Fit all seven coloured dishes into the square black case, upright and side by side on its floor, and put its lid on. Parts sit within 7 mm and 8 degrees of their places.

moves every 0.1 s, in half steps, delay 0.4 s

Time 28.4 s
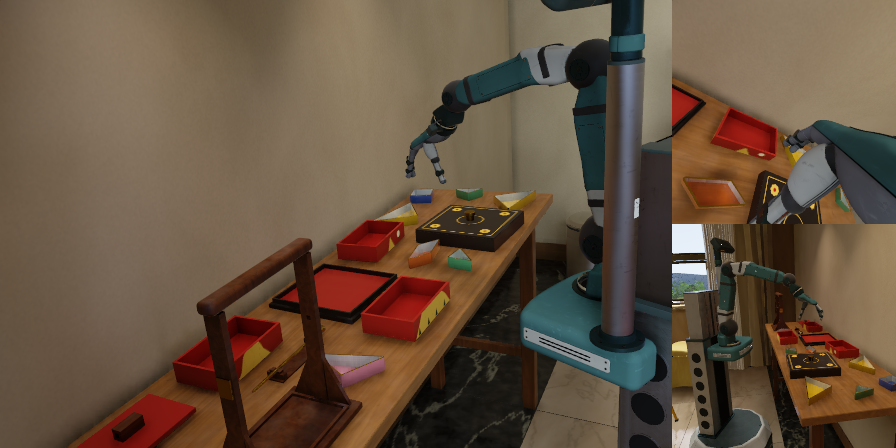C518 R544601641501600500441500581096t515488623i523605624m506606625e614532549

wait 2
Ri501500500
Ri502500500m501500500
Rm502500500
Rm502500500
hold
Ri501500500
hold
Rt504500500i499499500m499499500
Rt516507501i498496501m498485501
Rt516517502i498484503m498484501
Rt512529503i501484503m498487502
Rt508529501i502483502m499484498
Rt506528499i501483501m500484498
Rt506528496i500484500m500484498
Rt506523495i499484499m501485496
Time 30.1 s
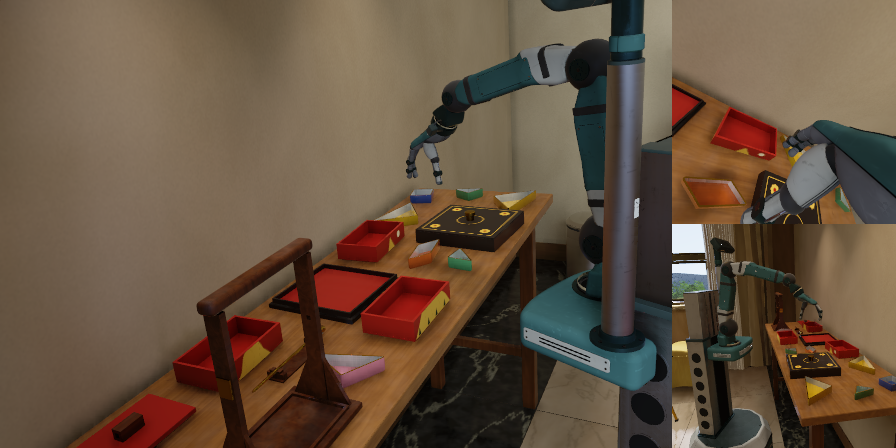C518 R544601641501600500441500581087t528495624i522600626m504595626e614532549

Rt505515495i499484497m501485495
Rt505507497i498484497m501486495
Rt505502498i498485495m500487493
Rt505501499i498486495m500487493
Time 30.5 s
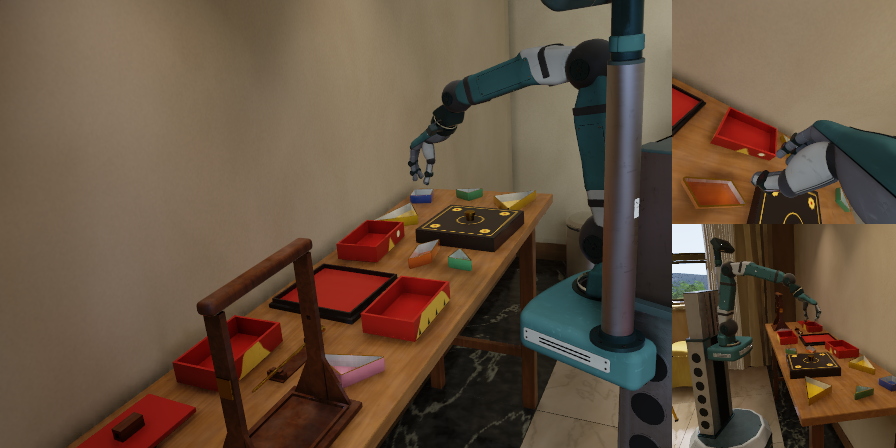C518 R544601641501600500441500581031t537530625i523577628m504576625e614532549

Rt504501499i499488495m500488492
Rt504500499m501489491
R500496500m501489491
R500486500m501490490e500486500
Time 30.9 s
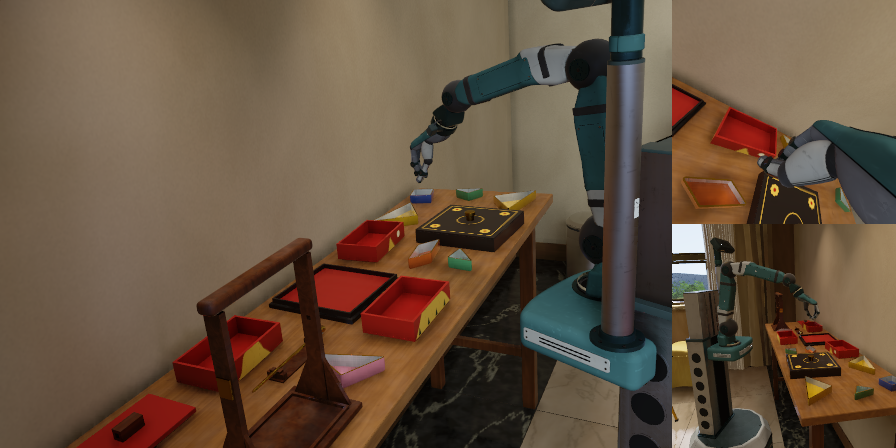C518 R544601641501600500441500581000t543545620i521557624m505558618e614532549

R500472500m500491490e500470500
R500460500m500494491e500458500
R500450500m500496493e500456500
R500446500m500499494e501456499
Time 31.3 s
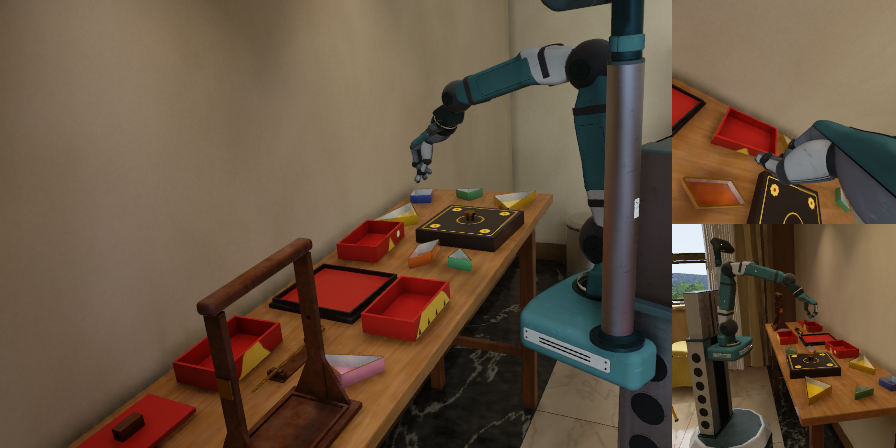C518 R544600641501600500441500581000t549545619i520545619m505541606e614531549

R500450500e501456499
R500454500m500500497e500456500
R500456500m500500499e500456500
R500456500e500456500
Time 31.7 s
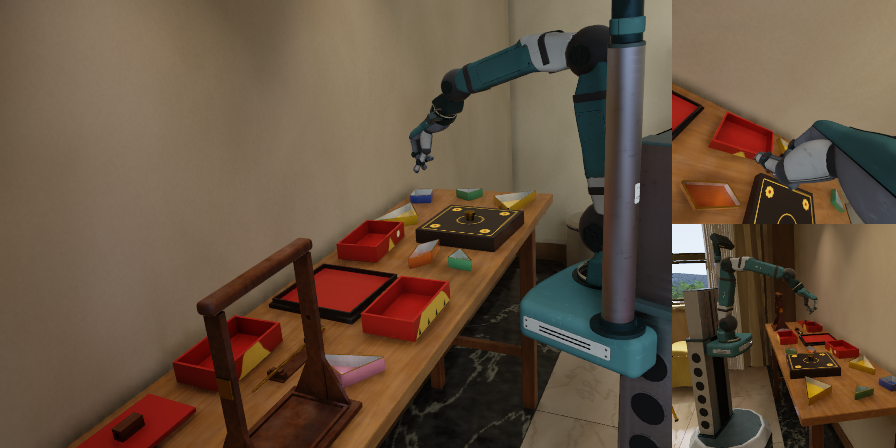C518 R543592641501600500441500581000t549545619i520545619m506534596e614524549

R500458500e500456500
R500456500e500456500
R500456500e500456500
R500454500e500456500
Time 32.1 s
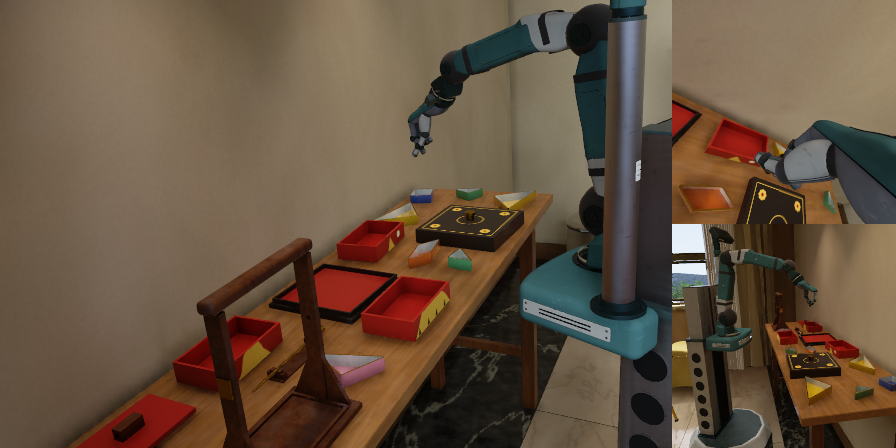C518 R543582641501600500441500581000t549545619i520545619m506534591e614515549

R500456500e500456500
R501462501e499456501
R501472501e497458503
R500484500e499472501
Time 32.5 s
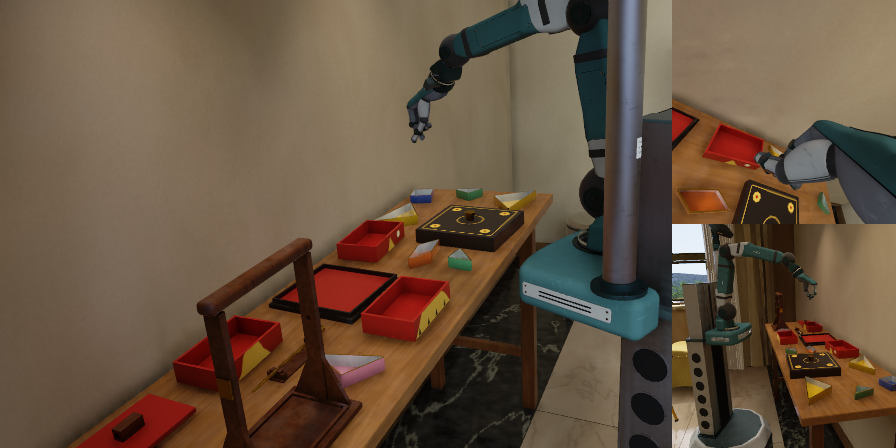C518 R543573641501600500441500581000t549545619i520545619m505534591e614506549

hold
hold
hold
hold
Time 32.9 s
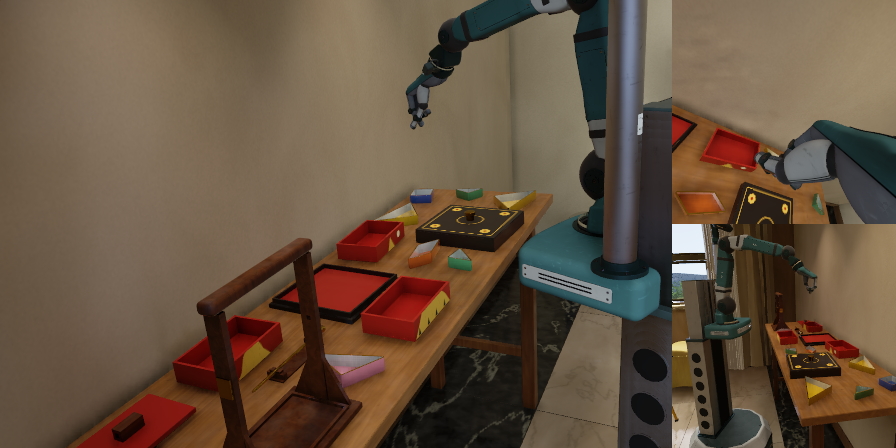C518 R544565641501600500441500581000t549545619i520545619m505534591e614496549

R503502503
R512520510493508498500
R528542521486516497500
R543568534479524495500
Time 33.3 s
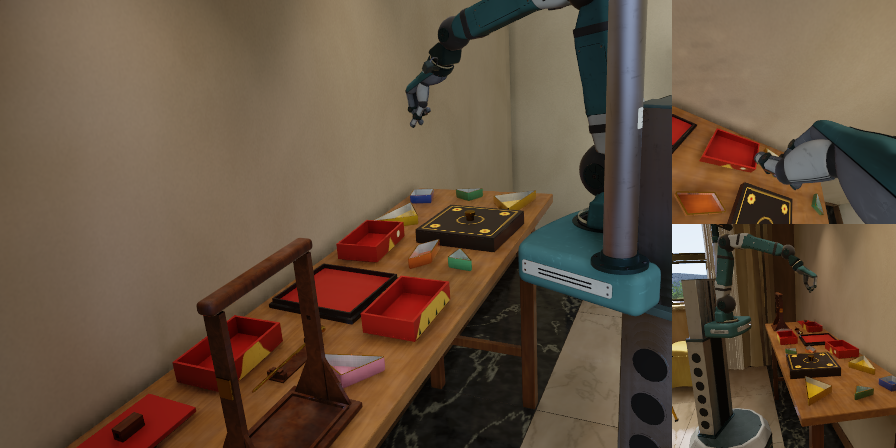C518 R543565641501600500441500581000t549545619i520545619m506534591e614496549

R555584545473528492500
R565596549471532492500
R567600552471536492500
R569602551469536493500
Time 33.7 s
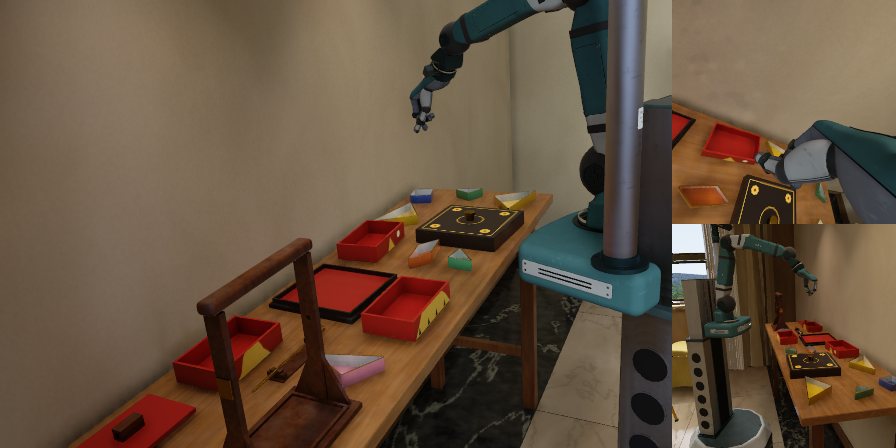C518 R547570643502600494447506585000t549545619i520545619m505534591e613496551

R569600551471536492500
R570600552471536492500
R572600551472536493500
R569598548472534493500
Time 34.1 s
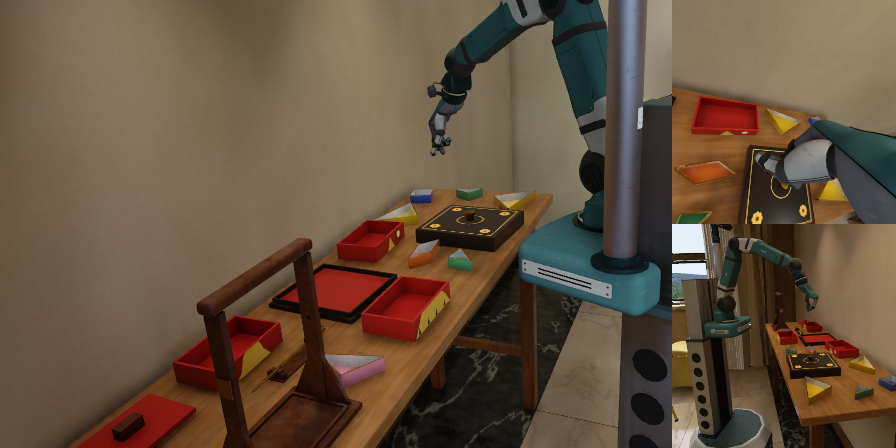C518 R560590652503596472470528591000t549545619i520545619m505534591e607500565

R562592543475532493500
R548574534479526495500
R536552524486518497500
R519526512493510498500
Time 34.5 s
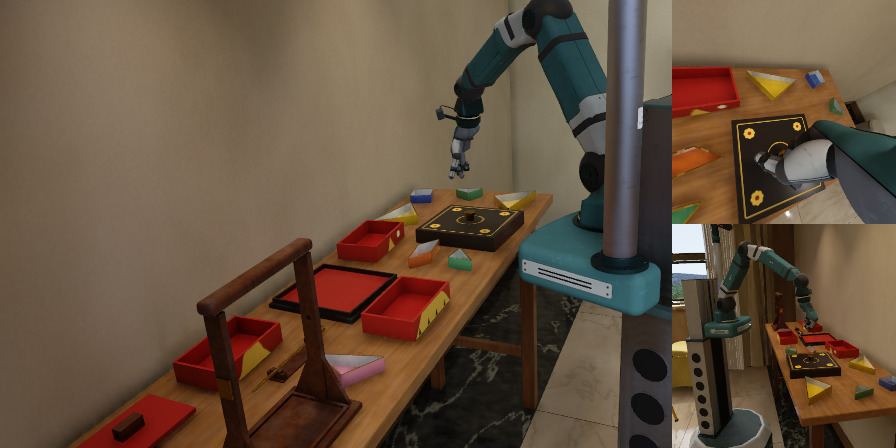C518 R573611662498587452495548587000t549545619i520545619m505534591e604509585

hold
R500500500
hold
hold
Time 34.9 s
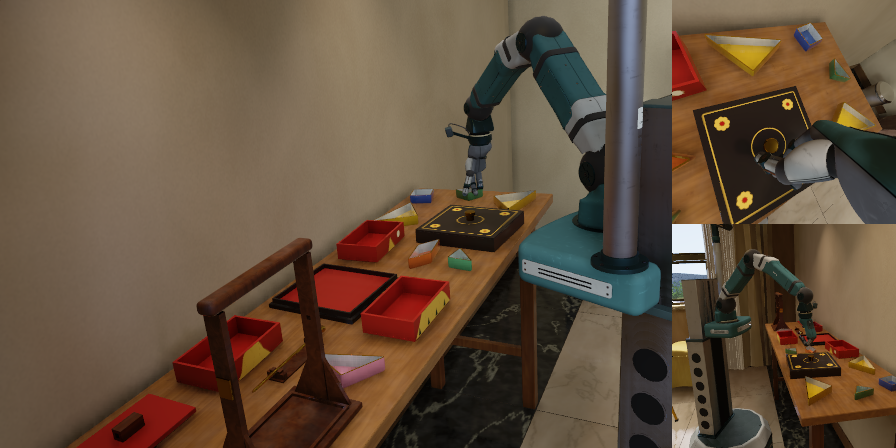C518 R582625668492580440511560579000t549545619i520545619m506534591e605521600

B507500500
B519500500
B533500500
B545500500
B555500501
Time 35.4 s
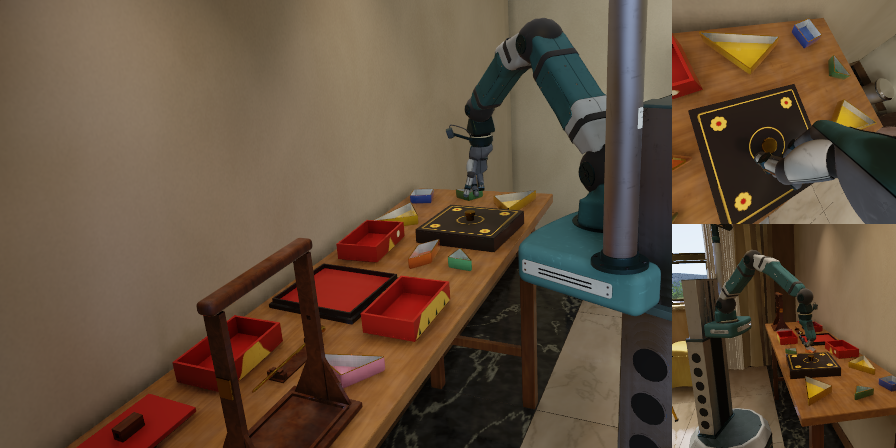C518 R583625668491580440512560579000t549545619i520545619m506534591e605522601

B561500501
B565500501
B565500501
B562500501
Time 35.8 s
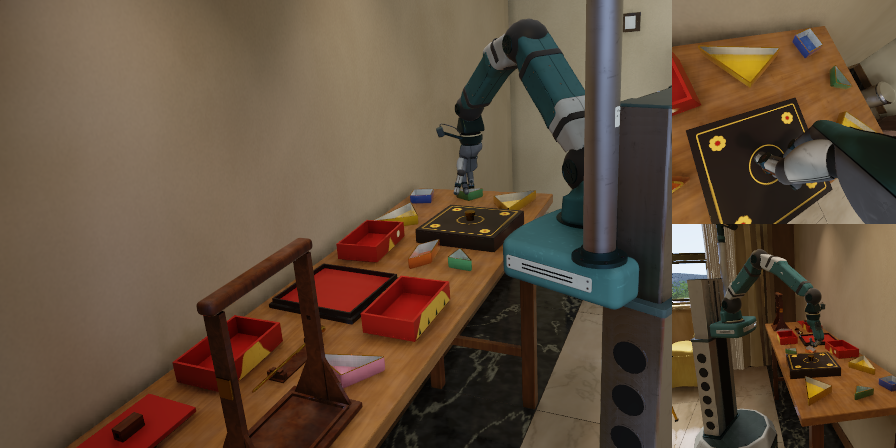C518 R575625677491580441512560579000t549545619i520545619m505534591e598522610

B555500500
B546500500
B534500500
B520500500
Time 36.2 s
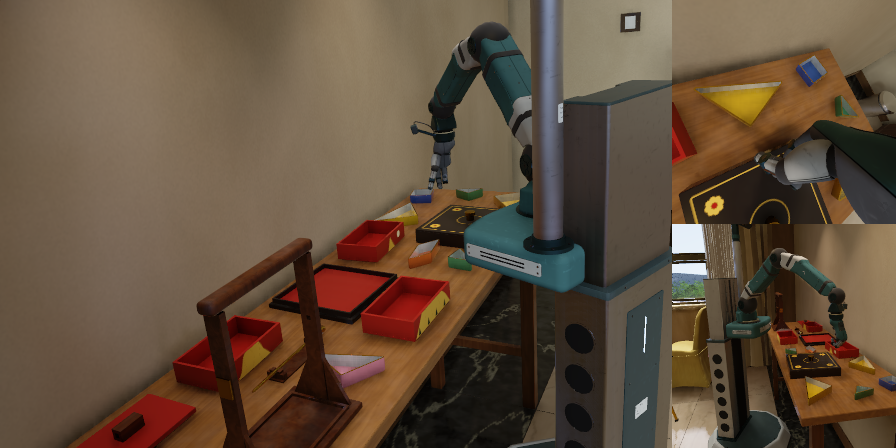C518 R557625701491580440511560579000t549545619i520545619m505534591e579522636

hold
hold
hold
hold
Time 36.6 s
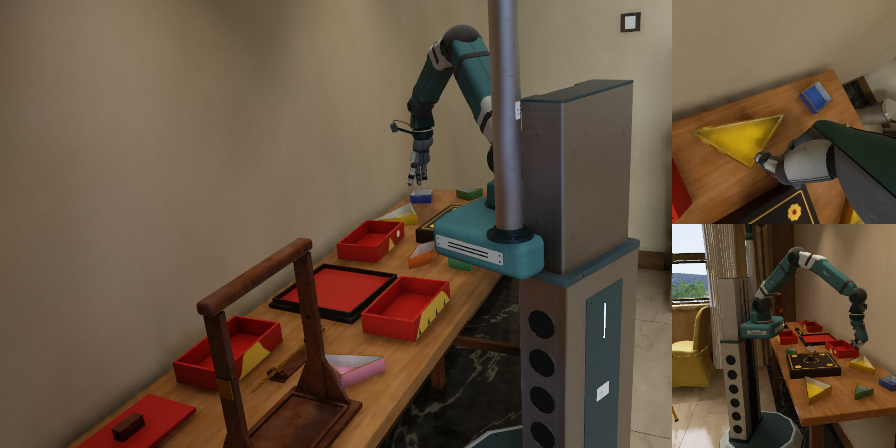C518 R547625714492580440511560579000t549545619i520545619m505534591e571522647

hold
hold
R500528500
R501558501
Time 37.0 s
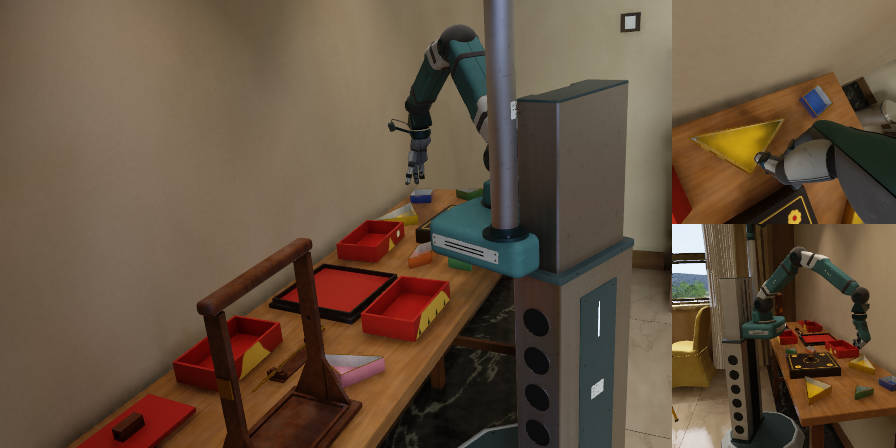C518 R547625715491580440511560579000t549545619i520545619m505534591e570522649

R501578501
R501582501
R500574500
R499560501
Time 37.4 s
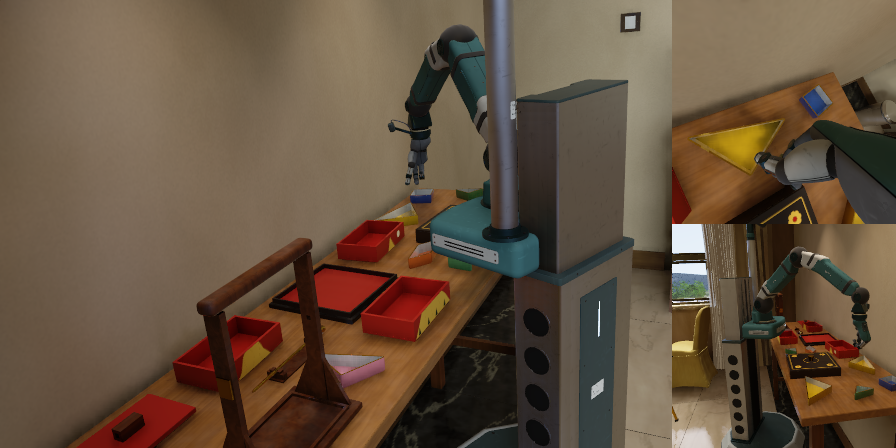C518 R547627716491580441511560579000t549545619i520545619m505534591e570522649

R497548500
R496538501
R497522500
hold
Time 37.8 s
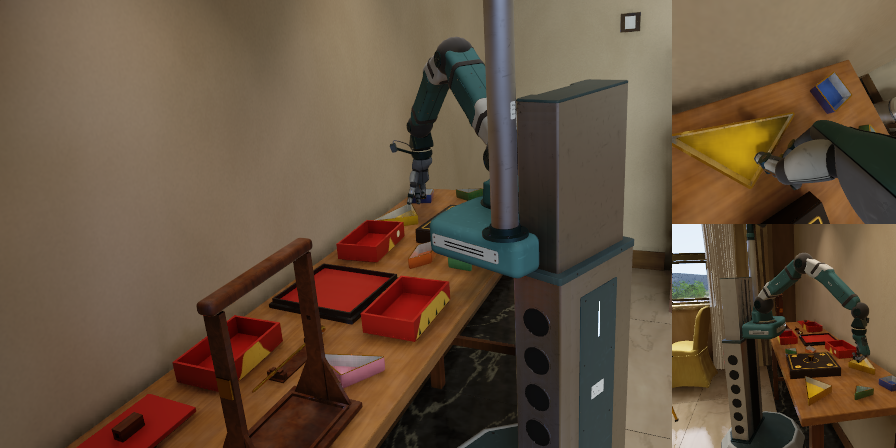C518 R547643716492580440511561579000t549545619i520545619m506534591e568530655

hold
hold
Rt487513496
hold
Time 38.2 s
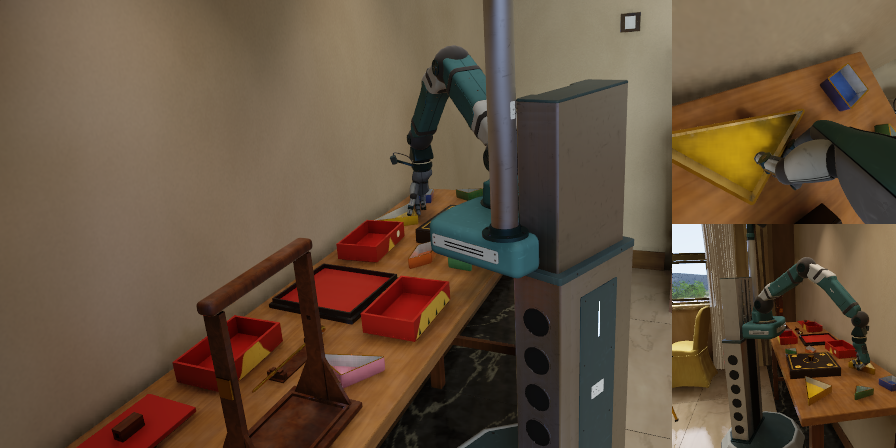C518 R546651716492580440511560579000t549545619i520545619m505534591e567535658

Rt488511496
Rt488509496
Rt488512494
Rt489514492
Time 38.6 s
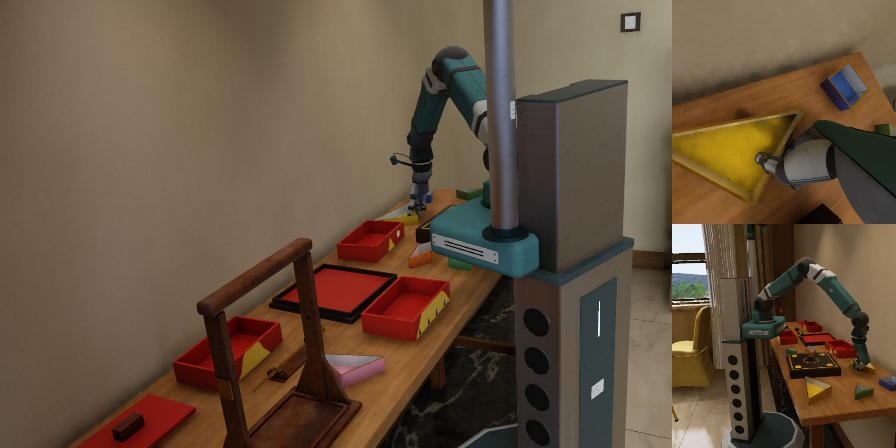C518 R546651716491580440511560579000t546547618i520545619m506534591e567534658

Rt490514492
Rt492510495
Rt492509496
hold
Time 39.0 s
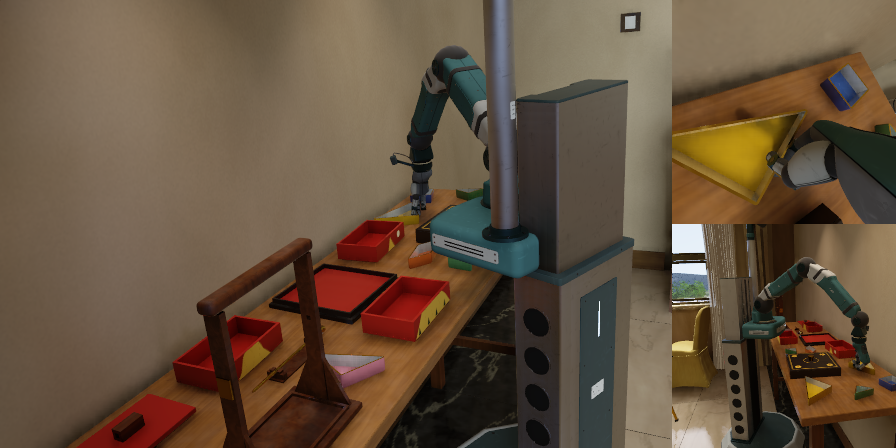C518 R546651716491580440511560579000t536556615i520546620m505534591e567534658

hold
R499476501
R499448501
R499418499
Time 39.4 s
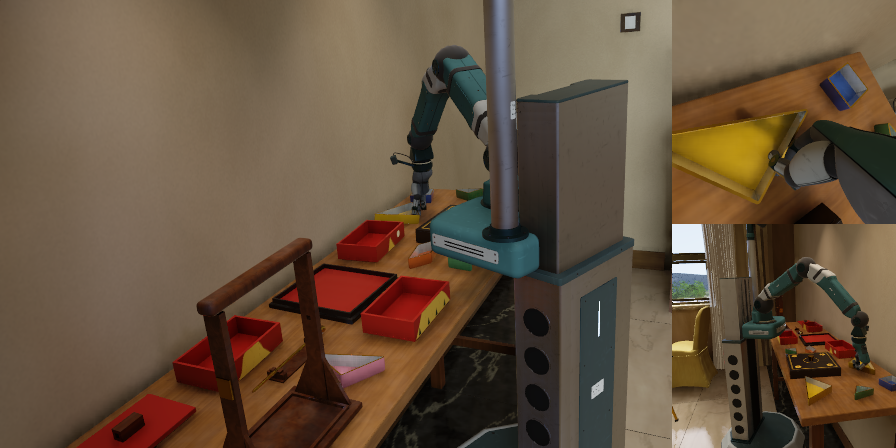C518 R546651716491580440511560579000t536558614i520547620m506534591e567534658

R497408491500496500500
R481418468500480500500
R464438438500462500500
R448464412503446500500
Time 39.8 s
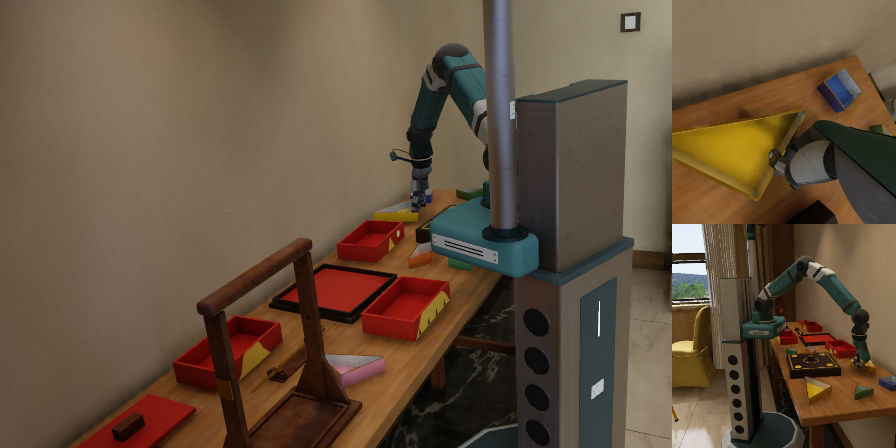C518 R546646716491580440511560579000t536560613i520549621m505534591e568532656

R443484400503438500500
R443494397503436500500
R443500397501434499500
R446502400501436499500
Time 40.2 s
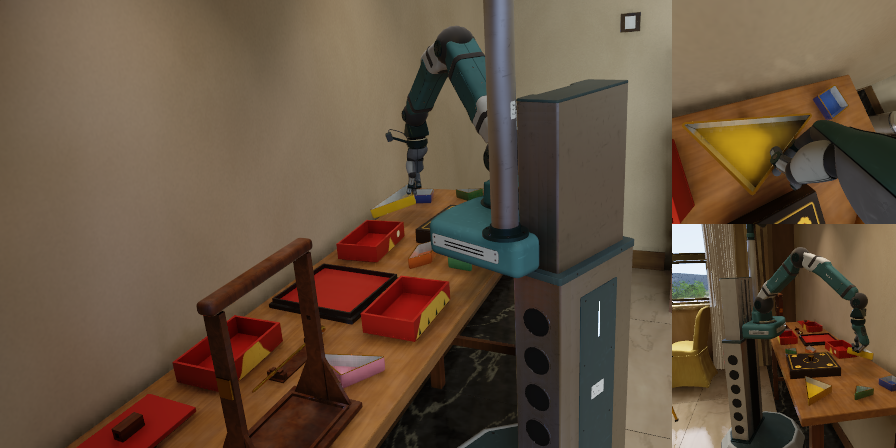C518 R543630710499580440501560580000t537563611i520547620m505534591e567521647

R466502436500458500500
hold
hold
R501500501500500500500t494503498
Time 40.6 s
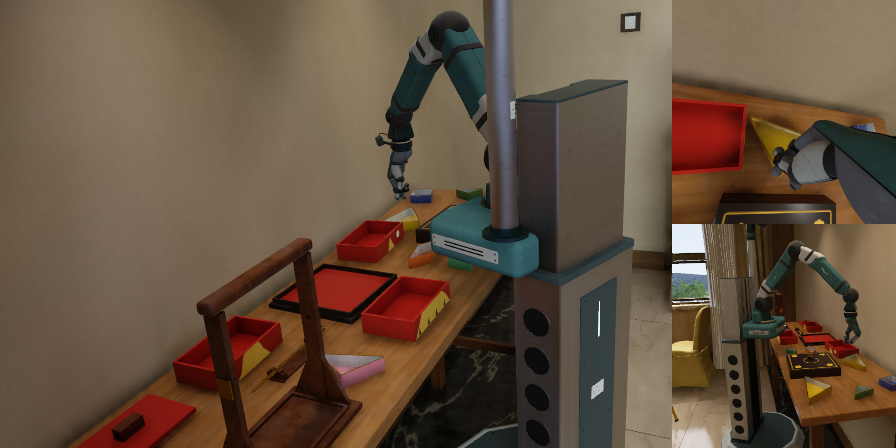C518 R532628689525582448465558574000t533565610i520546620m505534591e562512635

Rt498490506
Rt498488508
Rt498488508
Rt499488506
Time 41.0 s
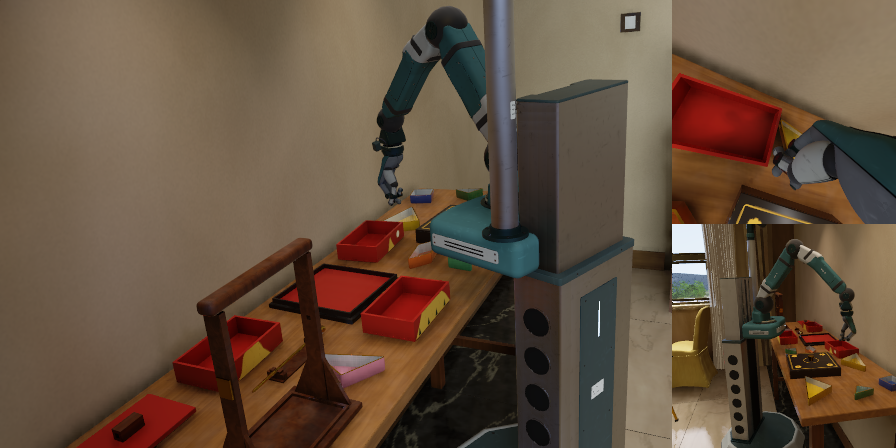C518 R528628681534582454452557566000t534565610i520546620m505534591e560510631

Rt499490505
hold
Rt500496502
Rt500497501
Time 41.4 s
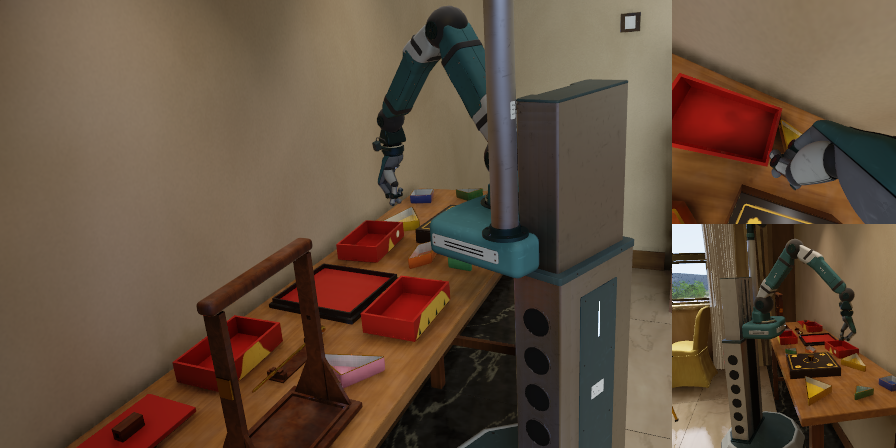C518 R529628681534582454452557566000t535558615i520544619m505534591e561510630

Rt500496502
Rt500496502
hold
R501500501500502500500t504498501
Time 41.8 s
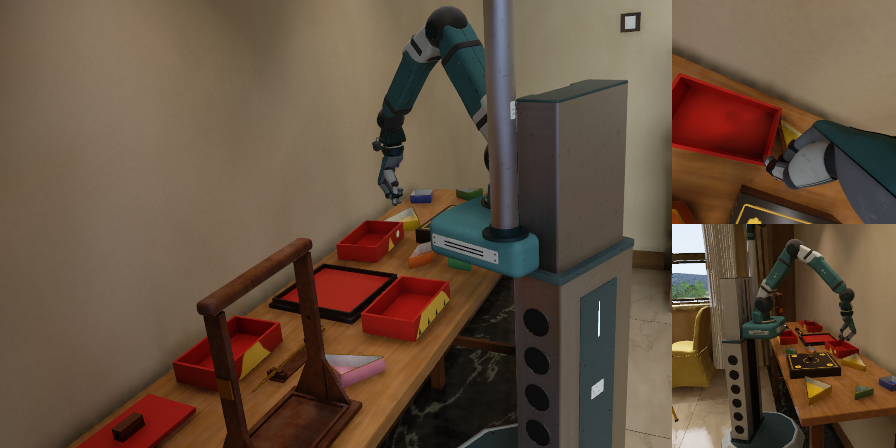C518 R528628681534582454452557566000t535549619i520544619m505534591e561510631

R508500512500512500500t504499500
R520502525500524500500t504499500
R532502541497538500500t504500499
R542502551497548500500t504500499
R547504557497554500500t504500499
R550504560497556500500t504500499
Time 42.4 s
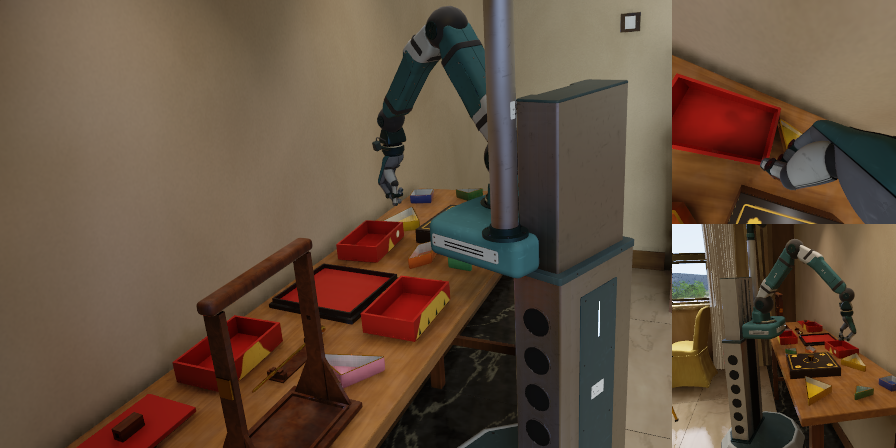C518 R529628683531582452455557569000t539545621i520545619m505534591e561511632

R552504559497554500500t504500499
R546504556499550499500t504500499
R535502541500540500500t503500499
R524500529500528500500
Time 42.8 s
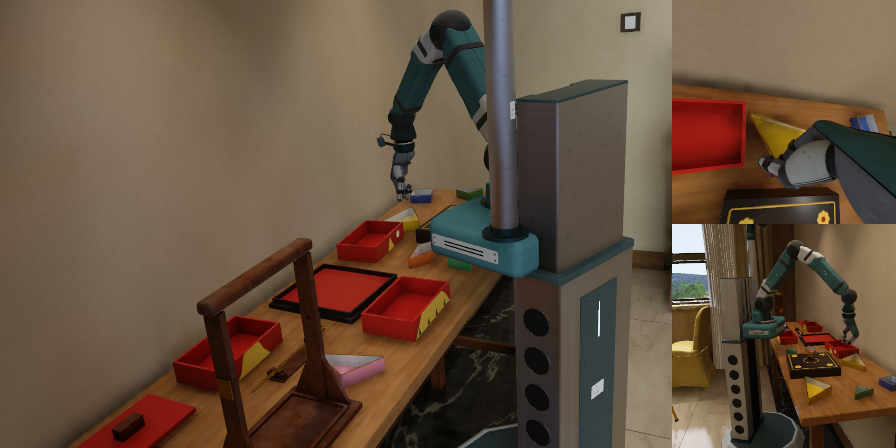C518 R536628692516581444477559578000t543545620i520545619m505534591e564513636

R514500515500514500500t501500500
R505502506500506500500
hold
hold
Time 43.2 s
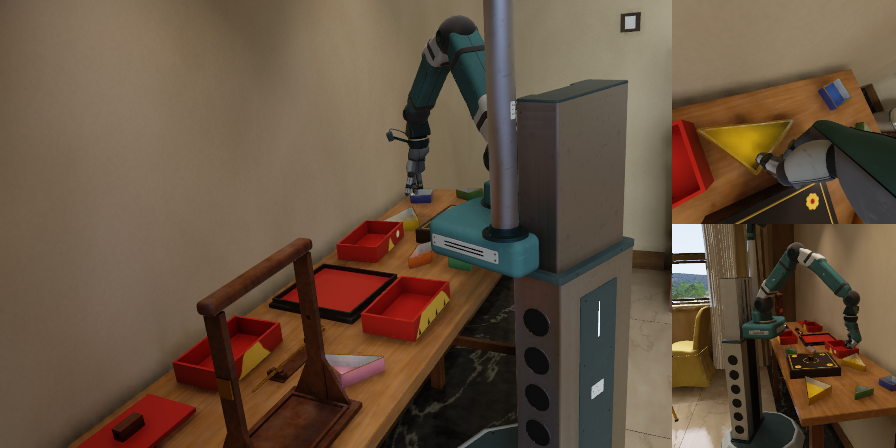C518 R545629703495580440506560580000t548545619i520545619m505534591e569516643

R499522499
R500548497
R500564497500498500500
R501566499
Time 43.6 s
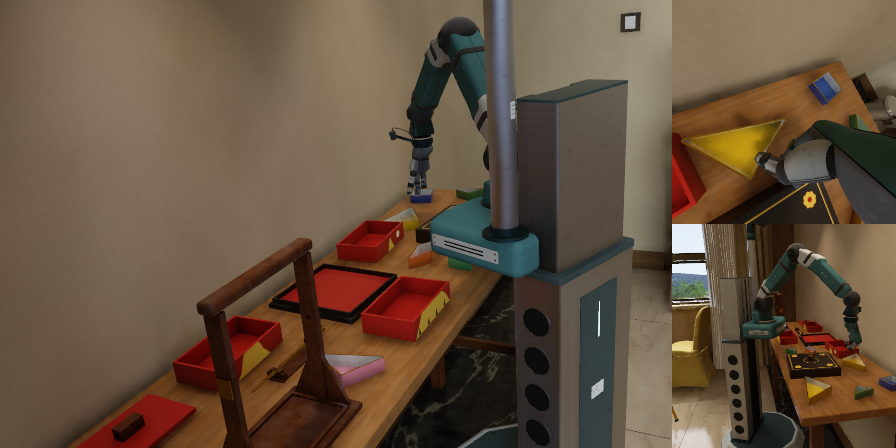C518 R546629705491580441512560579000t548545619i520545619m506534591e570517644

R501562499
R500552500
R497542500
R494532500
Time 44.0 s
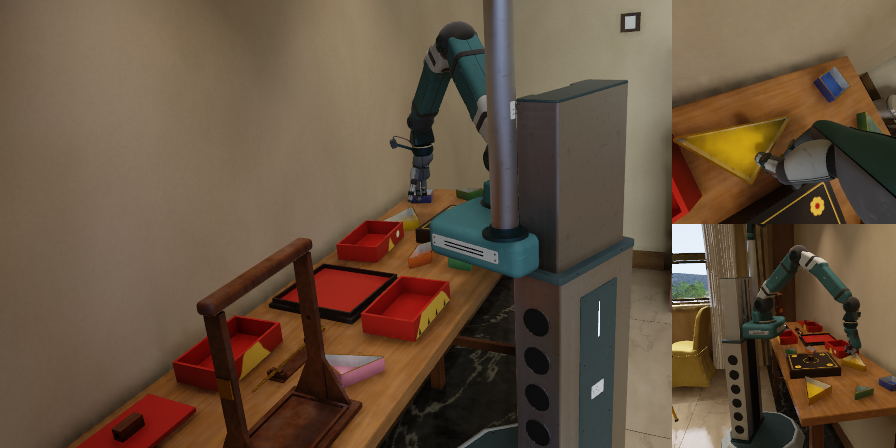C518 R546637704491580440511560579000t548545619i520545619m505534591e569520647

R496520498
hold
R500500500
Ri500501501
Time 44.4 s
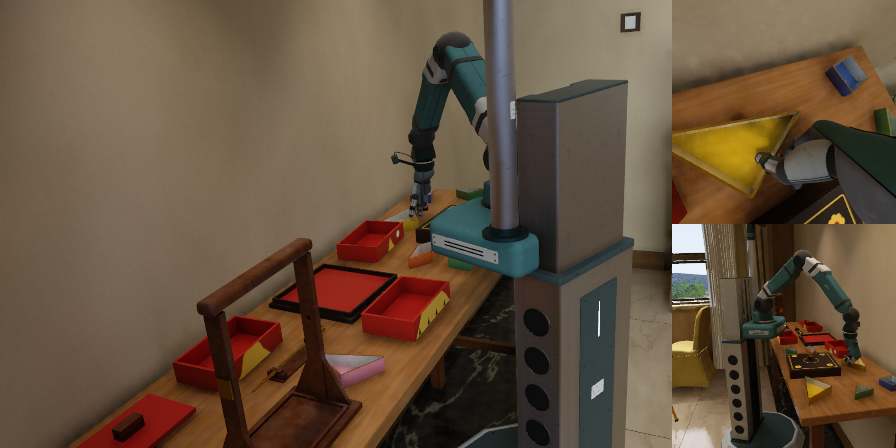C518 R546648704492580440511560579000t548545619i520545619m506534591e567526652

Rt487512497
Rt487513496
Rt488511496
Rt488509496i500500499
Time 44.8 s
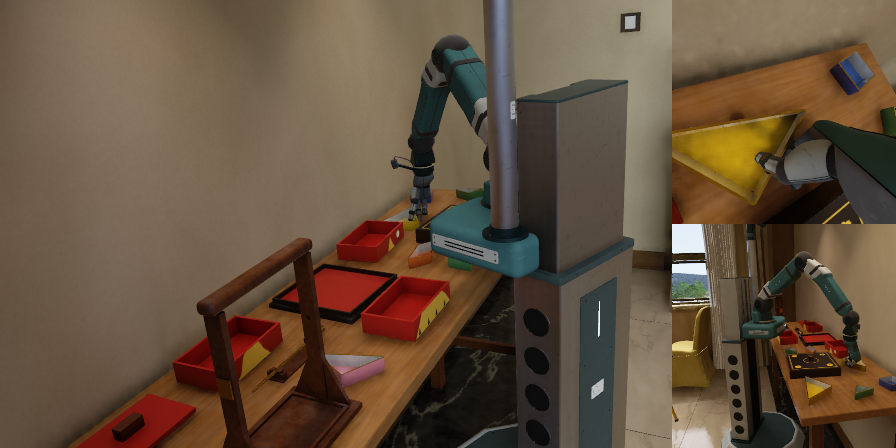C518 R546651704492580441511560579000t548545619i520545619m505534591e567528653

Rt488511494
Rt489513492i501499498
Rt489514491i501497498
Rt490512493
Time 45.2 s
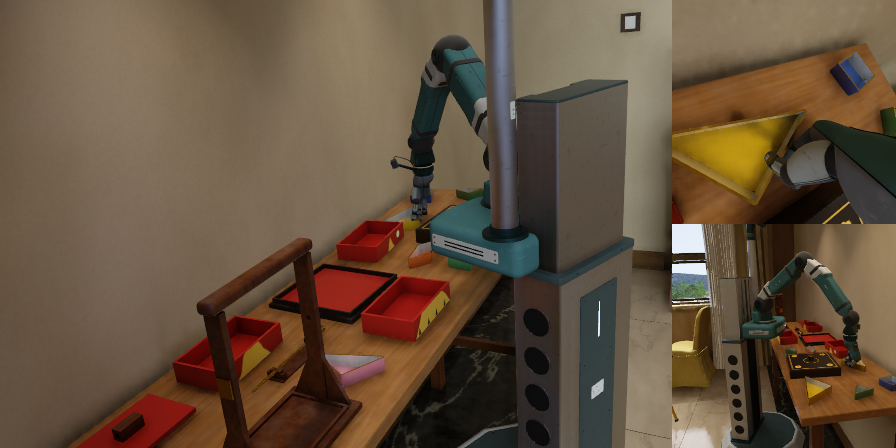C518 R545651704492580441511560579000t537554616i520546620m506534591e567527653

Rt492508496
hold
hold
R500474500
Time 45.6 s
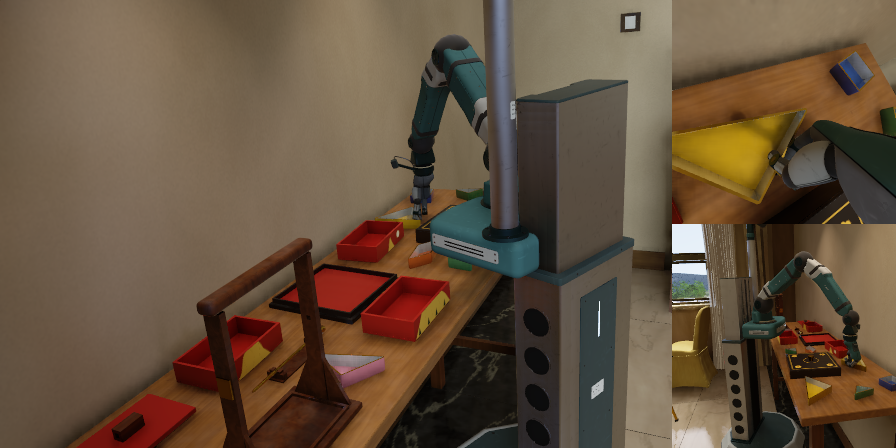C518 R546651704492580441511560579000t536557614i521548620m505534591e567527653

R500444500
R500418500
R500410500
R500416500
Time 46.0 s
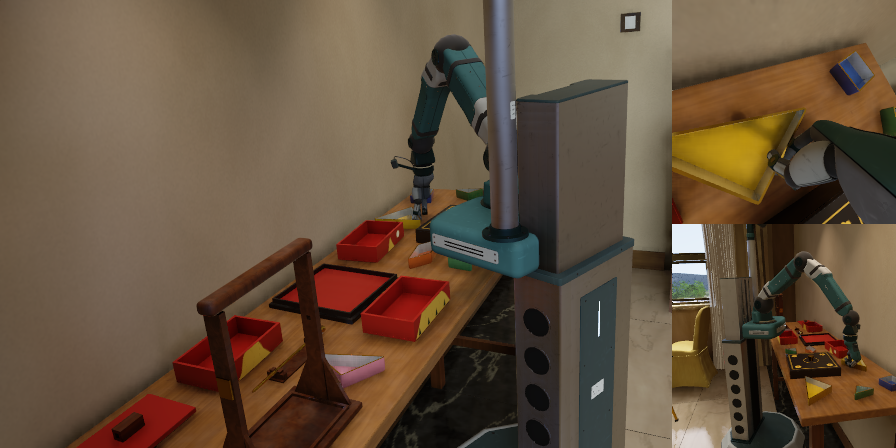C518 R546651704492580440511560579000t538557614i521548620m505534591e567528653

R500434500
R500462500
hold
hold
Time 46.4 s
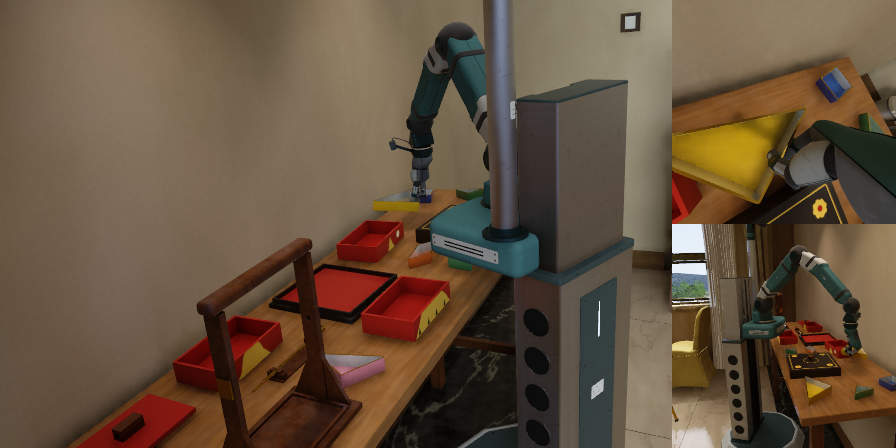C518 R546634704491580441511560579000t538557614i522548620m506534591e569520646

hold
R488500481500486500500
R475500458501472501500
R459498435503456500500
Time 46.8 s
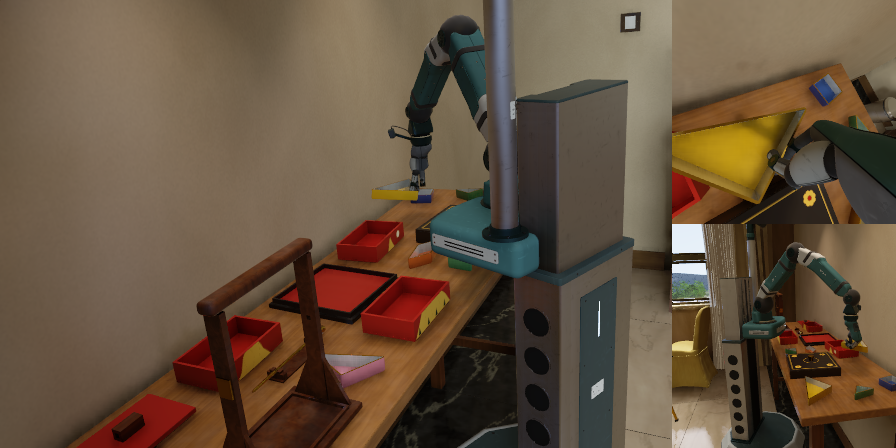C518 R546628704492580441511560579000t538557614i522548620m505534591e570516643

R449496419503444500500
R444498410503438500500
R443500409503434500500
R444498410503434500500
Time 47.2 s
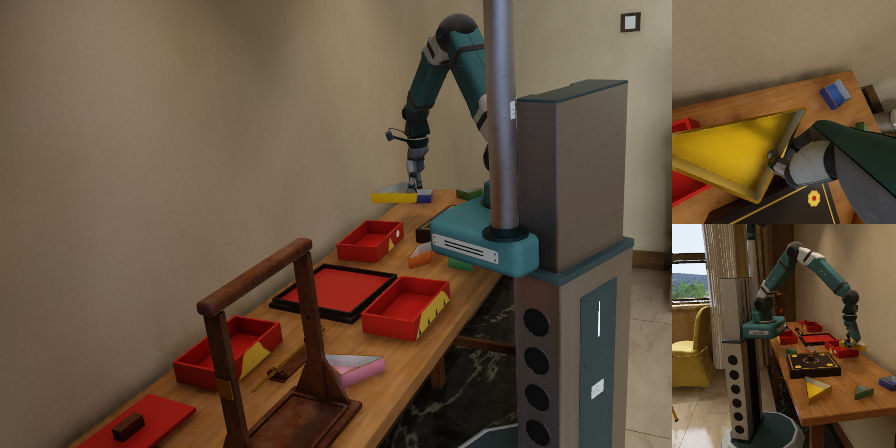C518 R542628698499580440500560580000t538557614i522548620m505534591e568515641

R445498412503434500500
R448498412503436500500
R448498412503434500500
R448498412503434500500
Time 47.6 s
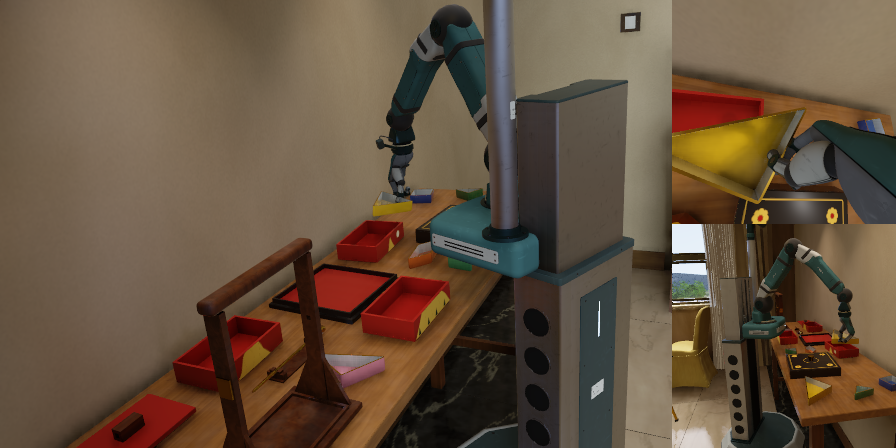C518 R532628680525582448465558573000t538557614i522548620m506534591e564510631

R449498413503434500500
R452500413503434500500
R452498413503436500500
R452498413503436500500
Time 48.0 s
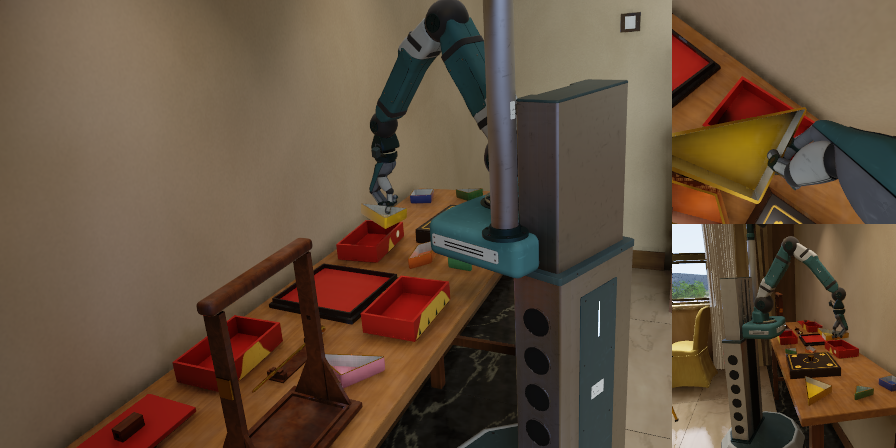C518 R522628663545583467434556551000t538557614i522548620m505534591e559506621

R454498415504434502500
R454500415504434502500
R456500415503436500500
R456500415503436500500
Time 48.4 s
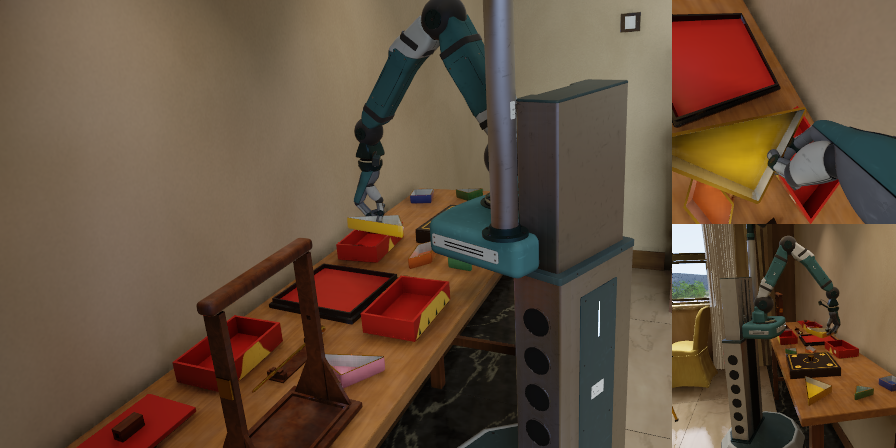C518 R512628645555583497417555512000t538557614i522548620m505534591e555503610

R457498412503434500500
R458498414504434502500
R457498412504434502500
R458500411504434502500
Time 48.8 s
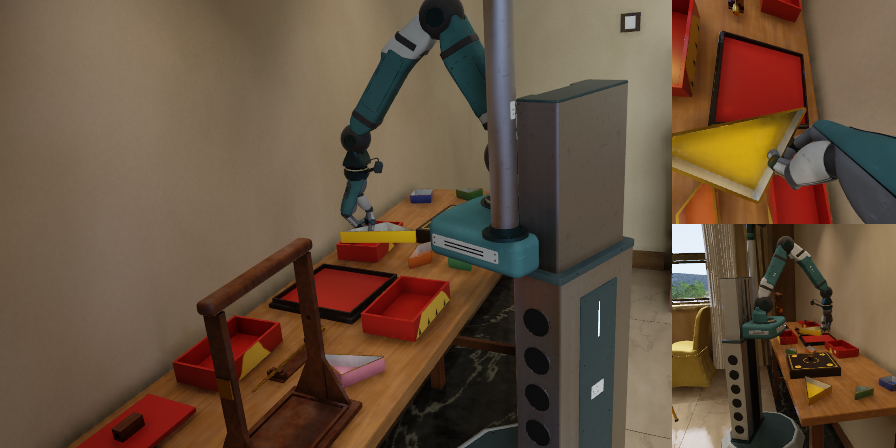C518 R504628631551583521419555479000t538557614i522548620m505534591e554503605

R458500411504434502500
R458500411504434502500
R458500411504436502500
R459500412504438502500
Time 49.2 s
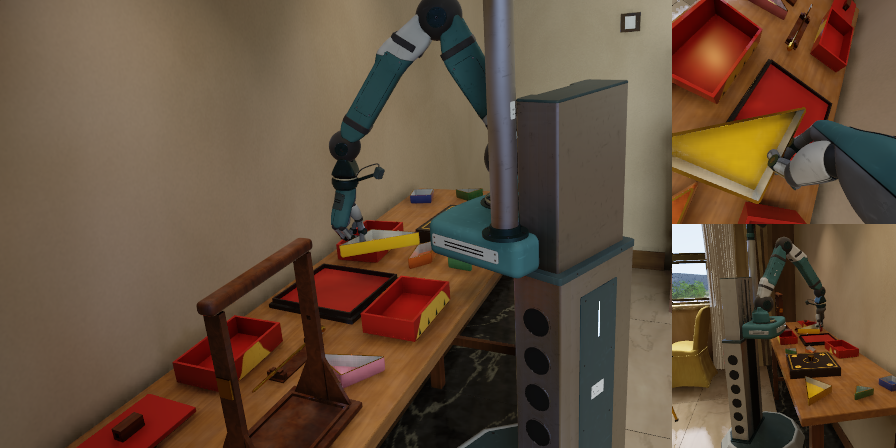C518 R495628615534583544437555446000t538557614i522548620m506534591e551502597

R462500415504442502500
R469498431503452503500
R478500450503466503500
R488500473501482501500
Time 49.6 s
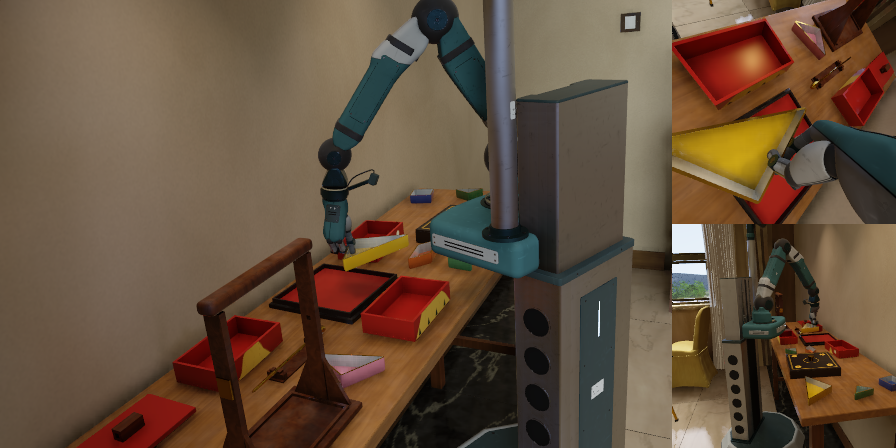C518 R486628598509581557467557424000t538557614i522548620m505534591e548503590

hold
R500498497
hold
R500502497
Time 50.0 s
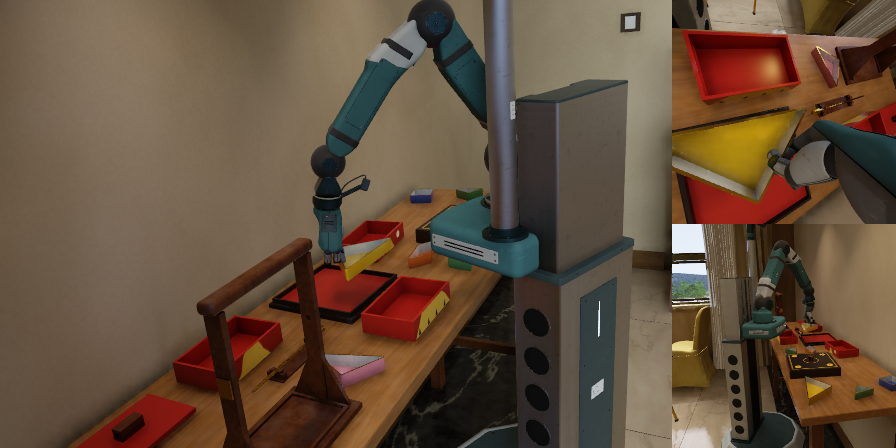C518 R479628586489580559490558419000t538557614i522548620m505534591e545505585

R499524496
R496546496500500497500
R496558496
R496556496
R499546496
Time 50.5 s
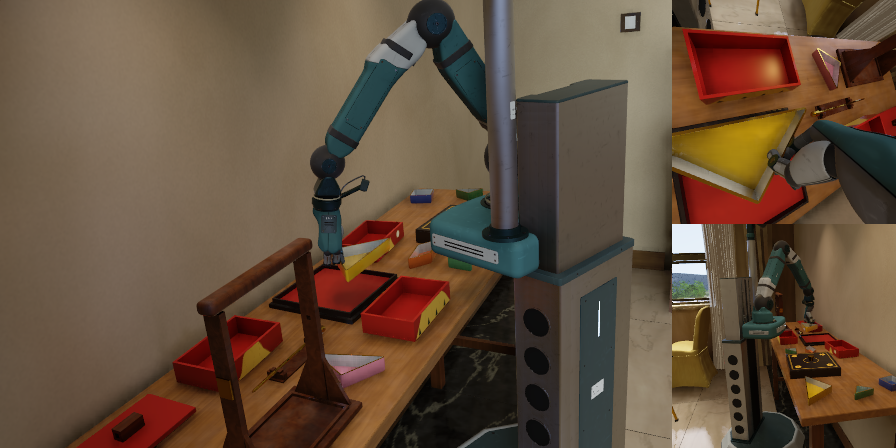C518 R479629585488580559491558419000t538557614i522548620m505534591e543506584

R500536497
R501532499
R501528499
R501518499
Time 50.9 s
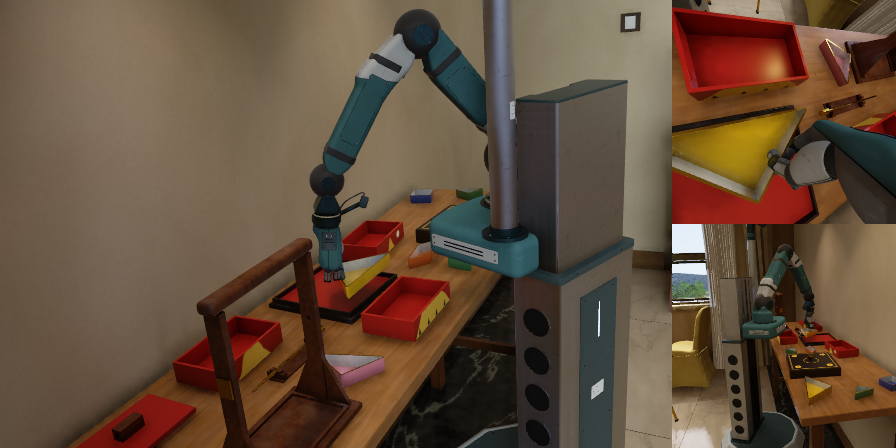C518 R478639584490580559492558419000t538557614i522548620m506534591e536510583

hold
hold
hold
Rt504488506i499497500
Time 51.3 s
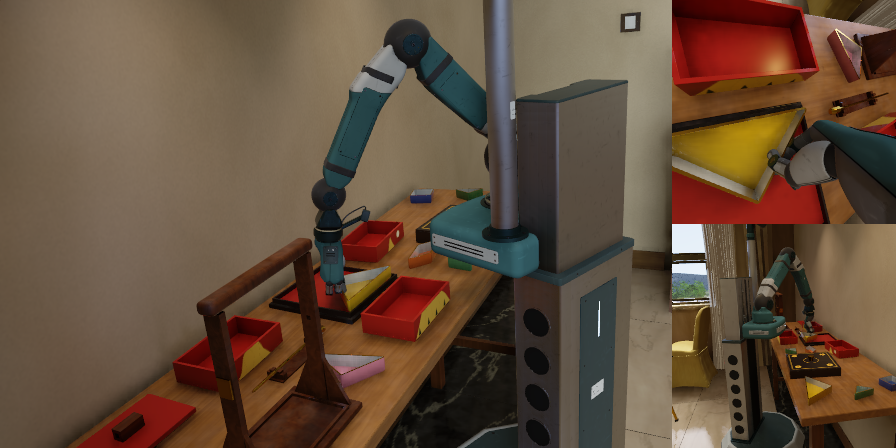C518 R478646584489580559492558419000t538557614i522548620m505534591e531514582

Rt507479508
Rt505479508
Rt507478505i500499499
Rt509492500
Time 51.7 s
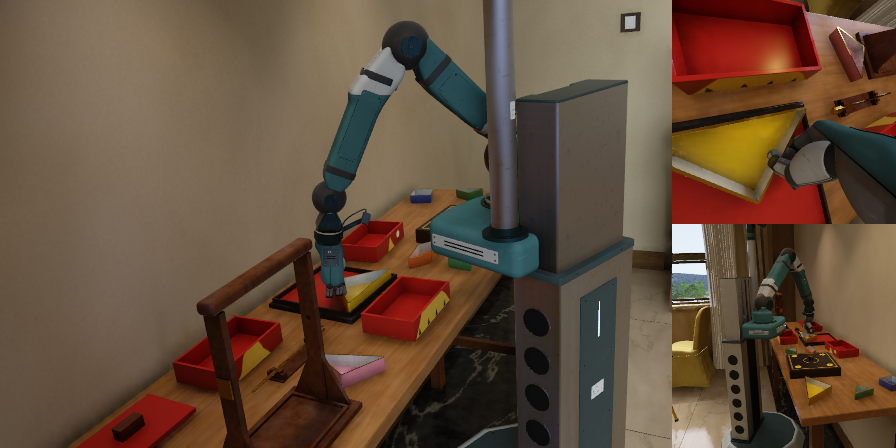C518 R478647584489580559492558419000t538557614i522548620m505534591e531514582

Rt511501497
Rt512507494
Rt510506495i499499500
Rt506503497
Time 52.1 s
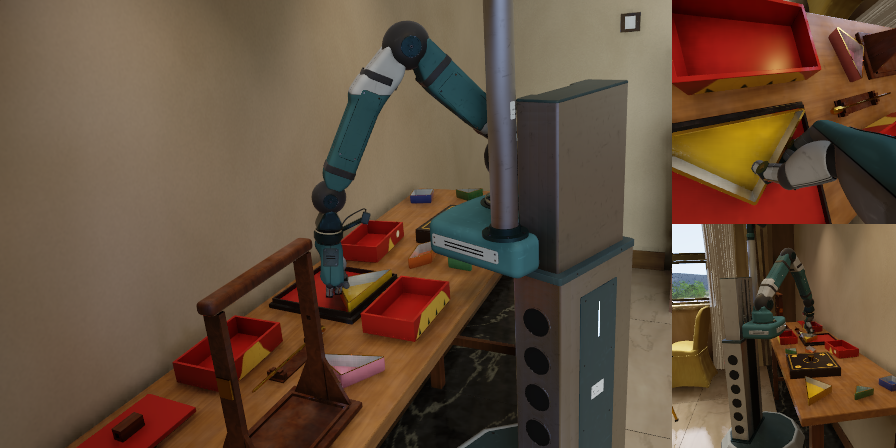C518 R478647584489580559492558419000t546532623i521545620m505534591e531514582

hold
hold
R500474500t500501499
R503444503
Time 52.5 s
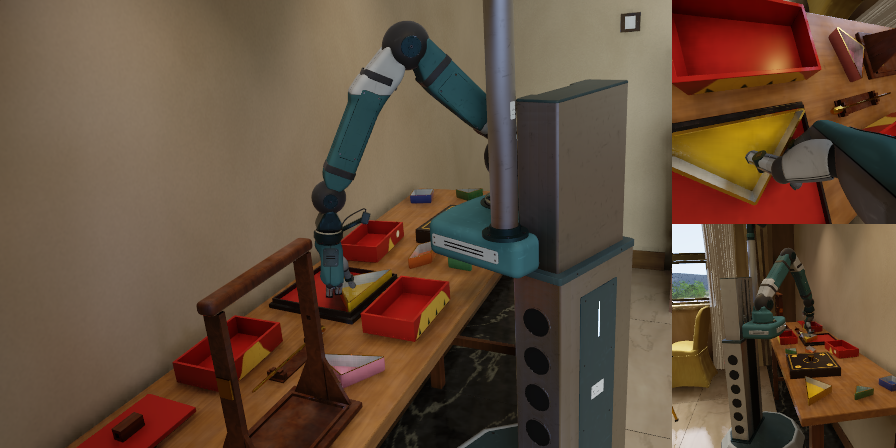C518 R478647584490580559492558419000t560537617i520545620m505534591e531514582

R512424513500502500500t498502500
R526422531501504499500t493504502
R549442558502510496500t491505503
R569466580502514493500t491504502
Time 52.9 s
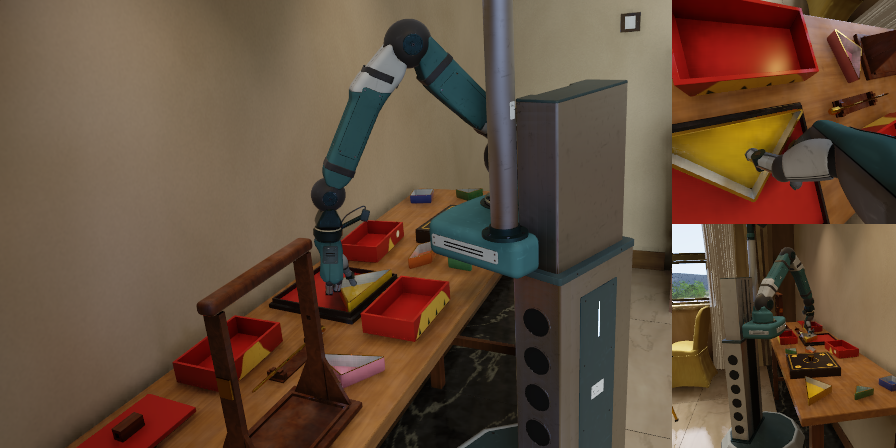C518 R478644584489580559492558419000t561538616i520544620m505534591e532513582

R581486594502518493500t494503501
R584496597500522492500
R585500598500526492500t498501500
R584500599499528493500
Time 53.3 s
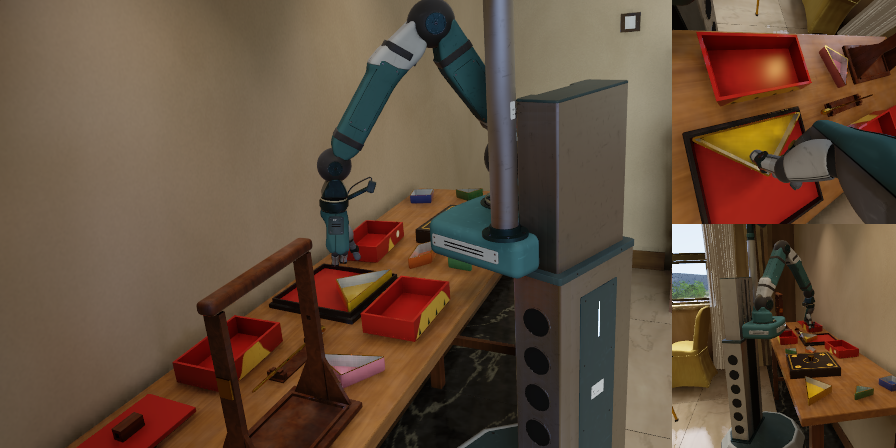C518 R486630592493580560489559420000t554543618i520544620m506534591e545505586

R584500599499530493500
R584500599499532493500
R580500598497534494500
R576502591497534494500
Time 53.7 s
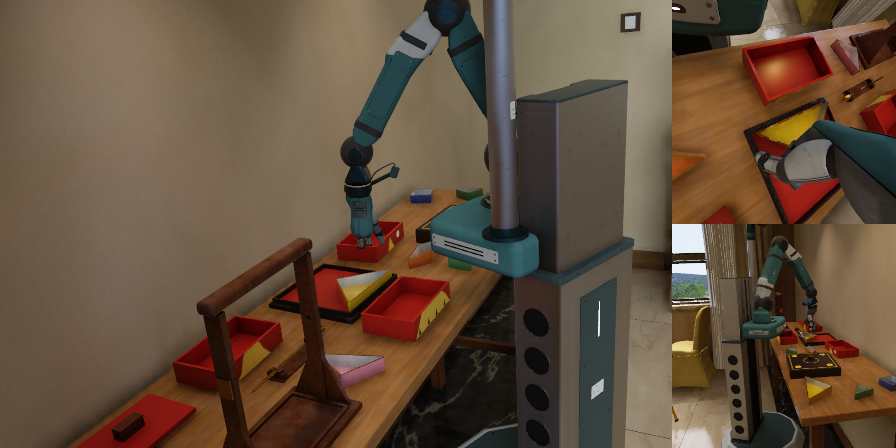C518 R503629611507580560479560423000t549545619i520544620m506534591e555501593

R564500575497528494500
R546500553497520497500
R523500528499512499500
hold
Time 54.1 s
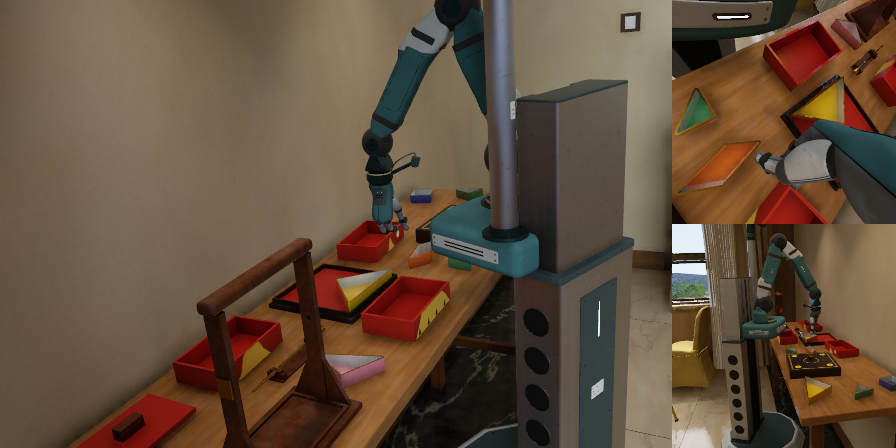C518 R521629631524580555465560428000t549545619i520544620m505534591e561499599

hold
hold
R500524500
R500548500
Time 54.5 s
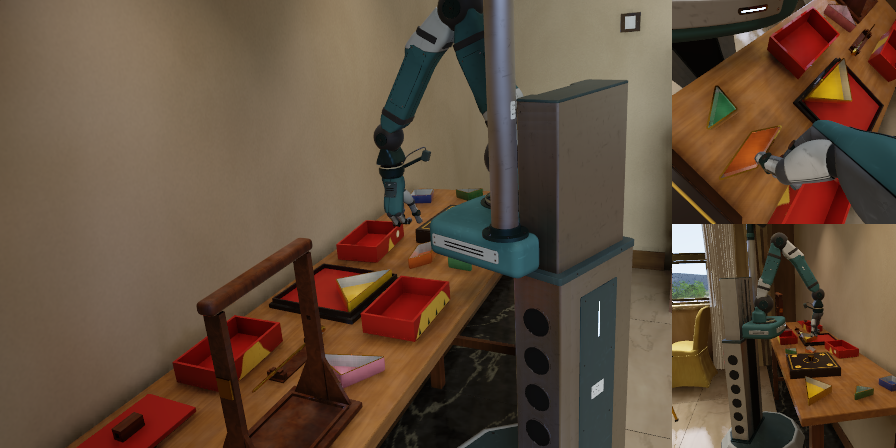C518 R529629640532580551457560433000t549545619i520544620m505534591e564499604

R499564501
R500566500
R501560499
R501552499
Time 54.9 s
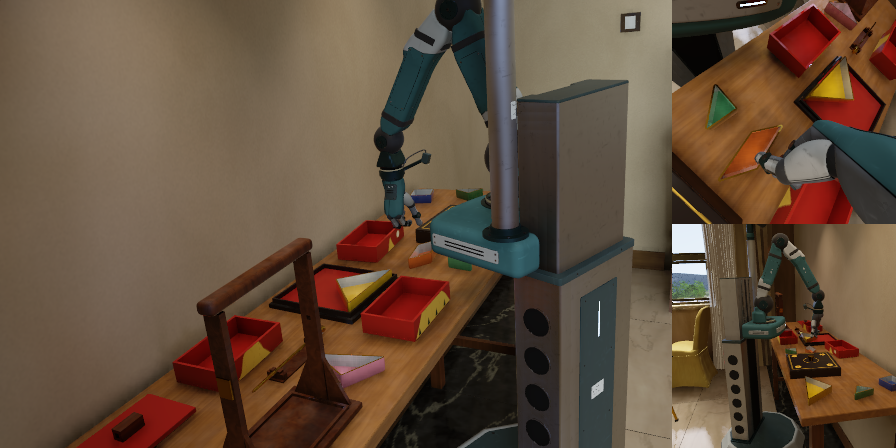C518 R529634640533580551457560433000t549545619i520544620m505534591e560501606

R503540500
R504532499
R504518499
hold
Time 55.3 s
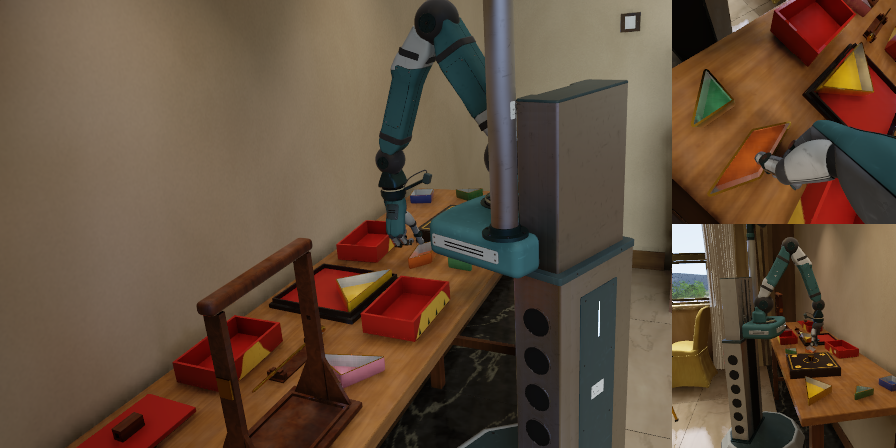C518 R529645640533580550457560433000t549545619i520544620m505534591e552505612

hold
Rt492510497i500501500
hold
Rt492509497
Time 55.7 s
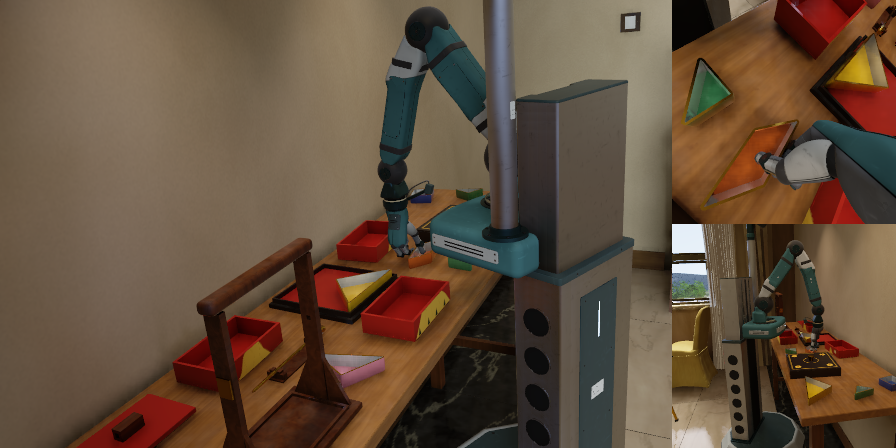C518 R530651640533580551457560433000t549545619i520544620m505534591e547509616

R500500500t493506498
Rt493508496
Rt493508496
Rt494507497
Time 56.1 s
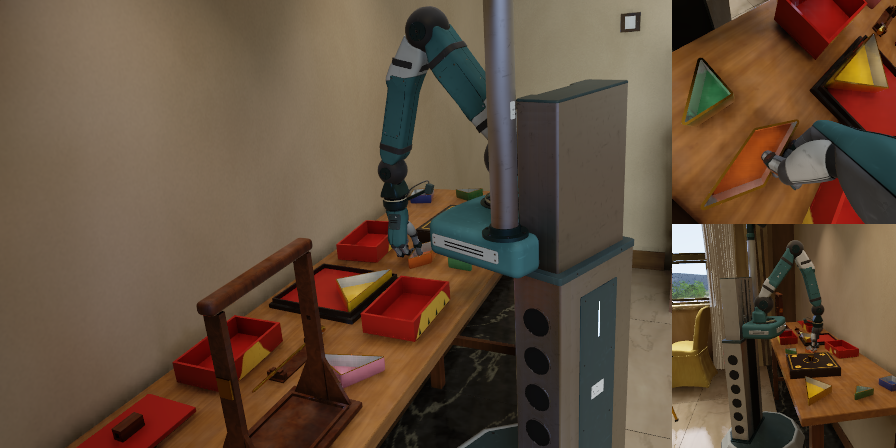C518 R530651640532580551457560433000t542553616i520545619m505534591e547509616

Rt494505498i500498500
Rt495503499
Rt496500500i500498499
Rt496498502
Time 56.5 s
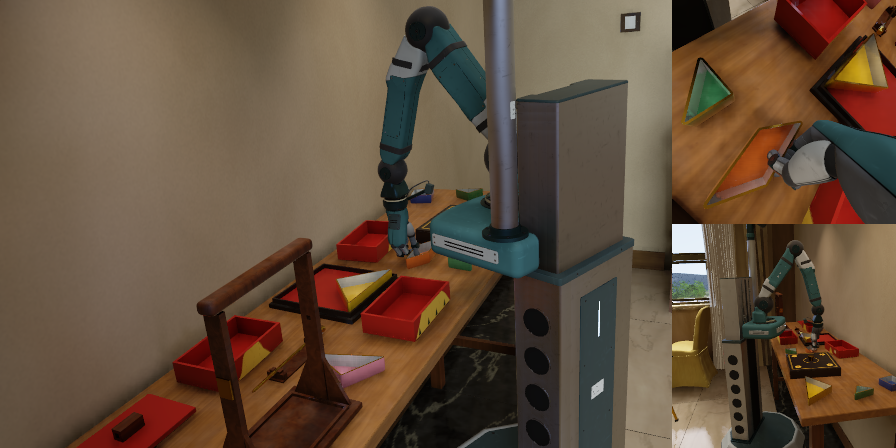C518 R530651640532580551457560433000t537558614i520546620m505534591e547509616

hold
R500496500
R500474500
R500448500
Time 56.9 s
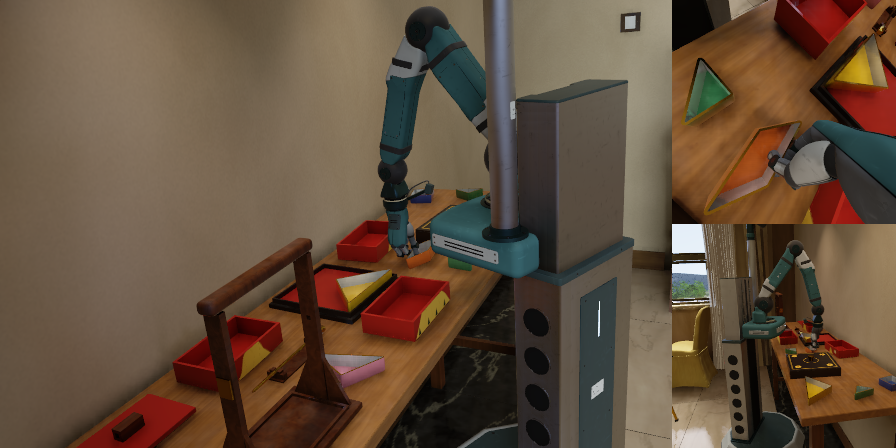C518 R530651640532580551457560433000t537557614i520546620m505534591e547509616

R500422500
R496410498500504500500
R482420489500522500500
R467440482500542500500
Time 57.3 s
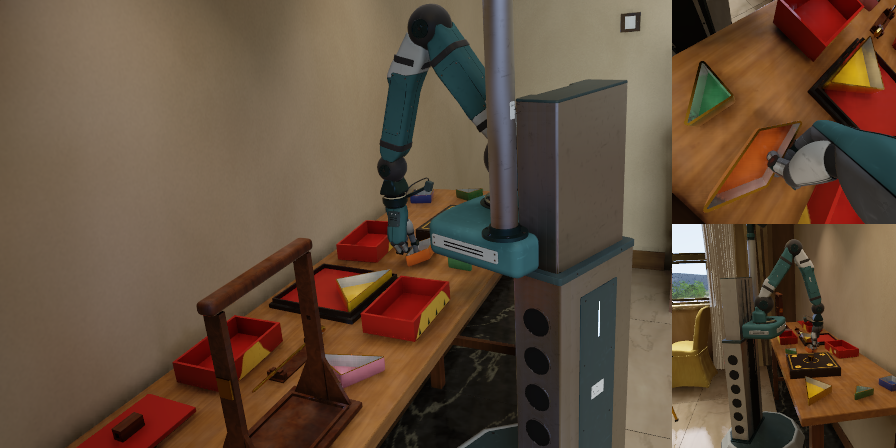C518 R530647640532580551457560433000t537556615i519546620m505534591e549508615

R456468476499556499500
R451486474499564499500
R451496474499566499500
R453498476499566499500
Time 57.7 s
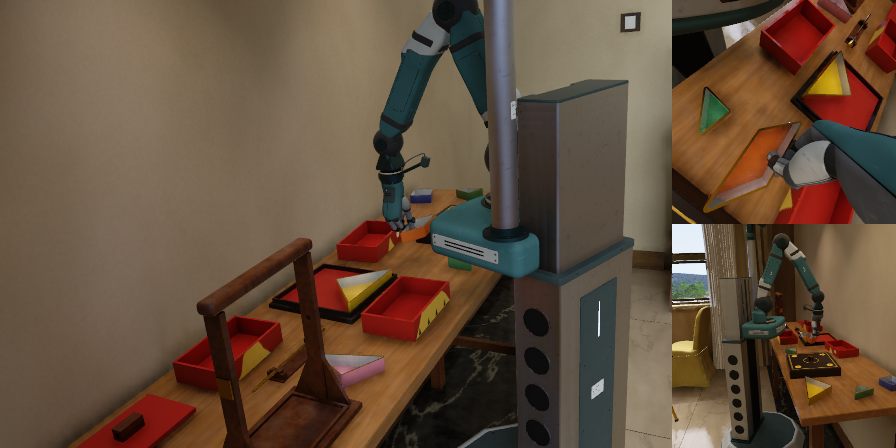C518 R528631638537580548450560437000t537556615i519546620m505534591e561500605

R456500476500564500500
R457500474500564500500
R457500474500566500500
R457500477500566500500
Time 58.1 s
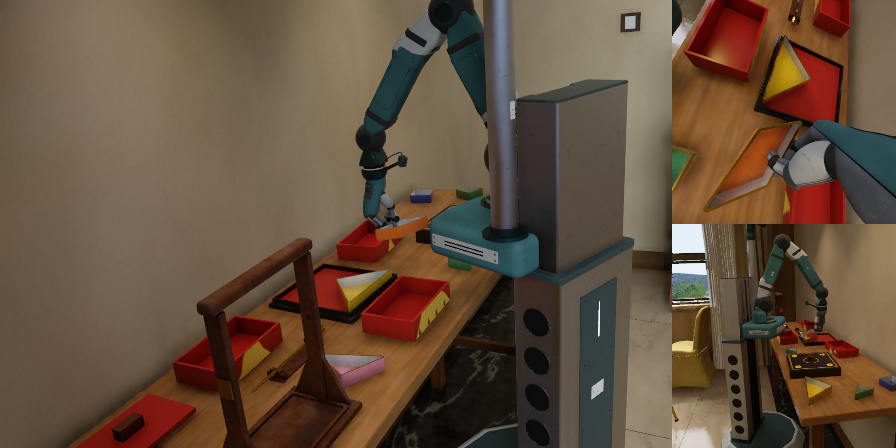C518 R518628632555580526429560465000t537556615i519546620m505534591e559500603

R460500477501566499500
R461500476501566499500
R461500476501566499500
R461500476501566499500
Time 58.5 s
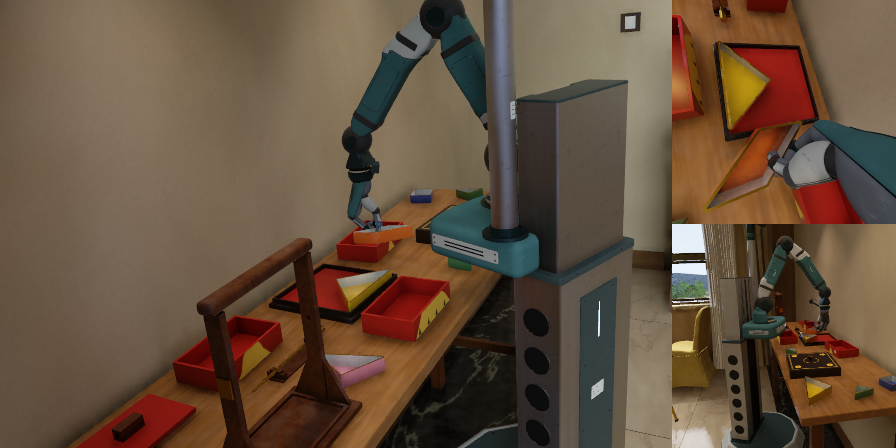C518 R510628626561579499421561501000t537556615i519546620m505534591e554502604

R461498476501564499500
R463500475501564499500
R463500475503566500500
R461498473503566500500
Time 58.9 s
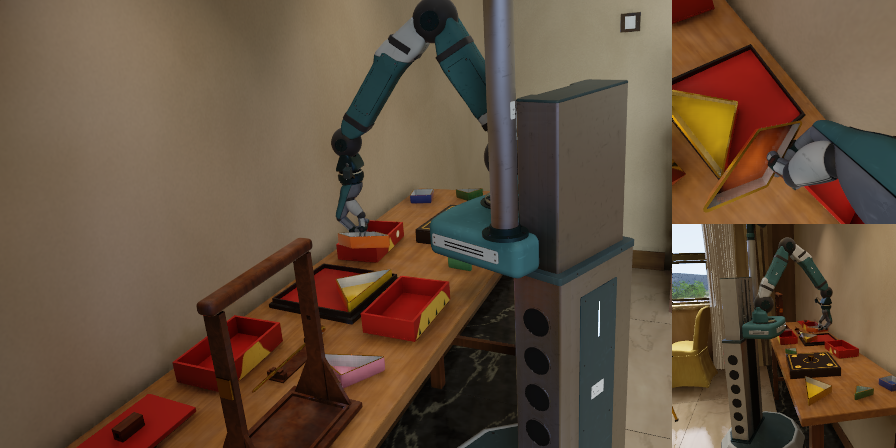C518 R501628620555579471431562537000t537556615i519546620m506534591e550504604

R463498472503566500500
R463500472501564499500
R463500472501564499500
R463498469501566499500
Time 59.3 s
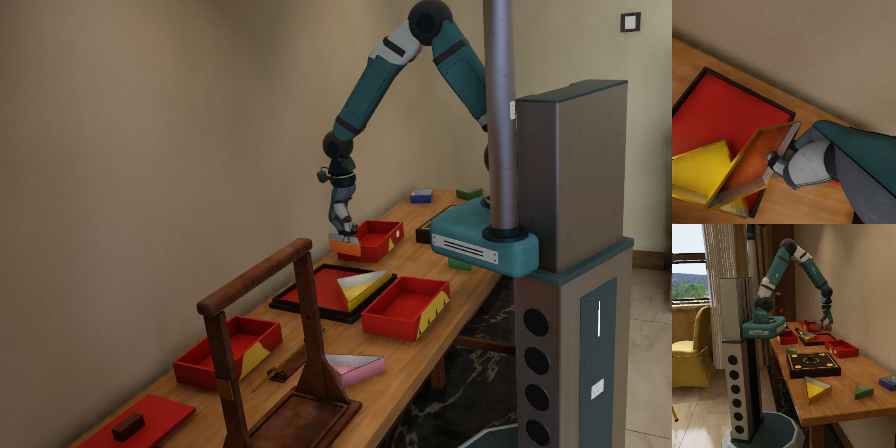C518 R492628613537579450455562565000t537556615i519546620m505534591e547505602

R462498467503566500500
R462498467503564500500
R462500467503566500500
R462500467501566499500
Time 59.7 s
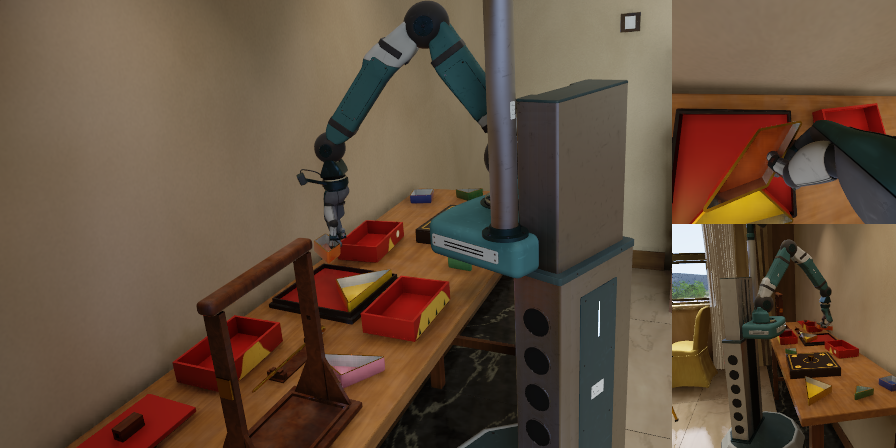C518 R482628606508579439495561579000t537556615i519546620m505534591e544506599

R462498467501562499500
R464498468503558500500
R473498474503546500500
R481500482500534500500
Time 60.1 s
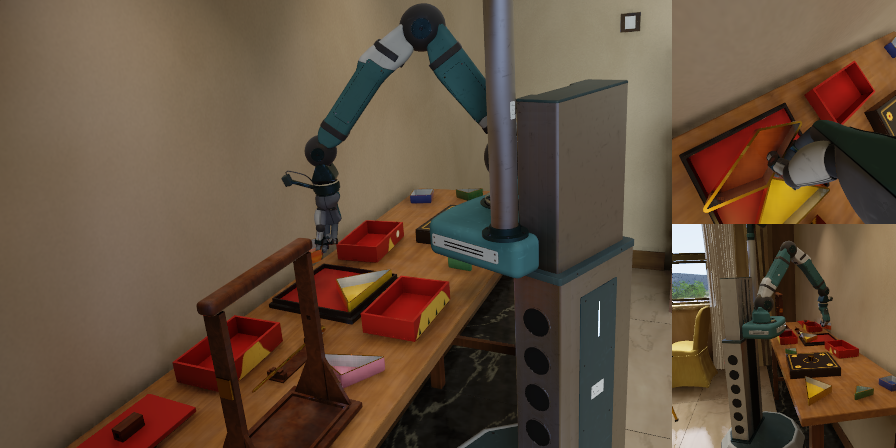C518 R474628600483580443528560575000t537556615i519546620m505534591e542507596

R489500491500518500500
hold
R500498500
hold
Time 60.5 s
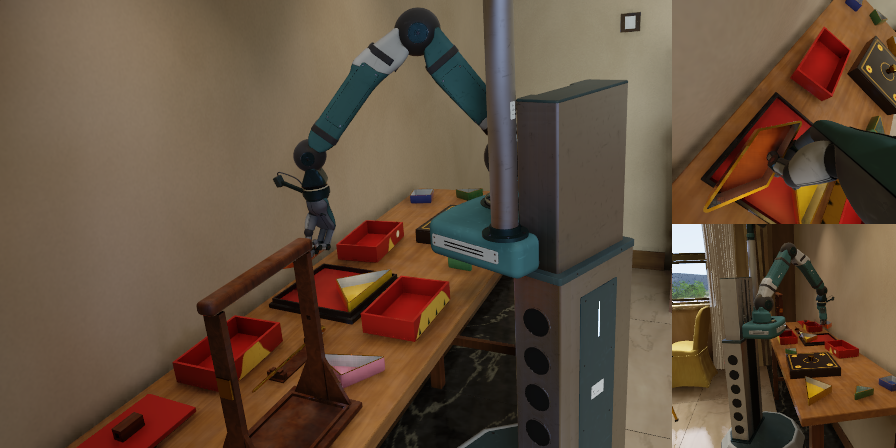C518 R467628594464581454554558561000t537556615i519546620m505534591e538509593

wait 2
R499524501
R500550503500500503500
R500564503
R501560501500498503500
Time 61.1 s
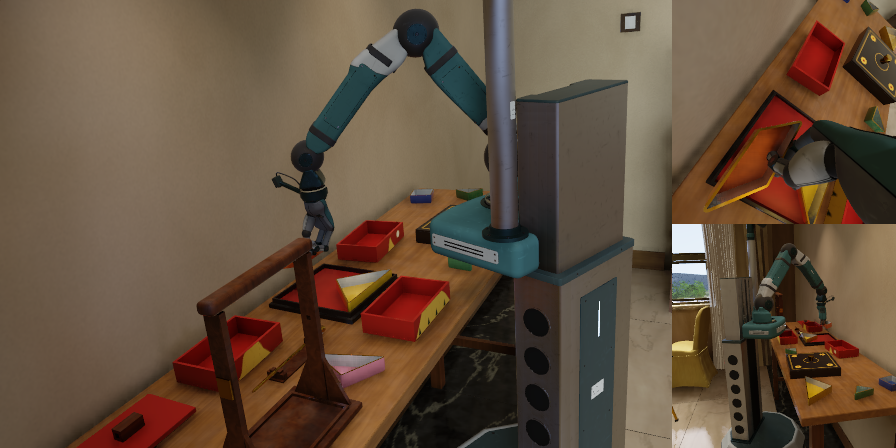C518 R466628594462581456557558558000t537556615i519546620m505534591e538509592

R501548501
R501538501
R500532500
R500528500
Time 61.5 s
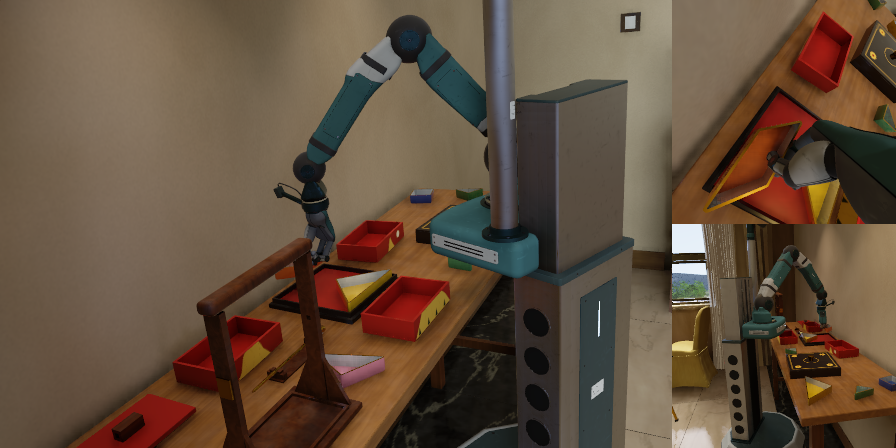C518 R465636594461581456556559558000t537556615i519546620m505534591e533513593

R501516499
hold
hold
R500500500
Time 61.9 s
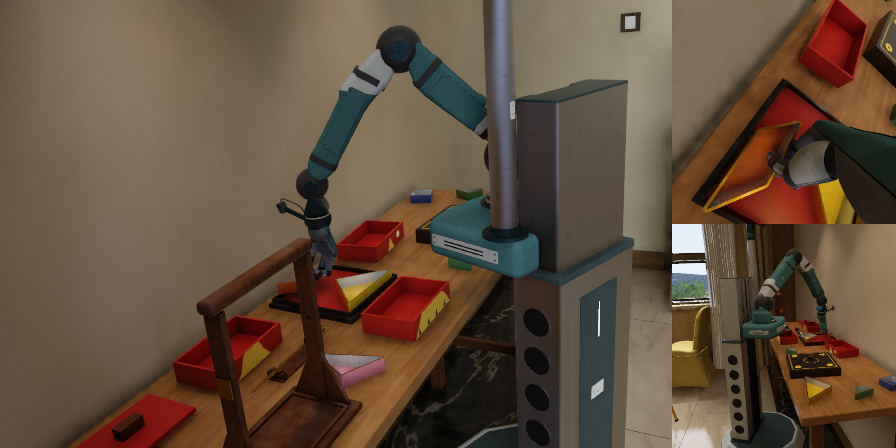C518 R465645594461581455555559559000t537556615i519546620m506534591e528517593

Rt503489505
hold
Rt504489504i500498499
Rt505489503
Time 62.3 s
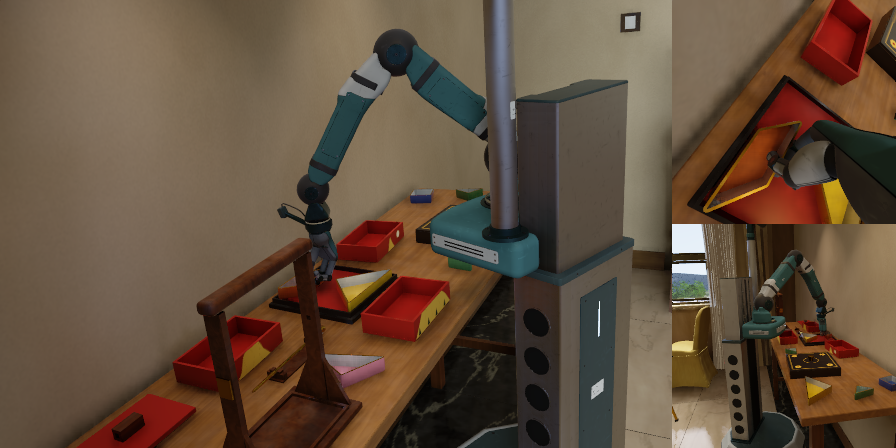C518 R465647594461581455555559559000t537556615i519546620m506534591e527518593

Rt506491502
Rt507496500i500501500
Rt507501498
Rt507502498
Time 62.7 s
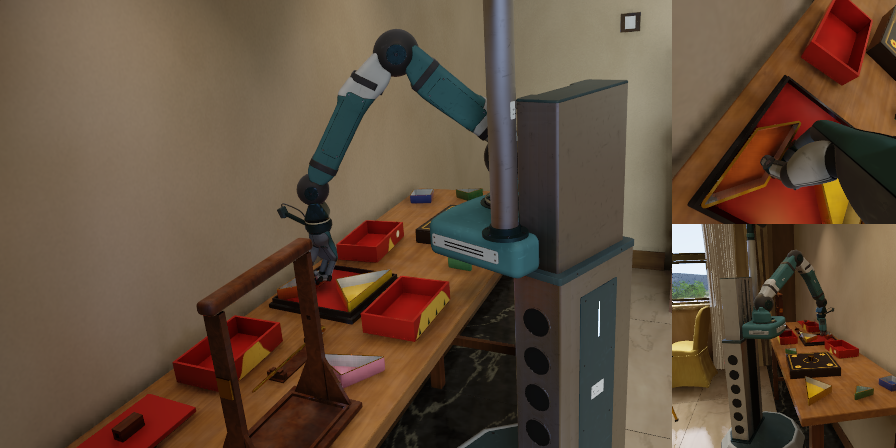C518 R465647594461581455555559559000t540546620i520545619m505534591e526518593

Rt507501498
Rt507501498
Rt506500498
hold
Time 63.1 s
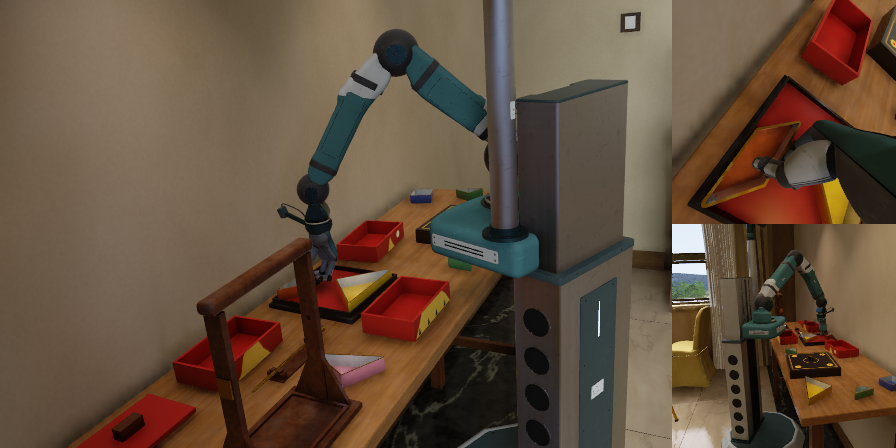C518 R465647594461581455555559559000t548539621i520545619m505534591e526518593

Rt501501499
R501496501t500501499i501500501
R501474501t500501499
R501450501i501500500
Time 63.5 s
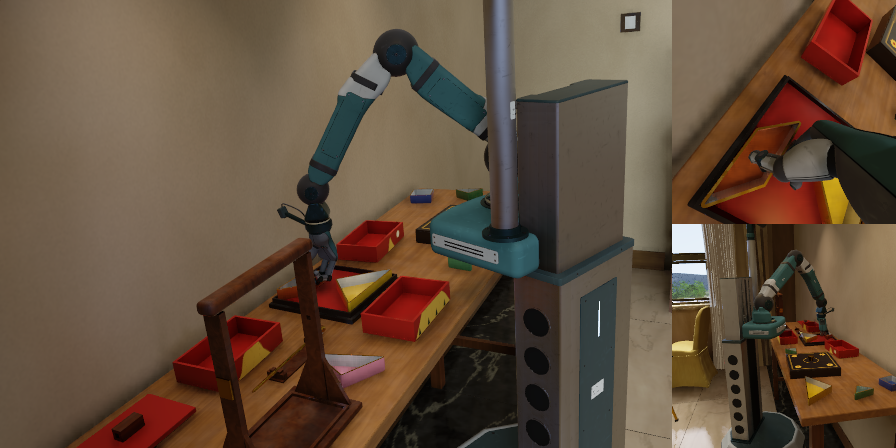C518 R465647594461581455555559559000t557540618i520545619m505534591e526518593

R510428510
R520420525500502500500t496501501
R543436553500504500500t493502502
R564464575500506500500t493503502
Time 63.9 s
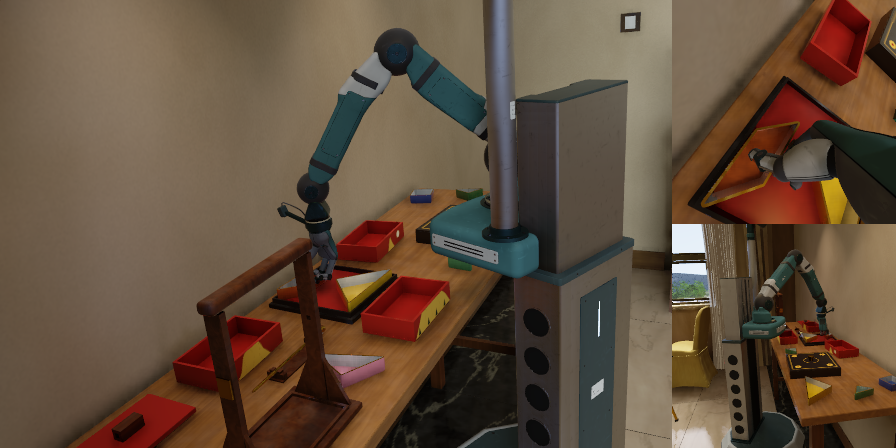C518 R466646594461581455555559559000t558542617i520546620m505534591e528517593

R576484588500510500500t495502501
R580494592500512500500t497502500
R583500595499512499500t498501500
R583502592499514499500
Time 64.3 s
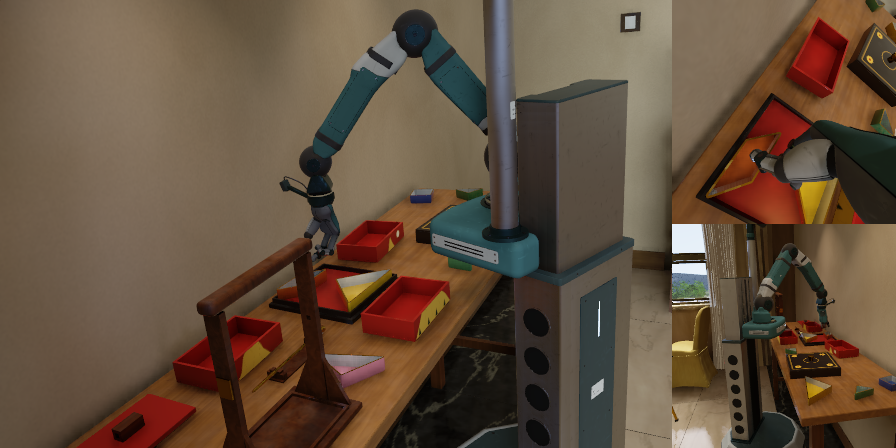C518 R470631599460581456556559558000t555542617i521545619m505534591e539509595

R583502592500516500500
R583502592500516500500
R581500594500518500500
R581502594500520500500
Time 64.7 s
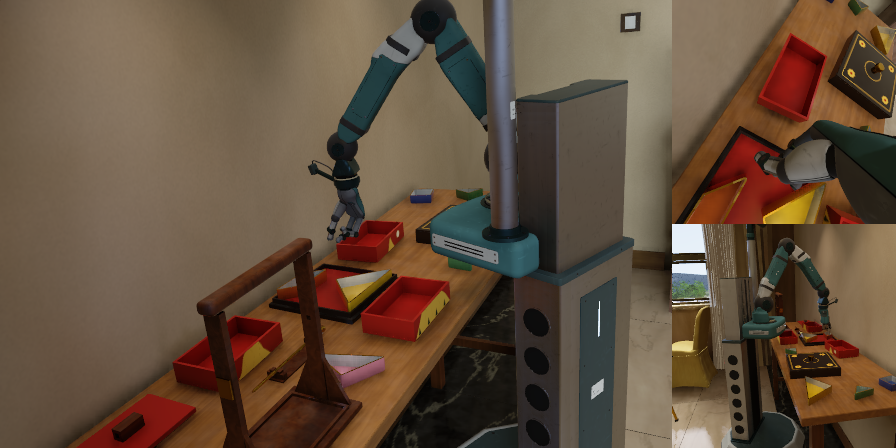C518 R486629619457580459560560553000t549545618i521545619m506534591e549504601

R581502594500520500500
R581500594500518500500
R580500592501518501500
R581502594501518501500
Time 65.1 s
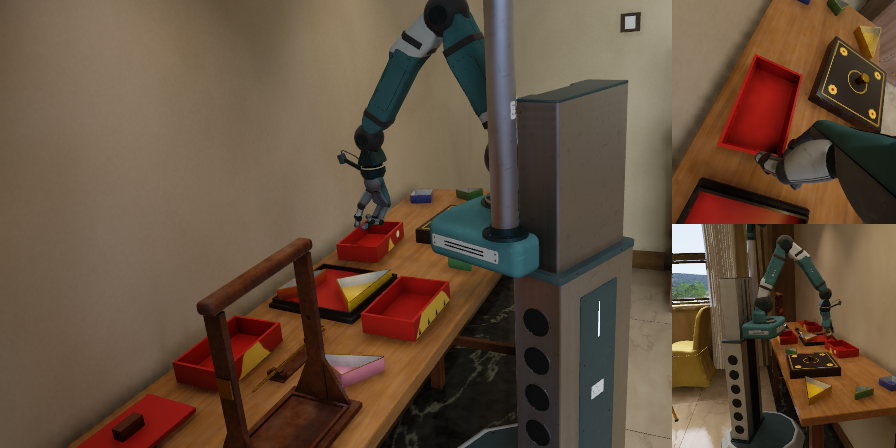C518 R503629638452580464566560546000t549545618i521545619m506534591e558502608

R581502594500518500500
R580502595500516500500
R580502595501514501500
R580502595501512501500
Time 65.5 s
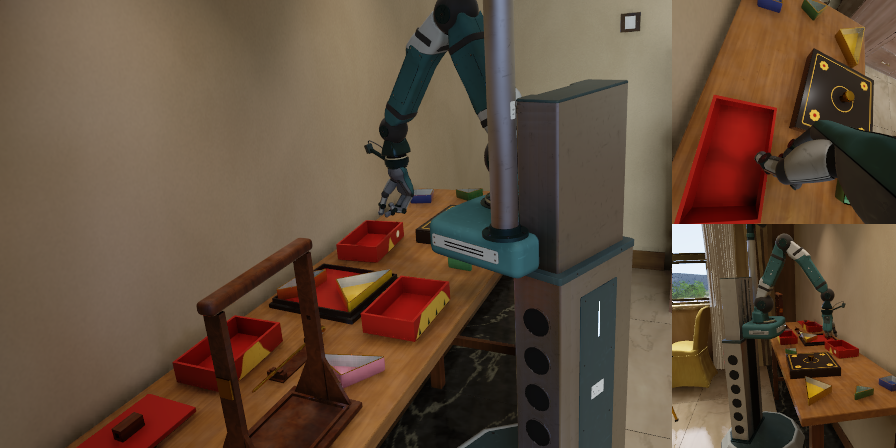C518 R520629657448580471571560537000t549545618i521545619m505534591e564502614

R581500596501512501500
R581502596500510500500
R581502596500508500500
R581502596
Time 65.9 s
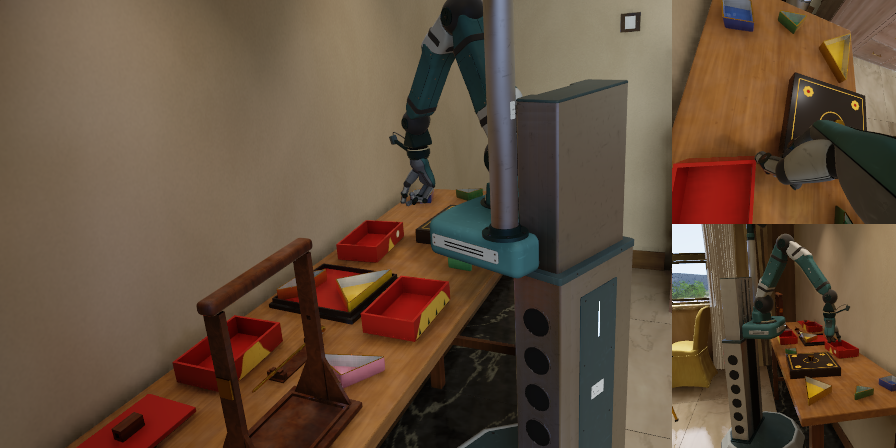C518 R537629677444580477575560529000t549545618i521545619m505534591e569504623

R581502596503504500500
R581502596
R581502596
R581502596501498501500
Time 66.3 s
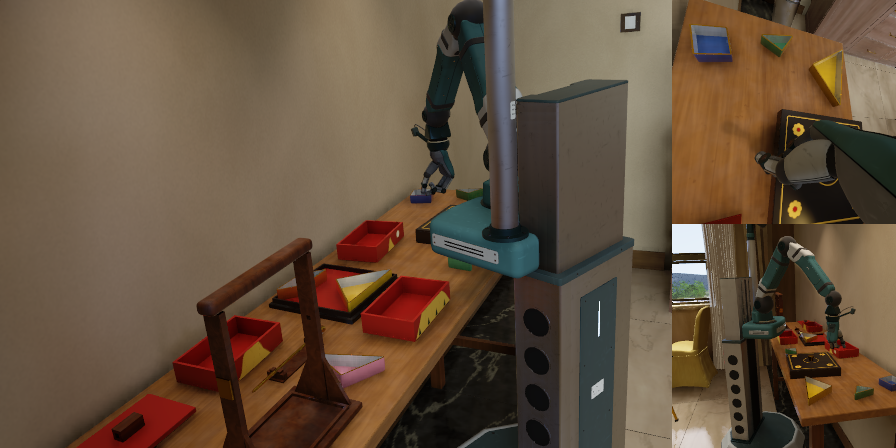C518 R554629697443580480576560523000t549545618i521545619m506534591e575509634

R581502596
R580500595503496500500
R576500591503496500500
R570502585503496500500
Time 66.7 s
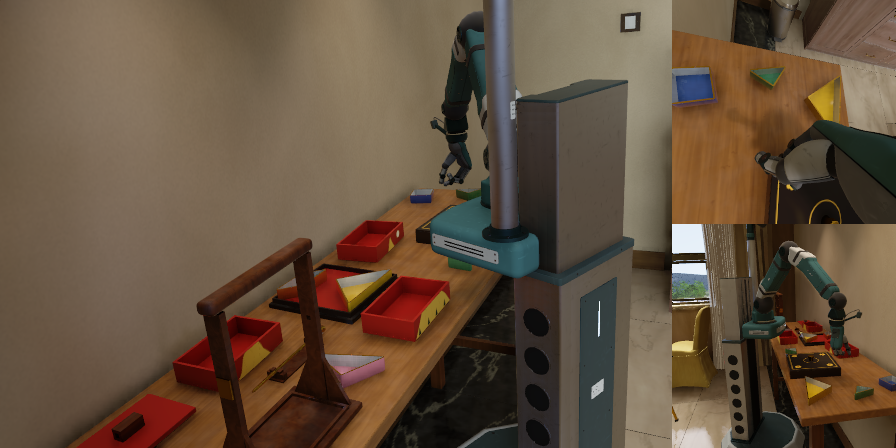C518 R570629716442580482576560522000t549545618i521545619m506534591e582517645

R558502569501496499500
R542502548500496500500
R520500525
R505500509
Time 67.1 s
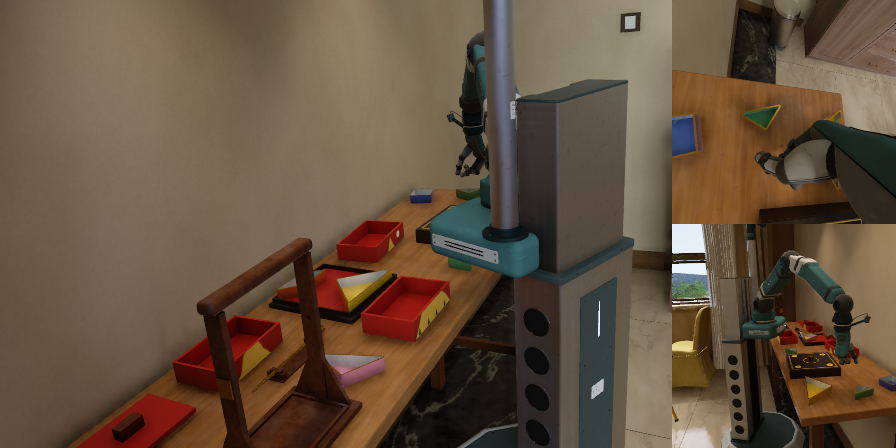C518 R587629736443580480576560525000t549545618i521545619m506534591e590529656

hold
hold
R501524501
R503548503503500500500
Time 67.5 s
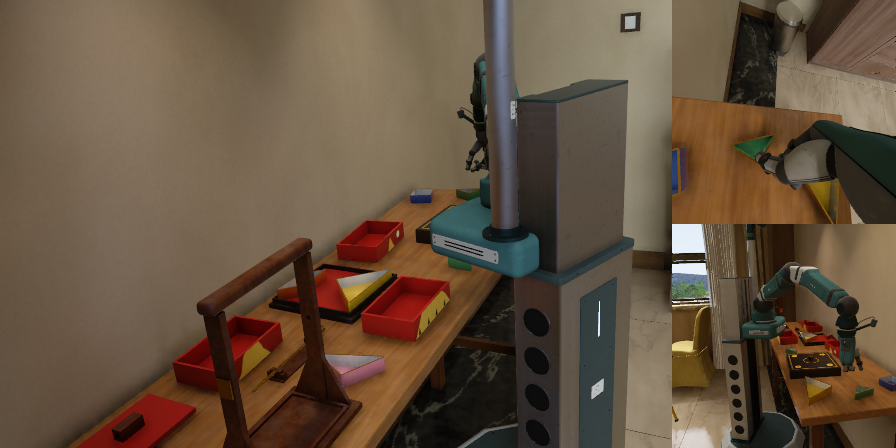C518 R596629747443580479575561527000t549545618i521545619m505534591e595541663

R503564503
R501564501
R500560500500502500500
R501552501
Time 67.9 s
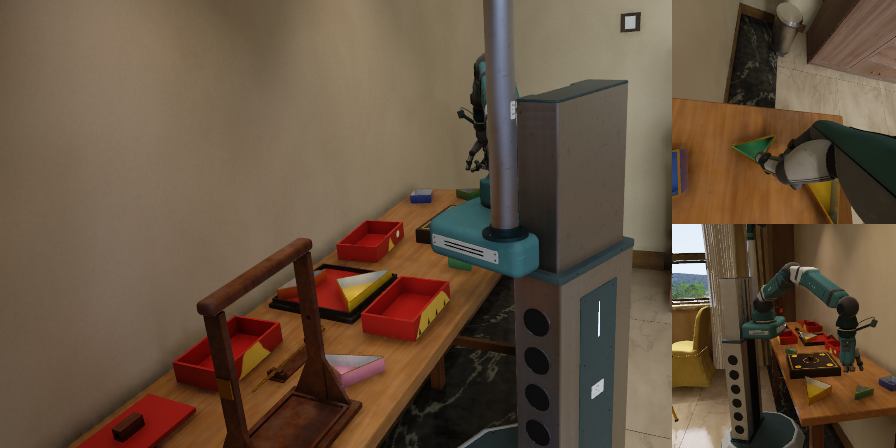C518 R596631747443580479575560527000t549545618i521545619m506534591e595541664

R500542503
R498532504
R497518503
hold
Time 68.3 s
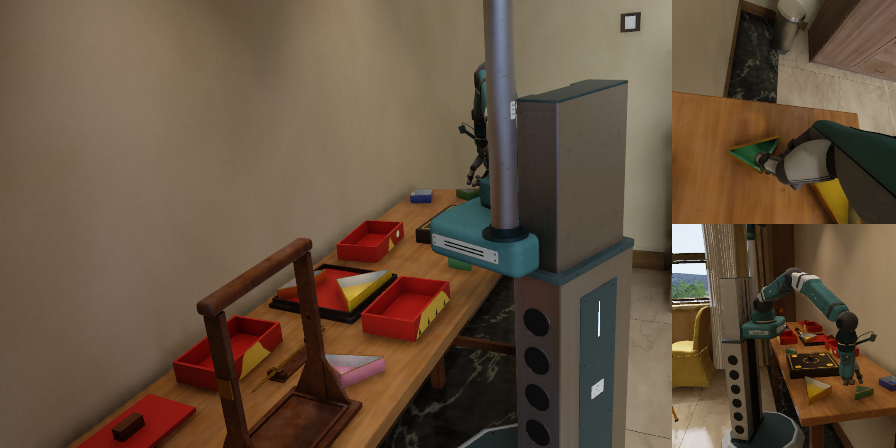C518 R597644747443580480575560527000t549545618i521545619m505534591e595547666

hold
hold
Rt492509498
hold
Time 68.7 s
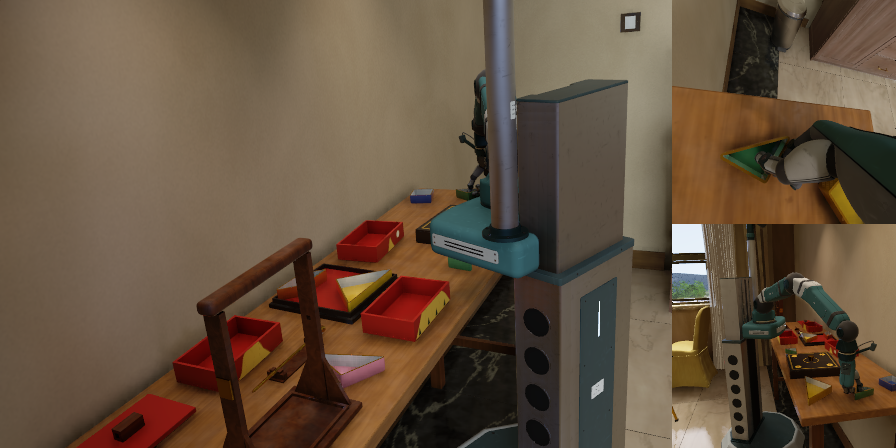C518 R596651748443580480575560527000t549545618i521545619m505534591e595552668

Rt492508498
Rt493505498
Rt493505498
Rt493506498
Rt494506498i499498500
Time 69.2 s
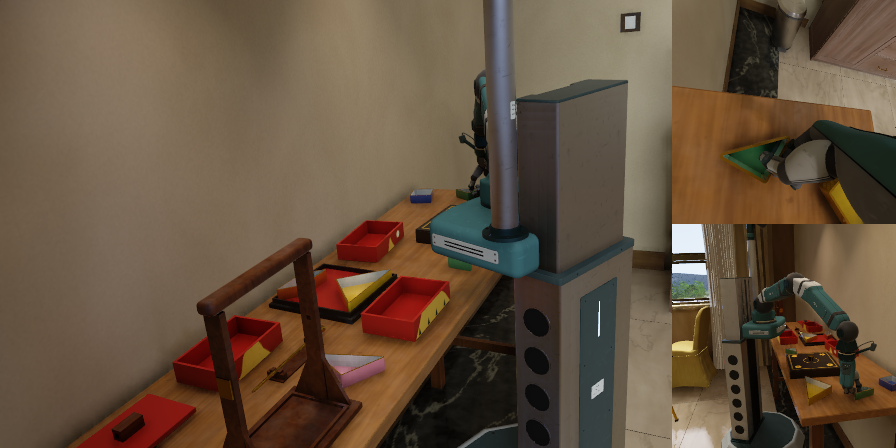C518 R596651748443580480575560527000t543551617i521545619m505534591e595552668

Rt494506498
Rt494505499
Rt495503499i500496498
Rt495501500
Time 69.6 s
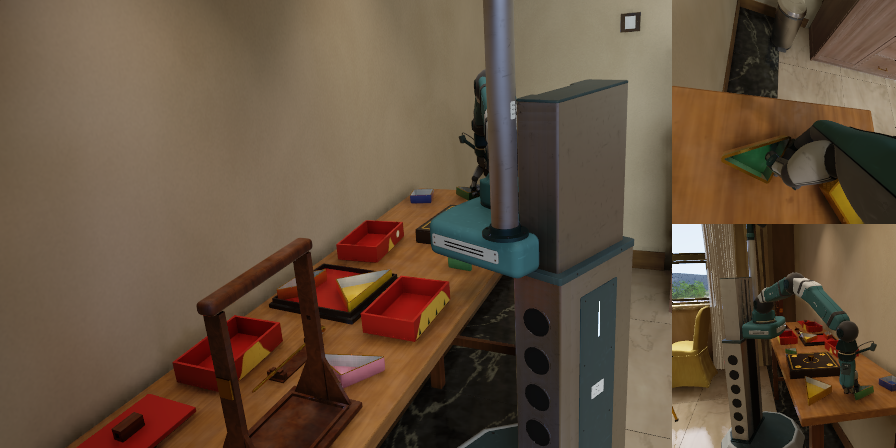C518 R596651748443580480575560527000t538555616i521546620m506534591e595552668

hold
R500496500
R500474500
R500446500
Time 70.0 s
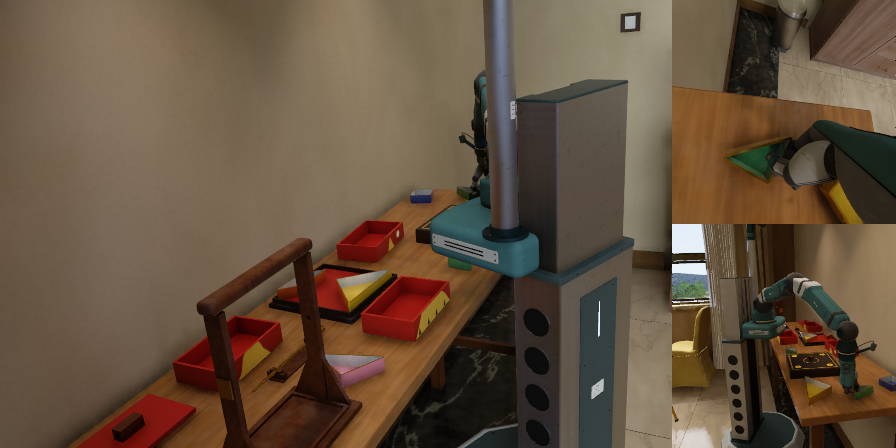C518 R596650748443580480575560527000t537555616i520546620m505534591e595552668

R499420499
R495408491
R476420468500496500500
R454442442500494500500
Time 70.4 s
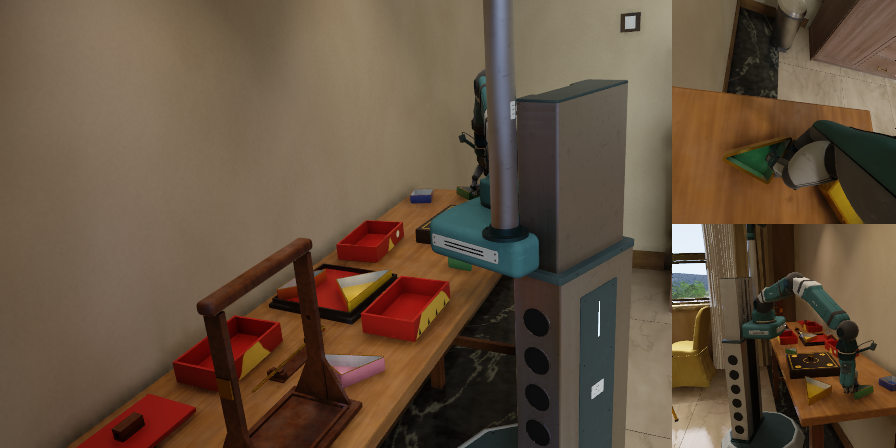C518 R596649748443580480575560527000t537554617i520545620m505534591e595551668

R435466418499492501500
R427484407497492500500
R423496402497490500500
R422500401497488500500
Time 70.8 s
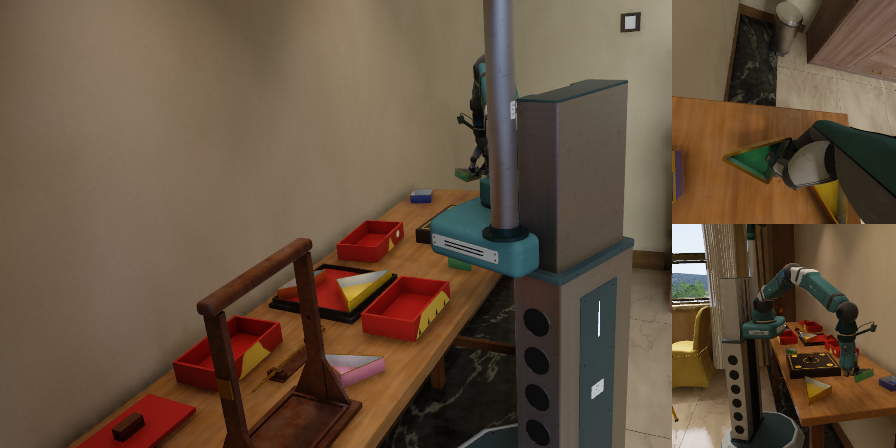C518 R595632745443580480575560528000t537554617i520545620m505534591e594539662

R420500399497486500500
R423500402497486500500
R422500401497484500500
R422500401497482500500
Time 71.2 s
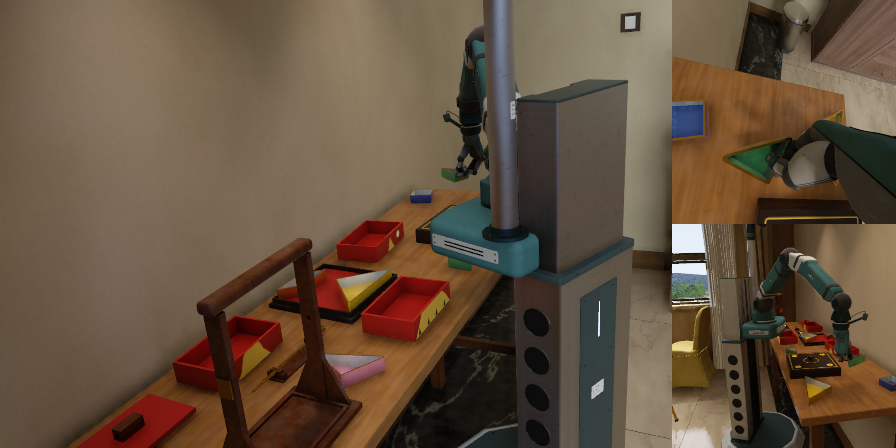C518 R580628727445580477573560532000t537554617i520545620m505534591e587522651

R423500402497480500500
R422500404497480500500
R422498404499478499500
R420498402499476499500
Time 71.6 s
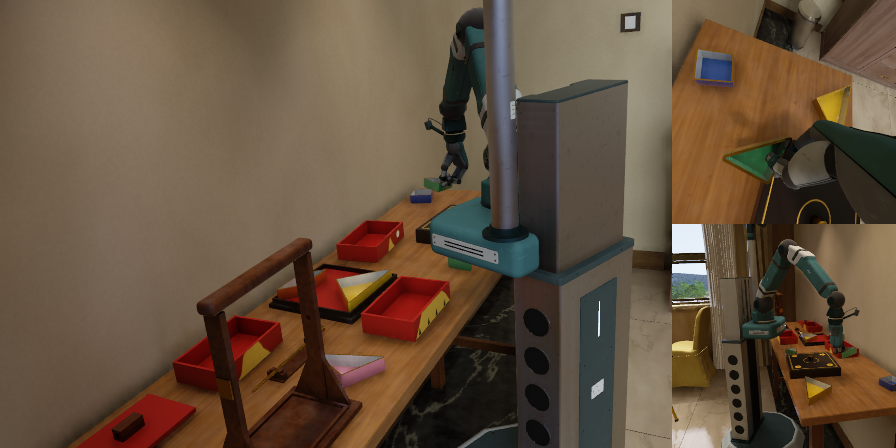C518 R564628706447580470570560538000t537554617i520545620m505534591e580512639

R422500404499472499500
R422500404499470499500
R422500404499470499500
R422498404499468499500
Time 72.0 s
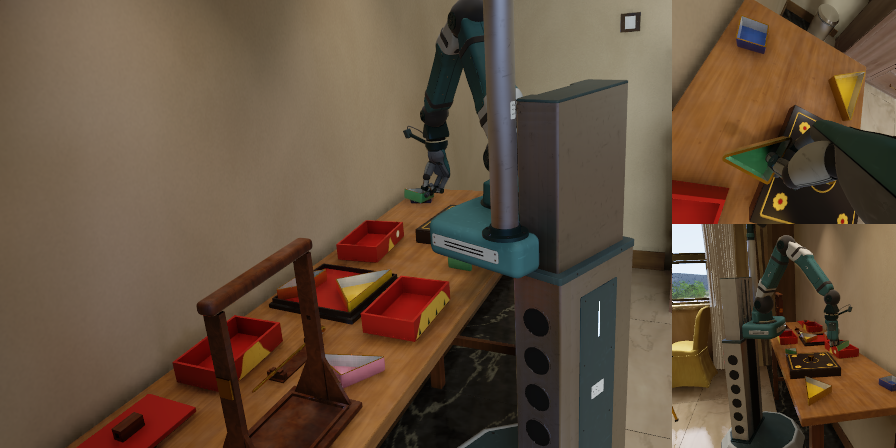C518 R546628683453580461563561549000t537554617i520545620m505534591e572505626

R420498405499466499500
R420500405499464499500
R420500405500464500500
R420500405500464500500
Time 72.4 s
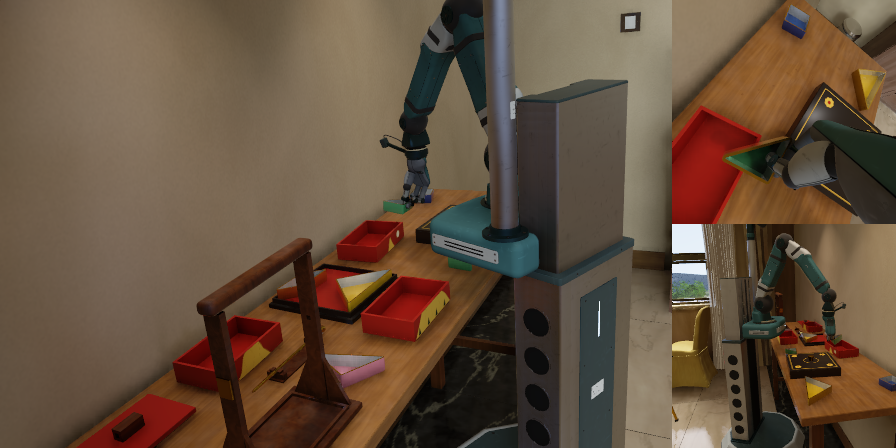C518 R532628664461579453553561559000t537554617i520545620m506534591e568502618

R419498404499464499500
R419498404499464499500
R417500405500464500500
R419500406500466500500
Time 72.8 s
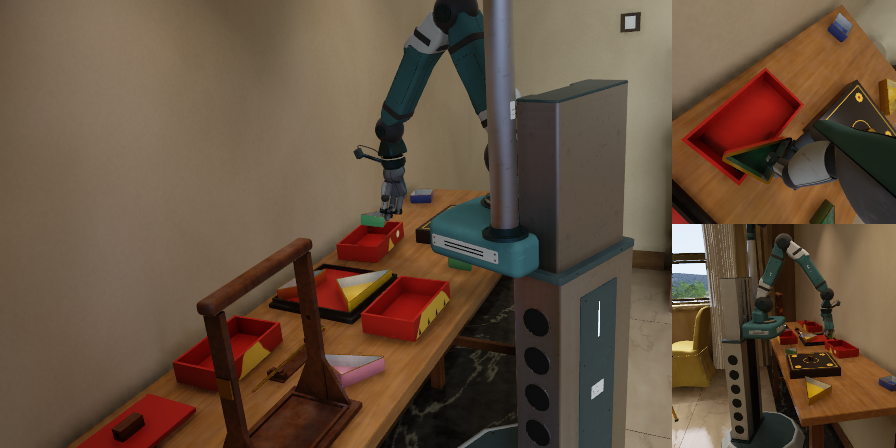C518 R516628644475579444537561570000t537554617i520545620m505534591e562501611

R421500406500468500500
R425498414500472500500
R440500430500478500500
R458500452500484500500
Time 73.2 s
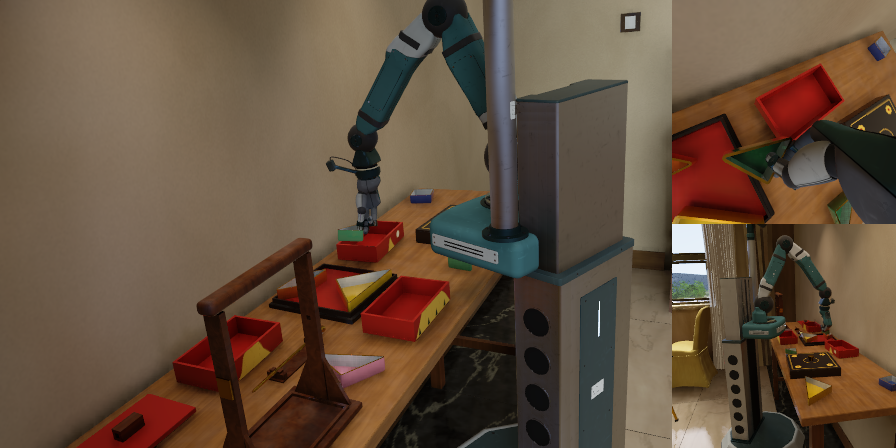C518 R500628623491579439519561577000t537554617i520545620m505534591e554502604

R475500476
hold
hold
hold
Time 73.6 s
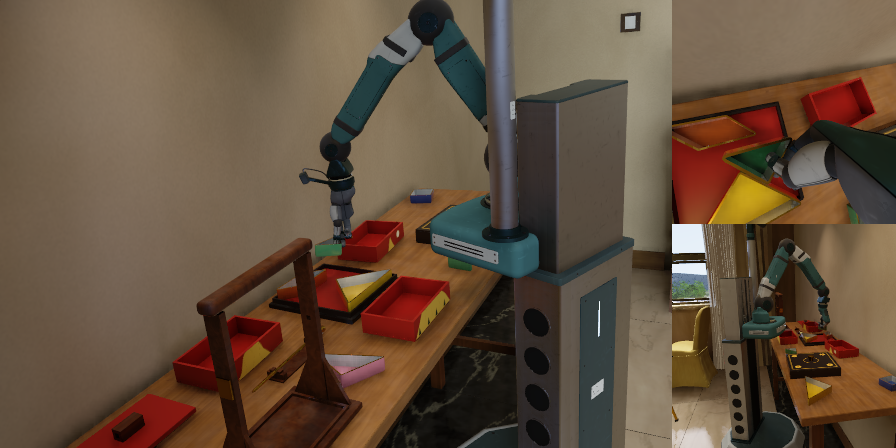C518 R486628605504579439504561579000t537554617i520545620m505534591e546505598

hold
R500522500
R497544500
R496554498
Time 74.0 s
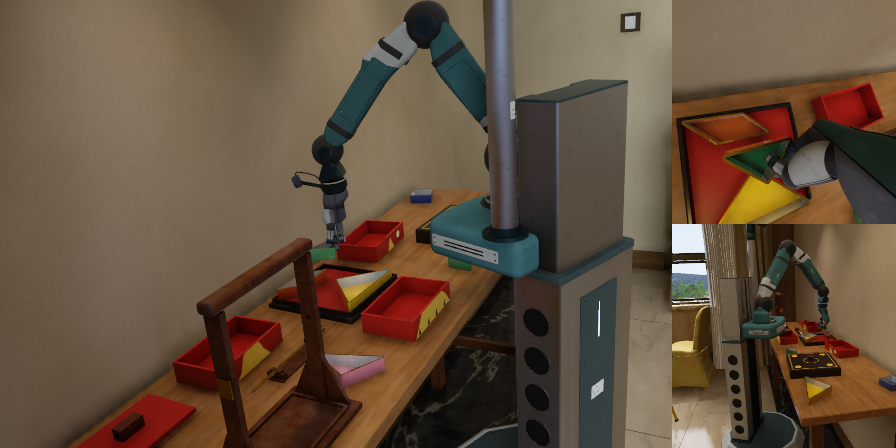C518 R483628602506579439501561579000t537554617i520545620m505534591e544506597

R497550500500502503500
R500546500
R500542500
R496536498500500500500
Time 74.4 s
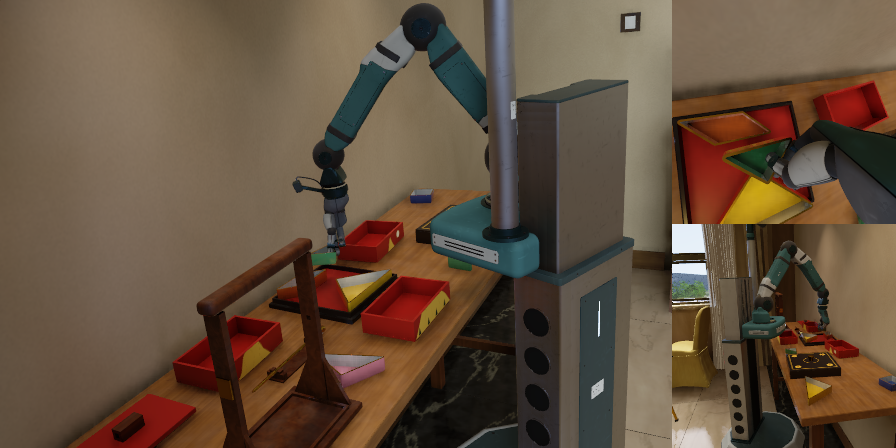C518 R483632602506579439501561579000t537554617i520545620m505534591e541508598

R494530497
R493522495500498500500
R490514493
hold
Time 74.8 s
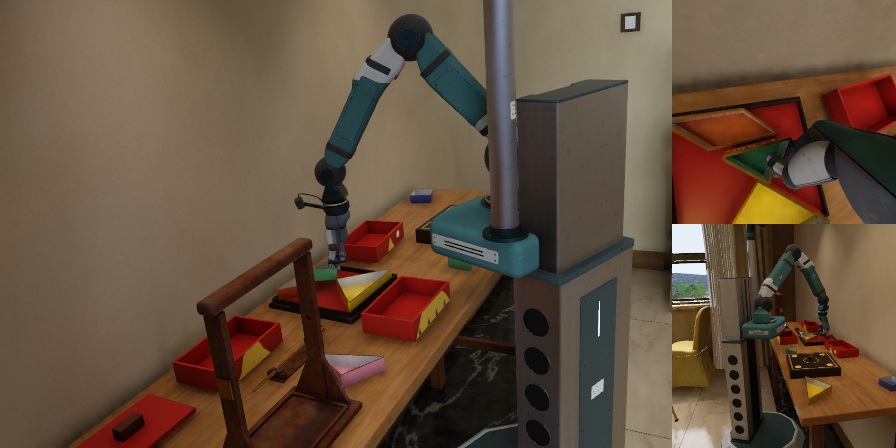C518 R482642602505579439501561579000t537554617i520545620m505534591e535512599

hold
hold
R500500500500498500500t504490504i500501500
Rt504489504
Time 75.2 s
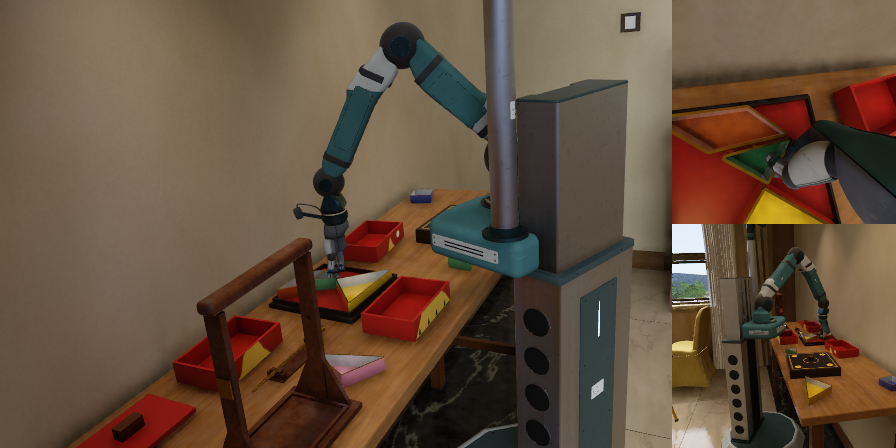C518 R481647601506579439500561579000t537554617i520545620m505534591e530515600

Rt504489504i501502500
Rt505489503
Rt505497500i501500500
Rt506502498
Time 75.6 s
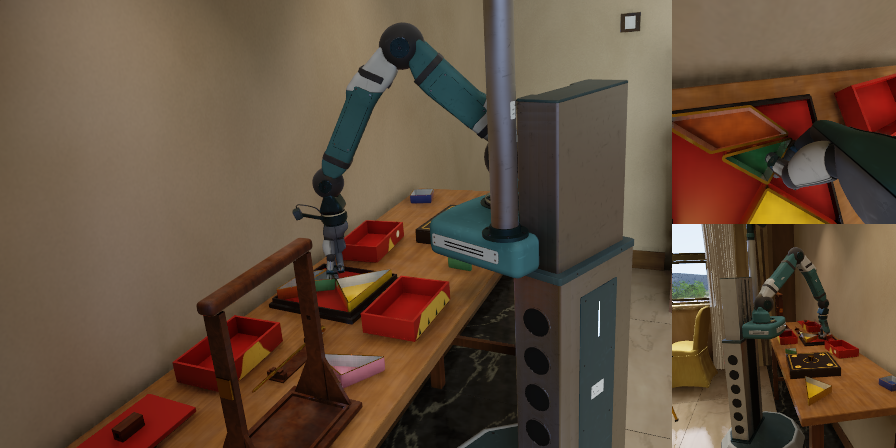C518 R480647600506579439500561579000t538553617i520545620m505534591e530515599

Rt506505497i500499500
Rt506504497
Rt506502497
Rt506501498
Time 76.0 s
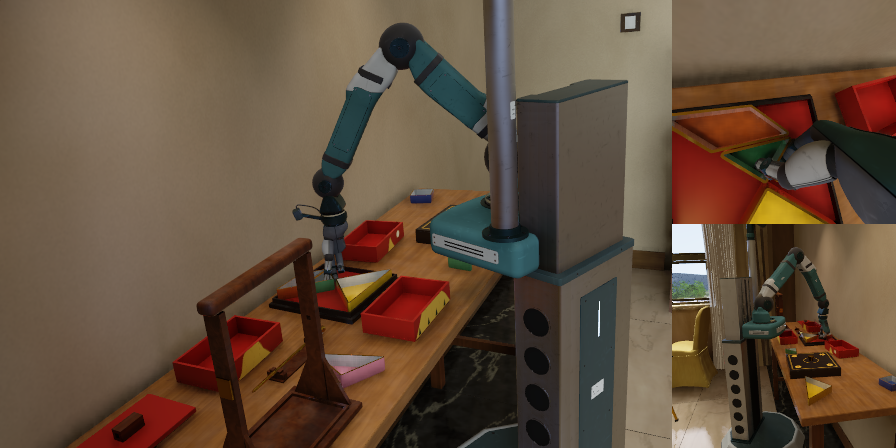C518 R480648600506579439500561579000t544540621i521546620m505534591e530515599

Rt505501498
hold
R500496500
R500474500
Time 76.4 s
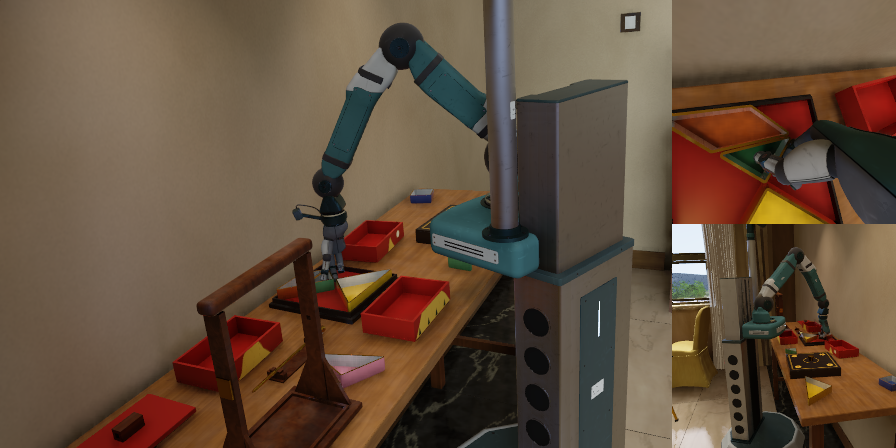C518 R480648600506579439500561579000t551545618i521545620m506534591e530515599

R500448503500502500500
R508426514500508500500
R519420535500516500500t497500501
R533438568500530500500t495500502
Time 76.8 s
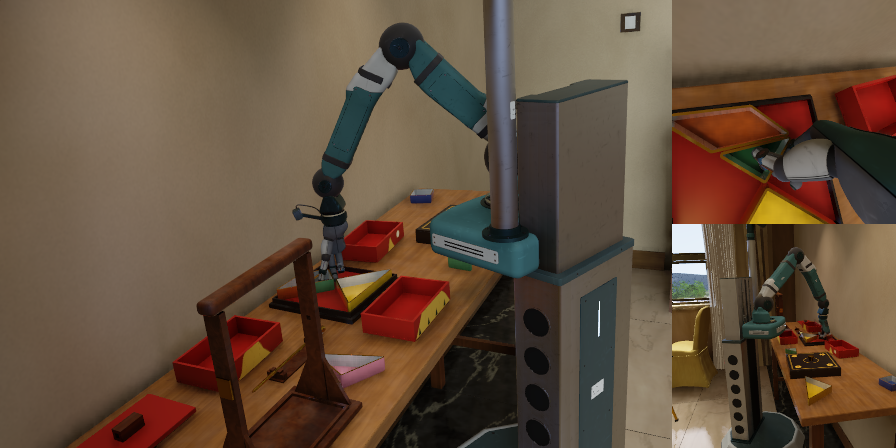C518 R480647600506579439500561579000t556545616i521545620m505534591e530515599

R547464595500544500500t494500502
R555486612500552500500
R558496615500556500500t497500501
R558500615500556500500
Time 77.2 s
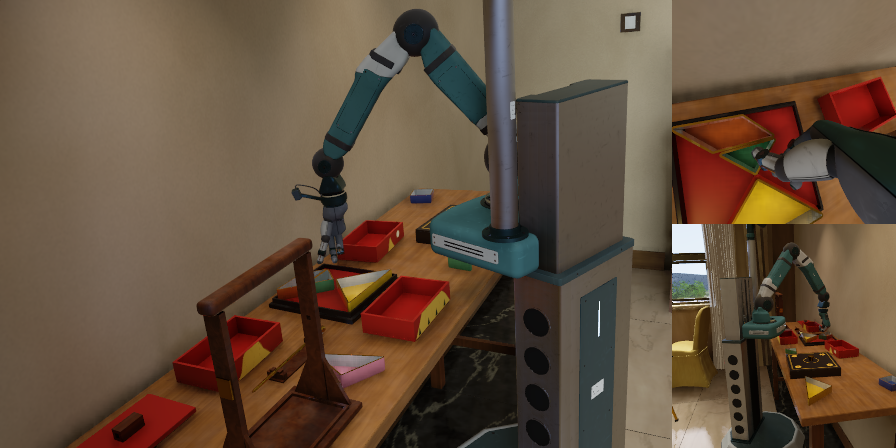C518 R482632605500579439506561579000t555545616i521545620m506534591e543507600

R557502614500556500500
R557502614501556501500
R555502612501556501500
R555502612500554500500
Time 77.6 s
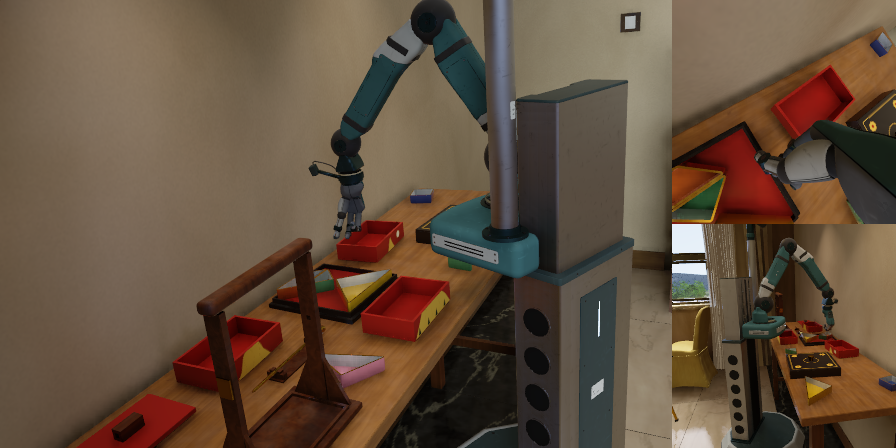C518 R492629625481580443531560574000t550545618i521545620m506534591e550504606

R555502612500552500500
R555502615501552501500
R554502614501550501500
R554502614501548501500
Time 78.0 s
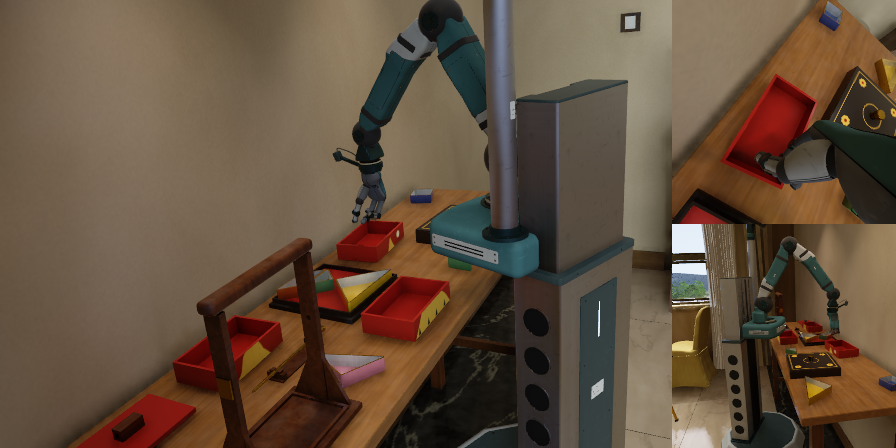C518 R503629650460580455557560556000t549545619i521545620m505534591e555505614

R554502614501546501500
R554502614501544501500
R552502615501544501500
R552502615501542501500
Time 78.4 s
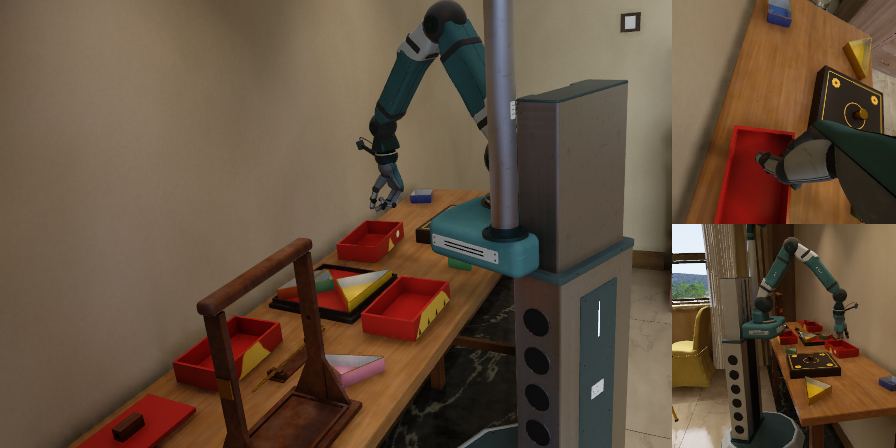C518 R514629674447580473573560532000t549545619i521545620m506534591e559507624

R552502615501540501500
R552502615503540500500
R551502614503538500500
R551502614503536500500
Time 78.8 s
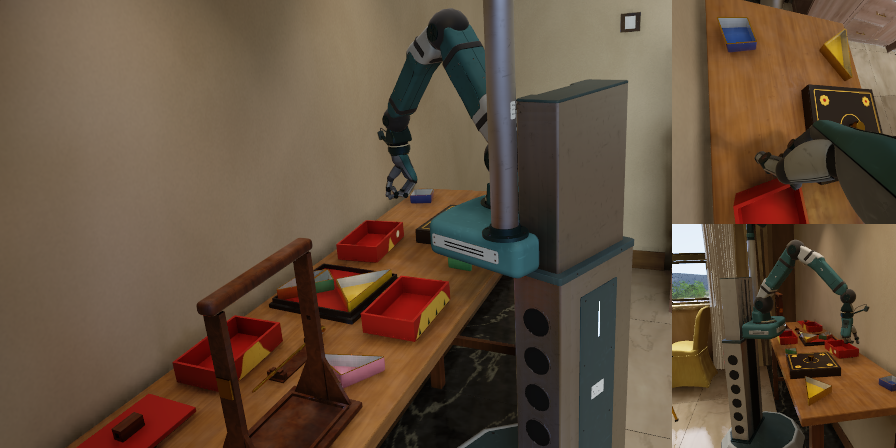C518 R525629698441580492580560508000t549545619i521545620m505534591e562513635

R549502615503534500500
R550502612503534500500
R547502604503530500500
R538500582503524500500
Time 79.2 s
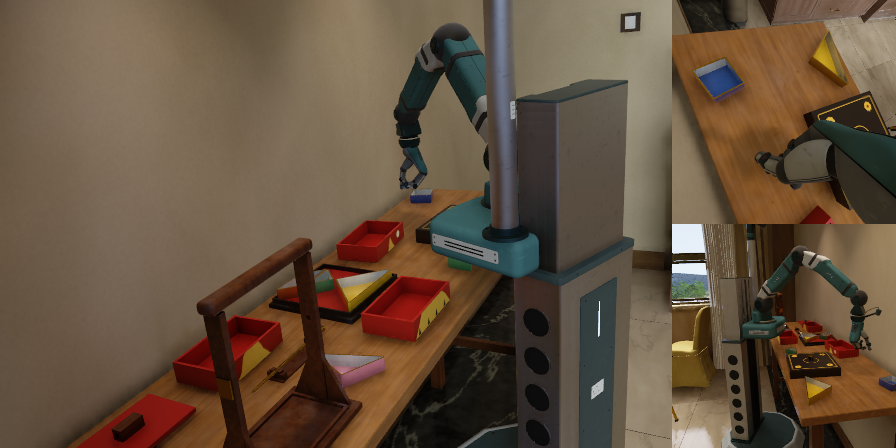C518 R536629722441580509579560486000t549545619i521545620m506534591e566521647

R526500558501516501500
R513500532501510501500
hold
hold
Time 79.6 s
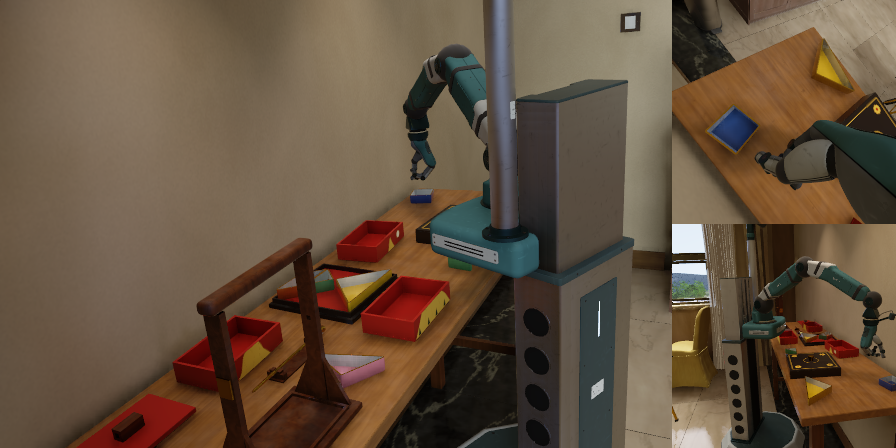C518 R546629746445580523574560468000t549545619i521545620m505534591e570536659

hold
R499522499
R497548500500498500500
R497564500
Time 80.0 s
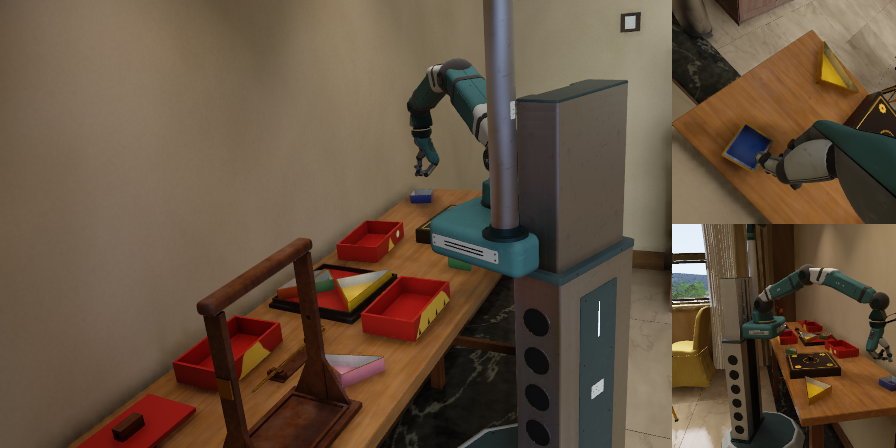C518 R550629754447580528571560463000t549545619i521545620m506534591e571543664

R499566499
R500558497
R499550499
R500542503
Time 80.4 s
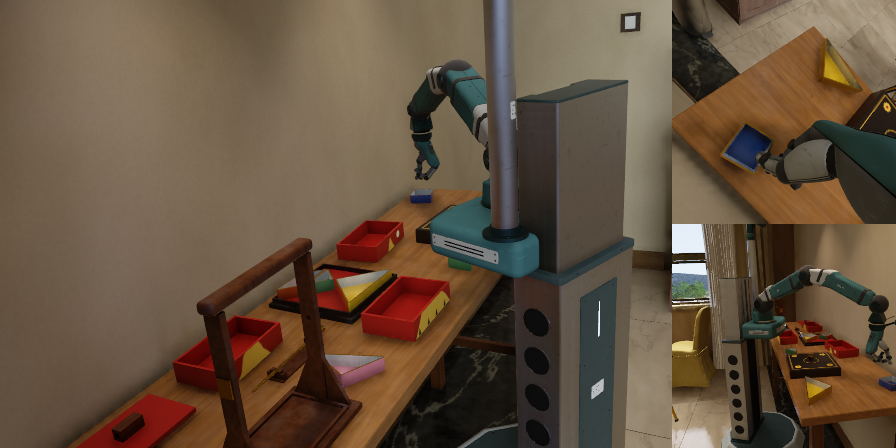C518 R550636754447580527571560463000t549545619i521545620m506534591e570546665

R501532504
R503520503
hold
hold
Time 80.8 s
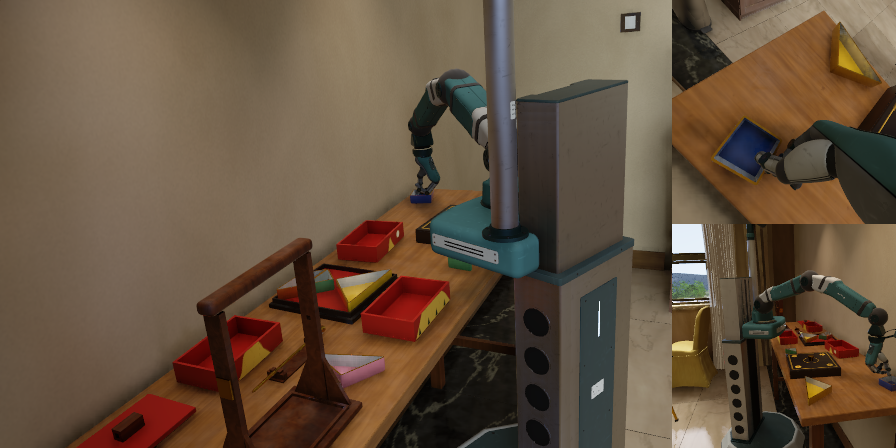C518 R549646754446580527571560463000t549545619i521545620m506534591e570551667

hold
Rt492509498
hold
Rt492508498
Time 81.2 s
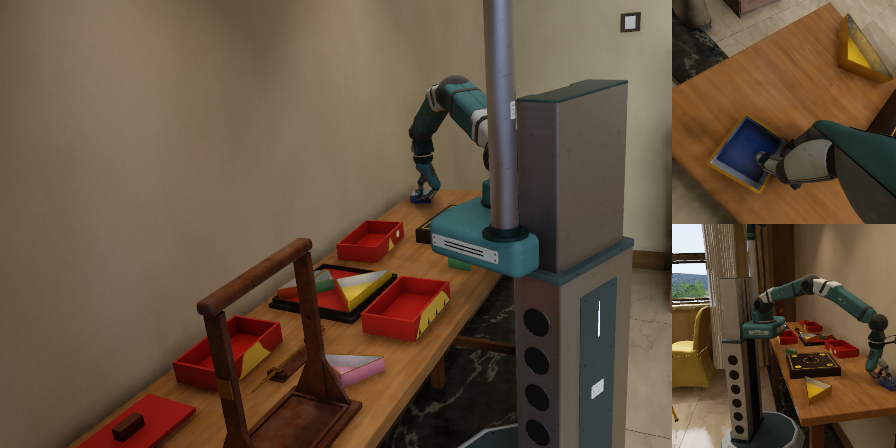C518 R550651754446580528571560463000t549545619i521545620m505534591e570554668

Rt493506498
Rt493506498
Rt493506497
R500500500t493505497i499499500
Rt493504498
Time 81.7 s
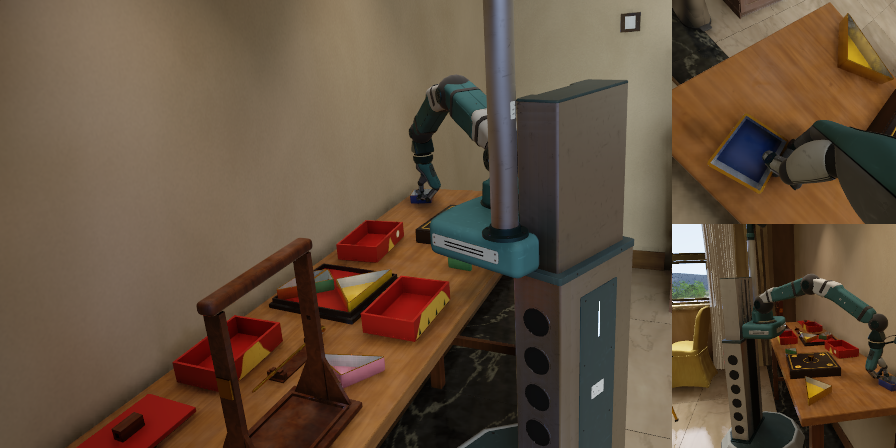C518 R550651754446580528571560463000t541553617i521545620m505534591e570554668

Rt495504499
Rt496504499
hold
hold
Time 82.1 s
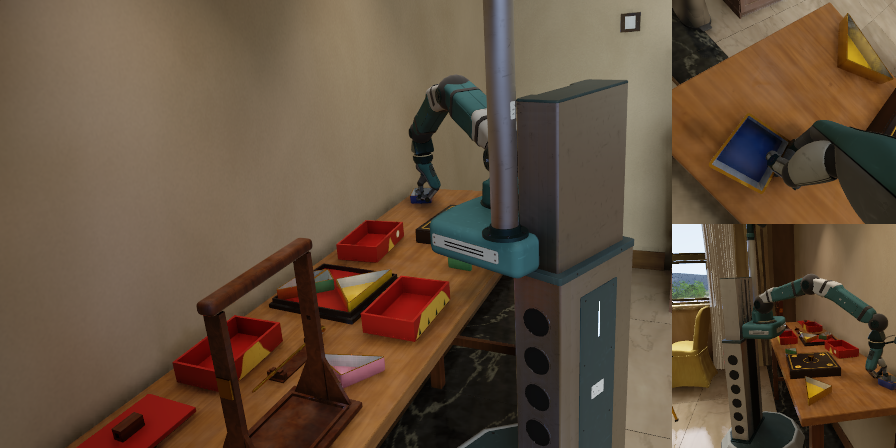C518 R550651754447580527571560463000t537556615i520546620m506534591e570554668

R500476500
R500448500
R500420500
R499410493500498500500
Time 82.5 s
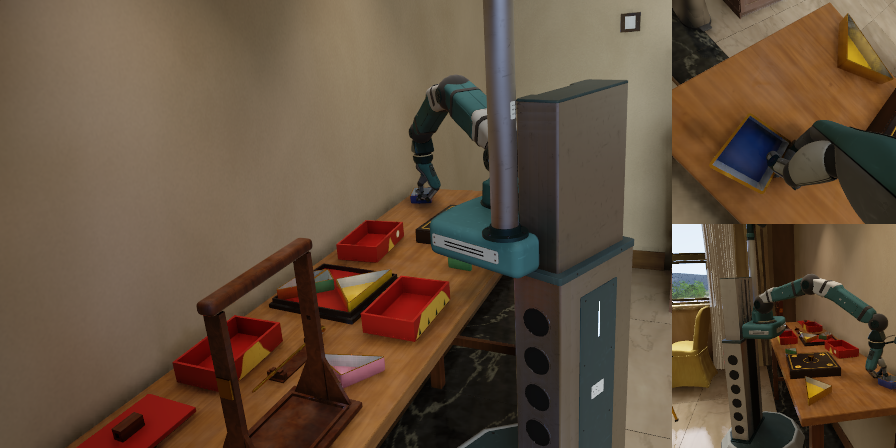C518 R550651754446580527571560463000t537556616i520546620m506534591e570554668

R488418467500490500500
R478440436500480500500
R467464408500472500500
R462482394499468499500
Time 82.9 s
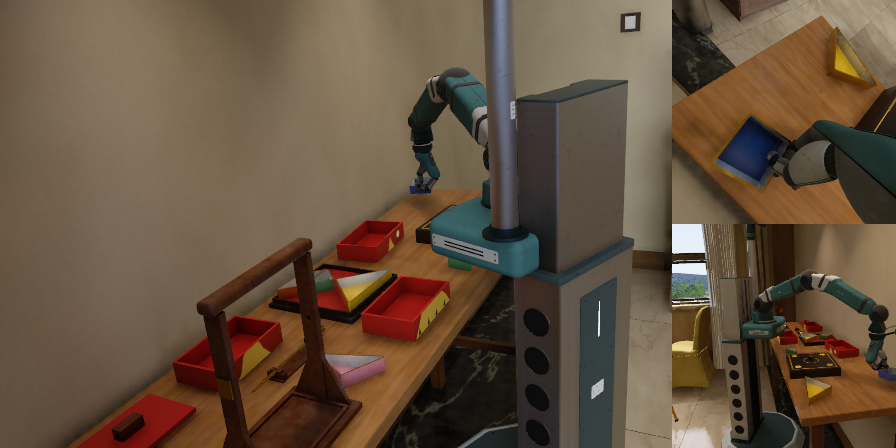C518 R550639754446580528571560463000t537556616i520546620m505534591e570549666

R462494388497466500500
R462498388497464500500
R460500387497462500500
R460500387497460500500
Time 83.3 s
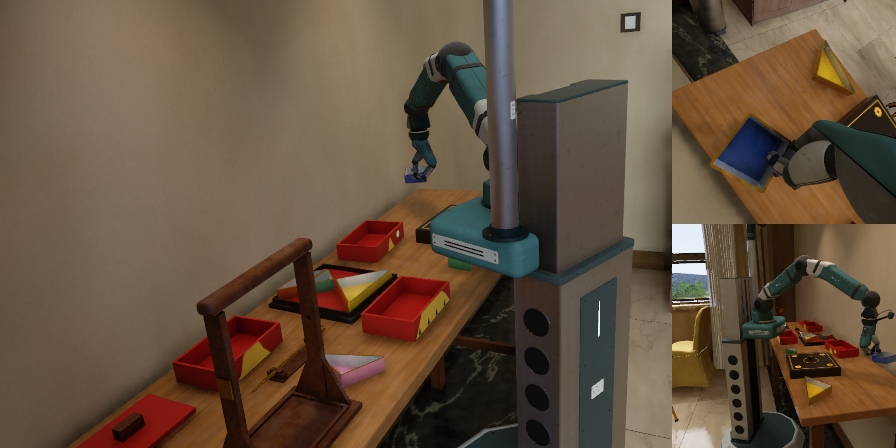C518 R544628740443580520576560475000t537556616i520546620m505534591e569532657

R460500387499460499500
R460500387499460499500
R460500387499458499500
R459498388499456499500
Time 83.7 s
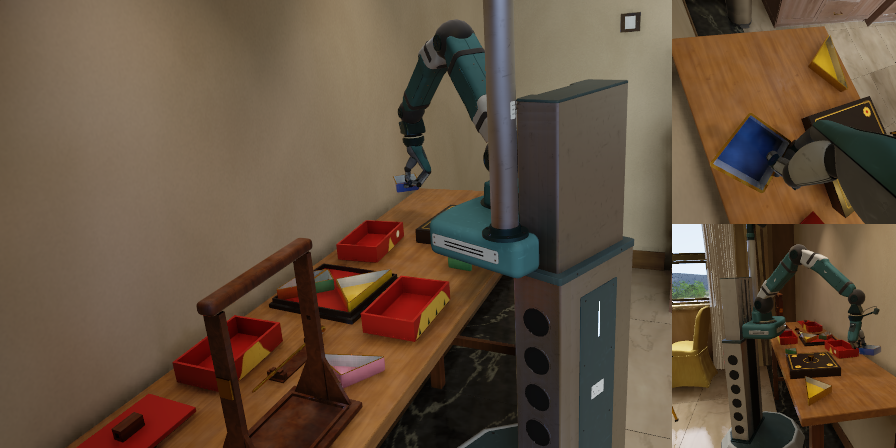C518 R536628716440580504580560494000t537556616i520546620m506534591e567519644

R460498390499454499500
R460498390499452499500
R459500388499450499500
R457500389499450499500
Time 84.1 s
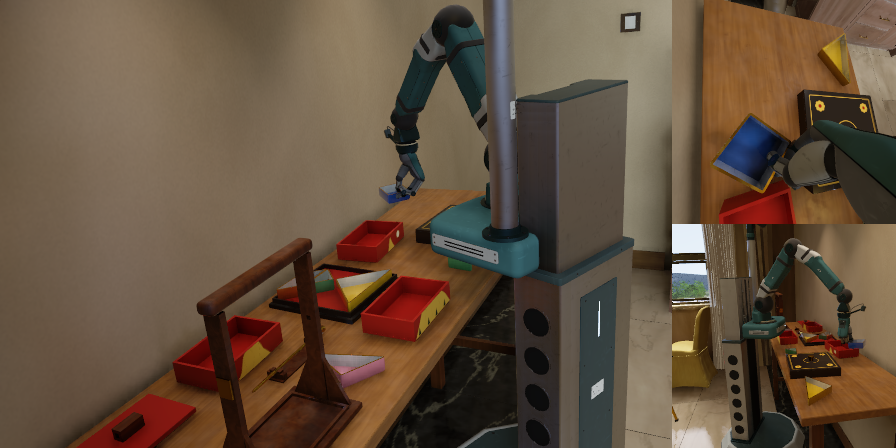C518 R528628691442580486578560518000t537556616i520546620m505534591e565510632

R456500391499448499500
R457498389499446499500
R457498389499444499500
R455498389500442500500
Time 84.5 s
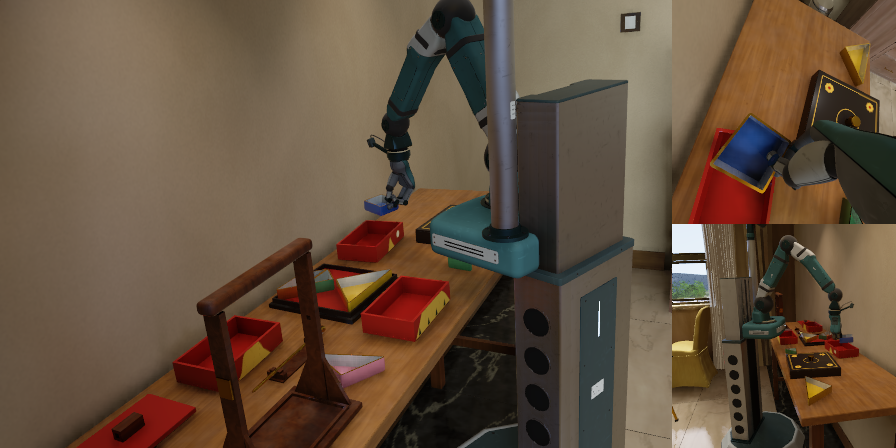C518 R520628667450580466568560542000t537556616i520546620m505534591e563505621

R453500388500438500500
R455498389499438499500
R456498394499440499500
R458498399500444500500
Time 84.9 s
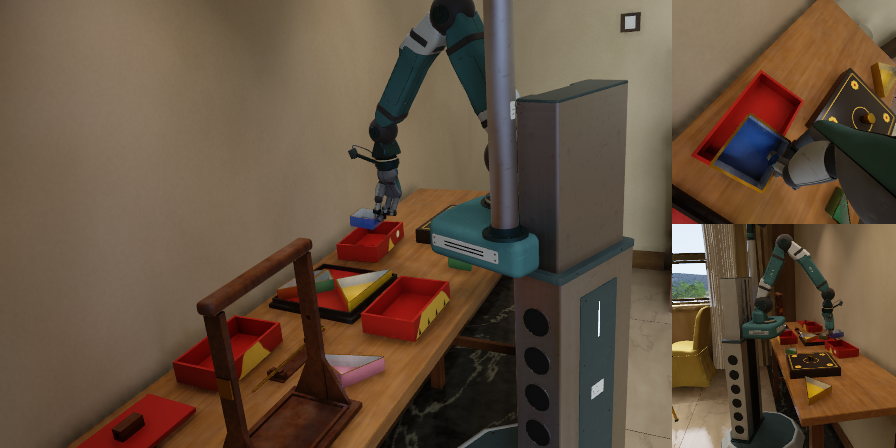C518 R511628643467580449547560564000t537556616i520546620m506534591e561502611

R468500421500454500500
R477500445500466500500
R485500473500482500500
hold
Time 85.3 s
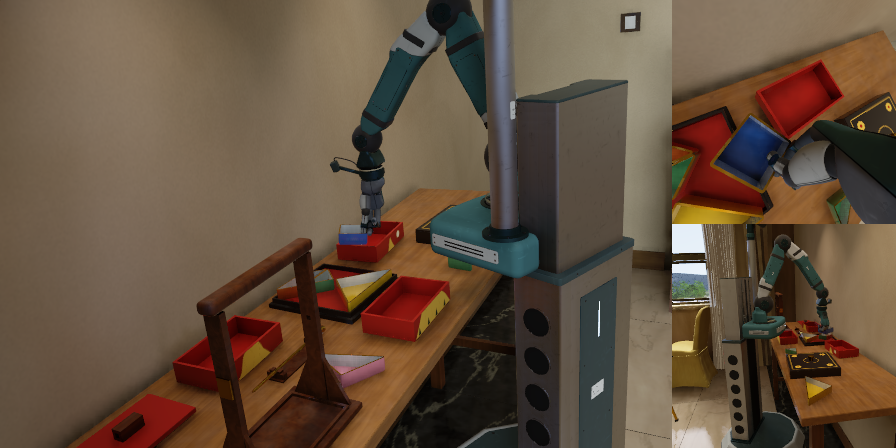C518 R503628620492579439516561578000t537556616i520546620m506534591e557501603

hold
hold
hold
R499522499
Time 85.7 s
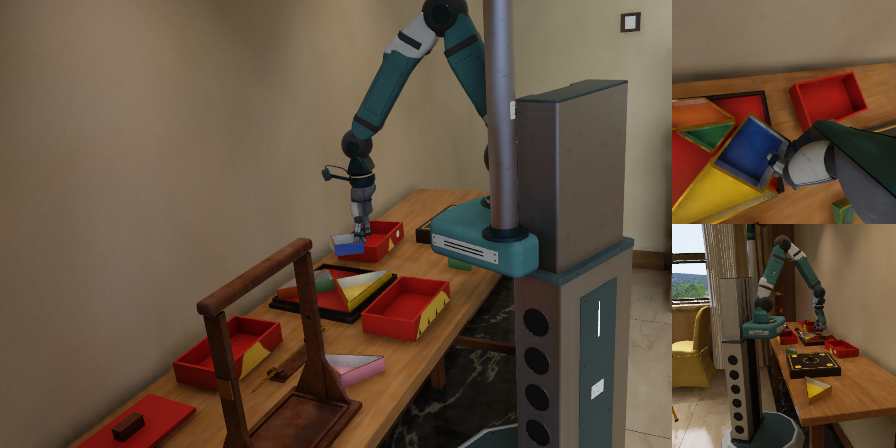C518 R499628609505579439499561579000t537556616i520546620m505534591e555501599

R499544499
R497556497500502500500
R499550499
R500544497
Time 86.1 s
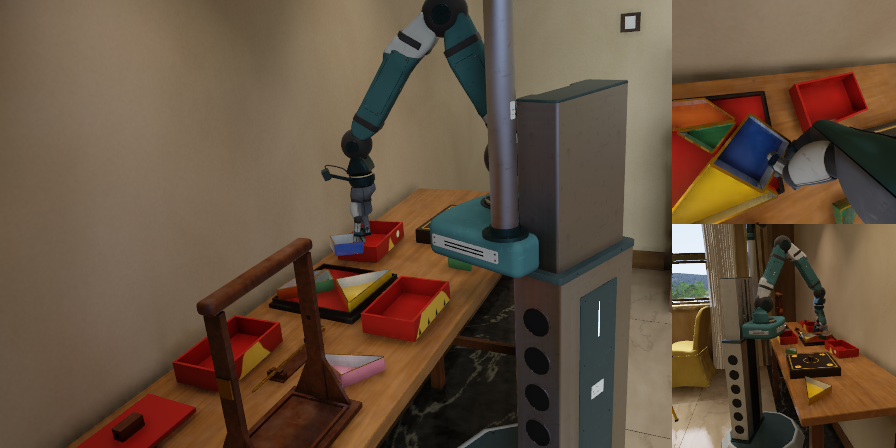C518 R499628609505579439500561579000t537556616i520546620m505534591e554501599

R497536497
R493524493500496500500
R492512488
R495508491501496501500
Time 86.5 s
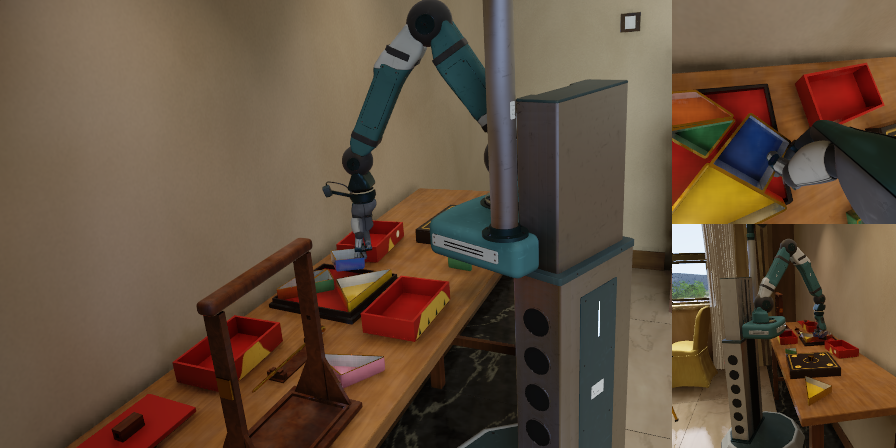C518 R499639609505579439500561579000t537556616i520546620m505534591e546505602

R500510497
R501516501
R501520501
hold
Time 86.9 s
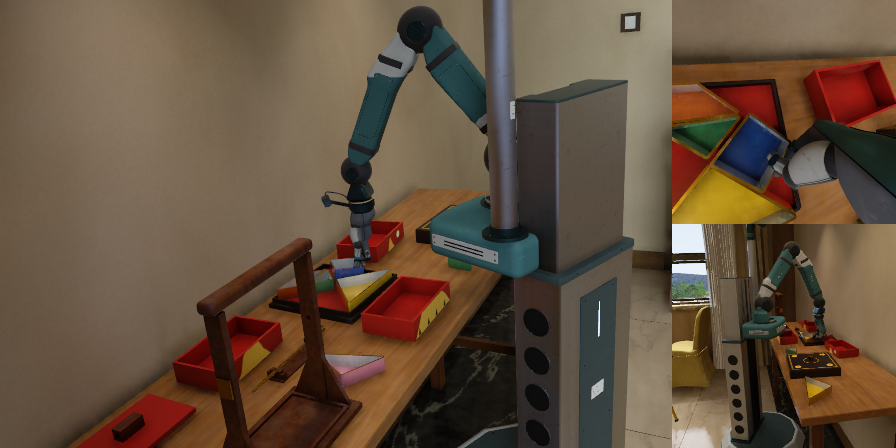C518 R498644607506579439499561579000t537556616i520546620m505534591e541508603

R500504500
hold
hold
R500500500500500500500t504490504
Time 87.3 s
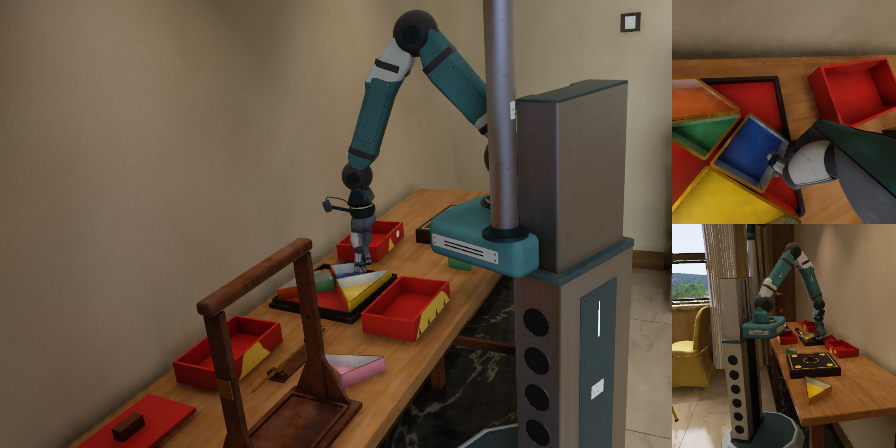C518 R498647607506579439498561579000t537556616i520546620m505534591e539510603

Rt503489505
Rt504489504
Rt505489503
Rt506493501
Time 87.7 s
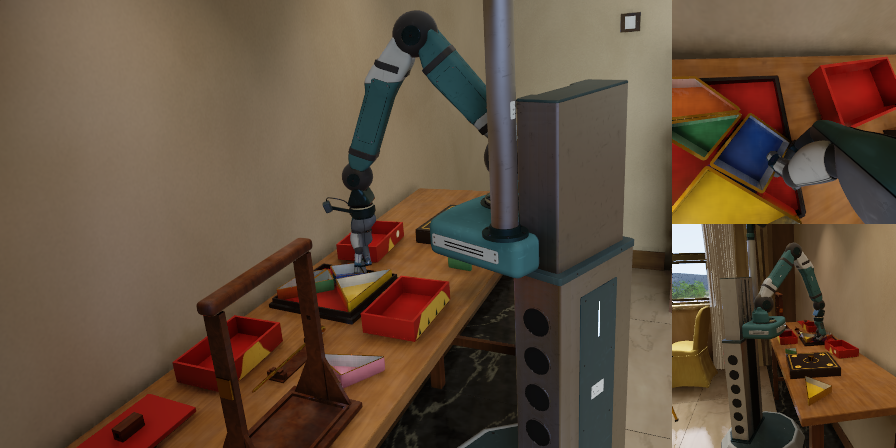C518 R498647607506579439498561579000t537556616i520546620m505534591e539510603

Rt506498500
Rt506502498
Rt506503498
Rt506502497
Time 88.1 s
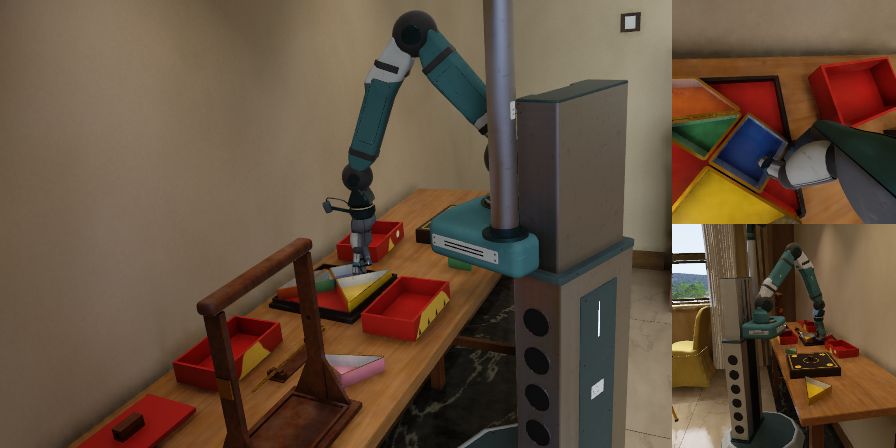C518 R498647607506579439498561579000t543542621i520545620m505534591e538510603

Rt506501497
Rt506501498
hold
R500496500t501501500
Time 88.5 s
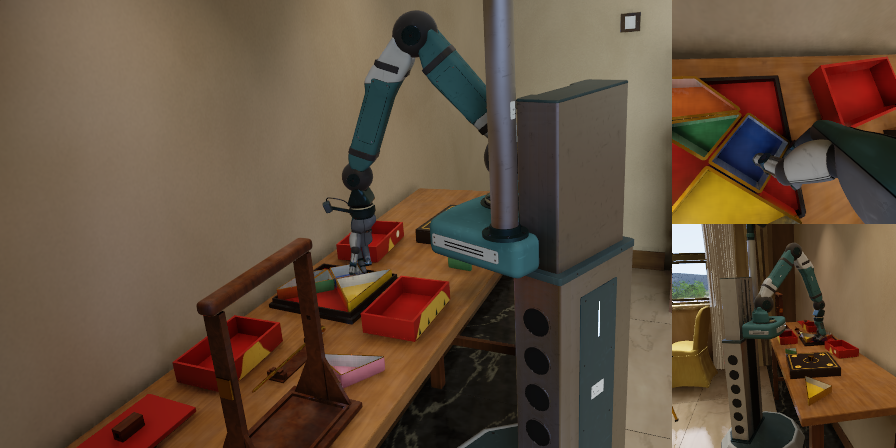C518 R498647607506579439498561579000t551543619i520545620m505534591e539510603

R500474500t496501501
R504448502t494501501
R515428510500504500500
R530422524500506500500t497500501
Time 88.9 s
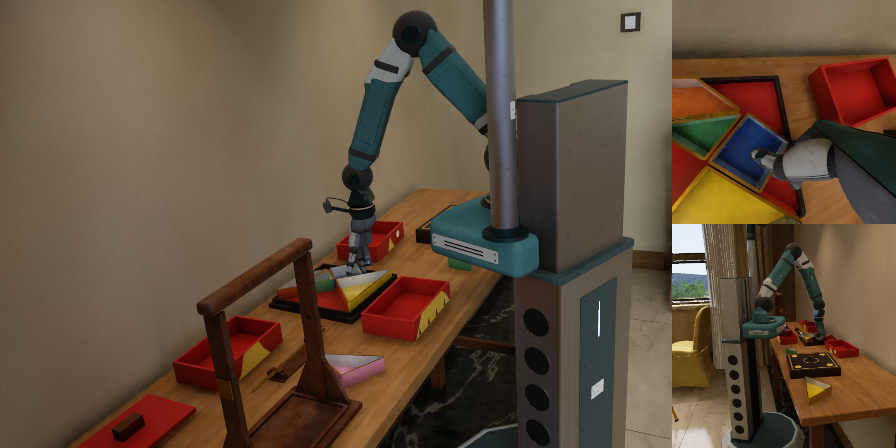C518 R498647607506579439498561579000t557544617i520545620m505534591e539510603

R558438547500512500500t498500501
R582464565499520499500t498500501
R598486576499526499500
R602496577500530500500
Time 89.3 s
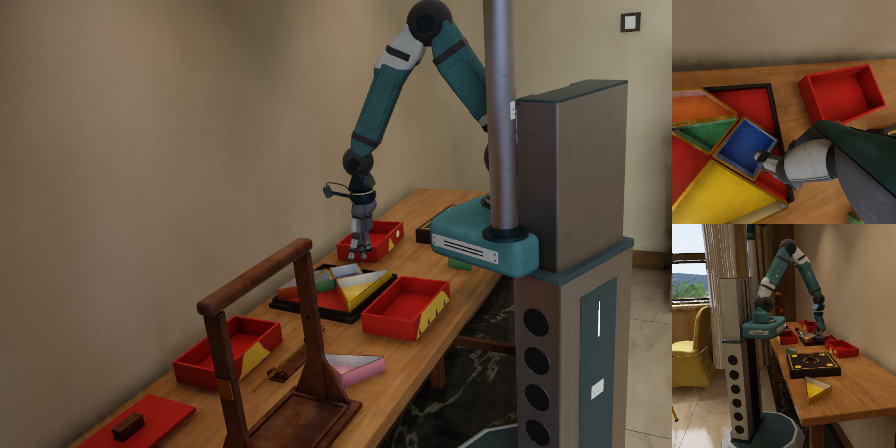C518 R500636608504579439499561579000t552545618i520545620m505534591e546505601

R603502579500532500500
R603502579500534500500
R602502577500536500500
R602502577500536500500
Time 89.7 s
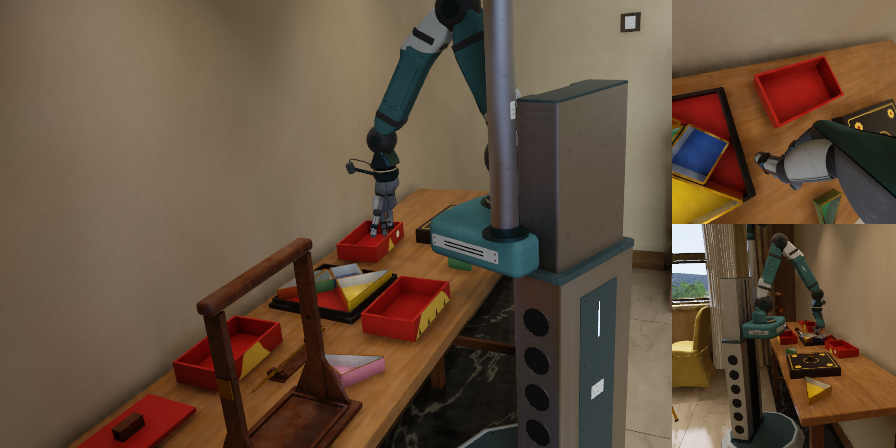C518 R516629622495579439511561578000t549545619i520545620m505534591e562499602

R602502577500536500500
R600502579501536501500
R600502579501534501500
R599502577501530501500t499500500
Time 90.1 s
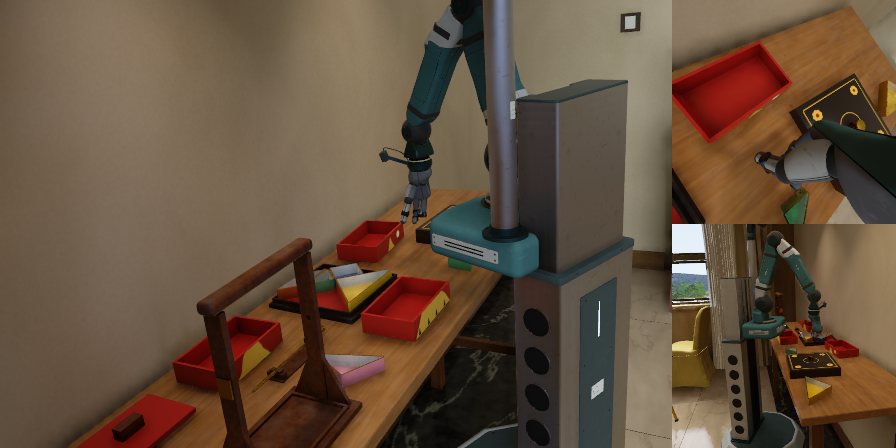C518 R540629641478579443532561572000t549545619i520545620m505534591e573498606

R600500579501528501500
R600502579501526501500
R602502580501522501500
R600502582501518501500
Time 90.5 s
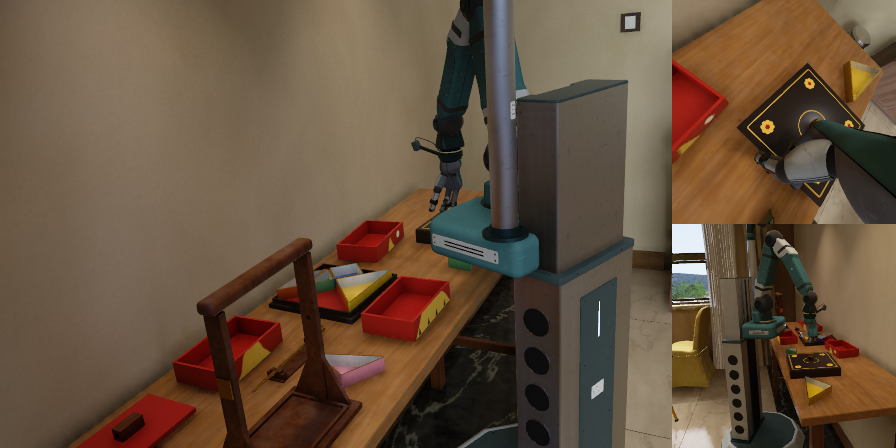C518 R558629655465579449547561564000t549545619i520545620m506534591e578498610

R600502582503514500500
R600502582503512500500
R600502582503510500500
R600502582
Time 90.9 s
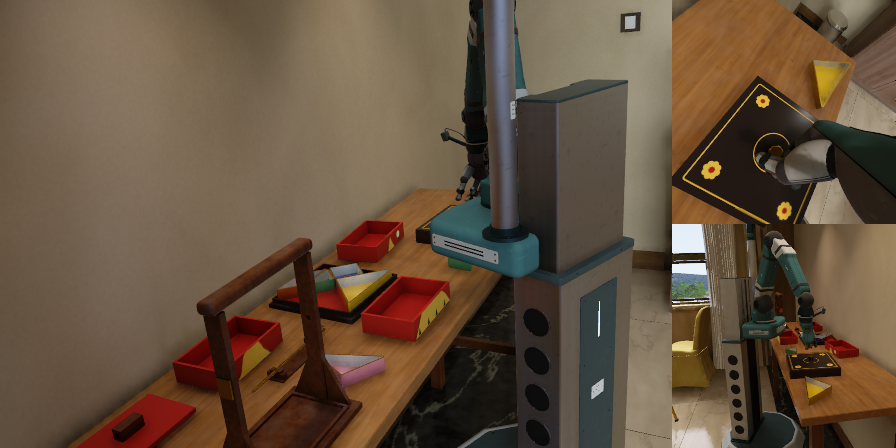C518 R579629672457579456557561555000t548545619i520545620m505534591e585501619

R600502582501504499500
R599502580
R596502580
R591502574
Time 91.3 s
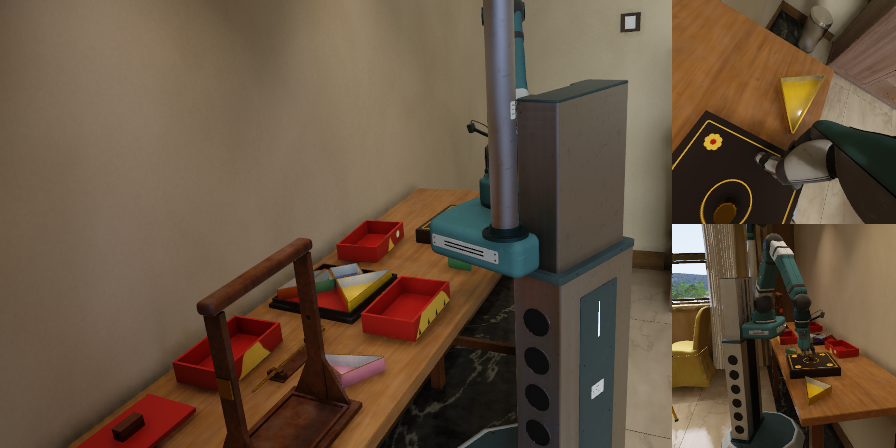C518 R599629689453579461561561550000t548545619i520545620m505534591e593506630

R571502559
R549502541
R526502522
R511500509501500499500
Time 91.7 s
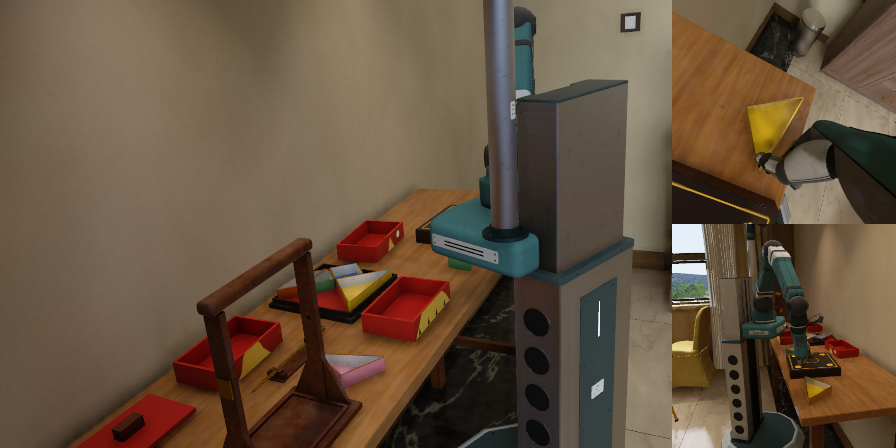C518 R619629705453579461562561550000t548545619i520545620m505534591e603515640

hold
hold
R500526500
R501550501
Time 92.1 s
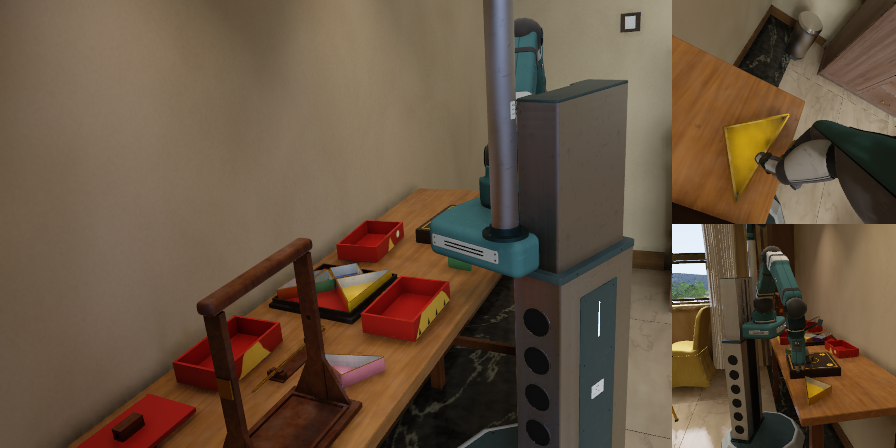C518 R629629712453579461562561550000t548545619i520545620m505534591e609522646

R503566503501498499500
R503566503
R503562500
R501552501
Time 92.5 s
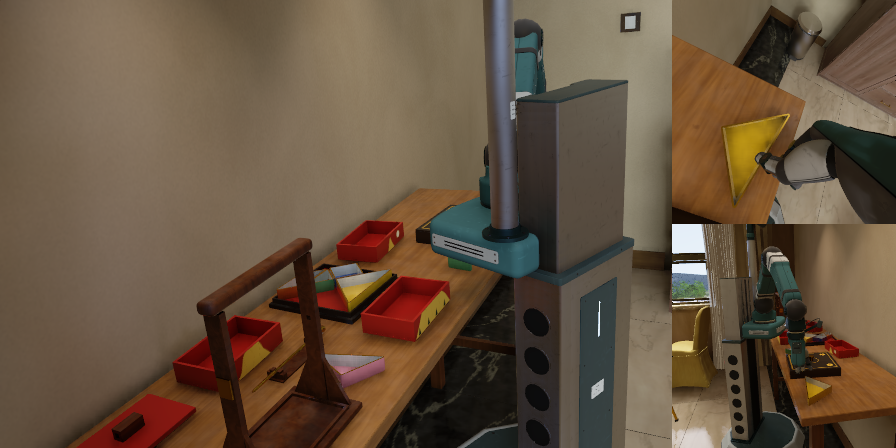C518 R629633712453580462562560550000t548545619i520545620m505534591e609523647

R499542501
R494532503
R497518503
R499506501
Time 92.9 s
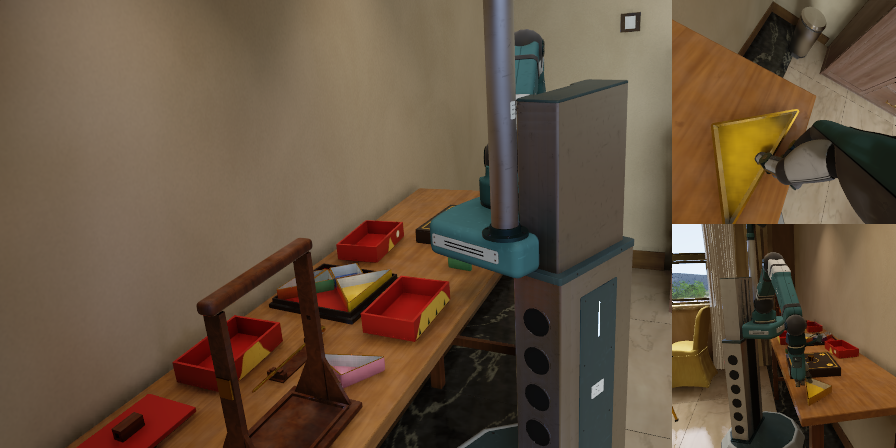C518 R629646713454580462562560551000t548545619i520545620m506534591e611530651

R500500500
hold
Rt489511497i501500500
Rt489512497
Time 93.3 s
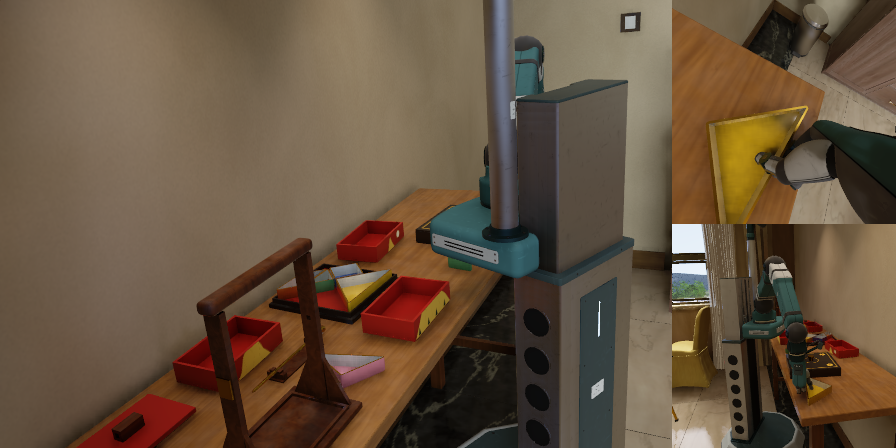C518 R629651713454580462562560551000t548545619i520545620m505534591e612533654

Rt490511496
Rt491509496i500501500
Rt491510494
Rt491512493
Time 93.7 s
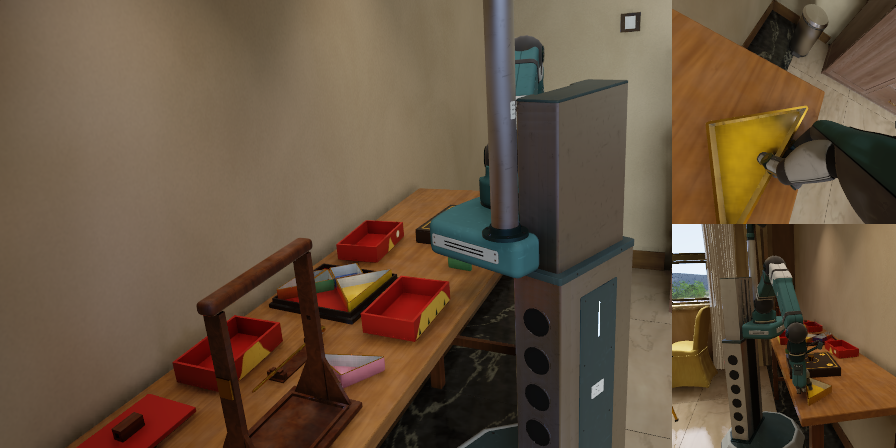C518 R629651713454580462562560551000t542550618i520545620m505534591e612533654

Rt492513492i500499499
Rt493511494
Rt494507496
hold
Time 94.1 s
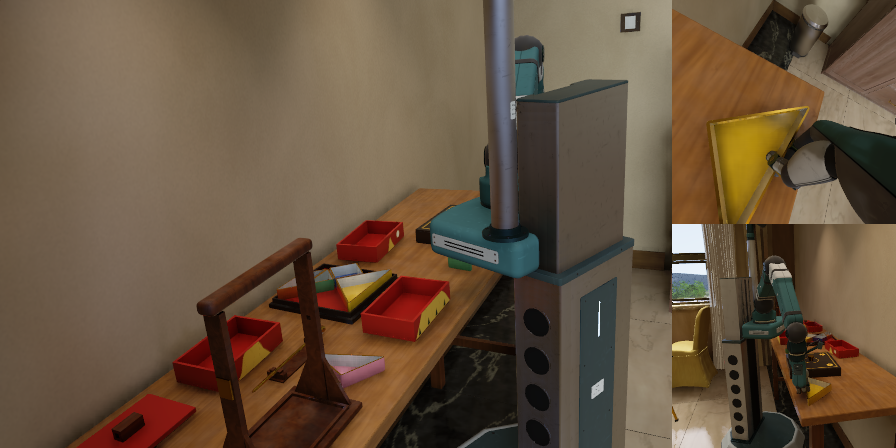C518 R629651713454580462562560551000t537556615i520547620m506534591e612533654

hold
hold
R500474500
R500444500
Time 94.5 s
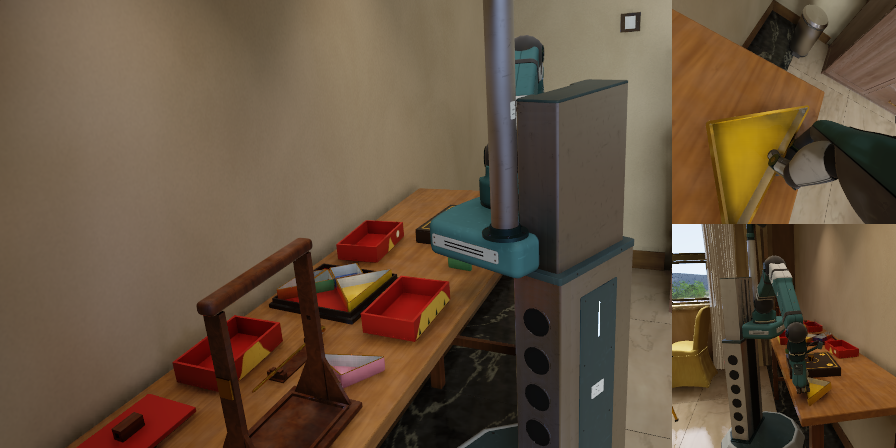C518 R629651713454580462562560551000t537558614i520547620m505534591e612533654

R500414500
R493404493500496500500
R467416473500480500500
R437442452499462501500
R412468434499448501500
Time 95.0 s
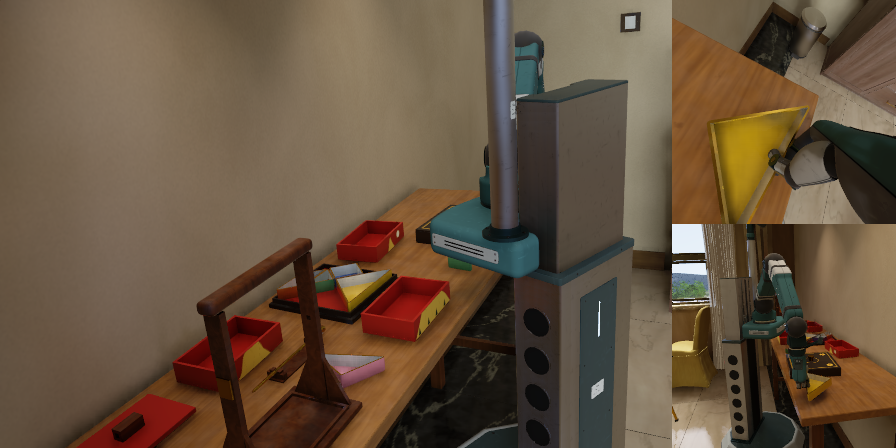C518 R629644713454580462562560551000t537558613i520548620m506534591e611530652

R401486426500440500500
R395496420500434500500
R397498418497432500500
R400500421497432500500
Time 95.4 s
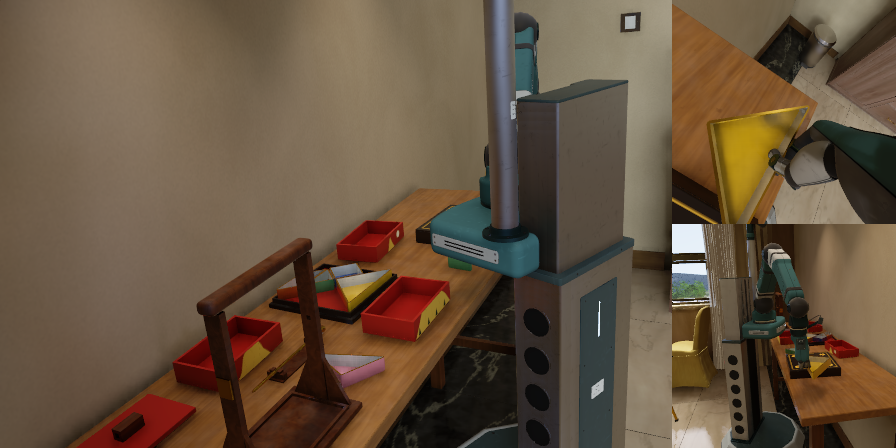C518 R620629706461580455552560562000t537559613i520548620m505534591e605519644

R402500424500432500500
R404500426500432500500
R408498427499432499500
R413500430497432500500
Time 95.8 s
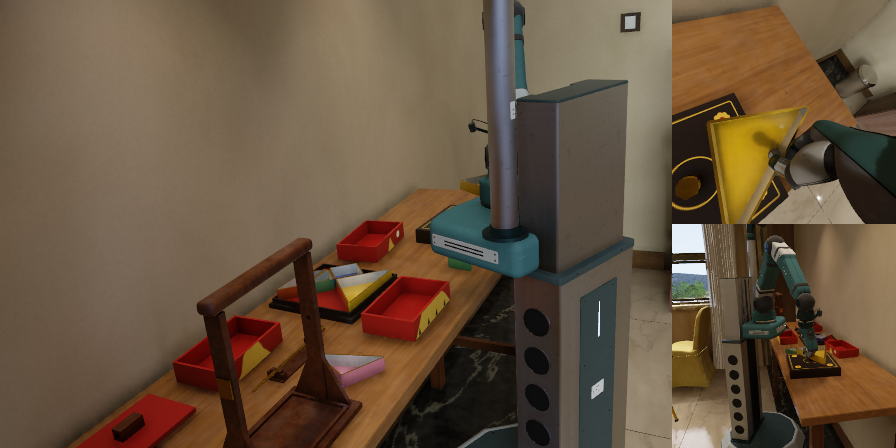C518 R598628687490580441514560579000t537559613i520548620m506534591e592507632

R415500432497432500500
R416500433500432500500
R420500435500434500500
R425500436500434500500
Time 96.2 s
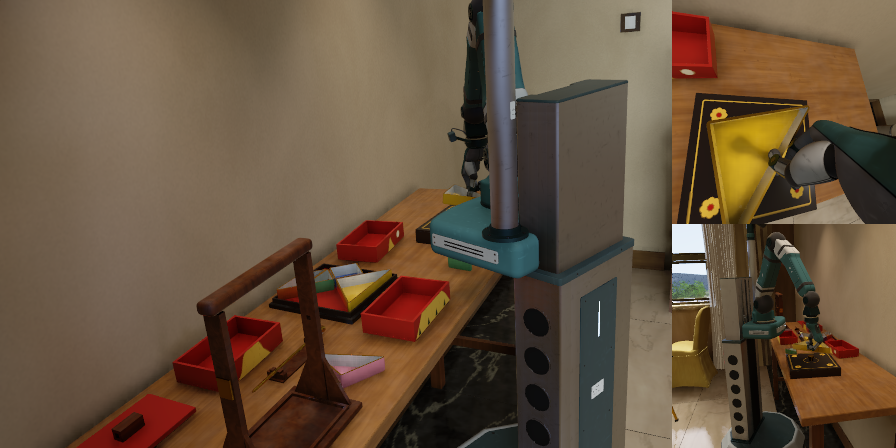C518 R582628674515581443480559578000t537559613i520548620m505534591e585503625

R427500436499432499500
R429500438499432499500
R429500438500432500500
R433500439500432500500
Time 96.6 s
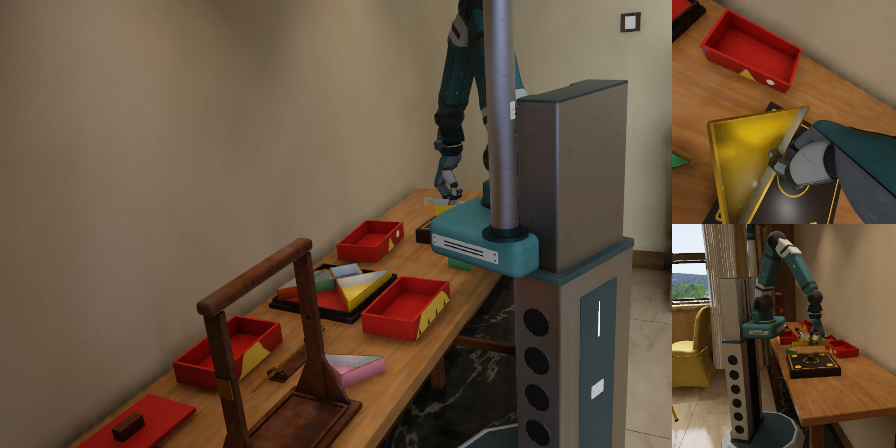C518 R566628661541580457446559559000t537559613i520548620m506534591e578500616

R436500440499434499500
R434500441499432499500
R436500440500432500500
R437500438500432500500
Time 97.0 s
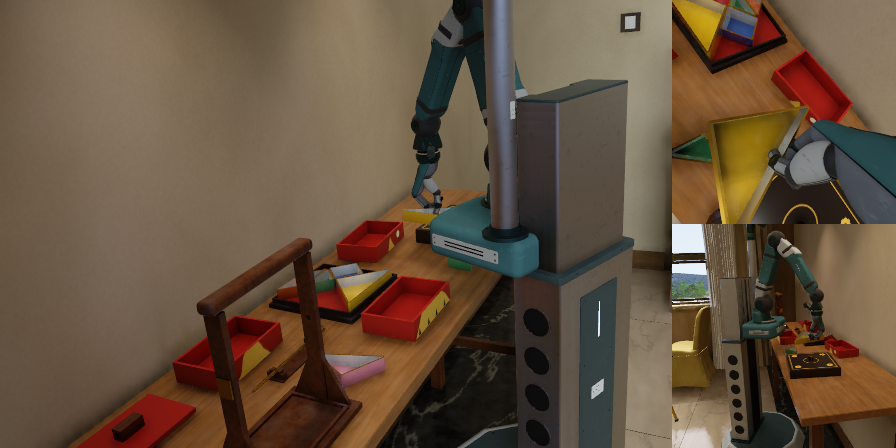C518 R552628649556580481424559527000t537559613i520548620m505534591e573498609

R437500438500434500500
R436500440500434500500
R436500440500432500500
R436500437500432500500
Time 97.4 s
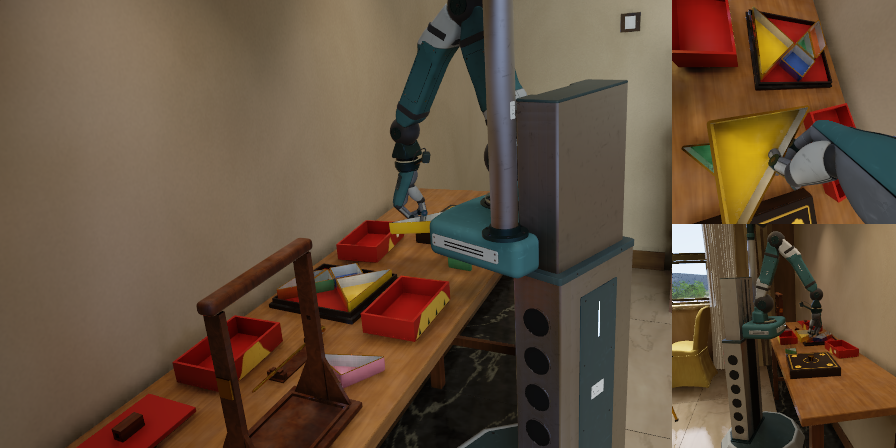C518 R539628638559580510421560488000t537559613i520548620m505534591e569498604

R436500437500432500500
R432500435500432500500
R430500434500432500500
R428500431500432500500
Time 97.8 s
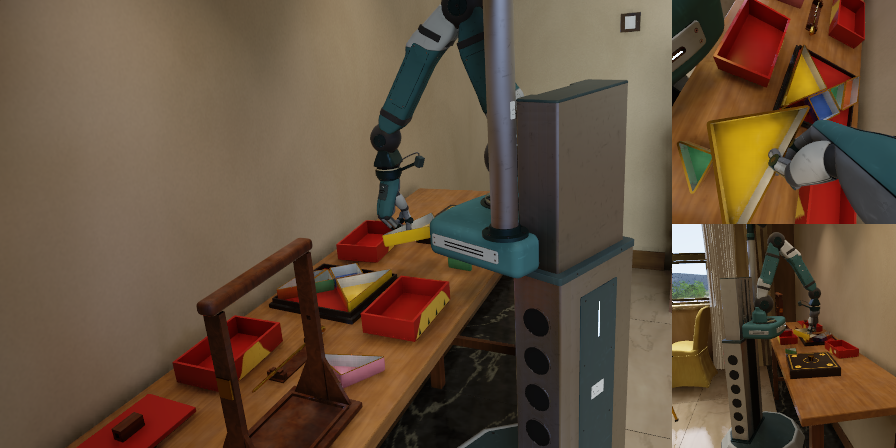C518 R526628626548580536435560453000t537559613i520548620m505534591e565498599

R426500429500432500500
R422500428500432500500
R418502426500432500500
R414502422500432500500
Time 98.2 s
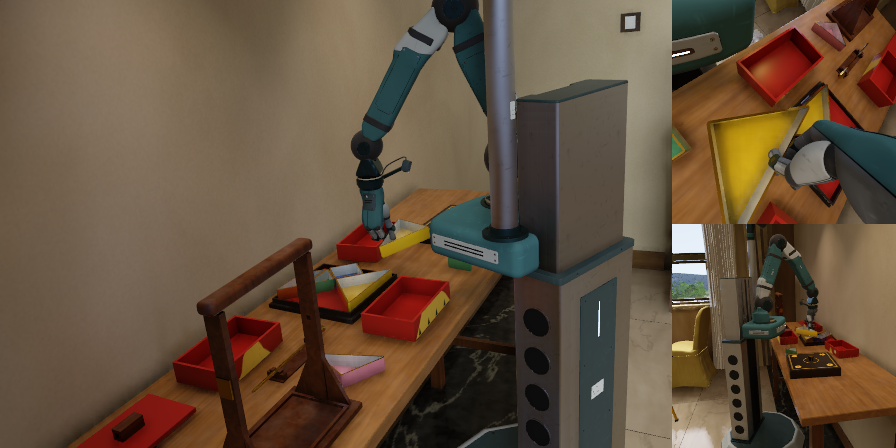C518 R511628613525580555465560428000t537559613i520548620m505534591e559499595

R412500420500432500500
R408500419500432500500
R407500420500434500500
R408500422500438500500
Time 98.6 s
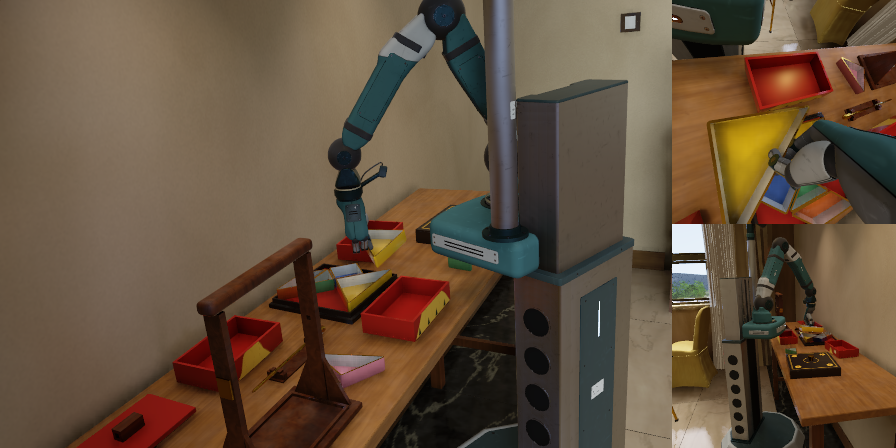C518 R492628597493580560508560421000t537559613i520548620m505534591e549503588

R415500426500444500500
R431500441500454500500
R451500459500468500500
R474498478499482501500
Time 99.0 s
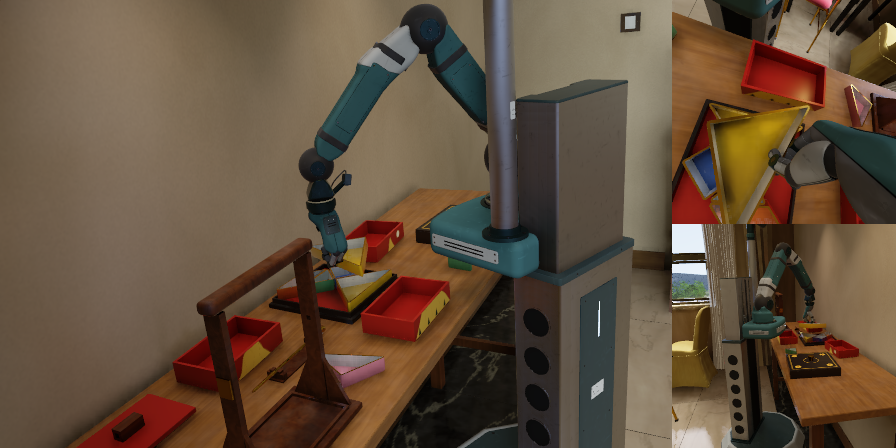C518 R474628582470580552539560430000t537559613i520548620m505534591e541507583

R492498491
hold
hold
R499522501499500501500
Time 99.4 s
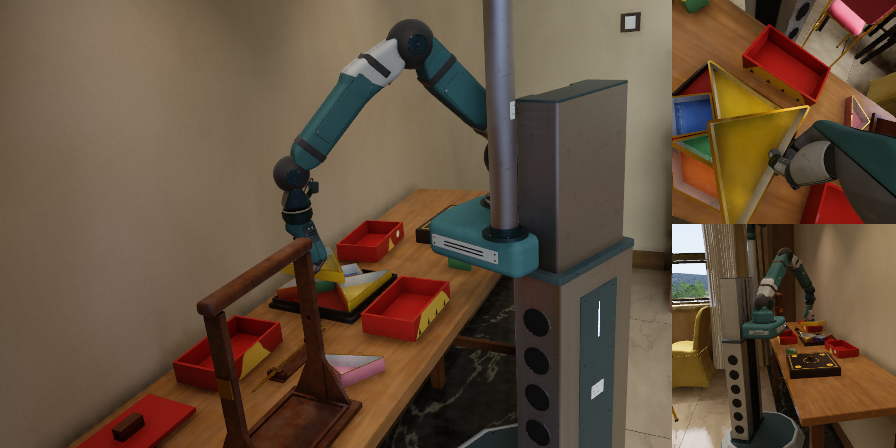C518 R461628570457580542558560445000t537559613i520548620m505534591e533514577

R499546501500500503500
R499558501
R497550500
R501544501
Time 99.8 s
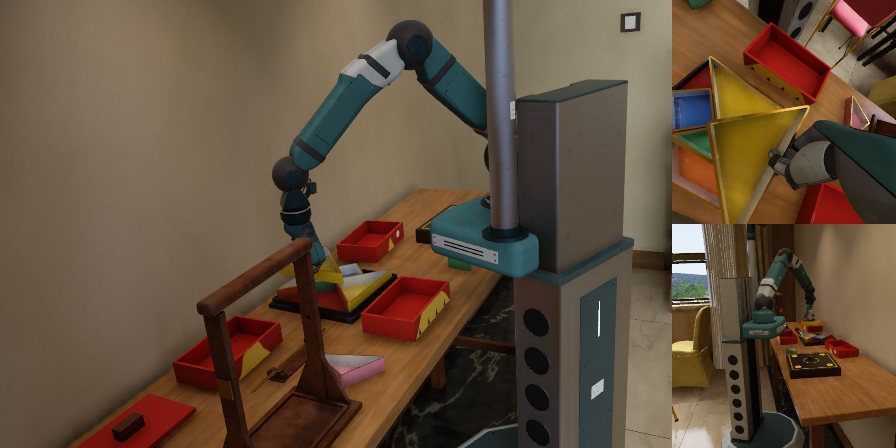C518 R460628570455580541558561445000t537559613i520548620m506534591e532514577

R504536504
R507522507499502501500
R510512510
R505508509500502500500
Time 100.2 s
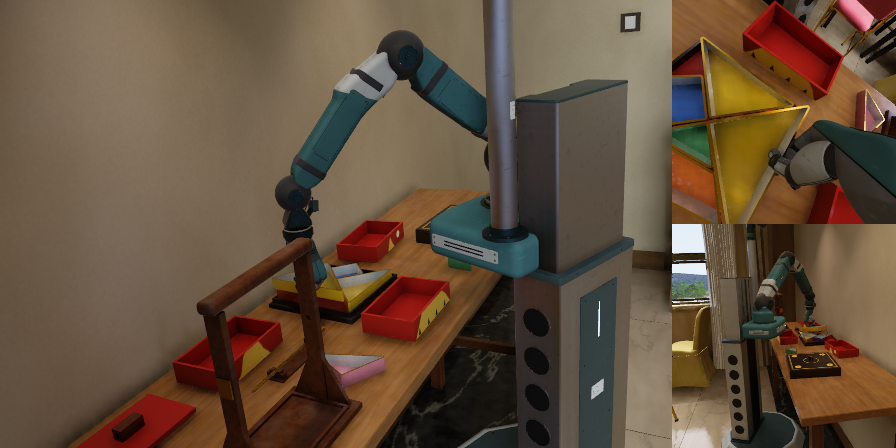C518 R460639570454579541557561445000t537559613i520548620m505534591e527518576

R501512504
R500516500
R500518500
R503512500
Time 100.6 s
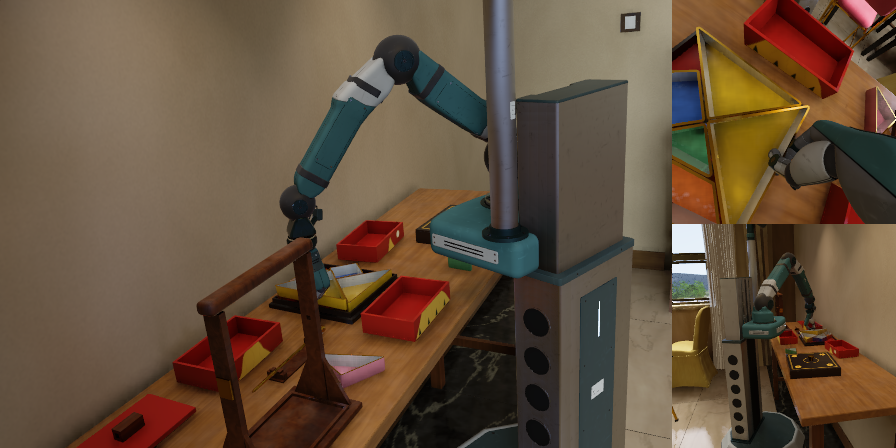C518 R461644571454579541556561445000t537559613i520548620m505534591e525520576

hold
hold
R500500500
Rt504488506i500497499
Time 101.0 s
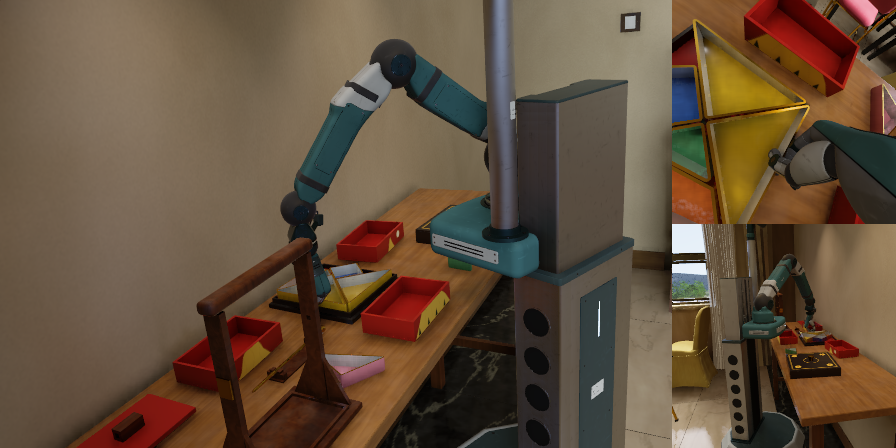C518 R461648572455579541556561444000t537559613i520548620m506534591e523522576

Rt504486506
Rt503485507
Rt503485505
R501500501t505487503
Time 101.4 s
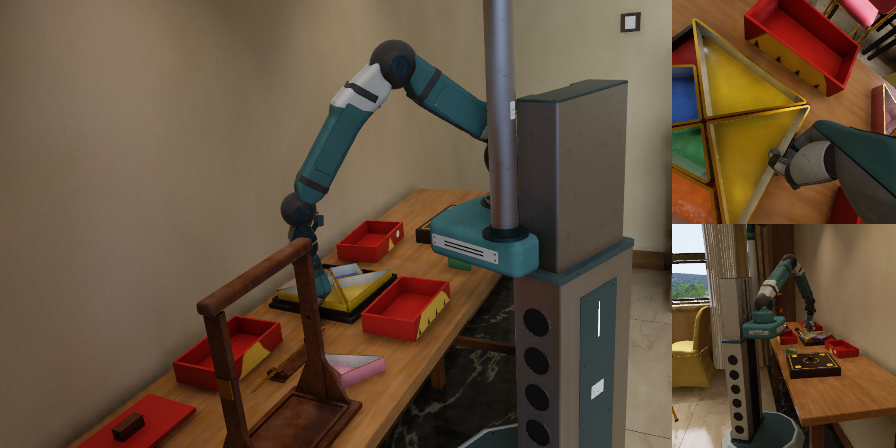C518 R461648572455579541556561445000t537558613i520548620m505534591e523522575

Rt507494500
Rt509500498
R500500500t509504497
Rt509505496
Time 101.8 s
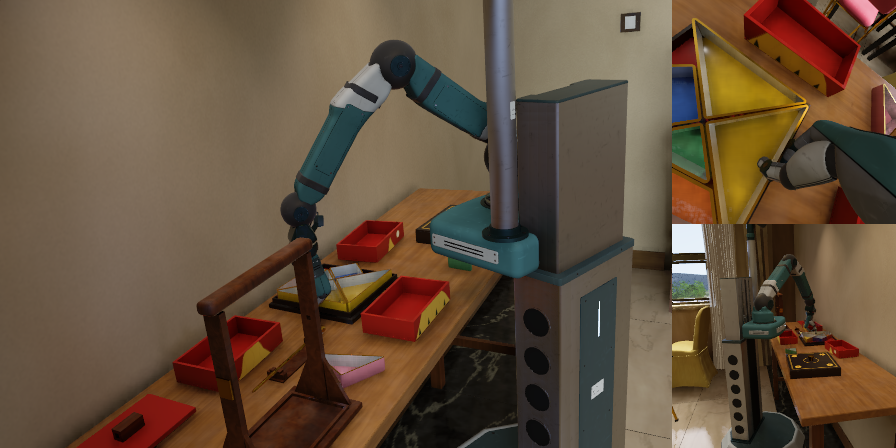C518 R461648572455579541556561445000t543540621i520546620m505534591e523522575

Rt509504496
Rt506502497
hold
Rt501499500
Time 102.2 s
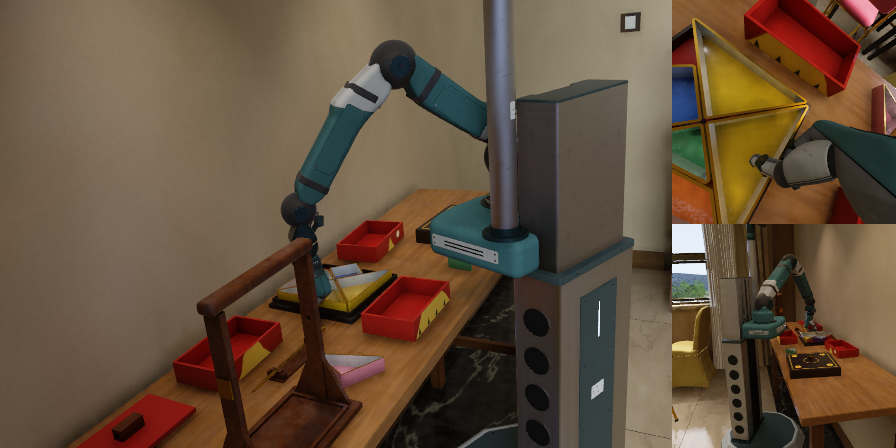C518 R461648572455579541556561444000t553539619i520545619m505534591e523522575

R500496500
R500474500
R501446499
R505426487500494500500t499500500
R511420468500484500500t494503502
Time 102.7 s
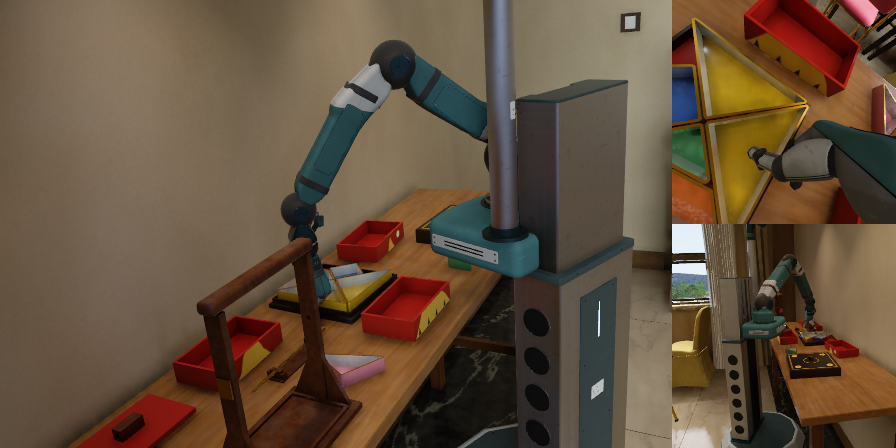C518 R461648572455579541556561444000t561541615i520545619m505534591e523522575

R522438436500468500500t491504502
R533462406501456499500t491504502
R537484390501448499500
R538496385501444499500t497501501
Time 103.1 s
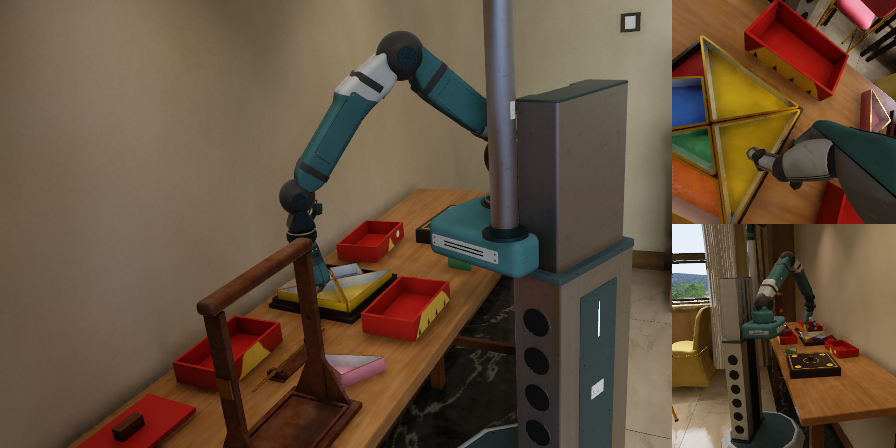C518 R461639571454579540557561445000t561540616i520545619m506534591e528517576

R538500385501444499500t498501500
R538500383501444499500
R537500384501446499500
R537500384500446500500
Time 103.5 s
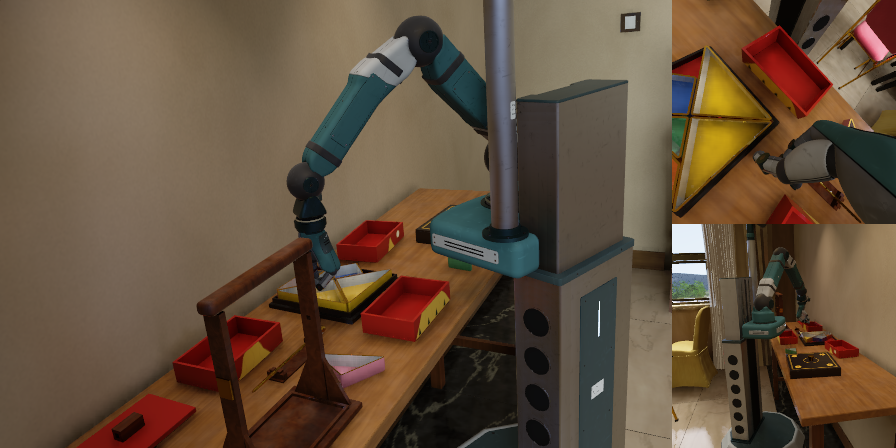C518 R467629553444579526570561464000t551544618i520545619m505534591e536512570

R535500388500448500500
R532500396500452500500
R526500416501462499500
R519500441500474500500
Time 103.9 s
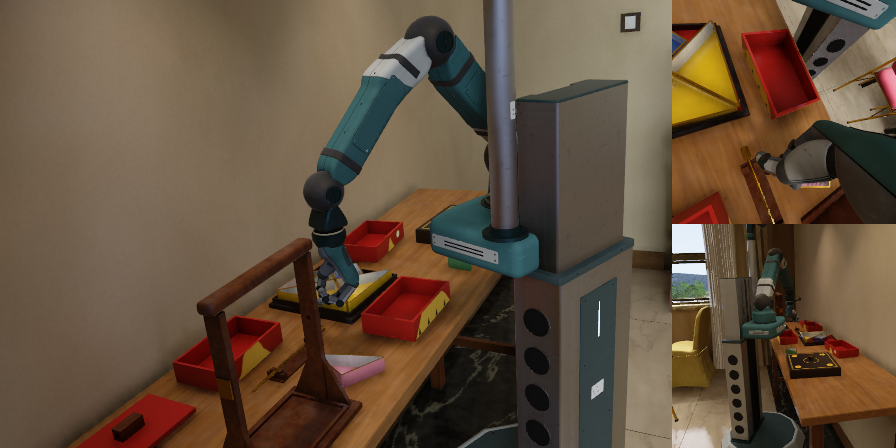C518 R474629528439579503579561495000t549545618i520545619m505534591e540513560

R510500469500486500500
R505500490
hold
hold
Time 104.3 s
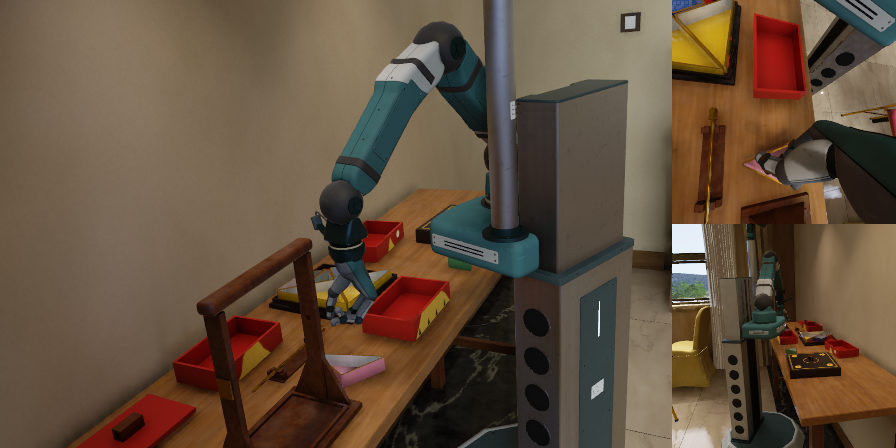C518 R481629506442580484577560522000t549545618i520545619m506534591e543516551

B499500500
B491500500
B479500500
B472500500
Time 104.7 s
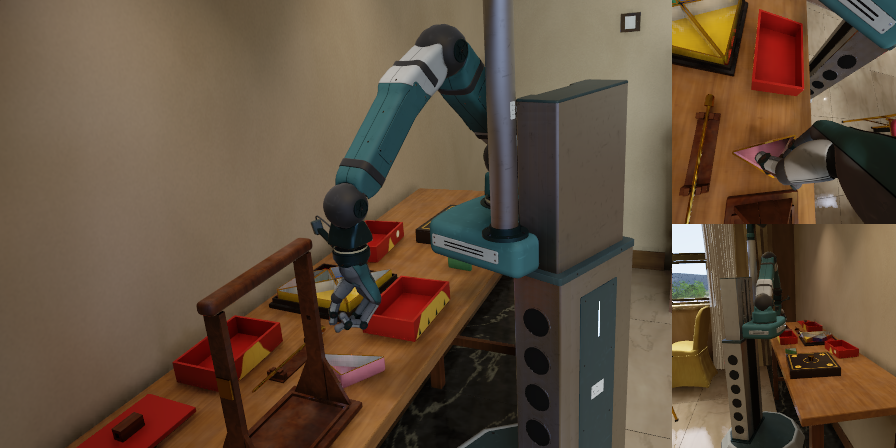C518 R483629501443580480576560527000t549545618i520545619m506534591e543517549

B476500500
R499500501
hold
hold
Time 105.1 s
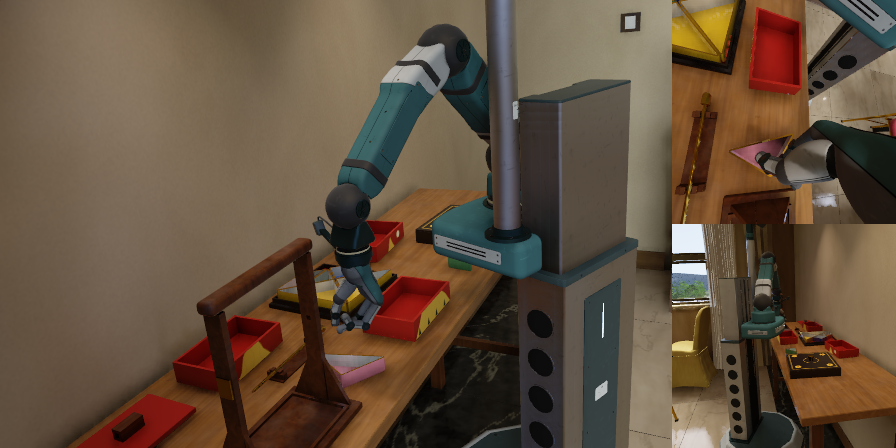C518 R484629499443580480576560526000t549545618i520545619m505534591e545517546

hold
hold
hold
R501524501t500501500
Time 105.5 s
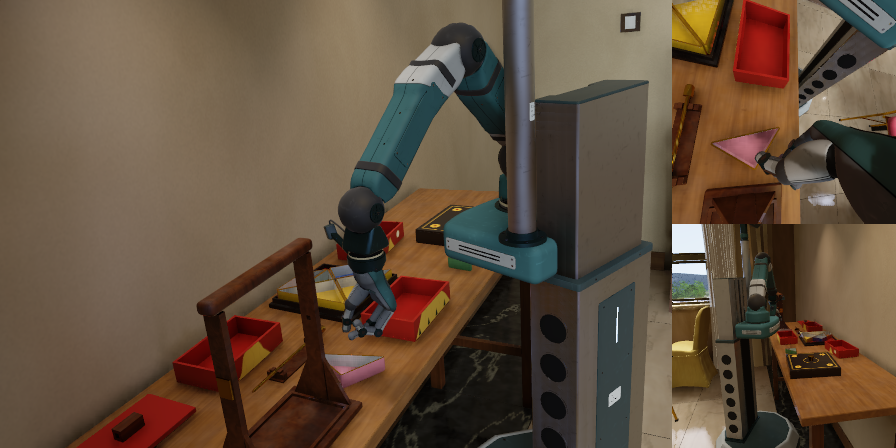C518 R488629494443580480576560526000t549545618i520545619m505534591e549517541

R503548503
R503564503
R501564501
R501560501
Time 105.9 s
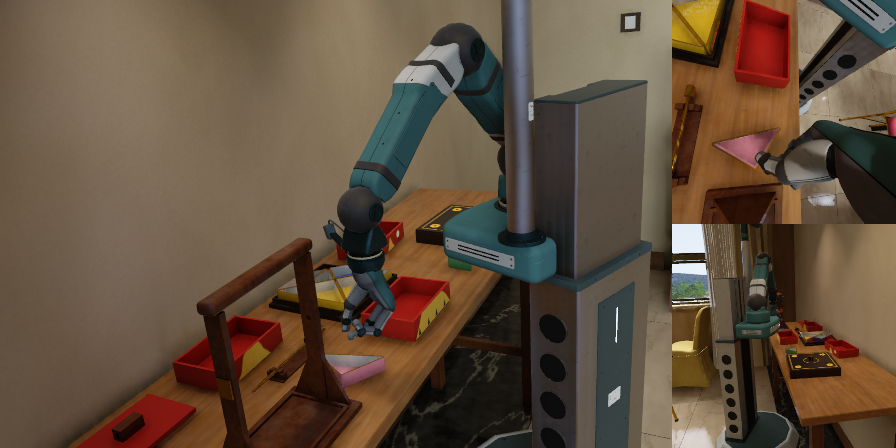C518 R488629494443580480576560526000t549545618i520545619m506534591e549517541

R501552501
R500540503
R498530504
R498518504
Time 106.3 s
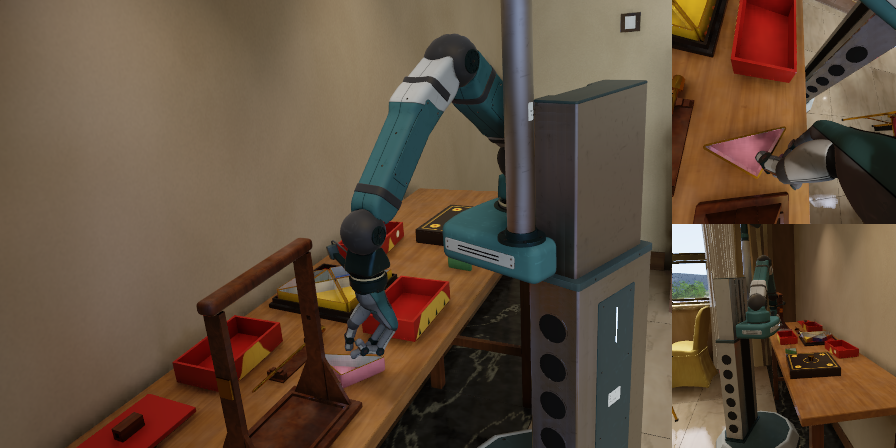C518 R489641494443580480576560527000t549546618i520545619m506534591e545522538

hold
hold
hold
Rt492508499
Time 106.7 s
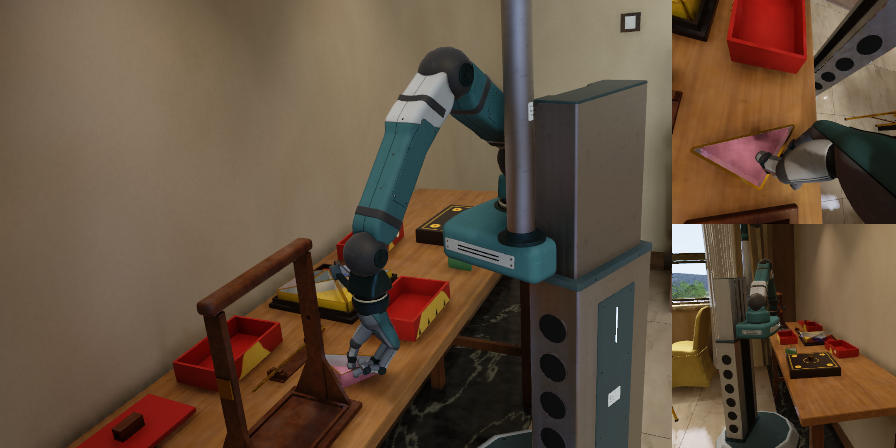C518 R489650494443580480576560526000t549546618i520545619m505534591e542526535

Ri500501501
Rt492506499
Rt493503500
Rt493501500
Rt493501500
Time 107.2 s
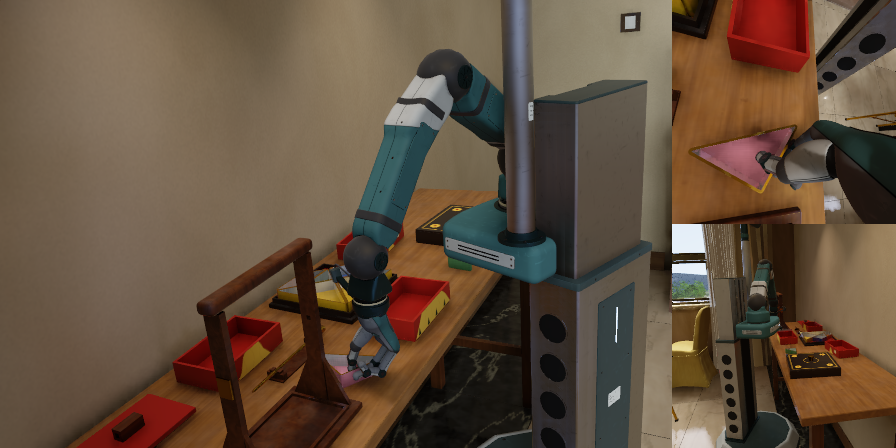C518 R488651495443580480576560527000t547548618i520545619m505534591e542527535

Rt493502499i500499499
Rt493505498
Rt493507497
Rt494508496i500498499
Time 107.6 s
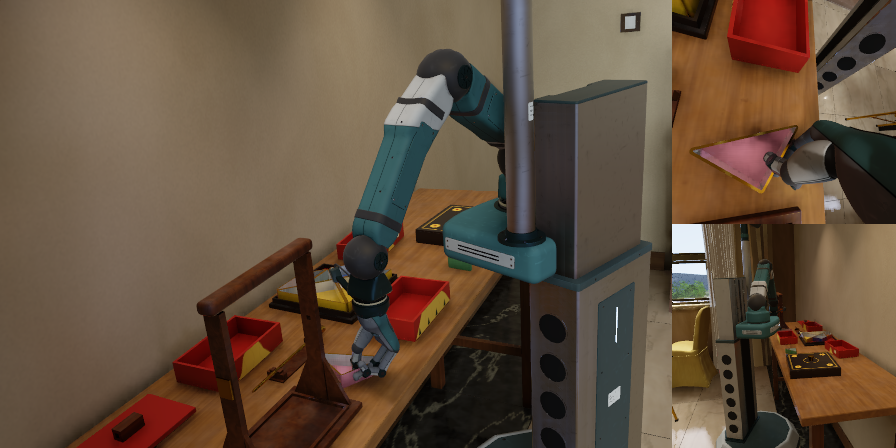C518 R488651495443580480576560527000t538553618i520546620m505534591e542527535

hold
hold
R500474500
R500444500
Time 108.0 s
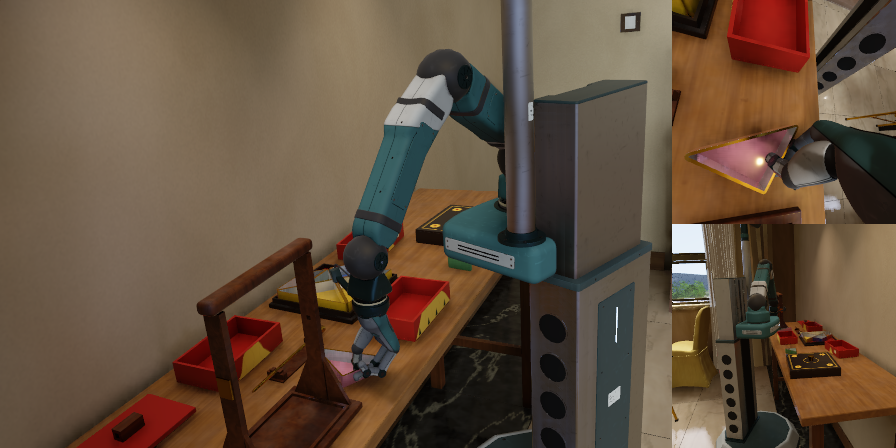C518 R488651495443580480576560527000t537554617i520546620m505534591e542527535

R501416501
R501406510500504500500
R494420541499520501500
R487444575497540503500
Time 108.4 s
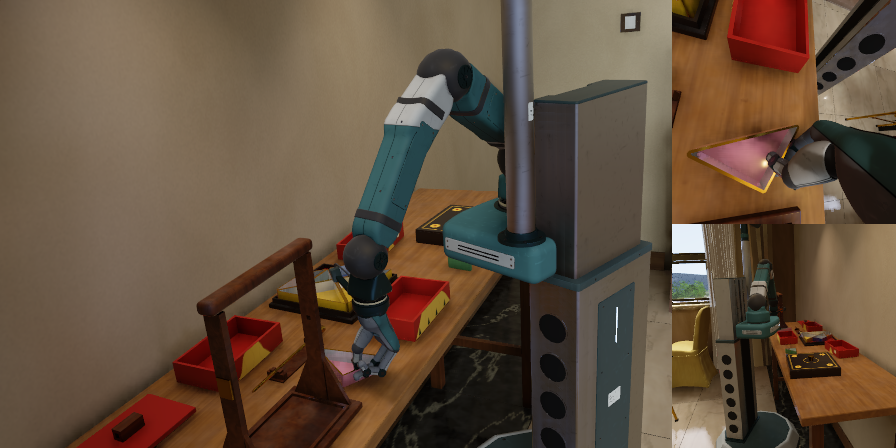C518 R488649495443580480576560527000t537555616i520547620m505534591e542526536

R484470600497554503500
R482488613497562503500
R480496617497566503500
R480498617497568503500
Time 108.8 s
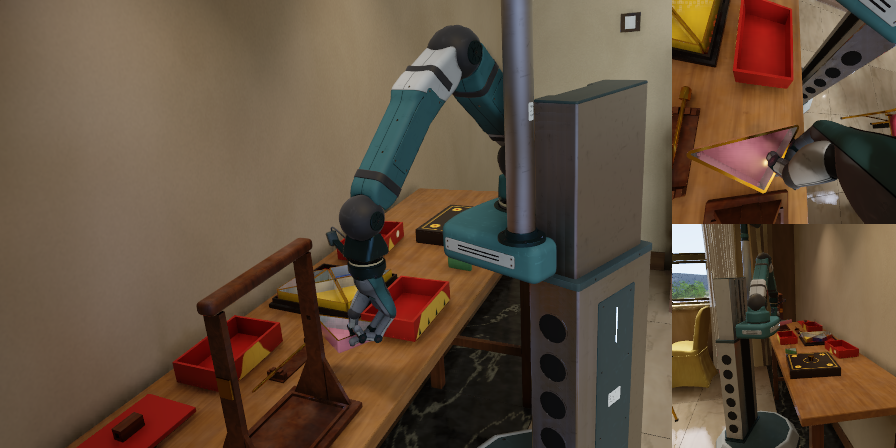C518 R488632498442580483576561522000t537555616i520547620m505534591e548516543

R480500614496568504500
R482500613496566504500
R480498611497566503500
R479498612496566501500
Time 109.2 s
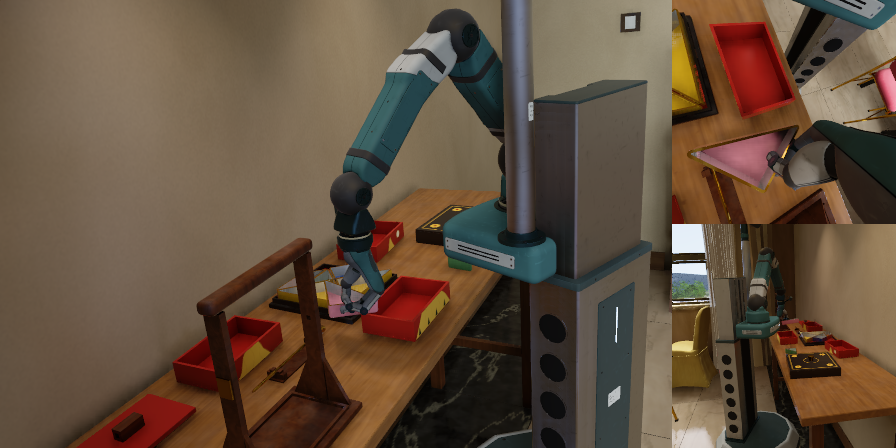C518 R484628521438578507577563488000t537556616i520547620m506534591e549510554

R477500611496566504500
R476500609496566504500
R476498609496566504500
R476498609496566504500
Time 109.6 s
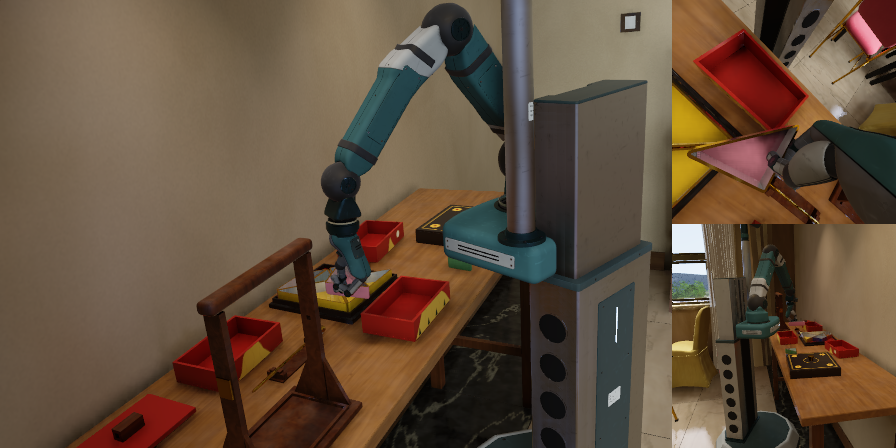C518 R480628545445577533560563452000t537556616i520547620m505534591e549508563

R476498612496568504500
R477498614496568504500
R476500615494566505500
R476498615494564505500
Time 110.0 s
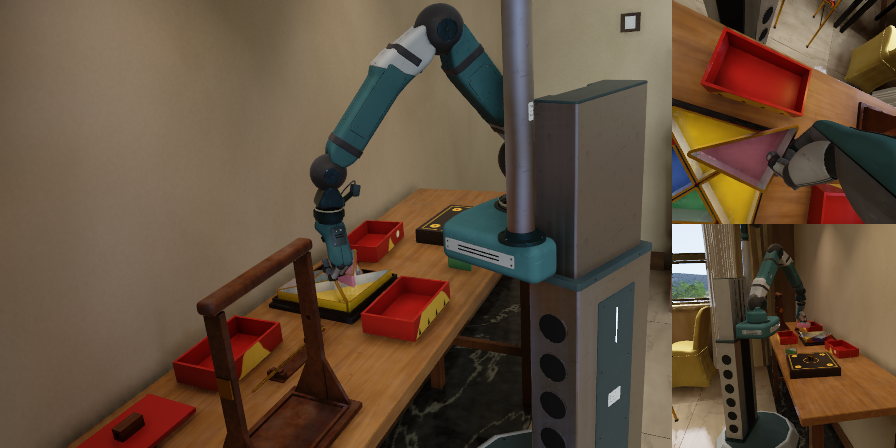C518 R476628568464577552529562428000t537556616i520547620m505534591e546508572

R476498618494566505500
R476498618494566505500
R477500617495562507500
R479498610495558507500
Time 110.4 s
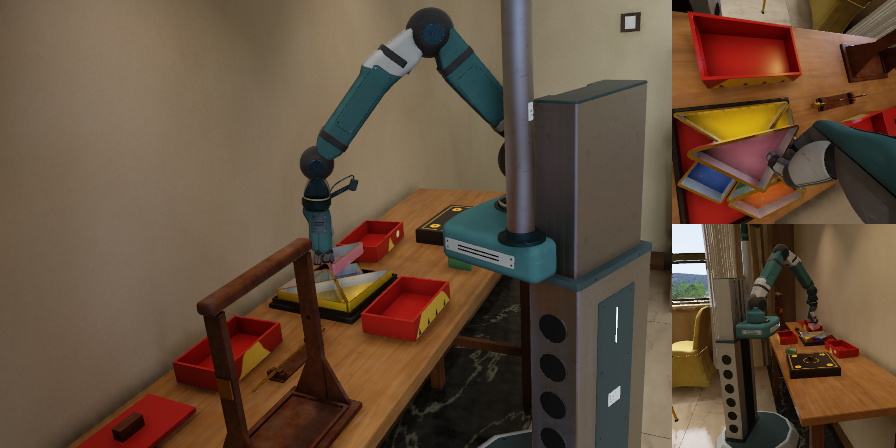C518 R472628592490579560490560420000t537556616i520547620m506534591e543510582

R485498590497546506500
R489498565497532506500
R494498535500518503500
R498498513
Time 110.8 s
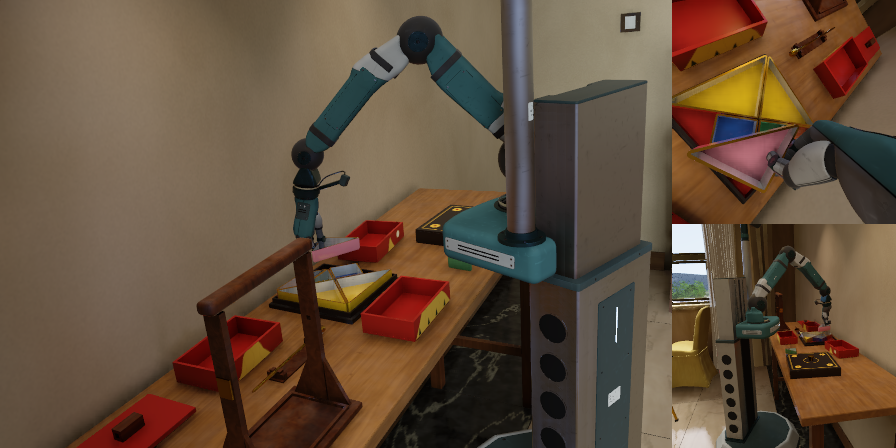C518 R468628615515581556452555432000t537556616i520547620m506534591e539513592

R500500503500500500500
hold
R500504500
R499522499497500494500
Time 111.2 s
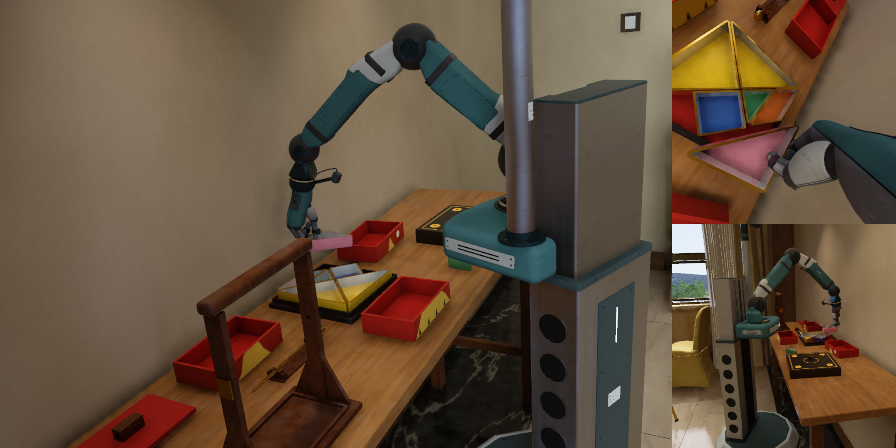C518 R466628629526583549434552446000t537556616i520547620m505534591e537516599

R496544496495502488500
R494554497496502487500
R496552498497500491500
R499542496499500496500
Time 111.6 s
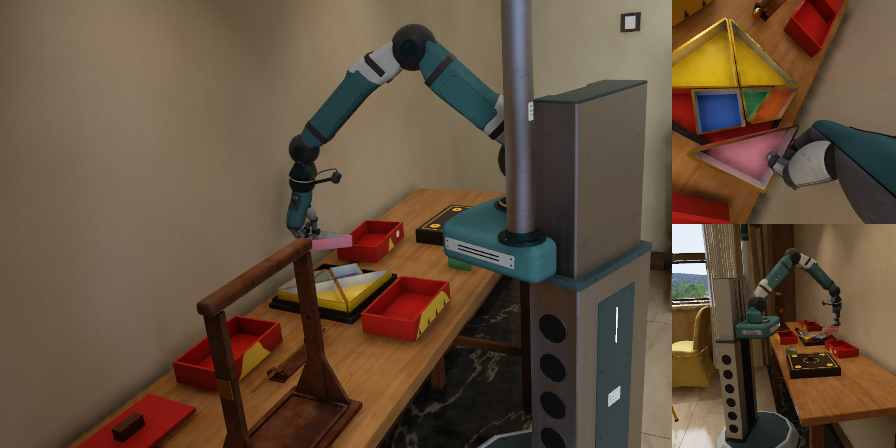C518 R466629630526583549434552446000t537556616i520547620m505534591e537517599

R499534493
R499522490500498500500
R499512487500496500500
R499508490
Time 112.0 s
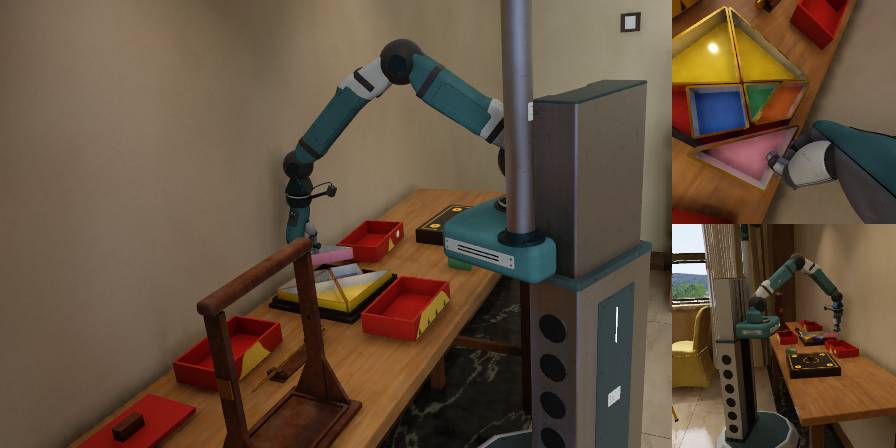C518 R465640629533582546438556445000t537556615i520547620m505534591e529525601

R499512496
R497518500
R497520500
R499514501
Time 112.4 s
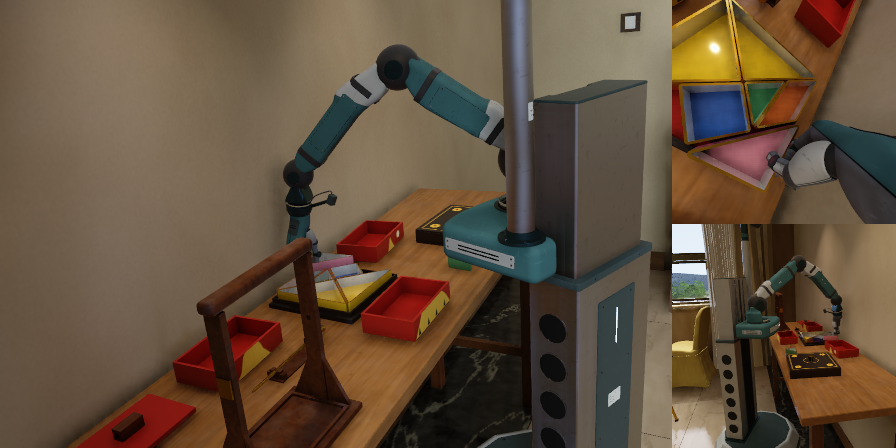C518 R465644627532582547439556444000t537556615i520547620m505534591e527526601

hold
hold
Rt504490504i500498499
Rt503489505i500499500
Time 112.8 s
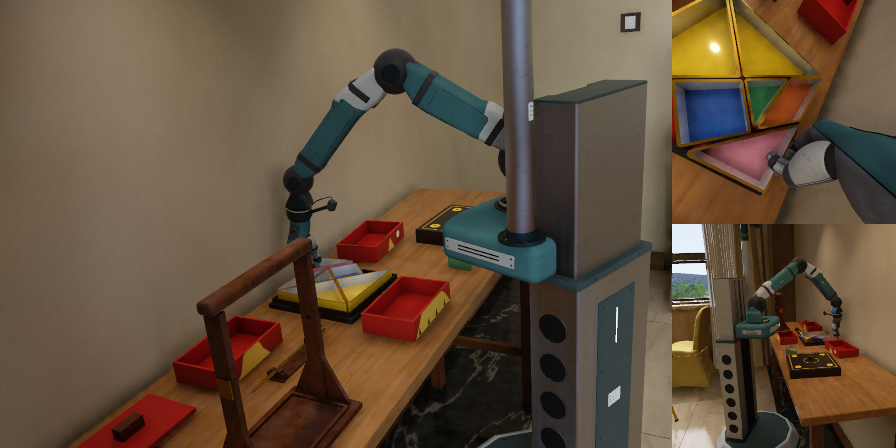C518 R465648627532582547439556444000t537556615i520547620m505534591e526528601

R500500500t503489505
Rt504489503
Rt506494501
R500500500t506498499
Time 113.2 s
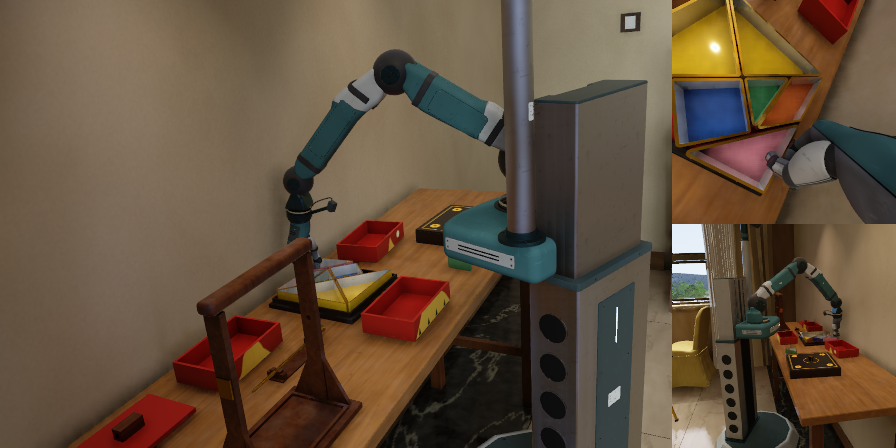C518 R465648627532582547439556444000t539552617i520546620m505534591e526529601

Rt506501498
Rt507502498i500499500
Rt507501498
Rt507501498
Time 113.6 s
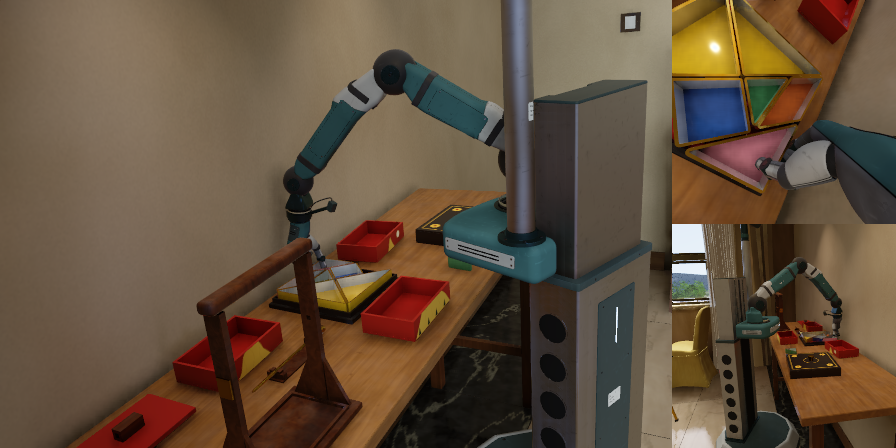C518 R465648627532582547439556444000t545541621i520546620m505534591e526529601

Rt506501498
Rt504501498
R500496500
R500476500
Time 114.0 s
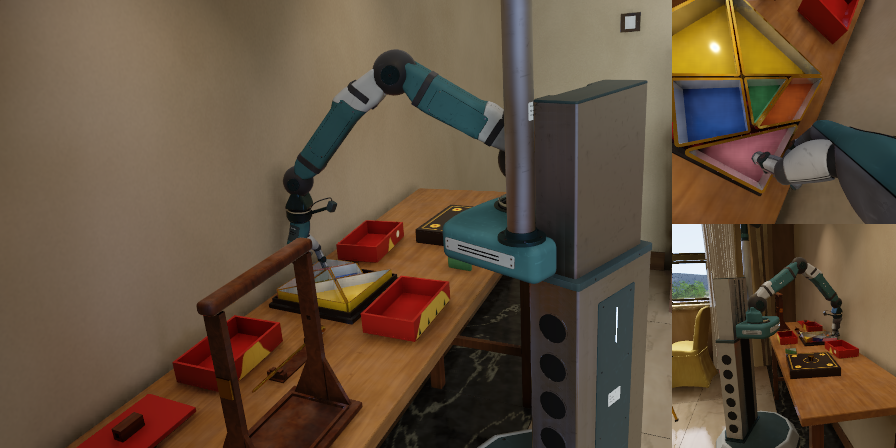C518 R465648627532582547439556444000t553542618i520545620m505534591e526529601

R501450499500502500500
R503428489499510499500t499500501i500499500
R506422478497520500500t495501502
R510438458496536498500t493502502
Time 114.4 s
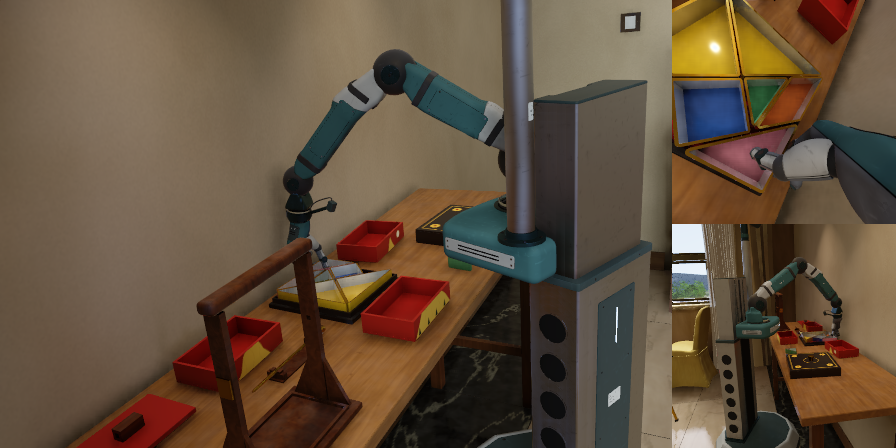C518 R465647627532582547439556444000t558544616i520545620m505534591e526529601

R515462440492550497500t493502502
R517482430492560494500
R518492429493562495500
R520498427493564495500t499500500
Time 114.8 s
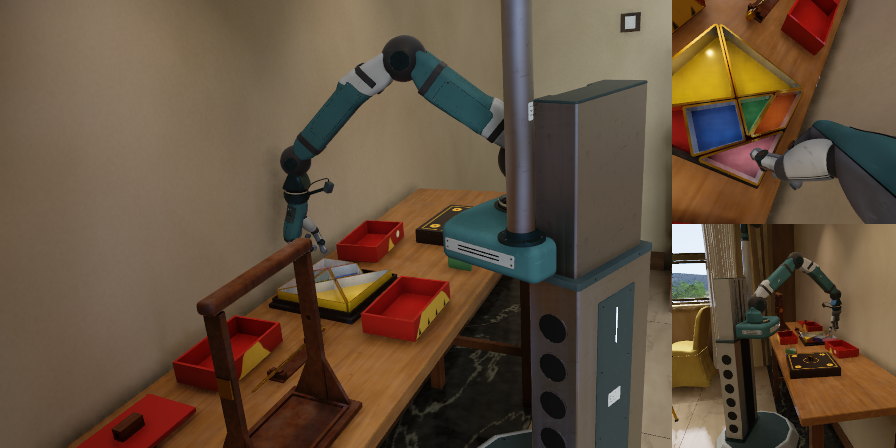C518 R466633623536583542433555449000t555544617i520544620m506534591e531522599

R521500426493564495500t499500500
R521500426495564494500
R521500426496562496500
R523500427496560496500
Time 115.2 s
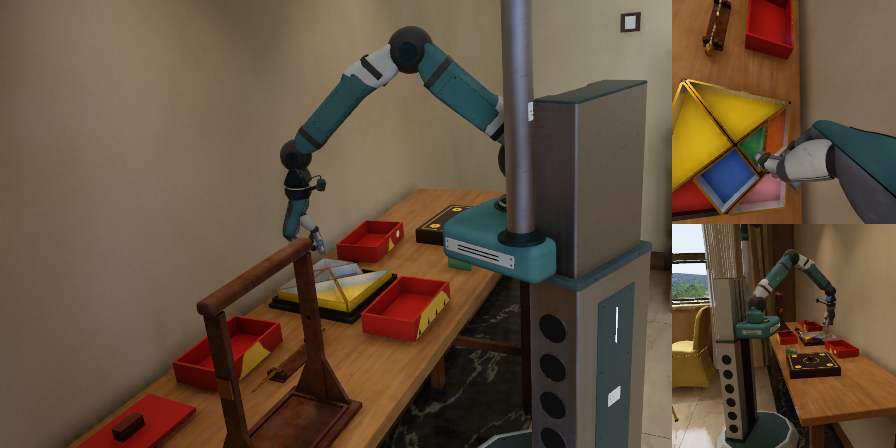C518 R470629608552584519419555478000t550545619i520544620m505534591e534517594

R522500433497556494500
R518500445499546496500
R513500461499532496500
R506500480500516497500
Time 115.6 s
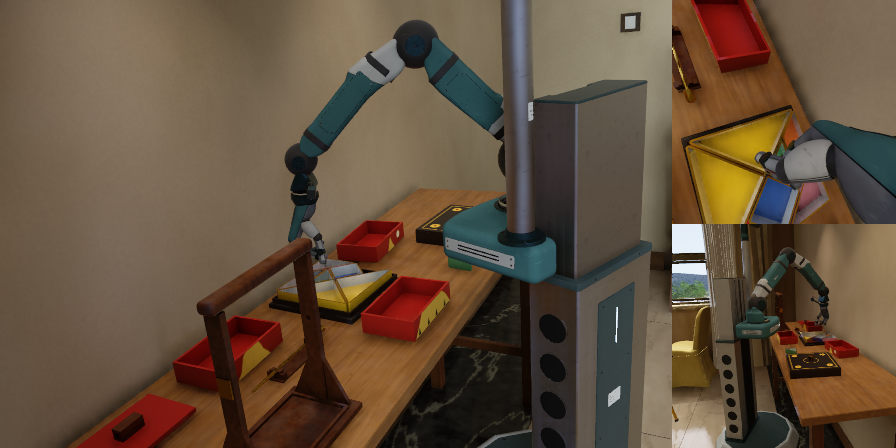C518 R474629592557582491419557513000t549545619i520544620m506534591e537515588

R502500493500506500500
hold
hold
hold
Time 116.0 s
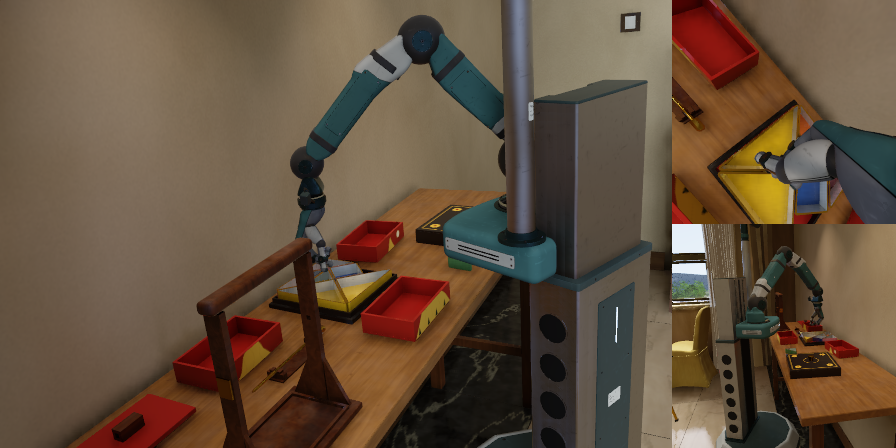C518 R478629581554580474428560535000t549545619i520544620m505534591e539512584

B498500496
B495500488
B491500478
R501500501 B487500469
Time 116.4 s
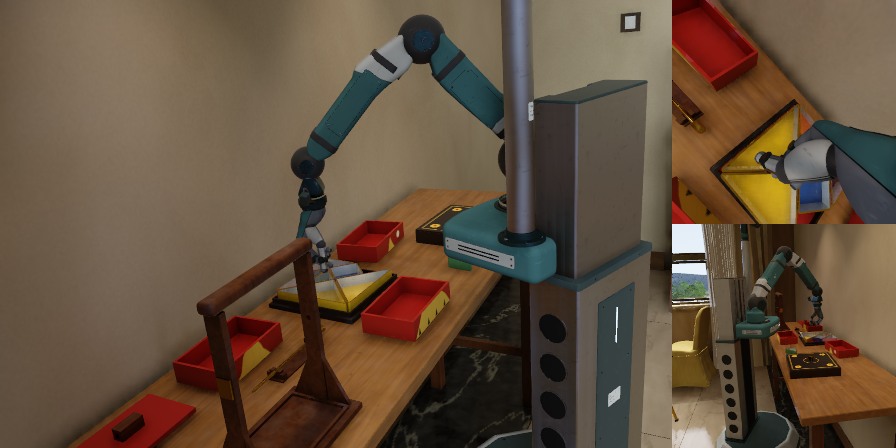C518 R478629580553580473428560536000t549545619i520544620m505534591e539512584

B483501460
R501500501 B479501452
B476501445
B473501439
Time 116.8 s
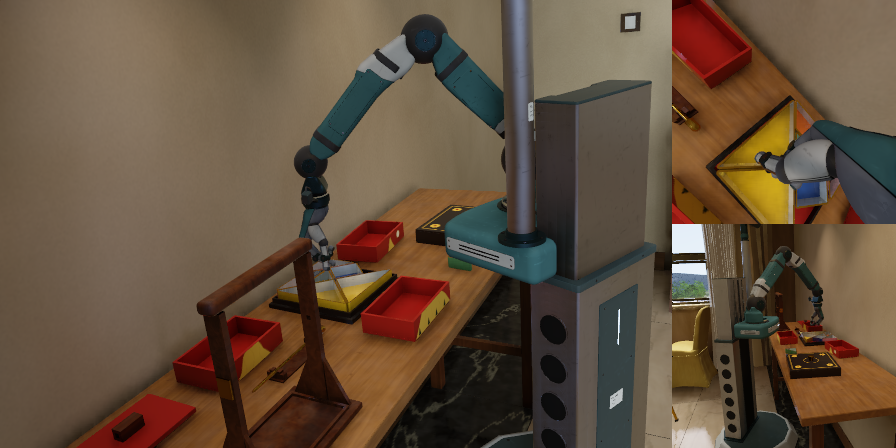C518 R480629583552580471430560539000t549545619i520544620m506534591e541512584

B471502432
R501498501 B469502426
B467502423
B465503419
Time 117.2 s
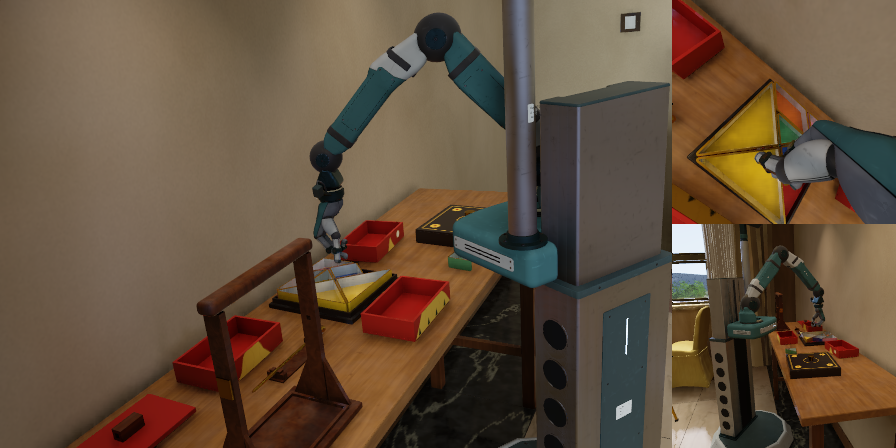C518 R489630594547580463437560550000t549545619i520544620m506534591e550512585

B464503415
R501500501500502500500 B463503415
B463503415
B463503414
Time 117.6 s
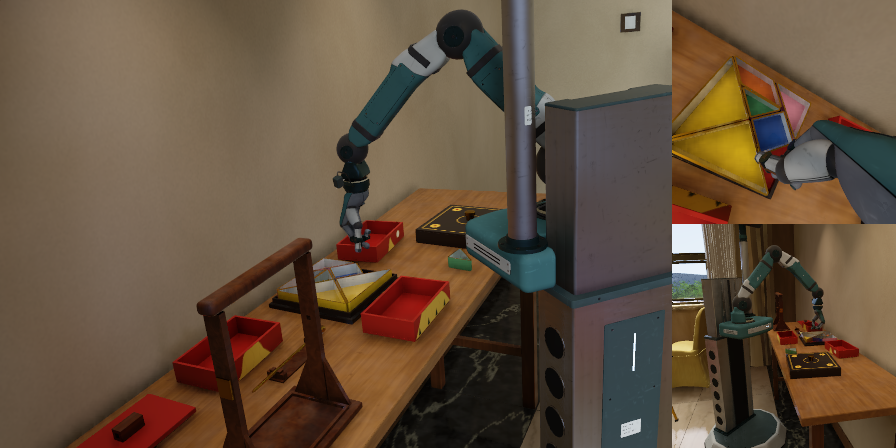C518 R503629605539580454448560561000t549545619i520544620m506534591e559512584

B464503415
B465503419
R499500499 B466503422
B467503426
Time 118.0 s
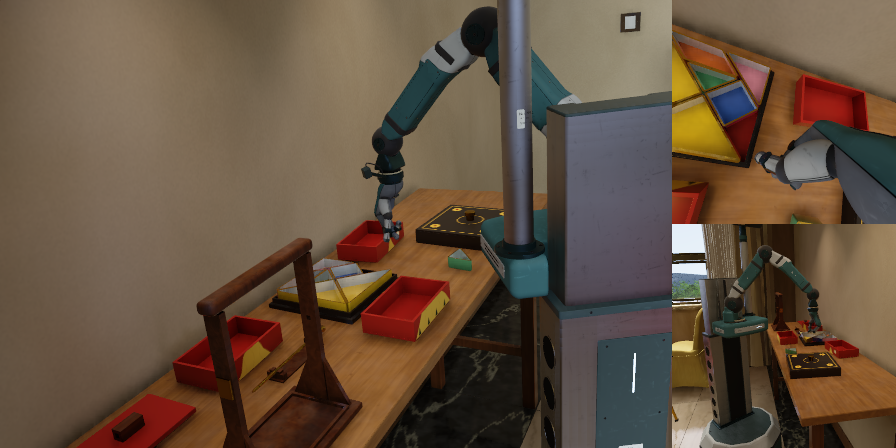C518 R523629615526580446465560572000t549545619i520544620m506534591e571512580

B470502431
B473502437
B476502444
B478502450
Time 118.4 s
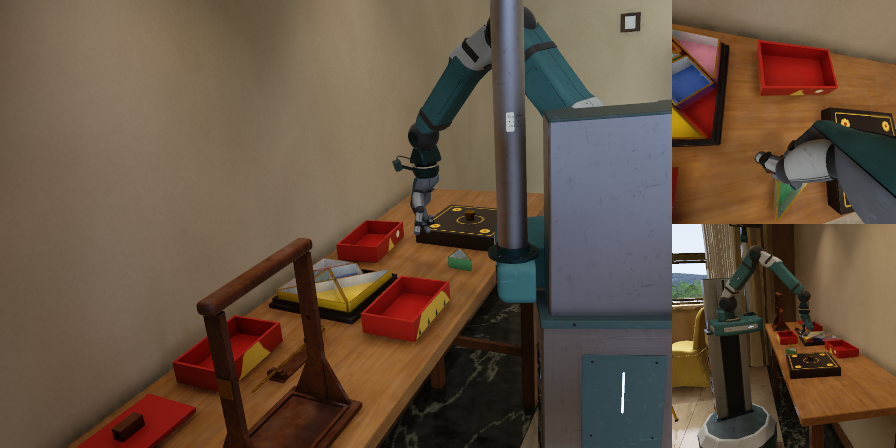C518 R543629619512580441483560578000t549545619i520544620m505534591e583512574

B482501459
R497500500 B486501467
R499500501500498500500 B490501476
R500500500 B493501484
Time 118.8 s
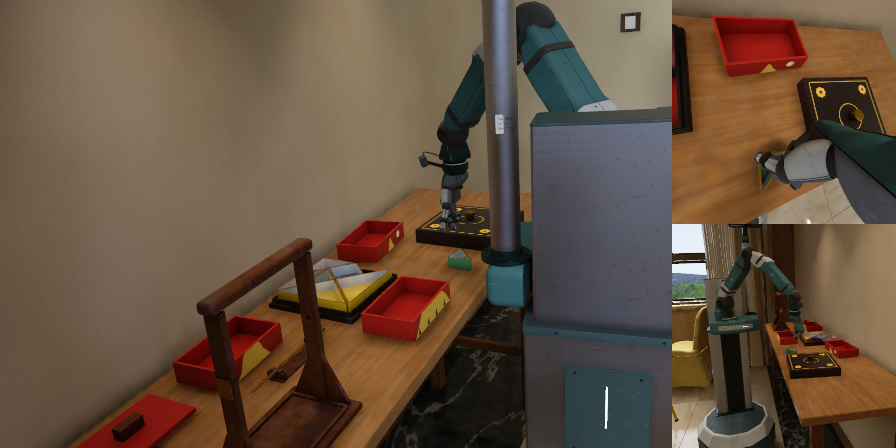C518 R560629618501580440499560580000t549545619i520544620m506534591e591512566

R499500499 B497501493
hold
hold
hold
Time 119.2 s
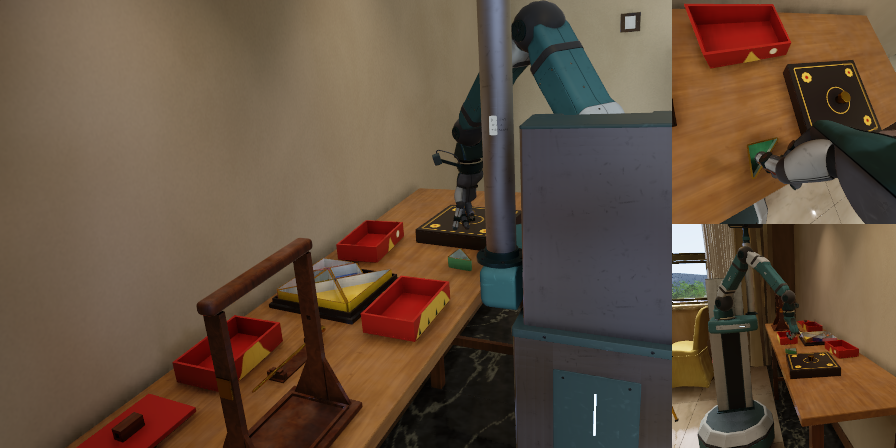C518 R565629617497580440504560580000t549545619i520544620m505534591e593512563

hold
R503524500 B500500500
R504548502
R506564503
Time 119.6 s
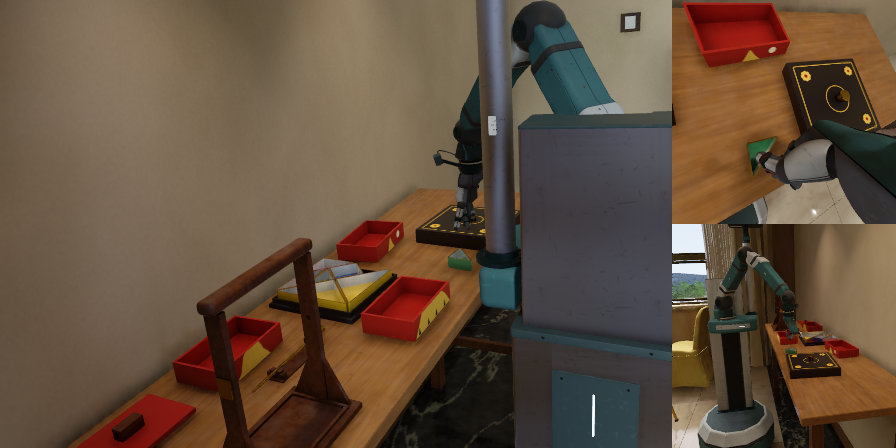C518 R566629617497580440504560580000t549545619i520544620m506534591e593512562

R504564502
R503558500500502500500
R501550499
R500542500
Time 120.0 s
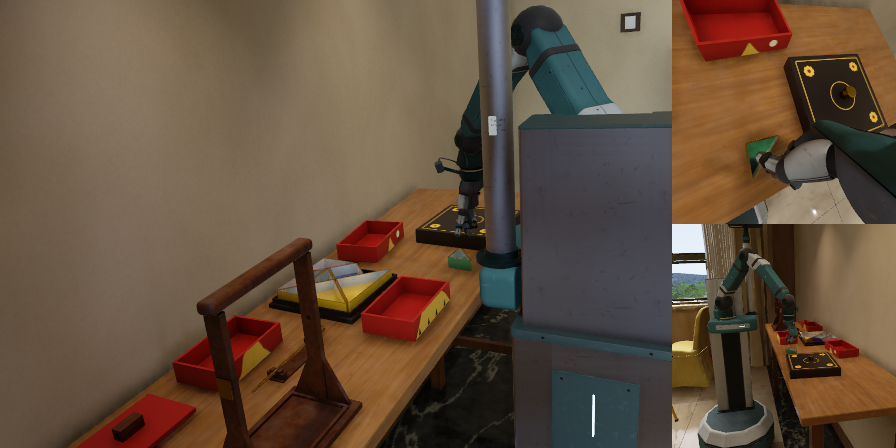C518 R566636617497580440504560580000t549545619i520544620m505534591e592514565

R497534500
R496518498
hold
hold
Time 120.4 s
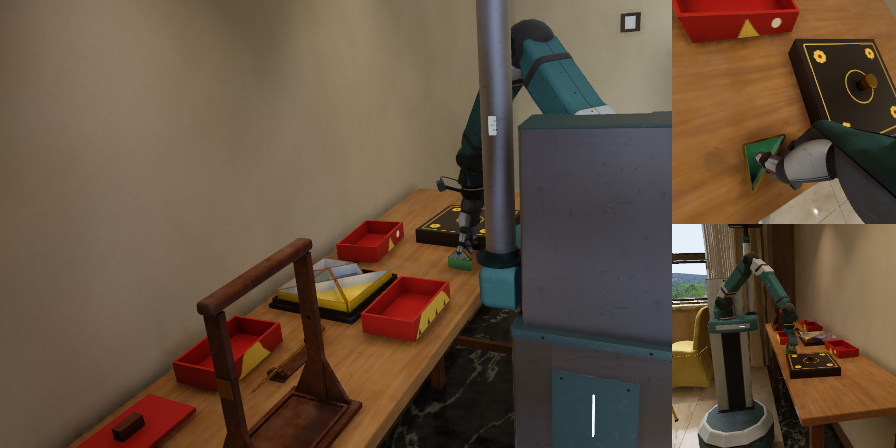C518 R567647617497580440505560580000t549545619i520544620m505534591e590520571

hold
Rt492508498i500502500
Rt492509498
Rt492509498
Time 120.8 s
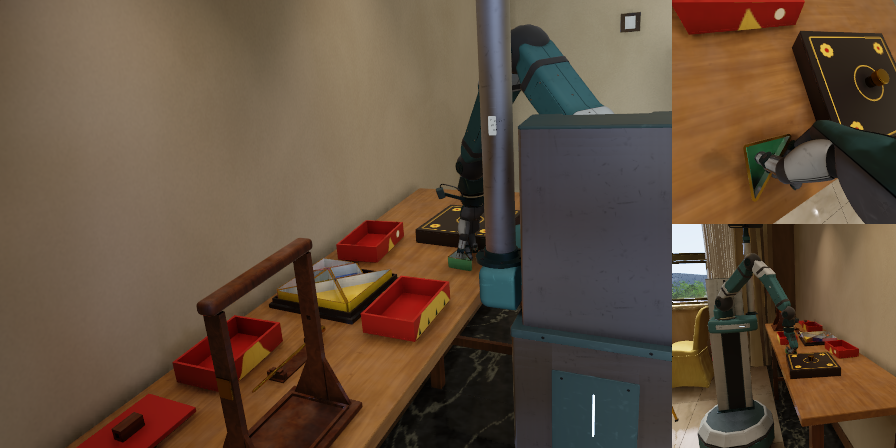C518 R566651617496580440505560580000t549545619i520544620m506534591e589523573

Rt493507498i500500499
Rt493506497
Rt493505498i500499499
Rt493504498i500498499
Rt492503499i500497499
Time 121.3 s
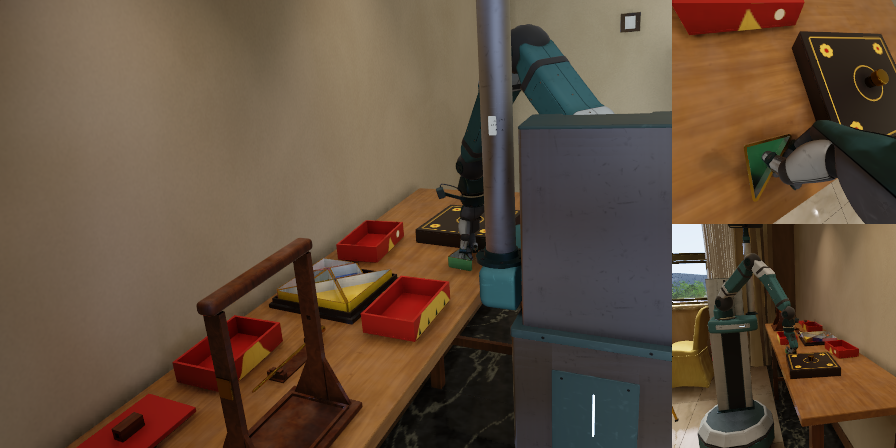C518 R566651617496580440505560580000t541553617i520546620m505534591e589523573

Rt492503499
Rt494503500i500498500
hold
hold
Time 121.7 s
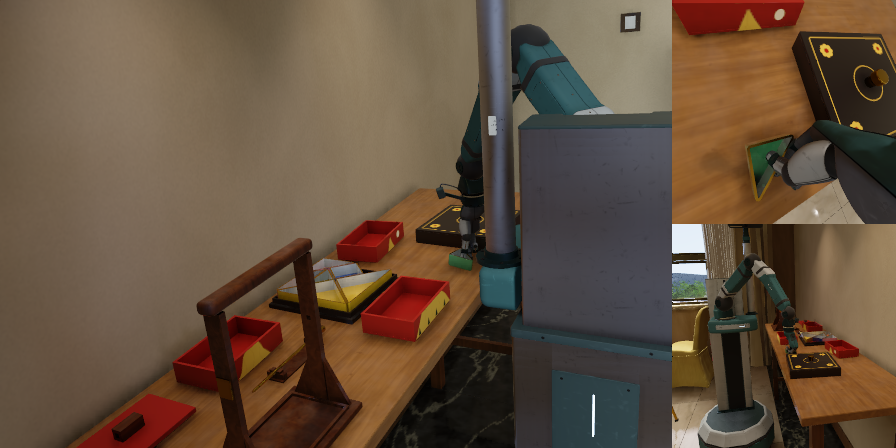C518 R566651617496580440505560580000t537556616i520546620m506534591e589523573

R500474500
R500444500
R497416500500498500500
R489406500500494500500
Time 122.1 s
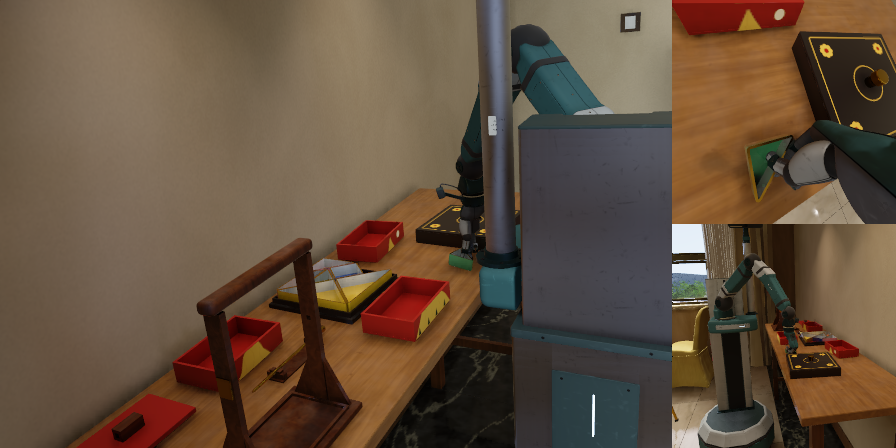C518 R566651617496580440505560580000t537555616i520546620m506534591e589523573

R452420498500478500500
R414446495500460500500
R383472494499448499500
R370490492499442499500
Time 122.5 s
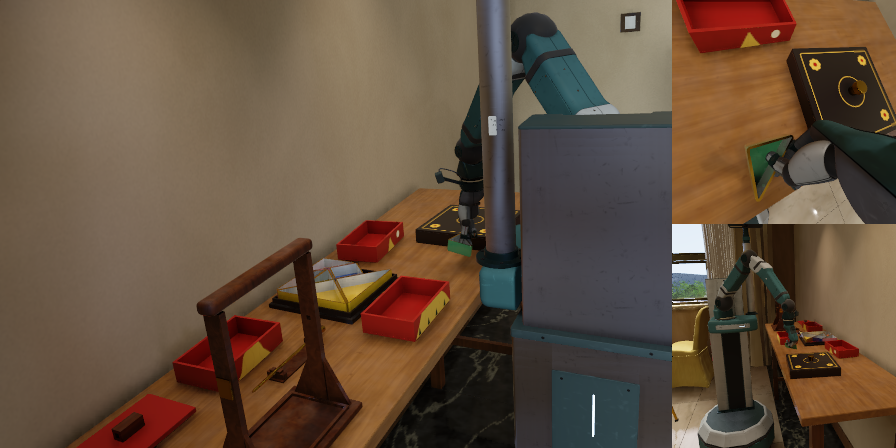C518 R566638617497580440504560580000t537555617i520547621m506534591e591517568

R367498489500442500500
R366500488501444501500
R370500489501446501500
R379502490501450501500
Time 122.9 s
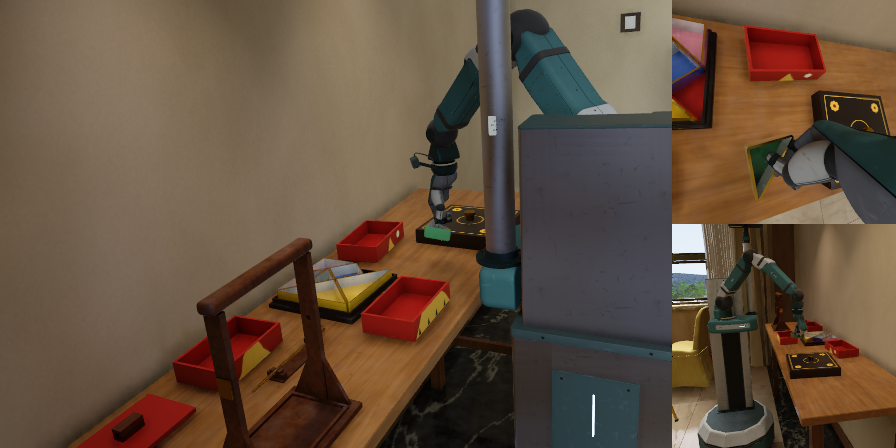C518 R544628616518580443476560576000t537555617i520547621m506534591e582517563

R403502492501462501500
R431502493500474500500
R463500496500486500500
hold
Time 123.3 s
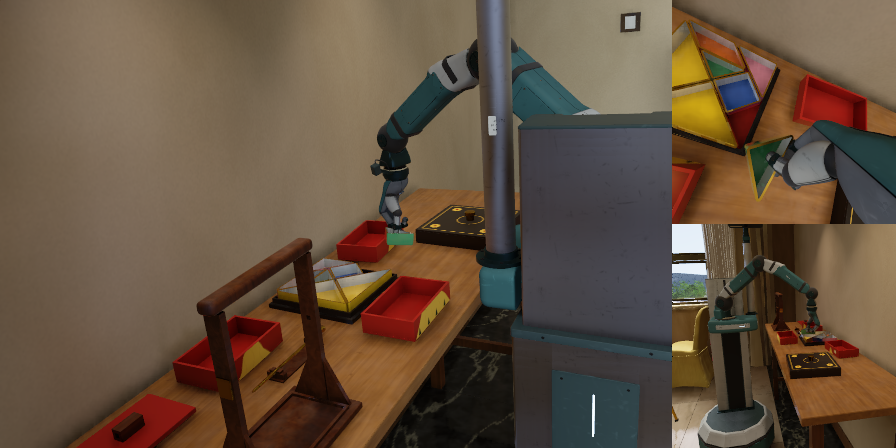C518 R521628615536580452452560564000t537555617i520547621m505534591e571524564

hold
hold
hold
R497522500500502500500
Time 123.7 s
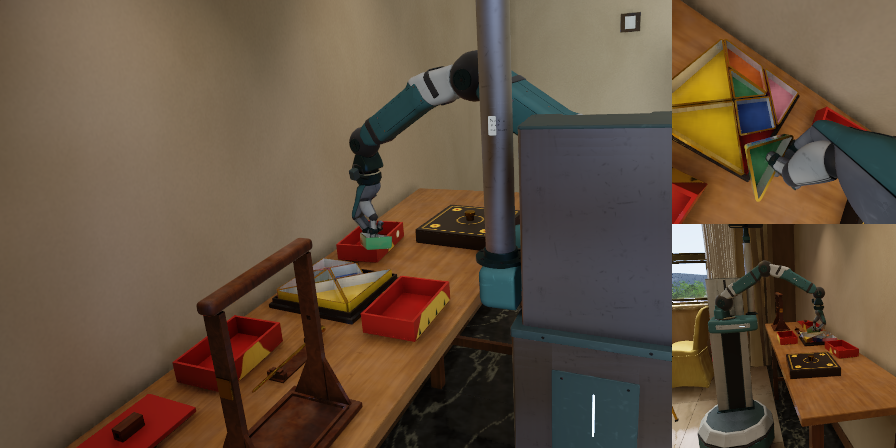C518 R509628614544580459442560555000t537555617i520547621m506534591e562532564

R494546500
R494556500499502499500
R496552498499502499500
R497544497
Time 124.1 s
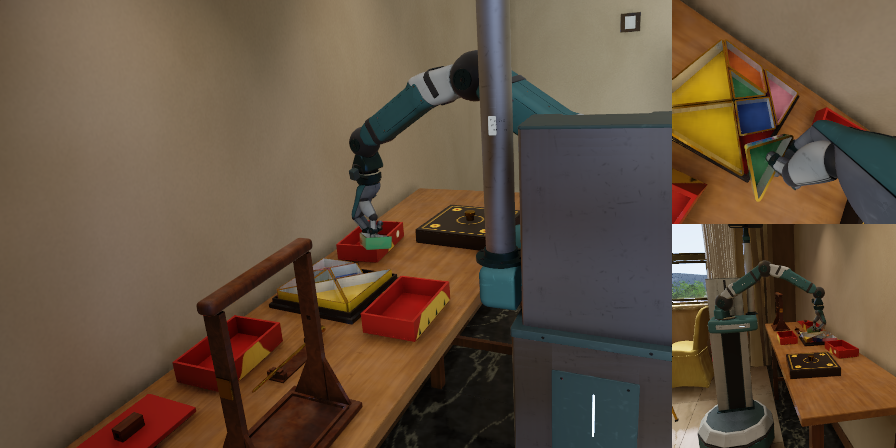C518 R509628614543580459442560555000t537555617i520547621m505534591e562531564

R497536497
R496522493
R493514487500498500500
R493510490
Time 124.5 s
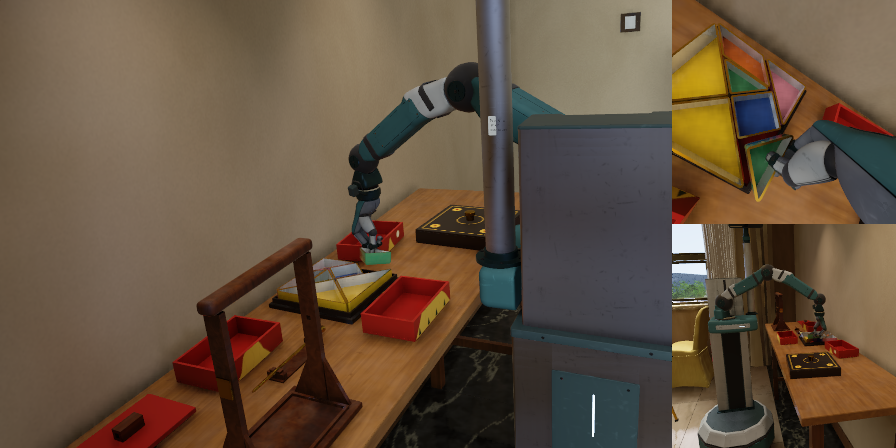C518 R508639613544579458443561555000t537555617i520547621m505534591e559537566

R497512497500498500500
R500516500
R500518500
R500512500
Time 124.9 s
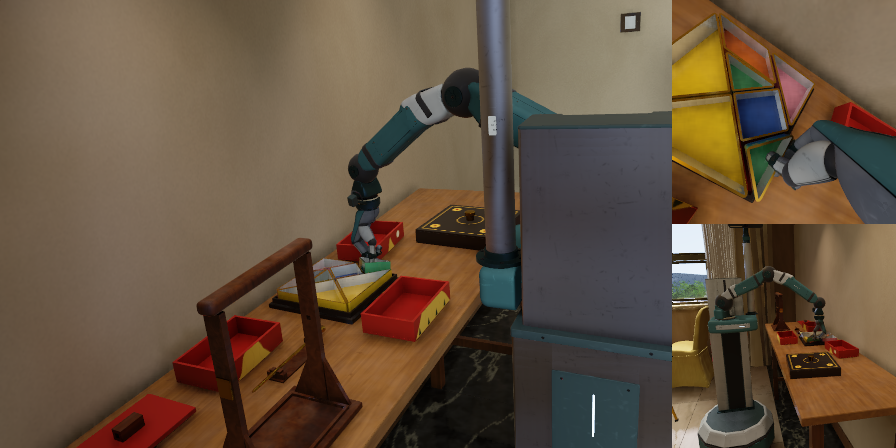C518 R507644612544579458443561555000t537555617i520547621m505534591e558540567

hold
hold
Rt504493503i500499499
Rt504489504
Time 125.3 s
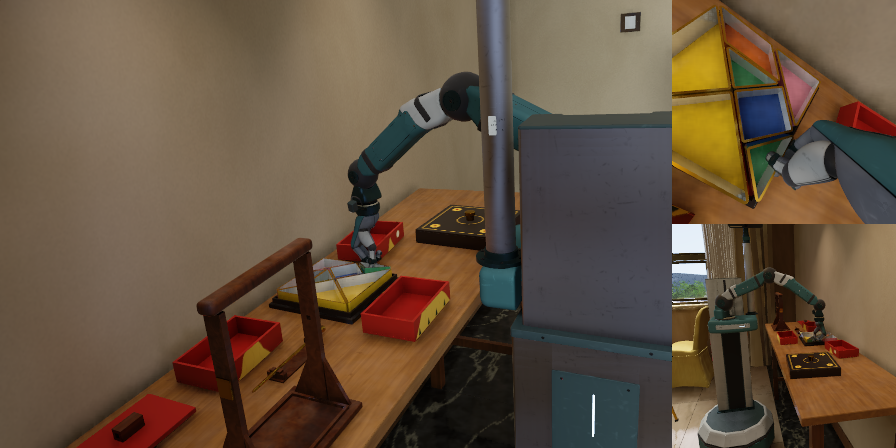C518 R507647611544579458442561554000t537555617i520547621m505534591e557542567

Rt504489504
R501500499t505490503
Rt506496500
Rt504502498
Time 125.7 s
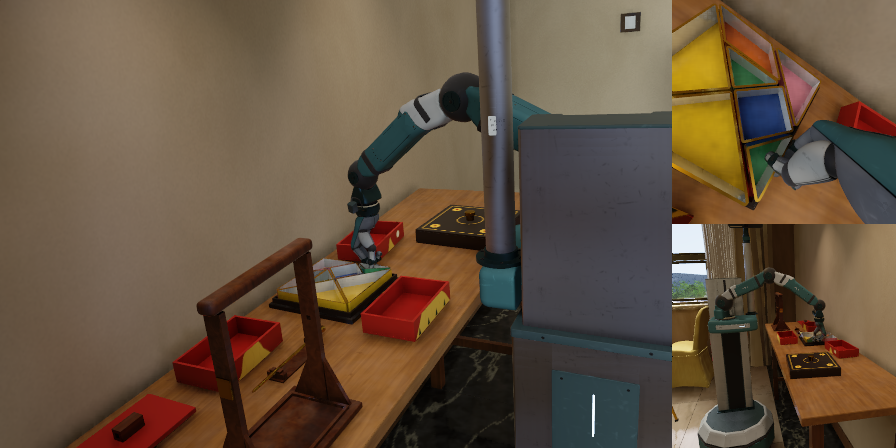C518 R507648612544579458442561555000t539553618i520546620m506534591e557542567

Rt501504498
hold
Rt500501500
hold
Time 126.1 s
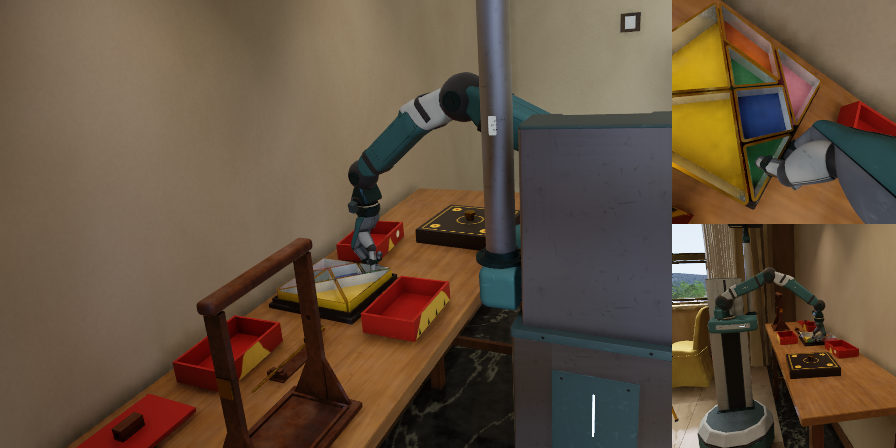C518 R507648612544579458442561555000t546542621i520545620m505534591e557542567

Rt500499500
hold
R500496500t502500499
R500472500
R500444500501500501500
R507418499504500504500t501500500
R517408498508502509500
R538418500522506521500
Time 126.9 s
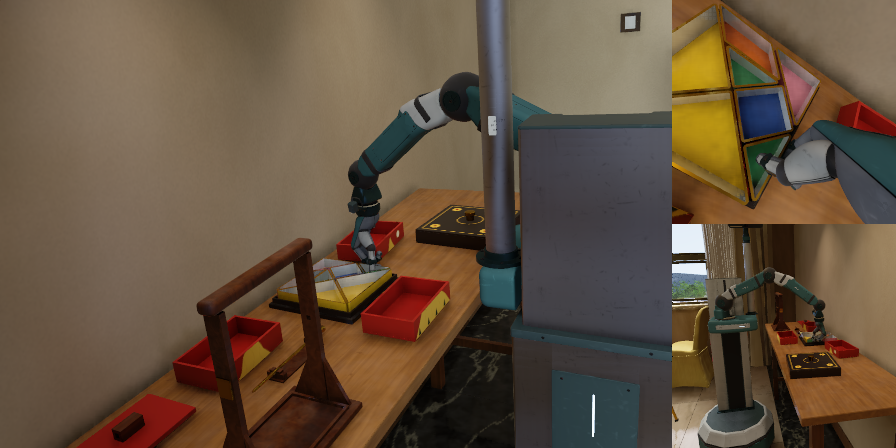C518 R507646612544579458442561554000t548545619i520545620m505534591e557541567

R562440500534510534500
R579466497544514541500
R584484496548514543500
R585496498549514541500
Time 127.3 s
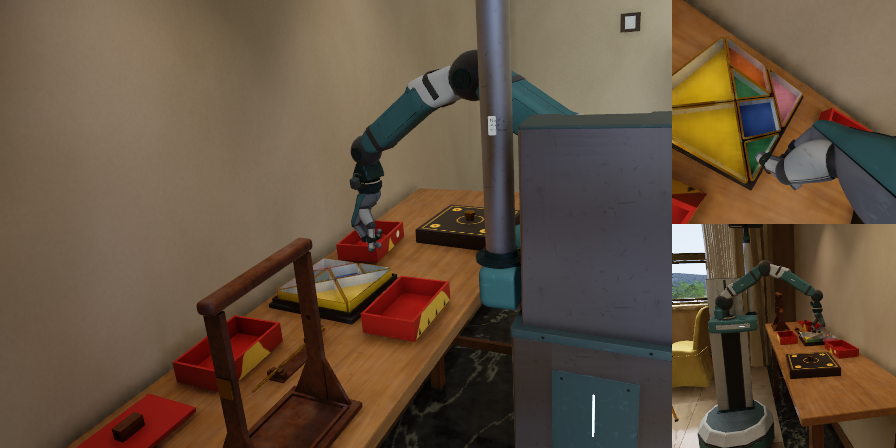C518 R509631612540584462440555558000t549545619i520545620m506534591e562531563

R584500499549514541500
R581502496551514540500
R575504496547514536500
R561504498539512527500
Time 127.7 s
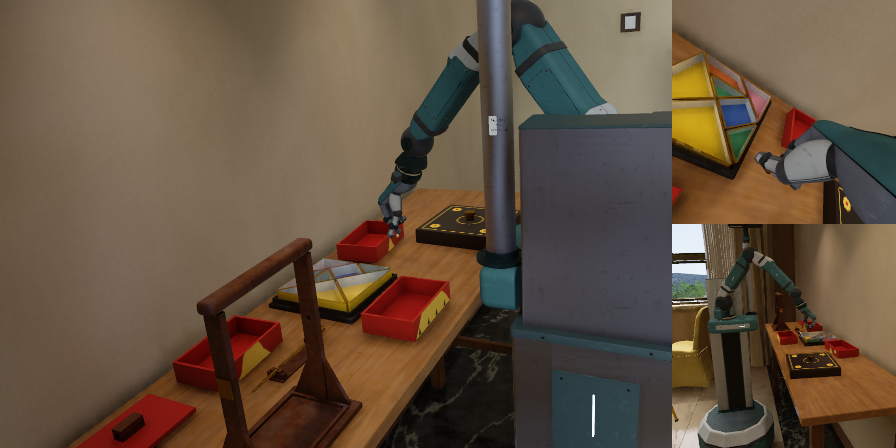C518 R523625612510599489436515575000t549545619i520546620m505534591e579510551

R544504500529508519500
R524504502517504509500
R510504502506502503500
R501502501
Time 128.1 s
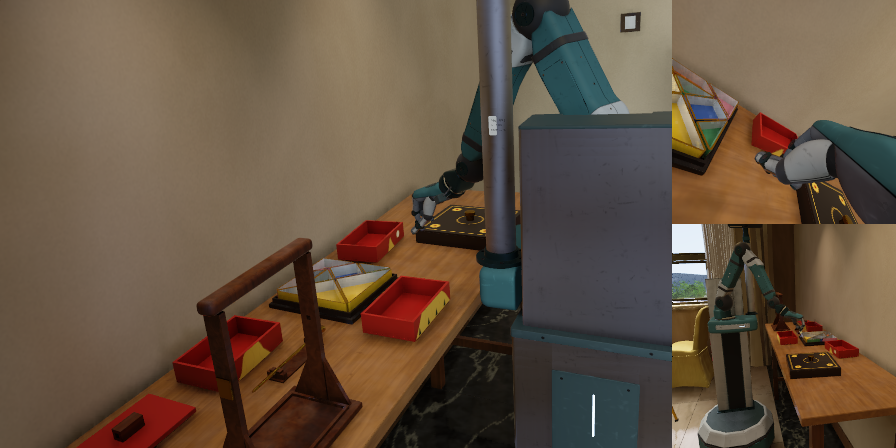C518 R538625613484596523446472579000t549545619i520546620m506534591e588504546

hold
hold
B506500500
B517500500
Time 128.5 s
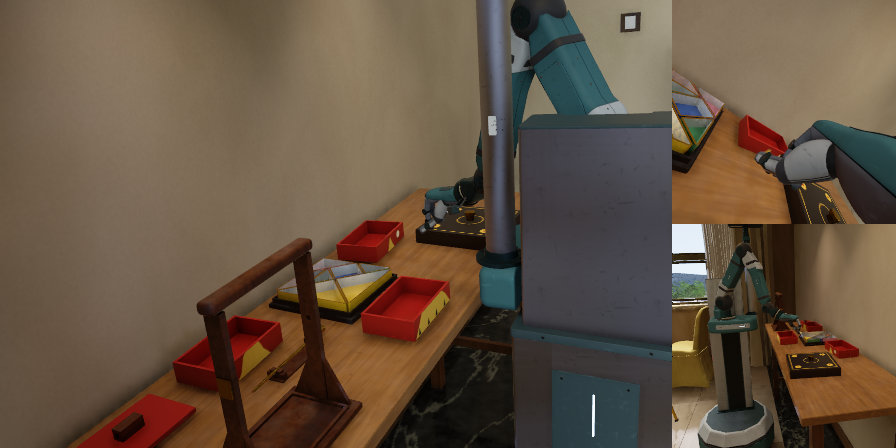C518 R542625613478592533450460577000t549545619i520546620m505534591e588506549

B531500500
B543500499
B552500499
B560500499
B565500499
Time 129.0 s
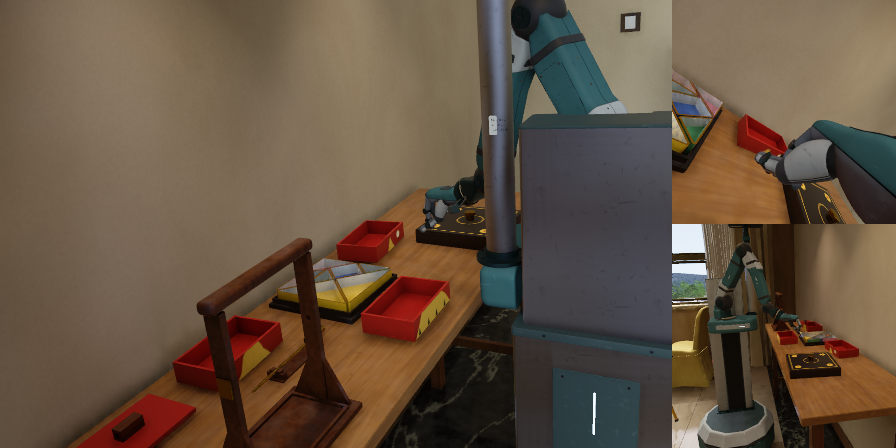C518 R543625615479592533450460577000t549545619i520546620m505534591e590506551

B568500500
B567500500
B564500500
B558500500
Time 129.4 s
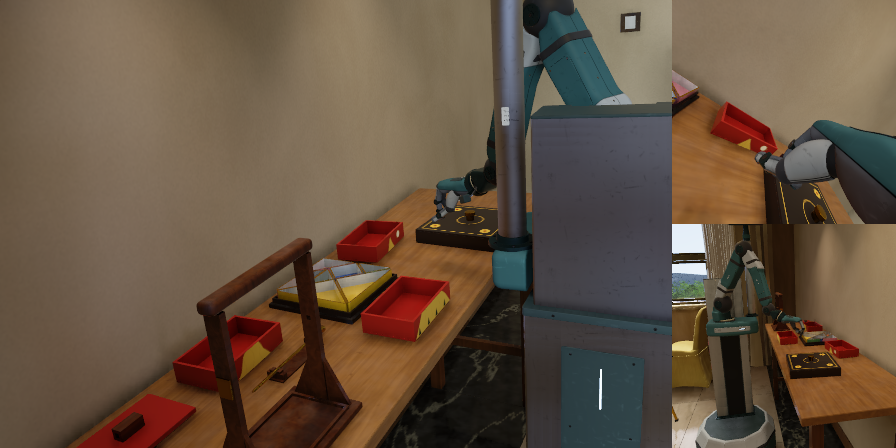C518 R553625633479592533450461577000t549545619i520546620m506534591e600506569

B551500500
B541500500
B528500500
B515500500
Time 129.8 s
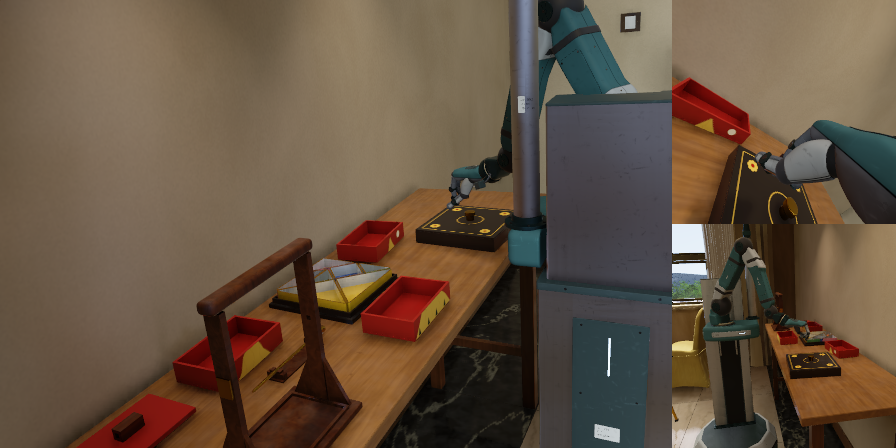C518 R569625660478592533450461577000t549545619i520546620m505534591e616506598

hold
hold
hold
hold
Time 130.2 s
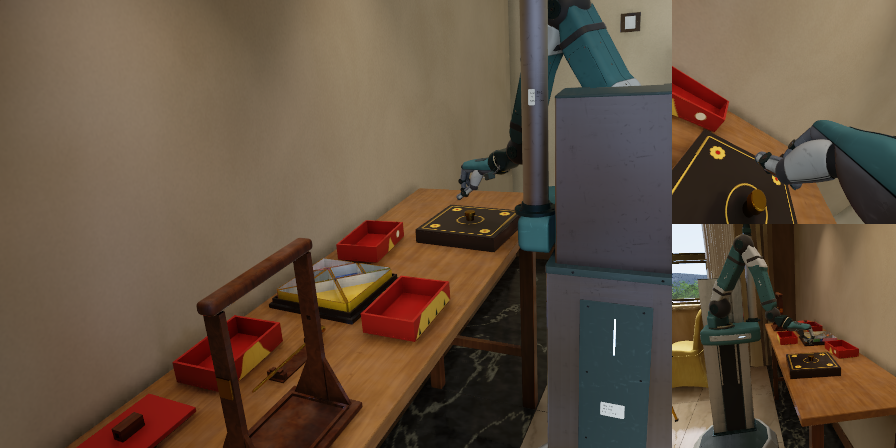C518 R576625673478592533450461577000t549545619i520546620m506534591e622506608

R504526502t488493504i503518506m500511520
R506550500t471473506i503525506m501540533
R504558502i503522504m502534526
R503548503500500500500t483480502i501513501m501528513
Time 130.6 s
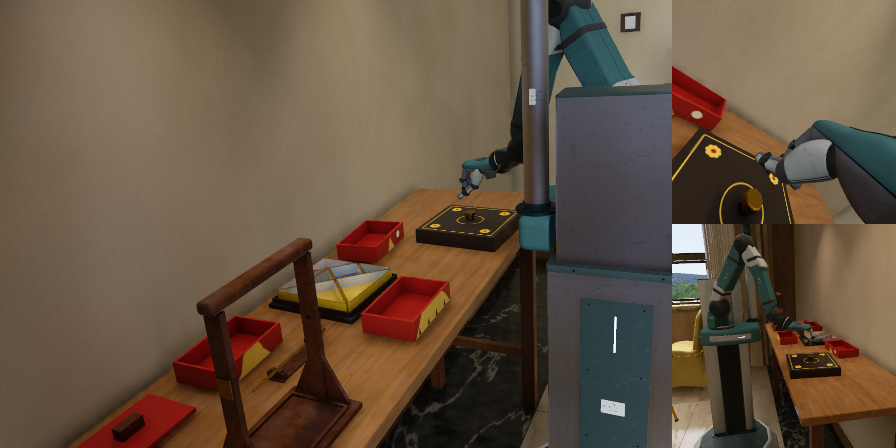C518 R577625673478592533450461577000t549545619i520546620m505534591e623506609

R503540500t490492500i501509500m499513504
R501532499
R500520500
Rm500501500
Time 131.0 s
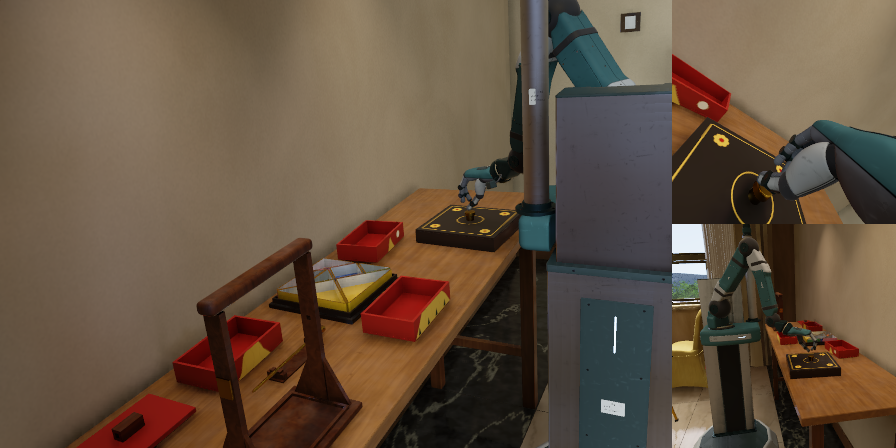C518 R577633674479592533450461577025t525525625i523567625m507563621e619511616

Rt499498500
R501504501
R501504501500500500500t499505500i500495500m500495500
Rt499504500
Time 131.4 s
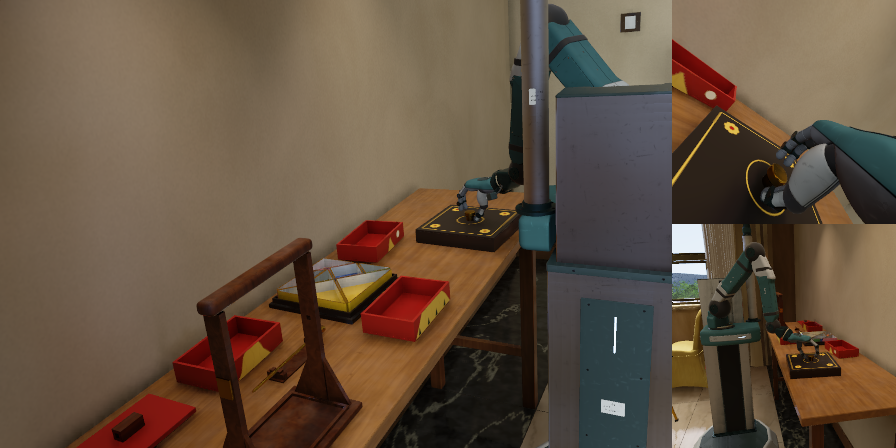C518 R577639673479592533450461577042t516519625i524576626m506576625e615516621

Rt499504500i500495500m500495500
Rt499504500i500495500m500495500
Ri500495500m500495500
Rt500504500i500494500m500495500
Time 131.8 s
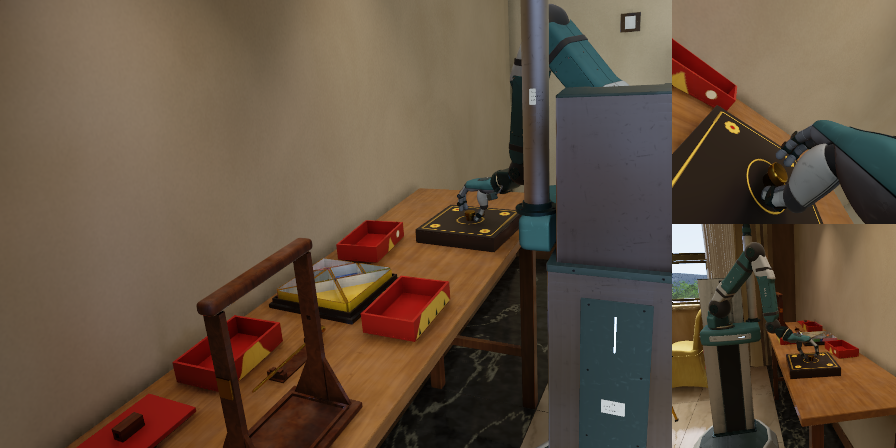C518 R578640673479592533450461578038t516521624i524574626m506574625e615516621

Rt500504500i500494500m500495500
Rt500499500i500497500m500495500
Rt500504499i500497499m500498499
Rt501513497i499494498m500495498
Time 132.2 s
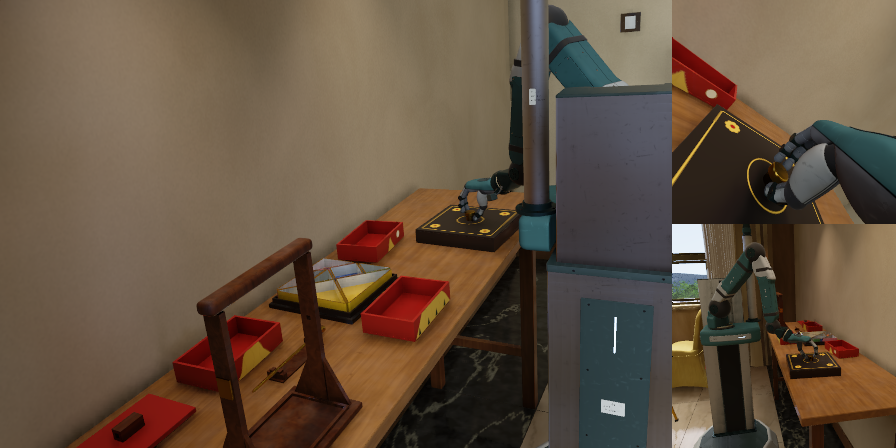C518 R577640674479592533450461578027t515526624i524568626m506568625e615516621

Rt502522493i498490497m500492496
Rt502524492i498489496m500490495
Ri498487496m500489495
hold
R500492500m499490496
R500470500
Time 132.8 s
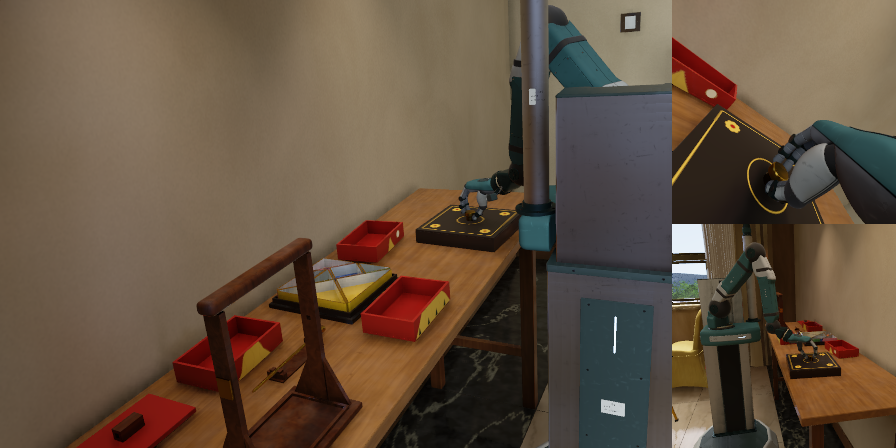C518 R577640674479592533450461577021t515528624i524565625m506565625e615516622

R499442501
R494422517
R486418541500502500500
R473440577500504500500
R461466605500506500500
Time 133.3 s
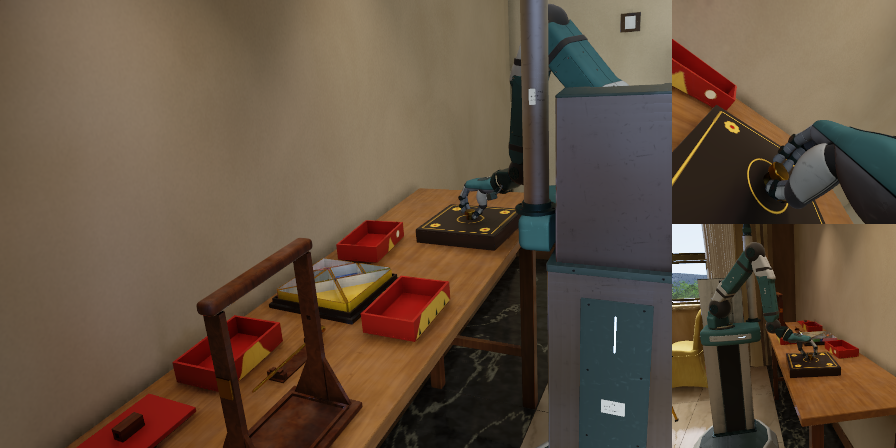C518 R577638674479592533450461578020t515529624i524564625m506564625e616515620

R457488622500506500500
R456494626
R459496620501504501500
R460498613501504501500
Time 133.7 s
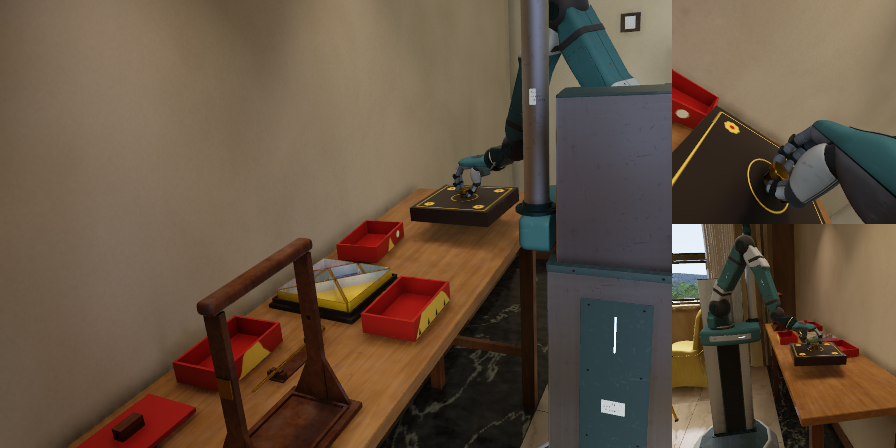C518 R574624682480592533451461578020t515529624i524564625m506564625e622507611

R468498592
R479498566501502501500
R489496535
hold
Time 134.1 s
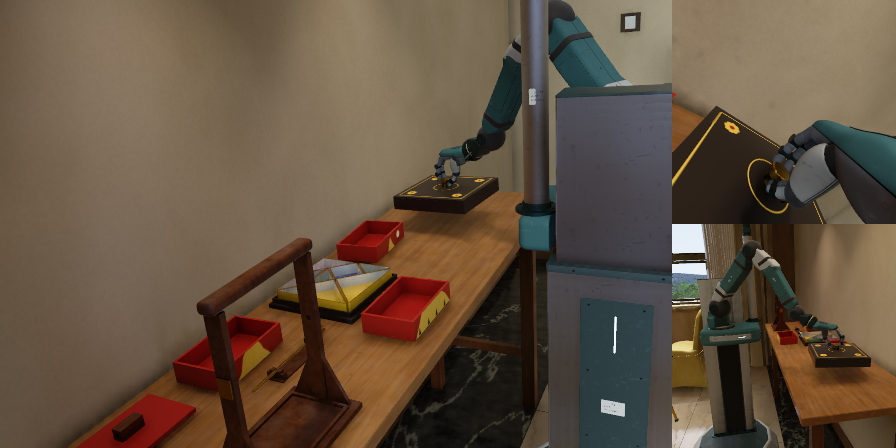C518 R565622707481592533454462580020t515529624i524564625m506564625e618515622

hold
hold
hold
hold
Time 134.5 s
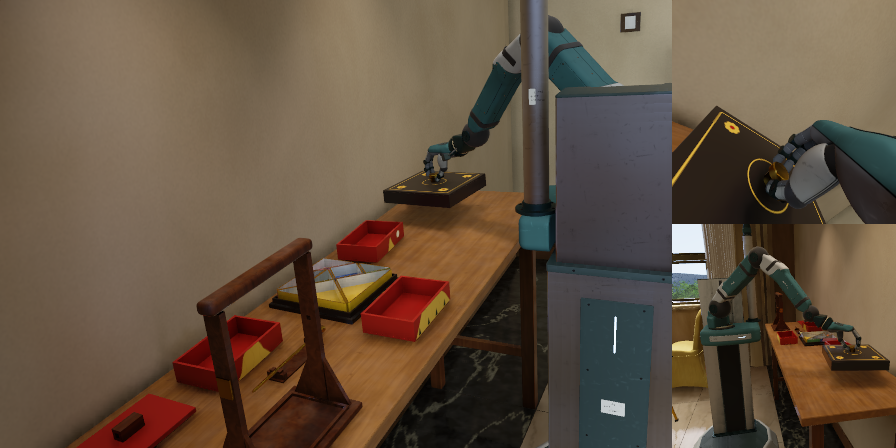C518 R560622722481592534456461581020t515529624i524564625m506564625e615522628

hold
R501498499
hold
R503498500
hold
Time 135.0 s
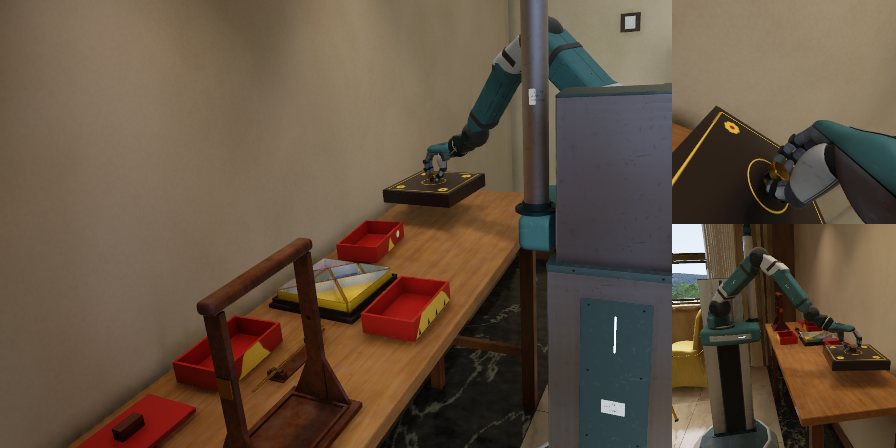C518 R560622722481592534456461581020t515529624i524564625m506564625e615522629

hold
B496500499
B489500499
B480500500
R499496496 B472500500
B464500500
B457500500
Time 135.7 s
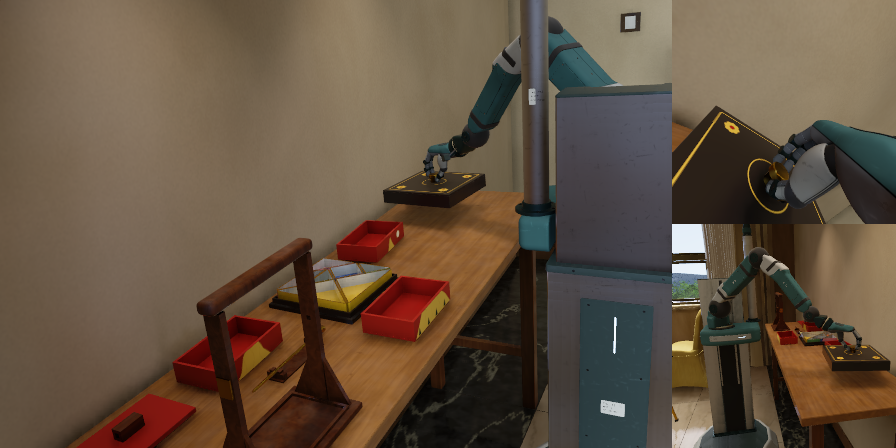C518 R560623722481592534456461581020t515529624i524564625m506564625e615522628

B450500500
B444500500
B439500500
B434500500
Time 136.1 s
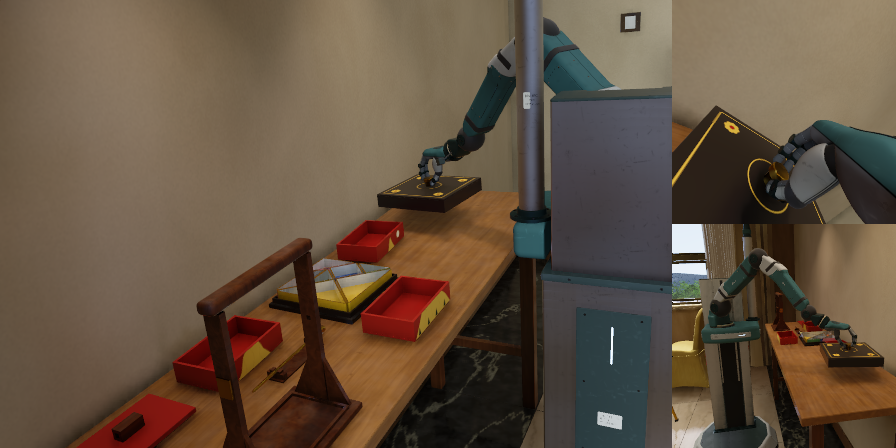C518 R554623711481592534456461581020t515529624i524564625m506564625e610522619

B431500500
B428500500
B427500499
B426500499
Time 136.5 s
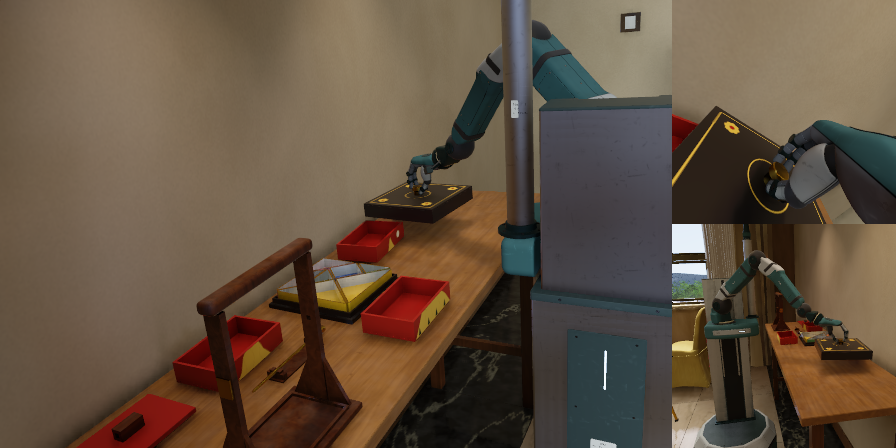C518 R542623690481592534456461581020t515529624i524564625m506564625e599522600

B425500499
B427500500
B429500500
B431500500
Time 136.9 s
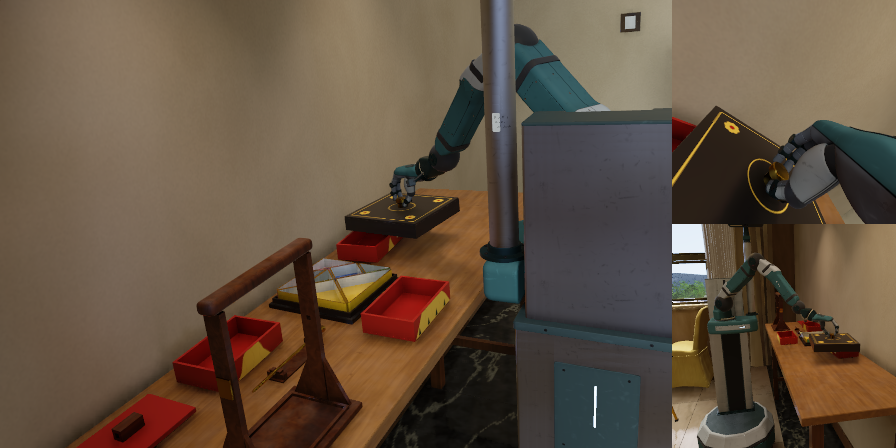C518 R527623664481592534456461581020t515529624i524564625m506564625e584522574

B435500499
B441500499
B447500500
B453500500
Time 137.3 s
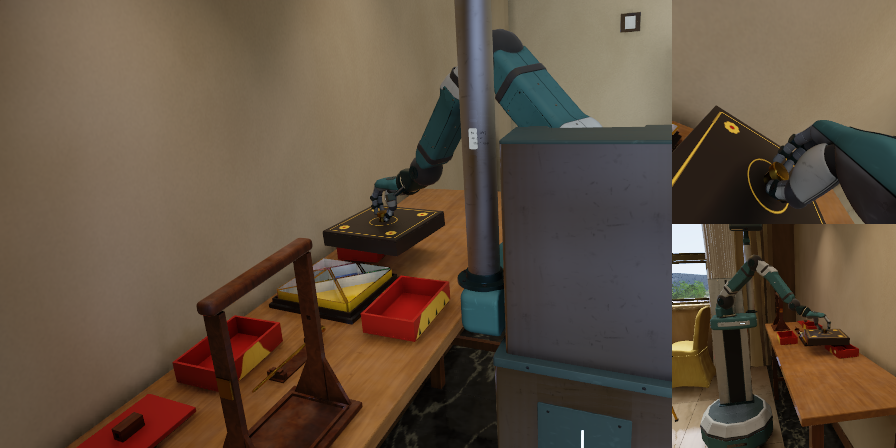C518 R512623638481592534456461581020t515529624i524564625m506564625e569522548

B460500500
B467500500
B475500500
B483500500
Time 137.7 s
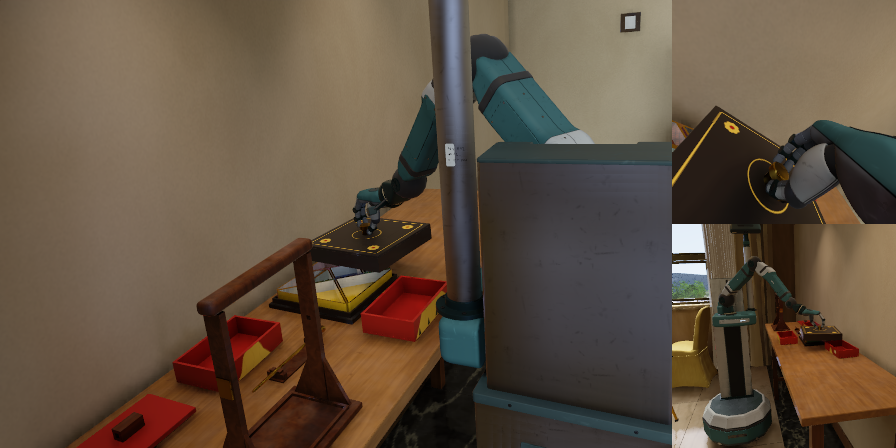C518 R500623617481592534456461581020t515529624i524564625m506564625e556522526

B492500500
hold
hold
R481504485501496501500
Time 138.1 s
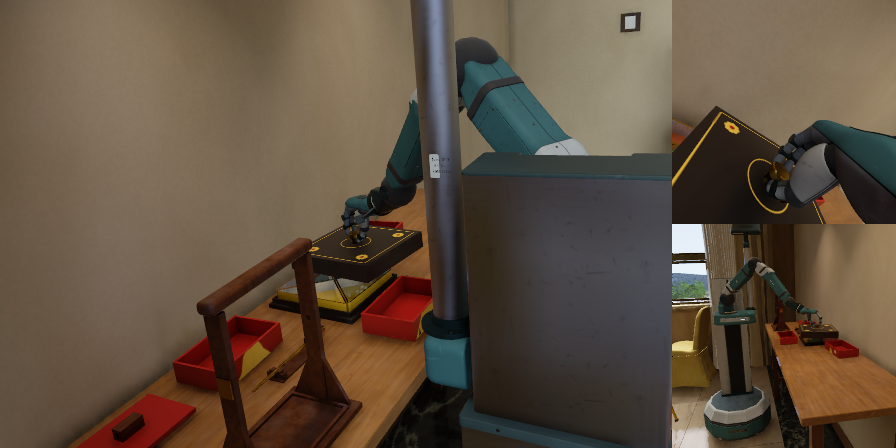C518 R493622606481592534456461581020t515529624i524564625m506564625e549522514

R460508469501492501500
R446514457501488501500
R445516455503488503500
R455524463503490503500
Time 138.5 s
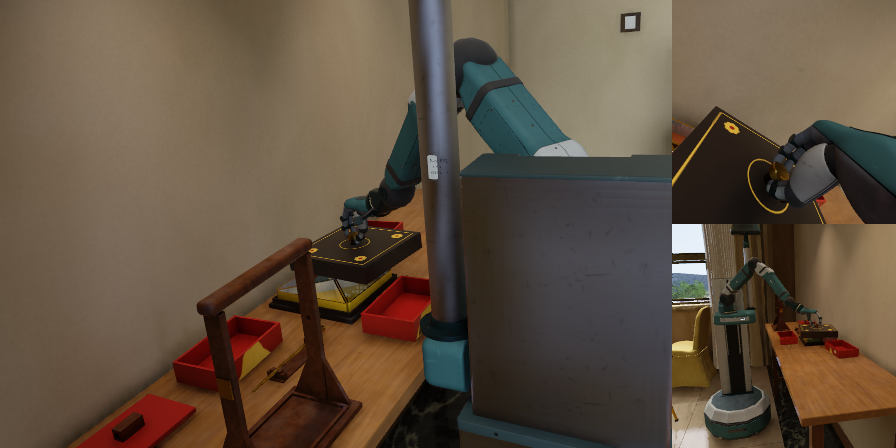C518 R493623605481592534456461581020t515529624i524564625m506564625e548522512

R468532475501494501500
R483536488500496500500
R493534495
R500526497
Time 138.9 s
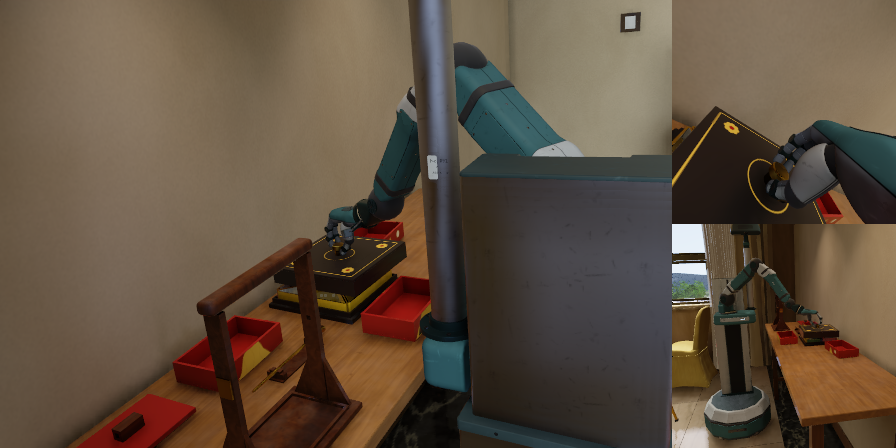C518 R482626597477591534451459577020t515529624i524564625m506564625e544523511

R500518497
R500516497
R500514500
R500508500
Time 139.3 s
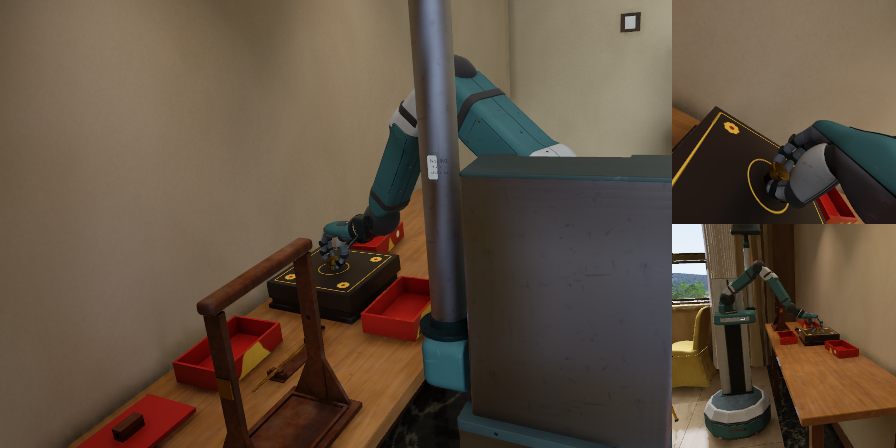C518 R479634595477591534449459575020t515529624i524564625m506564625e540528513

hold
hold
hold
R503502500t501511497i499493498m500495498
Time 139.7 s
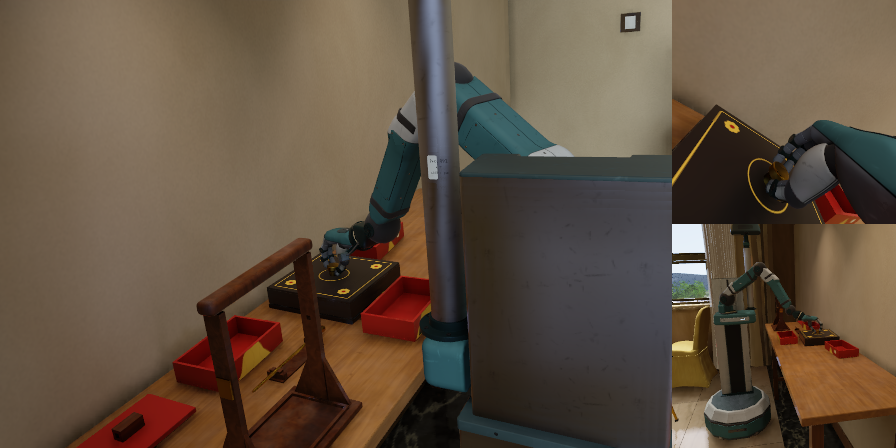C518 R479637595476591534449458575020t515529624i524564625m506564625e539530514

Rt500499500i500499500m500499500
R500500500t500498500i500502500m500502500
R500498500t500496500i500504500m500504500
R500496500t500490500i500511500m500511500
R500492500t500483500i499515499m500515500
R501478499t499483500i499511500m500511500
R503460497t499486500i499505500m501505500
R506438492t500496500
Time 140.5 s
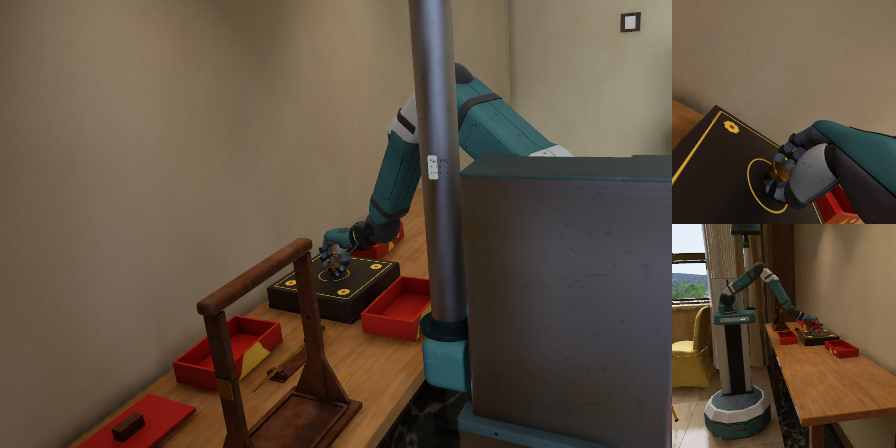C518 R479637595476591534449459575025t516527624i525567626m506567625e539530514

R513428482t500503500
R522432468
R531444457t500504500
R528458460
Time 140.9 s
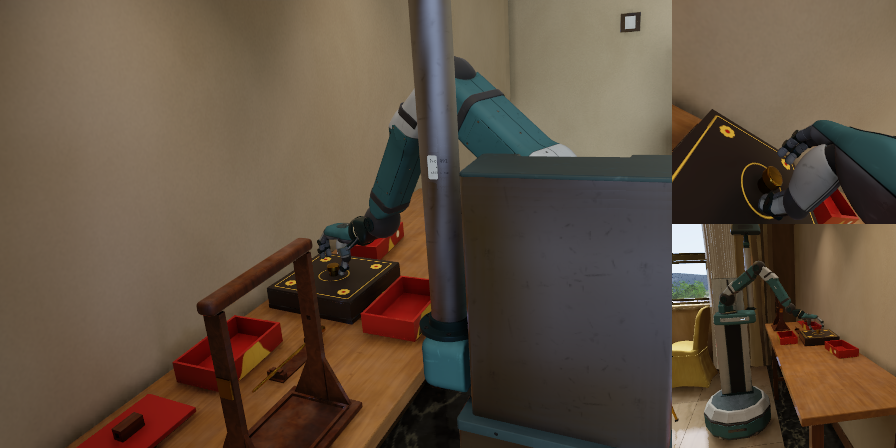C518 R479633595476591534449459575056t515509624i524581625m506580625e540527512

R521470470
R512484483
hold
hold
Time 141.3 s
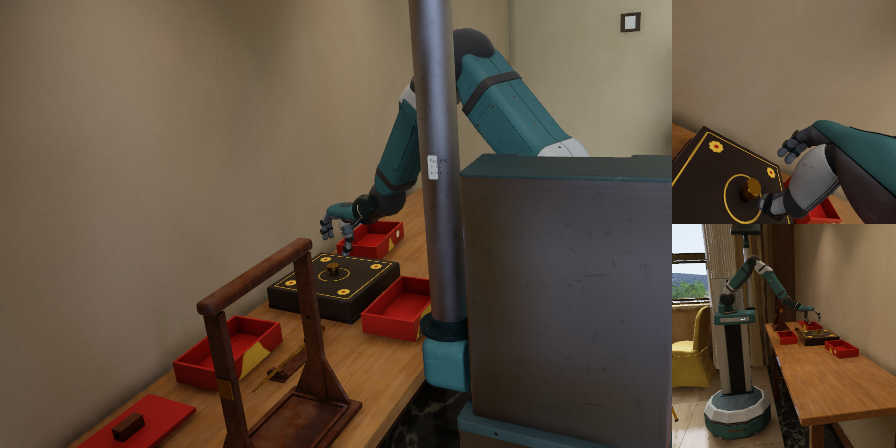C518 R484618588476591534449458575053t515512624i524581625m507580625e547514502

hold
R500500500
hold
R499500499
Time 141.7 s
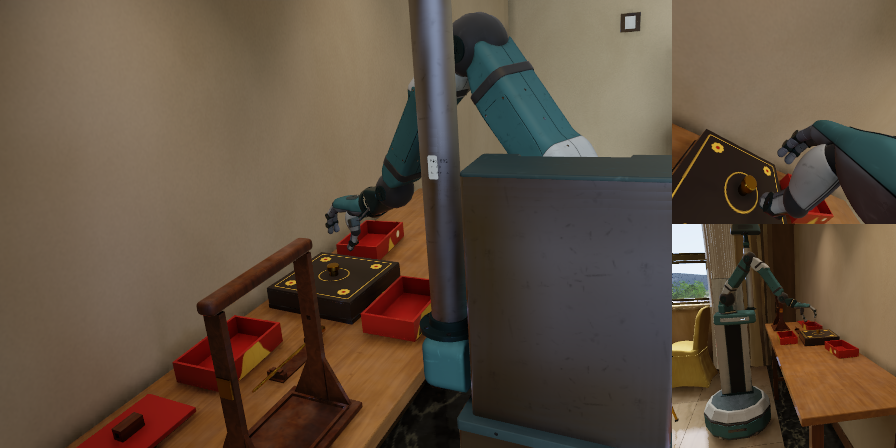C518 R486615585476591534449459575052t515513624i524581625m507580625e549512500

hold
R499498499
hold
hold
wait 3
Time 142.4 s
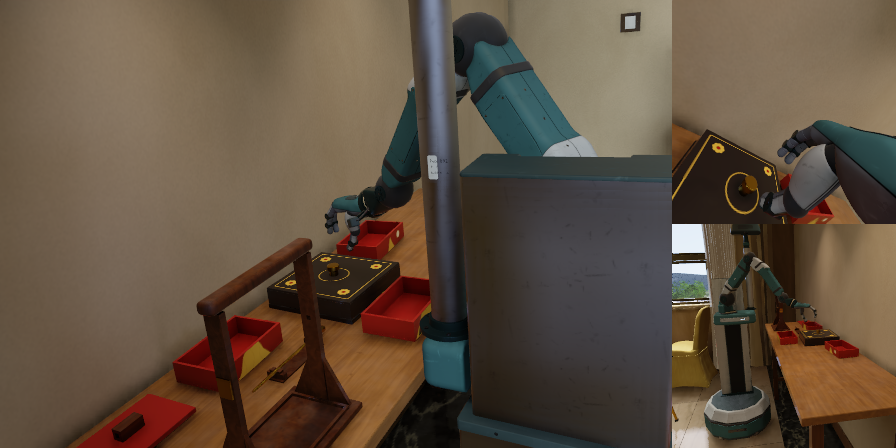C518 R486615584476591534449459575052t515513624i524581625m507580625e549512500

hold
hold
hold
hold
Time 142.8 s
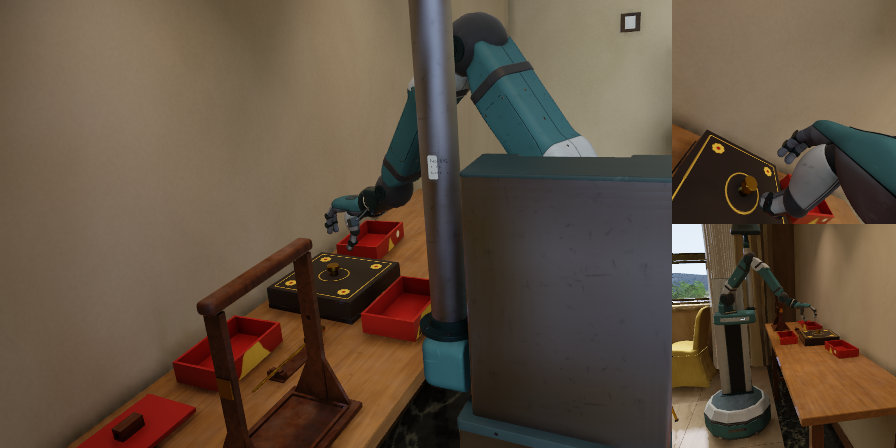C518 R486615584476591534449459575052t515513624i524581625m507580625e549512500

hold
hold
hold
hold
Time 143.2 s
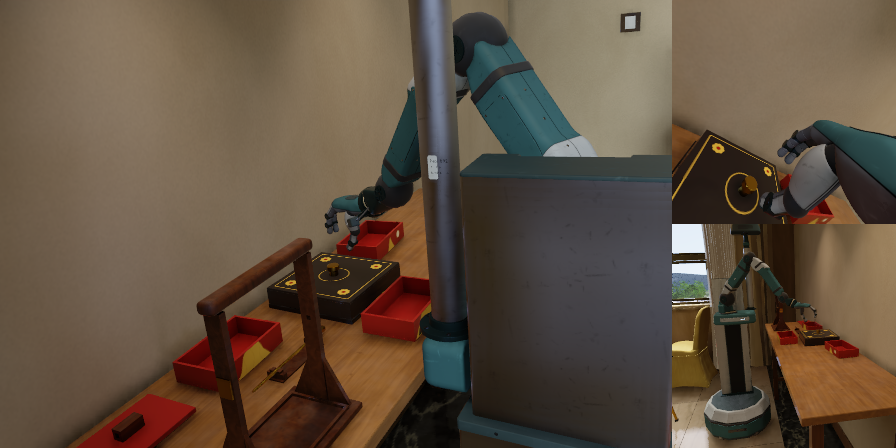C518 R486615584476591534449459575052t515513624i524581625m507580625e549512500

done
